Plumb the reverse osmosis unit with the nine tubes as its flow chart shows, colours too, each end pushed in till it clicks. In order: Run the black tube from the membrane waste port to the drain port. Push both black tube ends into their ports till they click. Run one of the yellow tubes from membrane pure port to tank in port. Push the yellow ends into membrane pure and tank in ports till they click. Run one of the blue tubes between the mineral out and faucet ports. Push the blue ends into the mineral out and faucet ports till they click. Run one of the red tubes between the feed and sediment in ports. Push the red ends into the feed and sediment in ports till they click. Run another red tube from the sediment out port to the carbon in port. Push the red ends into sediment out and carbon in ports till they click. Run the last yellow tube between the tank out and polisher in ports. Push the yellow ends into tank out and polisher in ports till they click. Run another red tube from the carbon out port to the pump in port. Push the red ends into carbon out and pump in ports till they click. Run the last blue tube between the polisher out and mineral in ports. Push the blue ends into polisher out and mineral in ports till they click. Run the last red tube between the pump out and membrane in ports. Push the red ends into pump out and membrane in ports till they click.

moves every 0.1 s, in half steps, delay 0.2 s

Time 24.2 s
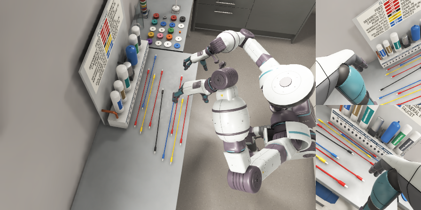C561 R554882529501600500401501512119t521486652i530630654m506630655e650885597 L530779409500600501599500488119t521514652i530370654m506370654e582794317

hold
R500496500 L502494500e489506506
R500482500e497490497 L502482500e471512519
R500466500e499476494 L502466500e463506527
R500454500e499464494 L502454500e471490527
R502444500500500502500e495460495 L502444502e486468521
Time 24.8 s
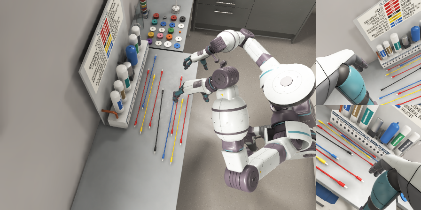C561 R555879529501600500401501512119t521486652i530630654m506630655e649884597 L531776409499600501599501488119t521514652i530370654m506370654e580795319

R502444500e490462494 L502444500498500500500e499458515
R500452500e493466495 L502452502e504460507
R500464500e499468496 L500466500e504466501
R500466500e499466496 L498466500e504466501
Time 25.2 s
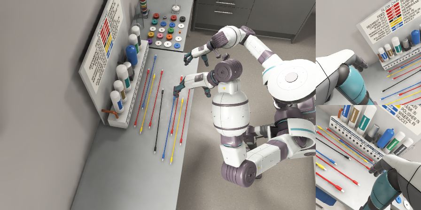C561 R555867529500600500401500512119t521486652i530630654m506630655e648876596 L531764409499600501599501488119t521514652i530370654m506370654e576790324

R500464500e499468496 L498466498e502466502
R500462500e499466496 L500462500e502466502
R500464500e499466496 L498464500e502466502
R498476500500500498500e503470495 L496476501e502472498
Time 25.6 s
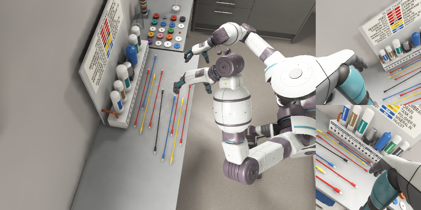C561 R555860529500600500401500512119t521486652i530630654m506630655e648869595 L531756409499600500599501488119t521514652i530370654m506370654e577782324

Re505484497 L494492501e501486496
hold
hold
hold
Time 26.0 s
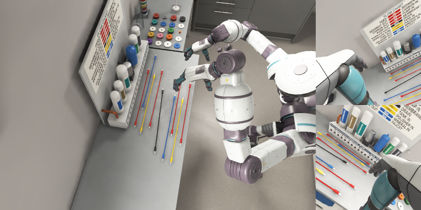C561 R555856529501600500401501512119t521486652i530630654m506630655e648863594 L530752409499600500599501488119t521514652i530370654m506370654e577776324

hold
L502498500 B500500499
B503500491
B507501478
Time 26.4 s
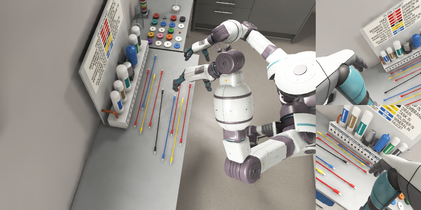C561 R554856529501600500401501512119t521486652i530630654m506630655e648863594 L530752409499600500599501488119t521514652i530370654m506370654e577776324

B509502469
L495502505500500498500 B508501473
hold
hold
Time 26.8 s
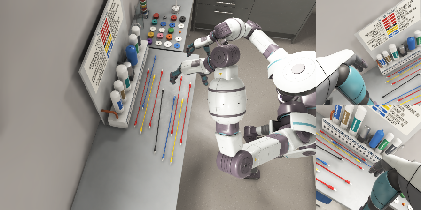C561 R558856538501600500402501518119t521486652i530630654m506630655e655863596 L526752420499600500598501482119t521514652i530370654m506370654e569776331

hold
hold
hold
hold
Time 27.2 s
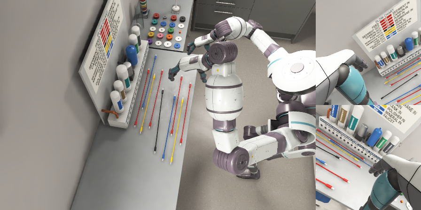C561 R559855539501600500402500519119t521486652i530630654m506630655e658863597 L526752421500600500598500481119t521514652i530370654m506370654e566776334

hold
hold
hold
hold
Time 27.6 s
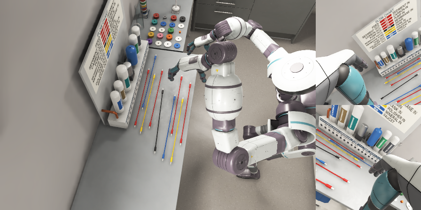C561 R559856539501600500402501519119t521486652i530630654m506630655e658863597 L525752422500600500598500481119t521514652i530370654m506370654e566776334

E502496
E509480
E518459
E523447
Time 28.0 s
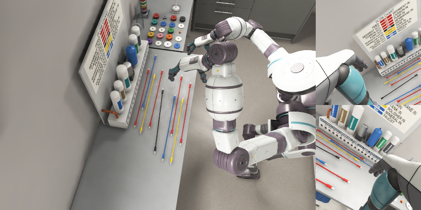C561 R559856539501600500402501519119t521486652i530630654m506630655e658863597 L526752421500600500598500481119t521514652i530370654m506370654e566776334

E519457
hold
hold
hold
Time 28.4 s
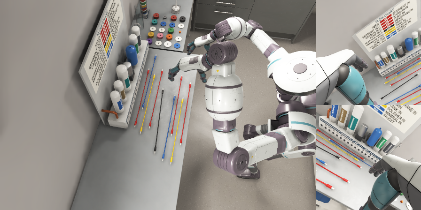C561 R559856539501600500402501519119t521486652i530630654m506630655e658863597 L526752421500600500598500481119t521514652i530370654m506370654e566776334

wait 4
Li499500500m500504500
Li497500500m500529496
Li494500499m501562475
Li493500499m502562452
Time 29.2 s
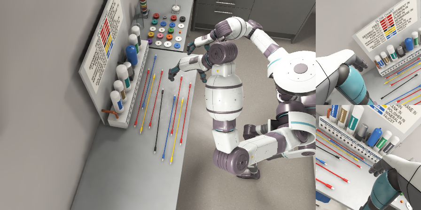C561 R559856539501600500402501519119t521486652i530630654m506630655e658863597 L526752421500600500598500481119t521514652i530370654m506371654e566776334

Lm502538449
Lm502514470
Lm501504490
Lm500502494
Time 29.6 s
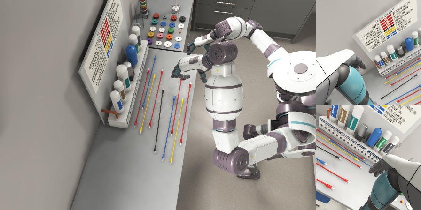C561 R559856539501600500402501519119t521486652i530630654m506630655e658863597 L526752421500600500598500481087t521514652i522371653m508441608e566776334

hold
Rm500499500
Ri498500500m500485501
Ri495500500m500447484 Lm500500499
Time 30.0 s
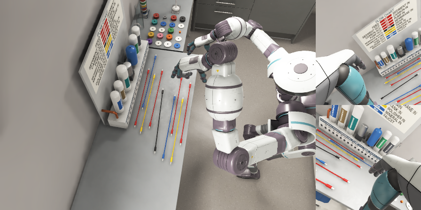C561 R559856539501600500402501519119t521486652i530630654m506630655e658863597 L526752421500600500598500481085t521514652i522371653m508446594e566776334

Ri493500499m502431455
Ri494500499m503449447
Rm502480462
Rm501495484
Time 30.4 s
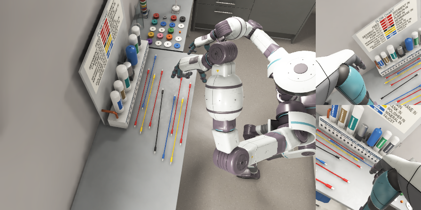C561 R559856539501600500402501519095t521486652i525629653m506575635e658863597 L526752421500600500598500481085t521514652i522371653m508446593e566776334

Rm500498492
Rm500500495
hold
hold
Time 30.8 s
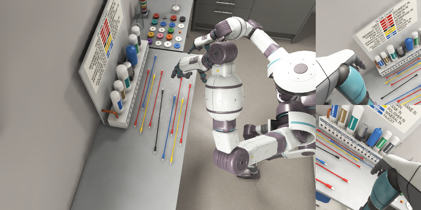C561 R559856539501600500402501519085t521486652i522629653m508554596e658863597 L526752421500600500598500481085t521514652i522371653m508446593e566776334

hold
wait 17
R487504488506500499500t500503501i500490502 L495516497497498496500t500497501i500510502e503498495
R475510476512498498500t500506501i500486502e455492490 L489536494493494493500t500494501i500514502e506498491
R455518460520498496500t500509501i500486501e429486483 L478558490488492490500t500491501i500514501e508498488
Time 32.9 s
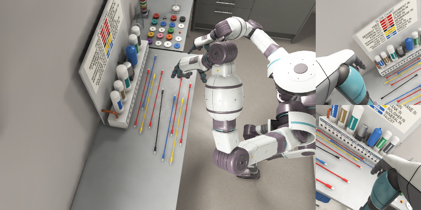C561 R559856539501600500402501519085t521486652i522629653m508555593e658863597 L526752421500600500598500481085t521514652i522371653m508446593e566776334

R443522448526498497500t500510500i500489500e402496468 L473576487483490487500t500490500i500511500e508498488
R432526436532496496500t500510500i500490500 L469590486480488483500t500490500i500510500e506498491
R426530427536496495500t500510500i500490500e372500440 L466600484478488484500t500490500i500510500e501504494
R423530421538496497500t500510500i500489500e379466444 L466604484477492486500t500490500i500511500e500506492
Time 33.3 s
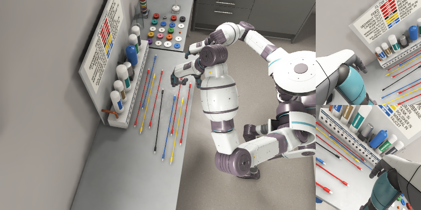C561 R549860531503599516402500518064t522498653i522610654m508555593e643862593 L522766419509599490599490488064t522502653i522389654m508446593e568776331

R423532419538496497500t500511500i500489500e388436451 L466608482477494488500t500489500i500511500e502504491
R425532421538496497500t500511500i500489500e394420448 L468606480480496492500t500489500i500511500e498512490
R427532421538496497500t500511500i501490500e396414437 L470606481482500493500t499489500i500510500e500510490
R431532420536496497500t500511500i501489500e398410428 L470608483483506497500t500489500i501510500e500512488
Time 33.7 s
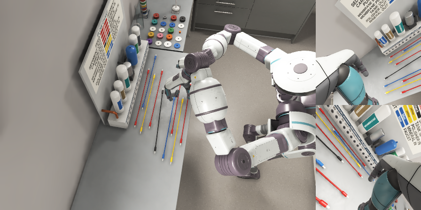C561 R533866516506590542401500515044t522511653i522597654m508555593e617856581 L515788415520595474598479497044t522489653i522403655m508446593e568777330

R435534419536496497500t500510500i501489500e402408417 L470606481482510502500t500490500i501511500e495524487
R442538432535494501500t500510500i501489500e419414418 L472606481483514505500t500490500i501511500e491538483
R449544449533490504500t500510500i500496500e439428428 L472606481485516507500t500490500i500504500e492542479
R450556475529484504500t500510500i500496500e461460449 L474606483486520511500t500490500i500504500e495544474
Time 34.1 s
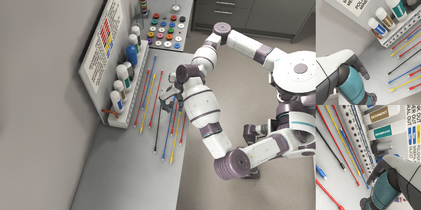C561 R519873500508575566401499513024t521524653i523583655m508555593e594837565 L508811410520590460597477496024t521476653i523416655m508446593e567780328

R446566496527478505500t500510500e477492468 L475606485485524515500t500490500e499544472
R442572505523478504500t500501499i501496499m500500499e483514477 L477608484483526518500t500499499i501505499e500544469
R440572506520480500500t500499500i500501500e483522475 L477608484483526520500t500501500i500501500e500544471
R451568501516484501500t500502500i500500501e486524478 L474608481482524520500t500499500e498544478
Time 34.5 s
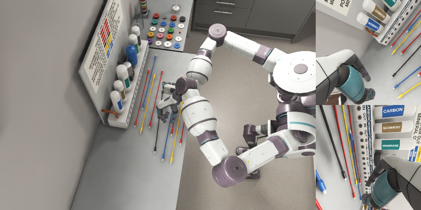C561 R507884496497557582400494500010t522536653i523578655m508555593e584828553 L502834406505585448597484483010t521464653i523422655m508446593e566789323

R469564500510490500500t500502500i499500500 L473610479480520520500t500496501e495542485
R485550499t500500501i499500500 L476608480480516520500t500499500i500501500e491544494
R496534501t500502500i500499500m500500501 L476608482478512521500t500495499i501506499m500500498e485544505
R502520502t500504499i500497499m500499500 L474612483476508521500t500498500i500501500m500500501e477554517
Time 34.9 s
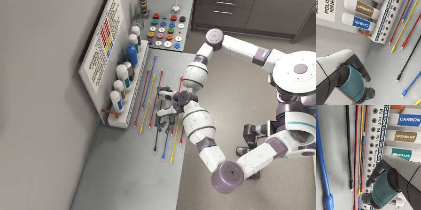C561 R498897497490548587401495491009t522536653i523577655m508555592e581832548 L495857401484576437595494469009t521463653i523422655m508446593e565798319

R502506500500498500500t500502500i500501500 L470610483474504521500i500498500m500500501e471564526
R500502500t500501500i500501500 L472608483475500519500e468560535
L475604485477496517500e468552545
L482592489482496512500e473546540
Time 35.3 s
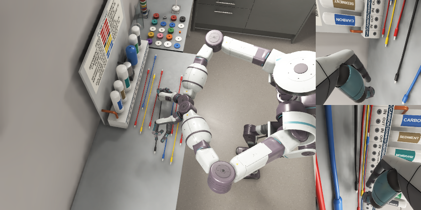C561 R498901497489548587401495490006t522538653i524577654m508554593e581835547 L489880397471560425594501465006t521461653i524423655m508446593e561810322

L489576496489498508500e480540532
L496554499495500505500e488528521
L500534498
L500516500500500500500
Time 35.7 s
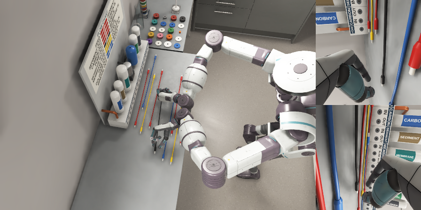C561 R497901497489548587401495490006t522538653i524577655m508554592e581835547 L485898395469549418594505467007t521461653i524423655m508446593e555820330

L500506500
hold
hold
R498508498 L494504499
R494516499 L489510496
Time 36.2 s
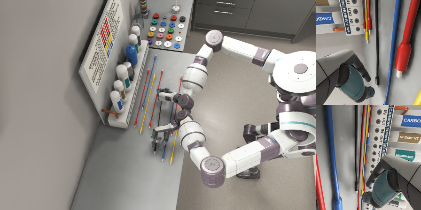C561 R498901497489548587401495490006t522538653i524577655m508554592e581835547 L485901395469548418594505467007t521461653i524423655m508446593e554822331

R492526500500502500500 L485518497500498500500
R492532500 L485524497
R496530499 L491526498
R500524500 L498522498
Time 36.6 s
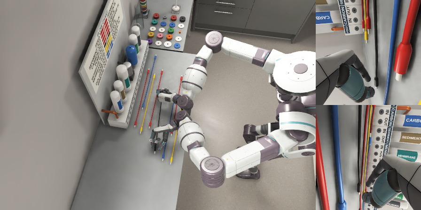C561 R497904497490548587401495491006t522538653i524577655m508554592e580837546 L483903394469548418594505468007t521461653i524423655m508446593e554824332

R500514500 L500514500
R500508500 L500508500
L500504500
hold
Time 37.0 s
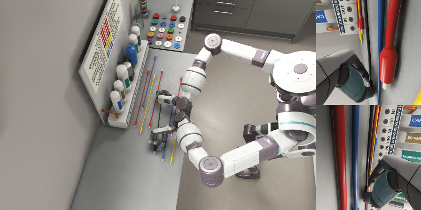C561 R496909497490548587401495491006t521539653i524577655m508554592e580840545 L482907394470548418595505468006t521461653i524423655m508446593e553827333

R500504500498500500500
Lt501501500
Rt502501500i500499500 Lt501498500
R499502504500500500500t501504500i500496500 L500502498t501495500i500503501
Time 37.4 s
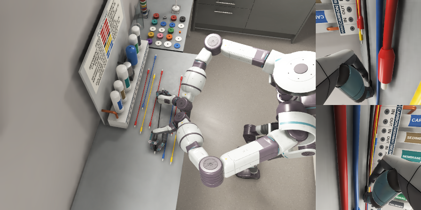C561 R496909497490549587401495491006t520539653i523577655m508554592e580841545 L482908394469548418595505468006t521461653i524422655m508446593e553827333

R499502506
Rt501504500i500495500 Lt501494500i501505500
Rt501504500i501495500 Lt500495500i501508500
R500502502t501504500i501494500 L500502498t500495500
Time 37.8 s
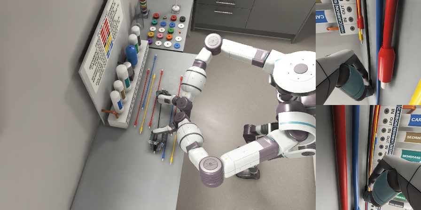C561 R496909497489549587401494491002t520542653i524575655m508554592e580841545 L482907394469548418595505468002t521457653i523424656m508446593e553827333

Rt501500500i501497499 L500502498t501497499i501505498e500492500
Rt501504498i501493497m500500499 Lt502492497i502509496m500500497
Rt501509497i502488496m500500496 Lt502487495i503514494m500501496
Rt501512496i502486495 Lt501488496i502513496m500500496
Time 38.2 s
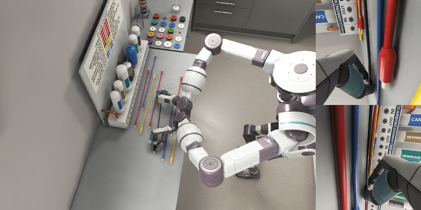C561 R496909497489549587401494491000t521543653i524573656m508554592e580840546 L482907394469548418594505468000t521455654i524426656m508446593e553826333

Ri502487496m500500496 Lt501488496i502514496m500500496
R500502498t502511497m500500496 Lm500500496
Rm500500496 L500502502m500500496
R501502496m500500496 L501502504m500500496
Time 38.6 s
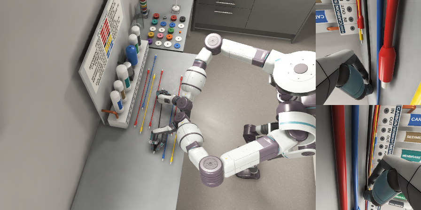C561 R496909497489549587401494491000t521544652i524572655m508554588e580840546 L482907394469548418595505468000t521454653i524427655m508446587e553826333

R501502496m500500496
R501496496 L501496504t502487496m501500496
R502488498500498500500m500500497e501486504 L501488504500502500500
R500478498500496500500t502510497i502491497m500501497e501478506 L501478504500504500500t502489496i502511496m500499497
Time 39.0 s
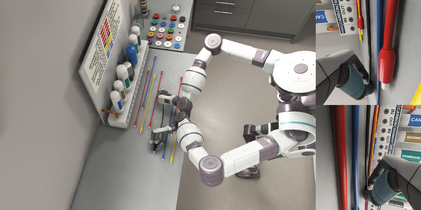C561 R496909497490549587401494491000t521544653i524571655m508554582e580841545 L482907394469548418595505468000t521454653i524427655m508446583e553826333

R502472498500496500500t502506498i501495498 L502472502500504500500t501493498i501507498m500499498
R502476498500496500500t502505499i501496499 L502474500502504500500t502494498i501506498
R500482498i500496499 L500482500
R500490500m500500501 L500492502i501506498m500500501
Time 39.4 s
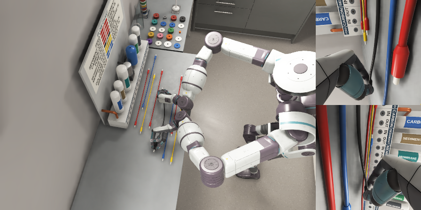C561 R496904496487549587401494489000t521544653i525571655m508555579e580837546 L482903395467548419594505465000t521455653i524427655m509445579e554824332

L500498502
hold
R500500500
R500498500 L498498502
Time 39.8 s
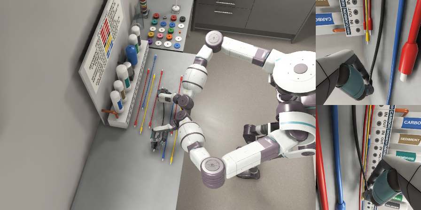C561 R496903496487549586401494488000t521544653i524572655m508555580e581836547 L482901395467549419593505465000t521455653i524427655m509445580e554823331

R498492502500496498500 L498492509500504500500
R498482509500492498500 L496484519500510500500
R496468521498484500500 L492472534500518500500e502474500
R494460534498476500500 L489464549500526500500e501470504
R492460542498472498500t501506498i501494498e548460568 L487466560502532498500t501493498e504474499
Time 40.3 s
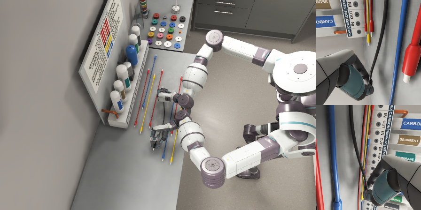C561 R496901497485549586401495485000t521544653i524572655m508555580e582835549 L482900397464549420592505462000t521455653i524427655m509445580e554822331

R490474545498470498500t501507498i501493498e554468569 L488480564502534498500e501484496
R486482542498468500500t501509497i501492497m500501499e558474566 L483486567502536498500t501491498i501508498e498486500
R489500539500466498500t502510497i502491497 L483500569502536498500t501490497i501509497m500500499e499492504
R489500537500466498500t502511497i502490497 L483500571502536498500t502489497i502510497e498496502
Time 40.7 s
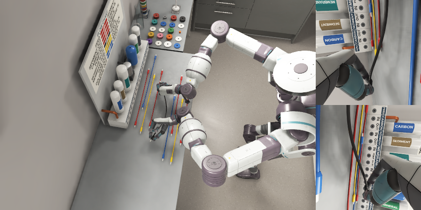C561 R493893505469550581406495467000t521544653i524572655m508555580e591827562 L479893409448549430582505443000t521455653i524427655m509445580e555816331

R487498535498468498500t502512496i502489496 L486500572504536497500t502488496i502512496e497498507
R489504535497468496500 L486502574502536498500t503486496i502513496e497498507
R484494534498468498500 L483494577502538500500e496494511
R483500530498466498500i501489497 L485500578504538497500e494498513
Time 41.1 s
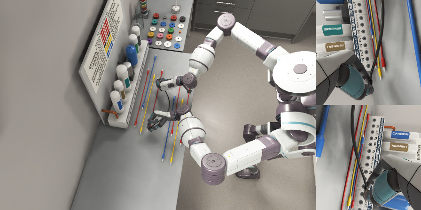C561 R490894512451551571416496445000t521544653i525571655m508556579e603825574 L475893425433551446564503424000t521455653i524427655m509445579e554816333

R485508529498466498500 L487506578504536497500e493500518
R481498528498468498500 L484496583504536499500e492494522
R481500526498468498500 L486498584502538498500
R480506524498468498500 L488504584502538498500
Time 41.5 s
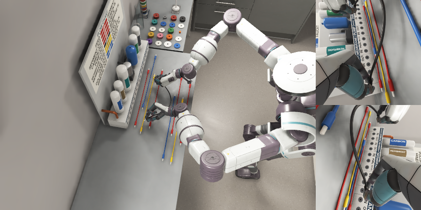C561 R486893518436552557432496427000t521544652i524571655m508556579e613823583 L471893443422552466542504409000t521454653i524427655m509445579e552814337

R478500521498466498500 L486500586504536497500
R478502521498466498500 L491500589504536497500e487500539
R479506518498468498500 L493502589502536498500
R479512516498470498500 L493508591502536498500
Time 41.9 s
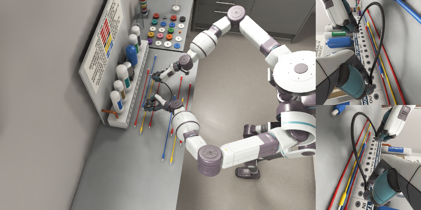C561 R482893522425553540451496413000t520544652i524571655m509556579e619821586 L468892462416553488517504402000t521454653i524427655m509445579e550815344

R476522515498470498500 L492516591502536498500
R474530511498470498500 L488526586502534498500
R475534509498474498500 L487530578502530498500
R481528508500482498500 L489526557502522500500
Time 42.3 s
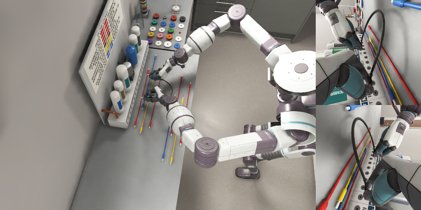C561 R477895524418554521472495404000t520544652i524571655m509556579e619819586 L467894483417554510491504400000t521454653i524427655m509445579e547816355

R489518504500488498500t503508498i501493498m500500499 L493518538502514500500
R496508501t503505499i501496499 L497508517
Rm500500501 Lt502491497i501509497m500499499
R502500500500500500500m500499502 L500498500t502494498i501505498
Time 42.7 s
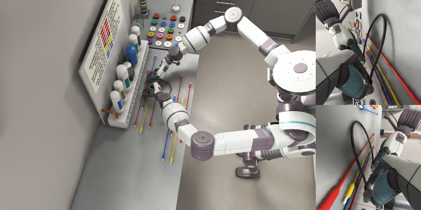C561 R472901526417555508487494401000t520544652i524571655m509556579e615822583 L465899496420555524475505403000t521454653i524427655m509445579e544822364

Lm500500501
hold
hold
R492498502 L494502501
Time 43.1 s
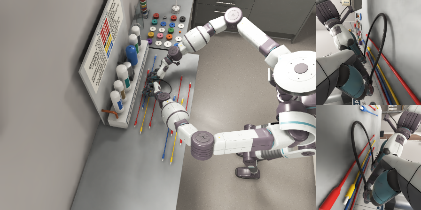C561 R473902525417555507487494401000t521543653i525572655m509555580e615822583 L465899497420555524474505404000t521455653i524427655m509444579e544822365

R482498503500500498500 L487502505500496500500
R474500505499500496500 L480502510500494500500
R473502505499502494500 L478502511500494502500
R474500505 L479502508
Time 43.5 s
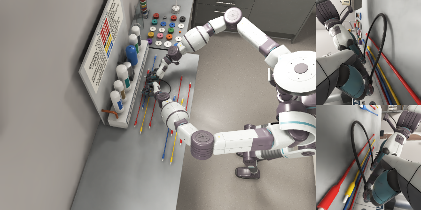C561 R471901526417555507487494401000t521543653i525572655m509555580e613822582 L464900498420555524475505403000t521455653i524427655m509444580e544823366

R480498502 L480502504500498500500
R486498501 L486500503
R490500502 L491500504
R492500502 L495500503
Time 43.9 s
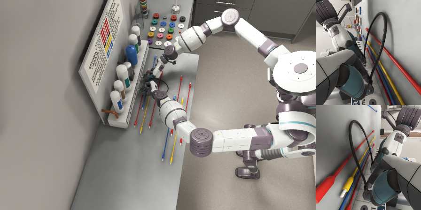C561 R466902527419558508486494401000t521543653i525572655m509555580e608820578 L459900499419555521478505403000t521455653i524427655m509444580e544823370

R494500501 L494500501
R496500501
hold
hold
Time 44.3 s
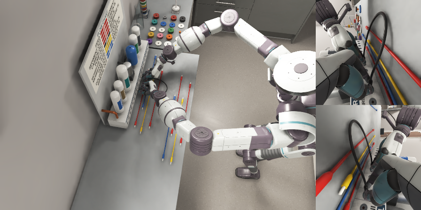C561 R464902527419558508486494401000t522543653i525572655m509555580e607820577 L457900500419555521478505403000t522455653i524427655m509444580e544823371

hold
hold
Rt501507498i500494498 Lt502492498i501507499m500500501
Rt501508498 Lt502491497i501508498m499500500
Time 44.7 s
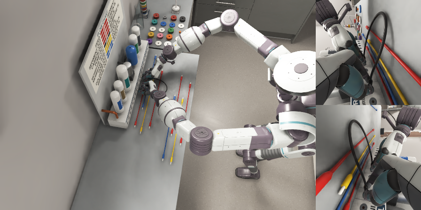C561 R464902527419558508486494401000t522544653i525572655m509555580e607820577 L457900500419555521478505403000t522455653i524427655m509444580e544823371

R496500501t501509498i501493498m500501499 L496502501m500500499
R494500501 L492502502
R490502502t501510497i501492497 L490502502t502490497i501509497
R486502503t501511497i501489497 L486502501t502488497i501510497
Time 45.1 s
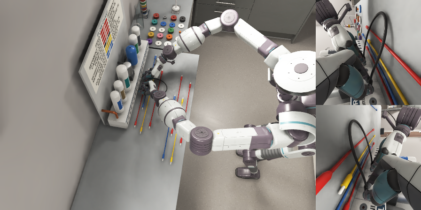C561 R464901527419558508486494401000t522544653i524572655m509556580e607820577 L457900500419555521478505403000t522455653i524427655m509444580e544824372

R484504503t501513496i502488496m500500499 L484502501t502486496i502512496
R482504503t501514495i502486495 L482504502t502484495i502514496
Rt501516494i503484494 Lt502482494i503516495
Rt501518494i503483494 Lt502481493i503518494
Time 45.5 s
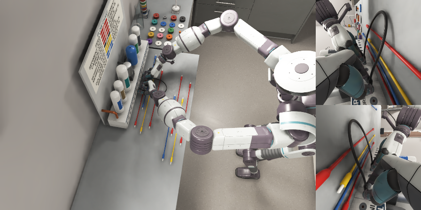C561 R463901528419558508486494401000t523545653i524571655m509556579e606820576 L456900500419555521478505403000t523455653i524428655m509444579e544824373

hold
hold
R496504499t500513496i502487496 L494502499t501486495i502514495
R502502498t500504499i501495499 L498502498t500495499i500505499
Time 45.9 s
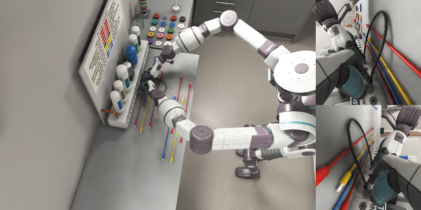C561 R462901528419558508486494401000t523545653i525571655m509556579e605821576 L456900500419555521478505403000t523454653i525428655m509444579e543824373

Rt500499500i500500499 L500502500t500501500i500499500
R502502500i500500499
Rt501500500i500501500 Li500499500
R500502500t501500499i500501500 L500502498t500501500
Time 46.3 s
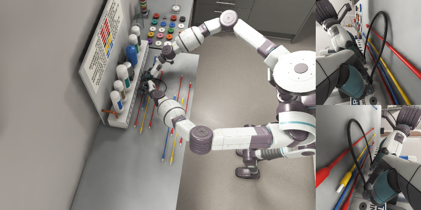C561 R462901527419558508486494401000t522543653i524572655m509556578e606820576 L456900500419555521478505403000t522456653i524426655m509444579e543824373

R506504499t500498499i499503500 L506502499t500503500i500497500
R512504498t500497500 L512504498t501504500i500496500
R516506497 L518506497
R518506497i500502500m500500502 L522506496t500502500i500499500m500501506
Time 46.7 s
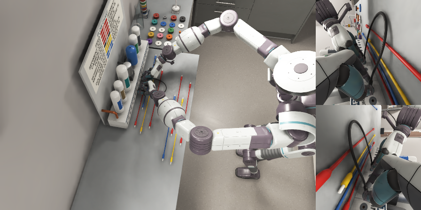C561 R463902527419558508486494401003t522541652i524574655m509556578e606821577 L456900500419555521478505403003t522458653i524424655m509444579e543824372

Rm500499506 Lt499501500m500500507
R504502499t499500500i500502500m500499504 Li499501499m500500507
Rt499500500m500499508 L500500500t499501500m499500507
Rt499499500m500501505 Lm499500503
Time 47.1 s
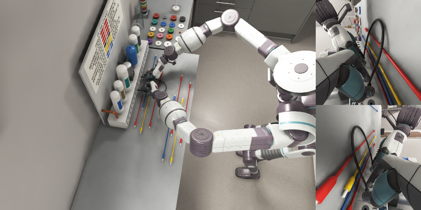C561 R466903527419557508486494401006t522539653i524577655m509555582e608821579 L460901499419555521478505403006t522460653i524422655m509445585e544825370

Rt500501500i500499500m500500508 Lt499499500i500501500m500500505
R502500500t500504500i500496500 L500500500t499496500i500503500
R502502498m500499504 L502502500i500504500
R502504498t499504500i500496500 Lt500496500i500504500
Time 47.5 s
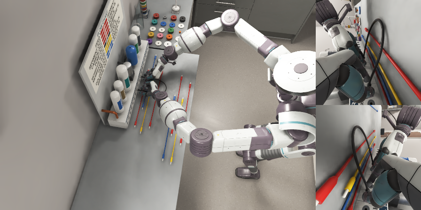C561 R466903527419558508486494401006t522540653i524577655m509555591e608821579 L460901499419555521478505403006t522460653i524423655m509445591e544825370

Rt500499500i501496500 Lt500501500i500504500
R500500500t500498500i500496500 L498500500i500504500
Ri501495500 Lt501492498i501506498m500501499
Rt500501500i500499500 Lt502478493i503517493m500501496
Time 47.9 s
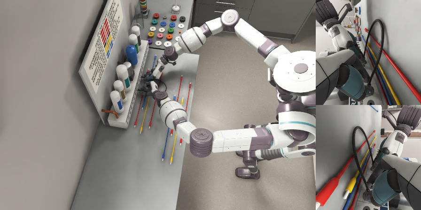C561 R466903527419558508486494401001t521541653i524572655m509554593e608822579 L460901499419555521478505403002t521458653i524427655m509445593e544825370

R498500500t502513497i502489496m500500498 L498500500t504469488i505526488
R496498501t502521494i503482493m500499496 L496498501i505526488m500500496
R492496502i503483493 L492496502t504469487i505529487m500500496
R488498502t502522493i503480492m500500496 L486498501t505465485i507532484m500500496
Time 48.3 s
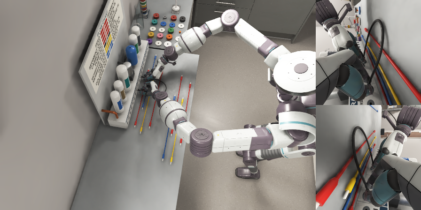C561 R466903526419558508486494401000t521542653i525569655m509554592e608822579 L460901499419555521478505403000t521455653i524429654m509446589e544825370

R482500503t503526491i504476490m500500496 L480500502t505462482i507536481m500500496
R474502505t503530488i505473487m500500496 L474504503t505461482m500500496
R471504506t504534486i506469485m500500496 L468504504m500500496
R473506505t504537483i505465481m500500496 Lm500500496
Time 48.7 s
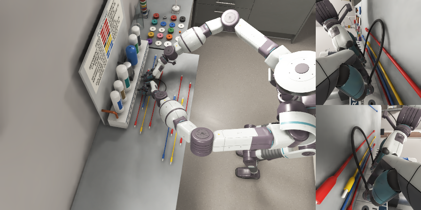C561 R466903527419558508486494401000t522543653i525568654m509554587e608821578 L459901500419555522478505403000t522455653i524430654m509446585e544824371

Rt504540481i506462479m500500496
L478506500i508537481m500499498
Rm500501498
R483504505i507463480 L480504500i507536481m500499499
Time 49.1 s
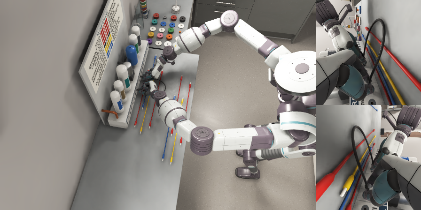C561 R464903527419558507487494401000t522543653i525568654m509554581e606822577 L458901500419555522477506403000t523455653i524430654m509446580e544824372

R493502504t503530488i505472487m500500502 L489504498t502471488i505527488m500500502
R502502502t501511496i501493496m500500507 L500502498t499490496i501508496m500501505
R502502502t500497500i499507500 L502502498t499505500i499495500m500501511
Rt500495500i499509500m500500504 L502502498t499507501i499493501m499500511
Rt500494501i499508501m500500503 L500500500t499507501i499494501
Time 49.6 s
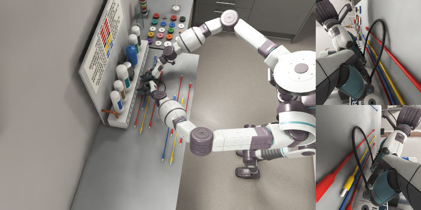C561 R464903527419558508486494401000t522544653i524569655m509554583e607821578 L458901500419555521478505403000t523455653i525429654m509445581e544824371

R500498498m500500503 Lt499504501i499496501
R498492500t500499500i500501500m500500503 L500494502t500501500i500499500m500500502
R500486500i500499500m500500503 L500486500t500499500i500501500
R506472501500502500500m500500503 L504476491500498500500
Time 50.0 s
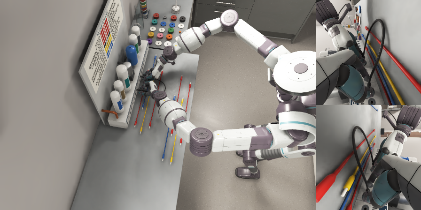C561 R465903527419558508486494401008t521538653i524579655m509554589e607821578 L458901499419555521478505403008t521462653i523421655m508445592e544824371

R515458501500508500500 L512472479500492500500e504466481
R529446500502518502500 L521470459500486502500e507462464
R541446502502528502500 L529476439498480502500e510470447
R545452503502532502500 L532484426498474502500e511482441
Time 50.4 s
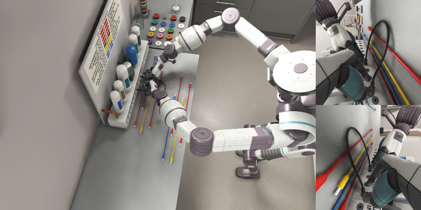C561 R466897527419557510484494401007t522539653i524578655m509554592e609817579 L459897498419555519480505402007t521461653i524422655m508446593e544820369

R544464504502534502500 L530492425500472502500e513488440
R535482503502536502500 L522500424500472500500e511494451
R522488506502538502500 L508500429498470500500e509494464
R511498506502538502500 L499506433498470500500e507496474
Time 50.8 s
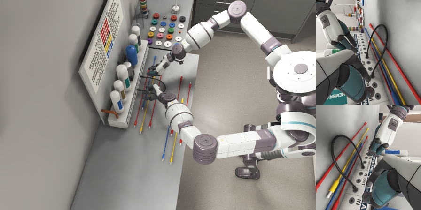C561 R475888529422556529462495407007t521539653i524578655m509554593e618809584 L466893482416553505497505400007t521461653i524422655m508446593e546816356

R501496506502536502500 L490500437498470502500
R499500504502536502500 L488502437498470502500
R498502502502536502500 L486502440498470502500
R496502503503538504500e460500471 L486500442498472502500e502496491
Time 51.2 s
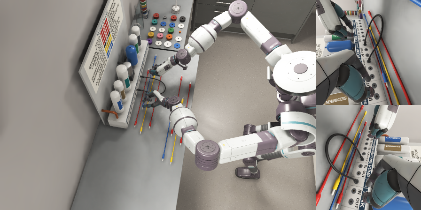C561 R479886531433555550439496421007t521539653i524578655m509554593e617809583 L466893467416553487519505402007t521461653i524422655m508446593e548815349

R494502503505538503500 L487500443498472502500
R494500501504538501500 L487500445498470502500
R495502497502538502500 L487502445498470500500
R495502495502536502500 L486500450498470502500e499498504
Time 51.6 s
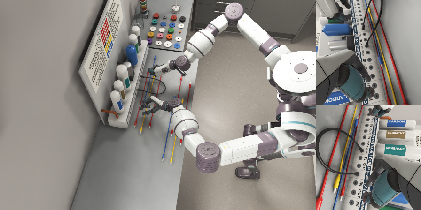C561 R479886533448553567420496440007t521539653i524578655m509554593e610809578 L463893453420551469539505408007t521461653i524422655m508446593e549815347

R495502493502536502500 L486500452498470502500e498498509
R496500491505538503500 L489502455498472502500e496504511
R498500488505538503500e446502443 L489504455498472502500e495504515
R499504484502536502500e446508441 L491510457498470500500
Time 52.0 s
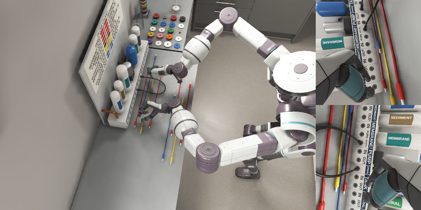C561 R479886533467552579407496464007t521539653i524578655m509554593e600810570 L461893441428550452558505418007t521461653i524422655m508446593e549816347

R498502482502534502500e452506442 L493510463498472502500
R501516485502528500500 L500524471498478502500
R500518490502520502500 L500528482498484502500
R501520494502512502500 L500526492
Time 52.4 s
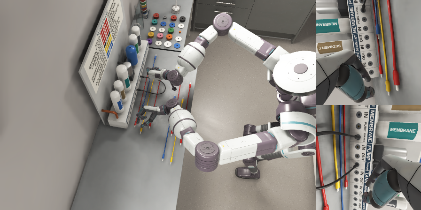C561 R480886531488549586401495490007t521539653i524578655m509554593e590812558 L459895431439549438573505432007t521461653i524422655m508446593e548817350

R499518496 L500520498
R500510500 L500508500500498500500
R500504500500500500500
L502500500500500500500
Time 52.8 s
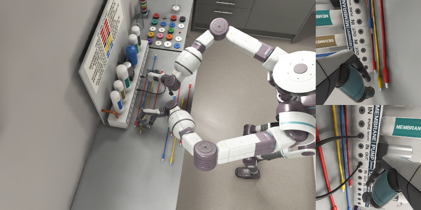C561 R481890529497548588400495499007t521539653i524578655m509554593e585815553 L459900428443549434578506437007t521461653i524422655m508446593e547821351

hold
L500502500
L500508502500502500500
L502516502
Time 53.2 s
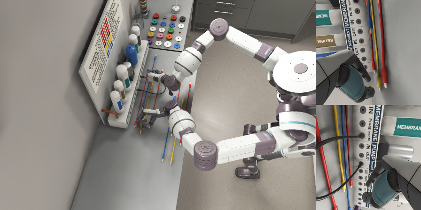C561 R481890529497548588400495500007t521539653i524578655m509554593e585815553 L460900428444549433578506438007t521461653i524422655m508446593e547822352

L502524500498502500500
L500526500498502500500
L500524502500502500500e499506504
L500518502
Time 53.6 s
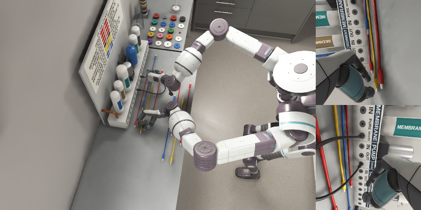C561 R481890529497548588400495499007t521539653i524578655m509554593e585815553 L460903428443548434578505437007t521461653i524422655m508446593e547824352

L500512500
L502508500
hold
L500504500
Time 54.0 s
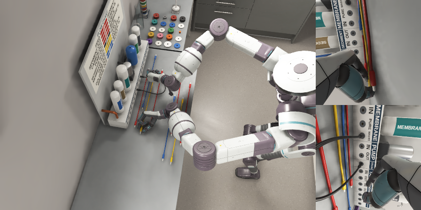C561 R481890529497548588400495499007t521539653i524578655m509554593e585815553 L460907429442548434577505436007t521461653i524422655m508446593e547825353

hold
Lt501501500
Lt501498500i500503500
Lt501495500i501506500
Li501506500
Lt501494500i501508500
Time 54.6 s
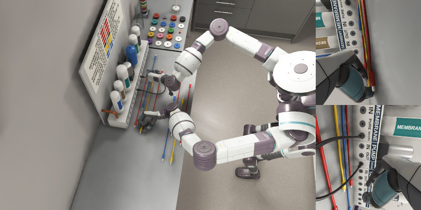C561 R481890529497548588400495499007t521539653i524578655m509554593e585815553 L460907429442548434577505436006t521460653i523423655m508446593e546826353

Lt501498499i501506498
L502504498t501493498i502510497m500500497
Lt501488496i502514495m500501496
Lt502487496i503514495m500501496
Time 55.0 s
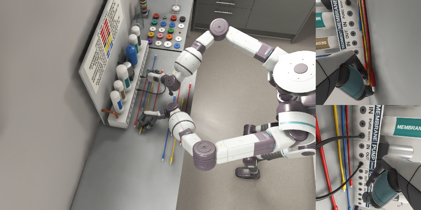C561 R481890529497548588400495499007t521539653i524578655m509554593e585815553 L460907429442548434577506436001t521458654i524426656m508446593e546826353

Lt502487496i503515495m500500496
Lm500500496
Li502514496m500500496
Lm500500496
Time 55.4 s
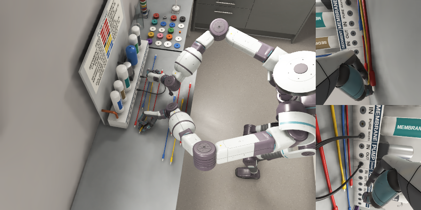C561 R481890529497548588400495499007t521539653i524578655m509554593e585815553 L460907429442548434577506436000t521456653i524428655m508446588e547825353

hold
Lm501500496
L500502500
L500494500t503487496m500499497
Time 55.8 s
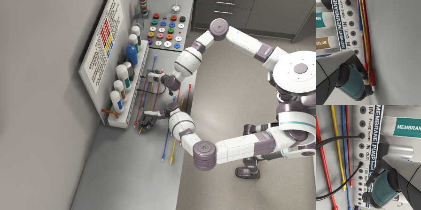C561 R481890529497548588400495499007t521539653i524578655m509554593e585815553 L460907429442548434577506436000t520456653i524428655m508446583e547826353

L500484500
L500474500t503488496i502511496m500499498
L500474500t502492498i501506498
L500482500t502493498i500505498
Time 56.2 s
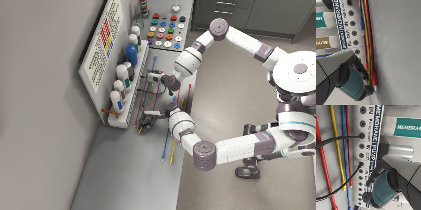C561 R481890529497548588400495499007t521539653i524578655m509554593e585815553 L460905429442548434577505436000t521456653i524429655m509445580e547825352

Lm500500501
hold
Lm500500502
hold
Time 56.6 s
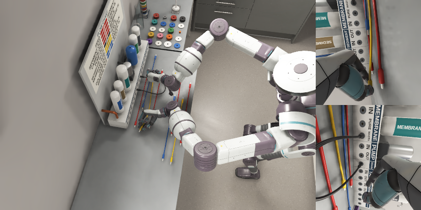C561 R481890529497548588400495499007t521539653i524578655m509554593e585815553 L460902429442548434577505436000t521457653i524428655m509445579e547823351

R499502496 L499500496
R497506486 L498498490e501494496
R494510469 L493498475e506490480
R489512445 L488500451e511492463
R486508427 L484504430e516496448
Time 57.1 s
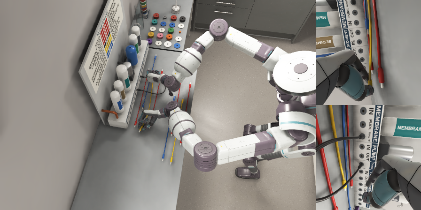C561 R481891528497548588400495500007t521539653i524578655m509554593e585816552 L460902428442548434577505436000t521457653i524428655m509445581e547823351

R483506414 L483508416e521498439
R482498410 L482504408e525496432
R482500410 L482504408e527500431
R483502412e468510429 L482504408e528500435
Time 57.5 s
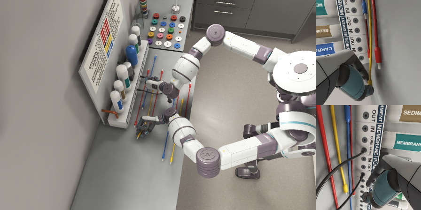C561 R478893514497548588400495499007t521539653i524578655m509554593e578818542 L457903415442548434577505436000t521457653i524428655m509445581e550821341

R483498412e469506427 L482502408e531496439
R482498410e473510426 L482502408e531498439
R482502410e475514425 L482502408e535508438
R482502410e477514423 L482500408e540528433
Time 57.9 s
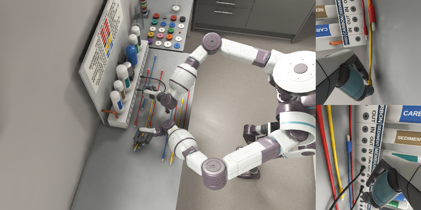C561 R474893495497548588400495500007t521539653i524578655m509554593e571820527 L453903395442548434577505436000t521457653i524428655m509445581e556821327

R482500410e481514422 L482500408e542520435
R483506412e482518420 L482502408t503492498e537510448
R481510414 L481496412t503493498e535500452
R484524418e490550427 L483500416e533502459
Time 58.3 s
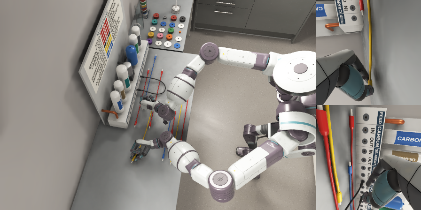C561 R470893476497548588400495500007t521539653i524578655m509554593e566823510 L449904375443548434577505437000t521457653i524428655m509445581e564825314

R485532423e494574438 L483498422t502493498e532500465
R488540437e500582447 L487502433e525500471
R489528455e505564462 L488498451
R495518473e506544478 L494500471
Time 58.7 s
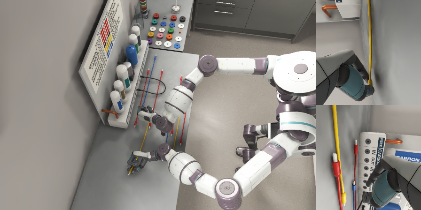C561 R467896460498548587400495500007t521539653i524578655m509554593e564833493 L446903359442548434577505436000t522457653i524428655m509445581e571825305

R498510490 L500500490
hold
hold
R500498500
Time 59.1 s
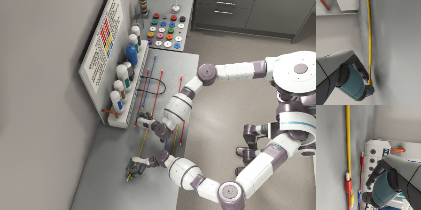C561 R465902451497548588400495500007t521539653i524578655m509554593e564843487 L444903350442548434577505436000t522457653i524428655m509445581e573825302

hold
R502500500
R508500498
R515500495e502512510
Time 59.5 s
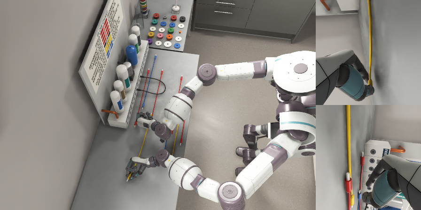C561 R465902451497548588400495499007t521539653i524578655m509554593e564843487 L444903350442548434577505436000t522457653i524428655m509445581e573825302

R529500490500502500500e502524512
R540502486e505532515
R536500487500504500500e506530511
R527498493e503520506
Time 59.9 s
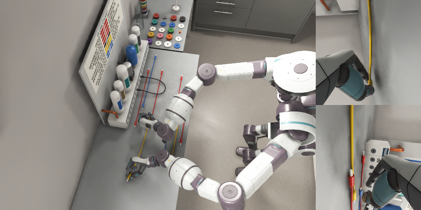C561 R470902449497548587400495500007t521539653i524578655m509554593e565846489 L444903350442548434577505436000t522457653i524428655m509445581e573825302

R515502495e503514504
hold
R500500500
hold
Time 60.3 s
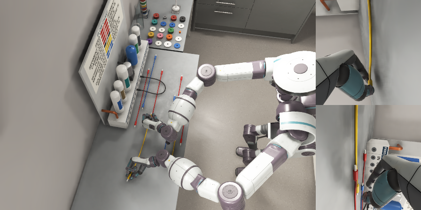C561 R475902448498549587400494501007t521539653i524578655m509554593e565850492 L444903350442548434577505436000t522457653i524428655m509445581e573825302

hold
R502506500
R504514499e504522499
R504524501500500498500e508538498
R504530501e508536498
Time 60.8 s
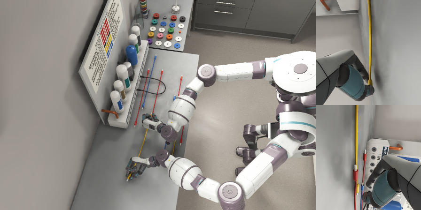C561 R475902448499548588400495502007t521539653i524578655m509554593e565851491 L444903350442548434577505436000t522457653i524428655m509445581e573825302

R502526502500502500500 Lt501493498i501505499
R502522500
R500512500
R500510500
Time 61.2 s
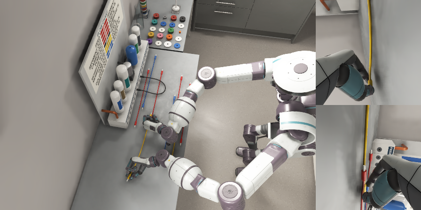C561 R476907448500549587400496502007t521539653i524578655m509554593e567857491 L444904350442548434577505436000t522457653i524428655m509445581e573825302

hold
hold
hold
Rt501501501i500497500
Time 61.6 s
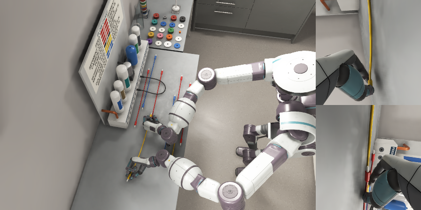C561 R476909448500549587400495503007t521539653i524578655m509554593e567858490 L444903350442548434577505436000t522457653i524427655m509445581e573825302

R500500500t501504501i501495500
Rt501504500i501494500
Rt501506500i500498500
Rt501507499i500499499
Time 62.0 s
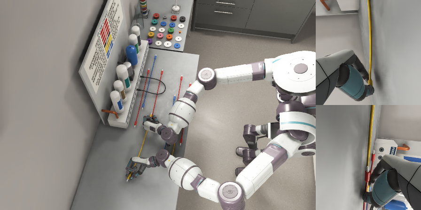C561 R476909448500549587400495503005t521539654i524576655m509554593e567858490 L444903350442548434577505436000t522457653i524427655m509445581e573825302

Rt501507499
Rt500508499
hold
Rt501504499i501495499
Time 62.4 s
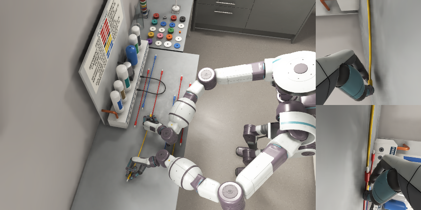C561 R476909448500549587400495503002t521543654i523577655m509554593e567858490 L444903350442548434577505436000t522457653i524427655m509445581e573825302

Rt502509497i502489497m500500498
Rt502513496i503484496m500499496 L500500502
R500500498t502515495i503484495
R499502496m500500496 L503500504
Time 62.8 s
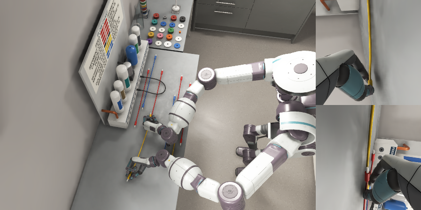C561 R476909448500549587400495503001t521545654i524577655m509554592e567858490 L444903350442548434577505436000t522457653i524427655m509445581e573825302

R501500494i502486496m500500496 L503500504
R501494496500498500500m500500496 L502498502500502500500
R500488498500496500500m500500496 L500496502
R500480500500496500500t501510497i501490497m500500496 L502492502500504500500
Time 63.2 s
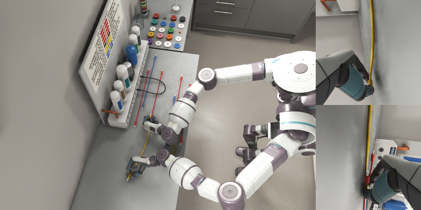C561 R476909447500548587400495503000t521546653i524574655m509554587e567858490 L444903350442548434577505436000t522457653i524428655m509445581e573825302

R500474500500496500500t500507498i501493498m500500496 L502490502
R500474498m500501497 L502490500500504500500
R500480498500498500500 L500492500
Rt500508498i501492498m500501500
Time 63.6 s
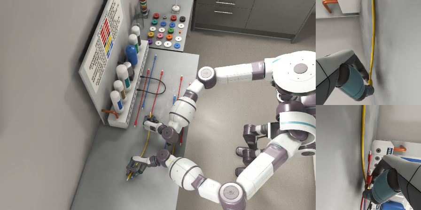C561 R476905447497548587400495500000t522545654i524575655m509554582e567857492 L444902351441548435576505435000t522456653i524428655m509445581e574824301

R500498500t500509497i501490497m500501499
Rt500508498i501492498
Rt500507498
Rm500500501
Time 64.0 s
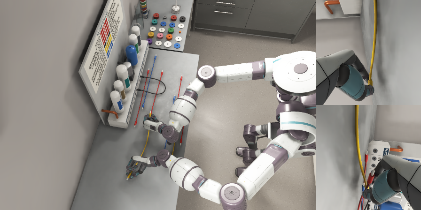C561 R476903447497548587400495499000t522545654i524575655m509555580e567855492 L444901351440548436575505434000t522456653i524428655m509445581e575824300

hold
hold
hold
hold
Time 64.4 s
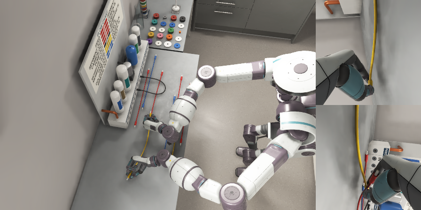C561 R476903447497548587400495499000t522545654i524575655m509555580e567855492 L444901351440548436575505434000t522456653i524428655m509445581e575824300

hold
R500492508500496500500 L502494512500504500500
R500482520500490500500 L505486526500508498500
R503468544498482498500e504474581 L508472549502514498500
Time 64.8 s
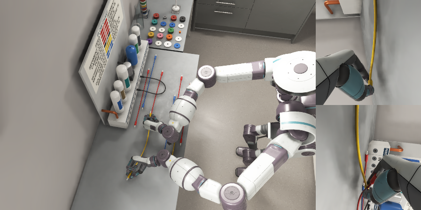C561 R476903447497548587400495499000t522545654i524575655m509555580e567855492 L444901351440548436575505434000t522456653i524428655m509445581e575824300

R505460564498476498500e509464610 L512464573502520498500
R506460580498470498500t500508498e522468632 L515466589500524498500e494478509
R507472586498468498500t500509497i501491497e533474638 L517476597500528498500e491482514
R505482589498466498500t500510497i502489497m500500499e544476638 L515488599502528498500e487486517
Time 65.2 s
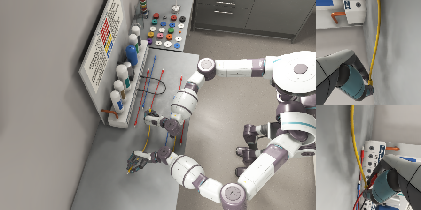C561 R475897455486549586401495487000t522545654i524575655m509555580e567850508 L446896361435549442568505427000t522456653i524428655m509445581e575821300

R503494587498466498500t500511496i502488496e550480631 L517498598502528498500t501492498i501507498e483492520
R503500585498466498500t500513496i502487496e557484623 L517500598502528498500t501493498i501506498m500500499e482496522
R502500583498466498500t500514496i502486496e564486616 L520500600502528498500e482496522
R504498581498466498500m500500499e568484609 L522500602502528498500e481496526
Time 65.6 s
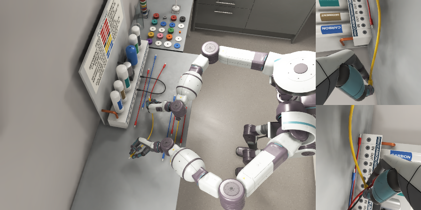C561 R476893472466550579407496462000t522546653i524575655m509556580e576846536 L449893382425550457552504415000t521456653i524428655m509445581e572818304

R503500579498466498500e571484602 L524500599502528498500e479494529
R503502577498466498500i502485495e571486592 L524502599502528498500t502492498i501507498e478496531
R500502573498466498500e574484585 L522500600502526498500t501493498i500506498e476496533
R500498571498466498500t501508497 L522498600502526498500m500500501e473496540
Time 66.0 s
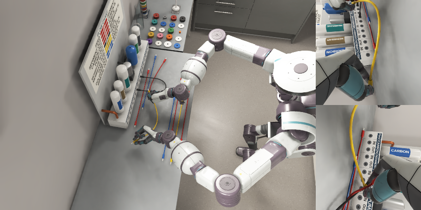C561 R476893488448551568419496441000t522552652i525569654m509556579e590842559 L454893405418551473533503406000t521456653i525428655m509445580e567817310

R502500571498468498500t500498501i500502501m500499514 L522500600502526498500e474494542
R503500569498468498500t500499502i500500502 L522500600502526498500t502493498i501505499
R503500567498468498500i500499501 L520500600502526498500
R503504565497468496500i501496500 L517502598500526498500
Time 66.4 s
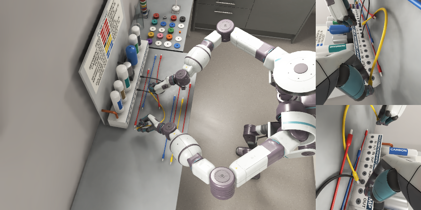C561 R476893503434552553436497423000t522552652i525569654m509554582e605838575 L458893427416553489515504401000t521456653i524428655m509445580e562816318

R502502563497468496500t500504499i500496499 L516500601500526498500
R502498551498472498500t500509497i501491497m500500498 L511498586502520498500
R500500529t500507497i501493497m500499496 L505500546502510500500
R498500509t501504499i501496499 Lt503493498i501506498
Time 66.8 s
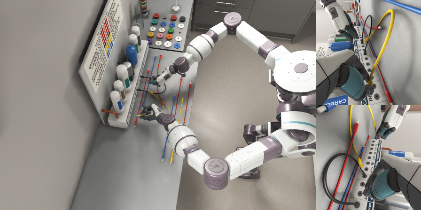C561 R476893515424554536455496411000t522551654i525568655m509554592e616832584 L462893449416554505496503400000t521456653i524428655m509445581e556815329

Rt501503499i501497499m500500496
Rt500503499m500500497 Li500505499
Rm500501497
hold
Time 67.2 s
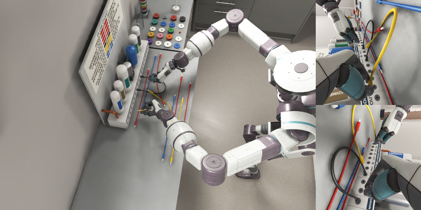C561 R476893519422554531461496408000t521552653i525568655m509554588e618829586 L463893455416554509491504400000t521456653i525428655m509445581e554816332

hold
hold
Ri500497499
hold
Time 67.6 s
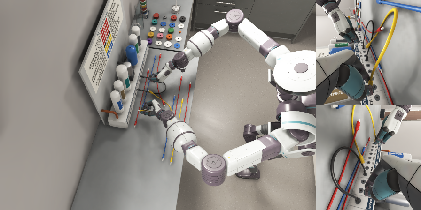C561 R476893519422554531461496408000t521552653i525568655m509555585e618829586 L463893455416554510491504400000t521456653i524428655m509445581e554816332

Rt500503498
hold
hold
hold
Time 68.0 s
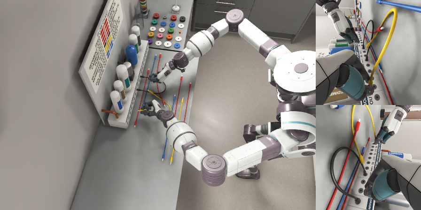C561 R476893519422554531461496408000t521552653i525568655m509555585e618829586 L463893455416554510491504400000t521456653i524428655m509445581e554816332

Rt501503499
hold
hold
R500500492500504500500t500501500i501499500m500500501 L497500486500496500500
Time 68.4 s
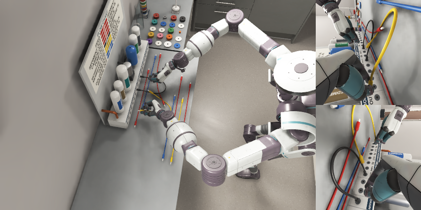C561 R476893519422554531461496408000t521551652i525568655m509555585e618829586 L463893455416554510491504400000t521456653i524428655m509445581e554816332

R498500480500510500500t500496500i500503500m500499503 L495500466500492500500
R497500464502518502500t500489500i499509500m500500506 L492500440500486500500
R497498452502524502500t500487500i498510500m500500507 L488500419500480502500
R497498442502528502500t500491500 L485500405500476502500
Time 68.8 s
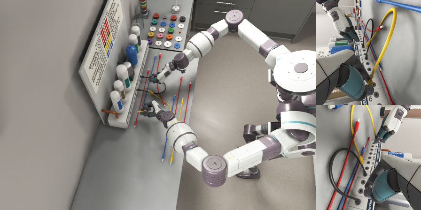C561 R476893517423555533458496409000t521550653i525568655m509554586e617831585 L463893452416554507494504400000t521456653i524428655m509445581e555817330

R496498438503532504500 L482500400498476502500i501506498e527502452
R497500433501532504500e441532448 L480498400498476502500e528496456
R499500433500532502500 L478500400500474502500e526502458
R499496431502534502500 L476498401500472502500i501505498m500500499
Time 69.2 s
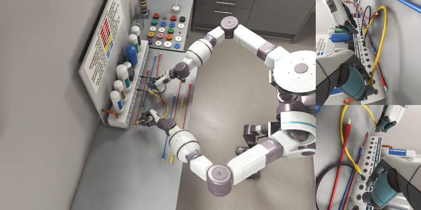C561 R475893506431553548441496419008t521538653i523578655m509554593e609839578 L459893432415553494510504401000t522456653i524428655m509445581e561818319

R500504427502534502500e429522420 L478504400498474500500t501492498i501507498
R497498423503534504500e430514412 L477496403498474502500t501491498i501508498
R497500423502534502500t500501500e428514402 L479500402498472502500t501494499i501506499
R499508421502534500500e431520397 L480506398498472502500t500493498i501508498
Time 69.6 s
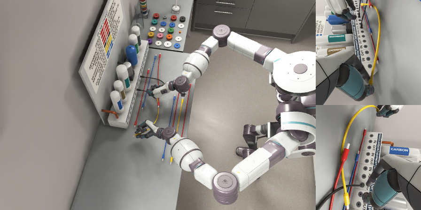C561 R476893493444552564424496436008t521538653i523578655m509554593e595844565 L455893410417552478529504404000t522456653i524428655m509445580e567818311

R496502419502534502500e433516389 L478500400498472502500t500495498i501507498
R500500416504534501500e438514380 L480502400500472502500t500494498i501506498
R505500413504536501500t500500501e442512373 L483506402500474502500i501507498
R517504409502536502500 L485514401498476502500i501506498
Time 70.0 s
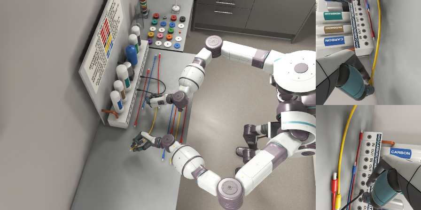C561 R476893477460551576410496456007t521539653i523578655m509554593e580848543 L450893388423550461547504412000t522456653i524428656m509445580e571819305

R530510406502534502500 L485524405498478502500
R537510409502532502500 L486528409498480502500m500500501e515518483
R539510417502530502500 L488528417498482502500e512510487
R532508437502524502500 L492522436498488500500
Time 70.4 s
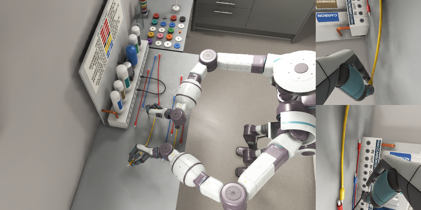C561 R479893461478550584403495477007t521538653i523578655m509554593e570852518 L447895369430549449561505421000t522456653i524428655m509445580e575823300

R522506459502516500500 L494514458500492500500
R511502482 L498506482
R503500495
hold
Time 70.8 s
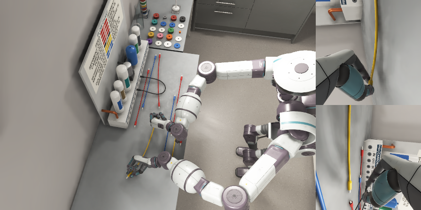C561 R487895445495549587400495498007t521539654i523578655m509554593e568855499 L445901351436549441569505428000t522456653i524428655m509445581e577825298

R500500500
hold
hold
hold
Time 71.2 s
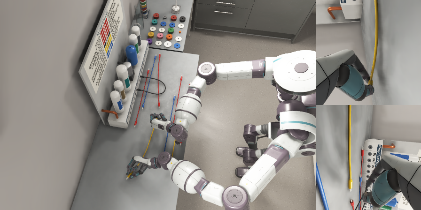C561 R488895445496549587400495498007t521539654i523578655m509554593e567855498 L445901351436549441570505429000t522456653i524428655m509445581e578825297

R500500498
hold
hold
hold
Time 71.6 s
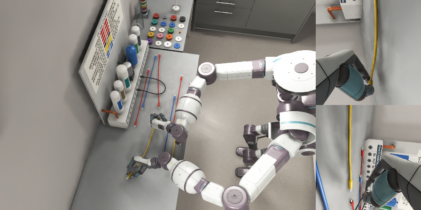C561 R488895444496549587400495498007t521539654i523578655m509554593e567855498 L445901351436549441570505429000t522456653i524428655m509445581e578825297

R498508502500504500500
R496518503500506500500
R494532501500508500500
R492540502500510500500e501516475
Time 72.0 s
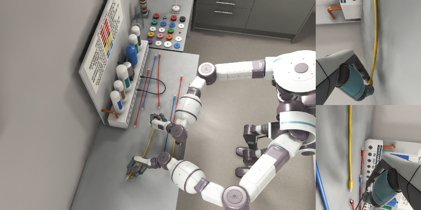C561 R488896444497549587400495499007t521539654i523578655m509554593e567855497 L445901351436549441570505429000t522456653i524428655m509445581e578825297

R494542501500510500500
R494538501500508500500
R498532500
R500526500 L500500500
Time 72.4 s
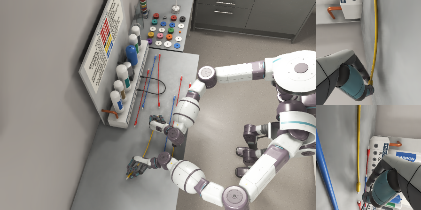C561 R487903445503549587400495506007t521539654i523578655m509554593e568859493 L445901351436549441570505429000t522456653i524428655m509445581e578825297

R500518500
R500510500
hold
R500504500
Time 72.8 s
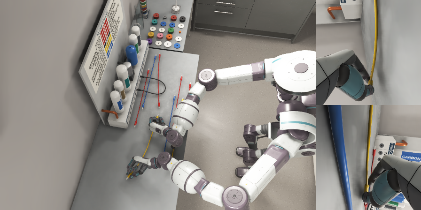C561 R486909445505549587400495508007t521539653i523578655m509554593e569862491 L445901351436549441570505429000t522456653i524428655m509445581e578825297

Rt502500500
Ri500499500
R498502500500500500500t502503500i500498500
R498502498t502506500i501495500
R500500498i501494500 L500500502
R500500498500500500500t501506500i501493500
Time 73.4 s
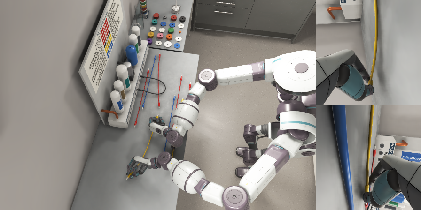C561 R486909445505548587400495508007t520539653i523578655m509554593e569863490 L445901351436549441570505429000t522456653i524428655m509445581e578825297

Rt501505500i501493500
R500502500t501502499i501495499
Rt501507497i501491496m500500497
Rt502512496i502487495m500499496
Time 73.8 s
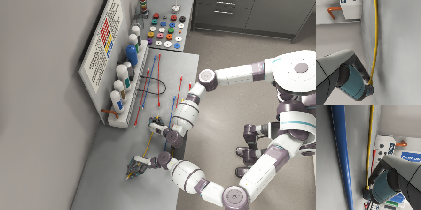C561 R486909444505548587400495508000t521544654i524574656m509554593e569862490 L445901351436549441570505429000t522456653i524428655m509445581e578825297

Rt502513496i502486495m500499496
Rm500500496
Rm500500496
Rm500500496
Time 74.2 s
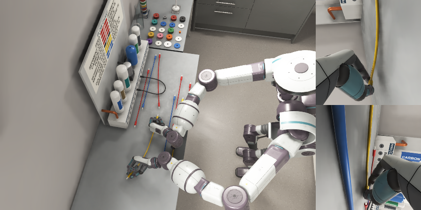C561 R486909444505548587400494508000t521545653i524573655m509554589e569863490 L445901351436549441570505429000t522456653i524428655m509445581e578825297

R500502498m500500496 L502502502
R499502496
R499500494m500500496 L503500504
R499494496
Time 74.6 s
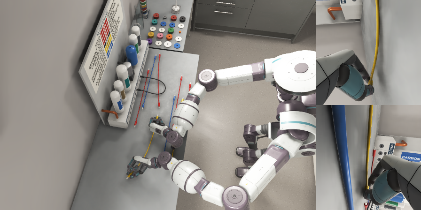C561 R486909444505548588401494508000t521545653i524573655m509554584e569863490 L445901351436549441570505429000t522456653i524428655m509445581e578825297

R500488498500498500500 L500496502500502500500
R500478500500496500500t502509497i501491497m500501498 L502494502
R502474500500496500500t502505499i501495499 L502494502500504500500
R502474498500496500500 L502494502500504500500
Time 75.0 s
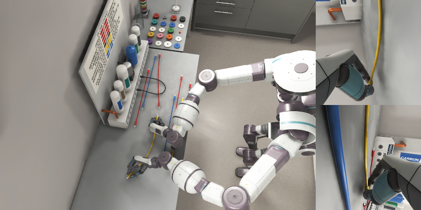C561 R486907443504548588400495507000t521545653i524572655m509554580e569862490 L445900352435549441569505428000t522456653i524428655m509445581e578825297

R500482498m500501501e495484505
Rm500500501 L500498498500502500500
R500498500
hold
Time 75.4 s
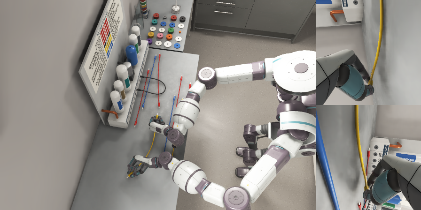C561 R486903443502548588400495505000t521544653i524573655m509555580e568859492 L446899352434549443568505427000t522456653i524428655m509445581e579825296

hold
hold
hold
R500492508500496500500 L502494512500502500500
R498482521500490500500 L505488526500506500500
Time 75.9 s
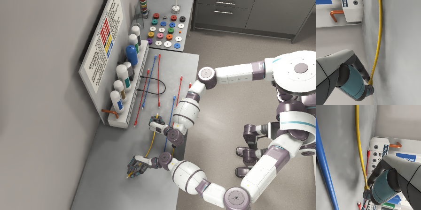C561 R486903443502548588400495505000t521544653i524573655m509555580e568859492 L446899352434548443567505426000t522456653i524428655m509445581e579825296

R497468545498482500500 L508476549500512500500e493482507
R499460565498474498500 L512472571500518498500
R498460584498468498500t502507498i501494498 L513472589502522498500
R497470590498466498500e529468637 L515482595502524498500e487486515
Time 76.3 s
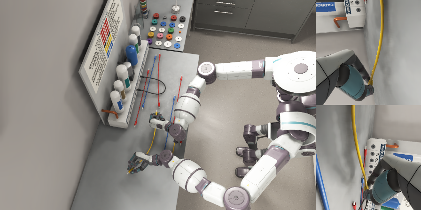C561 R485898449493548587400495495000t521544653i524573655m509555580e568856500 L447896359430548447562505422000t522456653i524428655m509445581e579823296

R495486591500466498500t502509497i501492497e539472635 L515492597500526498500e482486520
R495496589500464498500t502510497i501491497m500501499e548478631 L515498597500526498500e480490524
R495500587498464498500t502511497i501490497e558484627 L515500599502526498500t500494498e478494525
R495498587498464498500t502512496i502489496e564482620 L515498599502526498500e477494527
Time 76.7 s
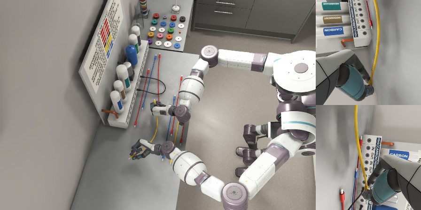C561 R484893468472549582405496470000t521545653i524572655m509555580e574850528 L450893380423550461547504412000t522456653i524428655m509445581e575820300

R494500585497464496500t502513496i502488496m500500499e569482613 L518500600502526498500e476494531
R494500583497464496500e571482604 L520500600502526498500
R493502579498466498500e574482597 L522502600502526498500
R493500577498466498500e574480587 L521500598502524498500t501493498
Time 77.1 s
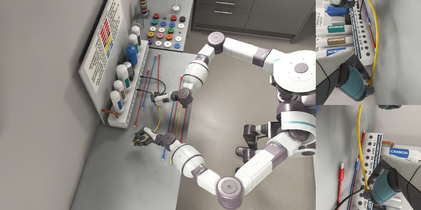C561 R482892485452551572416497446000t521545653i524572655m509556579e587846554 L453893403417551476530504405000t521456653i524428655m509445581e570819306

R494500575498466498500e575480579 L519500598500524498500
R494500573498466498500e573478571 L520498600500524498500
R492500573498466498500e567476560 L520500600502524498500
R490500571498466498500e563474553 L520500600502524498500
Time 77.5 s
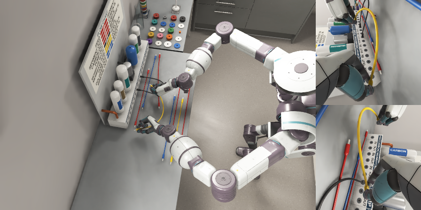C561 R480892500437552558431497427000t521545653i524572655m509556579e602842572 L458893424415552491513504401000t521456653i524428655m509445581e564817314

R491502567498466498500e556466544 L518500600502524498500
R493502567498466498500 L516500601502522498500
R494502564497468496500 L512500602500522498500
R494500560497468496500 L510500602500522498500
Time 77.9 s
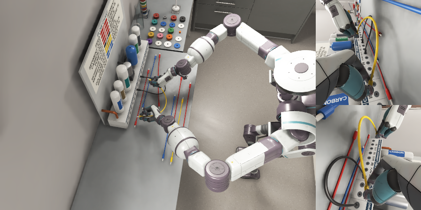C561 R478893513425553540451497413000t521545653i524572655m509556579e615836583 L462893447416553506495504400000t521456653i524428655m509445581e558816325

R493504558498468498500 L506500601502522498500
R491508559498470498500 L501504600502522498500t501494499
R487512558498472498500 L497506598502522500500
R486516554500474498500 L497510590502520500500
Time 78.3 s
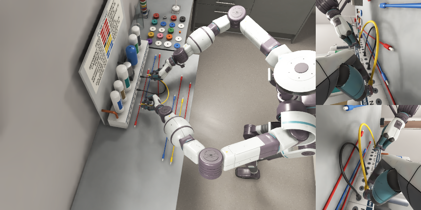C561 R477894525418554521473496404000t521545653i524572655m509556579e620822587 L464893469419555519480505402000t521456653i524428655m509445581e551816340

R490526543499480496500t502511496i501490497 L497520568500514498500t501492498i501507498
R491530526499488496500t502510497i501491498e481504487 L499526547500508500500t501493498i501505498m500500499
R496528511502494498500t502508498i501492498e491522498 L500526522500504500500
R499522504t502507498i501493498e496524503 L501520506i501506498
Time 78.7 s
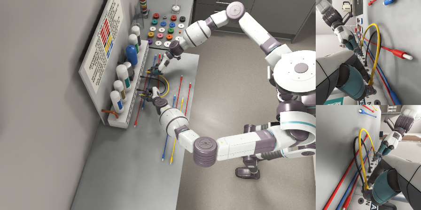C561 R475897534416554507489495401000t521545653i524572655m509556579e615809582 L464895486422555529468505405000t521456653i524428655m509445581e546818355

R500510500t502506498i501495498m500500501e501516504 L502510498i501506499
Re502504502 Lm500500501
Lt501494498
Rm500499501
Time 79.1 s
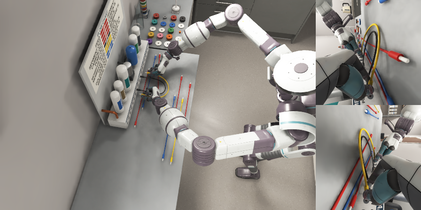C561 R474901535417555505491495400000t521545653i524573655m509556579e614813582 L464900489422555530467505406000t521456653i524427655m509445580e546822358

hold
hold
R492500502 L492498502499500496500
R484500503 L482498503498498492500
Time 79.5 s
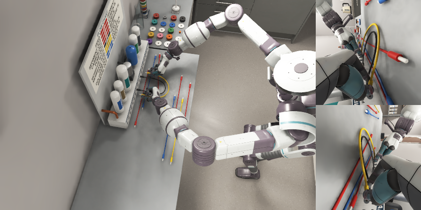C561 R474902535417555505491495401000t522545653i524573655m509555580e614813582 L464900489422555530467505406000t521456653i524428656m509445581e546822357

R478502504500498500500 L477498507498496490500i501507498
R476504505 L477500507498496490500i500506498
R478502504 L476498505499496494500
R482502503e488514492 L482500503
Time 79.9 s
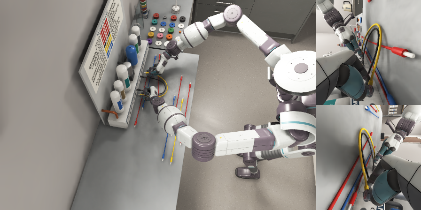C561 R471902536417555504492495400000t522545653i524573655m509555580e612813580 L460900490425560529468506405000t521456653i524428655m509445581e545818362

R488500500e493514497 L486500501
R490500500e498510498 L490498502
R492496502e498510500 L494498503
R496502501e498510500 L496500501
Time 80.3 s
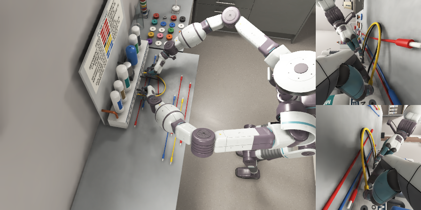C561 R467902536417555504492495400000t522545653i524573655m509555580e609815578 L456899490426561527470506405000t521456653i524428655m509445581e545816366

Re500508502 L496500501
R498500500
hold
hold
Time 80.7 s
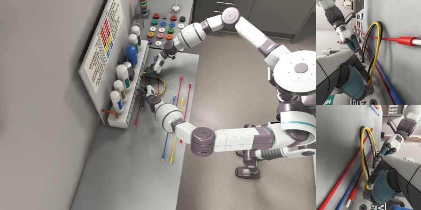C561 R466902537417555504492495400000t522545653i524573655m509555580e609817578 L456899491426561527470506405000t521456653i524428655m509445581e545816367

Rt500507498i501493498 Lt501493498i501507498
R498500500t500508498i501492498 Lt501492498i501508498m500500499
R496500501m500501499 L496500501
R494500501 L494502501t501491498m500500498
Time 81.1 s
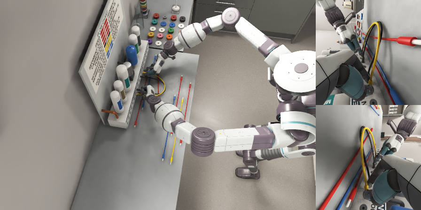C561 R466902537417555504492495400000t522545653i524573655m509555580e609817578 L456899490426561527470506405000t521456653i524428655m509445581e545816368

R490502502t501510497i501490497 L490502500t502489497i502510497
R486502503t501512496i502488496 L486502501t502488496i502512496
R484502503t501514496i502486496 L484504501t501486495i502514495
R482502503t501515495i503484495m500500499 L482504503t501484495i502516494
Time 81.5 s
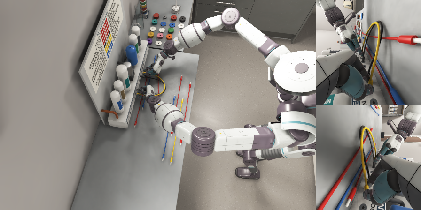C561 R466902537417555504492495400000t522545653i524573655m509556579e608817578 L455899491426561528470506405000t522455653i524428655m509445579e544816368

R484504503t501517494i503482494 Lt501483494i503517494
Rt501518494i503482493 L490504500t501482494i503518494
hold
Li503518493
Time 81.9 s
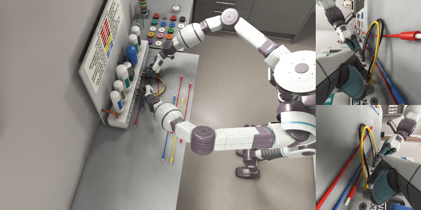C561 R464902537417555504492495400000t522546653i524572655m509556578e607817577 L454899491426561528470506405000t522455653i524429655m509445579e544816370

Rt500513496i502486496 Lt501486495i502514495
R496504501t500504499i501495499 L496504501t500495499i501505499
R500502500t500499500i500501500 L500504500t500501500i500499500
R500502500 L500504500
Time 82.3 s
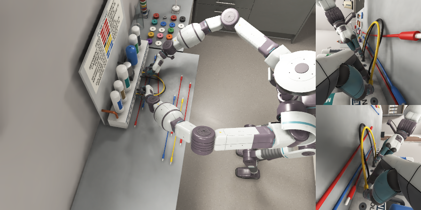C561 R464902537417555504492495400000t522546653i524572655m509556578e607817577 L454899491426561528470506405000t522455653i524429655m509445579e544816369

R500502500 L500502498i500499500
Rt500499500i500501500 Lt500501500
Rt500497500i500503500 L500502500t500503500i499498500
R506502499t500496500i499503500 L506504499500500502500t500505500i499496499
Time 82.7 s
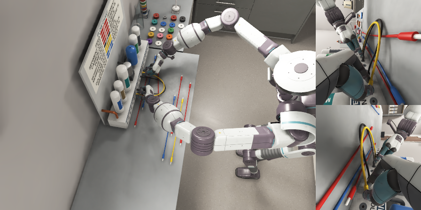C561 R465902537417555504492495400001t522544653i524574655m509556578e607817578 L454899491426561527470506405001t522457653i524426656m509445579e544816369

R512504498m500500501 L512504498501498504500t500503500
R518504497i500501500m500500502 L516506497m500500502
R517504495t500499500m500498509 L518506498501498504500i500499500m500501509
R512504498m500499506 L514504497m500501506
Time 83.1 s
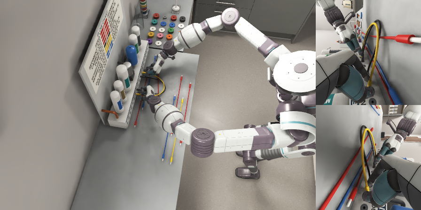C561 R466902537417555504492495400006t522540653i523577655m509556579e609817578 L456900490425560527471506405007t522461653i523423655m509445579e544818367

Rm499499508 Lt499500500m500503506
Rm499500506 Lm499502505
Rm500500506
hold
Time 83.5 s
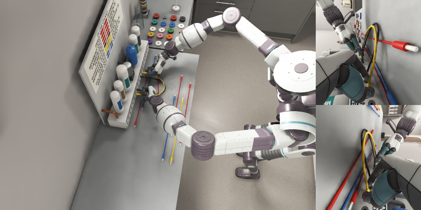C561 R468903536417555504492495400005t522540653i524577655m509554588e610818580 L458900490423559527471506404006t522461653i524422655m509447587e545819364

Rt499499500 Lm500499502
R502500500t499502501i500496500 L500500502t500498500i500503500m500498503
R502500498t499504500i500494500 L502500502t500496500i500504500
Rt500505500i500494500 Li500505500
Rt500506500i501494500 Lt500497500i501505500
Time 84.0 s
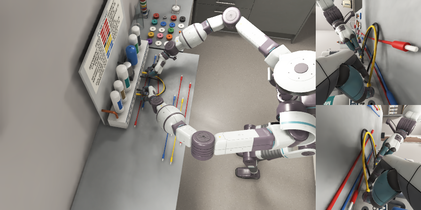C561 R468903536417555504492495400005t521540653i524577655m509554592e611818580 L458901490424559527471506404005t521460653i524423655m508447592e545820364

Rt501500500i501494500 Lt500496500i501505500
Rt501507498i502491497 Lt500501500i500501500
Rt503526491i505474489m500500497 Lt501486495i502514494m500500498
Rt504540482i507462480m500499496 L498500500t503471488i505529487m500501496
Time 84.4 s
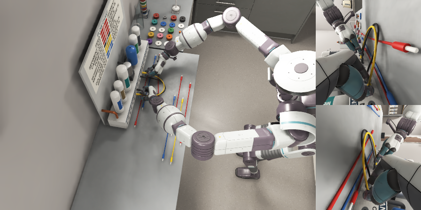C561 R469903536417555504492495400000t521543654i524571656m509554592e611818580 L458900490424559527471506404000t521457653i524428655m508446593e545819364

R498500500t505543480i508460478m500500496 L496500501t505461481i507537480
R494498501m500500496 L496500501t505462482i507537480m500500496
R490498502t505541480i508460478m500500496 L490502502m500500496
R484500503m500500496 L484502503m500500496
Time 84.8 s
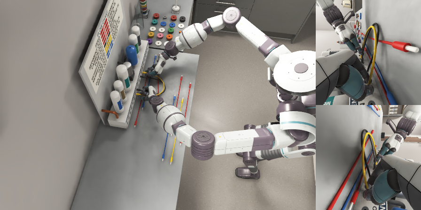C561 R469903536417555504492495400000t522545653i525568655m509554589e611818580 L458900490424559527471506404000t522455652i526430654m508447590e545819364

R478502504m500500496 L478502502m500500496
R471504506 L472504503
R471504506500500500500t505541480m500500496 L470506504i507538480m500500496
R473504505
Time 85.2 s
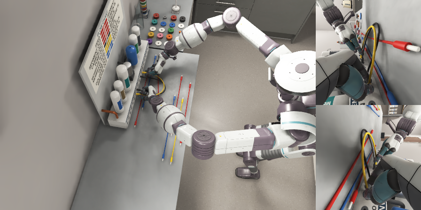C561 R468903536417555504492495400000t522546653i525568655m509554583e610818579 L458900490424559527471506404000t522454652i525430654m508446584e545820365

Lt504462482m500499497
Rm500502498 L478502502
R478506504
R486504503t504537484i507463481m500501501 L484502501t503466485i506534483
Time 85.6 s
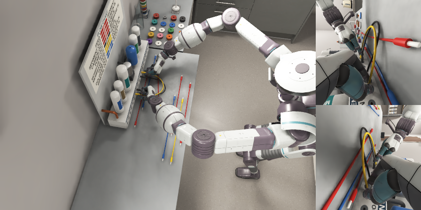C561 R467902536417556504492495400000t522546653i525568655m509554580e608818578 L456901490424559527471506405000t522455652i525430654m508446581e544820366

R498504502t502520492i503480491m500499506 L496502501t502481493i503519492m500500505
R504502501t500501498i500501498m500498512 L502500500t500500499i500500499m500501506
R504502501t500493500i499509500m500500509 L502500500t499507501i498493500m500500510
Rt500493500i499509500m499500507 Lt499507501i498492500
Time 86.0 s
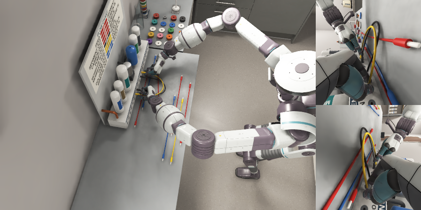C561 R467902536417556504492495400000t522546653i524569655m509555581e609818579 L457900490424559527471506404000t522455652i525430654m508445581e544819366

R500500500t500493501i499508501m499500504 Lt499506502i498493501m500500506
R498496500t500498500i500502500m500500502 L498496500t500502501i500498501m500500503
R498490500m500500501 L498492500
R502478502500502500500t500501500i500499500 L502482498500498500500i500502500
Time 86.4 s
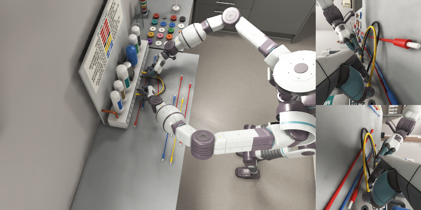C561 R467903536417555504492495400007t521538653i524578655m508554592e610818579 L457900490424559527471506404008t521462653i523422655m509446591e544819365

R511464506500506500500 L509472494500494500500
R523452512500514500500 L520468488500486502500
R536446519500524502500 L531474484498476502500
R546450526500530502500 L538482478498468502500
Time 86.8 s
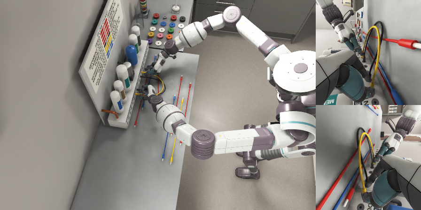C561 R468898537417555506490495401007t521538653i524578655m508554593e612815580 L457897490423559525473506404007t521462654i523423655m509446593e545816364

R549460529500534502500 L542490477498464502500e505480485
R543472530502536502500 L538496476496464503500e503484495
R533486532502536502500e530508519 L526498478496464503500e500494508
R521494533500536502500e536540526 L515502481499462504500e496498519
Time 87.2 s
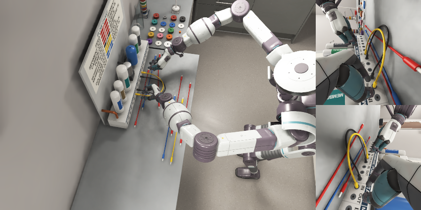C561 R477888543419554523470495405007t521539653i524578655m508554593e625810588 L465893484419558508494505400007t521462654i523423655m509446593e546812359

R512498532500536502500e522544516 L505504485499462504500e494502534
R512508538502536500500e514548511 L498504490496462503500
R503494536503536504500 L495498493496462503500
R507506533502538502500 L496504491496462503500
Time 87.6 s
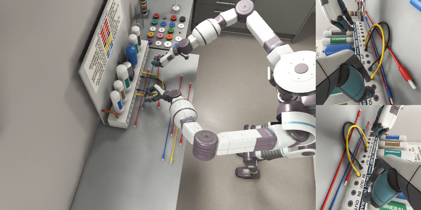C561 R483887551428554544445496416007t521539653i524578655m508554593e632816593 L469893479418556485521504402007t521462654i523423655m509446593e546812362

R502500530502538502500 L494500491497462505500
R500502529502536502500 L495500493497462505500e495506558
R499504527502536502500e473506487 L495502495499462504500e496508562
R500502529502538502500e466502482 L491500498498460502500
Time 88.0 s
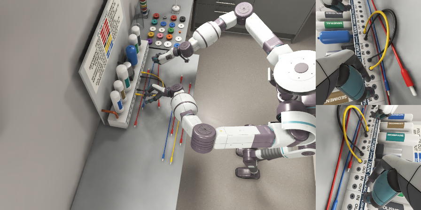C561 R485886559442552563425496434007t521539653i524578655m508554593e631822593 L468893476425554462547503412007t521462654i523423655m509446593e545813372

R497500527502538502500e461502479 L490500500496460503500
R493502526502538502500e454506474 L486502501497462505500
R489504525502536502500e454504472 L480504504497462505500
R486502523502536502500 L477506507498464502500
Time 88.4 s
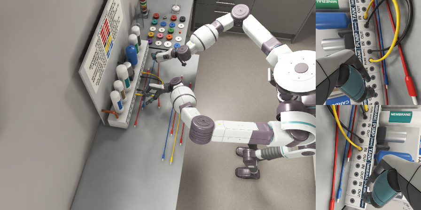C561 R486886566461551577410496457007t521539653i524578655m508554593e625823590 L467892474437552442570504428007t521462654i523423655m509446593e544815385

R486504521502536502500 L479510508498464502500
R489512516502532502500 L483520507497468505500
R490518512502526500500 L487526509497476505500
R493522507502516500500 L493528505498484502500
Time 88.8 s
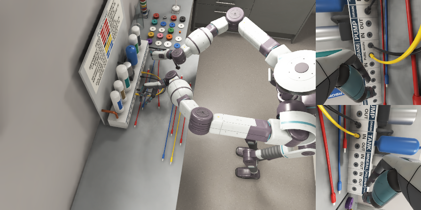C561 R484886572482549585402495482007t521539653i524578655m508554593e616824584 L463894473455550426586504450007t521462654i523423655m509446593e545821400

R496520501500508500500 L496522503
R500514500 L498516500
hold
L500500500
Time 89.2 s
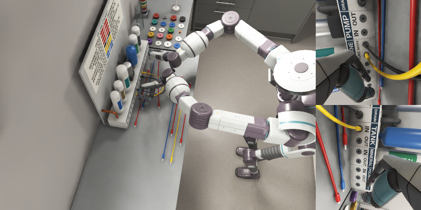C561 R484890574493549587400495495007t521539653i524578655m508554593e610827580 L462899474464549420592505462007t521462654i523423655m509446593e546828409

hold
hold
hold
L499508496500498500500
L499518494500496500500
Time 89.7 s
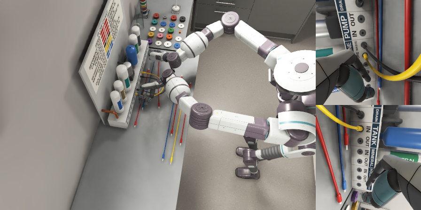C561 R484891574494549587400495496007t521539653i524578655m508554593e609828580 L462900474464548421592505461007t521462654i523423655m509446593e546828409

L498528492500494500500
L499530494500494500500e503516514
Re500490500 L503526495500494500500
L508518498
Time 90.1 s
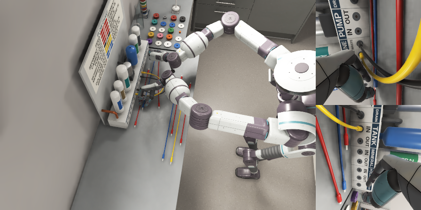C561 R484890574494549587400495496007t521539653i524578655m508554593e609828580 L462904473466549419593505464007t521462654i523423655m509446593e547831410

L505518497
L504520497
L502516500t500499499
hold
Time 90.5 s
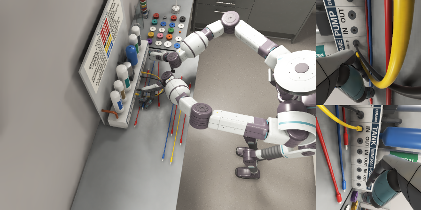C561 R484890574493549587400495495007t521539653i524578655m508554593e609827579 L462907473468549419594507467008t521462654i523421655m509446593e547833412

L502514498495500497500i500502499
hold
Li501503499
R498502500
L500508500i501504499
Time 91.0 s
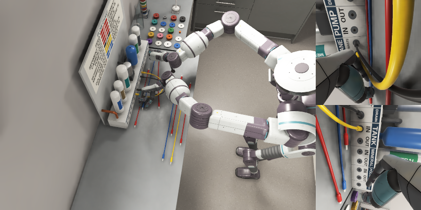C561 R484890574493549587400495496007t521539653i524578655m508554593e609827579 L463907473468550419594507467007t521461653i523421655m509446593e547833412

L500504500i501505499
L504502499495498497500
L508502498495494497500
L508508498i500502500
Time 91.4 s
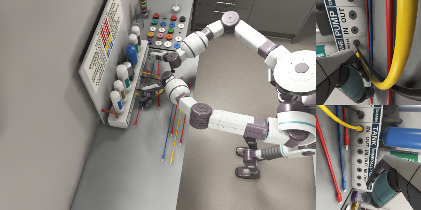C561 R484891574493549587400495496007t521539653i524578655m508554593e609827579 L463906473468550419594507467006t521461653i524423654m509446593e547833412

L508514498
L506516499i500502500
L504516499
L504514499
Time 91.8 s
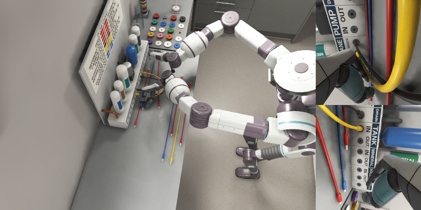C561 R484890574494549587400495496007t521539653i524578655m508554593e609827579 L464906473471549418595506471006t521461653i523423655m509446593e548834413

hold
L504512499496502499500
hold
hold
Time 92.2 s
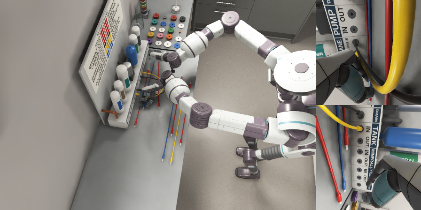C561 R484890574493549587400495496007t521539653i524578655m508554593e609827579 L464907473472550418595507471006t521461653i523422655m509446593e548834413

hold
hold
hold
hold
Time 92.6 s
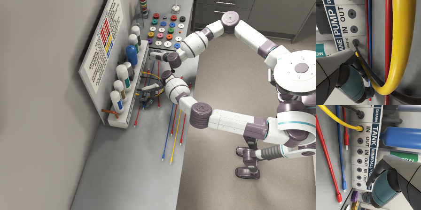C561 R484890574493549587400495496007t521539653i524578655m508554593e609827579 L464907473472550418596507471006t521461653i523422655m509446593e548834413

L504506499
L504500499495502497500
L508500498495498497500
L512502498495494497500
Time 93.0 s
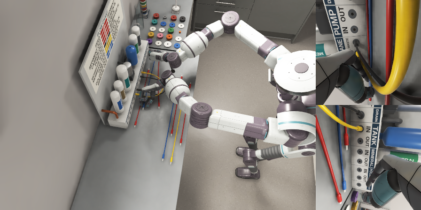C561 R484890574493549587400495496007t521539653i524578655m508554593e609827579 L464906473472550418596507471006t521461653i523423655m509446593e548834413

L514508499496496499500i500502500
L510512500496498499500
L506514501i500501500
L504512501
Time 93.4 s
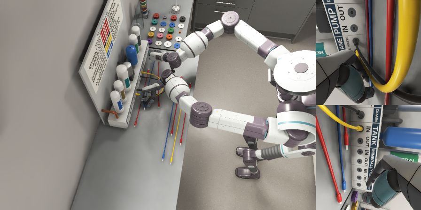C561 R484890574494549587400495496007t521539653i524578655m508554593e609827579 L466907472475549417597506475006t521461653i524424655m509446593e548835414

Li500501500
hold
hold
L502504502t500498501
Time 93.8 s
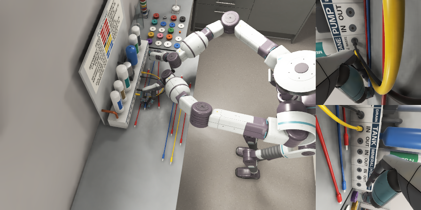C561 R484890574493549587400495496007t521539653i524578655m508554593e609827579 L466907472476549416597506476006t521461653i523423655m509446593e548836415

L502502502t500496501
L504502501t500496500
Lt500494500i500501500
L502504502t500494500
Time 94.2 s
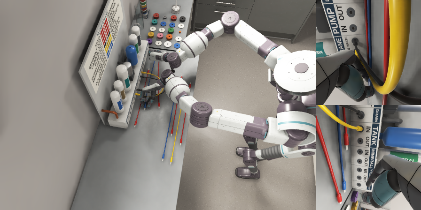C561 R484890574494549587400495496007t521539653i524578655m508554593e609827579 L466907472476549416597506476004t521458654i523423655m509446593e548835415

Lt500495500
Lt500495500
Lt500495500
Lt500498499i501503499
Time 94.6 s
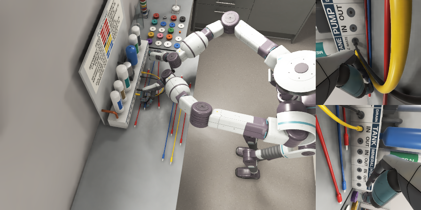C561 R484890574494549587400495496007t521539653i524578655m508554593e609827579 L466907472476549416597506476000t521453654i523422655m509446593e548835415

Lt500494498i501509498m500500499
Lt501490496i502514496m500500496
Lt502486495i503517495
Lm500500496
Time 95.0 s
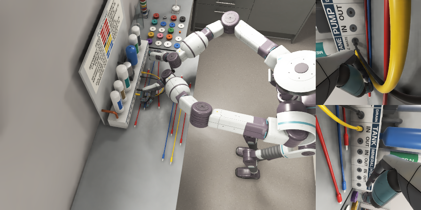C561 R484890574493549587400495496007t521539653i524578655m508554593e609827579 L466907472476549416597506476000t521450653i523424655m509446592e548835415

Lt502487496m500500496
L503496504m500500496
L503486504m500500496e500484498
L502480502e498478500
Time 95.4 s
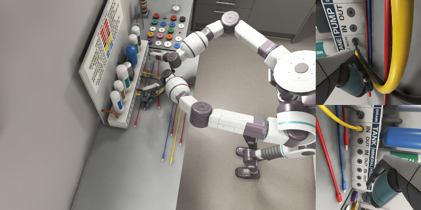C561 R484890574494549587400495496007t521539653i524578655m508554593e609827579 L466907472476549416597506476000t521449653i524425655m509445586e548835415

L502480502i502514496m500500496
L502484500t501491497i501510497
L500494500t501494498i501507498m500500497
Lm500499498
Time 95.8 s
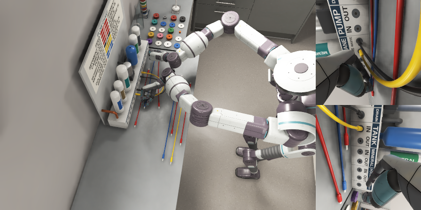C561 R484890574494549587400495496007t521539653i524578655m508554593e609827580 L466903473476548416597505475000t521450653i524426655m509445582e548832415

Lm500499499
Lm500500501
hold
L500506500
L500514500
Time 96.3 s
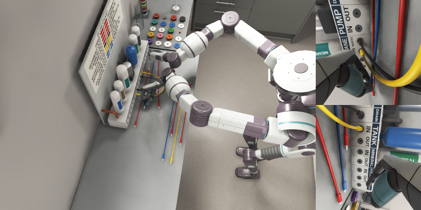C561 R484891574494549587400495496007t521539653i524578655m508554593e609827579 L466902473476548416597505475000t521451653i524426655m509445580e548831415

L500522500
L500524500
L500518500
L502510500t501492498i501508498
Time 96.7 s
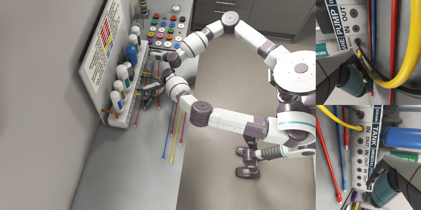C561 R484891574494549587400495496007t521539653i524578655m508554593e609827579 L466905473476548416597505475000t521450653i524426655m509445581e548833415

L502506500500500500500t501491497i501509497m500499499
Lt502489497i502511497
Lt502488496i502512496m500499498
Lt502491497i502511497m500501500
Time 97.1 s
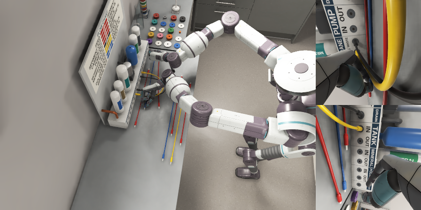C561 R484890574493549587400495496007t521539653i524578655m508554593e609827579 L466907473475549416597506475000t521450653i524426655m509445580e548835415

Lt502499498i501505498m500502504
Lt501508500i500499500m500501510
Lt501511500i500497500m500500511
Lt501510500i500496500m500500508
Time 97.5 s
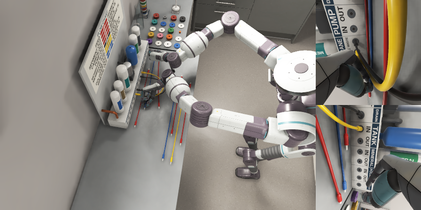C561 R484890574494549587400495496007t521539653i524578655m508554593e609827579 L466907473475549416597506475000t520451653i524426655m509445581e548835415

Lt500506500
Lt500502500m500500502
Li499498501
Lt500499500
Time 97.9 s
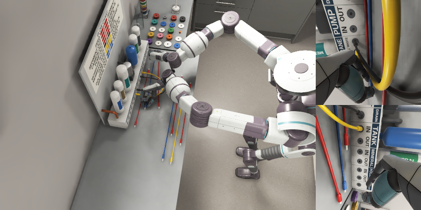C561 R484890574493549587400495496007t521539653i524578655m508554593e609827579 L466907473475549417597506475007t521462653i524423654m509446592e548835415

hold
L496500501498502498500i500501500
L492494500498506498500
L488484500498510500500
L482476502500514500500
L482474502500514500500
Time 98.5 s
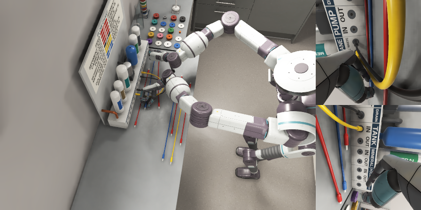C561 R484890574493549587400495496007t521539653i524578655m508554593e609827579 L466906473474549417596506473007t521461653i523422655m509446593e548834414

L486476501500512500500
L492484500500508500500
hold
hold
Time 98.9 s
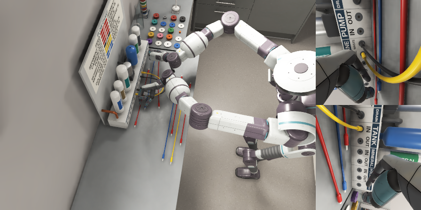C561 R484891574494549587400495496007t521539653i524578655m508554593e609827579 L462901473465549420593506463007t521461653i523422655m509446593e546830409

hold
L504506499e501494504
L510514500498498498500
L516522499498496498500
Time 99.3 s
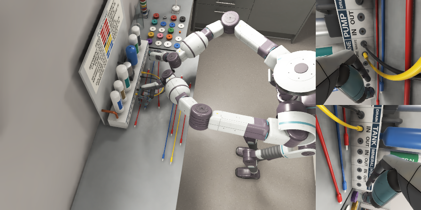C561 R484891574494549587400495496007t521539653i524578655m508554593e609827579 L462900473464549421592506462007t521461653i523422655m509446593e546829408

L516528499
L510528498500498500500
L504524499
L502520500i500501499
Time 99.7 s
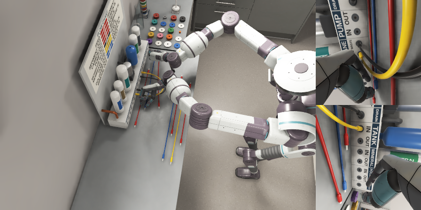C561 R484891574494549587400495496007t521539653i524578655m508554593e609827579 L464904473466548419593505463007t521461653i523422655m509446593e547830410

L502516500
Li500502499
Li500502500
Li500503500
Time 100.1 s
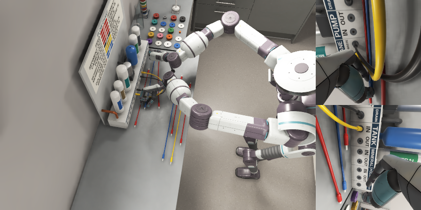C561 R484890574493549587400495496007t521539653i524578655m508554593e609827579 L465907473466549420593506464007t521461653i523421655m509446593e547833410

hold
Li500501500
L502506500t500496500
L502502500i500500499
Li500501500
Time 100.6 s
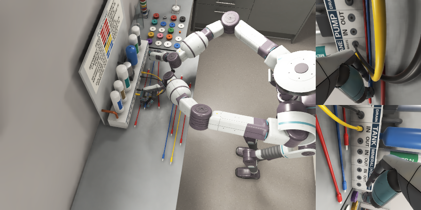C561 R484890574493549587400495496007t521539653i524578655m508554593e609827579 L465907473466550420593507465007t521461653i523421655m509446593e547833410

Lt500497500
Lt500497500i500499500
Lt500497500
Lt500497500
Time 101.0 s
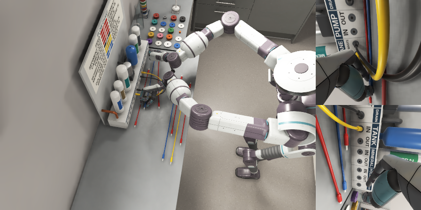C561 R484890574493549587400495495007t521539653i524578655m508554593e609827579 L465907473466549420593506465004t521457653i523420655m509446593e547832410

Lt500497500
Lt500497500
Lt500497500
Lt500497500
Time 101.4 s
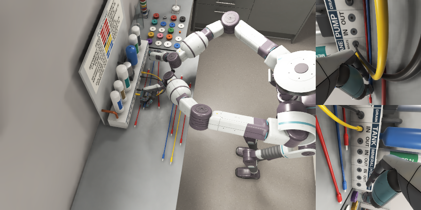C561 R484890574493549587400495496007t521539653i524578655m508554593e609827579 L465907473466549420593506464000t522453653i523419655m509446593e547832410

Lt500497500
Lt500497500
L500504500t500497500
L500496500t500496500
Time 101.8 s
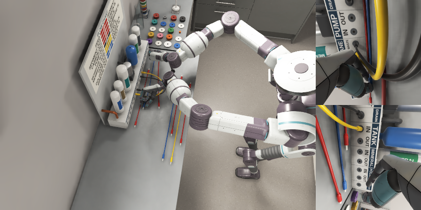C561 R484890574493549587400495496007t521539653i524578655m508554593e609827579 L465907473466549420593506464000t522450653i523419655m509446593e547832410

L500486502t500498499i500502499
L500480502t500494498i501507499m500500498
L500478500t501489496i502512497m500501496
L500486500t501488496i502512497
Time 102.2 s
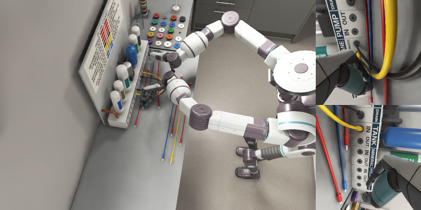C561 R484891574494549587400495496007t521539653i524578655m508554593e609827579 L465905473466549420593506464000t522447653i523419655m509446593e547832409

Li502512497m500500496
Lm500500496
Lt501495498i501505499m500500496
Lt501493497i501506498m500500496
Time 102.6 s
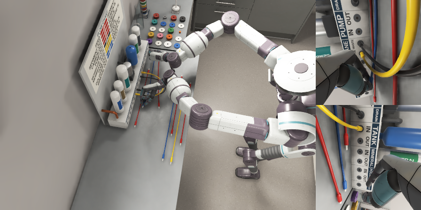C561 R484890574494549587400495496007t521539653i524578655m508554593e609827580 L465902473466548419593505464000t522443652i524426653m509446588e546830409

Lt499517502i499498502m500500504
Lt500519502i499496501
Li499496501
Lt500507500m500500503
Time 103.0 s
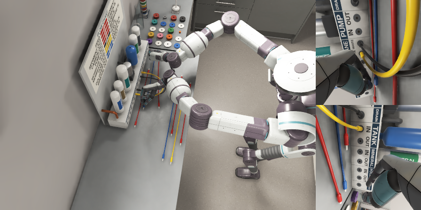C561 R484891574494549587400495496007t521539653i524578655m508554593e609827579 L465902473466548419593505464000t522445652i524427654m509446585e546830409

Lm500500503
hold
hold
hold
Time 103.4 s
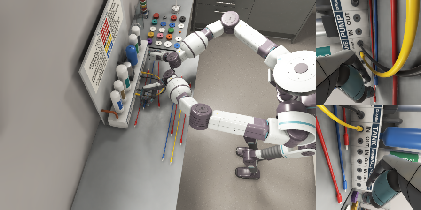C561 R484891574494549587400495496007t521539653i524578655m508554593e609827579 L465902473466548419593505464006t522461653i523423655m509446592e546830409

L500498500
L500494500e500490502
L500490498
L500488498
L500492498
hold
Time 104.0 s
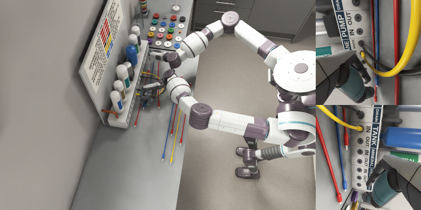C561 R484891574494549587400495496007t521539653i524578655m508554593e609827579 L465901473466548419593505464006t521461653i523423655m509446592e546828409

hold
L496508501500502500500
L494516501500504500500
L494524499500504500500
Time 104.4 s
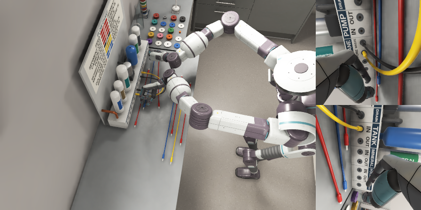C561 R484891574494549587400495496007t521539653i524578655m508554593e609827579 L465900473466548419593505464006t521461653i523423655m509446592e546828409

L496526499
L500526500
L502520502
L504516499
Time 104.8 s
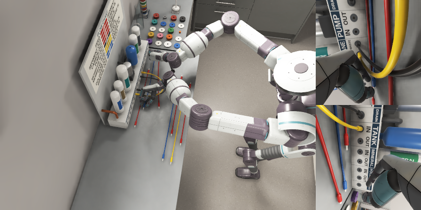C561 R484891574494549587400495496007t521539653i524578655m508554593e609827579 L464905473464548420592505462006t521461653i523423655m509446592e546831409

L502514500
L502512500
Li500502500
hold
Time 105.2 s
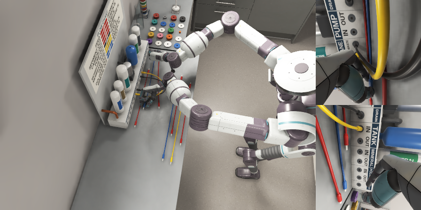C561 R484890574493549587400495496007t521539653i524578655m508554593e609827579 L464907473464549421592506462007t521461653i523421655m509446592e546833409

hold
L500504500496504499500i501503499
L500498500496506499500e499486496
L504496499i501503499
L508498500498500498500i500502500
L508506500498498498500
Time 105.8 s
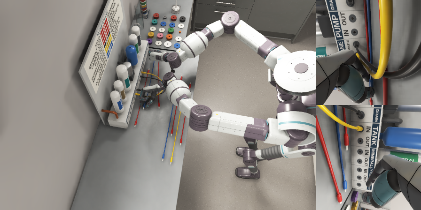C561 R484891574494549587400495495007t521539653i524578655m508554593e609827579 L464906473463549421592507461006t521461653i524423655m509446592e546831408

L506512501i500501500
L504512501
L504512501
Li500501500
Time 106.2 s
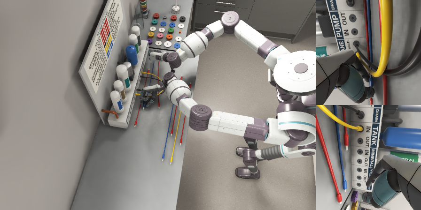C561 R484890574494549587400495496007t521539653i524578655m508554593e609827579 L465906473464549421592506462006t521461653i524423655m509446592e546831408

hold
hold
L502504502t500497500i500501500
L502502502t500496500i500501500
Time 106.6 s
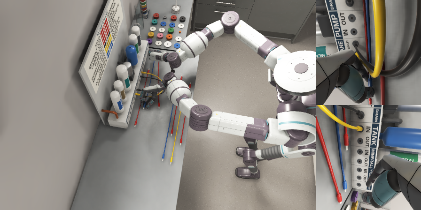C561 R484890574493549587400495496007t521539653i524578655m508554593e609827579 L465907473464550421592507462006t521461653i523422655m509446592e546832408

Lt500496500
Lt500496500i500501500
Lt500497500
Lt500497500
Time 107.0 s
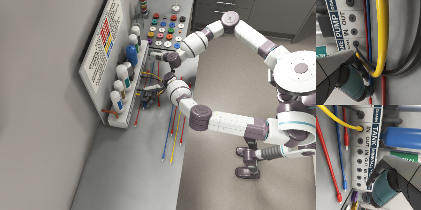C561 R484890574494549587400495496007t521539653i524578655m508554593e609827579 L465907473464550421592507462003t522457653i523422655m509446592e546832408

Lt500497500
Lt499497500
Lt499497500
Lt500497500
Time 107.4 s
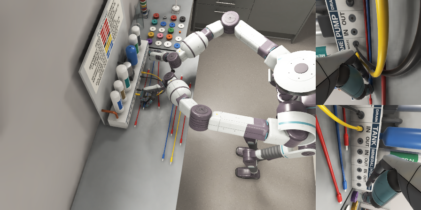C561 R484890574494549587400495496007t521539653i524578655m508554593e609827579 L465907473464550421592507462000t522453653i523422655m509446592e546832408

Lt500496500
hold
Lt501498499i501506499
L502502502t501493497i502512497m500500497
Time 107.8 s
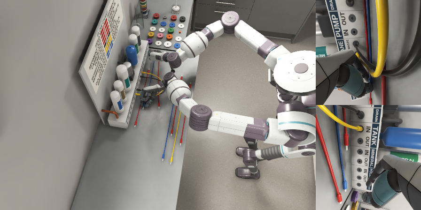C561 R484890574494549587400495496007t521539653i524578655m508554593e609827579 L465907473464550421592506462000t521450653i523421655m509446592e546832408

L502494502t502488496i503516496m500501496
L504486501i502515496m500500496
L504480501i502514496m500500496
L502478500t501488496m500500496
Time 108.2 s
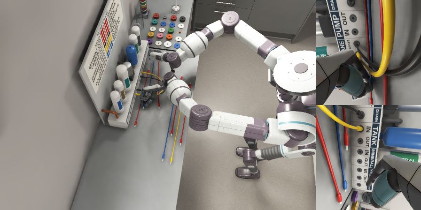C561 R484891574494549587400495496007t521539653i524578655m508554593e609827579 L465906473464549421592506462000t521449653i524425655m509447589e546831408

L500484500m500500496
Lm500500496
hold
Lm500500497
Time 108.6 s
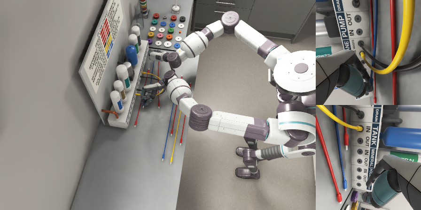C561 R484890574494549587400495496007t521539653i524578655m508554593e609827580 L465902473464549421592506461000t521450653i524426655m509446584e546829407

L500502500
L500510500m500499498
L500518500e502506508
L500524500m500498498
L500522500
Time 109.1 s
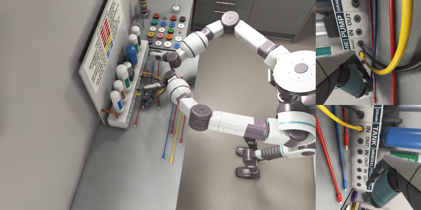C561 R484890574494549587400495496007t521539653i524578655m508554593e609827579 L465903473464549421592506461000t521450653i524426655m509446580e546829407

L500516500
hold
hold
hold
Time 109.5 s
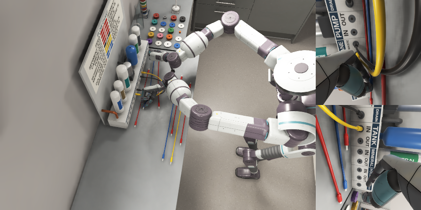C561 R484891574494549587400495496007t521539653i524578655m508554593e609827579 L465907473464549421592506462000t521450653i524425655m509444579e546831408

Lt502490496i502512496m500501501
Lt501498498i501506498m500502504
Lt501508500i500500499m499500508
Lt501511500i500497500m499501508
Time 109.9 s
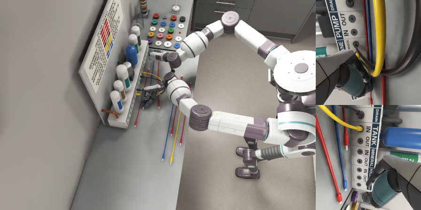C561 R484890574494549587400495496007t521539653i524578655m508554593e609827579 L465907473464549421592506462000t521450653i524425655m509444579e546831408

Lt501510501m500500505
Li499497501m500500503
Lt500501500m500500503
Lm500500503
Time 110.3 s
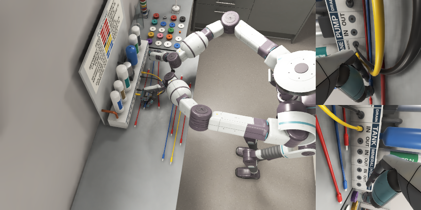C561 R484890574493549587400495496007t521539653i524578655m508554593e609827579 L465907473464549421592506461003t521458653i524424654m508446587e546831408

L498500500m500500503
L496492501498500498500m500500503
L492484500
L490476500498500498500
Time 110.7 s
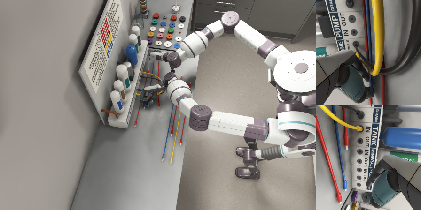C561 R484890574493549587400495496007t521539653i524578655m508554593e609827579 L465907473463549421592506461007t522461653i523422655m509446591e546831408

L490474500
L492476502
L494484501i500501499
L498492500
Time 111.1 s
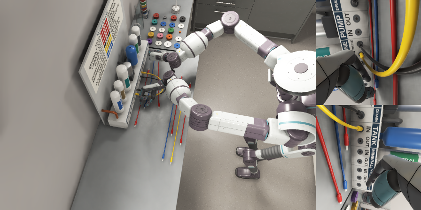C561 R484891574494549587400495496007t521539653i524578655m508554593e609827579 L463902473463549421592505461007t522461653i523422655m509446593e546829408

hold
hold
L504508499
L508514500500498500500e502502508
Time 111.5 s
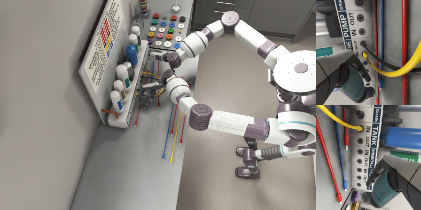C561 R484891574494549587400495496007t521539653i524578655m508554593e609827579 L463900473464549421592505461006t522461653i524423654m509446593e546828408

L510524500500496500500
L509526502500494502500
L506528501
L502522500
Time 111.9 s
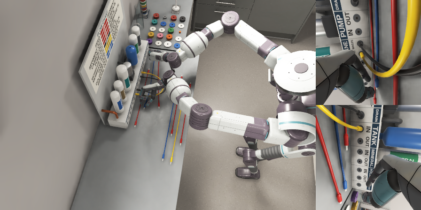C561 R484890574494549587400495496007t521539653i524578655m508554593e609827579 L464904473465548420593505463006t522461653i524423654m509446593e546829409

L500518498
L500514500
Li500501500
hold
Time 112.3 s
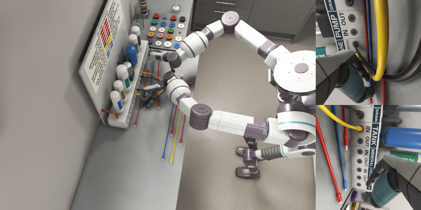C561 R484890574493549587400495496007t521539653i524578655m508554593e609827579 L465907473466549420593507464007t522461653i523422655m509446593e547832410

hold
L502508498i500502500
hold
L500502498
L502498500
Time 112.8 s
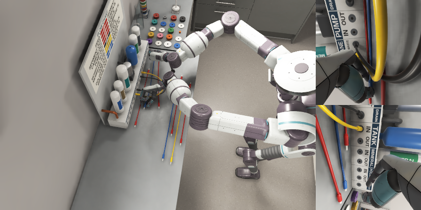C561 R484890574493549587400495496007t521539653i524578655m508554593e609827579 L465907473466550420593507464007t522461653i523421655m509446593e547833410

L506498499495498497500
L508500498496496499500i500502500
L508506498496496499500
L506512499
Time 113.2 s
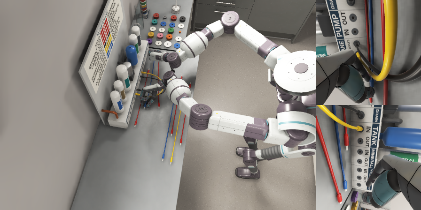C561 R484891574494549587400495496007t521539653i524578655m508554593e609827579 L465906473467550419594506466007t522461653i523422655m509446593e547832410

L504512499
L504512499
hold
hold
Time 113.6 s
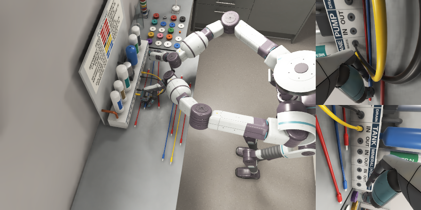C561 R484890574494549587400495496007t521539653i524578655m508554593e609827579 L466907473469549419594506467006t522461653i523422655m509446593e547833411

Li500502500
hold
Lt500499500
L502504502t500496500
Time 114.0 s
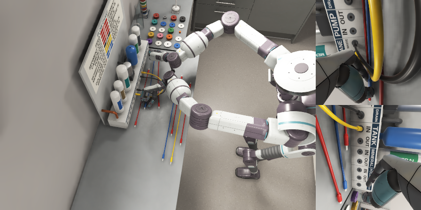C561 R484890574493549587400495496007t521539653i524578655m508554593e609827579 L466907473469549419594506468006t521461653i523422655m509446593e547834411

L503502504
L503502504t500496500
Lt500497500
Lt500497500
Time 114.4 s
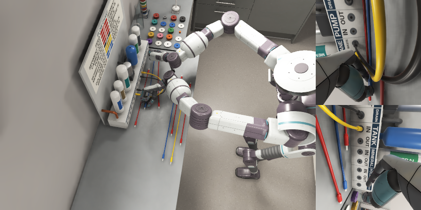C561 R484890574494549587400495496007t521539653i524578655m508554593e609827579 L466907473469549419594506468003t521457653i523423655m509446593e547833411

Lt500497500
Lt500497500
Lt500497500
Lt500497500
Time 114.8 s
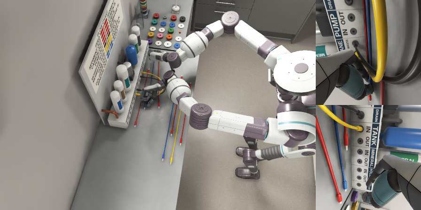C561 R484890574494549587400495496007t521539653i524578655m508554593e609827579 L466907473469549419594506468000t522454653i523423655m509446593e547833411

Lt500501500i501503499
Lt500496499i501508498m500500499
Lt501491497i502513497m500501496
Lt501487496i502515496
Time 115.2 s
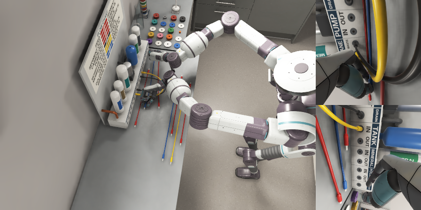C561 R484890574494549587400495496007t521539653i524578655m508554593e609827579 L466907473469549419594506468000t522453653i524424655m509446593e547833411

L502502502t501488496m500500496
L502494502m500500496
L502486502m500500496e499484504
L502480502i502513496m500500496
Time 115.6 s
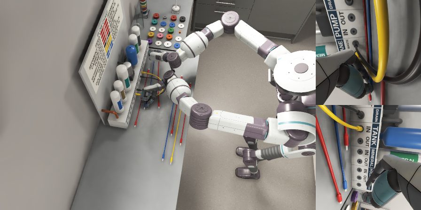C561 R484891574494549587400495496007t521539653i524578655m508554593e609827579 L466907473469549419594506468000t521452653i524426655m509446588e547833411

L502476502m500500496
L500484500
Lm500500496
hold
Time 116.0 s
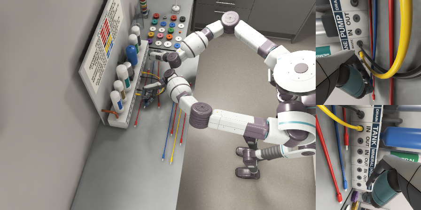C561 R484891574494549587400495496007t521539653i524578655m508554593e609827580 L467902474468548418594505467000t521452653i524426655m509446583e547830411

hold
L500510500m500498498
L500518500
L500524500
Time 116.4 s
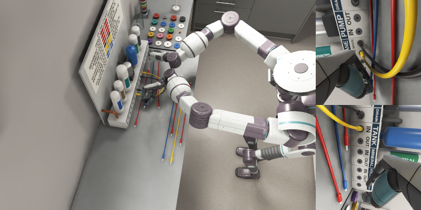C561 R484891574494549587400495496007t521539653i524578655m508554593e609827579 L467902474469548418594505467000t521452653i524426655m509446580e547830411

L500522500
L500516500
hold
hold
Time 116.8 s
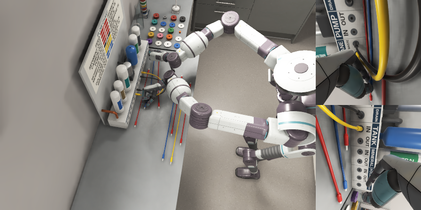C561 R484890574494549587400495496007t521539653i524578655m508554593e609827579 L467907474469548418594505467000t521452653i524426655m509444578e547833411

hold
Lt502490496i502512496m500500501
Lt501498498i501506498m500502504
Lt501506500i500499500m500502511
L502504500t500508501i499496500m500501507
Lt500508501i499495500m500500504
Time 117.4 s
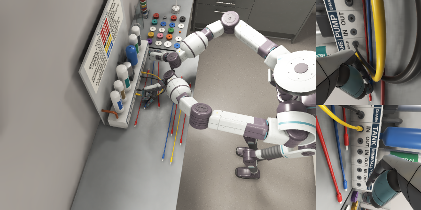C561 R484891574494549587400495496007t521539653i524578655m508554593e609827579 L467907474469549419594506467000t521453653i524427655m509445580e547833411

Lm500500503
Lt500502500m500500503
Lm500500503
Lm500500503
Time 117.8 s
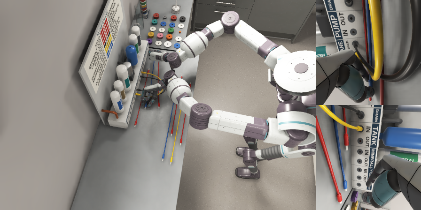C561 R484890574493549587400495496007t521539653i524578655m508554593e609827579 L467907474468549419594506467007t521462653i523422655m509446588e547833411

hold
L498498500m500499502
L494492501
L492482500498502500500
L488474500i500499501
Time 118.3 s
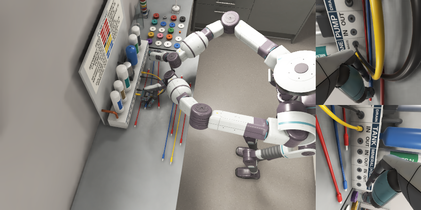C561 R484890574493549587400495496007t521539653i524578655m508554593e609827579 L467906474468549419594506466007t521462653i523422655m509446593e547833411

L488472500500502498500e499478496
L492478500500502498500i500501500e500478498
L496484499
L498492500
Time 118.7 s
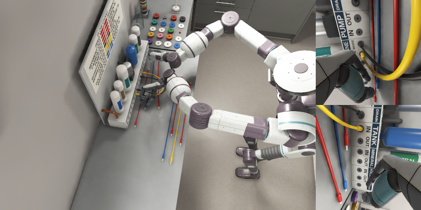C561 R484891574494549587400495496007t521539653i524578655m508554593e609827579 L465902474467548419593505465008t521462653i523421656m509445593e547830410

hold
hold
R500494500 L500494498
R500486502 L499486496
R505480507 L501474484
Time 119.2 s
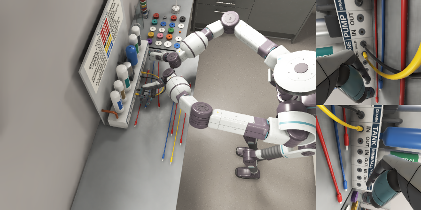C561 R484891574494549587400495496007t521539653i524578655m508554593e609827579 L464900474467548419593505464007t521462653i523423655m509445593e547828410

R511478512 L502468467500502500500
R517482523500498500500 L499462441
R521490533 L498460419500502500500e489454414
R526496540500498500500 L500464406500502500500e492454406
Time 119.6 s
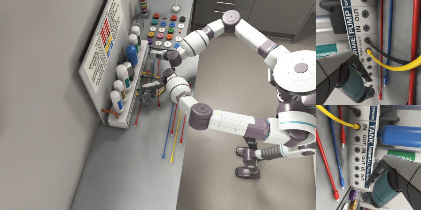C561 R485887575493549587400495496007t521539653i524578655m508554593e611825581 L464895470466548419593505464007t521462653i523423655m509445593e546824405

R527498542 L499468402500502500500e496462399
R527500542500498500500 L498478398500502498500e501468400
R527498542502498500500 L500484394500502498500e505470401
R529500541502498500500e543496524 L500490394500502500500e508478396
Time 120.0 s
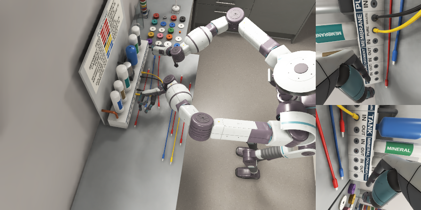C561 R490886583492549587400495494007t521539653i524578655m508554593e619825586 L464888452464548420592506461007t521462653i523423655m509445593e544816385

R530502541500498500500e541498522 L501496394500502500500e510484398
R528496539500498500500e539496521 L500494396500502500500e516480403
R530504539500498500500e541500521 L501502394500502498500e522488404
R528500537500496500500 L500500394500504498500e526488405
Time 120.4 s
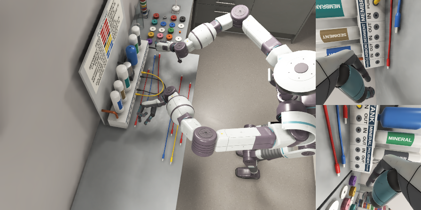C561 R495885592490548587400494492007t521539653i524578655m508554593e627824591 L464885429462548421591506459007t521462653i523423655m509445593e546810363

R530500537 L500498394500504500500e532490402
R529500535500498500500 L502500396e534496406
R529500533500498500500 L503502393500502500500e539498407
R531500533500498500500 L502500396500504500500e544512402
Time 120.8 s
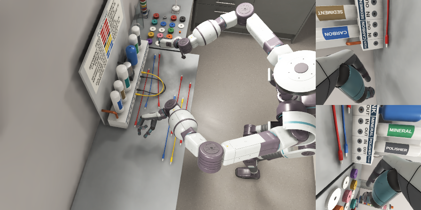C561 R501885599489548587401495490007t521539653i524578655m508554593e636824595 L464885409460548422590505457007t521462653i523423655m509445593e551808342

R531500531500498500500 L504500395500504500500e550530394
R530500529500498500500 L503500393500504500500e554524402
R530498527500496500500 L503500391500504500500e556508413
R531500524e526500507 L506502395500504500500e562520412
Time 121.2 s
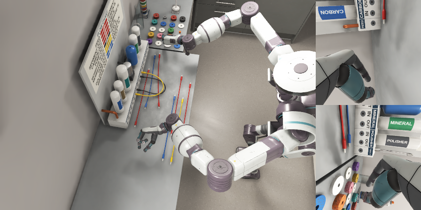C561 R507886606488548587401495489007t521539653i524578655m508554593e645825599 L464885387458548423589506454007t521462653i523423655m509445593e561810321

R533502524500498500500e539504511 L506502397500504500500e566536410
R533500520500496500500 L505500393500504500500e571530415
R534504516500496500500 L507502393500504500500e572520423
R533498510500496500500 L510498394500506500500e574512428
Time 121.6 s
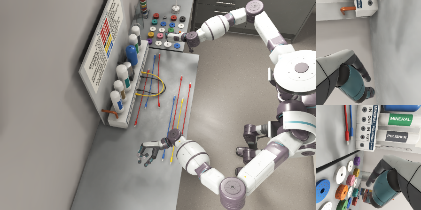C561 R515885612485548586401495486007t521539653i524578655m508554593e653825601 L465884362455548425587506451007t521462653i523423655m509445593e574815302

R534500506500496500500 L512500396500506500500e575512434
R532500498 L513500400500506500500e574514441
R531502492500498500500 L514500407500506500500e569516448
R524500489500498500500 L511500431e555514461
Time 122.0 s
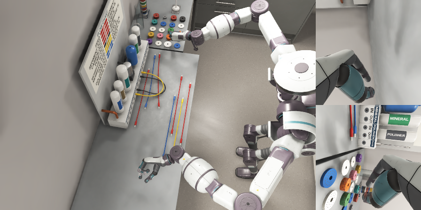C561 R522885614483548586402495483007t521539653i524578655m508554593e662825603 L467885339452548427585505448007t521462653i523423655m509445593e590818287

R517500491500498500500 L508502456500502500500e536510475
L502500479e516504489
R500502500 Le505500497
hold
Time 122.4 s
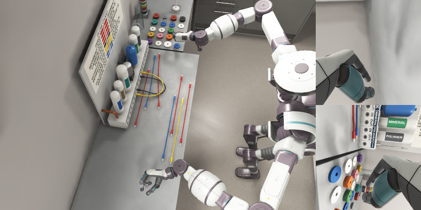C561 R527885612481548586402494481007t521539653i524578655m508554593e668827604 L469885323450548428584505445007t521462653i523423655m509445593e602821278

hold
R499494496 L501496504
R497490495 L502490512
R489488486 L501486536
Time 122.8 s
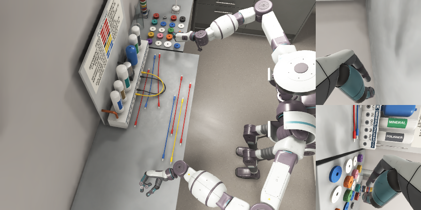C561 R527885612481548586402494481007t521539653i524578655m508554593e668826604 L469885323450548428583505445007t521462653i523423655m509445593e603821278

R483490475 L502490563e464486525
R475496464 L501496587500498500500e446478537
R470500461500502500500 L502498602
R467500458 L501500610500496500500
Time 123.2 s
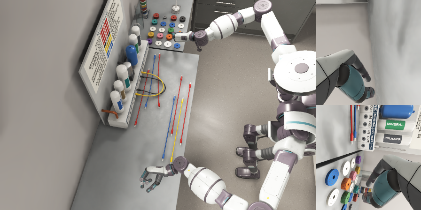C561 R525883609481548586402494481007t521539653i524578655m508554593e665826604 L470882330450548428583505445007t521462653i523423655m509445593e599820280

R469498457500502500500e451490489 L503500609e426484561
R469500457e451490487 L503500609e428484567
R469500457500502500500e451492487 L501498610500498500500e428486569
R470502459 L501502610e431488575
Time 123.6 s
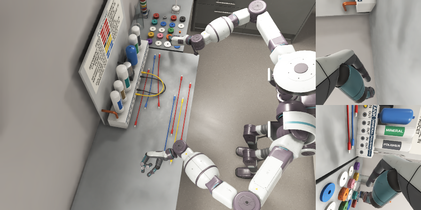C561 R519883600482548586402495483007t521539653i524578655m508554593e656825602 L470882352451548427585506447007t521462653i523423655m509445593e584817291

R468500461 L501500608500496500500e433494576
R468498461500502500500 L501498608e435492586
R470500461 L501500610
R470502463 L499500610500498500500
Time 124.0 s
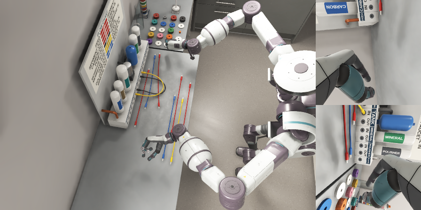C561 R513883593483548586402495483007t521539653i524578655m508554593e645824599 L471882373452548427585506448007t521462653i523423655m509445593e570814307

R469498465500502500500 L499498608e446500596
R469500467 L497500609500498500500e450494599
R469500469 L497500609500498500500
R470502471500502500500 L499502610500498500500
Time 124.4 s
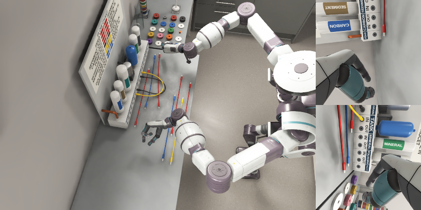C561 R506883584484548586401495485007t521539653i524578655m508554593e636824595 L471882399454548426586506450007t521462653i523423655m509445593e558814326

R468500472 L497500611500498500500e464508605
R468498474 L495500609500496500500e468506608
R467500478 L495498609e474506607
R468504482500502500500e463496479 L495504609500498500500e480512606
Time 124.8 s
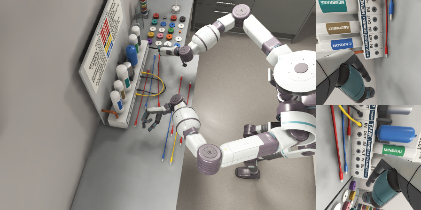C561 R499883577486548586401495486007t521539653i524578655m508554593e627824591 L470883422456549425588505452007t521462653i523423655m509445593e549815348

R468510484e463498477 L493508607500498500500e484520605
R467520488500502500500 L492520604500498500500e489526608
R469536496500502500500 L489530600500498500500e494532605
R468546502 L487540598500498502500e500536604
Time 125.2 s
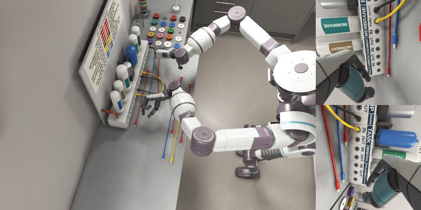C561 R492884573487548587401495488007t521539653i524578655m508554593e619823586 L469883446458549423589505454007t521462653i523423655m509445593e544818371

R471554508500502500500 L487548590500498502500
R476552513 L490552571
R484550509 L492550551500500500500
R491536506 L495538525
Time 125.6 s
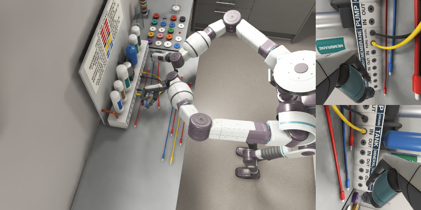C561 R485893574489548587401495490007t521539653i524578655m508554593e612828582 L467891467460548422590505457007t521462653i523423655m509445593e544826394

R498522502 L498524509
R500508500
L500504498
hold
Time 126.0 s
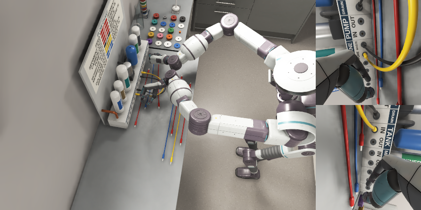C561 R483901575489548587401495490007t521539653i524578655m508554593e610833580 L466900474461548422590505458007t521462653i523423655m509445593e545833403

hold
hold
hold
R498508500498502502500e493498495 L499506496500496500500
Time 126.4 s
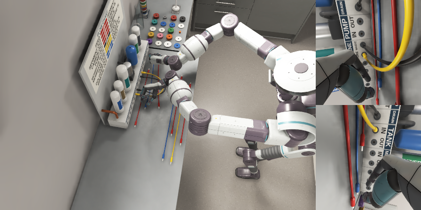C561 R483902575489548587401495490007t521539653i524578655m508554593e610833580 L466900474460548422590505457007t521462653i523423655m509445593e545833402

R495516503 L499516494500492500500e503510514
R491526504500502500500 L497526495500492500500e503514518
R489530506 L495528495500494502500e503516516
R491528504500498500500 L497526496
R492518502500496500500 L500518500
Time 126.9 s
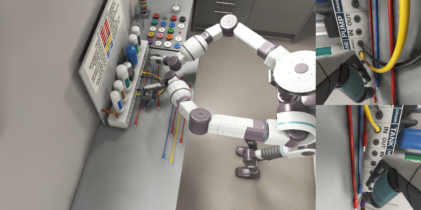C561 R482905576489548587401494491007t521539653i524578655m508554593e608833579 L465903473464549421592505461007t521462653i523423655m509445593e546835405

R496510499 L502512500
R498508498 L500512500
R498506500 L500512500498500498500
hold
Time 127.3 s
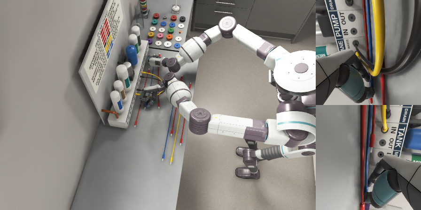C561 R480909576488548587401494490007t521539653i524578655m508554593e607836578 L465907472464549420592507462008t521462653i523422655m509445593e546837406

hold
Rt501501500i500498500 L500504500t500498500i500503500
R500502500t501504500i500495500 L502500500t500495500i501506500
Rt501505500 Lt500495500i501506500
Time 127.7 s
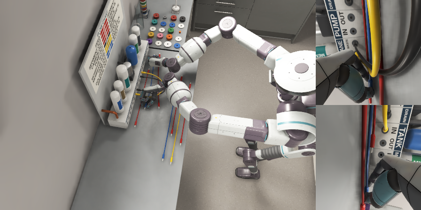C561 R480909576488548587401494490007t520539653i524578655m508554593e607836577 L465907472464549420593507463008t521462653i523422655m509445593e546838406

Rt501505500i501494500 Lt500495500i500501500
Rt501504500i501493500 Lt500495500
Rt501504500i501492499 Lt500495500
Rt501503499i501494498 L500504500t500495500
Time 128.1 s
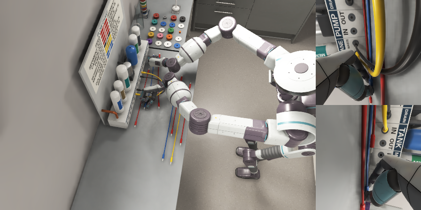C561 R480909576488548587401494490001t521542653i524574656m508554593e607836578 L465907472465549420593507463001t521457653i524426655m509445593e546838406

Rt502508497i502491496m500500497 Lt500499499i500503499
Rt502513496i502487495m500499496 Lt500495498i501509498m500500499
Ri502487495m500500496 Lt501490497i502513497m500501496
R500502500m500500496 L500504502t502487496i503515496
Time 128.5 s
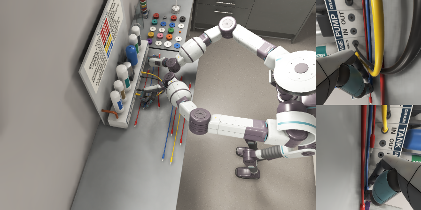C561 R480909576488548587401494490000t521543653i524572655m508554592e607836578 L465907472464549420593506463000t521453654i523424656m509445593e546838406

R500502498m500500496 L503504504m500500496
R499502496t502512496i502487496m500500496 L503504504t502487496i502514495m500500496
R501502496t502511497i502489497m500500496 L503504506m500500496
R501496496500498500500t502512496i502487496m501500496 L503498504m500500496
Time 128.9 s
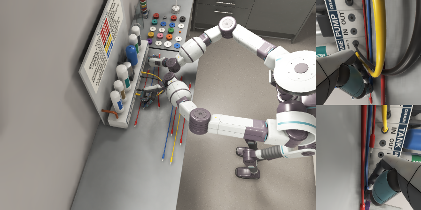C561 R480909576488548587401494490000t521544653i524571655m508554586e607836578 L465907473465549420593506463000t521452653i524427655m509446589e546838406

R500488498m501500496 L503490504498504498500
R500478500500496500500t502510497i502489497 L503482504498506498500m500500496
R502472500t501507498i501494498m500501497 L503478504
R502474500498496500500t501506498i501495498m500501499 L502476502500504500500m500500496
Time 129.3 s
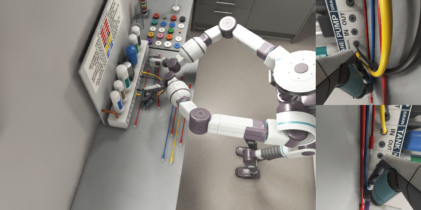C561 R480908575487548587401494489000t521544653i524571655m509554581e608836578 L465906473464549420592506462000t521452653i524428655m509446584e546837406

R500480500 L502482502500504500500
Rm500500501 L500490500m500499498
hold
hold
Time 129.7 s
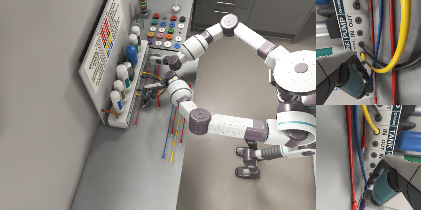C561 R481903575485549586401494486000t521543653i524571655m509555579e610833580 L466901474462548421591506459000t521452653i524428655m509446580e545834404

R500500500
L500502500
L500510500
L500518500e501504506
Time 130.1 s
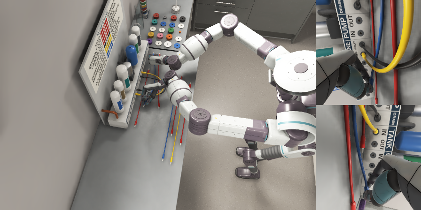C561 R480903575485549586401494486000t521543653i524572655m509555580e610833580 L466901474462548421591505459000t521452653i524428655m509445579e545834404

L500524500
L500520500
L500514500
hold
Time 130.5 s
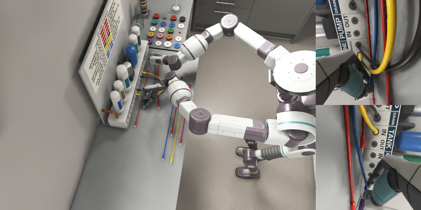C561 R480903575485549586401494486000t521543653i524572655m509555580e610833580 L466904474462548421591505459000t520452653i524428655m509445579e546835404

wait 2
Lt502487496i502513496m500499500
Lt502492497i502509497m500500502
Lt501502499i500501499m500501505
Lt501508500i499496500m500501511
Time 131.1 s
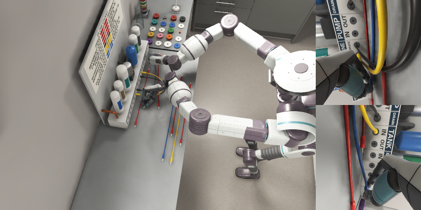C561 R480903575485549586401494486000t521543653i524571655m509555580e610833580 L466906474462549421591506459000t520452653i524428655m509444579e546836405

Rt502506499m500500501 Lt501508500i499495500m500501507
Lt500507500i499495500
Lt500503500i499496500m499500503
hold
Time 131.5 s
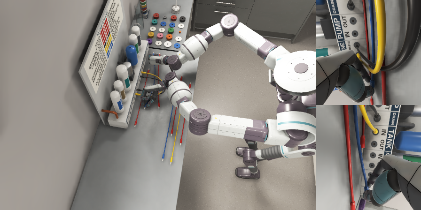C561 R481903575485549586401494486000t521543653i524571655m509555580e610833580 L466906474462549422591506459004t521460653i524424655m509446588e546836404

Li499497501m500500503
Lm500500502
L498498500
L498490498i500499500
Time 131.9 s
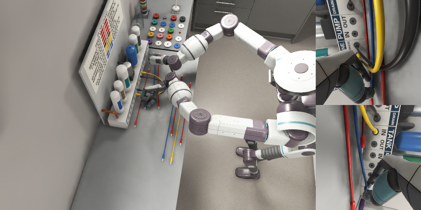C561 R481903575485549586401494486000t521543653i524571655m509555581e610833580 L466906474461549422591506459008t521462653i523422655m509446591e546836404

L496478499498500500500
L495472497500502500500
L498474498i500501500
L499484496
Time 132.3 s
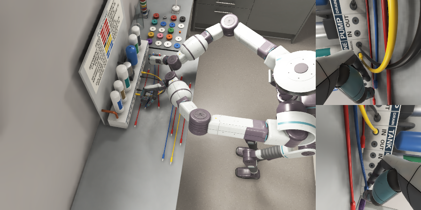C561 R480903575485549586401494486000t521543653i524571655m509555581e610833580 L465903473461548422591506458008t521462653i523421655m508446592e545835404

Li500502500
L500500500
hold
hold
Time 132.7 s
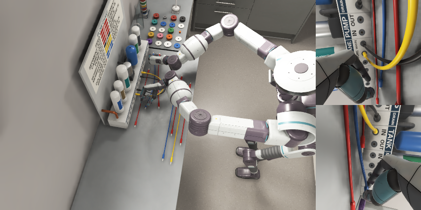C561 R480903575485549586401494486000t521543653i524571655m509555581e610833580 L465900473460549422590506458008t521462653i523422655m508446592e545833402

L504508497498504500500
L505516497498508500500
L505524497500508500500e498502490
L506528497500506500500
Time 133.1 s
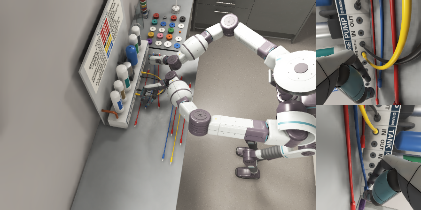C561 R480903575485549586401494486000t521543653i524571655m509555581e610833580 L466901473459548422590505456007t521462653i523423655m508446592e545833402

L504526497
L502522500
L500516500
L500512500
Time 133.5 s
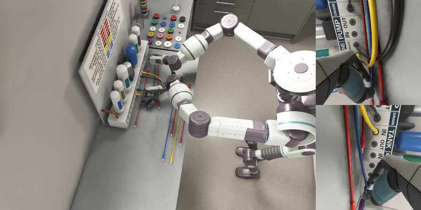C561 R480903575485549586401494486000t521543653i524571655m509555581e610833580 L466906472456548424588506453007t521462653i523423655m508446592e545835400

Lt500499500
Li500500499
hold
L500504500498502498500t501499501
Lt502499500
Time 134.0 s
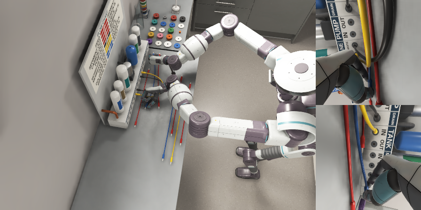C561 R481903575485549586401494486000t521543653i524571655m509555581e610833580 L466908472456548424588506453007t520462653i523422655m508446592e545836400

Lt502495499i501505499m500500499
Lt502490497i502510498m500501496
L500502500t502488497i502512497
R500500498 Lm500500496
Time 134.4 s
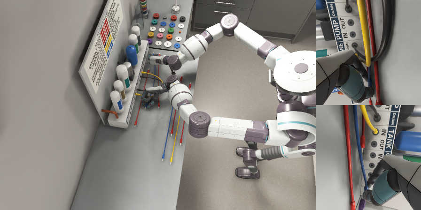C561 R481903575485549586401494486000t521543653i524571655m509555581e610833580 L466908473456548424588506452005t520460653i524423654m508446592e545836400

Li501509498m500500496
Lt501492498m500500496
Li501509497m500500496
Lt501491497i501510497m500500496
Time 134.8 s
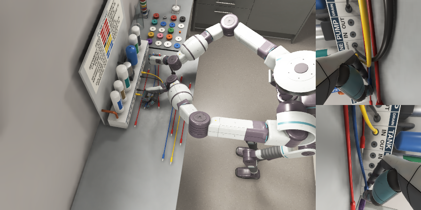C561 R481903575485549586401494486000t521543653i524571655m509555581e610833580 L466907473456548424588506453000t521455652i524427654m508446588e545836400

Lm500500496
hold
Li502510497m500499498
L502504502
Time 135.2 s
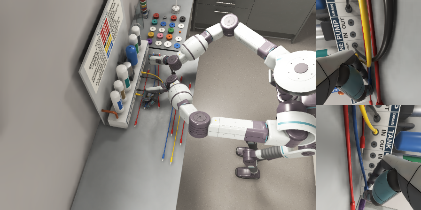C561 R481903575485549586401494486000t521543653i524571655m509555581e610833580 L466907473456548424588506453000t521455652i524427654m509446582e545836400

R500502498 Lm500498498
R499502496 L503504504
R499500496 L503502506
R500498498500498500500 L503496506
R500498498e500490500 L503488504
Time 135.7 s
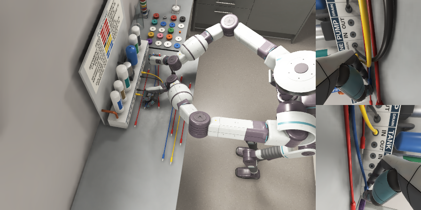C561 R481903574485549586401494486000t521543653i524571655m509555581e610833580 L467907473456548424588506453000t521455652i524427654m509444579e545836400

R502496500500498500500 L503480504500504500500
R502494498500496500500 L502474502500506500500
R502496500 L502476502t501492498i501508498
R500494500500496500500 L500480500498504500500t501496499i500504499
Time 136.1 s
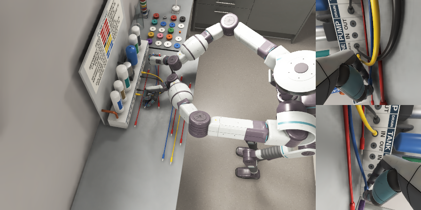C561 R480902574484549586401494485000t521543653i524571655m509555581e610832580 L467905474455548425587506452000t521455652i525428654m509444579e545834400

Lt501497500i500503499m500500501
hold
hold
R500500500 L500508502m500501501e501498504
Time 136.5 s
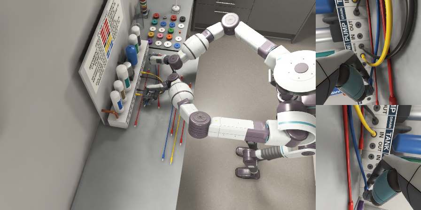C561 R481901574482549585402494482000t521543653i524571655m509555581e611832581 L467901474453548426586505449000t521456652i524428654m509444579e544832398

L500518502e501506506
L500524500e501512506
L500522498
L500514500
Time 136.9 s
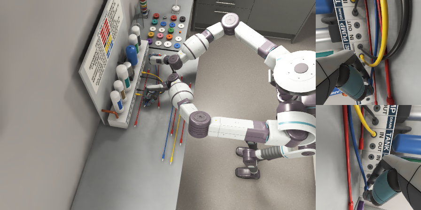C561 R481901574482549585402494482000t521543653i524571655m509555581e611832581 L467903474453548426586505449000t521456653i524427654m509445580e544832399

Lt501495499i501505499
Lt501494498i501506498
Lt501492498i501508498m500499499
hold
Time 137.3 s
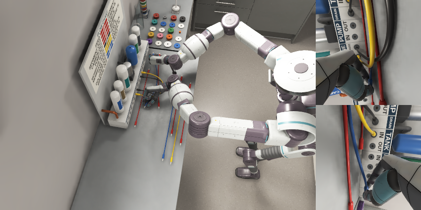C561 R481901574482549585402494482000t521543653i524571655m509555581e611832581 L467906474453548426586505449000t521456653i524427654m509445580e545834399

Lt501495499i501505499m500500502
Lt500501500i500499500m500504506
Lt500505500i499496500m500501511
Lt500506500i499495500m500500509
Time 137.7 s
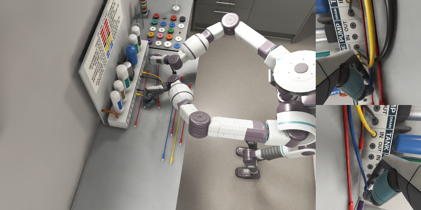C561 R481901574482549585402494482000t521543653i524571655m509555581e611832581 L467906474453548426586506449000t521455653i524427655m509444580e545834399

Lm500499506
Li499497500
Lm500500502
L498500498
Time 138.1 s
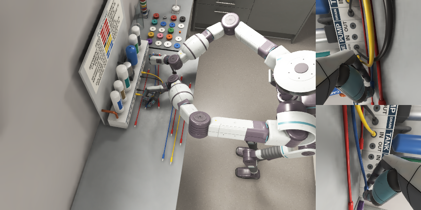C561 R481901574482549585402494482000t521543653i524571655m509555581e611832581 L467906474453548426586505449006t521461653i524423655m509446591e545834399

L495490497500496498500i499498501
L491478498502494498500
L489470498502494500500
L493472495500494500500i500501500
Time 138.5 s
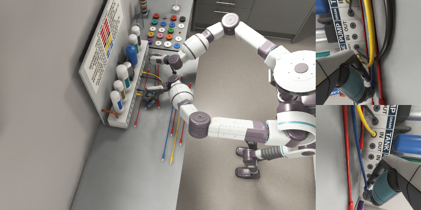C561 R481901574482549585402494482000t521543653i524571655m509555581e611832581 L467905473453548426586505449007t521462653i523422655m509446593e545834399

L497482496
Li500502499
hold
hold
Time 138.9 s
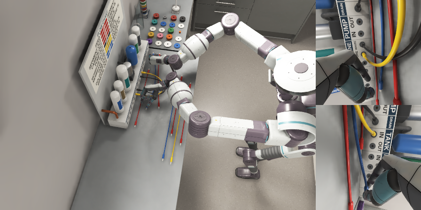C561 R481901574482549585402494482000t521543653i524571655m509555581e611832581 L466900473457549424588505453008t521462653i523421655m509446593e544832399

L506504499
L512512498500502500500
L516520497500504500500e499500494
L516526497500504502500
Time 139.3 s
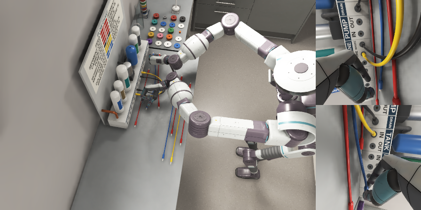C561 R481901574482549585402494482000t521543653i524571655m509555581e611832581 L467901473456549424588505453007t521462653i524423655m509446593e544832399

L510524500
L504524501
L500516502
L502512500
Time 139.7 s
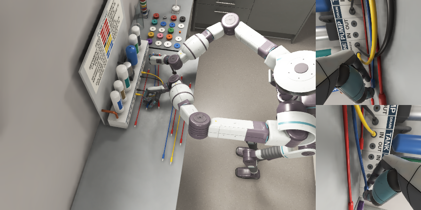C561 R481901574482549585402494482000t521543653i524571655m509555581e611832581 L469905472454548425587506451007t521462653i524423655m509446593e544833397

hold
hold
L500502500t501497500i500503500
Lt501492498i501507498m500500497
Lt502487497i502512497m500501496
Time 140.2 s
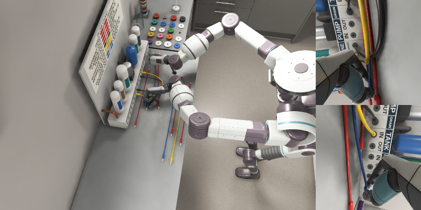C561 R481901574482549585402494482000t521543653i524571655m509555581e611832581 L469907472455549425587506451007t521462653i523422655m509446593e544835398

Li502511497m500500496
R500500498 L500500500m500500496
Lt501492498m500500496
Li501509497m500500496
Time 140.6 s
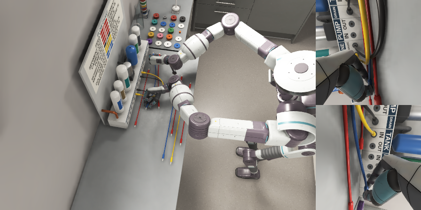C561 R481901574482549585402494482000t521543653i524571655m509555581e611832581 L469907472455549425587506451000t521455652i524427654m509447590e544835398

Lt501491497m500500496
Lm500500496
hold
Lm500499497
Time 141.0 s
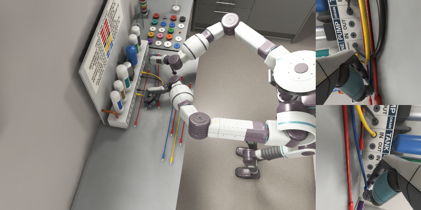C561 R481901573482549585402494482000t521543653i524571655m509555581e611832581 L469907472454549425587506451000t521456652i524428654m509446584e544835398

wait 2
Lm500499498
R502500498 L502500502
R501500496 L503500504
R501500496
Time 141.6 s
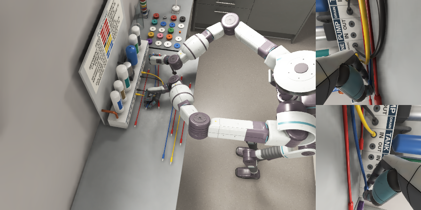C561 R481901573482549585402494482000t521543653i524571655m509555581e611832581 L469907472455549425587506451000t521455652i524428654m509445579e544835398

R499498496 L501494504500502498500
R500496498500498500500 L503482504500504498500
R502494498500496500500 L502472502498506500500
R502492500500494500500 L502470502t501493498i501507498
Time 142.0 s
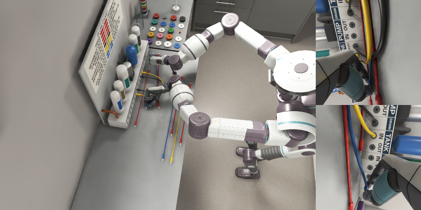C561 R481901572481549585402494482000t521543653i524571655m509555581e611832581 L470906473454549426587505450000t521455652i524428654m509444578e544835398

R502494500 L500476502500504500500t501497499i501504499
R500498500 Lt501498500i500502500m500500501
Lm500500502
hold
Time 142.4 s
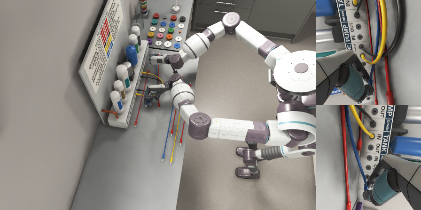C561 R481900572479549585402494479000t521543653i524571655m509555581e612831582 L470901474451548427585505447000t521456652i524428654m509444578e544831396

Lt501496499i501504499
hold
R509498496500498500500 L508498498500502500500e499490496
R521498492500494500500 L518496498500506500500t500496499
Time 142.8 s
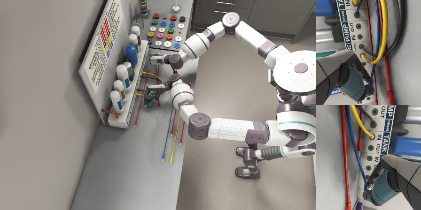C561 R481900572479549585402494479000t521543653i524571655m509555581e612831582 L470901473452548427585505447000t521456652i524427654m509444580e544831395

R544496485500486498500 L540492498500514500500
R571496480500478498500e570486545 L565490497502522498500
R591496474500470498500t501508498e592486555 L581488496502530498500e498470437
R599494472498468498500t501509497i501493498m500500499e607490554 L586488499502534498500t501495499i500505499e498468439
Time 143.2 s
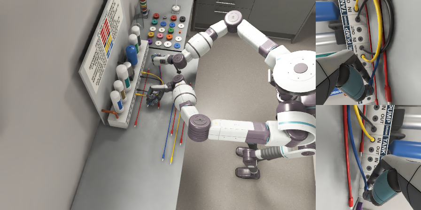C561 R487899570473549583404495472000t521543653i524571655m509555581e617831585 L475900473446549431580505441000t521456652i525427654m509444580e544829392

R583488486498466498500t501510497i501492498e605490549 L571488517502534498500t502494498i501507498m500500499e500474459
R552482506498466498500t501511496i501490497m500500498 L542480539499534496500t502493498i501508498e501472475
R521478524497468496500t502512496i502488496 L512478563499534496500t501491497i501508497e502474498
R498476539497468496500t502513496i502487496 L488474584502532498500t501490497i501509497e501480516
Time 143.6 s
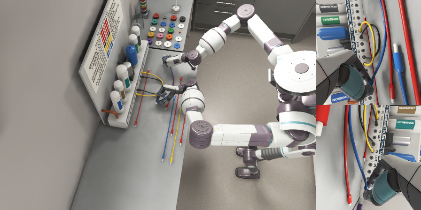C561 R505897565454550574414495450000t521544653i524572655m509555580e638828596 L491897476431550447563505423000t521456652i524428654m509444580e543823380

R483482548498466498500 L478482596502534498500t502489497i502510497e501488526
R479490549498466498500 L477490600501534496500e501498535
R478496545498466498500 L478496604502534498500e501502536
R479500541499466496500 L480502604502536498500e501506538
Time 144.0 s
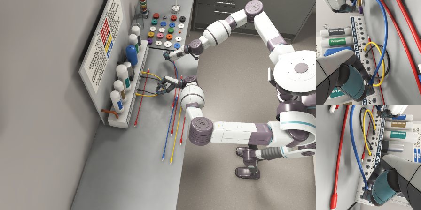C561 R503893572439551560428496431000t521545653i524571655m509555579e651825601 L488893494421551465543504410000t521455652i525429654m509444579e544819383

R477498539500468498500 L480500604504536497500e502508542
R474496536498468498500 L480498604504534497500e505506544
R476500533497470496500 L482500603502534498500e506510550
R474496532498470498500 L484500605502534498500e507510558
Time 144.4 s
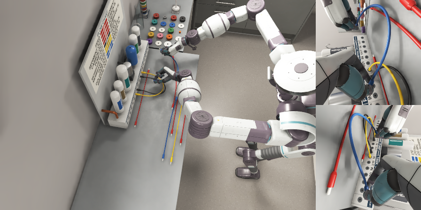C561 R498893580427553544447496415000t521544653i524571655m509555579e653820601 L484893517416553485520504402000t521455652i525429654m509444579e544819392

R473502530498470498500 L488502604504534497500e510510559
R473504528500470498500t503511497i502489497e454498485 L488500606504532497500e514508569
R472510524500472498500t503510497i502491497m500501500e454516485 L486502605502532498500e517514576
R474520521499474496500t502509497i501492497e452532485 L485508601502530498500e520532569
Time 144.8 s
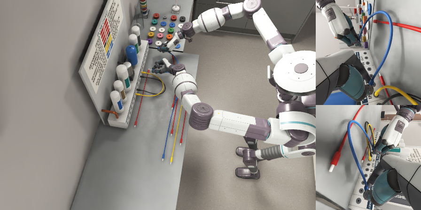C561 R492893586419554525467495406000t521544653i524571655m509555579e645813598 L481893540416554505496504400000t521455652i525429654m509444579e546821405

R477526517500478498500t502511497i501491497e458540486 L488514582502524500500e517544558
R484532511500486498500t502512497i501489497e467538488 L489524559502518500500e516544548
R491532506500492500500t503513496i502488496e478528492 L493524536502512500500e511540533
R496524501t503511497i502489497 L499522515e504534511
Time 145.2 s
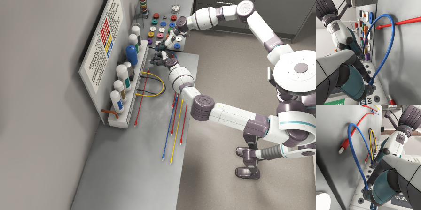C561 R487897589417555510485495401000t521544653i524572655m509556579e636819595 L479895560419555521478504403000t521455652i525429654m509444579e550825420

R500514498t502507498i501494498 L500514502e500528498
Rt502506498i501495498 Lt502493498i500507498m500500499e499514496
Rm500499501 Lt502496499i500504499
Lm500500501
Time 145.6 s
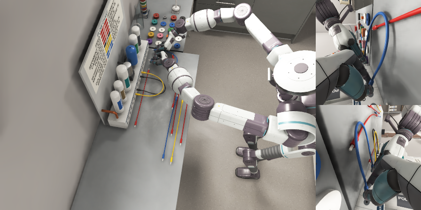C561 R486902589417555508487495401000t521544653i524572655m509556579e632823594 L478899563420555524474505404000t521455652i525429654m509444579e551832424

Rm500499502
hold
R498500500 L498502500500500498500
R493500504500502500500 L492502502498498492500
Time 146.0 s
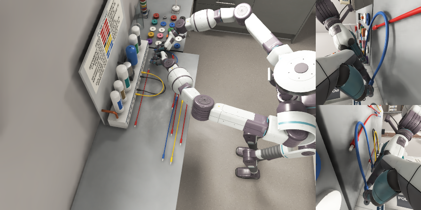C561 R486902590417555508487495401000t521544653i524572655m509555580e632823594 L478899563420555524474505404000t521456653i524428655m509444580e551832424

R487500505 L487498505497496486500e516454538
R485502507500502500500 L485498507497494484500t501494499m500500501e522448549
R485502507500502500500 L485496507498494488500t501495499e524452550
R487500505500502500500 L484492503498494490500e515478534
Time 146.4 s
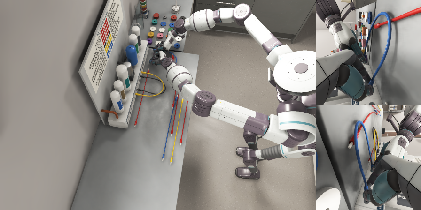C561 R484902590417555509486495401000t521544653i524572655m509555581e631824593 L477900564424561522476506403000t521456653i524428655m509444580e553828428

R486498503500504500500 L486492503498496490500e506508511
R486500503 L488500502498498490500
R484500503 L485502505t502493498i501506498m500500499
R485500505 L485502505500500498500t502492498i501507498
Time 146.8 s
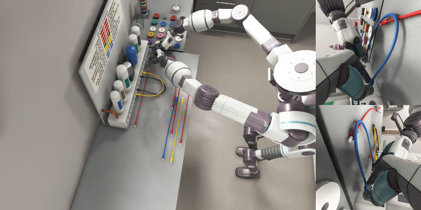C561 R482902591417555510485495401000t521544653i524572655m509555581e628824592 L474899565427566519480506402000t521456653i524428655m509444581e556823435

R486500503 L486504503t502491497i501508497
R490500502 L490502502t502489497i501509497m500500499e500530498
R494500501 L494498501t502492498i501507498e498526498
L496500499t502493498i501505498m500500499
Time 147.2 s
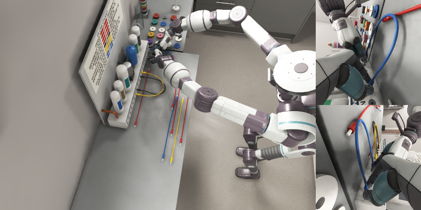C561 R478902592417555511484495401000t521544653i524572655m509555581e625825590 L471899565429568518480506402000t521456653i524429654m509444580e556830436

Lt501495499i500504499
Lm500500501
hold
L498500500t501493498i501505498
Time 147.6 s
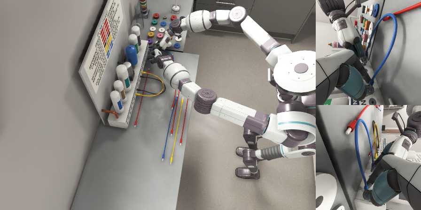C561 R478902592417555511484495401000t521544653i524572655m509555581e624825589 L470899565429568519480506402000t522456653i524429654m509444579e556833435

Rt502508498i501493498 Lt501490497i501508497
R498500500i501492498m500501499 Lt501487496i502511496
L498500502t501485495i502513496m500500499e500514500
R496500501m500501498 L496500503t502483494i503515495e500522500
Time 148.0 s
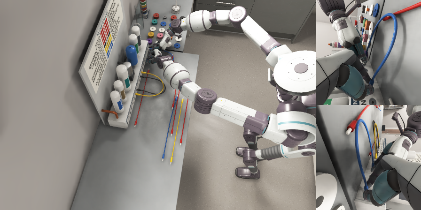C561 R478902592417555511484495401000t521544653i524572655m509555581e624825590 L470899565429568519480506402000t522456653i524429654m509444580e556833435

R494500501 L492502502t502482494i503516494e502522502
R490502500 L488502500500500500500t501483494e505520503
R486502503t501510497i501492497 L486504501e505524507
R484502503t501512497i501490497 L484504501e506524509
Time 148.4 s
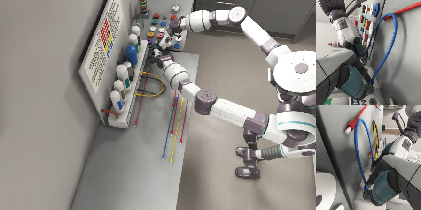C561 R477902592417555511484495401000t522544653i524571655m509556579e624826589 L470899566429568518480506402000t522455653i525430654m509444579e556836435

R484502501t502514496i502488497 L484506501e506520509
Rt501515495i502486496
Rt502516494i503484494
Rt501518493i503482493
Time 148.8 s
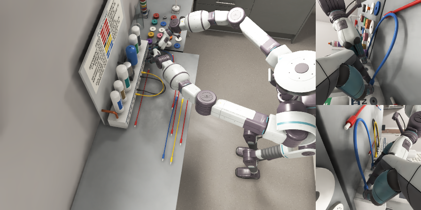C561 R476902592417555511484495401000t522545653i524571655m509556579e621826588 L468899566429568518480506402000t522455653i525430654m509444579e557840436

L492504502
R496504501t501510497i501490497 L494504501t500490497i501508497
R500502502t500501500i500499500 L498504500t500499500i500501500
R502502502t500499500i500501500 L502502500t500501500i500499500e495506493
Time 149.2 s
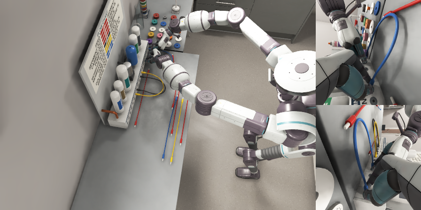C561 R476902592417555511484495401000t522545652i525571655m509556579e621826588 L468899566429568518480506402000t522455653i525430654m509444579e557840436

R502502502 Le497512494
R502502500t501500500i500501500 Lt500501500
R502500500t501499500 L500500502i500499500e502512500
R504502499t501496500i500504500 L504502501500500502500t500503500i499497500e498514492
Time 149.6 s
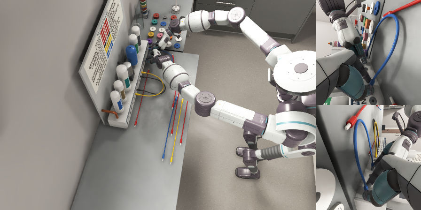C561 R476902593417555511484495401001t522542653i524573655m509556579e622826588 L468899566429568518480506402000t522457653i525428654m509444579e556841435

R508502498t500496500i499504500 L510506498502502508500e491508477
R514504497t500498500m500500501 L517510495502504512500i500499500e485506466
R518504497m500500503 L523510491503506516500e484510458
R518506498t499500500m499498508 L523508493503506514500t500499500
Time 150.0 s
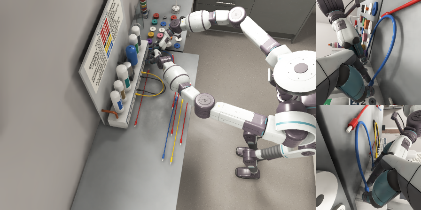C561 R477902592417555511484495401006t522539653i524576655m509556579e623826589 L469900566427566519480506402004t522459653i524426654m509444579e556843433

Rm500496508 Lt500501500i500499500m500501506
Ri500500499m500499508 Li499498500m500502509
Rm500502505 Li499497500m500502509
Rm499502504 Lm500500503
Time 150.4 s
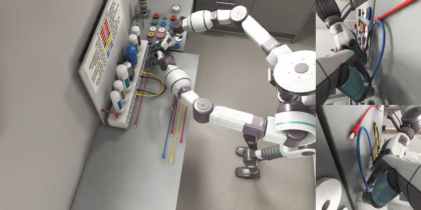C561 R480903592417555511484495401006t521539653i523577655m509553587e626826591 L473901565423559523476506403004t522460653i525425654m509445583e553845426

Rm499500503 Lm500500503
Lm500500503
Rm500500501 L500500498
Lm499499503
hold
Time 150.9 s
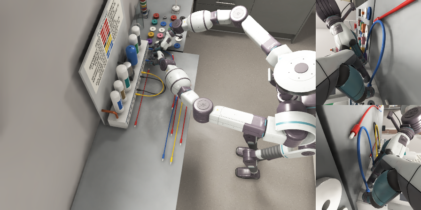C561 R480903592417555511484495401006t521539653i524577655m508554593e626826591 L473901565423559523476506403006t522461653i524423654m509446590e553845426

hold
Rt500502500i500498500 L502500500t500498500i500501500
R502500500t500504500i500496500 Lt500496500i500503500e501512494
hold
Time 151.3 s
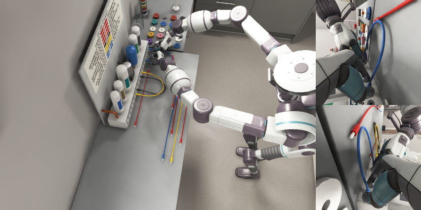C561 R480903592417555511484495401006t521539653i524577655m508554593e626826591 L473901564423559523476506403006t522461653i524423654m508446593e553845426

R500500500t500504500i501496500 Lt499496500i500503500e502518498
Rt500504500i501496500 Lt499501500i500503500
Ri501496500 Li500503501
Rt500499500i500496500 Lt500502500i500503500
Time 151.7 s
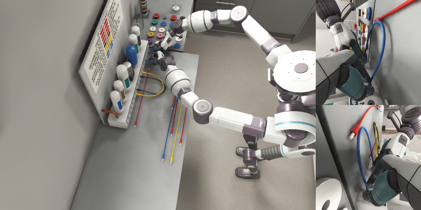C561 R480903592417555511484495401001t521543653i524573655m508554593e626826591 L473901564423559523476506403001t522458653i524426654m508446593e553847426

R498500500t501513496i502487496m500500498 Lt501492498i501506498m500500499
R496500501t503526490i505475489m500499496 L496500501t503477493i504519492m501500496
R492500500t505537484i507466482 L492498502t504470489i505525488
R488500500t505539482i508464480m500500496 L488498502i504525488m500500496
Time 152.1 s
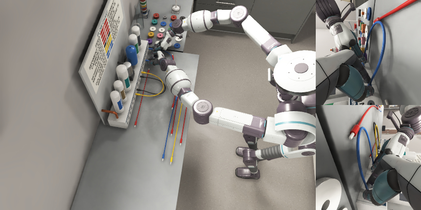C561 R480903592417555511484495401000t522545653i525569655m508555592e626826591 L473901564423559523476505403000t521457653i524429654m508445592e553848426

R482500502t505539481i508463479m500500496 L482500502t504467486i506529486m500500496e506506511
R474502501t505539481m500500496 L476504503t504464484i506532484m500500496e509512515
R470504502m500500496 L472508502t504461481i505535481m500500496e509512516
Rm500500496 Lm500500496
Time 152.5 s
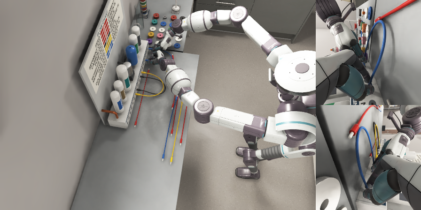C561 R480903592417555511484495401000t522547653i525568654m508554586e625826590 L473900565423560523476506403000t523455653i525430654m509445587e554848427

R478506502 Lm500500496
Ri508462479m500500496
Lm500499497
hold
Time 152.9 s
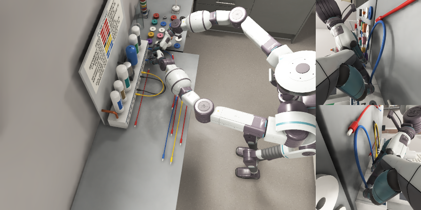C561 R478902592417555511484495401000t522547652i525569655m508554582e623826589 L472900565423560523475506403000t524455652i525430654m509445581e555850428

Rm500502499 L483512495
L490514492
L486514493
L479512496
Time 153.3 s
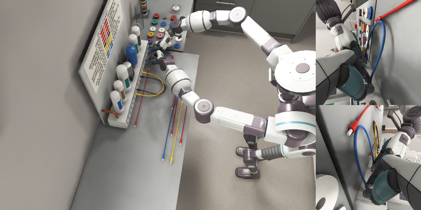C561 R478902592418556511484495401000t522547652i525569655m508555579e623826589 L472900565423560523476506403000t523454652i525429654m509444579e555850428

L471510498
L465510499
L465508497
hold
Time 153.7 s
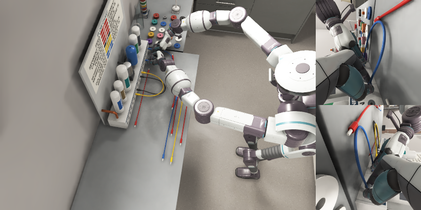C561 R478902592418555511484495401000t522547652i525569655m508556579e623826589 L472900565423560523475506403000t523454652i525429654m509444579e555850427

hold
R492504502t504538482 L489510496t504463483
R502502502t503528488i505472487m500500502 L501508496t502472489i504527488m500501503
R504502499t500508497i501492496m500499504 L503508495t501491497i501508497m500500505
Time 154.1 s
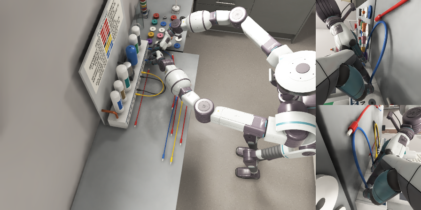C561 R478902592417555511484495401000t522547652i525569655m508556579e623826589 L471900565423560523475506403000t522454652i525429654m509444579e555850428

R502502500t499494500i499507500m500499512 Lt500505501i498495501m500499509
Rt499492501i498509500m500499507 Lt500508501i498494500m500500508
R498500500t500492501i499509501 L496504499t500509501i498495500m500500507
R496492501i499504501m500500503 L496496501t500505501i499496500m500500503
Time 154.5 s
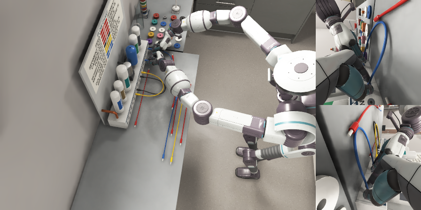C561 R479903592417555511484495401000t521545652i524571654m509555584e625826590 L472901564423559523476506403000t521455652i525426655m509445585e554851426

R498486500t500499500 L500486500t500501500i499498500m500500502
R503472495500502500500i500499500 L504476489500496500500i500501500
R511462492500506500500m500500502 L507472474500492500500t500499500m500501501
R517452482500514500500m500500502 L510472447500486500500m500501501
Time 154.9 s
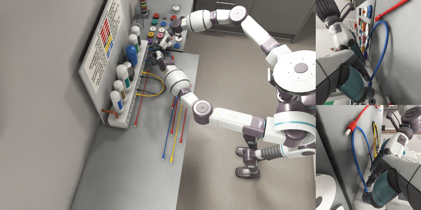C561 R479901592417555511484495401008t521538653i523578655m509555591e625825590 L471899564423559522476505403009t521462653i523421655m509445592e554850426

R521452473500520502500e556468526 L516478426498480502500e476514421
R524456467500524502500e556470526 L517484409498474502500
R526464466502526502500 L520488402498472502500
R526474466500528502500 L517494399498470502500
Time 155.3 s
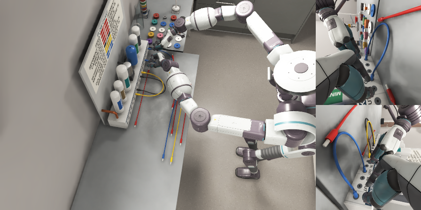C561 R482891588419555521473495404007t521538653i523578655m509554593e634819594 L474894551420559513488505401007t521461653i523422655m509446593e550851414

R523486463500528500500 L514500397498470502500
R513494463500528500500 L505504399496468503500
R505496462502530502500 L494502399496468503500e497516444
R497500462502532502500 L487504401496466503500e498510449
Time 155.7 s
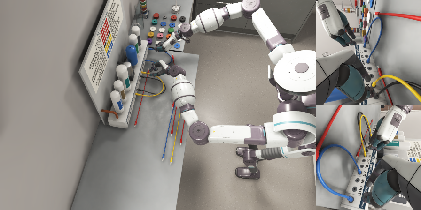C561 R488886582425554537453496412007t521538653i523578655m509554593e642812597 L477892529418558495509505401007t521461653i523422655m509446593e548858396

R493500463500532502500e476498491 L480504398496466503500e499508453
R488498460500532502500e471512489 L478502398496466503500e502508459
R490502459502532500500e465520489 L478504400496464503500e502506461
R488498458502532502500e458524484 L478502400496464503500e502504467
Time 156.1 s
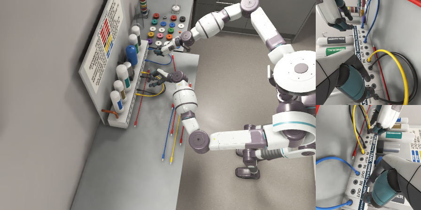C561 R487886574435553554434496425007t521538653i523578655m509555593e639808595 L474893506421556475532504405007t521461653i523422655m509446593e548861384

R489502455502532502500e451526481 L476504399496464503500e503506465
R487502454502534502500 L476504401496464503500e502504471
R484500450502534502500 L474504399496462503500e503502475
R480500449502536502500 L470504400496462503500e502502479
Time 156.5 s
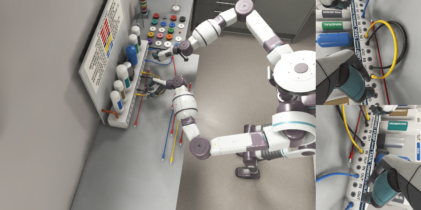C561 R486886566449552569418496443007t521538653i523578655m509555593e630813592 L469892484428554455555504417007t521461653i523422655m509446593e548862375

R473498448502536502500 L464504401496462503500e501500484
R465502446502536502500 L455506407496462503500e501500494
R455500446502536502500 L446504413496462503500e499496504
R450500445502534502500 L441512418496464503500e498498513
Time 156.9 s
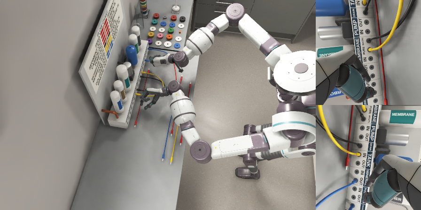C561 R482886556468551580406496465007t521538653i523578655m509555593e614813582 L463893462442552437575504434007t521461653i523422655m509446593e549863370

R450504445502532502500 L442518424496466503500e499500516
R458510453502528502500 L453524438496472501500
R469516465502520502500 L467530456498480500500
R482520481502510502500 L483528477498488500500
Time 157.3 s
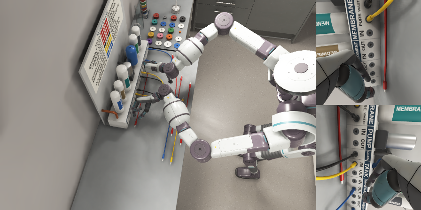C561 R473887545489549586401496489007t521538653i523578655m509555593e594814565 L452895444459549423590505456007t521461653i523422655m509446593e549862371

R493516493500504502500 L495520493
R498510500 L500510502
hold
L500502500
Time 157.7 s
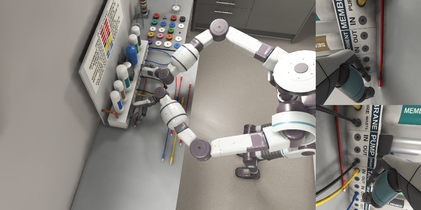C561 R471891541495549587400495497007t521538653i523578655m509555593e587819555 L449900439465549420593505463007t521461653i523422655m509446593e549864374

hold
hold
hold
R500500502
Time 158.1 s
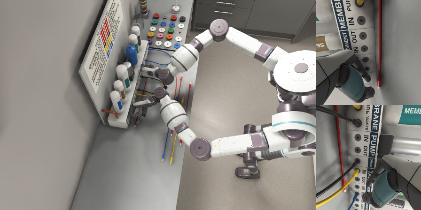C561 R470891541495549587400495497007t521538653i523578655m509555593e586819555 L449900439465548420593505463007t521461653i523422655m509446593e549865374

R500500502 L500502502
hold
hold
hold
L500506500
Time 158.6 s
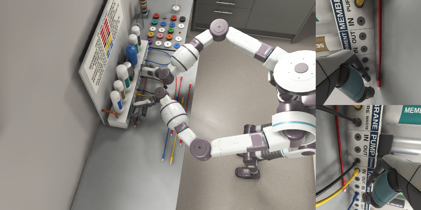C561 R470891541495549587400495497007t521538653i523578655m509555593e587819555 L449901440465548420593505463007t521461653i523422655m509446593e549865374

L502514502
L502522502
L500524502500502502500
L500520502
L500516500
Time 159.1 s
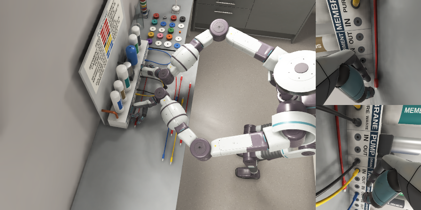C561 R470891541495549587400495497007t521538653i523578655m509555593e587819555 L449903440465548420593505463007t521461653i523422655m509446593e550866375

L500512500
L500508500
hold
hold
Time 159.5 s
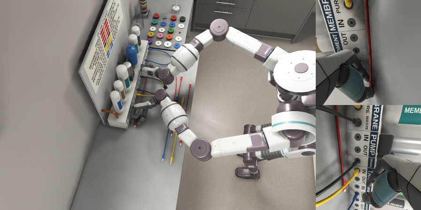C561 R470891541495549587400495497007t521538653i523578655m509555593e587819555 L449907440464548420592506462007t521461653i523422655m509446593e550868375

L502500498t500496500i500503500
L501500496t500495500i500504500
Lt500495500i500505500
Lt500495500i500505500
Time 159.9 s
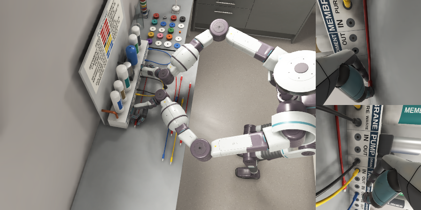C561 R470891541495549587400495497007t521538653i523578655m509555593e587819555 L449907440464548420592506462004t521460653i524424655m509446593e550868375

Lt500499500i500501500
Lt501496498i501504498m500500499
Lt501492497i501508497m500500496
Lt502488496i502511496
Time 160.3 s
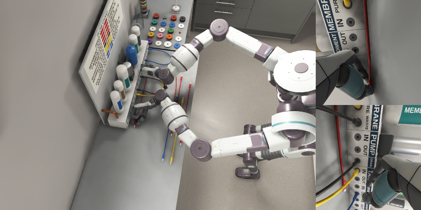C561 R470891541495549587400495497007t521538653i523578655m509555593e587819555 L449907440464548420592506462000t521457654i524426655m509446593e550868374

Lt501489497m500500496
Lm500500496
Lm500500496
Lm500500496
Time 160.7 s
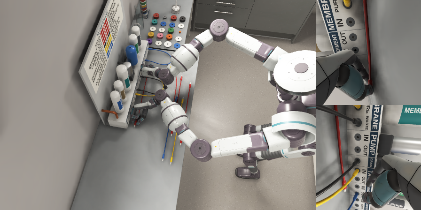C561 R470891541495549587400495497007t521538653i523578655m509555593e587819555 L449907439464548420592506462000t521455653i524428654m509446588e550868374

Lm500500496
L500498500
L500490500m500500496
L500480500e493484497
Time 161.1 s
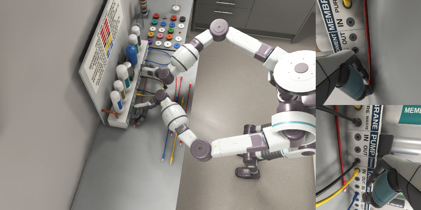C561 R470891541495549587400495497007t521538653i523578655m509555593e587819555 L449907440464548420592506462000t521455653i524428654m509445583e550868374

L500476500
L500476500t502490497m500499499
L500486500
hold
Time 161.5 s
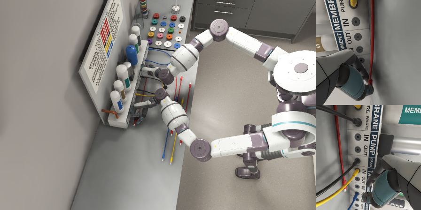C561 R470891541495549587400495497007t521538653i523578655m509555593e587819555 L450903440464548420592506462000t521455653i524428654m509445579e550866374

R500500500
hold
L500500498
R498504490 L496498493
R495510476 L495496483
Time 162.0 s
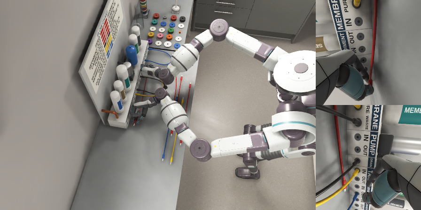C561 R470891541495549587400495497007t521538653i523578655m509555593e587819556 L449902440464548420592506462000t521455653i524428654m509444579e549865373

R490512451 L490498461
R486508431e468506453 L488502437
R485506415e464504444 L486506417
R485500411e464506440 L484506407
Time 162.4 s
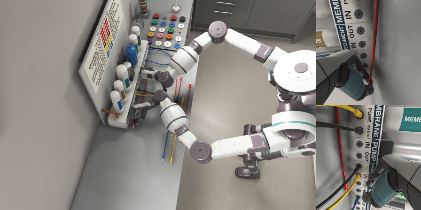C561 R469892535495549587400495497007t521538653i523578655m509555593e584821552 L448902434464548420592506462000t521455653i524428654m509444579e550865370

R484502409e465510438 L484508407
R483498412e467510435 L482504408
R483500412e468510433 L482502408
R485500411e470508430 L483502405
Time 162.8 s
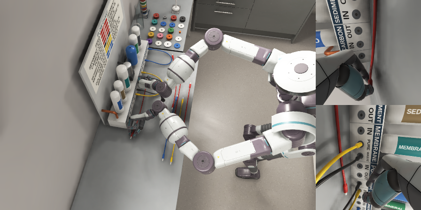C561 R466893515495549587400495497007t521538653i523578655m509555593e577822540 L445903415464548420592506462000t521455653i524428654m509444579e552865355

R484502409e471508426 L484502407
R484502409 L484500407
R483508412 L484500409e521488441
R483518416500500500500 L485502411e520486445
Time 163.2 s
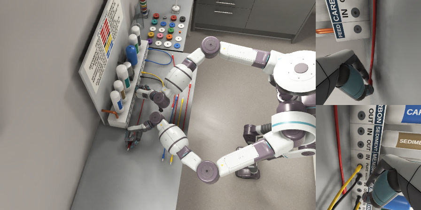C561 R462893496495549587400495497007t521538653i523578655m509555593e570824525 L441903395464548420592506462000t521455653i524428654m509444579e556864341

R486530421 L484500420e519488451
R488538431 L486500429e518492458
R490532449 L490500447
R493522467 L493498465
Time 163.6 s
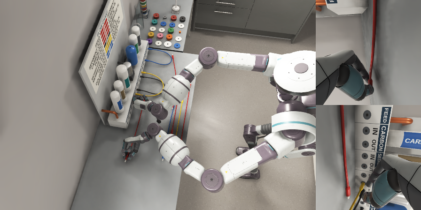C561 R459898479496549587400496497007t521538653i523578655m509555593e566829508 L437904377464548420592506462000t521455653i524428654m509444579e560861330

R497512484 L499500486
L501498496t503489497
R500500502500500500500
hold
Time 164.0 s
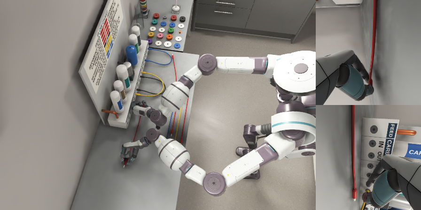C561 R457902472495549587400495497007t521538653i523578655m509555593e564834500 L436904370464548420592506462000t521455653i524428654m509444579e562861325

hold
R507506496500502500500
R515512495
R523520493500504502500
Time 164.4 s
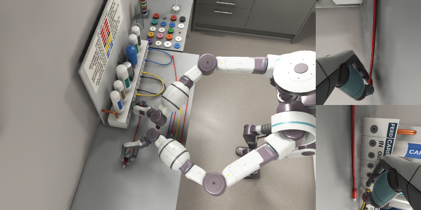C561 R458902473496549587400495498007t521538653i523578655m509555593e564834500 L436903370464548420592506462000t522455653i524428654m509444579e562861325

R524524495500504502500
R515528495e501510496
R506524497e498508488
R502518498
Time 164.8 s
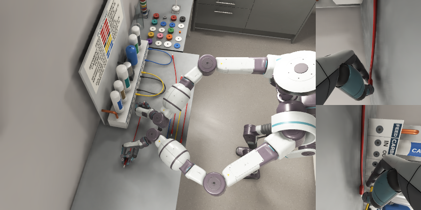C561 R462906472497549587400494500007t521538653i523578655m509555593e565836500 L436903370464548420592506462000t522455653i524428654m509444579e562861325

R502512500
R500504502
Rt501500500
Rt502500500
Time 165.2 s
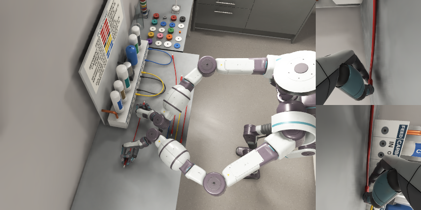C561 R463909471497548587400494500007t520539653i523578655m509555593e565838499 L436903370464548420592506462000t522455653i524428654m509444579e562860325

hold
Rt502501501i501497500
Rt501504500i501494500
R500500502t501505500i501494500 L498500502
Rt501506500i501493500
R500502502t501505500i501492499
Rt501502499i501495498
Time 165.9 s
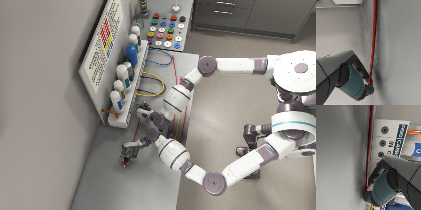C561 R463909471497548587400494500002t521542653i524574656m509555593e565838499 L436903370464548420592506462000t522455653i524428654m509444579e562860325

Rt501507497i501491496m500500497
Rt501512496i502487495m500499496
Rt501513496i502486496m500499496
Rt502512496m500500496
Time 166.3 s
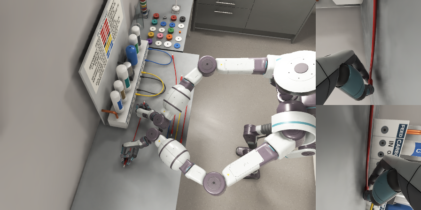C561 R463909471497548587400494500000t521543653i524572655m509555592e565838499 L436903371464548420592506462000t522455653i524428654m509444579e562860325

Rm500500496
Rm500500496
R500502498m500500496 L502502502
R499502496 L503502504
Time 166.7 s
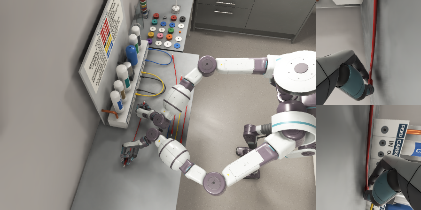C561 R463909471497548587400494500000t520544653i524571655m509554587e565838499 L436903371464548420592506462000t522455653i524428654m509444579e562860325

R501502494m500500496 L501500504
R501496496 L501496504500502500500
R501488496 L500494502
R500478498500498500500t503511497i502490496m500501498 L500492502500504500500
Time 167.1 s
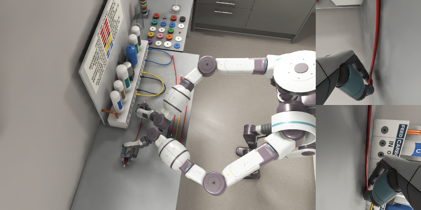C561 R463909471497548587400494500000t520544653i524571655m509554583e565838499 L437904371464548420592506462000t522455653i524428654m509444579e562861325

R502472498500496500500t502507499i501494498 L500490502
R502474500500496500500t502506499i501496499m500501499 L502490502500504500500
R500480498m500500501 L502492502
R500492498500498500500
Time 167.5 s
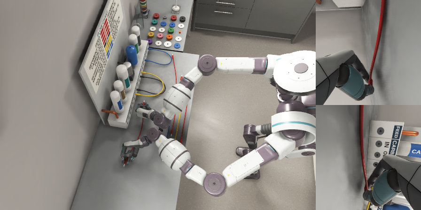C561 R463905470496548587400495498000t520543653i524570655m509555579e565835500 L437902371462548421591506460000t522455653i524428654m509444579e563860324

hold
hold
hold
R502490502500496500500 L501492506502504500500
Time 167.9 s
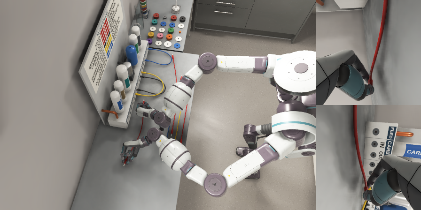C561 R463903470494548587400494497000t521543653i525571655m509555580e565834502 L437901371461548421591506459000t522455653i524428654m509444579e563860323

R504480501500490500500 L504484511502510498500
R509464504498482498500e507458547 L510470518500518498500
R515456505498474498500e513448565 L515464526500526498500
R520460510498468498500t502506498i500494498e517450576 L516466529502532498500
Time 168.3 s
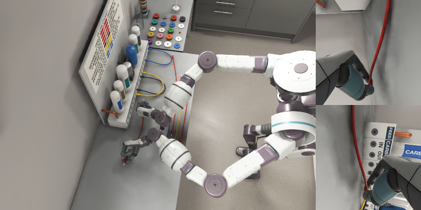C561 R463901470491548587400494493000t521543653i525571655m509555580e565832504 L437899373459549423589505456000t522455653i524428654m509444579e563859322

R520474508498466498500t503508497i501492497 L514476532502536498500t501488496
R516488509500464498500t503509497i501491497m500501499 L515492536502538498500
R511496506500464498500t503511497i502491497 L516498538502538498500t502488496e522484465
R509500504498464498500t503512497i502490497 L520502539504536497500i501510497e520482468
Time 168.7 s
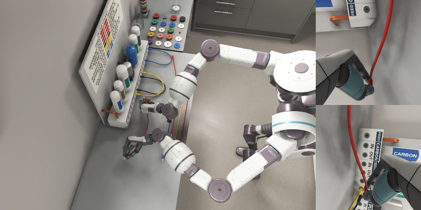C561 R466893471473550583404495472000t521543653i524571655m509555580e569822520 L440893380443549434577504437000t522455653i524428654m509444579e567855315

R506500501497464496500t503513496i502489496 L525500542504536497500
R504502501497462496500i501488496 L531502543502538498500
R502500500498462498500e527486554 L535498544502538498500
R504500497498464498500 L537500544502536498500
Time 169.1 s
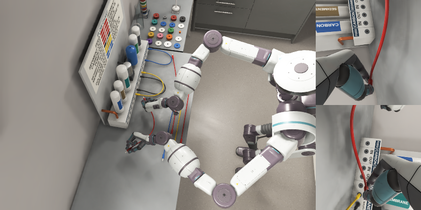C561 R467893472453551572415496447000t521543653i525571655m509556579e574818533 L443893389429551452558504419000t521455653i524428654m509444579e571852308

R503500493498464498500 L538502548504536497500
R500500492498462498500 L534502550504538497500
R498500490498462498500e524494538 L527502554502538498500e495464497
R494500489498462498500 L516502560501538496500
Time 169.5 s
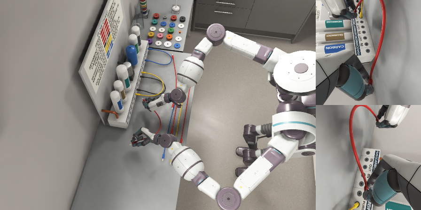C561 R467893470436552557432496427000t521544653i524570655m509556579e580816544 L451892400419552473534504406000t521455653i524428654m509444579e575849303

R490500490498464498500 L508502562501536496500
R488504490497468496500 L501502559501532496500
R486506491498472498500 L498502553502530498500
R486504491498474498500 L495502548502526498500
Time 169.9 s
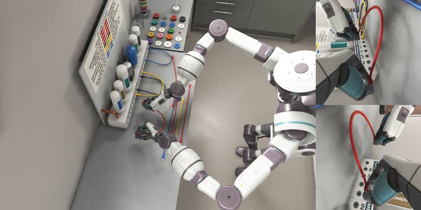C561 R466892466424553537455496411000t521543653i524570655m509556579e584815551 L455893413415553496508504400000t521455653i524428654m509444579e573841303

R488508490500478498500 L496504544502522498500
R488508490500482500500 L498502539502518498500
R490512490498482498500 L496504533500516498500
R490514492498482498500t502508498i501493498m500500499 L496508529500516498500
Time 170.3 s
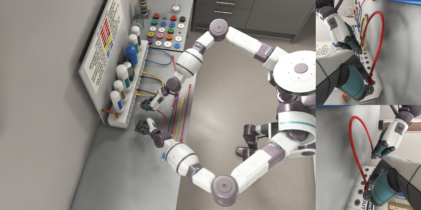C561 R463893464419554521472496404000t521543653i524570655m509556579e585816552 L455893425417554513488505401000t521455653i524428654m509444579e565824312

R491524494500484500500t502506499i501496499 L497516527500514498500
R493534493500488500500m500500501 L501528524499512496500e478486545
R495530495 L501530514
R497520496 L498520502
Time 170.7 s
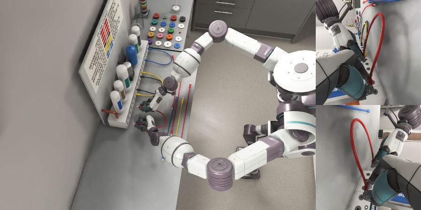C561 R461896461417555512483495402000t521543653i524571655m509556579e584819552 L454894431419554522478506403000t521455653i524428654m509444579e559806326

R500506500t501506498m500499501 L502510500
hold
hold
hold
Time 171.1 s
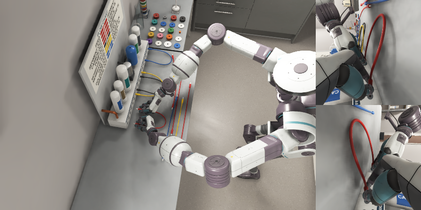C561 R460902460417555508487495401000t521543653i525571655m509556580e584824552 L454899433420555525474506404000t521455653i524428654m509444579e557808328

R492502500500500498500 L490502500500502502500
R485500499 L480502500501502504500e496514503
R478500500500502498500 L471504500501502506500e493524505
R476502501499502496500 L469504498e490522510
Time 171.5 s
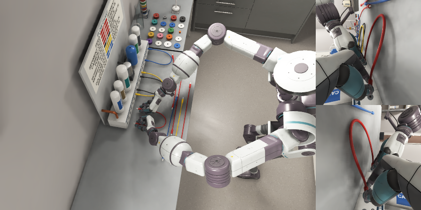C561 R460902461417555508487495401000t521543653i525571655m509555580e583824551 L454899434420555525474506404000t521455653i524428654m509444579e557808329

R476502503499502496500 L472502501501500504500e491514514
R478496502 L476498503e493508516
R484500503 L484504503e494510511
R486500503 L486500503e494510509
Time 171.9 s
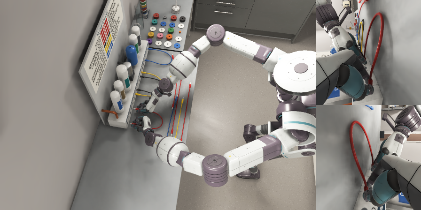C561 R455902461418557509486495401000t521543653i525571655m509555580e581822547 L447899434419552526472505404000t521455653i524428654m509444579e555812331

R490500502 L490498502e497506505
R494500501 L492498502
hold
hold
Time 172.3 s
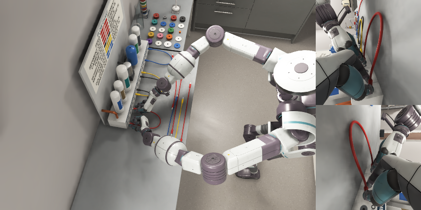C561 R452902461418557509485495401000t521543653i525571655m509555580e580822545 L444900434418552526473505404000t521455653i524428654m509444579e554813333

R498500500
hold
Rt502508498i500494498 Lt503486496i502513496
Rt502509498i500493498m500500499 Lt503483494i503516494
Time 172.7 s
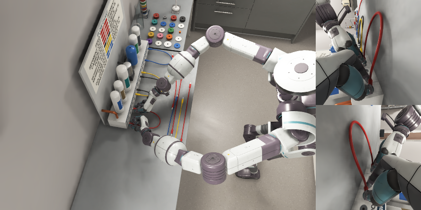C561 R451902461418557509485495401000t521543653i525571655m509555580e580822545 L444900435418552526473505404000t521455653i524428654m509444579e554813333

Ri501493498m500501499
R496500501m500501499 L496502501t503482494
R494500501t502509497i501492497 L494502501i502516495
R490502502 L492502502
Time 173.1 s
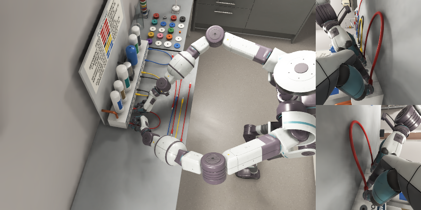C561 R451902461418557509485495401000t521543653i524571655m509555580e580822545 L444900434418552526473505404000t522455653i525429654m509444579e554813333

R486502503t502511497i502490497 L488502502e497504507
R484504503t502513496i502488496m500500499 L486502503e497510505
R485504505t501515495i502486495 L484504501e497510505
R485504505t500516495i502484495 Le497508505
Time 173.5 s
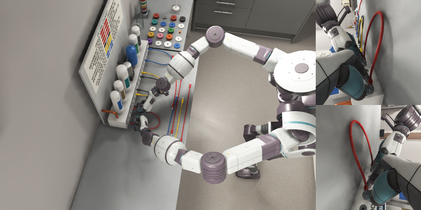C561 R451902461418557509485495401000t522543653i524571655m509556579e579822544 L443900435418552526473505404000t522455653i524429655m509444579e554814334

Rt500518494i503483494
R492502502
hold
Rt500517494 Lt502483494i503515494
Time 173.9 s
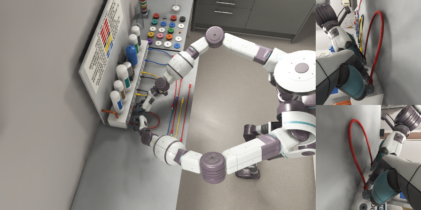C561 R449902462419557509485495401000t523544653i524570655m509556578e579822543 L442900435418552526472505404000t522455653i524429655m509444579e553815335

R494502501t500508498i501492498 L494502499t501492498i501507498
R500502500t501500500i500501500 L498502498t501500500i500500501
R502502500t500499500 L500502498t500501500i500499500
hold
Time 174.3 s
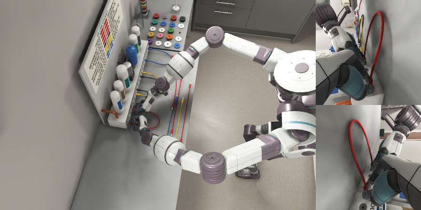C561 R449902462418557509485495401000t523544653i524571655m509556578e579822543 L442900435418552526473505404000t522455653i524428655m509444579e553815335

Rt500500499i500501500 L500500500t500501500i500500499
Rt500499500 L502500500t500501500i500499500
R504502499t500496500i499504500 L506502499t500504500i499497500
R510504498 L512502498i499497500
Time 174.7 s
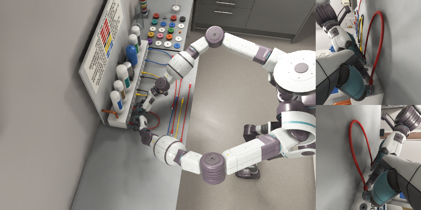C561 R450902462418557509485495401002t523542653i524573655m509556578e579822544 L442900435418552526473505404001t522457653i524426655m509444579e554815334

R514504499t500498500m500500502 L520502496m500500502
R516504499i500502500m500499506 L524504495m500501506
R514504499t499501500m500499504 L520504496t499501500m500503507
Rm500499508 L510502500500502500500m500501508
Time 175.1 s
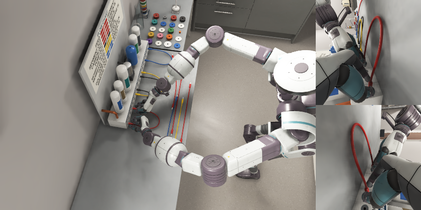C561 R452903462418557509485495401007t523538653i524576655m509556580e580822545 L445900434418552526473505404006t522461653i524423655m509445580e555815331

Rt499500500m500501505 Lm500499505
Rm500501505 Lm499499505
Rm500500503
Rm500500503 Lm500500503
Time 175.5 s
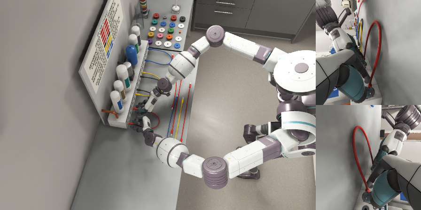C561 R453903462418557509485495401007t522539653i524577655m509555588e580823546 L447901434418552526472505404006t522461653i523423655m509446589e556816329

hold
R502500498m500500502 L500500498
L500500498
Rm500499502
hold
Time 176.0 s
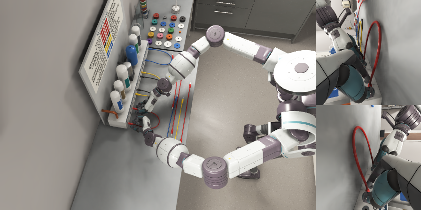C561 R453903461418557509485495401007t522539653i524577655m509555592e580823546 L447901434419552526472505404006t522461653i523423655m509446592e556816329

hold
Rt500501500i500497500 Lt500498500i500502500
R500502500t500504500i501494500 L502502498t500495500i501505500
hold
Rt500504500i501494500 Lt500496500i501505500
Rt499503500i500494500 L498500500t500496500i500501500
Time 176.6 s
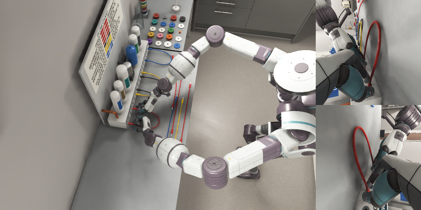C561 R453903461418557509485495401002t522541653i524573655m509554593e580823546 L447901433419552526472505404002t522458653i524426655m509446592e556816329

Rt500499500i500497500 L498500500t500498500
R498500500t501512496i502487495m500500498 Lt501487496i502515495m500500499
Rt503526490i505475488m500499496 Lt503473488i505530487m500500496
R496498503t504538484i507464481 L494500501t505461481i508540479
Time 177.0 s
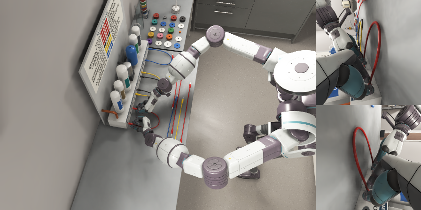C561 R453903461418557509485495401000t522541653i524569656m509554593e580823546 L447901433419552526472505404000t522456653i524427655m509446592e556816329

R493496504t504537484i507464481m500500496 L492498502m500500496
R487498505t505539482i508462479m500500496 L488498502m500500496
R480500504i508461478m500500496 L480502504m500500496
R475502507m500500496 L474504505m500500496
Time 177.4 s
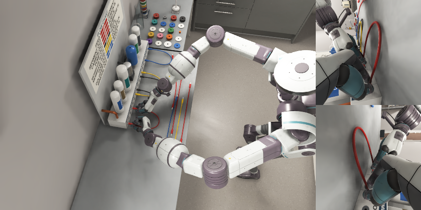C561 R453903461419557509485495401000t522545653i525568655m509554588e580823546 L447900433419552527472505404000t522453652i525430655m509446588e556816329

R469504508m500500496 L471504506i507539479m500500496
Rt504539481m500500496 L471504506
R473506509 Lt504462482m500500496
Rm500501497
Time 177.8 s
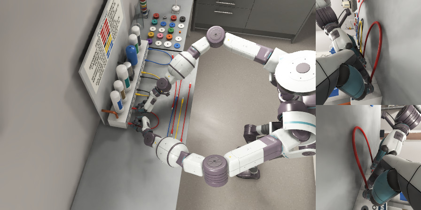C561 R452902461419557509485494401000t523545653i525568655m509554583e579823544 L446900434419552527472505404000t522453652i525430655m509445582e555816331

Lt504465484i506537481m500499498
R481504508t504538483i508461479m500501499 L480506502t504467485i506535482
R491502504t502528489i505471486m500500503 L490504500t502476490i504526488m500500503
R502502502t500509497i501492496m500500507 L502504498t500494497i500508496m500502508
R504500501t499495501i499507500m500500507 L502502498t500507501i499495500m500501508
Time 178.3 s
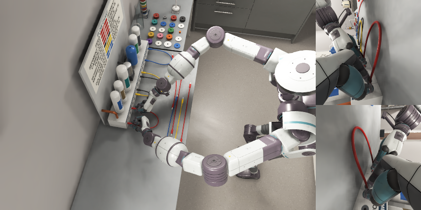C561 R452903462419558509485494401000t523545652i525568655m509555579e579823544 L445900434419552527472505404000t522453652i525430655m509445579e555815332

R502500502t499493501i498509500m500500508 L502502498t500509501i499493500
Rt500492501i499509500m500500507 L500500500t500509502i499493501m500500503
R498498500t500496500i499505500m500499504 L498498500t500504501m500500503
R498494500t500499500i500501500m500500502 L498494500i500499500
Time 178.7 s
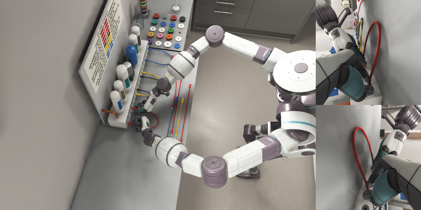C561 R452903462419557509485495401002t521542653i524574655m509554588e580822546 L446901434419552526472505404002t522458653i524425654m509446587e555816330

R500486502t500501500i500499500 L502488500t500499500i500501500m500500503
R511476506500504500500 L509476496500496500500m500500503
R525468511500510500500 L521470492500490500500
R545468520500516502500 L538474486500482500500
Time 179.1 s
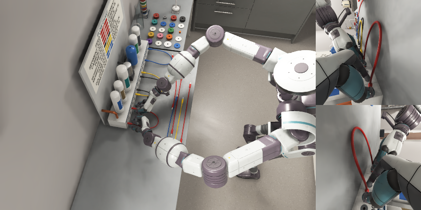C561 R452901462418557509485495401008t521538653i523578655m509554592e580821546 L446899434419552527472505404008t521462654i523422655m509446591e556815330

R559470529502522502500e530466541 L551484480500478500500
R560480535502524500500e530470539 L551488478498476502500e530556443
R555486532502524500500e527480533 L542490477498478502500e546610434
R551496533502522502500e523490532 L543490481501474504500e549630439
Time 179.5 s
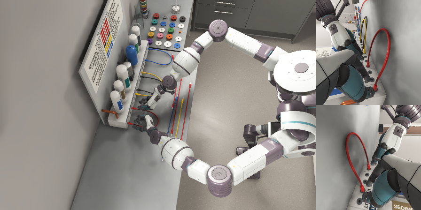C561 R461895467419556518474495403007t521539653i523578655m509554592e585815553 L453894431416552517484505401007t521462654i523422655m509446593e562822317

R556500536502526502500e524496530 L555500469500468500500e538594456
R567496540502532502500e527496531 L558492464498464502500e547594458
R580498543502536502500e524498530 L564496471499464504500e539588472
R583500547502538502500e523500526 L570504470498460502500e531570482
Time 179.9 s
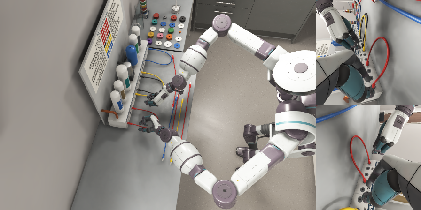C561 R472893475424555533458496409007t521539653i523578655m509554592e591813560 L462894425415552501501504400007t521462654i523422655m509446593e570839307

R583504547502538502500e518500521 L570502474500460502500
R582502543502538502500e513504516 L568502481500462502500
R582502543502538502500e508504509 L569504480498462502500
R581504541504538501500e503504504 L572504482498462502500
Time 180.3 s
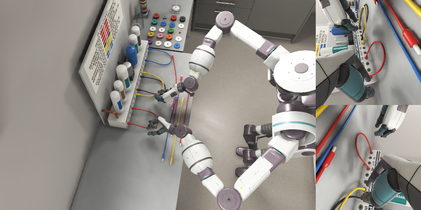C561 R491893485434554552436496423007t521539653i523578655m509554592e596813566 L476892418417551478528504404007t521462654i523422655m509446593e576852302

R579500537504538501500e498504498 L570502484498460502500
R580502535502540502500e493508493 L571504486498460500500
R580504535502540502500e493512495 L569506488498462498500
R578504534504538501500e490518492 L569506490498462500500
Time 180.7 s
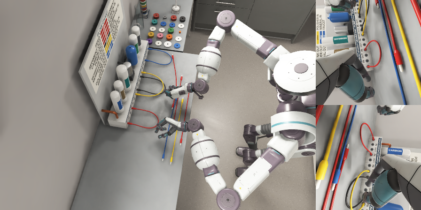C561 R509893495450552569418496443007t521539653i523578655m509554592e598814568 L491892412425549456554506416007t521462654i523422655m509446593e576858304

R576508532504538501500e485518485 L570506492496460501500
R577522528504540499500e481528485 L573516496496460499500
R561516521504534499500e483528485 L557512499498468500500
R539516511502522500500e485520485 L537516503498480498500
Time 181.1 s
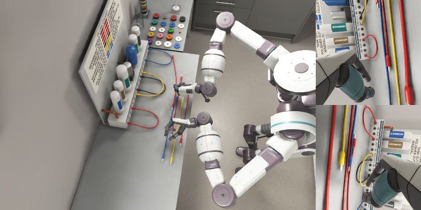C561 R527894503469551580406495467007t521539653i523578655m509554592e597818568 L506893408440549437575506434007t521462654i523422655m509446593e572864311

R521512504502512502500e487512486 L521512504498488498500
R517512503502510500500 L517514503498490498500
R515510503502508500500 L515510501498490500500
R515510505502508500500 L515510503498492500500e500520518
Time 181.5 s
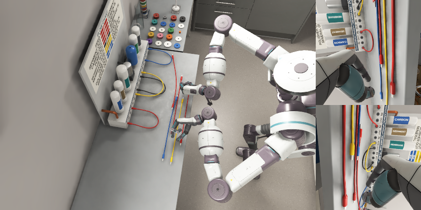C561 R537897506483550585402495483007t521539653i523578655m509554592e595822566 L516895407451549428585506447007t521462654i523422655m509446593e569869319

R515510505500508500500 L516510509498494500500e517560523
R515510503500510500500 L515508505500494500500e540604529
R517512503500508500500 L516512499500492500500e560630533
R515512503500508500500e490496490 L515512495498490500500e571634541
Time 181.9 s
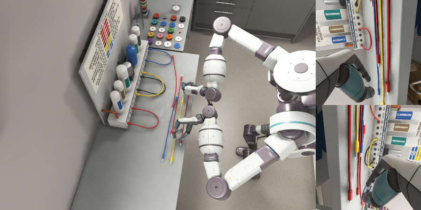C561 R541898507488549586401495489007t521539653i523578655m509554592e594824565 L519897408456548424588506452007t521462654i523422655m509446593e570875322

R515512503500508500500e484474479 L516514497498490500500e569618548
R515510503502508500500e480464473 L514514499498492500500e557590542
Re486476482 L508508498e531548524
R502502502500502500500 L502502500496500503500e512516508
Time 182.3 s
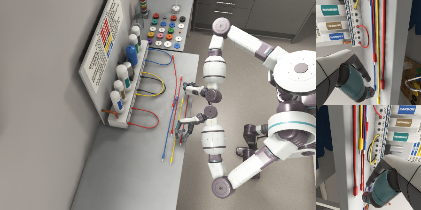C561 R544901508493549587400495495007t521539653i523578655m509554592e592823563 L522899407461549422590505458007t521462654i523422655m509446593e584902331

Le500502502
hold
R500500500
hold
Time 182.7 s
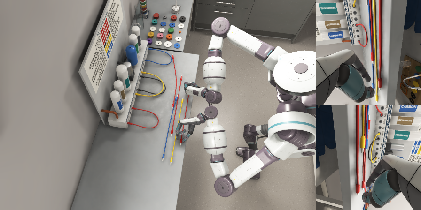C561 R546902508495549587400495497007t521539653i523578655m509554592e591820561 L524900407463548421592506460007t521462654i523422655m509446593e588908334

L502500500500506500500
L504500499500516500500
L505500497500524500500
L505500495500526500500
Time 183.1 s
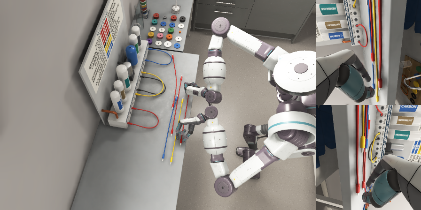C561 R546902509495549587400495497007t521539653i523578655m509554592e591820561 L524900407461548421591506459007t521462654i523422655m509446593e588908333

L503500495502520500500
L502500498
L500500500500502500500
hold
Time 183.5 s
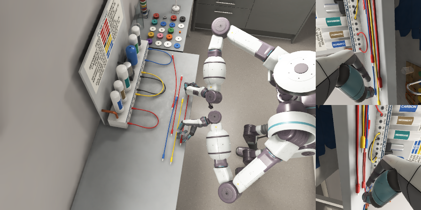C561 R546902508495549587400495497007t521539653i523578655m509554592e591820561 L524900407449548429583506444007t521462654i523422655m509446593e592906324

hold
hold
Le495490497
Le481470487
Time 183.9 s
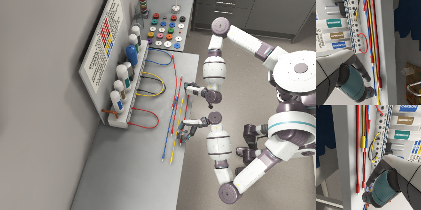C561 R546902509495549587400495497007t521539653i523578655m509554592e591820561 L524900407448548429582505443007t521462654i523422655m509446593e592905323

Le468452480
Le463444479
Le464444483
Le464444485
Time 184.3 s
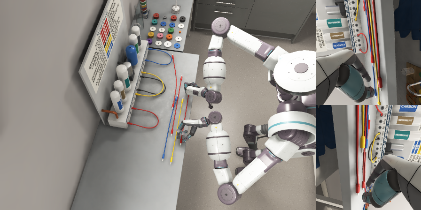C561 R546902509495549587400495497007t521539653i523578655m509554592e591820561 L524900407448548429582506443007t521462654i523422655m509446593e589900321

Le467444486
Le467444488
Le468444492
Le468444494
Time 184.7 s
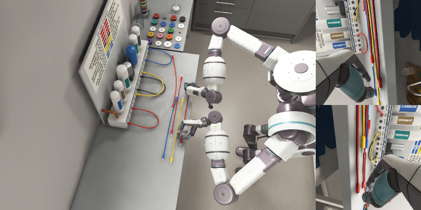C561 R546902509495549587400495497007t521539653i523578655m509554592e591820561 L524900407448547429582506443007t521462654i523422655m509446593e581888317

L498498498e473444495
L500500498e473446497
Le473444499
L500500500e474444501
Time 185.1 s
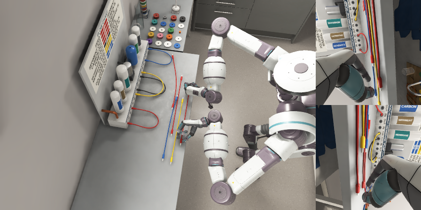C561 R546902509495549587400495497007t521539653i523578655m509554592e591820561 L524900407448547429582506443007t521462654i523422655m509446593e574876316

Le474442503
Le476446505
Le477446507
Le477444509
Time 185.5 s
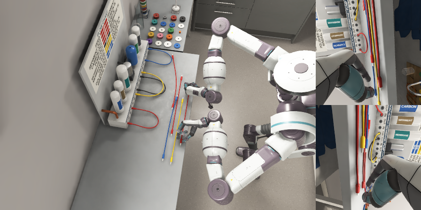C561 R546902509495549587400495497007t521539653i523578655m509554592e591820561 L524900407448547429582506443007t521462654i523422655m509446593e569864316

Le478444511
Le478442512
Le478440514
Le481442516
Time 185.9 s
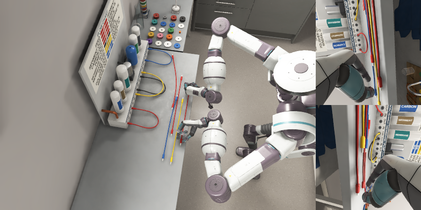C561 R546902508495549587400495497007t521539653i523578655m509554592e591820561 L524900407447547429582506443007t521462654i523422655m509446593e564852318

Le481440518
Le482440520
Le483444520
Le484442523
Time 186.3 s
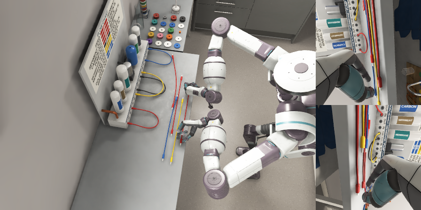C561 R546902509495549587400495497007t521539653i523578655m509554592e591820561 L524900407447547429582506443007t521462654i523422655m509446593e560839322

Le485438525
Le485438529
Le486436533
Le487436539
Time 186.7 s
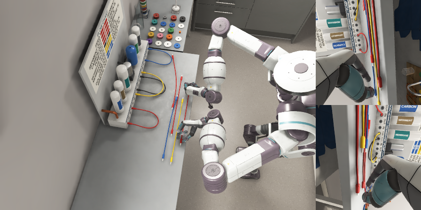C561 R546902508495549587400495497007t521539653i523578655m509554592e591820561 L524900407447548430582506443007t521462654i523422655m509446593e556827327

L500498500e492448530
hold
hold
hold
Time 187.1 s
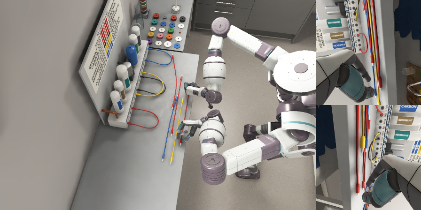C561 R546902509495549587400495497007t521539653i523578655m509554592e591820561 L524900407447547429582506443007t521462654i523422655m509446593e554814334

hold
hold
L498500502500488500500
L496498503502478500500
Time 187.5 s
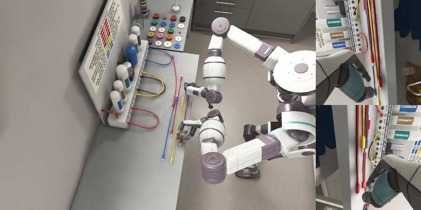C561 R546902508495549587400495497007t521539653i523578655m509554592e591820561 L524900406448548429582505443007t521462654i523422655m509446593e554814334

L493500505502474498500
L495498505500474498500e486516533
L499500504498484500500
hold
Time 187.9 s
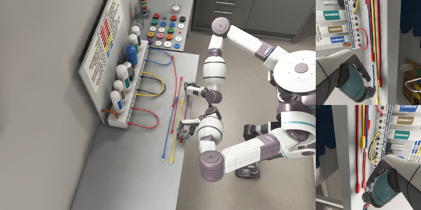C561 R546902509495549587400495497007t521539653i523578655m509554592e591820561 L524900407458549424589505454007t521462654i523422655m509446593e552817338

L500500500
L500500498500500500500
hold
hold
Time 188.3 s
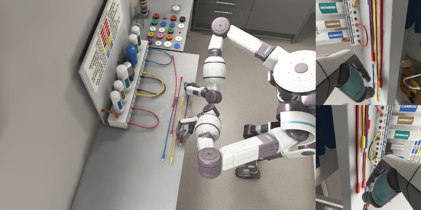C561 R546902509495549587400495497007t521539653i523578655m509554592e591820561 L524900407463548421592505460007t521462654i523422655m509446593e551818341

R500500500
L498502500
hold
L500500500
hold
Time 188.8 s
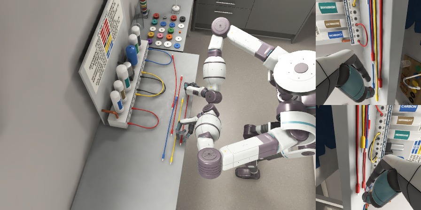C561 R546902509495549587400495497007t521539653i523578655m509554592e591820561 L523900407463548421592505460007t521462654i523422655m509446593e551818341

hold
R500506500500502500500e495498493 L502506502
R502514500e492498489 L507514503
R502522500500502500500e492508489 L506522501
R500526500e491512487 L504526501
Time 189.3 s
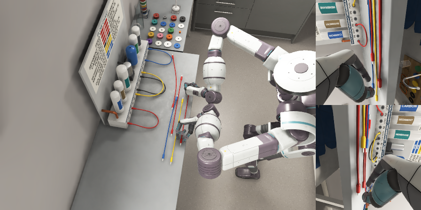C561 R546903509496549587400495498007t521539653i523578655m509554592e590820560 L524901407463548421592505460007t521462654i523422655m509446593e550818341

R500526500 L504526501
R500520500500500502500 L502518502
R502514500 L500512500
R500508500 L500508500
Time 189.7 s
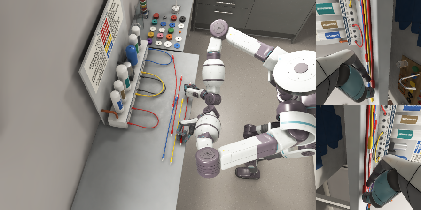C561 R546908508497549587400495499007t521539653i523578655m509554592e588822558 L525906408463548421592505460007t521462654i523422655m509446593e550822343

hold
L500502500
Rt502500500
Rt503500500
Rt502502500i500499500 Lt500497500i500503500
R500502500t502505500i501496500 Lt500494500i501506500
Lt500494500i501506500
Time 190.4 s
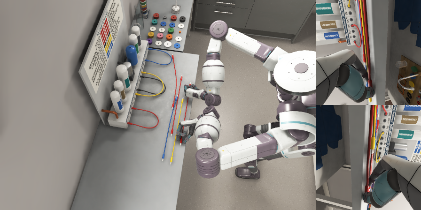C561 R546909508496548588400494499007t520539653i523578655m509554592e588823558 L525908407463548421592505460007t521462654i523422655m509446593e549823343

R500500500t502505500i501495500 Lt500494500i501506500
Rt501505500i501494500 Lt500497499i500504499
Rt501505500i501494500 Lt501493497i501507497m500500498
Rt501502499i501496499 Lt502489496i502511496m500501496
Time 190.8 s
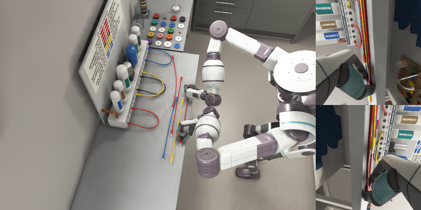C561 R546909508496548588400494499002t520543653i524576655m509554592e588823558 L525907408463548421592505460000t521457654i524427656m509446593e549823343

Rt501506498i501492497m500500498 Lt502488496i502512496
Rt502511496i502487495m500499496 Lm500500496
Rt502513496i502486495 Lm500500496
Rm500500496 Lm500500496
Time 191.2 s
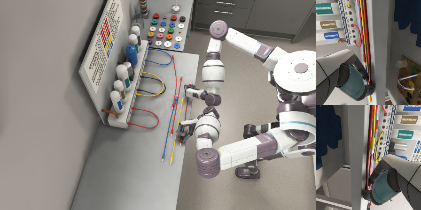C561 R546909508496548588400494499000t521544653i524574655m509554592e588823558 L525907407463548421592505460000t521456653i524428655m509447589e549823343

R502502498m500500496 Lm500500496
Rm500500496 L500500502
R501502496500500498500m500500496 L501500504m500500496
R499500494 L501498506
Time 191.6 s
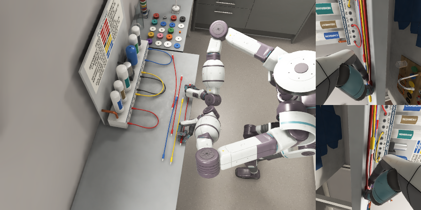C561 R546909508496548588400494499000t521545653i524572655m509554586e588823558 L525907407463548421592505460000t521456653i524429655m509447584e549823343

R499496496m500500496e497492495 L501492504t502490497i501509497m500499497
R502488498500498500500e500484500 L500486502500502500500t502494499i501505499
R502478498500496500500t502509498i501492498m500501497e503480504 L502478502500504500500m500498499e504478497
R501474496500496500500t502506499i501495499 L502474502500504500500m500499500
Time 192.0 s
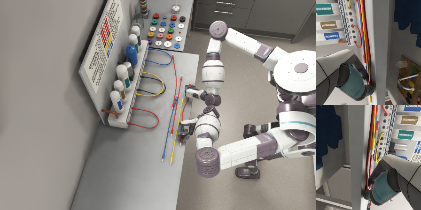C561 R546909508497548588400495499000t520545653i524572655m509554582e588823557 L525907408463548421592505460000t521456653i524429655m509446580e549823344

R500476498 L502476502500504500500t501494498m500499501
R500482500500498500500t502506498m500501501 L500484500
R500490500 L500490500
L500496500
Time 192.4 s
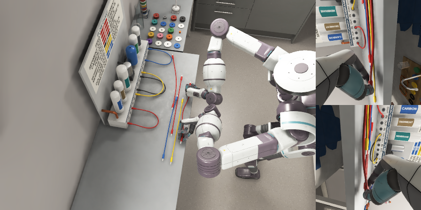C561 R546904507494548587400494497000t521545654i524573655m509555579e588819558 L526902409461548422591505458000t521456654i524428655m509445580e550819342

hold
hold
R491492498500496500500 L492494502502504500500
R482480493500490500500 L482484503502510500500
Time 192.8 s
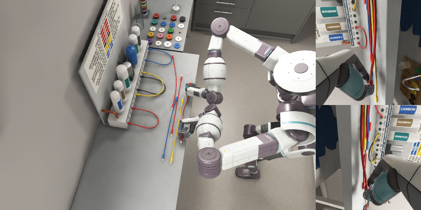C561 R546902507494548587400494496000t521545653i524573655m509556580e589818558 L525901408461548422590505458000t521456653i524428655m509444580e550818342

R467466490498480498500e514456507 L469470506502520500500e515458475
R453458489498472498500 L456464507502528500500
R440460487498468498500i501494498 L444468507502532498500t502493498i501506498
R436474484498466498500t502508498i501492498 L440482508502534498500t502492498i501508497e532486435
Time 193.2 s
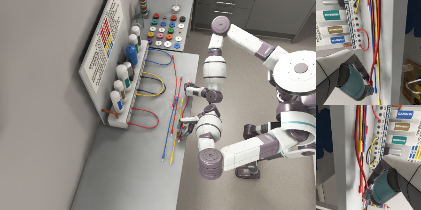C561 R542899506487548587401495488000t521544653i524573655m509556580e590814559 L521898409455549425587505451000t521456653i524428655m509444580e552814339

R432486485498464498500t502510497i501491497m500500499 L435492511502536498500t502490497i501509497m500500499e535520420
R429496483498462498500t502511497i501490497e529496531 L435498513502538498500t502489497i501509497e537540417
R431500479498462498500t502512496i502489496e530520539 L435500513502538498500t502487496i501510496e535528428
R431500479498462500500t502514496i502488496m500500499e524516530 L436500517504538497500t503486496i502512496m500500499e530508445
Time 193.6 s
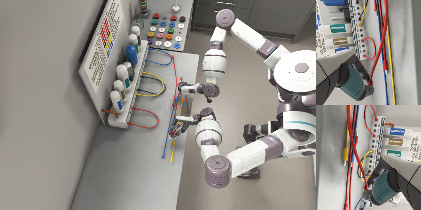C561 R528893503468549581406496465000t521544653i524572655m509556580e595805563 L508893412439550438573504432000t521456653i524429655m509444580e558811326

R430500477498462500500e518500521 L437498521504538499500e527496460
R428500474496462499500e515492513 L437500523504538499500e520494468
R427502472496462499500e510498510 L437504523504538497500e519496474
R425500470498460498500e507498507 L438504525504538497500e513498481
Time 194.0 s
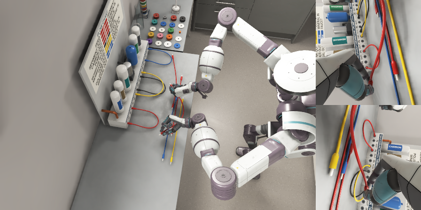C561 R512892497448550569419497441000t520545653i524572655m509556579e599807568 L494892417426551457552504415000t521456653i524429655m509444579e564813315

R424498468498460498500e503500504 L436500529502540498500
R424500466498462498500e495504497 L437500531502538498500
R424502464496462499500e487506488 L437500533504538497500
R423504462495462497500 L439506532504538497500
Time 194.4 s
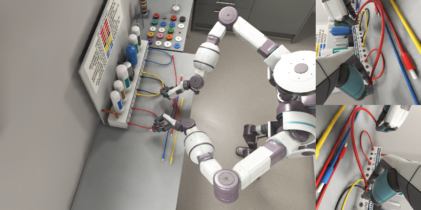C561 R497892491434552554435497424000t520545653i524572655m509556579e599806568 L482893422418552476531504405000t521456653i524429655m509444579e566812313

R420500459498462498500 L436500535502538498500
R422506456498462498500 L438502539502538498500
R424516458498464498500 L441504540502536498500
R427522461498466498500 L446512537502532498500
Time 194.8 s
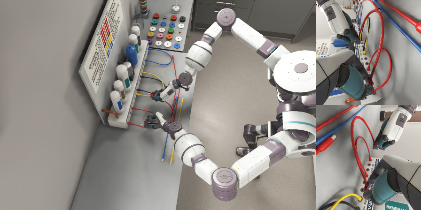C561 R478892481421553531461496408000t520545653i524572655m509556579e596807564 L468893432416554502501504400000t521456653i524429655m509444579e564812316

R443532468498474498500 L457518531502524498500
R461536479498482498500 L471528520502516498500
R481530487 L486524511502508500500
R495520497498496500500 L497518505
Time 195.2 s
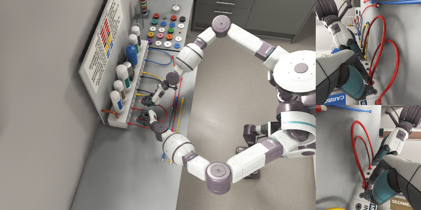C561 R463897472417555512483496402000t520545653i524572655m509556579e589815558 L456895440419555521478505403000t521456653i524429655m509444579e559817323

Rt503510497i501493498 L502510500
R502504502t503506498i500496499
Rm500500501
hold
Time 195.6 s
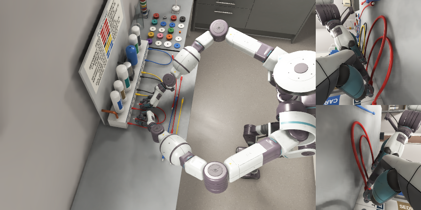C561 R461901470417555508488495401000t520545653i524572655m509556579e587821557 L455899442420555524474506404000t521456653i524429655m509444579e557823325

hold
hold
L502498502
hold
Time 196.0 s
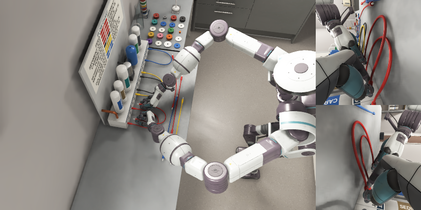C561 R461902470417555507488495401000t521544653i524572655m509556580e587822557 L455899442420555524474506403000t521456653i524429655m509444579e557823325

L500498500
hold
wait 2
R492498500 L493502504
R484498501500500498500 L485504505500502500500
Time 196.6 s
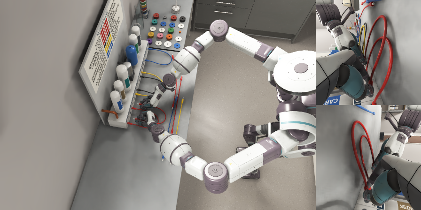C561 R461902470417555507488495401000t521544653i524572655m509556580e587822557 L455899442420555524474506403000t521456653i524429655m509444579e557823325

R478500502 L479504506
R476502503500500498500 L476504505
R478502504500502498500 L478502504
R484500503 L482500503
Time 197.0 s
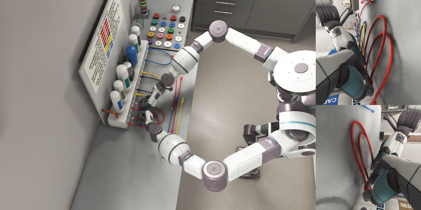C561 R458902470417556507488495401000t521544653i524572655m509556580e586821555 L451899443420555525473506404000t521456653i524429655m509444579e556824327

R488498502 L486500503
R490500502 L490500502
R492500502 L492500502
R494500501 L494500501
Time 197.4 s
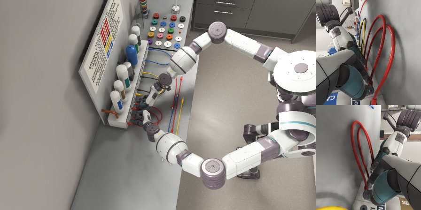C561 R455902471418557508487494401000t521544653i524572655m509556580e584821552 L448900444420555525473506404000t521456653i524429655m509444579e555825330

hold
hold
hold
hold
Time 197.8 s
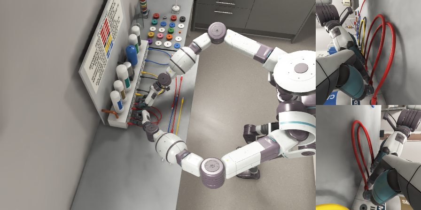C561 R453902471418557508487494401000t521544653i524572655m509556580e584822552 L447900444420555525474506404000t521456653i524429655m509444579e554825331

R498502500
hold
hold
hold
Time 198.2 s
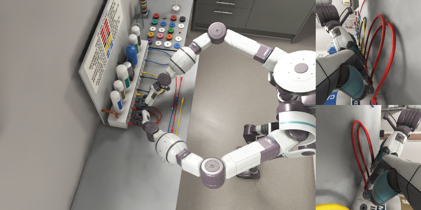C561 R453902471418557508487494401000t522544653i524572655m509556580e584822552 L447900444420555525474506404000t521456653i524429655m509444579e554825331

Rt501509498i501493498 Lt504482494i503515495
Ri501492498 Lt504481493i503516494
R496500503 L496500501i503517494
R495500503t501511497i501490497m500500499 L494502501
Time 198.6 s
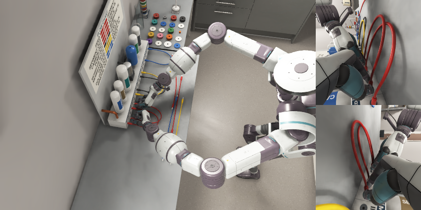C561 R453902471418556508487494401000t521545653i524572655m509556580e584822552 L447900444420555525474506404000t522456653i525429655m509444579e554825331

R490502502t501513496i502488496 L492502502
R486502503t501514495i502487495 L488502502
R484502503t502516494i503485494 L486502503
R483502505t502518494i503484494 L484502503
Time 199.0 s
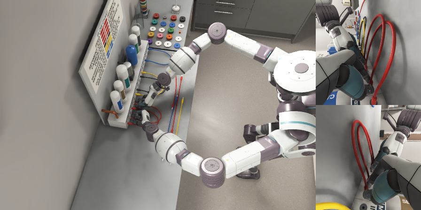C561 R453902471418557508487494401000t521545653i524572655m509556579e584822551 L446899444420555525473506404000t522455653i526429655m509444579e554825331

R485504505t502519494i503483494 L484504501
R488506502
Rt501518494
hold
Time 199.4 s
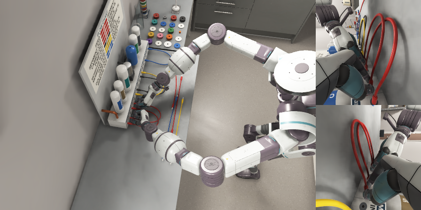C561 R451902472418557508487494401000t522546653i525572655m509556579e583822550 L445900444421555525473506404000t523455653i526429655m509444579e553825333

hold
R496502501t501512496i501488496 L498502498t502488496i501512496
R500502500t500503499i500497499 L502502498t500497499i500503499
Rt500499500i500501500 Lt500501500i500499500
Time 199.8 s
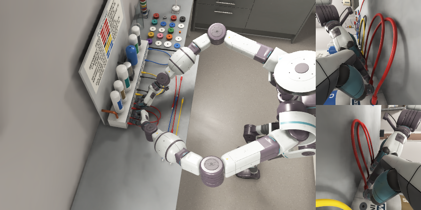C561 R451902472418557508487494401000t522546653i525572655m509556579e583822550 L445900444420555525473506404000t523455653i526429655m509444579e553825333

R500500500 L502500500
Rt501500500 Lt501500500i500499500
Rt500499500i500501500 L502500500t501500500
R504502499t501497500i500504500 L505502497t501503500i500497500
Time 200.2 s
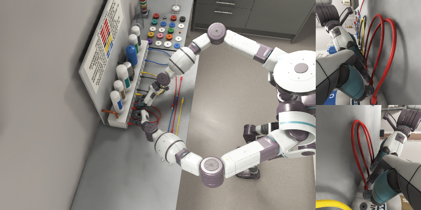C561 R452902472418557508487494401001t521544653i524574655m509556579e583822551 L445900444420555525474506404001t522457653i525427655m509444579e554825332

R512504498t501496500 L509504496t501504500
R516506497i500502500 L515504495
R516506497t500498500m500499505 L518504497t499501500i499498500m500501504
R512504498t499499500i499500500m500498509 Lm500501507
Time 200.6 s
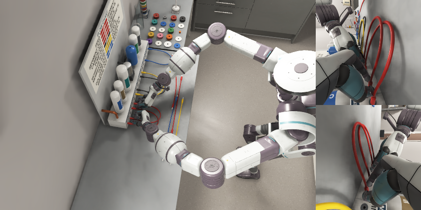C561 R453902472418557508487494401005t522540653i524577655m509556579e584822552 L447900443420555525474506404006t523460653i525424655m509444579e554825331

Rm500498509 L504502499t499500500i499499500m500500507
Rm499500507 Lm499500508
Rm499501504 Li499500500m499500507
Rt500501500i500498500m500501504 Lt500499500i500502500m500501506
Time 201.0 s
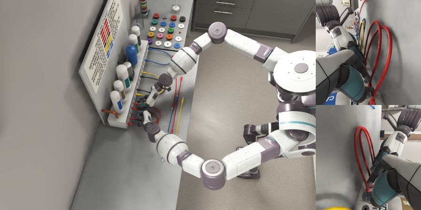C561 R455903471418556508487494401006t522539653i524577655m509553588e585823553 L449901443420555525474506404006t522461653i524423655m509445586e555825329

R502500500t500505500i501495500 L498500498t499496500i500506500m500500503
Ri501495500 L498502498
R502500500t500504500i501495500 Lt500496500i501506500
Rt500504500i500495500 Lt500496500i500501499
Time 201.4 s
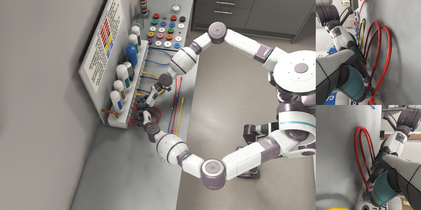C561 R455903471418556508487494401002t522542653i524574655m509554593e585823553 L449901443420555525474506404002t521459653i524426655m508446593e555825329

Rt500499500 Lt501494498i501509497m500500499
Rt501511496i502489496m500500498 Lt502479492i504523490m500500496
R498500500t502522492i504479491m500499496 Lt504466484i507536482
Rt504532487i506470486 L498500500t505462482i508539479m500500496
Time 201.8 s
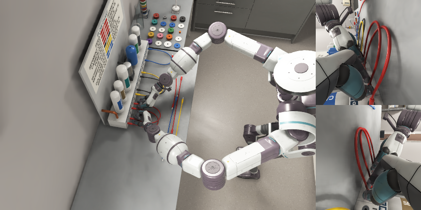C561 R456903471418556508487494401000t521543654i524570656m509554593e585823553 L449901443420555525474506404000t521456653i524429655m508445592e555826329

R496498499t503532487i505470486m500500496 L496500501m500500496
R492498500i506470486m500500496 L492498500m500500496
R486500501t504534486i507467484m500500496 L486500501m500500496
R480502504t504537483i507464481m500500496 L480502502t505463482i508539479m500500496
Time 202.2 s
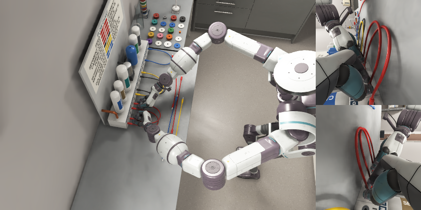C561 R455903471418557508487494401000t522546653i525569655m509554588e585822553 L449901443420555525474506404000t521454652i525430654m508445587e555826329

R474504505t505539481i508461479m500500496 L474504505
R469504508t505539481m500500496 L469504506m500500496
Rm500500497
hold
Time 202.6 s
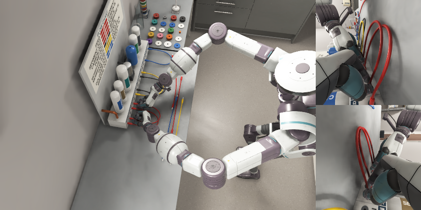C561 R455902471418557508487494401000t522546653i525569655m509554582e584823552 L448901443421555525473506404000t522454652i525430654m508445582e555826331

Rm500501498 Lm500499498
hold
R481504506t504538482m500501499 Lt505464484i508539480
R490504502t503529488i505471486m500500503 L489504498t503473489i505529486m500500502
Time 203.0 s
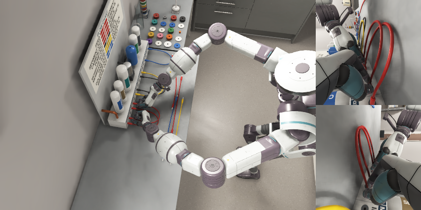C561 R454902471418557508487494401000t522546653i525569655m509555579e583823551 L447900444421555525473506404000t522454652i525430655m508444579e554826332

R502502500t500509497i501492496m500499508 L499504496t501492497i501509496m500501505
R504502499t499494500i499506500m500499511 L501504496t500506501i499495500m500501511
Rt499492501i498508500m500500508 Lt500508501i498493500m500501507
R500498500t500491501i499508500m500500506 Lt500508501i499493500
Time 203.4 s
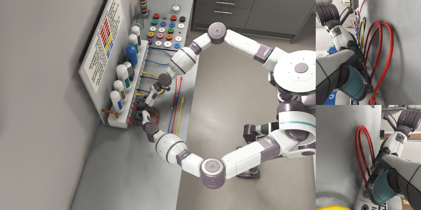C561 R454903471418557508486494401000t522546653i525570655m509554583e584822552 L447900443420555525474506404000t521454652i525429655m508445581e554825330

Rt500495500i499504500 L498498500m500500503
R498494500t500499500 L498494500i500499500
R500488500i500499500 L500486498t500503501m500500503
R510476500500504500500t500501500 L506478491500496500500i500501500m500500503
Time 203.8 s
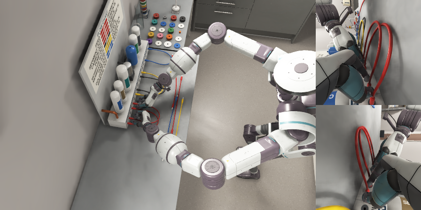C561 R454902471418557508487494401008t521537653i523578655m509554592e584822552 L447900443420555525474506404007t521460653i523421655m509446590e555826330

R523468504502510500500 L518472480500490502500i500501500
R542464506502518502500 L535470462498482502500
R560466506500526502500 L549476448498474500500t501500500
R569478509500532502500e518440509 L551484439498468500500t500499500e517470470
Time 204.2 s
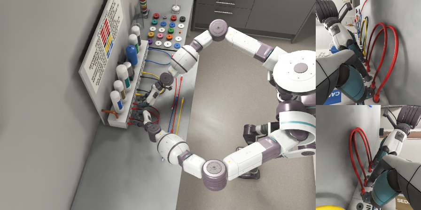C561 R456898472418556511483495402007t521538653i523578655m509554593e585817553 L448897441419555522477506403008t521462653i523422655m509446593e556822327

R568486513502536502500e512444500 L549492437498464502500e532464453
R565496512504538501500e503470495 L546500434500462502500e531470459
R564498512502538502500e501476494 L543496437500462502500e528478466
R567506509502538500500e496492493 L547504440498464500500e527506462
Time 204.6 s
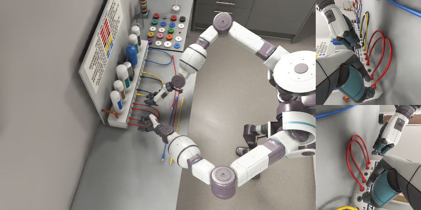C561 R472892475423555532459495409007t521538653i523577655m509554593e589806556 L460893426415553500503505400007t521462653i524422655m509446593e563813317

R569504507502538502500e496518499 L552502441496464501500e525520460
R566498503504538501500e491522494 L551498439498462502500e522514467
R566504503504540501500e482514481 L552502441498462502500e519520472
R565502501502540502500e476506470 L550500445498462502500e517532472
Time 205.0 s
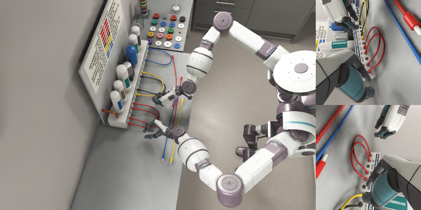C561 R487893478434553552436496423007t521538653i523577655m509554593e590805556 L470893411418553477529504404007t521462653i524422655m509446593e569813308

R563502500502538502500e475504464 L552502445498462500500
R563502500504538501500e471508459 L552502445496462501500
R563504498504540501500e467516456 L551500449496462503500
R562504496502540502500e466518452 L552502453498462502500
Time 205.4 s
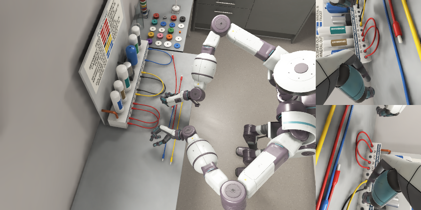C561 R501893480450552569418496444007t521538653i523577655m509554593e586807552 L482893398427552456554504416007t521462653i524422655m509446593e574818302

R560506492502540502500e465514448 L552502455498462502500
R559514490504538501500e463512438 L554508455496462503500
R558518486504538501500e466520441 L553510457496462503500
R554528485502538502500e466542443 L550522462498462500500e483516518
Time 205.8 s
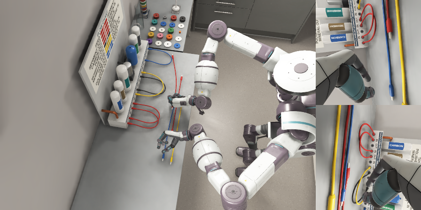C561 R516894480471551581405496469007t521538653i523577655m509554593e580810544 L494893387441550437575505434007t521462653i524422655m509446593e575820301

R550538484502536502500e468538439 L545530471498466500500e478526525
R538542488502526500500e475518444 L537536479496474501500
R520520490502518502500e482488451 L520518486498482502500e485514517
R511512494e490488467 L511512494
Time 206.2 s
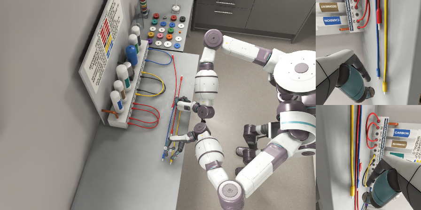C561 R528900478491549587400495493007t521538653i523577655m509554593e574816532 L506898378458549424589505454007t521462653i524422655m509446593e572824303

R507510496 Le496510503
hold
L502506502
R496496499
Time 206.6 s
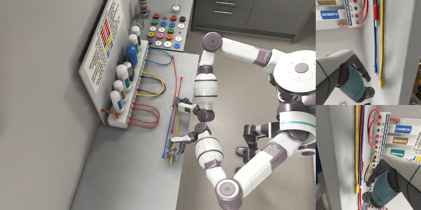C561 R531902477496548588400494499007t521538653i523577655m509554593e571814526 L508900376462549421591505459007t521462653i524422655m509446593e571825305

R500510500e499502496 L502510500
R502516502500502498500e497506496 L502518500498498500500
R502524502e497512495 L500524502
R505534503498502498500 L502532502
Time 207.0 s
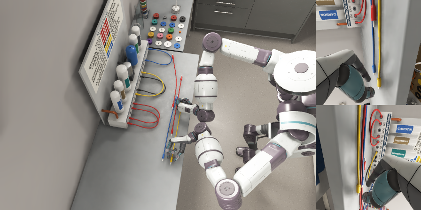C561 R531902477496548588400494499007t521538653i523577655m509554593e571815526 L508900376462548421591505459007t521462653i524422655m509446593e570825305

R498520502 L498520502
R502528502 L504528499
R500512498 L500512498
R500508500 L500508498
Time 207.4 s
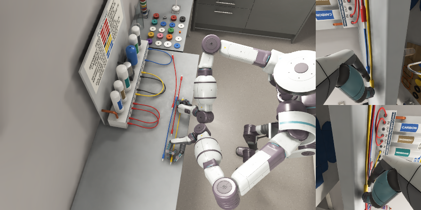C561 R531909477498549587400495500007t521538653i523577655m509554593e571819525 L508907377463548421591505460007t521462653i524422655m509446593e569828307

R500508500500500500500 L500506500
Rt502500500
Lt501500500
Rt503500500
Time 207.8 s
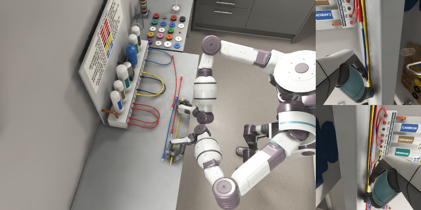C561 R531909477498548587400494500007t520539653i523578655m509554593e570820525 L508908377462548421591505460007t520461653i523422655m509446593e569830308

Rt502501500i500499500 Lt501498500i500501500
R500504500t502504500i501496500 L498502500t501495500i500504500
R500500498 L498500500t501494500
Rt502504500i501494500 Lt501494500i501505500
Rt501504500i501494500 Lt501495500i501506500
Ri501494500 Lt500499500i500504500
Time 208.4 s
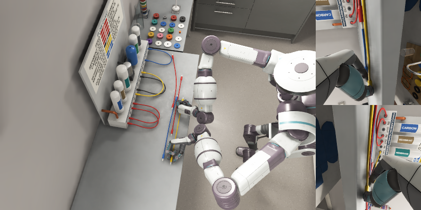C561 R531909477498549587400494500003t521542653i524576655m509554593e570820524 L508908377462548421591505460001t521457653i524424655m509446593e569830308

Rt501504500i501494499 Lt501495498i501506498m500500499
R500502502t501502499i501494498 Lt501490496i502510496m500500496
Rt501507498i502489497m500500497 Lt501486495i502513495
Rt502512496i503485495m500499496 Lt501488496m500500496
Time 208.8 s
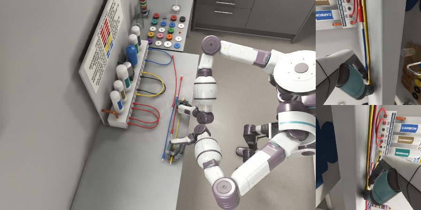C561 R531909477498549587400494500000t521544653i524574656m509554593e570820524 L508907377462548421591505460000t521455653i524426655m509446592e569829308

Rm500500496 Lm500500496
R502502500t501513496i502485495m500500496 Lm500500496
R502502498m500500496 L502502502t502488497m500500496
R501502496t502513496m500500496 L503502504
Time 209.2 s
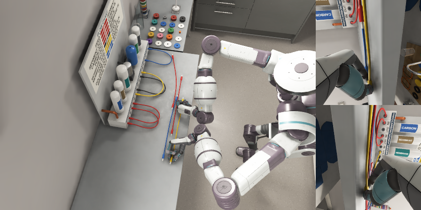C561 R531909477498549587400494500000t521544653i525572655m509554588e570820525 L508907377462548421591505460000t520454653i524427655m509445587e569829308

Rt503511497i502488496m500500496 L503500504m500500496
R499496496t503513496i502487495m500500496 L501494504
R499488496500498500500m500500496 L501486504500502498500t503488496m500500496
R500480498500496500500t503511497i502489497m500501497 L500478502500504500500t503490497i502510497m500499497
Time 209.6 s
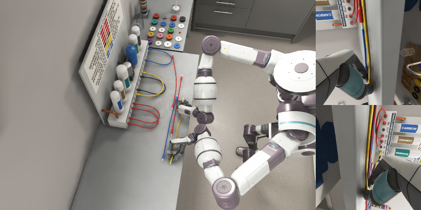C561 R531909476498549587400495500000t520544653i524571655m509554583e570820524 L509907377462548421591505460000t520454653i524427655m509445582e568830308

R502476500500496500500t503507498i501493498e502472502 L502474502500504500500t503494498i501506498
R502476498500496500500t503506499i501494499m500502499e503476504 L502476502500504500500t502495499i500505499m500499500e507486493
R502482498m500501500e503486504 L500482502m500500501e503482495
R498488500t502507498i501494498m500500501 L498488502i501505499
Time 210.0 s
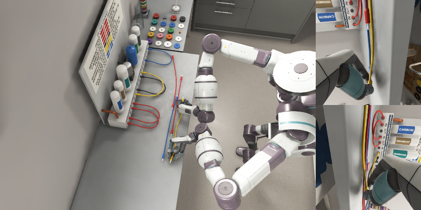C561 R531905476495549587400495498000t521544653i524571655m509555579e571817525 L509903378461548422590505458000t521455653i524427655m509444579e570828306

Lm500500501
hold
hold
hold
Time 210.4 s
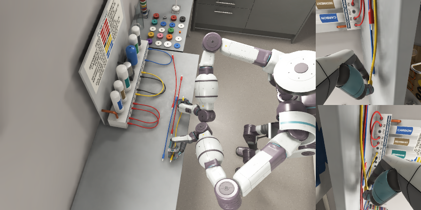C561 R531903476495549587400495497000t521543653i524571655m509555580e571815525 L509901378460548422590505457000t521455654i524426655m509444580e570826306

hold
R497494507500496500500 L496494513500504500500
R492484520500492500500 L493486528500508500500
R486470542500486498500 L488474553502514500500
R482462563498480498500 L484468574502520498500e478478531
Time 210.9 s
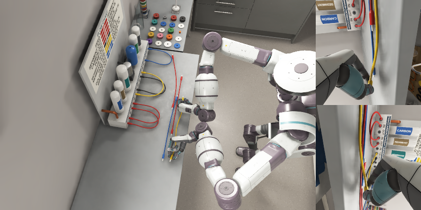C561 R531902477493548587400495495000t521543653i524571655m509555580e571814526 L508900379459548423589505455000t521455654i524427655m509444580e570826306

R476462576498474500500i501493498e554438589 L479468592502524498500e471474538
R475470582498472498500t501509498i501492498e563444594 L477474598502528498500t502493498e470480545
R472482583498472498500t501510497i501491497m500501499e572468604 L475486601500528498500t502494498e468488547
R472490583498470498500t502512497i502489497e583508620 L475496601502528498500t502493498i501506498e468492553
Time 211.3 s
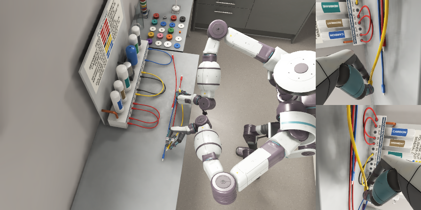C561 R526895490480549585402495480000t521543653i524571655m509555580e579804540 L504894396448549430582504442000t521455654i524427655m509444580e565822312

R473498583498470498500t502513496i502488496e593540629 L476502605502530498500t502492497i501508497m500500499e470498553
R472500583498472500500t503514496i502487496e600554625 L476500607502530500500t502490497i501509497e473496548
R471500579498472500500e606560614 L478500604502528500500t502489496i501510497e474494552
R472500575498470500500e608558601 L475500603502528498500t502488496i501511497e476498552
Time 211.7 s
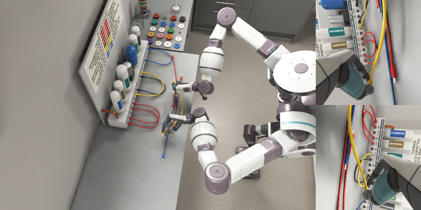C561 R520893505465550579408496462000t521544653i524571655m509556579e596803564 L499893416437550440570503428000t521455653i524427655m509444580e558820323

R472500573498470500500m500500499e603536578 L475500603502528498500t502487496e477500551
R470500573498472500500 L477502602504528497500i502512496e479498551
R469502569498472498500e581514551 L478500604504528499500e480496553
R470500567498472498500e583530547 L478500604502528500500e481496557
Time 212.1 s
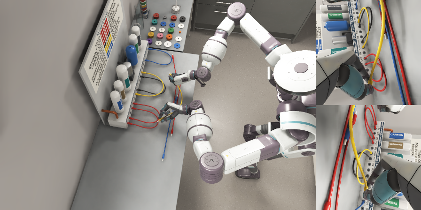C561 R512893522449551569419496442000t521544653i524571655m509556579e617813584 L493893442426551456552503415000t521454653i524427655m509444579e553819336

R471504569498472498500e573528541 L480502604502528498500e483500556
R468500567498474500500 L478498606502528498500e485498556
R470502563498474498500 L478500604502526498500e485502558
R469500561498474498500 L477502602502526500500e486506562
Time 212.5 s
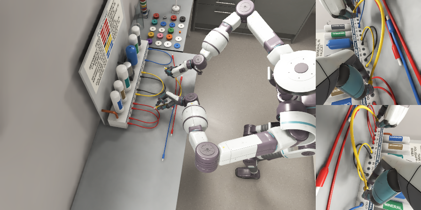C561 R505893536437552557432496427000t521544653i524571655m509556578e634817594 L488893465419552472534503406000t521455653i524428655m509444579e548819348

R467500560498474498500 L479502602504526497500e488502564
R469500559498474500500 L480500604502526498500e490502563
R468498557498474500500 L478498606502526500500e492504563
R470502555498474498500 L480504606502526498500e493508569
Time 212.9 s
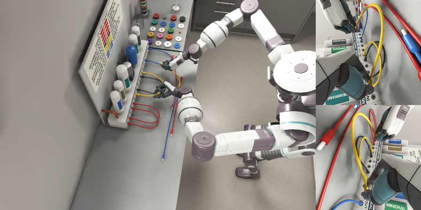C561 R498893548427553543447496415000t521544653i524571655m509556578e642817597 L484893488416553487517503401000t521455653i524428655m509444579e545819362

R465498552500476498500 L478500604504526497500e495504570
R469504551500476498500 L480502604502526498500e498502574
R469504549498476498500 L480504604502524500500e501506577
R469508549498476498500 L480502606502524500500e504504585
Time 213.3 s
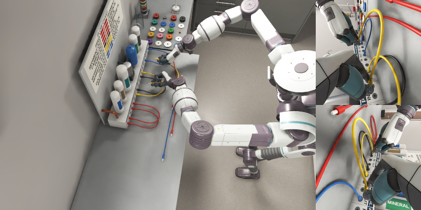C561 R491893559421554529463496407000t521544653i524571655m509556578e642815597 L480894512416554503498503400000t521455653i524428655m509444579e544819378

R468514547500478498500 L481508602502524498500
R470520543500480498500 L482510595502522498500
R478526531500484500500t503512496i502490496 L486520574502518500500
R484530522500490500500t503513496i502489496 L489524549502512500500
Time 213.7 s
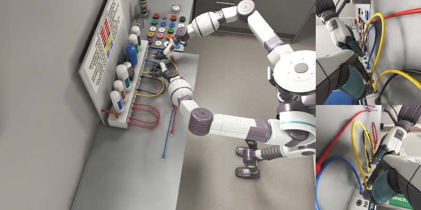C561 R485895569418555514480495402000t521544653i524571655m509556578e636817595 L476894535419555518481504402000t521455653i524428655m509444579e544819397

R492528510500496500500t503512496i502490497 L494526522
R498520502t502508498i501494499 L497520505t503491497i501507498m500500499
Rt502506498m500500501 L500512498t502494498i500503499
Ri500494498 Lm500500501
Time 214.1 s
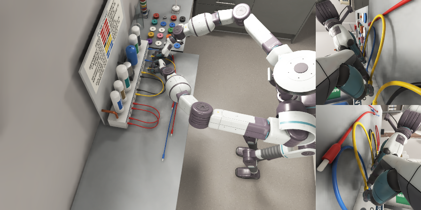C561 R481901573417555508487494401000t521544653i525571655m509556578e630823592 L474899545420555524474505403000t521455653i524428655m509444579e546823408

R500500500m500499502 L500500500
Lt502494499i501505499
hold
hold
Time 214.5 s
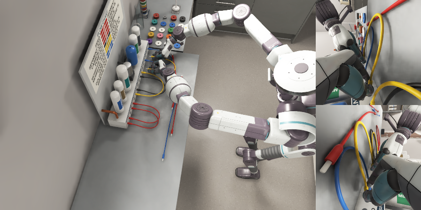C561 R482902573417555508487495401000t521543653i524571655m509556580e630824592 L474900544420555524474505403000t522455653i524426655m509444579e546826408

R492498500500498500500 L494498501500502500500
R484498499 L488498502
R477500498500498500500 L480498504500502498500
R478500500 L478500504
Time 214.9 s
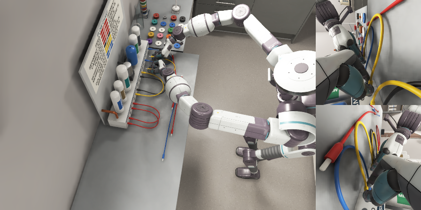C561 R481902573417555507488495401000t521543653i524571655m509555580e629824592 L474900545420555525474505404000t522455653i524427655m509444580e546826408

R480500502 L480496504
R482500503 L484500503
R488500502 L488498502
R490498502 L490500502
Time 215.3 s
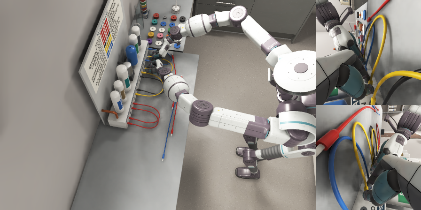C561 R476902573417555507488495401000t521543653i524571655m509555580e625825590 L469900546421556525473505404000t522455653i524427655m509444580e547824411

R492500500 L494500501
R494500499 L496502501
L496500501
Rt501508498
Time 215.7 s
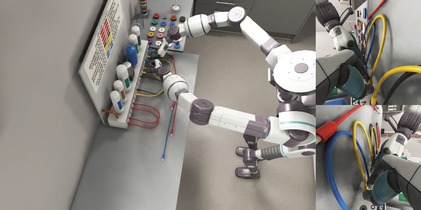C561 R474902573417555507488495401000t522543653i524571655m509555580e622826588 L468900546421556525473505404000t522455653i524427655m509444580e548824413

Rt501510497i501493498m500500499
Rt501507498i501495498 Lt500493498i500506498
Rt501510498i501492498 Lt501490497i501509497
Rt502514496i502488496 Lt501485495i502513495
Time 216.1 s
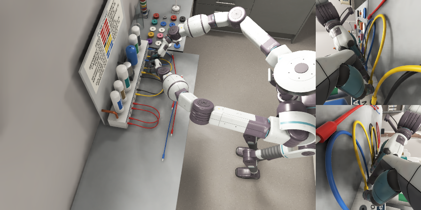C561 R474902573417555507488495401000t522544653i524571655m509555580e622826588 L468900546421556525473505404000t522455653i524427655m509444580e548824414

R498500500t502512496i502489497 Lt502483494i503515495m500500499
R496500501t501514496i502487496 L496502501t501489496i501509497
R494502501t501516495i502485495m500501499 L494502501t501492497i501506498
R490502502t502517494i503483494 L490502502i501508498
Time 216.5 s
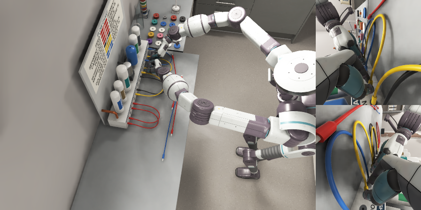C561 R474901573417555507488495401000t522545653i524571655m509555579e622826588 L468900546421556525473505404000t522454653i525428655m509444579e548824414

R486502501t502519493i503482493 L486502501t501489497i502510497
R482502502 L484502501t501487496i502512496
R482504502 L482502502t500485495i502513495
Lt500484495i502515495
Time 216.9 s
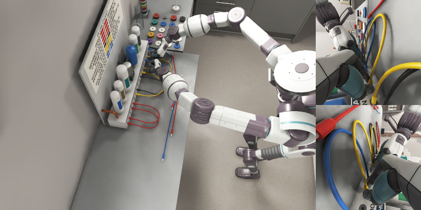C561 R473901573417555507488495401000t522545653i524571655m509556579e621826588 L467900546421556525473505404000t523454653i525427655m509444579e548824415

R490504502 Lt500482494i502516494
hold
hold
R494504501t500514496i502486496 L496504501t500487496i502512496
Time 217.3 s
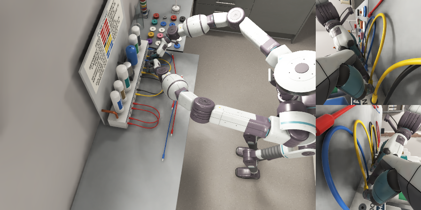C561 R472901573417555507488495401000t522545653i524571655m509556579e620826587 L466899546421556525473505404000t523454653i524428654m509444579e548824416

R498504500t500505499i501495499 L500504500t500495499i501504499
R500504500t500499500i500500499 L500504500t501500500i500499500
Ri500501500 L500502502t501500500
R498502500 Lt500501500
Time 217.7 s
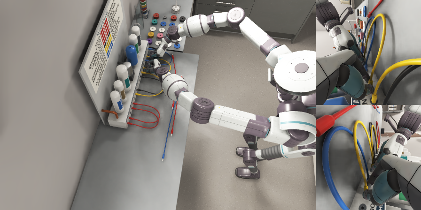C561 R472901573417555507488495401000t522544653i524571655m509556579e620826587 L466900546421556525473505404000t522455653i524427654m509444579e548824415

R500502500t500500499i500501500 L500502502i500499500
R504504499t500498499i499503499 L506502499t500502500i499497500
R510506498t500496499i499504499 L512504498t500502499
R516506499 L516504497i500499500
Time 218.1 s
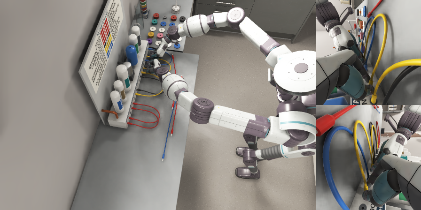C561 R472902573417555507488495401002t522542653i524573655m509556579e621826587 L466900546421556525473505404001t523457653i524426654m509444579e548824415

R516504499t501498500 L518504497i500501500
R510502500t500500501m500499505 L512502498
Lm500500501
Rt499500501m500499509 Lt500502501m500502504
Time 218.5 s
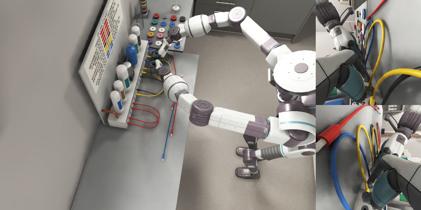C561 R475903573417555507488495401007t522539652i524577654m509556579e623826589 L469901546421556525473505404004t522459652i524424654m509444579e547825412

Rm499500506
Rt499501500m499500508 L500500500t499501501m500501513
R502502500t500504500i501496500 L500500498t499496500i500503500
R502504500t500505500 L499502496t499495500
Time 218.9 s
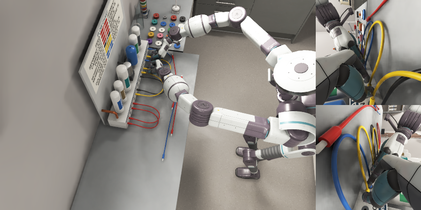C561 R475903573417555507488495401007t522539653i524577655m509555587e624826589 L470901546421556525473505404004t522460653i524425655m509446582e547825412

Rt500504500 L500502498t499494500i500504501
Rt500504500i500496500 Lt500499500i500499500
R498500500t500499500 Lt502484495i503515495m500500498
Ri500496501 Lt504470487i506529487m500501496
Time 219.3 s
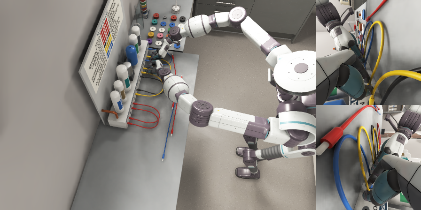C561 R476903573417555507488495401001t522543653i524573655m508555592e624827589 L470901545421556525473505404000t521457654i524426655m509446593e547825411

Rt501513496i502490496m500500499 Lt505460480i507539480
R498500500t502528490i504477490m500500496 L498500500i508538480m500500496
R496500503t504541482i507464481 L496500501m500500496
R494498501t505541481i508462480m500500496 L492500502t505462481m500500496
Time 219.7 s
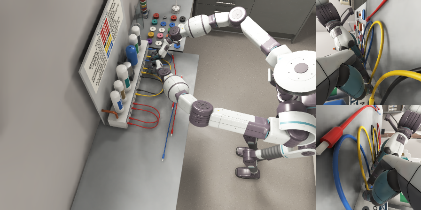C561 R476903573417555507488495401000t522544653i524570655m508555592e624827589 L470901545421556525473505404000t522453653i524429654m509447589e547825411

R488498500m501500496 L486500503m500500496
R480500500m501500496 L480502502
R474504501m500500496 L474502503t505462481m500500496
R470504502m500500496 L468504502
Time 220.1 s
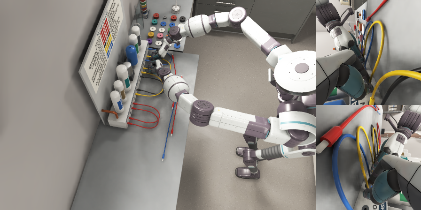C561 R476903574417555507488495401000t522547653i524570655m509555586e623827589 L469901546421556525473505404000t522453652i524429654m509447584e547825412

R472504503
Rm500500496 Li508539480m500499498
R480504502 L471506498
hold
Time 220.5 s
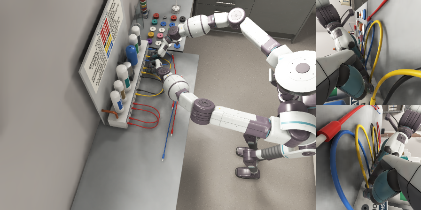C561 R474903574417555507488495401000t523547653i525570655m509555582e621827588 L469900546422556526472505404000t523453652i524428655m509447581e548825414

L473506497m500498499
L480506494
L486506493
L482508493
L477508496
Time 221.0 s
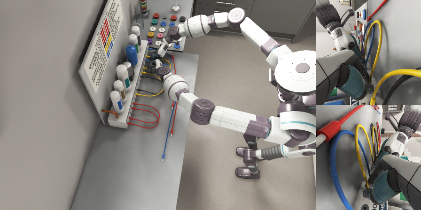C561 R474903574417556507488495401000t523547653i525570655m509555579e621827588 L469900546421556526472505404000t523452652i524428655m509444579e548825414

L469506498
L463506497
L463506497
hold
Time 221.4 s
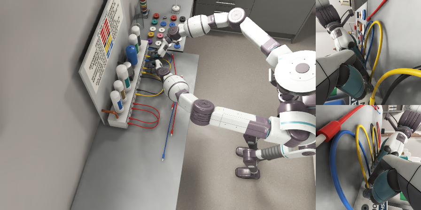C561 R474903574417556507488495401000t523547653i525570655m509555579e621827588 L469901546422556526472505404000t522452652i524428655m509444579e548825413

hold
R490504500m500501500 L482506493t504463483
R502502500t502529487i505472486m500500502 L498504492t502473488i505530486m500500502
R502502500t500508496i501491496m500499505 L501506494t500493497i502511496m500502508
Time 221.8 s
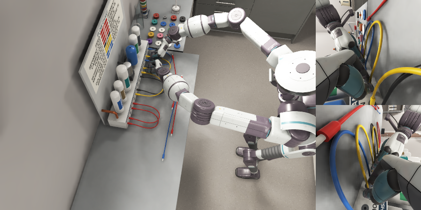C561 R474903574417555507488495401000t523547653i525570655m509555579e621827588 L469900546422557526472505404000t523452652i524428655m509444579e548825414

Rt499494500i499505500m500499511 L500502498t500507501i499496500m500501510
Rt499492501i498507501m500500507 Lt500509501i498495500
R498500498t499492501i499507501m500500504 L496500499t500509501i498495500m500500507
Rm500500503 L496494499t500507501i498496500
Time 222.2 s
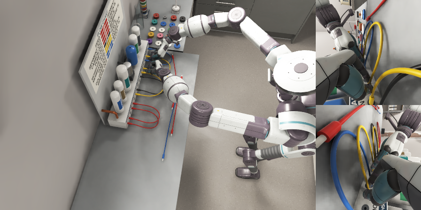C561 R474903574417555507488495401000t522546652i524571654m509554583e622827589 L469901545421556525473505404000t521453652i525427655m509445584e547825411

Rt500499500i500501500m500500503 L498488498i500499500m499500502
Rm500500503 L506476497t499505501m499500501
L517468495500502500500i500501500
L535468493t500502500e494478471
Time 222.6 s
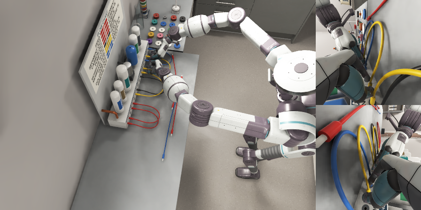C561 R474903574417555507488495401008t521538653i523578655m509554591e622827589 L469900545421556525473505404007t522461653i523421655m509445593e547824411

L546474493500502500500t500498500
L530488496500502500500
L502496502500502502500
L481504508t500499500
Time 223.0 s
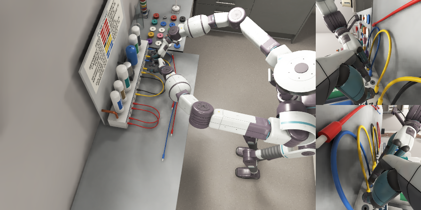C561 R474903574417555507488495401007t521538653i523578655m509554592e622827588 L475894544421556526472505404009t521464654i523422655m508446593e546820406

L475504509500502500500
L480502504
hold
hold
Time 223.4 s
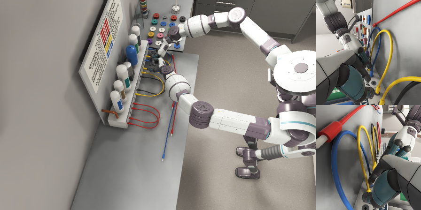C561 R474903574417555507488495401007t521538653i523578655m509554592e622827589 L473893545421555527471505405008t521462654i523422655m508446593e546820408

hold
L496506501
L491514504
L487520505
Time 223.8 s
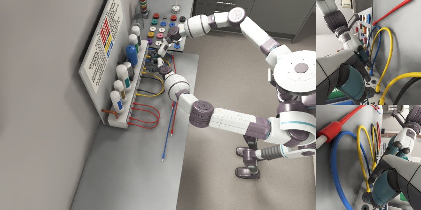C561 R474903574417555507488495401007t521538653i523578655m509554592e622827589 L473893545421555527470505405008t521462654i523422655m508446593e546820408

L486522503
L492522500
L498520498
L500516500
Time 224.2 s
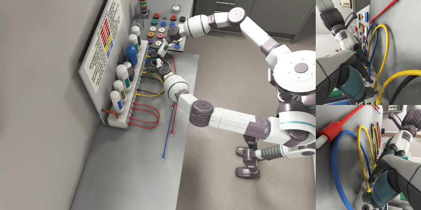C561 R474903574417555507488495401007t521538653i523578655m509554592e622827589 L470897546421555527470505405007t521462654i523422655m508446593e547823410

L498510500
hold
hold
hold
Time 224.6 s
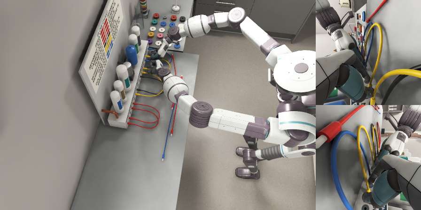C561 R474903574417555507488495401007t521538653i523578655m509554592e622827589 L470901546421555527470505405007t521462654i523422655m508446593e547826411

L500502498t500497500i500502500
L499502496t500494500i501505500
Lt500494500i501505500
L500500498t500494500i500505500
Lt500494500i500505500
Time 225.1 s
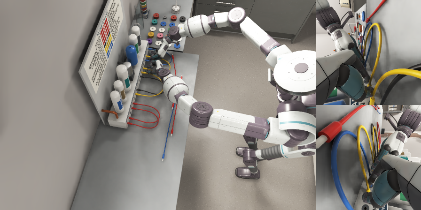C561 R474903574417555507488495401007t521538653i523578655m509554592e622827589 L470901545421555527470505405004t521459654i524424655m508446593e547827410

Lt501492498i501507498m500500499
L498500500t503478491i504522491m501500496
Lt505461482i508538482
L496500501t505457479i508541478m500500496
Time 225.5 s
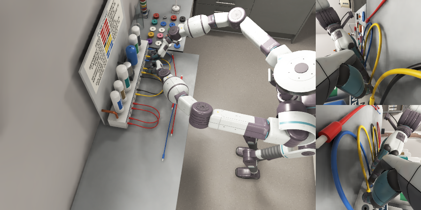C561 R474903574417555507488495401007t521538653i523578655m509554592e622827589 L470901545421555527470505405000t521455654i524428656m508446593e547827410

L492500502m500500496
L486502503m500500496
L480502502m500500496
L472502503m500500496
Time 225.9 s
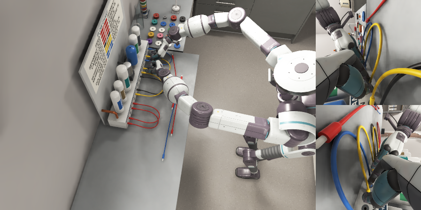C561 R474903574417555507488495401007t521538653i523578655m509554592e622827589 L470901545421555527470505405000t522453653i525430655m509445587e547827410

L468504502
L468504502m500500496
Lt504461481i507538480
hold
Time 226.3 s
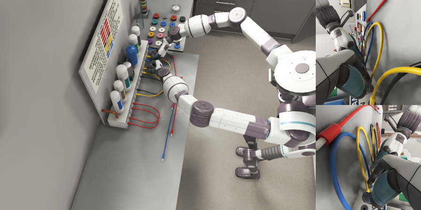C561 R475902574417555507488495401007t521538653i523578655m509554592e623827589 L469901545422556528470505405000t522453653i525430655m509445583e547826412

Lt504460480i507540479m500499499
L478506500
L489504498t503470487i505530486m500500502
L500504498t500491496i501510496m500501508
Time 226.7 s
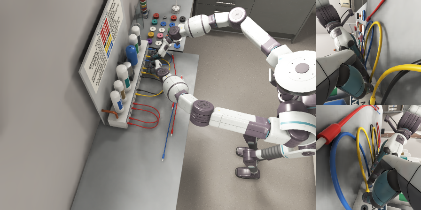C561 R475902574417555507488495401007t521538653i523578655m509554592e623827589 L468900546422556527470505405000t522453653i525429655m509445579e547826413

L502504500t499507500i498495499m500500510
Lt499509500i498494499
Lt500509501i499494500m500500506
R500498500 L500498500
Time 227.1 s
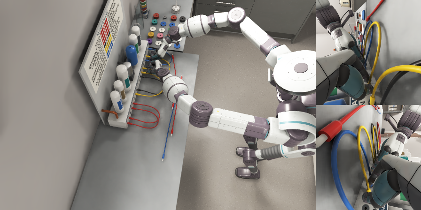C561 R474903574417555507488495401007t521538653i523578655m509554592e622827589 L468901545421555527471505405000t521456653i524426655m509445588e547826411

R500494500 L500494500i500499500
R500486500 L500486498
R507474496500502500500 L504476487500496500500t500503500i500501500
R515468491500506500500 L511470473500492500500t500502500
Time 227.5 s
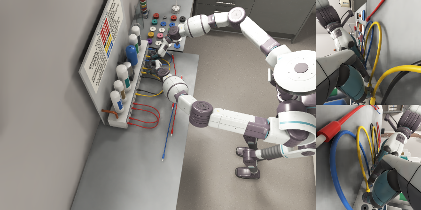C561 R474902574417555507488495401007t521538653i523578655m509554592e622827589 L469900545421555527471505405007t521462653i523422655m509446592e547826411

R529466484500514502500 L521472449500484502500
R540470478500522502500 L531478429500478502500t500501500
R546474473502526502500 L534486412498474502500t500499500e487502413
R545480469502528500500 L532488406498470502500t500498500e492496418
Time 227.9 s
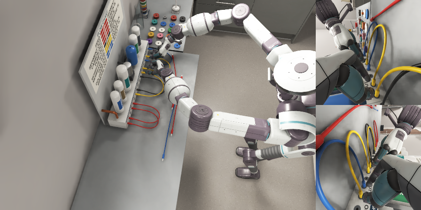C561 R479896572417555513481495402007t521538653i523578655m509554592e628822591 L472895537419555520479505402009t521463653i523422655m509446592e545823403

R543492469500532500500 L528494403498466500500e496502425
R539498468500532502500 L523500400498466500500e497504435
R539502468502532502500 L525502401498466502500e500502439
R540500466502532502500 L527502401498464502500e502500447
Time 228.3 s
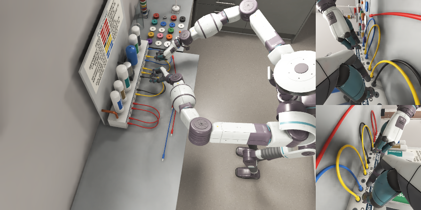C561 R488893566422554532459495409007t521538653i523578655m509554592e639816596 L478892516416554502501504400007t522461653i523423655m509446592e543824385

R544498463500532502500 L529500400498464502500e503498453
R546502462500534502500 L532500402498464502500e503498455
R546502462502534502500 L534502402496464503500e503500465
R545502459502534502500 L532502402496464501500e504500469
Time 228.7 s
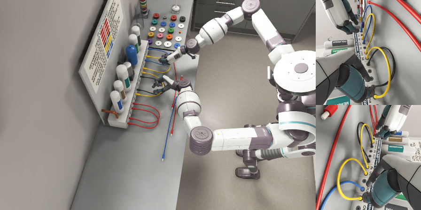C561 R498892559431553550439496421007t521538653i523578655m509554592e644816598 L484892494417553481525504403007t522461653i523423655m509446592e544824372

R542500457502534502500 L532502402498462500500e504500471
R542500455502534502500 L534502402498462502500e504504471
R544500453502536502500 L534504404496462503500e504504477
R543502451502536500500 L534502404496462501500e504504479
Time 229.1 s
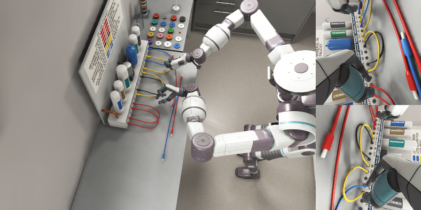C561 R508893551446552566421496439007t521538653i523578655m509554592e641817597 L491892472424552460549504413007t522461653i523423655m509446592e545825363

R543504449502536500500 L534502406496460501500e504506479
R543506447502538502500 L534502406496460503500e504510481
R542512443502538502500 L535506408498460502500e505514483
R541522439502538502500 L535516409498460502500e504520481
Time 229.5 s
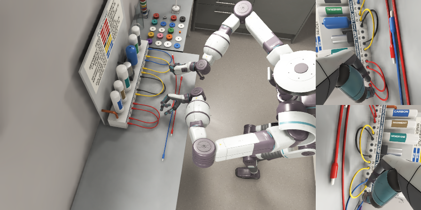C561 R519893542464551578408496461007t521538653i523578655m509554592e630817592 L499892450437550441571504429007t522461653i523423655m509446592e546826356

R537532440502536502500 L534526416496462501500e504526487
R533538442502534500500 L532534426496466501500
R524534457502526500500 L524532444496472501500
R515524471502518500500 L515524464498482500500
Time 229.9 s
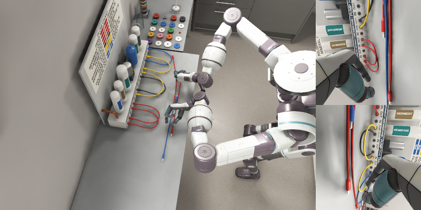C561 R529898530485550586401494486007t521538653i523578655m509554592e612821582 L507896431455549426587505450007t522461653i523423655m509446592e547830351

R506512487 L509512484498490500500
R501504494
R500500500
hold
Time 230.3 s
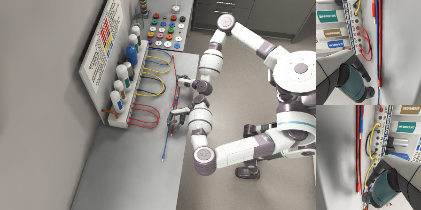C561 R532902525494549587400495496007t521538653i523578655m509554592e603827574 L510900424463548421592505460007t522461653i523423655m509446592e548835349

L498502500
hold
L498502500
L498502500
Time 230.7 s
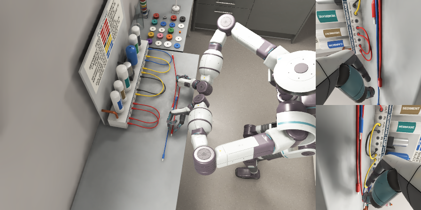C561 R532902525494549587400495496007t521538653i523578655m509554592e602827574 L510900424463548420592505461007t522461653i523423655m509446592e548835349

hold
hold
R498508500502502500500 L502508498
R498516500 L506516497502498500500
R496524501500502500500e493510493 L505524497
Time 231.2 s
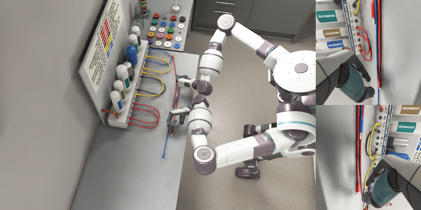C561 R532902525494549587400495496007t521538653i523578655m509554592e602827574 L510900424463548420592505461007t522461653i523423655m509446592e548835349

R496526501500502500500e490508490 L506526497500496500500
R500524500 L508524498500496500500
R500520500 L508518498500496502500
R500514502 L506512499e499504504
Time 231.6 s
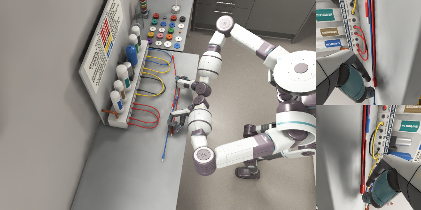C561 R531906525496548588400495498007t521538653i523578655m509554592e601829572 L511905423465549420593505462007t522461653i523423655m509446592e548838350

R500508500 L502508500
L500504500
hold
Rt502500500
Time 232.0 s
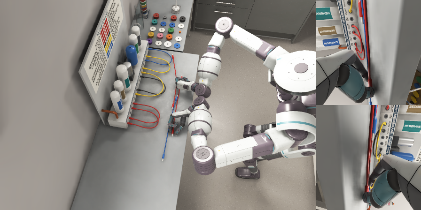C561 R531909525496548588400495498007t520538653i523578655m509554592e600830571 L512907423466548419593506464007t521461653i523423655m509446592e548840351

Ri500499499
Rt502502500i501497499 Lt501499500i500501500
Rt502505500i501495500 L500500502t501496500i501504500
Rt501505500 Li501505500
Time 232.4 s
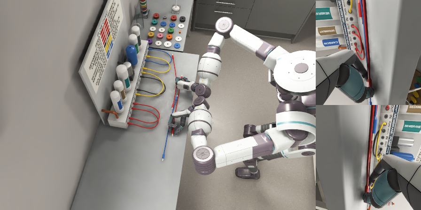C561 R531909525496548588400495498007t520538653i523578655m509554592e600830571 L512908423466548419593506464006t521461653i523423655m509446592e548840351

R500502500t501505500i500495500 Lt501495500i501505500
Rt501504500i501493500 Lt500496500i500506500
Rt501504500i501493500 Lt500501500i500502500
Rt501502499i501495498 L500502500t501496499i501506498m500500499
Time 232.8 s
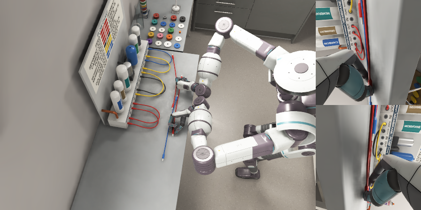C561 R531909525496548588400495498001t521543653i524575656m509554592e600830571 L512907423466548419593506464001t521457653i524425655m509446592e548840351

Rt501507497i501491496m500500498 Lt502491497i502510496m500501496
Rt502512496i503487495m500499496 Lt502487496i502513495
R502502500t502513496i503486495 Lm500500496
Ri502487496m500500496 Li502512496m500500496
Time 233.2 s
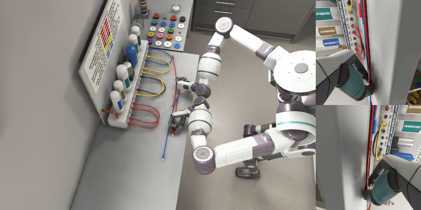C561 R531909525496548588400495498000t521544653i524573655m509554592e600830571 L512907423466548419593506464000t521456653i524428655m509446591e548840351

Rt502511497m500500496 L500502502t502488496m500500496
R500504498m500500496 L501502504m500500496
R499502496m500500496 L501502506
R501502494 L501500506m500500496
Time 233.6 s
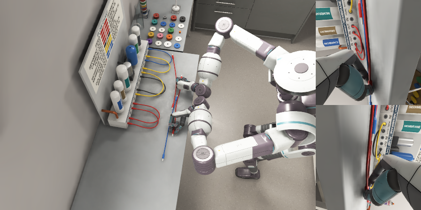C561 R532909525496548588400495498000t521545653i524572655m509554587e600830571 L512907423466548419593506464000t521456653i524428655m509446586e548840351

R501496496m500500496 L501494504
R501488496500498500500 L501486504500502498500e498484500
R500478498500496500500t502510497i502490497m500501497 L500478502500504500500t501492498i501508498m500499498
R502474498t502507498i501494498 L502474502500504500500t501495499i500504499
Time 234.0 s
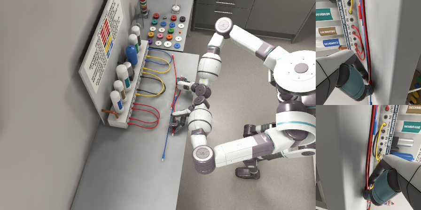C561 R532909524496548588400495498000t521544653i524572655m509554582e600831571 L513907424466548419593506464000t521456653i524428654m509446581e547840352

R502476498500498500500t502505499i501495499m500502499 L502476502i501505499
R500482498500496500500m500501500 L500482502500502500500m500500501
Rm500500501 L500490500
R500496500
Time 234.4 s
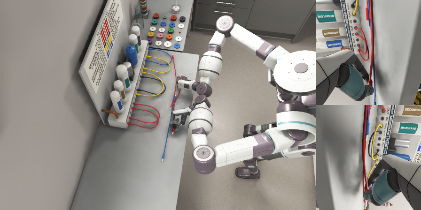C561 R532904524494548588400495496000t521544653i524572655m509555579e601828572 L513902425464548420592506462000t521456653i524428655m509445579e547836351

hold
hold
hold
hold
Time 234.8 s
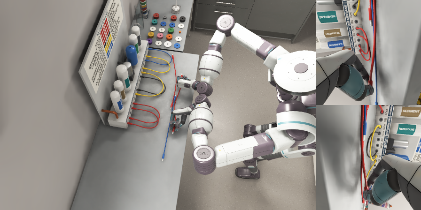C561 R532903523493548588400495495000t521544653i524572655m509555580e602827573 L513901425463548420592506461000t521456653i524428655m509445580e547835350

hold
L500498502
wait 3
R494492499500496500500e500488498 L496494501500506500500
R487480496500490500500e507480507 L489484504502510498500
R475464497498482498500e520468517 L476470505502518498500
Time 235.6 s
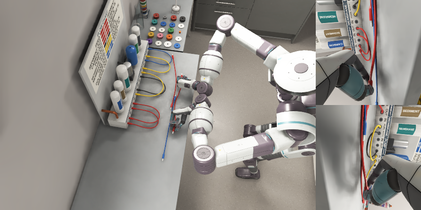C561 R532903523493548588400495495000t521544653i524572655m509555580e602827573 L513901425463548420592506461000t521456653i524428655m509445580e547835351

R467458498498474498500e529462523 L467464507502528498500
R459460498498466498500t502507498e536464526 L459468508502536500500t503493498
R455474497498462498500t502508497i501493497e541472531 L455478509502538498500t503492498i501507498
R451488499498462498500t502510497i501492497m500501499e538482529 L451490510502538498500t503491497i501508497m500499499e522472445
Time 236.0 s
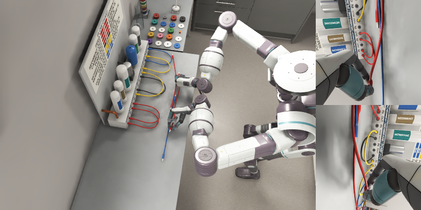C561 R526896523483548586402495483000t521544653i525572655m509555580e605821576 L508895426454549426586505449000t521456653i524428655m509445580e549829345

R449496498498462498500t502510497i501491497 L449498512502540498500t502490497i501509497e522476449
R448500496498462498500t502512497i501489497 L450500514504540497500t502488497i501510497e524480446
R450502494498462498500t503513496i502488496 L453504511504540497500t502487496i502511496m500500499e525492450
R448500494498462498500 L452498514504540497500e525488450
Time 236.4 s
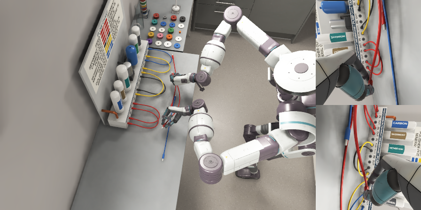C561 R515892522461550578410496457000t521544653i524572655m509556579e612816581 L497892429436550442569504428000t522456653i524428655m509444580e553823335

R447500492498460498500 L452500516502540498500
R447500492498460498500 L450502516502540498500
R447498490496462499500e514490509 L451500518504540497500
R447500488496462499500 L451502520504540497500
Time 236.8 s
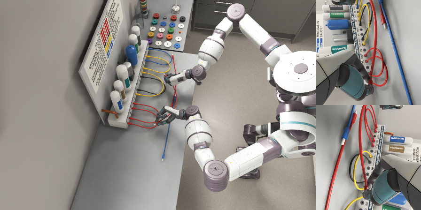C561 R503893519442551564425497434000t521545653i525572655m509556579e617815584 L487892434423551462546503411000t522455653i525428655m509444579e557820326

R445500488498462498500 L449500520504540497500
R445506488497462496500 L449504522502540498500e505490493
R444502487498460498500 L450502524502540498500e499484504
R444504485498460498500 L450502526502540498500
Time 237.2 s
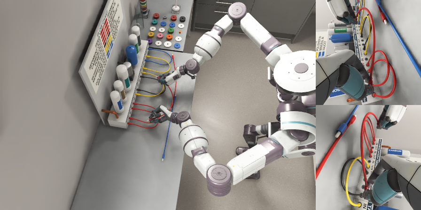C561 R491892516428553545445497416000t522545653i525572655m509556579e618814585 L476892439416553485520504402000t522455653i525428655m509444579e560819321

R444508483498462498500 L450502526504540497500
R442514483498464498500 L450506526504538497500
R446522482497466496500 L454512525502534498500
R457528486498474498500 L463520521502528498500
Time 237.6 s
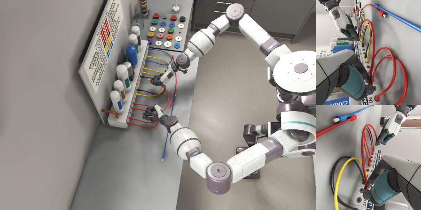C561 R479893511419554523470496405000t522545653i525572655m509556579e614814582 L466892446416554510491505401000t522455653i525428655m509444579e559817323

R472534491498482500500 L476526515500520498500t502490497i501510497
R489532496500490500500 L489528508t502492498i501508498
R496520499t502510497i501490497m500500499 L496518503t501495499i500505499
Rt501506498i500494498 L502510500m500500501
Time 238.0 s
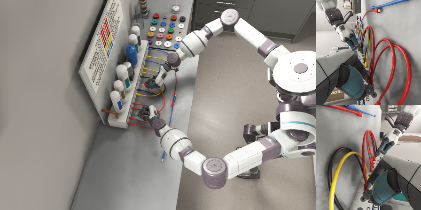C561 R469899508417555506490495401000t522545653i525572655m509556579e607821577 L458896451421555527471505405000t522455653i524428655m509444579e555819330

Rt501505499i500495499m500499500
Rm500499501 L500500500
Rm500500502
R500502500 L498502500
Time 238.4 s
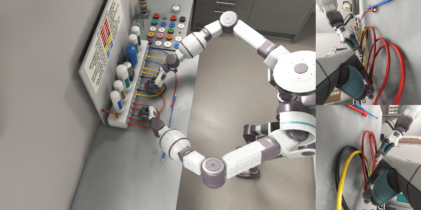C561 R469902507417555505491495400000t521544653i524572655m509556579e606824577 L458899451421555528470505405000t522456653i524427655m509444579e555821330

R494502501 L492502502500502500500
R488500500 L484502503500506498500
R482500502500498498500 L474502503500506498500
R478502504 L468502504499506496500
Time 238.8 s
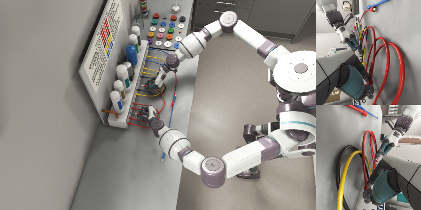C561 R468902507417555505491495400000t522544653i524572656m509556580e606824577 L457899451421555528469505405000t522456653i524427655m509444580e554822331

R478500504 L472504503
R482500502 L478500504500502500500
R484500503 L484500501
R488500502 L488498502
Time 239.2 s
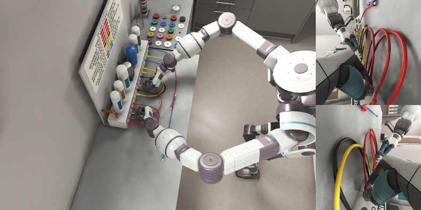C561 R465902508417556504492495400000t522544653i524572656m509556580e603824574 L452900452424557531466506406000t522456653i524427655m509444580e552821336

R492498502 L490500502
R494500501 L494502501
R496500501
L498500500t500494498i501506498m500501501
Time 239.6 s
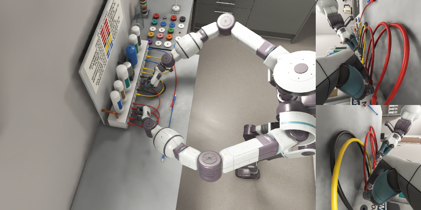C561 R461902508417556504492495400000t522544653i524572656m509556580e601824573 L448900453424556532465505406000t522456653i524427655m509444580e551822339

Lt500495498
Lm500500501
Rt501507498i501493498 Lt500493498i501506498
Rt501508497i501492497m500500499 Lt500492498i501507498m500499499
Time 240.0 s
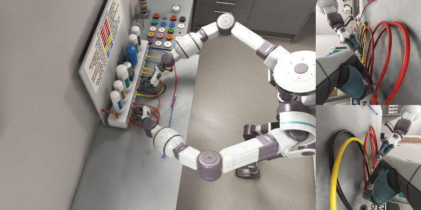C561 R461902509417556504492495400000t522544653i524572656m509556580e601824572 L448900453424556532465505406000t522456653i524428655m509445580e551822339

Rt501509497i502490497
R496500501 L496502501
R494502501m500500499 L492502502i501508498m500500499
R490502502t501510497i501490497 L490502502t500492497i501509497
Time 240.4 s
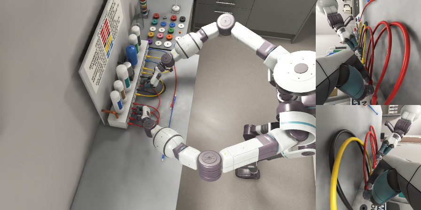C561 R461902509417556504492495400000t522544653i524572655m509556580e601824572 L448900453424556532465505406000t522455653i524428655m509444580e551822339

R486502503t501512497i501488496 L486502503t501490497i502511497
R484502503t501514496i502486495 L484504503t500488496i502513496
R483504505t501515495i503484494 L482504503t500486495i502514495
Rt501517495i503482494 Lt500485495i503516494
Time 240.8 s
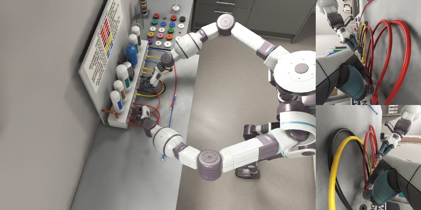C561 R460902508417556504492495400000t522545653i524572655m509556579e600824572 L447899453424556532465505406000t522455653i524428655m509444579e551822340

Rt501519493i503481493 Lt500483494i503518493
Rt501519494 L492504502
hold
Rt501516495i503482494 Lt500485495i503516494
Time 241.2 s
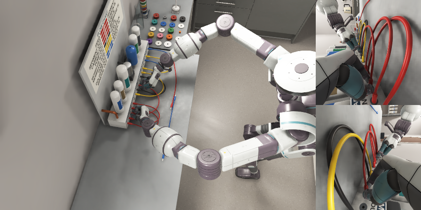C561 R459902509417556504492495400000t522545653i524572655m509556579e600825571 L446899453424556532465505406000t523454652i524428655m509444579e550822341

R494504501t500507498i501492498 L494504501t500493498i501507498
R498502500t500500499i500501500 L500504500t500501500i500499500
R500502500t500499500 L502504500
Lt500501500
Rt500499500i500500499 Li500500499
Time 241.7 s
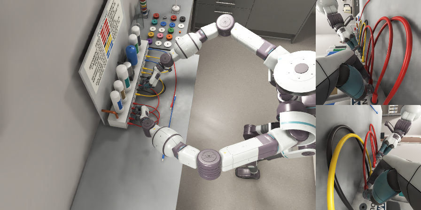C561 R459902509417556504492495400000t522545653i524573656m509556579e600824571 L446899453424556532465505406000t523455652i524427655m509444579e550822340

R500502502t500499500i500502500 Lt500502500i500499500
R504502499t500496500i499504500 L504502501t500503500i499498500
R510504498i499504500 L512504500500498500500
R514504497t500498500m500500502 L518504497500496500500t500501500m500500502
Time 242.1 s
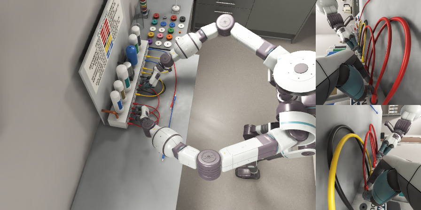C561 R459902509417556504492495400002t522543653i524575655m509556579e600825571 L446900453424556532465505406002t523457653i524426655m509444579e551822340

R518506498t500499500i500501500m500498505 L521504494500494502500i500499500
R514504497i500499500m500496507 L516502497t500501500m500502505
Ri500499500m500499508 L508502500500498500500t499502500i500499500m500501504
Lt499502501m500503506
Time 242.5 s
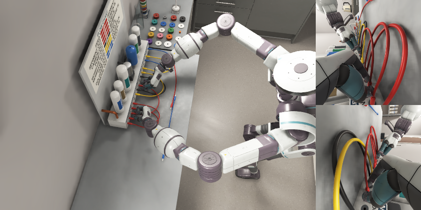C561 R462903509417556504492495400006t522540653i523578655m509555581e602825573 L449901453423556529468505405004t522459653i524424655m509444580e552823337

Rm500501503 Lm500502505
Ri500498500m499501505 Lm499499508
Rt500503500i501495500 Lt500497500i500504500
R502500500t500504500i501494500 L500502500t500494500
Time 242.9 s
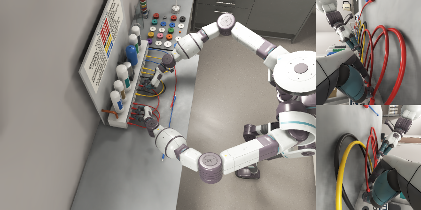C561 R463903508417556504492495400005t522540653i523578655m509554589e602825573 L450901453422556529469505405005t522461653i524423655m509448587e552823336

Ri501494500 L498502502i501505500m500500501
Rt499504500i500494500 Lt500495500i501505500
R498500500i500499499 Lt500497499i500503499
Ri501494498 Lt502482493i503517493m500500497
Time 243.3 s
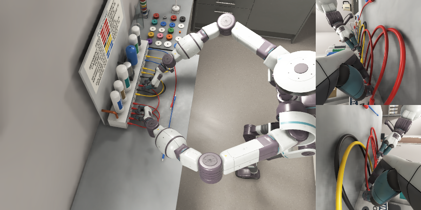C561 R463903508417556504492495400000t522543653i524572655m508554593e602825573 L450901453422556529469505405000t522457654i524426655m508445593e552823337

Rt502519494i504478492m500500497 Lt504468486i506531485m500501496
Rt504532486i507465484m501499496 Lt505460481i508538480m500500496
R496500501t505540481i508459478m501500496 L498500498m501500496
R495498503m500500496 L493500495m501500496
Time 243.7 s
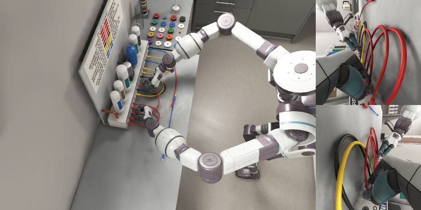C561 R463903508417556504492495400000t522544653i525569655m508555592e602825573 L450901453422556529469505405000t522454653i524429654m508446590e552823337

R489498504i508460478m500500496 L487500496m500500496
R482500503t504540480m500500496 L482502500i508538480m500500496
R476502505m500500496 L476502501
R471504506 L470504502m500500496
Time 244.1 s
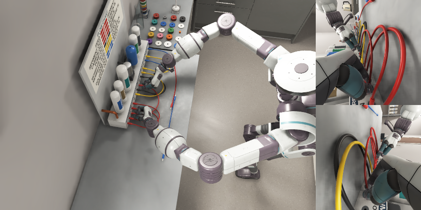C561 R463903508417556504492495400000t522545653i525568655m509554587e602825573 L450901452422556529468505405000t522454653i524429654m509446585e552823337

R469504506i508459478m500500496 L470504502
hold
L471506500m500499498
Rt504541480m500501498
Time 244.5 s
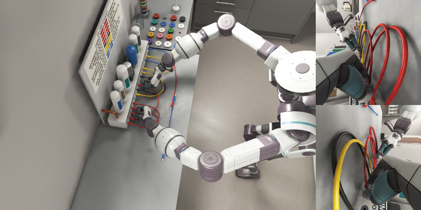C561 R461902508417556503492495400000t523545653i525568655m509554582e600825572 L450901453423556529468506405000t523453653i524428654m509446581e551823338

hold
L479504498
L487504496
hold
L480506500
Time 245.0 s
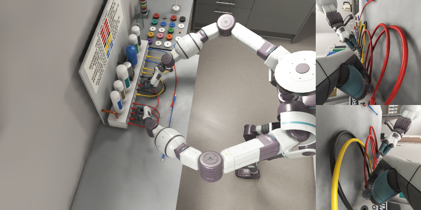C561 R461903508417556504492495400000t523545653i525568655m509555579e600825572 L450900453423556529468505405000t522453653i524428654m509445579e551823338

L474506501
L465506501
L465506501
hold
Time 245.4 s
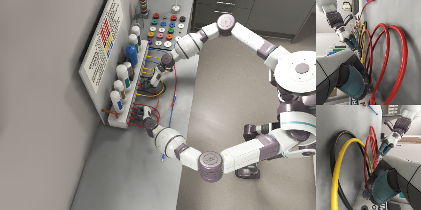C561 R461903508417556504492495400000t523545653i525568655m509555579e600825572 L449901453423556529468506405000t522453653i524428654m509445579e551823338

L473506499
hold
Lm500499500
R487504507t503535484i506465482m500500502 L484504499t503468486i506533485m500500502
R499504504t501516494i503485493m500499507 L497502496t501485494i502516494m500503505
R503504504t499498499i499505499m500501509 L501502496t500503500i500499500m500503509
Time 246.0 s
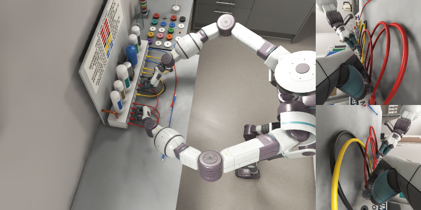C561 R461902508417556504492495400000t523545653i525568655m509555579e600825572 L448900453423556530468506405000t522454653i525428654m509444579e551823339

R502502502t499494500i498509499m500500511 Lt499508501i499495500m500500507
Rt499492501i498509500 Lt500508501i499494500m500499505
Ri498506500m500499504 Lm500500503
R498496500t500498500i500502500 L496496499m500500503
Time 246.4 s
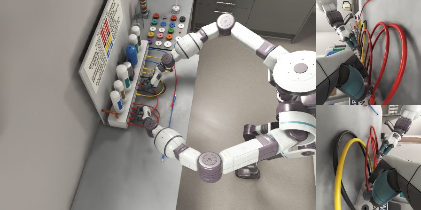C561 R462903509417556504492495400002t522542653i524575654m509555591e601825573 L449901452422556529469505405002t521458653i524424655m509446588e551823337

R498488500i500499500 L498490498i500501500m500500503
R505476497500504500500t500501500 L504478491500496500500t499505501i500501500
R515464493500508500500 L513472483500492500500m500499502
R530456488500516502500 L528470466500484502500
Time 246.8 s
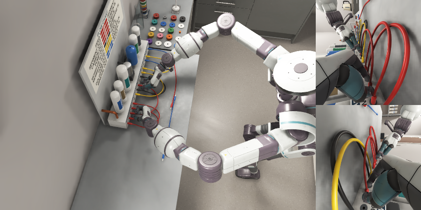C561 R462901509417556504492495400007t521538653i524578655m509554593e602824573 L449899452422556528469505405005t522460653i523422655m509447591e552822337

R546456483502526502500 L543476451500474502500t500501500
R553466479502534502500 L547484440498466502500t500498500
R549476478502536502500 L541490437498464502500
R545492481500538500500 L533498439498462500500
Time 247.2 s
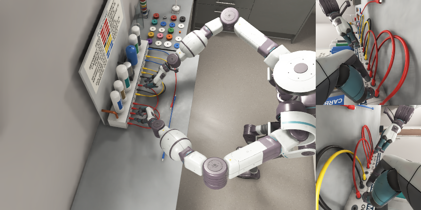C561 R469893507418555517477496403007t521539653i523577655m509554593e605815576 L455894443418555517484505402009t521463654i523422655m509446593e556817328

R541498480500538502500 L529500441498462500500
R542500477502538502500e485488485 L531502441498462502500
R546500475502538502500e475486474 L537502440498462502500
R548498472502540502500 L541498439498460502500
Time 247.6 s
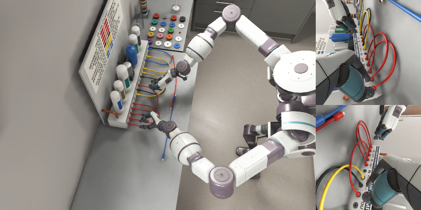C561 R479891503425554539451496413007t521539653i523577655m509554593e607810576 L462893429416554493511504401007t521461654i523422655m509446593e562816318

R550502474502540502500 L541500439498460502500
R548500472502538502500 L539500441498462502500
R546502473502538502500e454502452 L540504443496462503500
R543502469502540502500e448502445 L540502443496460503500
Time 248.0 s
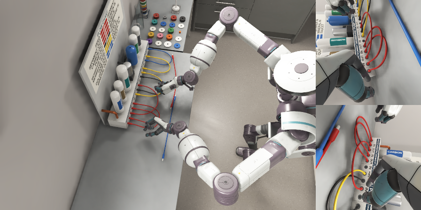C561 R490890499439553559429496430007t521539653i523577655m509554593e601809571 L471893415421553469539504408007t521461654i523422655m509446593e566819311

R542502467502540502500e447508439 L538500446498460502500
R544502467502540502500e444510436 L539500448498460502500
R544502467502540502500e446510433 L539502448496460503500
R542500465502540502500 L539504450496460503500e490502512
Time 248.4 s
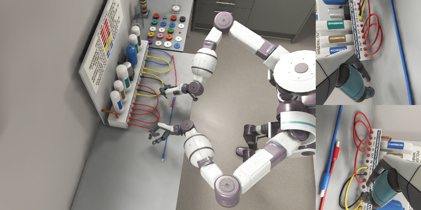C561 R501891494457551574412496452006t521539653i523577655m509554593e592810561 L480893401432552448563504422007t521461654i523422655m509446593e568820308

R542502465504540501500 L539510450496460503500
R538500464502538502500 L538518454496462503500
R536504464502536500500 L537534458498464500500
R529502470502530500500e469516445 L528532468498470502500
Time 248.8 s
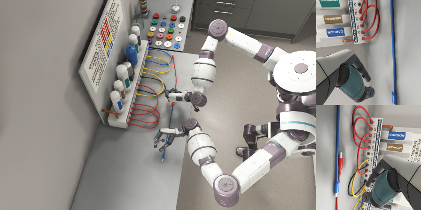C561 R510890489476550583403495475006t521539653i523577655m509554593e582812548 L488893391446550432580505440007t521461654i523422655m509446593e567822309

R520502478502522500500e477500454 L518526478498478500500
R509500486e485494466 L510514490498488500500
R503502495500504500500 L504508497
R500498498500502500500
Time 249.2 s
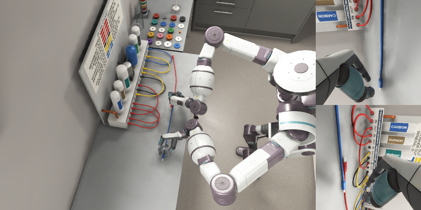C561 R518890483495549587400495497006t521539653i523577655m509554593e576815537 L495900382463549421591505460007t521461654i523422655m509446593e566826312

hold
hold
L500506500
L500512500
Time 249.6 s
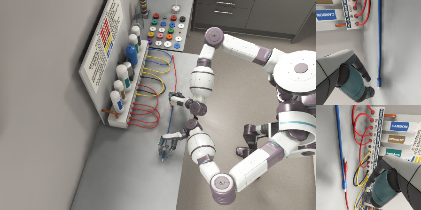C561 R518890482496548587400495498006t521539653i523577655m509554593e575815535 L496900382463549421592505460007t521461654i523422655m509446593e565827312

L500520500
L498526500500498500500e492508512
L500526500e492506512
L500520500
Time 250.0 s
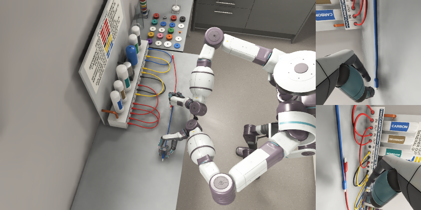C561 R518890482496548587400495498006t521539653i523577655m509554593e575815535 L496903382463549421592505461007t521461654i523422655m509446593e565828313

L500514500
R500500500 L500510500
hold
L500502500
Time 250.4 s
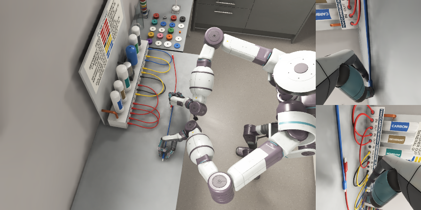C561 R518890482496549587400495498006t521539653i523577655m509554593e575815535 L495907382464548420592505461007t521461654i523422655m509446593e564830314

hold
Lt501500499
Lt501498499
L500502498t501495500i500504500
L499502496t501496500
Lt501496500i501505500
Lt501496500i501506500
Lt500496500i501506500
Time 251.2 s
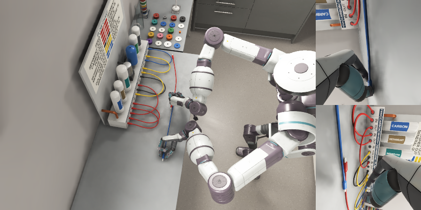C561 R518890482496549587400495498006t521539653i523577655m509554593e575815535 L495908382464548420592505461003t521458653i523424655m509446593e564830314

Lt501500500i500503499
Lt501496498i501507497m500500499
Lt501491497i502512496m500501496
Lt501488496i502515495
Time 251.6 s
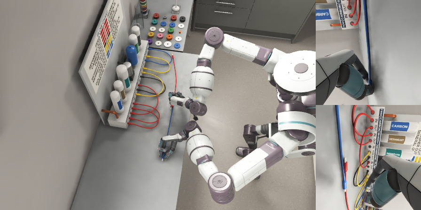C561 R518890482496549587400495498006t521539653i523577655m509554593e575815535 L495907382463548421592506461000t521456654i524426656m509446593e564830314

Lm500500496
Li502513496m500500496
Lm500500496
Lm500500496
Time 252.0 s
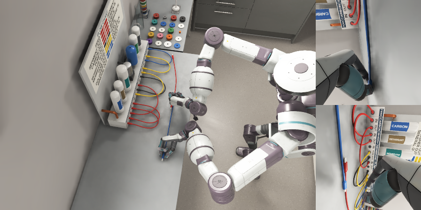C561 R518890482496549587400495498006t521539653i523577655m509554593e575815535 L495907382463548421592506461000t521455652i524427655m509446589e564830314

Lm500500496
L500496498
L502484498m500500496
L500474500t502492498i502510497
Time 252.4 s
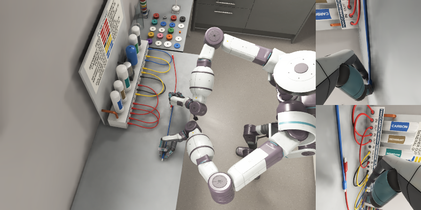C561 R518890482496549587400495498006t521539653i523577655m509554593e575815535 L495907382463548420592506461000t521454652i524427655m509446583e564830314

L500472500t501495499i501506498m500499497
L500482500t501496499i501505499m500498499
Lm500499500
Lm500500501
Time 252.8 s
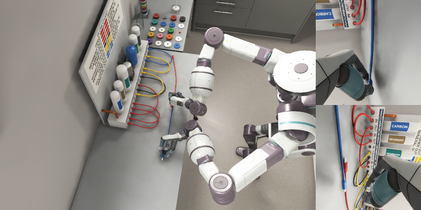C561 R518890482496548587400495498006t521539653i523577655m509554593e575815535 L495903382464549421592505461000t521456653i524428655m509446579e565829313

hold
hold
R499504494e496498489 L499498494
R497510482e491490477 L498498488
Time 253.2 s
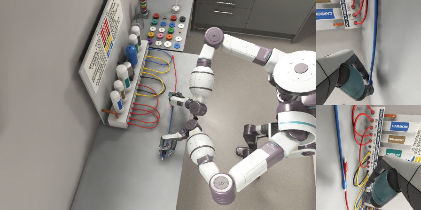C561 R518890482496549587400495498006t521539653i523577655m509554593e575815535 L495902382464549420592505461000t521456653i524428655m509445580e565828313

R492512459e480484451 L493502467
R487510435e474492432 L490508441e532494455
R486510417e473510424 L488512419500502498500t502493498i501506498m500500501e544494444
R480500410e474512420 L481498412t502492498i501507498m500499500e553488439
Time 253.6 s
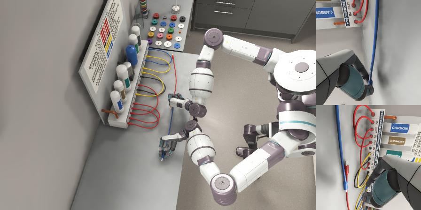C561 R517892478496549587400495498006t521539653i523577655m509554593e573813529 L494902379464548420592506461000t521456653i524428655m509445580e566828310

R486524417500502500500e476530421 L485508415t502494498i501506498e553500439
R486534431e480534431 L485502425i500505498m500500499e549502450
R488540451 L490500447e536500464
R492534471 L494500469m500501501e520494480
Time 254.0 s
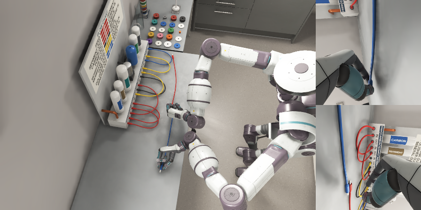C561 R514894460497548588400495499006t521539653i523577655m509554593e567817512 L491904361463548420592505461000t522456653i525428655m509444580e577827298

R497522486 L498500488500502502500t501495499e510496490
R500508498 L500498498e505498495
L500498500500500500500e500500500
Le500500500
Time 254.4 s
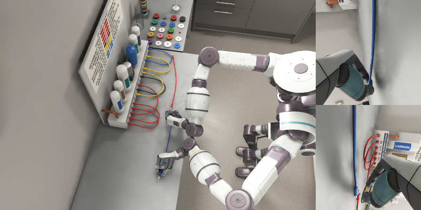C561 R512902453498548588400495500006t521539653i523577655m509554593e565823504 L490904353463548421591505460000t522456653i524427655m509445580e582826293

hold
L500500500
hold
hold
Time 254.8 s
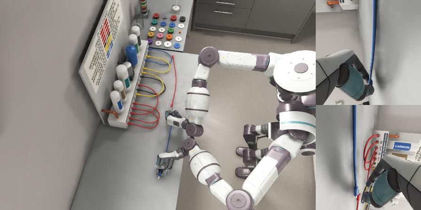C561 R512901453497548588400495499006t521539653i523577655m509554593e565822504 L489903353463548421591505460000t522456653i524428655m509445581e582826293

R504506499
R510514500
R513522502
R513526502
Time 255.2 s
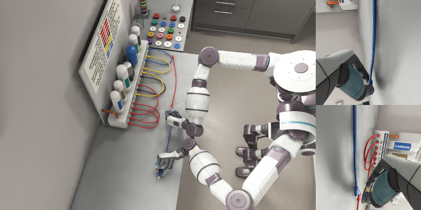C561 R512902453497548588400495499006t521539653i523577655m509554593e565823504 L490904353463548421591505460000t522456653i524428655m509445581e582826293

R508526500498500500500
R502520500
R500514500
R500510500
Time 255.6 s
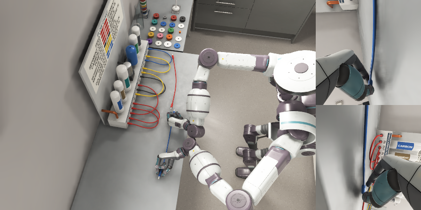C561 R515907453497549587400495499006t521539653i523577655m509554593e565827504 L490904353463548421591505460000t522456653i524428655m509445581e582826293

hold
hold
hold
R500502502t501503500i500497500
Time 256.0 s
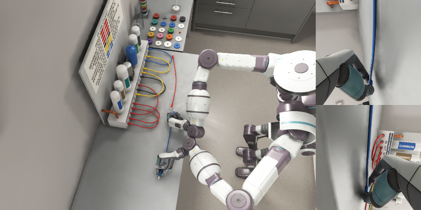C561 R515909453497549587400495500006t520539653i523577655m509554593e565828504 L490903353463548421591505460000t522456653i524428655m509445581e582826293

R501500504t501505500i500496500
Ri500495500
Rt501505500i501494500 L500500502
Rt501504500i501494500
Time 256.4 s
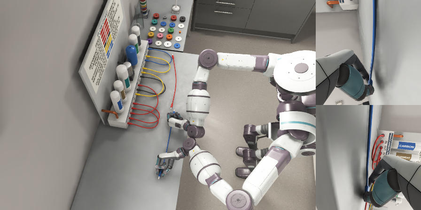C561 R515909453497549587400495499003t520541653i524576655m509554593e565828504 L490904353463548421591505460000t522456653i524428655m509445581e582826293

Rt501502499i501496498
Rt501507498i501492497m500500497
Rt502512496i502487495m500499496
Rt502512496m500500496
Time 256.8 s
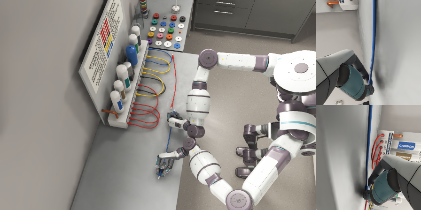C561 R515909453497549587400495499000t521544654i524573656m509554593e565828505 L490904353463548421592505460000t522456653i524428655m509445581e582826293

Rt501512496i502487496m500500496
R500502498m500500496
Rm500500496 L500500502t500494498i501504499
R501502496t502511497m500500496 L501500504
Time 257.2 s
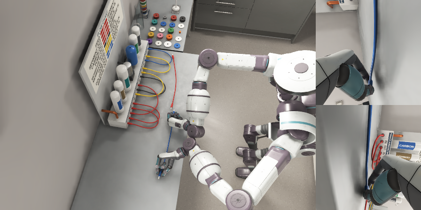C561 R515909453497549587400495499000t521545653i524573655m509554588e565828505 L490904353463548421591505460000t522456653i524428655m509445581e582826293

R501500494 L501500506
R501490494500498500500m500500496e499486496 L501496504500502500500
R501478496500496500500 L502490502500504500500
R502468498500494500500t503509498i501492498m500501497 L502486500500504500500
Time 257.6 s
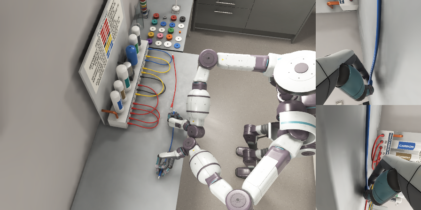C561 R515909453497549587400495500000t520545653i524572655m509554583e565828504 L490903354463548421592505460000t521456653i524427655m509445581e581826293

R502470500t503506499i501496499 L502488502500504500500
R500482500500498500500m500501500 L500494502
Rt502506498
Rm500500501
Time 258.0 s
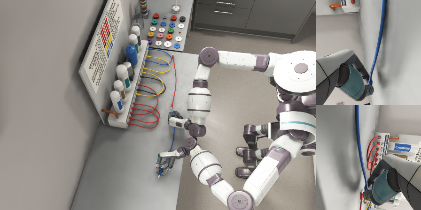C561 R515903452494549587400494496000t520544653i524572655m509555579e565823505 L490901354460548422590505457000t521456653i524427655m509445581e583826292

R500500500 L500500500
hold
R500496502 L501498504500502500500
R498492511500496500500 L499494515500504500500
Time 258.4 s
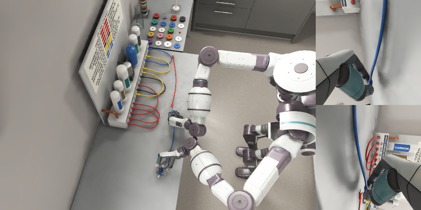C561 R515903452494549587400495496000t521544653i525572655m509555580e565823505 L490901354460548422590505457000t521456653i524427655m509445581e583826292

R495486525500492500500 L498486533500506500500
R493474548500488500500e515460556 L496478560502512500500e479488518
R491464569498482498500e524446579 L493472581502518498500e473482528
R490464584498478498500e533446597 L494470593500522498500t502494499i500505499e469482531
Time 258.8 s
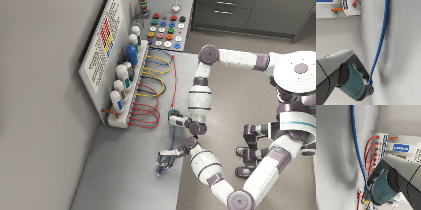C561 R514901455491549587400495493000t521544653i525572655m509555580e566821509 L490900357458548423589505455000t521456653i524427655m509445581e582826293

R489470590498478498500t502507498i500494498e543452604 L493474601500522498500e464486536
R487480588498478498500m500500499e545462603 L492484604502524500500e461488542
R484488587500476500500e553466602 L490490604502524500500e462490544
R486498586500476500500t502508498i501493498e556472599 L492498604502524498500i501506498e461492549
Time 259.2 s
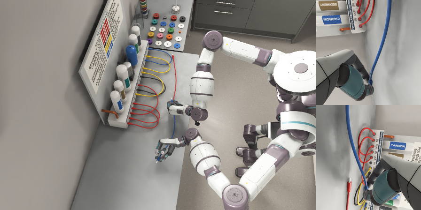C561 R512894471479549584402495478000t521544653i524572655m509555580e573810528 L488894377448549430581504442000t521455653i524427655m509445581e576822300

R488500586498476498500t502510497i501492497e559478594 L492500604502522498500i501505498e459498551
R488500586498478498500t502511497i501490497 L492500604500522500500e460496555
R488500584498478498500t503512496i502489496e573510602 L492500604500524500500e464494554
R485500580498476498500t503513496e580530607 L492500605502524498500e466496554
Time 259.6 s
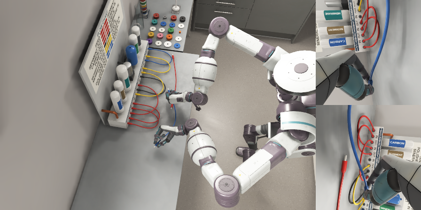C561 R508893489465550579408496462000t521544653i524572655m509555579e584804548 L486893399437550441570504429000t522456653i524427655m509445581e567821310

R485500580498476500500e586542605 L492500605502524498500t502493498i501506499e468500553
R485500580500478500500e587536591 L494500605502524500500t501494498i500505499e469500559
R485502578500478500500 L494500603502522500500e469498561
R484498574498476500500e585520569 L492498604502522498500i501506498e471498561
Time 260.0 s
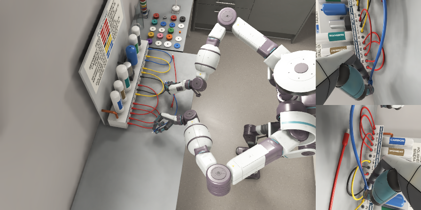C561 R505893506452551571416496447000t521545653i524572654m509555579e601808570 L484893423428551452557503418000t522455653i524427655m509445581e559820323

R486502574498476498500e586534567 L493502601502522498500t502492498i501507498m500499499e474500556
R484500574498478498500 L494498603502522500500t502491497i501508497e476500562
R484498573498478500500 L494498605502522500500t502489496i501509497m500499499e477496562
R483500571498478500500 L494500605502524498500t502488496i502510497m500500499e479498561
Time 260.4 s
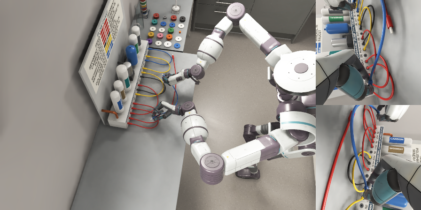C561 R501893521442552562425496433000t521545653i524572654m509555579e618814585 L482893445422552464544503410000t522456653i524428655m509445580e552820336

R485502568500478498500 L494502603502522498500t502487496i502511497e480502565
R485500566500478498500 L494500603502522500500t502488496e482506565
R483498567498480500500 L494498603502522500500e485504566
R483500567498480500500 L494498603502522498500e487502568
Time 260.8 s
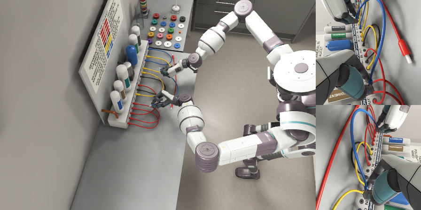C561 R498893536433553552437496422000t521545653i524572654m509555579e631815592 L481893469418553477529503404000t522455652i524428655m509444579e547819351

R484500564498478498500 L494500605502522498500e489504567
R484500562498478498500 L494500605502522500500e491502569
R484500562498480498500 L496502603502522500500e492506575
R483498560500480498500 L494500603502520500500e496504572
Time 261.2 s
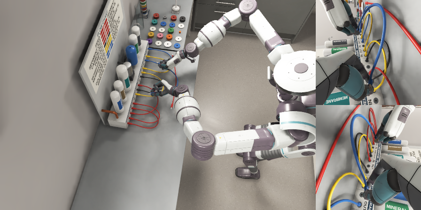C561 R494893549426553540450496414000t521545653i524572654m509555579e639815596 L480892492416554490514504401000t522455652i524428655m509444579e544819366

R483500558500480500500 L496502603502520498500e497504580
R481502557500480500500 L496502605502522498500e501504577
R481506559500480498500 L494502605502522500500e504508581
R481506557498480498500t503512496i501491497 L494502603502520500500
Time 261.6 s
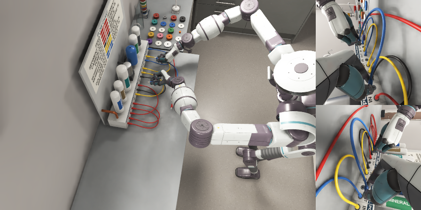C561 R490893562421554528464495407000t521545653i524572654m509555579e641816597 L479893515416554503499504400000t522455652i524428655m509444579e543820383

R482512554498482498500t503513496i501489497 L493504601500520500500
R484518552500482498500 L493506599500520500500
R485518548500484500500t503510497i502491497m500501499 L495510591502518498500
R489524535500488500500t503506499i501495499 L497518568502512498500
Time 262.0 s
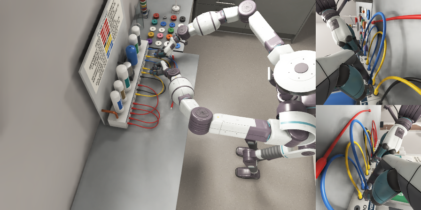C561 R486895574418555516478494403000t521545653i524572655m509555579e638820596 L478893538418555516484505401000t522455652i524428655m509444579e545821401

R492528522500494500500t502506499i500496499 L498524543502508500500
R496526509i500496499m500499501 L498524519t502489497
R498518500m500499502 L498520502t502490497i501510497e498530502
R500508498 Lt502494498i500506498m500500499e497520495
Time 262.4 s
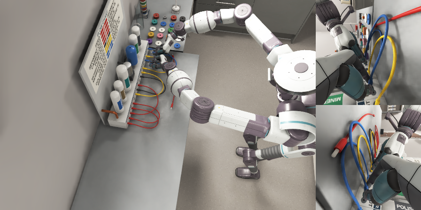C561 R484899581417555508487494401000t522544653i524572655m509556578e632825594 L477896553420556524475505403000t522455652i524428655m509444579e548824416

Lt502495499i500504499m499500500
Lm500500501
hold
R498500500 L498502502m500500501
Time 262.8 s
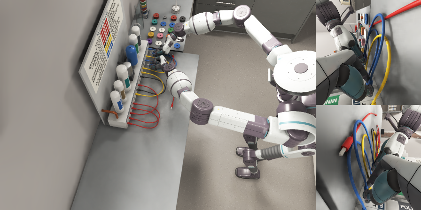C561 R483902581417555508487494401000t522544653i524573655m509555580e632827593 L477899554420555525474506404000t522456653i524428655m509444579e548827416

R492498502500498500500 L492502502500500498500
R486498503 L484502503e505496513
R481498506 L476500505499500496500e506494521
R479498506 L476504505e507494525
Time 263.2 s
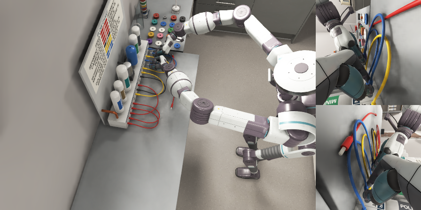C561 R483902582417555507487494401000t522544653i524573655m509555580e631827593 L476900554421556525474506404000t522456653i524427655m509444580e548827417

R480500504 L478500504e508492519
R484500503 L484498503e505496515
R488498502 L488498502e504500509
R490498500 L490498502e502506508
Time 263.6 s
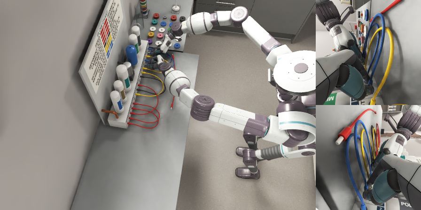C561 R478902583417555507488494401000t522544653i524573655m509555580e627828591 L472900555422557525474506404000t522456653i524427655m509444580e550826421

L494500501e501506504
R496500501 L494500501e501504504
Le500502502
hold
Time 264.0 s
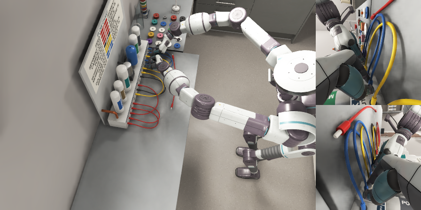C561 R476902583417555507488494401000t522544653i524573655m509555580e625828590 L469900556422557525474506404000t522456653i524427655m509444580e551826423

hold
hold
hold
R498500500t501508497i501494498 Lt501493498i501506498m500500501
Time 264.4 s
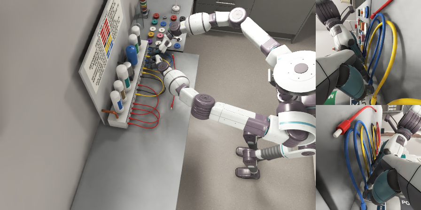C561 R476902583417555507488494401000t522544653i524573655m509555580e624829590 L469900556422557525474506404000t522456653i524427655m509444580e551827423

Ri501493498 Lt501492498i501507498m500501500e500502500
R496500501t501510497i501491498m500500499 L496500501t501491497i501508498m500500499e500506500
R496500501 L494500501e501506504
R492502502 L492502502t501490497i501509498e503502505
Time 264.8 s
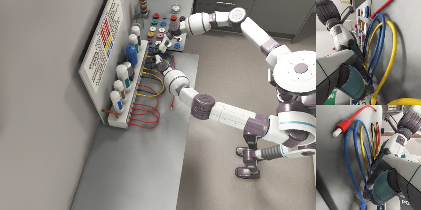C561 R476902583417555507488494401000t521545653i524572655m509555580e624829590 L469900556422557525474506404000t522456653i524428655m509444580e551827423

R488502502t502512497i502490497 L488502502t501489497i502511497e504500511
R486504501t502513496i502488496 L484506501t501487496i502513496e505500513
R484502501t502515495i502486495 L482504502t501485495i502514495e505498515
Rt501516494i502484494 Lt500484494i503516494e504498509
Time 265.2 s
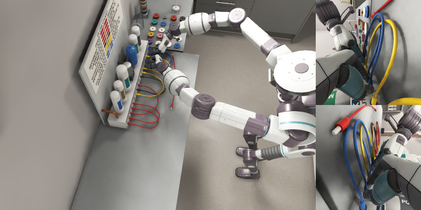C561 R475901583417555507488494401000t521545653i524572655m509555579e623829589 L469900556422557525474506404000t522455653i524428655m509444579e551827424

R488504500t502518494i503483494 Lt500482494i503518493
Rt502519493i503482493 L487506498t499483494
Rm500501499
Lt499484495i503517494
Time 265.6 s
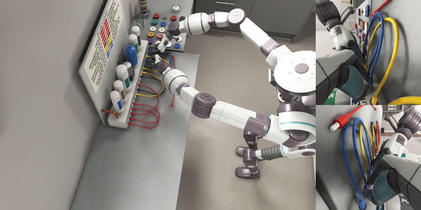C561 R474901583417555507488494401000t522546653i524571655m509555579e622829588 L468900556422557525474506404000t524454652i524428655m509444579e551827425

L496502499500504500500t500485495i503516494
L501498496500508498500t500486495i502515495
L505498495500508498500i502514495
L509498496500506498500t501487496i502513496
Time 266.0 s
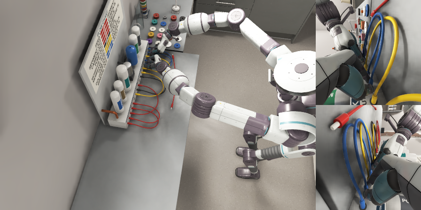C561 R474901584417555507488494401000t522546653i524571655m509556578e622829588 L467900556422557525473506404000t522454652i524428655m509444579e551826425

L506500499500504498500
hold
Lt502488496
hold
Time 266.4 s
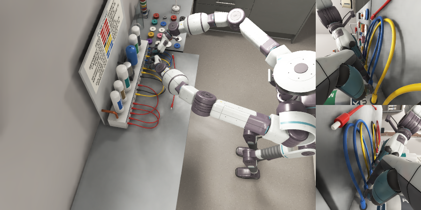C561 R474902584417555507488494401000t522546653i524572655m509556578e622829588 L468899555424558529469506405000t521454652i524428655m509444579e552822426

hold
Lt503482494i503519493
L502500502t504478492i504522491
L500500502t503477492i504523491
Rt501518494 L498500500
L494500501t504477491
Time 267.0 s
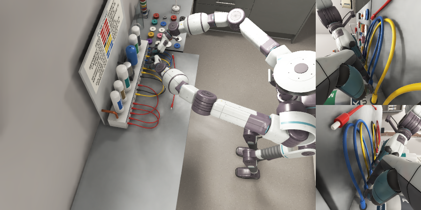C561 R474902584417555507488494401000t522546653i524572655m509556578e622829588 L468899555424558529469506405000t521454652i524429655m509444579e552821426

L490500502
L486502501
L484502501
L486502501
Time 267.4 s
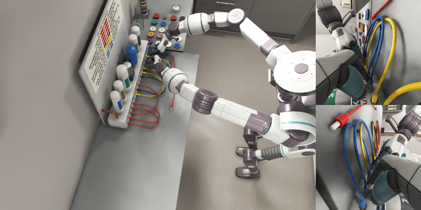C561 R474901584417555507488495401000t521546653i524571655m509556578e622829588 L467899555424558529468506405000t522453652i524429655m509444579e553820428

hold
hold
R500502500t501509497i502491497 L492502502t501489496i502512496
R504502499t500501500i500500501 L498502500t499500500i500501500
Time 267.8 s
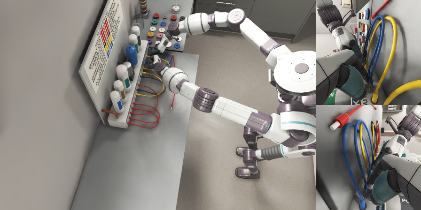C561 R474901584417555507488494401000t521546653i524571655m509556578e622829588 L467899556424559529468506405000t522453652i524428655m509444579e554820429

Rt500499500i500501500 Lt500501500i500499500
R504502497 L498502498
Rt501499500i500500499 Li500499500
Ri500501500 L500502500t500501500
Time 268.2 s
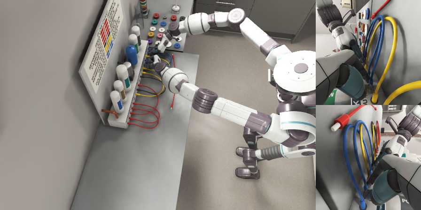C561 R474902583417555507488494401000t521544653i524573656m509556578e622829589 L467899556424559529469506405000t522455653i524427656m509444579e553820428

R506502499t500497500i499504500 L508504500t500505500i499495500m500500501
R512504498t500496500 L516506499t500506500i499495499m500499504
R516506499t500497499 L522508498500498502500t500506500i500497499m500502508
R518506498t500499500m500500502 L524508497t500503501m500501505
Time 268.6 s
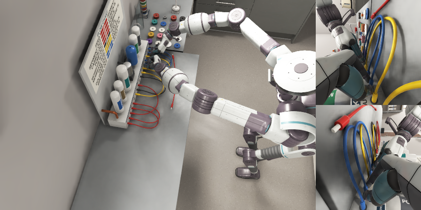C561 R475902583417555507488494401003t521542653i524574655m509556578e623829589 L468900556424558529469506405002t522457653i524425655m509444579e552821427

R512504498t500499500m500497506 L514504497t500501500m500503506
Rm500498510 Lt500499500i500501500m500502505
Rm500499505 Lt500499500m500501504
Rm500500503 Lm500499502
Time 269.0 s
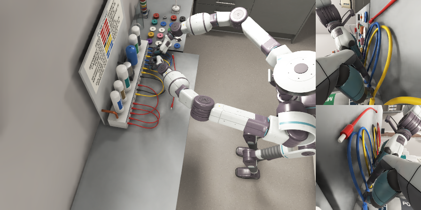C561 R478903583417555507488495401006t521539653i523577655m509555581e626829591 L472901555423558528469506405008t521462653i524422655m509446587e550827421

Rt500501501i500497500m499500506 Lm500498503
R500502502t501504501i501494500 L499500496t500496500i500503500
Ri501494500
R500502502t501506500i501494500 L499500496t500496500i500504500
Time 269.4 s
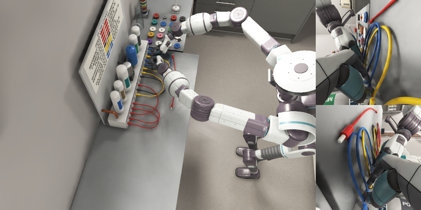C561 R478903583417555507488494401005t521539653i523577655m509554589e626829591 L472901555423558528469506405006t522461653i524423655m509446591e550827420

Rt500506500i501494500 Lt500496500i501504500
Rt500502499i500498499 Lt500496500
R498500500t502518494i503482493m500500498 Lt499500500i500499500
Rt504533486i506467485m501500496 Lt501486495i502514495m500500498e498510498
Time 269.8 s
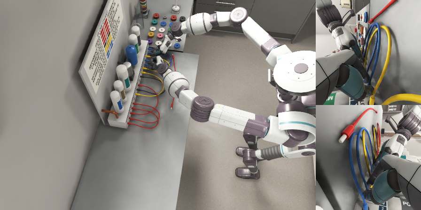C561 R478903583417555507488494401000t522544654i524571656m508554593e626829591 L471901554423558528469506405001t522457653i524426655m509446593e549827419

Rt505543479i508457477 Lt503471488i505528488m500501496
R496500499m500500496 L496502501t505461481i507538480
R492498500m500500496 L492500502m500500496
R486500501m500500496 L486502503m500500496
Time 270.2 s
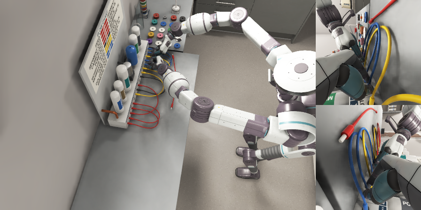C561 R478903583417555507488494401000t522546653i525568655m509554589e626829591 L471901554423558528469506405000t522454653i524429654m509446591e549828419

R480502500m500500496 L480504502m500500496
R474504501 L472506503m500500496
R470504502500500500500m500500496 L466506503
R470504504 L468504502t504463482m500500496
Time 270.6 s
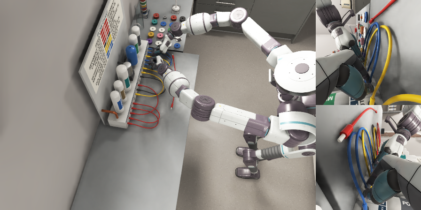C561 R478903583417555507488494401000t522546653i526568655m509554584e625829590 L471901555423558528469506405000t523453652i526429654m509446586e550827421

L471508500
Ri507459477m500501498 Lm500499497
L475508499
Rt504542480m500501499 Li506538480m500499498
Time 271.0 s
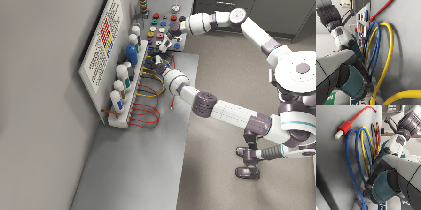C561 R476902583417556507488494401000t523546653i526568655m509554580e623830589 L470900555424558529469506405000t524453652i526429654m509446581e551824425

R488506502t504535484i506465482m500500501 L485508499t502469486i505532484m500500501
R500504502t501516494i502485493m500499507 L500508498t500486495i502515494m500501507e488536468
R502504502t500497499i499504499m500501509 L504504497t499504500i499498500m500499509e485544466
Rt499493500i498509500m500502509 Lt498508501i498494500m500500511
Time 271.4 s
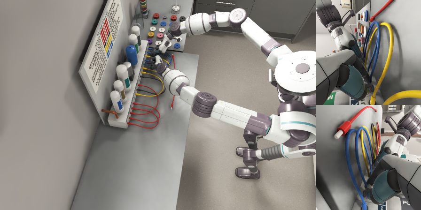C561 R477902583417556507488494401000t522546653i526568655m509555579e624829589 L470900555424558529469506405000t524453652i526429654m509445579e551825424

Rt500492500i498509500m500500507 Lt499509501i498494500
Rt500493500m500499505 Lt499507501e498510498
R500496500t500497500i500502500 L498496500t500506501
R500490500i500499500 L498490498t500504501i500501500
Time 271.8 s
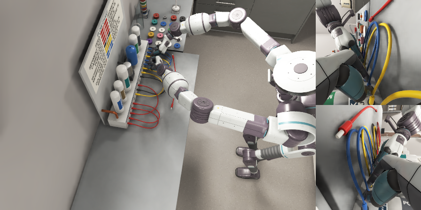C561 R476903583417555507488494401005t521540653i524576655m509556590e625829590 L470901555423558528470506405004t521458653i524423654m509446592e549830419

R504476501500502500500t500499501 L503482493500496500500t500504501e494512479
R512462500500504500500t500501501 L511474484498492500500e488532458
R524452497500510500500t500501500 L522476465498488500500e485558432
R536450499500516500500 L531476449500480502500t500501500e486568421
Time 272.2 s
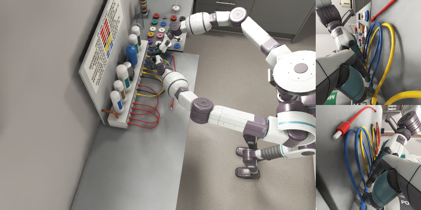C561 R477901583417555508487494401008t521537653i523578655m509555593e626828591 L470899555423558527470506405007t521462653i523422655m509446593e549831417

R543452500502520502500 L532482437501472504500t500498500e491564424
R541458500502524502500 L529484431499468504500e495552434
R539472501500526502500 L528492427499466504500t500498500e497544445
R535484501500528502500 L524498426499464504500
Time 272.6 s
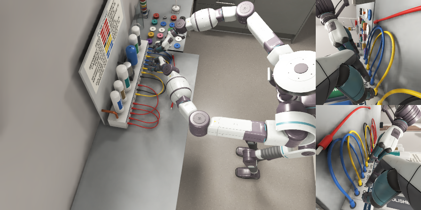C561 R484890583418555517477495403007t521538653i523577655m509555593e637820596 L476894544420557516484505401009t521464654i523423655m509446593e546843402

R531490500500528502500 L524500426499462504500
R530496496502528502500 L528502427498462502500
R534500497502528502500 L533502428496462503500e502514477
R536500495500528502500 L537502430496462503500e501508485
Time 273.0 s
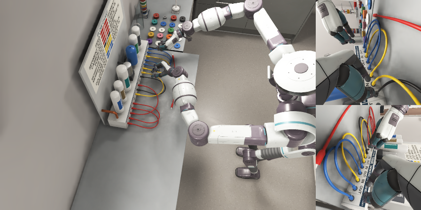C561 R492886584423553534457495410007t521538653i523577655m509555593e648814599 L481892527417555494510504401007t521462654i523423655m509446593e546852392

R535500493500528502500e521484504 L537502431497462505500e502512489
R535500491502528502500e519494504 L537504431496462503500e502510498
R535502489502528500500e520508506 L538504433496462503500
R533502489502528502500e513516506 L538502435496462503500
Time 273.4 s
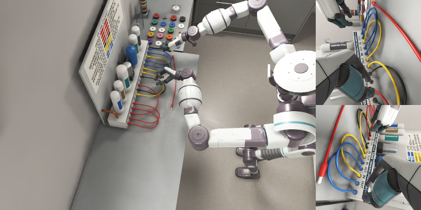C561 R499886584430552550439495421007t521538653i523577655m509555593e653809600 L488892511420553472536504407007t521462654i523423655m509446593e546855387

R532502486502528502500e511520506 L541502437496462503500
R531502484500528502500e507526505 L541504439496460503500e502506512
R529498482500528502500e501528504 L541504441496460503500e500492518
R529500480502528502500e492526502 L542504443494462503500
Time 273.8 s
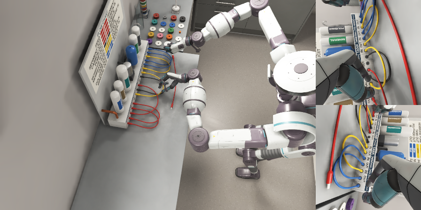C561 R507886582442551564424496435007t521538653i523577655m509555593e656812601 L496892495430552451559504419007t521462654i523423655m509446593e547857386

R526502478502526502500e488524500 L539506450496464501500
R524502479502524502500e481522498 L534510457496468501500
R520502480502522502500 L531516463496470501500e492464524
R517508480502518502500 L527522472496474501500e481392536
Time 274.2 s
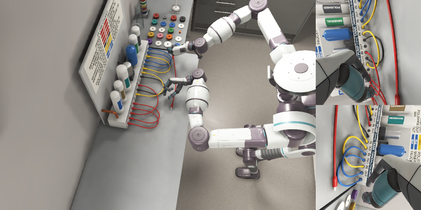C561 R514886579456550575413495451007t521538653i523577655m509555593e655817601 L505893482444550434578505438007t521462654i523423655m509446593e547857388

R513516485500516502500 L522524475498478502500e483376540
R509522492500510500500 L513524483498486500500e492414534
R503520495 L506522491e498460521
R500512498 L502514498e500488508
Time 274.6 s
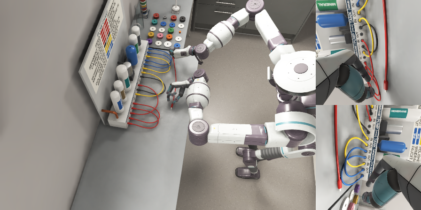C561 R519887575466549581407494464007t521538653i523577655m509555593e651819600 L511897474456548424588506453007t521462654i523423655m509446593e544842393

L500504500502498498500e500498502
hold
L500500500
hold
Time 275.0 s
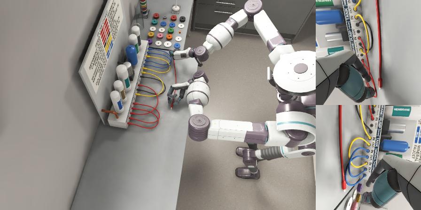C561 R519890574467549581406495465007t521538653i523577655m509555593e649820600 L512900473459548423589505456007t521462654i523423655m509446593e544837396

L500506498
L499514496
L501524496
L501528496500500502500
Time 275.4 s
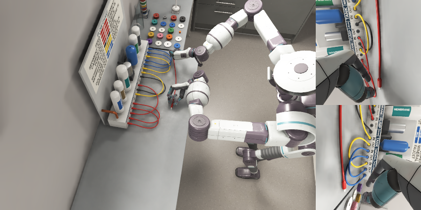C561 R519890575467549581406495465007t521538653i523577655m509555593e649820600 L512901473459548423590505456007t521462654i523423655m509446593e544837396

L500526498
L500522500
L500516500
L500510500
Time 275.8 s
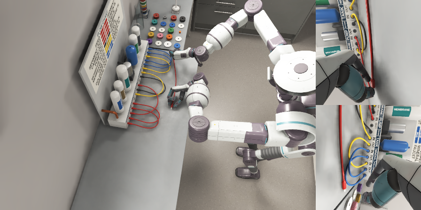C561 R519890575467549581406495465007t521538653i523577655m509555593e649820600 L512905472459548423590506456007t521462654i523423655m509446593e545841396

L500504500
hold
hold
Lt501496500i500502501
Lt501494500i500504501
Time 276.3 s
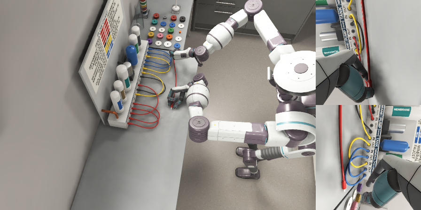C561 R519890575467549581406495465007t521538653i523577655m509555593e649820600 L512908472459548423590506456007t520461653i523423655m509446593e545842396

Lt501494500i501505500
Lt501494499i501508499
Lt500494499i501509499
Lt501498499i501505498
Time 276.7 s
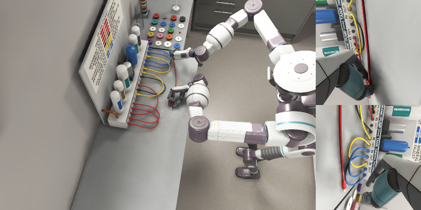C561 R519890575467549581406495465007t521538653i523577655m509555593e649820600 L512908472459548423590506456001t521456654i524425656m509446593e545842396

Lt501493498i501509497m500500498
Lt502488496i502513495m500501496
Lt502487496i503515495
Lm500500496
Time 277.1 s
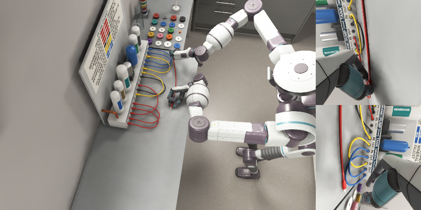C561 R519890575467549581406495465007t521538653i523577655m509555593e649820600 L512908472459548423590506456000t521455653i524426655m509446592e545842396

Lm500500496
Lm500500496
Lm500500496
hold
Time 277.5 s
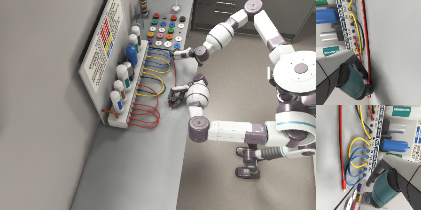C561 R519890574467549581406495465007t521538653i523577655m509555593e649820600 L512907472459548423590506456000t521454653i524427655m509446586e545842396

Lm500500496
hold
Lm500499497
hold
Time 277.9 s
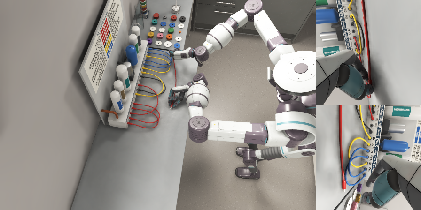C561 R519890575467549581406495465007t521538653i523577655m509555593e649820600 L512907472459548423590506456000t521454653i524427655m509446582e545842396

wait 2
L502500500
L502490500
L500478500e498482498
L500472500t502491497i501510497m500499499e498478498
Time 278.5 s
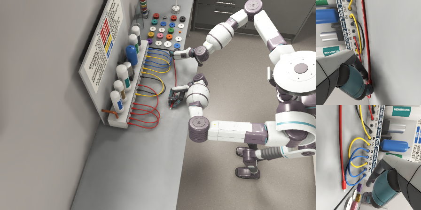C561 R519890575467549581406495465007t521538653i523577655m509555593e649820600 L512907472459548423590506456000t521454653i525427655m509445580e545842396

L500478500t502495498i500506498e499486496
L500488500e500492498
Lm500500501
hold
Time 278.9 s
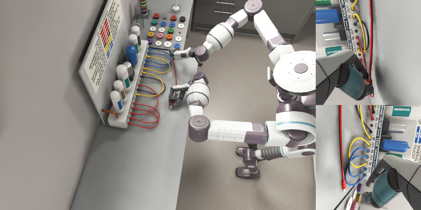C561 R519890575467549581406495465007t521538653i523577655m509555593e649820600 L512903472459548423589506456000t521455653i524427655m509444579e544839395

R500500500
hold
R501502496500502500500 L500498498
R499506486 L498498492500498500500
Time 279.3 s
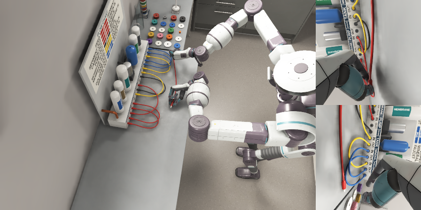C561 R519890575467549581406495465007t521538653i523577655m509555593e649820600 L512902472459548423590506456000t521456653i524427655m509444580e544838395

R496510470500504500500 L496500478500496500500
R496512448500506500500 L495504454500492500500e496490470
R494508426500510500500 L495506432500490500500e494470460
R493504412500512500500e413494464 L493506414500488500500t501493499m500501501e494460450
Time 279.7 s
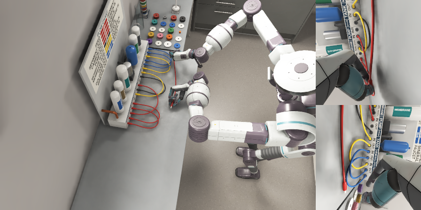C561 R519891572469549582406495467007t521538653i523577655m509555593e646820599 L512902470460548422590506457000t521456653i524427655m509444580e544838394

R492502406500512500500e408494457 L494506405500486498500t501492498i501508498e496466440
R492506406502512500500e409498451 L493504403502486498500t501490498i501509498m500500499e498466439
R493514412502512500500e408506449 L492500410500486500500t502489497i502511497e501468441
R495528422500510500500e417516449 L494500420500488500500t502488496i502512496e503478442
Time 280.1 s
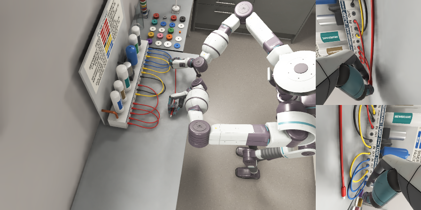C561 R518893554475549583404494474007t521538653i523577655m509555593e630820592 L511904453467548419593505465000t521455653i524427655m509445580e543832383

R494538436500508500500e430522453 L495500434500490500500e503486455
R495536456500506500500 L497500456500492500500t502492498i501508498e502488469
R499528474500504500500 L499500474t502494498i501505498
R500514490 L500498490m500500501
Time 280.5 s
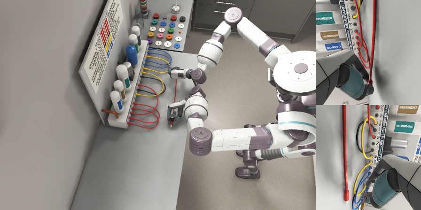C561 R517898538481548585402495481007t521538653i523577655m509555593e613822582 L510904435473548417596506473000t521455653i524428655m509444579e544826371

L500498498500498498500
hold
hold
R506500501
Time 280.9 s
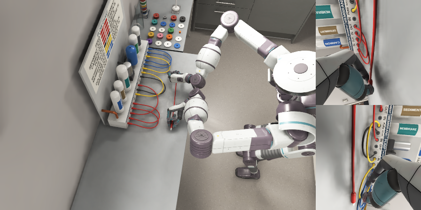C561 R517902534483548586402495483007t521538653i523577655m509555593e608825579 L510904432475548416597505475000t522455653i524427655m509444580e544826369

R515500501500502500500
R527500501500504500500
R533500500500504498500
R528500499500504498500e505496503
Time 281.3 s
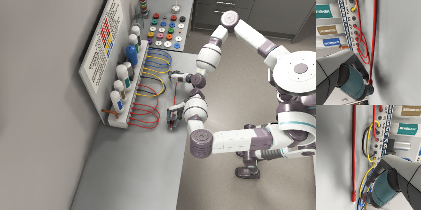C561 R518902534483548586402495484007t521538653i523577655m509555593e609825579 L510904432476549416597505475000t522455653i524427655m509444580e544826369

R518500498
R508500498 L500500500
hold
hold
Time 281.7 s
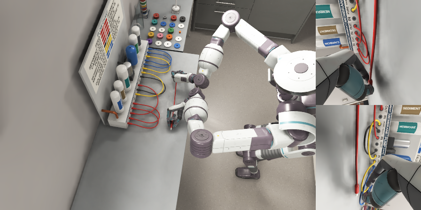C561 R524901534485549586401495486007t521538653i523577655m509555593e611825581 L510903432476548416597505475000t522455653i524427655m509444580e544825369

R500508502
R500516502500502502500
R501524504
R500528502
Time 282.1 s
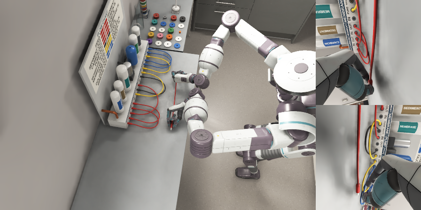C561 R524903534486549586401495486007t521538653i523577655m509555593e611825581 L510903432476548416597505475000t522455653i524427655m509444580e544826369

R500526502
R500520500
R500514500e495500497
R500508500
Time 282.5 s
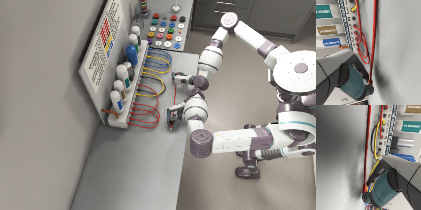C561 R524908535486548586401495487007t521538653i523577655m509555593e610829580 L510904432476549416597505475000t522455653i524427655m509444580e544826369

R500504500
hold
Rt502500500
hold
Rt502501500i500498500
R500502498t502504500i501495500 Le499492506
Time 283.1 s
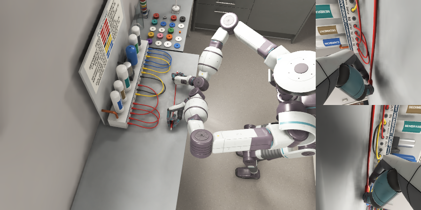C561 R524909535486548586401494487007t520539653i523577655m509555593e609829579 L510903432476548416597505475000t522455653i524427655m509444580e544826369

L500500502
R500502498t501504501i501494500 Le500490508
Rt501504500i501493499
Rt501505500i501492499
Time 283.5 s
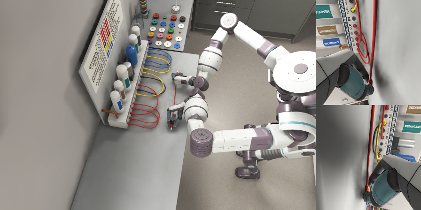C561 R524909535486548586401494487003t520541653i524575656m509555593e609829579 L510904432476548416597505475000t522455653i524427655m509444580e544825369

Rt501503499i501495499
Rt501507498i501491497m500500498
Rt502512496i503486495m500499496
Rt502513496i503485495
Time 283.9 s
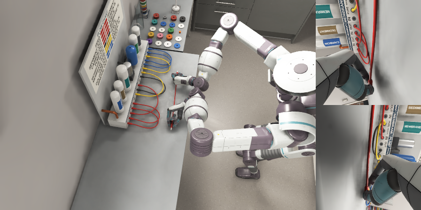C561 R524909534486548586401494487001t521543654i524573656m509555593e609829579 L510903432476548416597505475000t522455653i524427655m509444580e544824370

Rt502513496m500500496
R502504500i502485495m500500496 Le501492504
R502504498m500500496 L500500502e500484512
R501504496m500500496 L501500506e500486510
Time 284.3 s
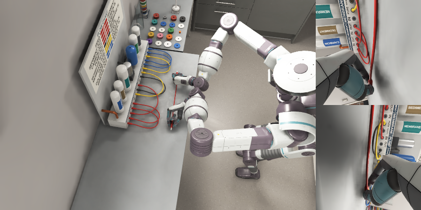C561 R524909534486548586401494487000t520544653i524572655m509554588e609829579 L510904432476548416597505475000t522455653i524427655m509444580e544824370

R503502495t502511497i502488496m500500496 L501502506
R501496496t503512496i502487495m500500496 L499496504500502502500
R502488498500498500500t503513496i502486495m500500496 L500496502
R500478498500496500500t503511497i502489497m500501497 L500492502500504500500
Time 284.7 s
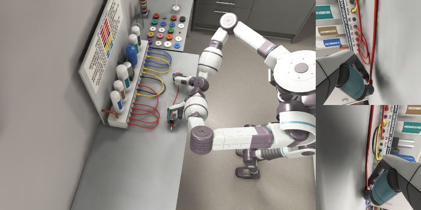C561 R525909534486548586401494487000t520544653i524571655m509554582e608829579 L510903433476548416597505475000t522455653i524427655m509444580e544821372

R502474500500496500500t503508498i501494498 L502490502
R502474500500496500500t503507498i501495498 L502490502500504500500
R500480498m500500501 L500492502
R500490498 L500496500
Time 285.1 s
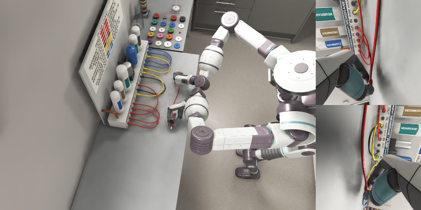C561 R525905533484548586401494484000t520543653i524571655m509555579e610827580 L510902433473548416596505473000t522455653i524427655m509444580e544820371

hold
hold
R500500500 Lt500494499m500500501
R500498500
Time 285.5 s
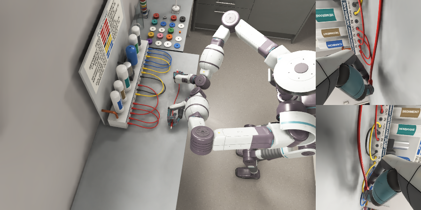C561 R525903533483548586402494484000t520543653i524571655m509555580e611826581 L510901433473548417596506472000t522455653i524427655m509444580e544819371

R496492499500496500500 L497494505500504500500
R490482500500492500500 L489486508502510500500
R482468502498484498500e521470514 L480472512502520498500
R476458501498478498500 L473464516502528498500e508456476
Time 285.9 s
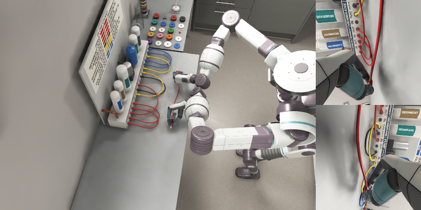C561 R524902533481548586402494482000t520543653i524571655m509555580e611826581 L510900434471548417595505470000t521455653i524427655m509444581e544819371

R471460500500472498500m500500501 L469468516502532498500t502493498i501507499e508452470
R466468503500470498500t503509498i501492498m500501500 L463476518502536500500t502491497i501508498m500500499
R464486503498468498500t503510498i501491498 L461490520502538498500t502490497i501509497
R462496501498468498500t503511497i502489497m500500499 L460498522502538498500t502489497i501511497m500500498
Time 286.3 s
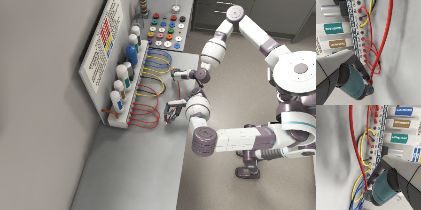C561 R518894533468549581406496465000t521543653i524571655m509555580e617819585 L503894438455549425587504451000t521455653i524427655m509444581e545811366

R461500499498468498500t503513496i502488496m500500499 L462502524504538497500t502488496i502512496e510486466
R463500497498468500500t503514496i502487496 L462502526504538497500t502486496i502513496e511482461
R462500495498468500500 L463498528504538497500
R464506495498468498500 L465506527502538498500
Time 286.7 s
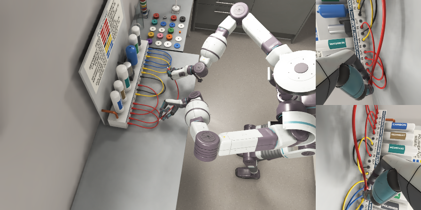C561 R509892532451550571416496445000t521544653i525571655m509556579e624817589 L494892444437550440571504429000t521455653i524428655m509444579e547807359

R458496494498468498500 L459498530502538500500
R457502490498468498500e507492503 L461504530504538497500e510496466
R457502490498468498500 L461502532504538497500e509494472
R457500488498468498500 L462500534502540498500
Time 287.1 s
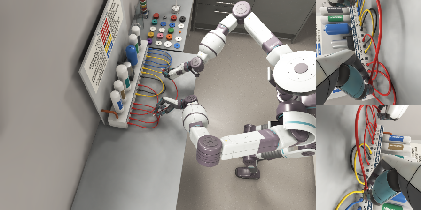C561 R500893530437551558431496428000t521544653i525570655m509556579e627817591 L485893451424551459549503413000t521455653i524428655m509444579e549805352

R457500486498468498500 L462502534502540498500
R456500484498468498500 L462502536504538497500
R456502482498468498500 L463502540504538497500
R454502483498470498500 L463502540502538498500
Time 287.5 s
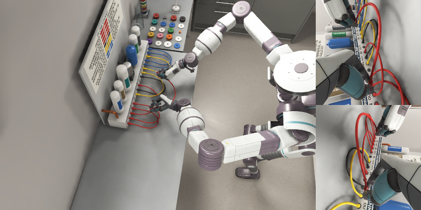C561 R490892527426553541449496414000t521544653i525570655m509556579e626816590 L477892460417552482523503403000t521455653i524428655m509444579e550805347

R454504483500470498500 L461504540502538498500e496514503
R453504481500468498500 L462504544504538497500
R453512481498470498500 L464506544503538495500
R457520478498472498500 L465512541502536498500
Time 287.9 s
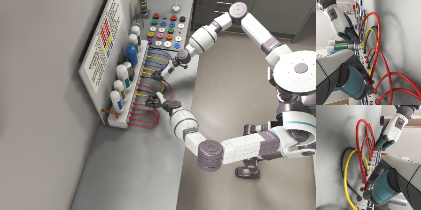C561 R480893522419554523470496405000t521544653i525570655m509556579e621815587 L469893469416553505496504400000t521455653i524428655m509444579e550807347

R466528482500478498500 L472522532502526498500
R478532490500486500500t503512496i502490496 L482530522502518498500
R489528494t502511497i501491497m500500499 L492524510
R498520498498498500500t503510497i501492497 L498520502t503488496i502511496
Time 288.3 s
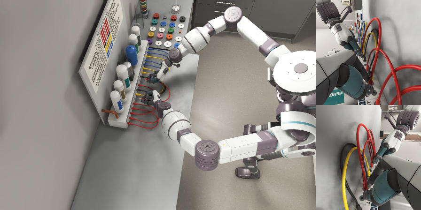C561 R472898517417555507488495401000t521544653i525570655m509556579e613819582 L463896478420555524474505404000t521455653i524428655m509444579e548815350

R502508500t502507498i500495498 Lt503489497i502510497
R502504502500500500500m500500501 L500502500t502493498i501506498
Rm500500502 L500500500t502494498i501505498
Lm500500501
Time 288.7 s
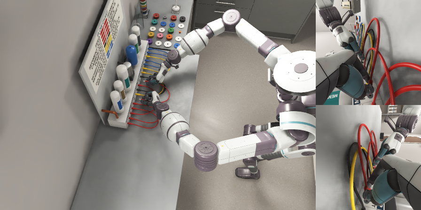C561 R471901517417555505490494401000t521544653i524571655m509556578e611824581 L463899479421555526472505404000t521455653i524428655m509444579e547820350

R498500500 L498502500
R492500500 L492502502
R486500501 L485502505500496500500
R480502502500502500500 L477502507500494500500
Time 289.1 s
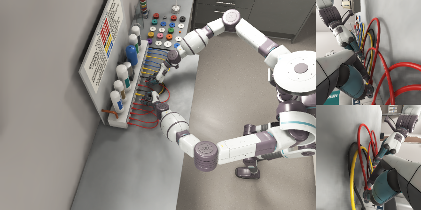C561 R471901517417555506490495401000t521544653i524572655m509556580e611824581 L463899479421555526472505404000t522455653i525427655m509444579e547821350

R478502500 L473504507500494500500
R478502502 L475502507
R482500503 L478502504500498500500
R486500503 L484500503500498500500
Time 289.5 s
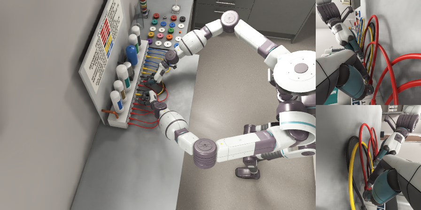C561 R467902517417555506489495401000t521544653i524572655m509556580e609825579 L458900480420555524475505403000t522455653i525427655m509444580e546821354

R488500500 L491500504
R492500502 L492498502
R494500501 L494500501
L496500501
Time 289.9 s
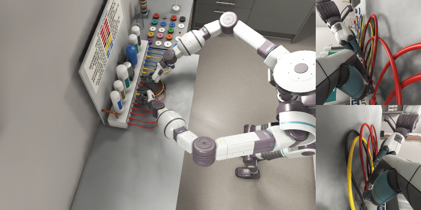C561 R463902517417555506489495401000t521544653i524572655m509556580e606825577 L454900481420555523476505403000t522455653i525427655m509444580e546822357

hold
hold
hold
Rt501509497i501492498 Lt501491497i501508498
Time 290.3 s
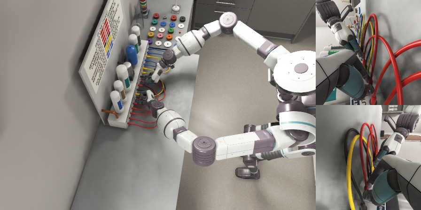C561 R463902518417555506489495401000t522544653i524572655m509556580e606825577 L454900481420555523476505403000t522455653i525427655m509444580e546822357

R498500500i501491498m500500499
R496500501 L496500501m500500499
R494500501 L494500501
R491502504t502510497i502491497 L490502502
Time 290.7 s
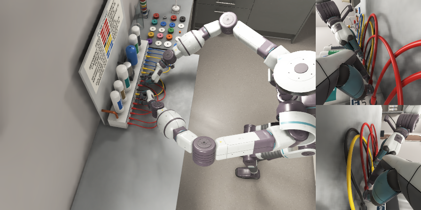C561 R463902518417555506489495401000t521544653i524571655m509556580e606825577 L454900481420555523476505403000t522455653i525427655m509444580e546822357

R487502505t502512496i502489496 L486502501t501489497i501510497
R484502503t502514496i502487496 L484504501t501487496i501512496
R484502503t501516495i502485495 L484504503t501486496i502514496
R484504503t501517494i502483494 L484504503t501484495i502516495
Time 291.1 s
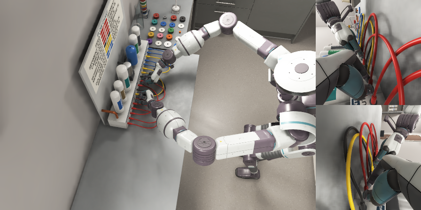C561 R462901518417555506489495401000t522544653i525571655m509556579e605825576 L453900481420555523476505403000t522454653i524428655m509444579e546822358

Rt501519494i503481493 Lt502482494i503518494
Lt502481494
hold
R492504502t501516495i503483494 Lt501483494i503516494
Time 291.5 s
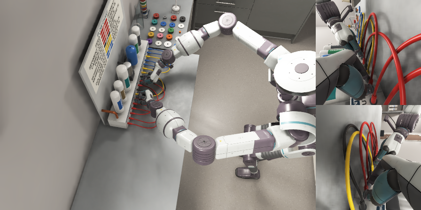C561 R461901518417555506489495401000t522545653i524571655m509556579e604825575 L452900482420555523476505403000t522454653i524428655m509444579e545822359

R496504501t500507498i501492498 L494502501t500493498i501507498
R500502500t500500499i500501500 L498502500t500501500i499500500
R502502500t500499500 L500502500i499500500
L500502500t500501500i500499500
Rt501500500i500500499
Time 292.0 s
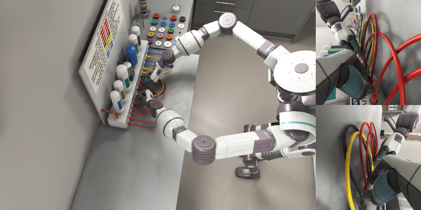C561 R461902518417555506489495401000t522544653i524572656m509556579e604825576 L452900482420555523476505403000t522455653i524427655m509444579e545822359

Rt501499500i500502500 L500502500t500502500i500498500
R504502499t500496500i499506500m500499502 L506502499t501504499i500496499
R510504498t500495500m500501505 L512502498t501504499
R514506499i500503500m500500506 L517502495t500502500m500500502
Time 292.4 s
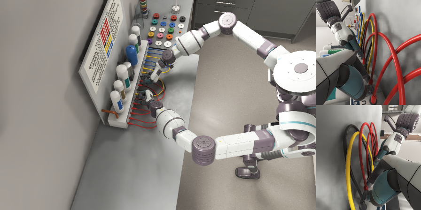C561 R461902518417555506489495401002t522542653i524573655m509556579e605825576 L452900482420555523476505403001t522457653i524425655m509444579e545822358

R518504498t500499500 L521504494m500501505
R514504499m500497506 L518504497t499501501m500500507
Rt500501501m500499507 Lm500500504
Rm500499505 Lt500502501i500501501m500503505
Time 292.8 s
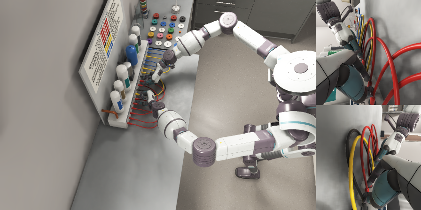C561 R464903518417555506489495401008t521538653i524578655m509556585e607826577 L455901481420555523476505403006t522460653i524422654m509445581e546822356

Ri500499500m500500503 Lm500502505
Rt501502500i500498500m500500502 Lt501500500i499500500m499500507
R500502498t501505500i500495500 L500502500t500495500i500503500
R502504498t501507500i500494500 L500502502t500494500i500506500
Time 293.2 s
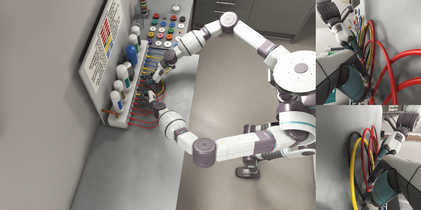C561 R465903518417555506489495401006t520539654i524578655m509554592e607826578 L456901481420555523476505403006t521461654i524422655m509447588e546822355

Rt501506500i501494500 Lt500494500i501506500
Rt500501500i501493500 Lt501494500i501507500
Rt500504499i500496499 Lt501496499i501505499
R498500500t502522492i503480492m500500497 Lt502481493i503520492m500500497
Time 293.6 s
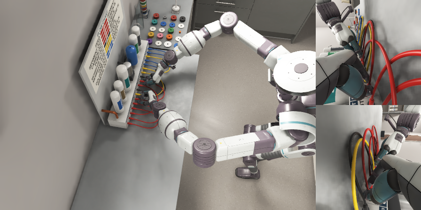C561 R465903517417555506489495401000t521544654i524572656m509554593e607826578 L456901481420555523476505403000t521457654i524427656m508446593e546822356

Rt504538484i506466483m500499496 Lt504467485i506533484m501501496
Rt506544479i509459478m500499496 Lt506458479i509541478m501500496
R496498501i508460478m500500496 L496500499m500500496
R494498499m500500496 L493500497m500500496
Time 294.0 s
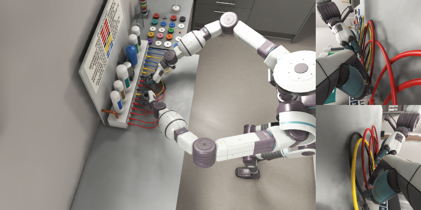C561 R465903518417555506489495401000t521546653i525569655m509554590e607826578 L456901481420555523476505403000t521455653i524430655m508446590e546822356

R488498500m500500496 L487500498m500500496
R482500502m500500496 L480502500m500500496
R476502503 L472502502
R471504506m500500496 L466504503m500500496
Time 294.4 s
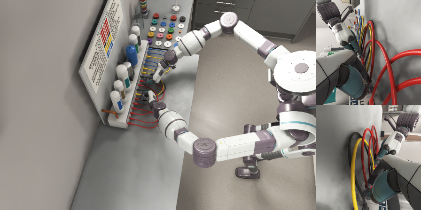C561 R465903518417555506489495401000t522547653i525569655m509553585e607826577 L456901481420555523476505403000t522454653i524430655m509446585e546822356

R471504506 L465504501
L472508502
R478506502m500502498 Lm500499498
hold
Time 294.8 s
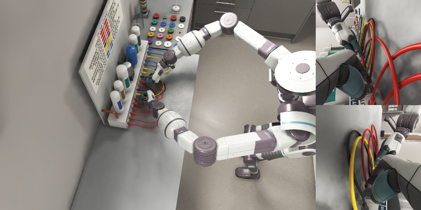C561 R463902518417555506489495401000t522547653i525569655m509553581e605826576 L455901481420556523476505403000t522454653i524430655m509446581e546823357

Lt505460481i508540479m500499499
R488504502t504535484i506466483m500500502 L484506499t504466485i507534483m500500501
R500504500t501516493i502485493m500499507 L497504496t502484494i503516493m500500502
R504502499t500497499i499503499m500499511 L501504496t500502499i500498499m500501507
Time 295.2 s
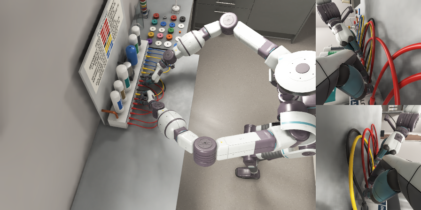C561 R463903518417555506489495401000t522547653i525569655m509555579e605826576 L455901481420556523476505403000t522454653i525430655m509445579e546823357

Rt500492500i499508500m499501509 L501502496t500507501i499493500m500501512
Rt500491500i499508500m499500507 Lt500508501i499494500
R500498500m500500503 L500500498t500508501i499495500
R500490500i500502500 L500490500i499499500m500499502
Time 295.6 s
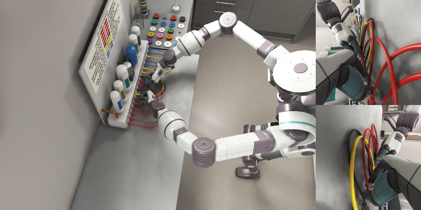C561 R464903518417555506489495401003t521542653i524575655m508555590e606826577 L455901480420555523476505403002t521458653i524424655m509446589e546822356

R504476499i500499500m500500501 L504476499t500505500
R508464498t500500501i500499500 L507462496i500501500
R512460498t500501500 L511460496
R508472498t500502500 L508472498t500498500
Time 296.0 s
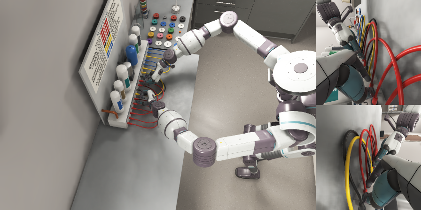C561 R464901518417555506489495401009t521537653i524578655m509554592e607824577 L455899480420555523476505403009t521463653i523422655m509445592e546820355

R502488500 L502490500t500497500
hold
hold
R505492505500502502500t500498500i499502500 L502496489t500501500i500499500
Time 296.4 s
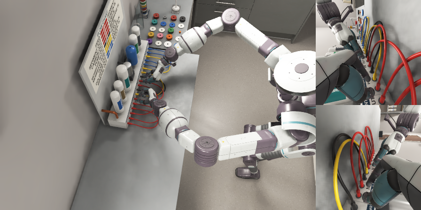C561 R466895517417555506489495401007t521539653i524577655m508554593e608819578 L457893480420555523476505403008t521462653i523422655m509445592e547815355

R517482513t500495500i499505500 L509486474500496500500t500505500i499495500
R532470526500506500500t500492500i499508500 L517474450500494502500t500508500i499492500
R542464537500510500500t500490500i499510500 L523468428500492502500t500510500i499490500
R550464545500512502500t500489500i498511500 L523470410500488500500t500511500i499490500
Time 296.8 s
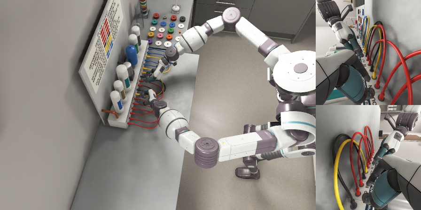C561 R467894519416554507488495401010t521537653i523579655m508554593e610818580 L457892477420555522477505403010t521463653i523421655m509445592e548813352

R553470551502514502500t500489500i499511500 L519476400500486500500t500511500i499489500
R552482557502514500500t500489500i499511500 L512486398498486502500t500511500i499489500e536472426
R548492558500516500500t501489500i500510500 L510494394498486502500t500511500i499489500
R548500558500516500500i500507500 L510498394500486500500i500493500
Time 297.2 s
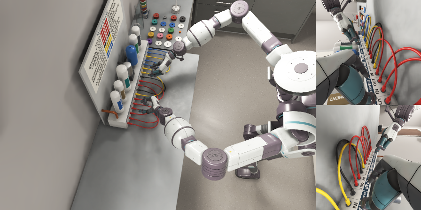C561 R478885530417553516478495402032t521522653i522595655m508555593e621811587 L462885456417554514486505401032t521478653i522406655m509445593e554807337

R552500555500516502500t500495500 L514502395500484500500
R553500551500516502500 L520500394498484502500
R555500550500516502500 L524500395498484502500
R556500548502518502500 L527500397500484502500
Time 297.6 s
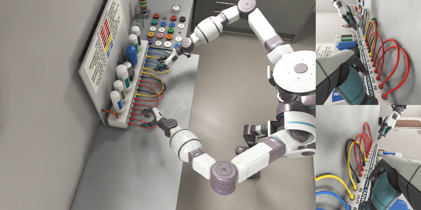C561 R489885542419552526467495406045t522513653i522603655m508555593e635810593 L465885433415553505497505400045t521487653i521397655m509445593e563805320

R556500546502518500500 L527500397500484500500
R556500544500518500500 L529502397498482500500e562532423
R555500542500518502500e565520522 L529500398498482502500e568548421
R556502538500520502500e567536521 L533502398498482502500e574552422
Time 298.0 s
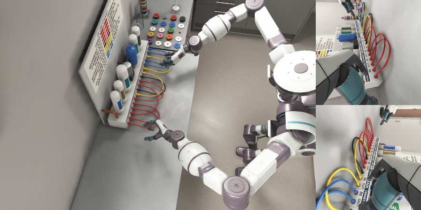C561 R501885553422551536456496411046t521512653i522603655m508555593e648810598 L470885410415552495509505400046t521487653i521397655m509445593e574806304

R558502535502520502500e569540519 L533498400498482502500e579544425
R561500531502522502500e569546517 L538500401500480502500e577534436
R560500525500522502500e566546514 L542500404500478502500e576534440
R560500517500522502500 L545500410499478504500e582538449
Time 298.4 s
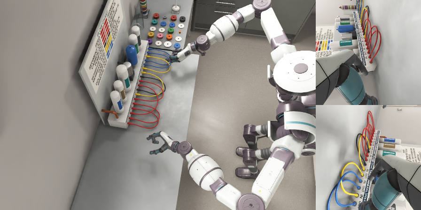C561 R514885561428550547443496418046t521512653i522603655m508555593e662816603 L477885388415551483522504402046t521487653i521397655m509445593e590816287

R557502509502522502500 L547504419498480502500
R543498502502518502500 L537500440500484502500
R526500499500514502500 L525498462500488502500
R512502500 L511502484
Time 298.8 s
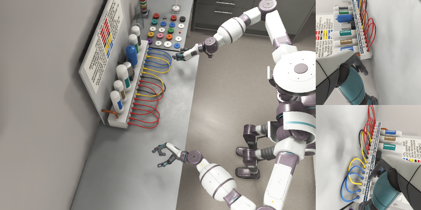C561 R527885565435549559431495428046t521512653i522603655m508555593e674824605 L487885369418549471536505407046t521487653i521397655m509445593e607824275

L502502498
hold
hold
L500500500500498500500
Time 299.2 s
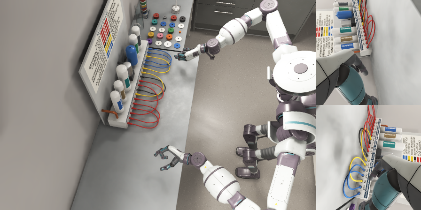C561 R530885565438548562428495431046t521512653i522603655m508555593e677825605 L490885366418548468539505408046t521487653i521397655m509445593e612826273

hold
hold
hold
L500500500
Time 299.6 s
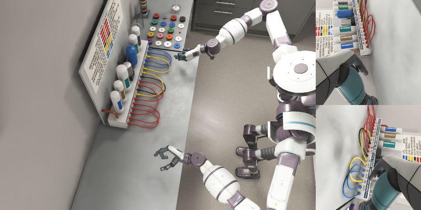C561 R530885565438548562428495431046t521512653i522603655m508555593e676825605 L490885365419548467540505409046t521487653i521397655m509445593e612825273

hold
hold
hold
hold
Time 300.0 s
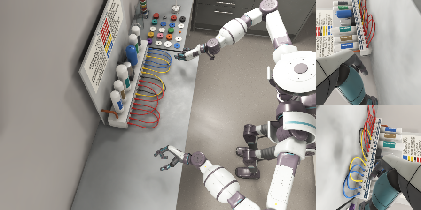C561 R530885565438548562428495431046t521512653i522603655m508555593e676825605 L490885365419548467540505409046t521487653i521397655m509445593e612825273

hold
hold
hold
hold
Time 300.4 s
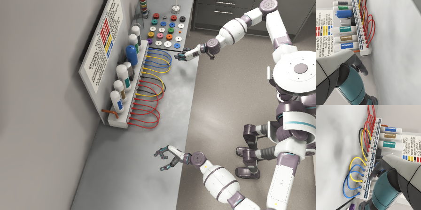C561 R530885565438548562428495431046t521512653i522603655m508555593e676825605 L490885365419548467540505409046t521487653i521397655m509445593e612825273

done
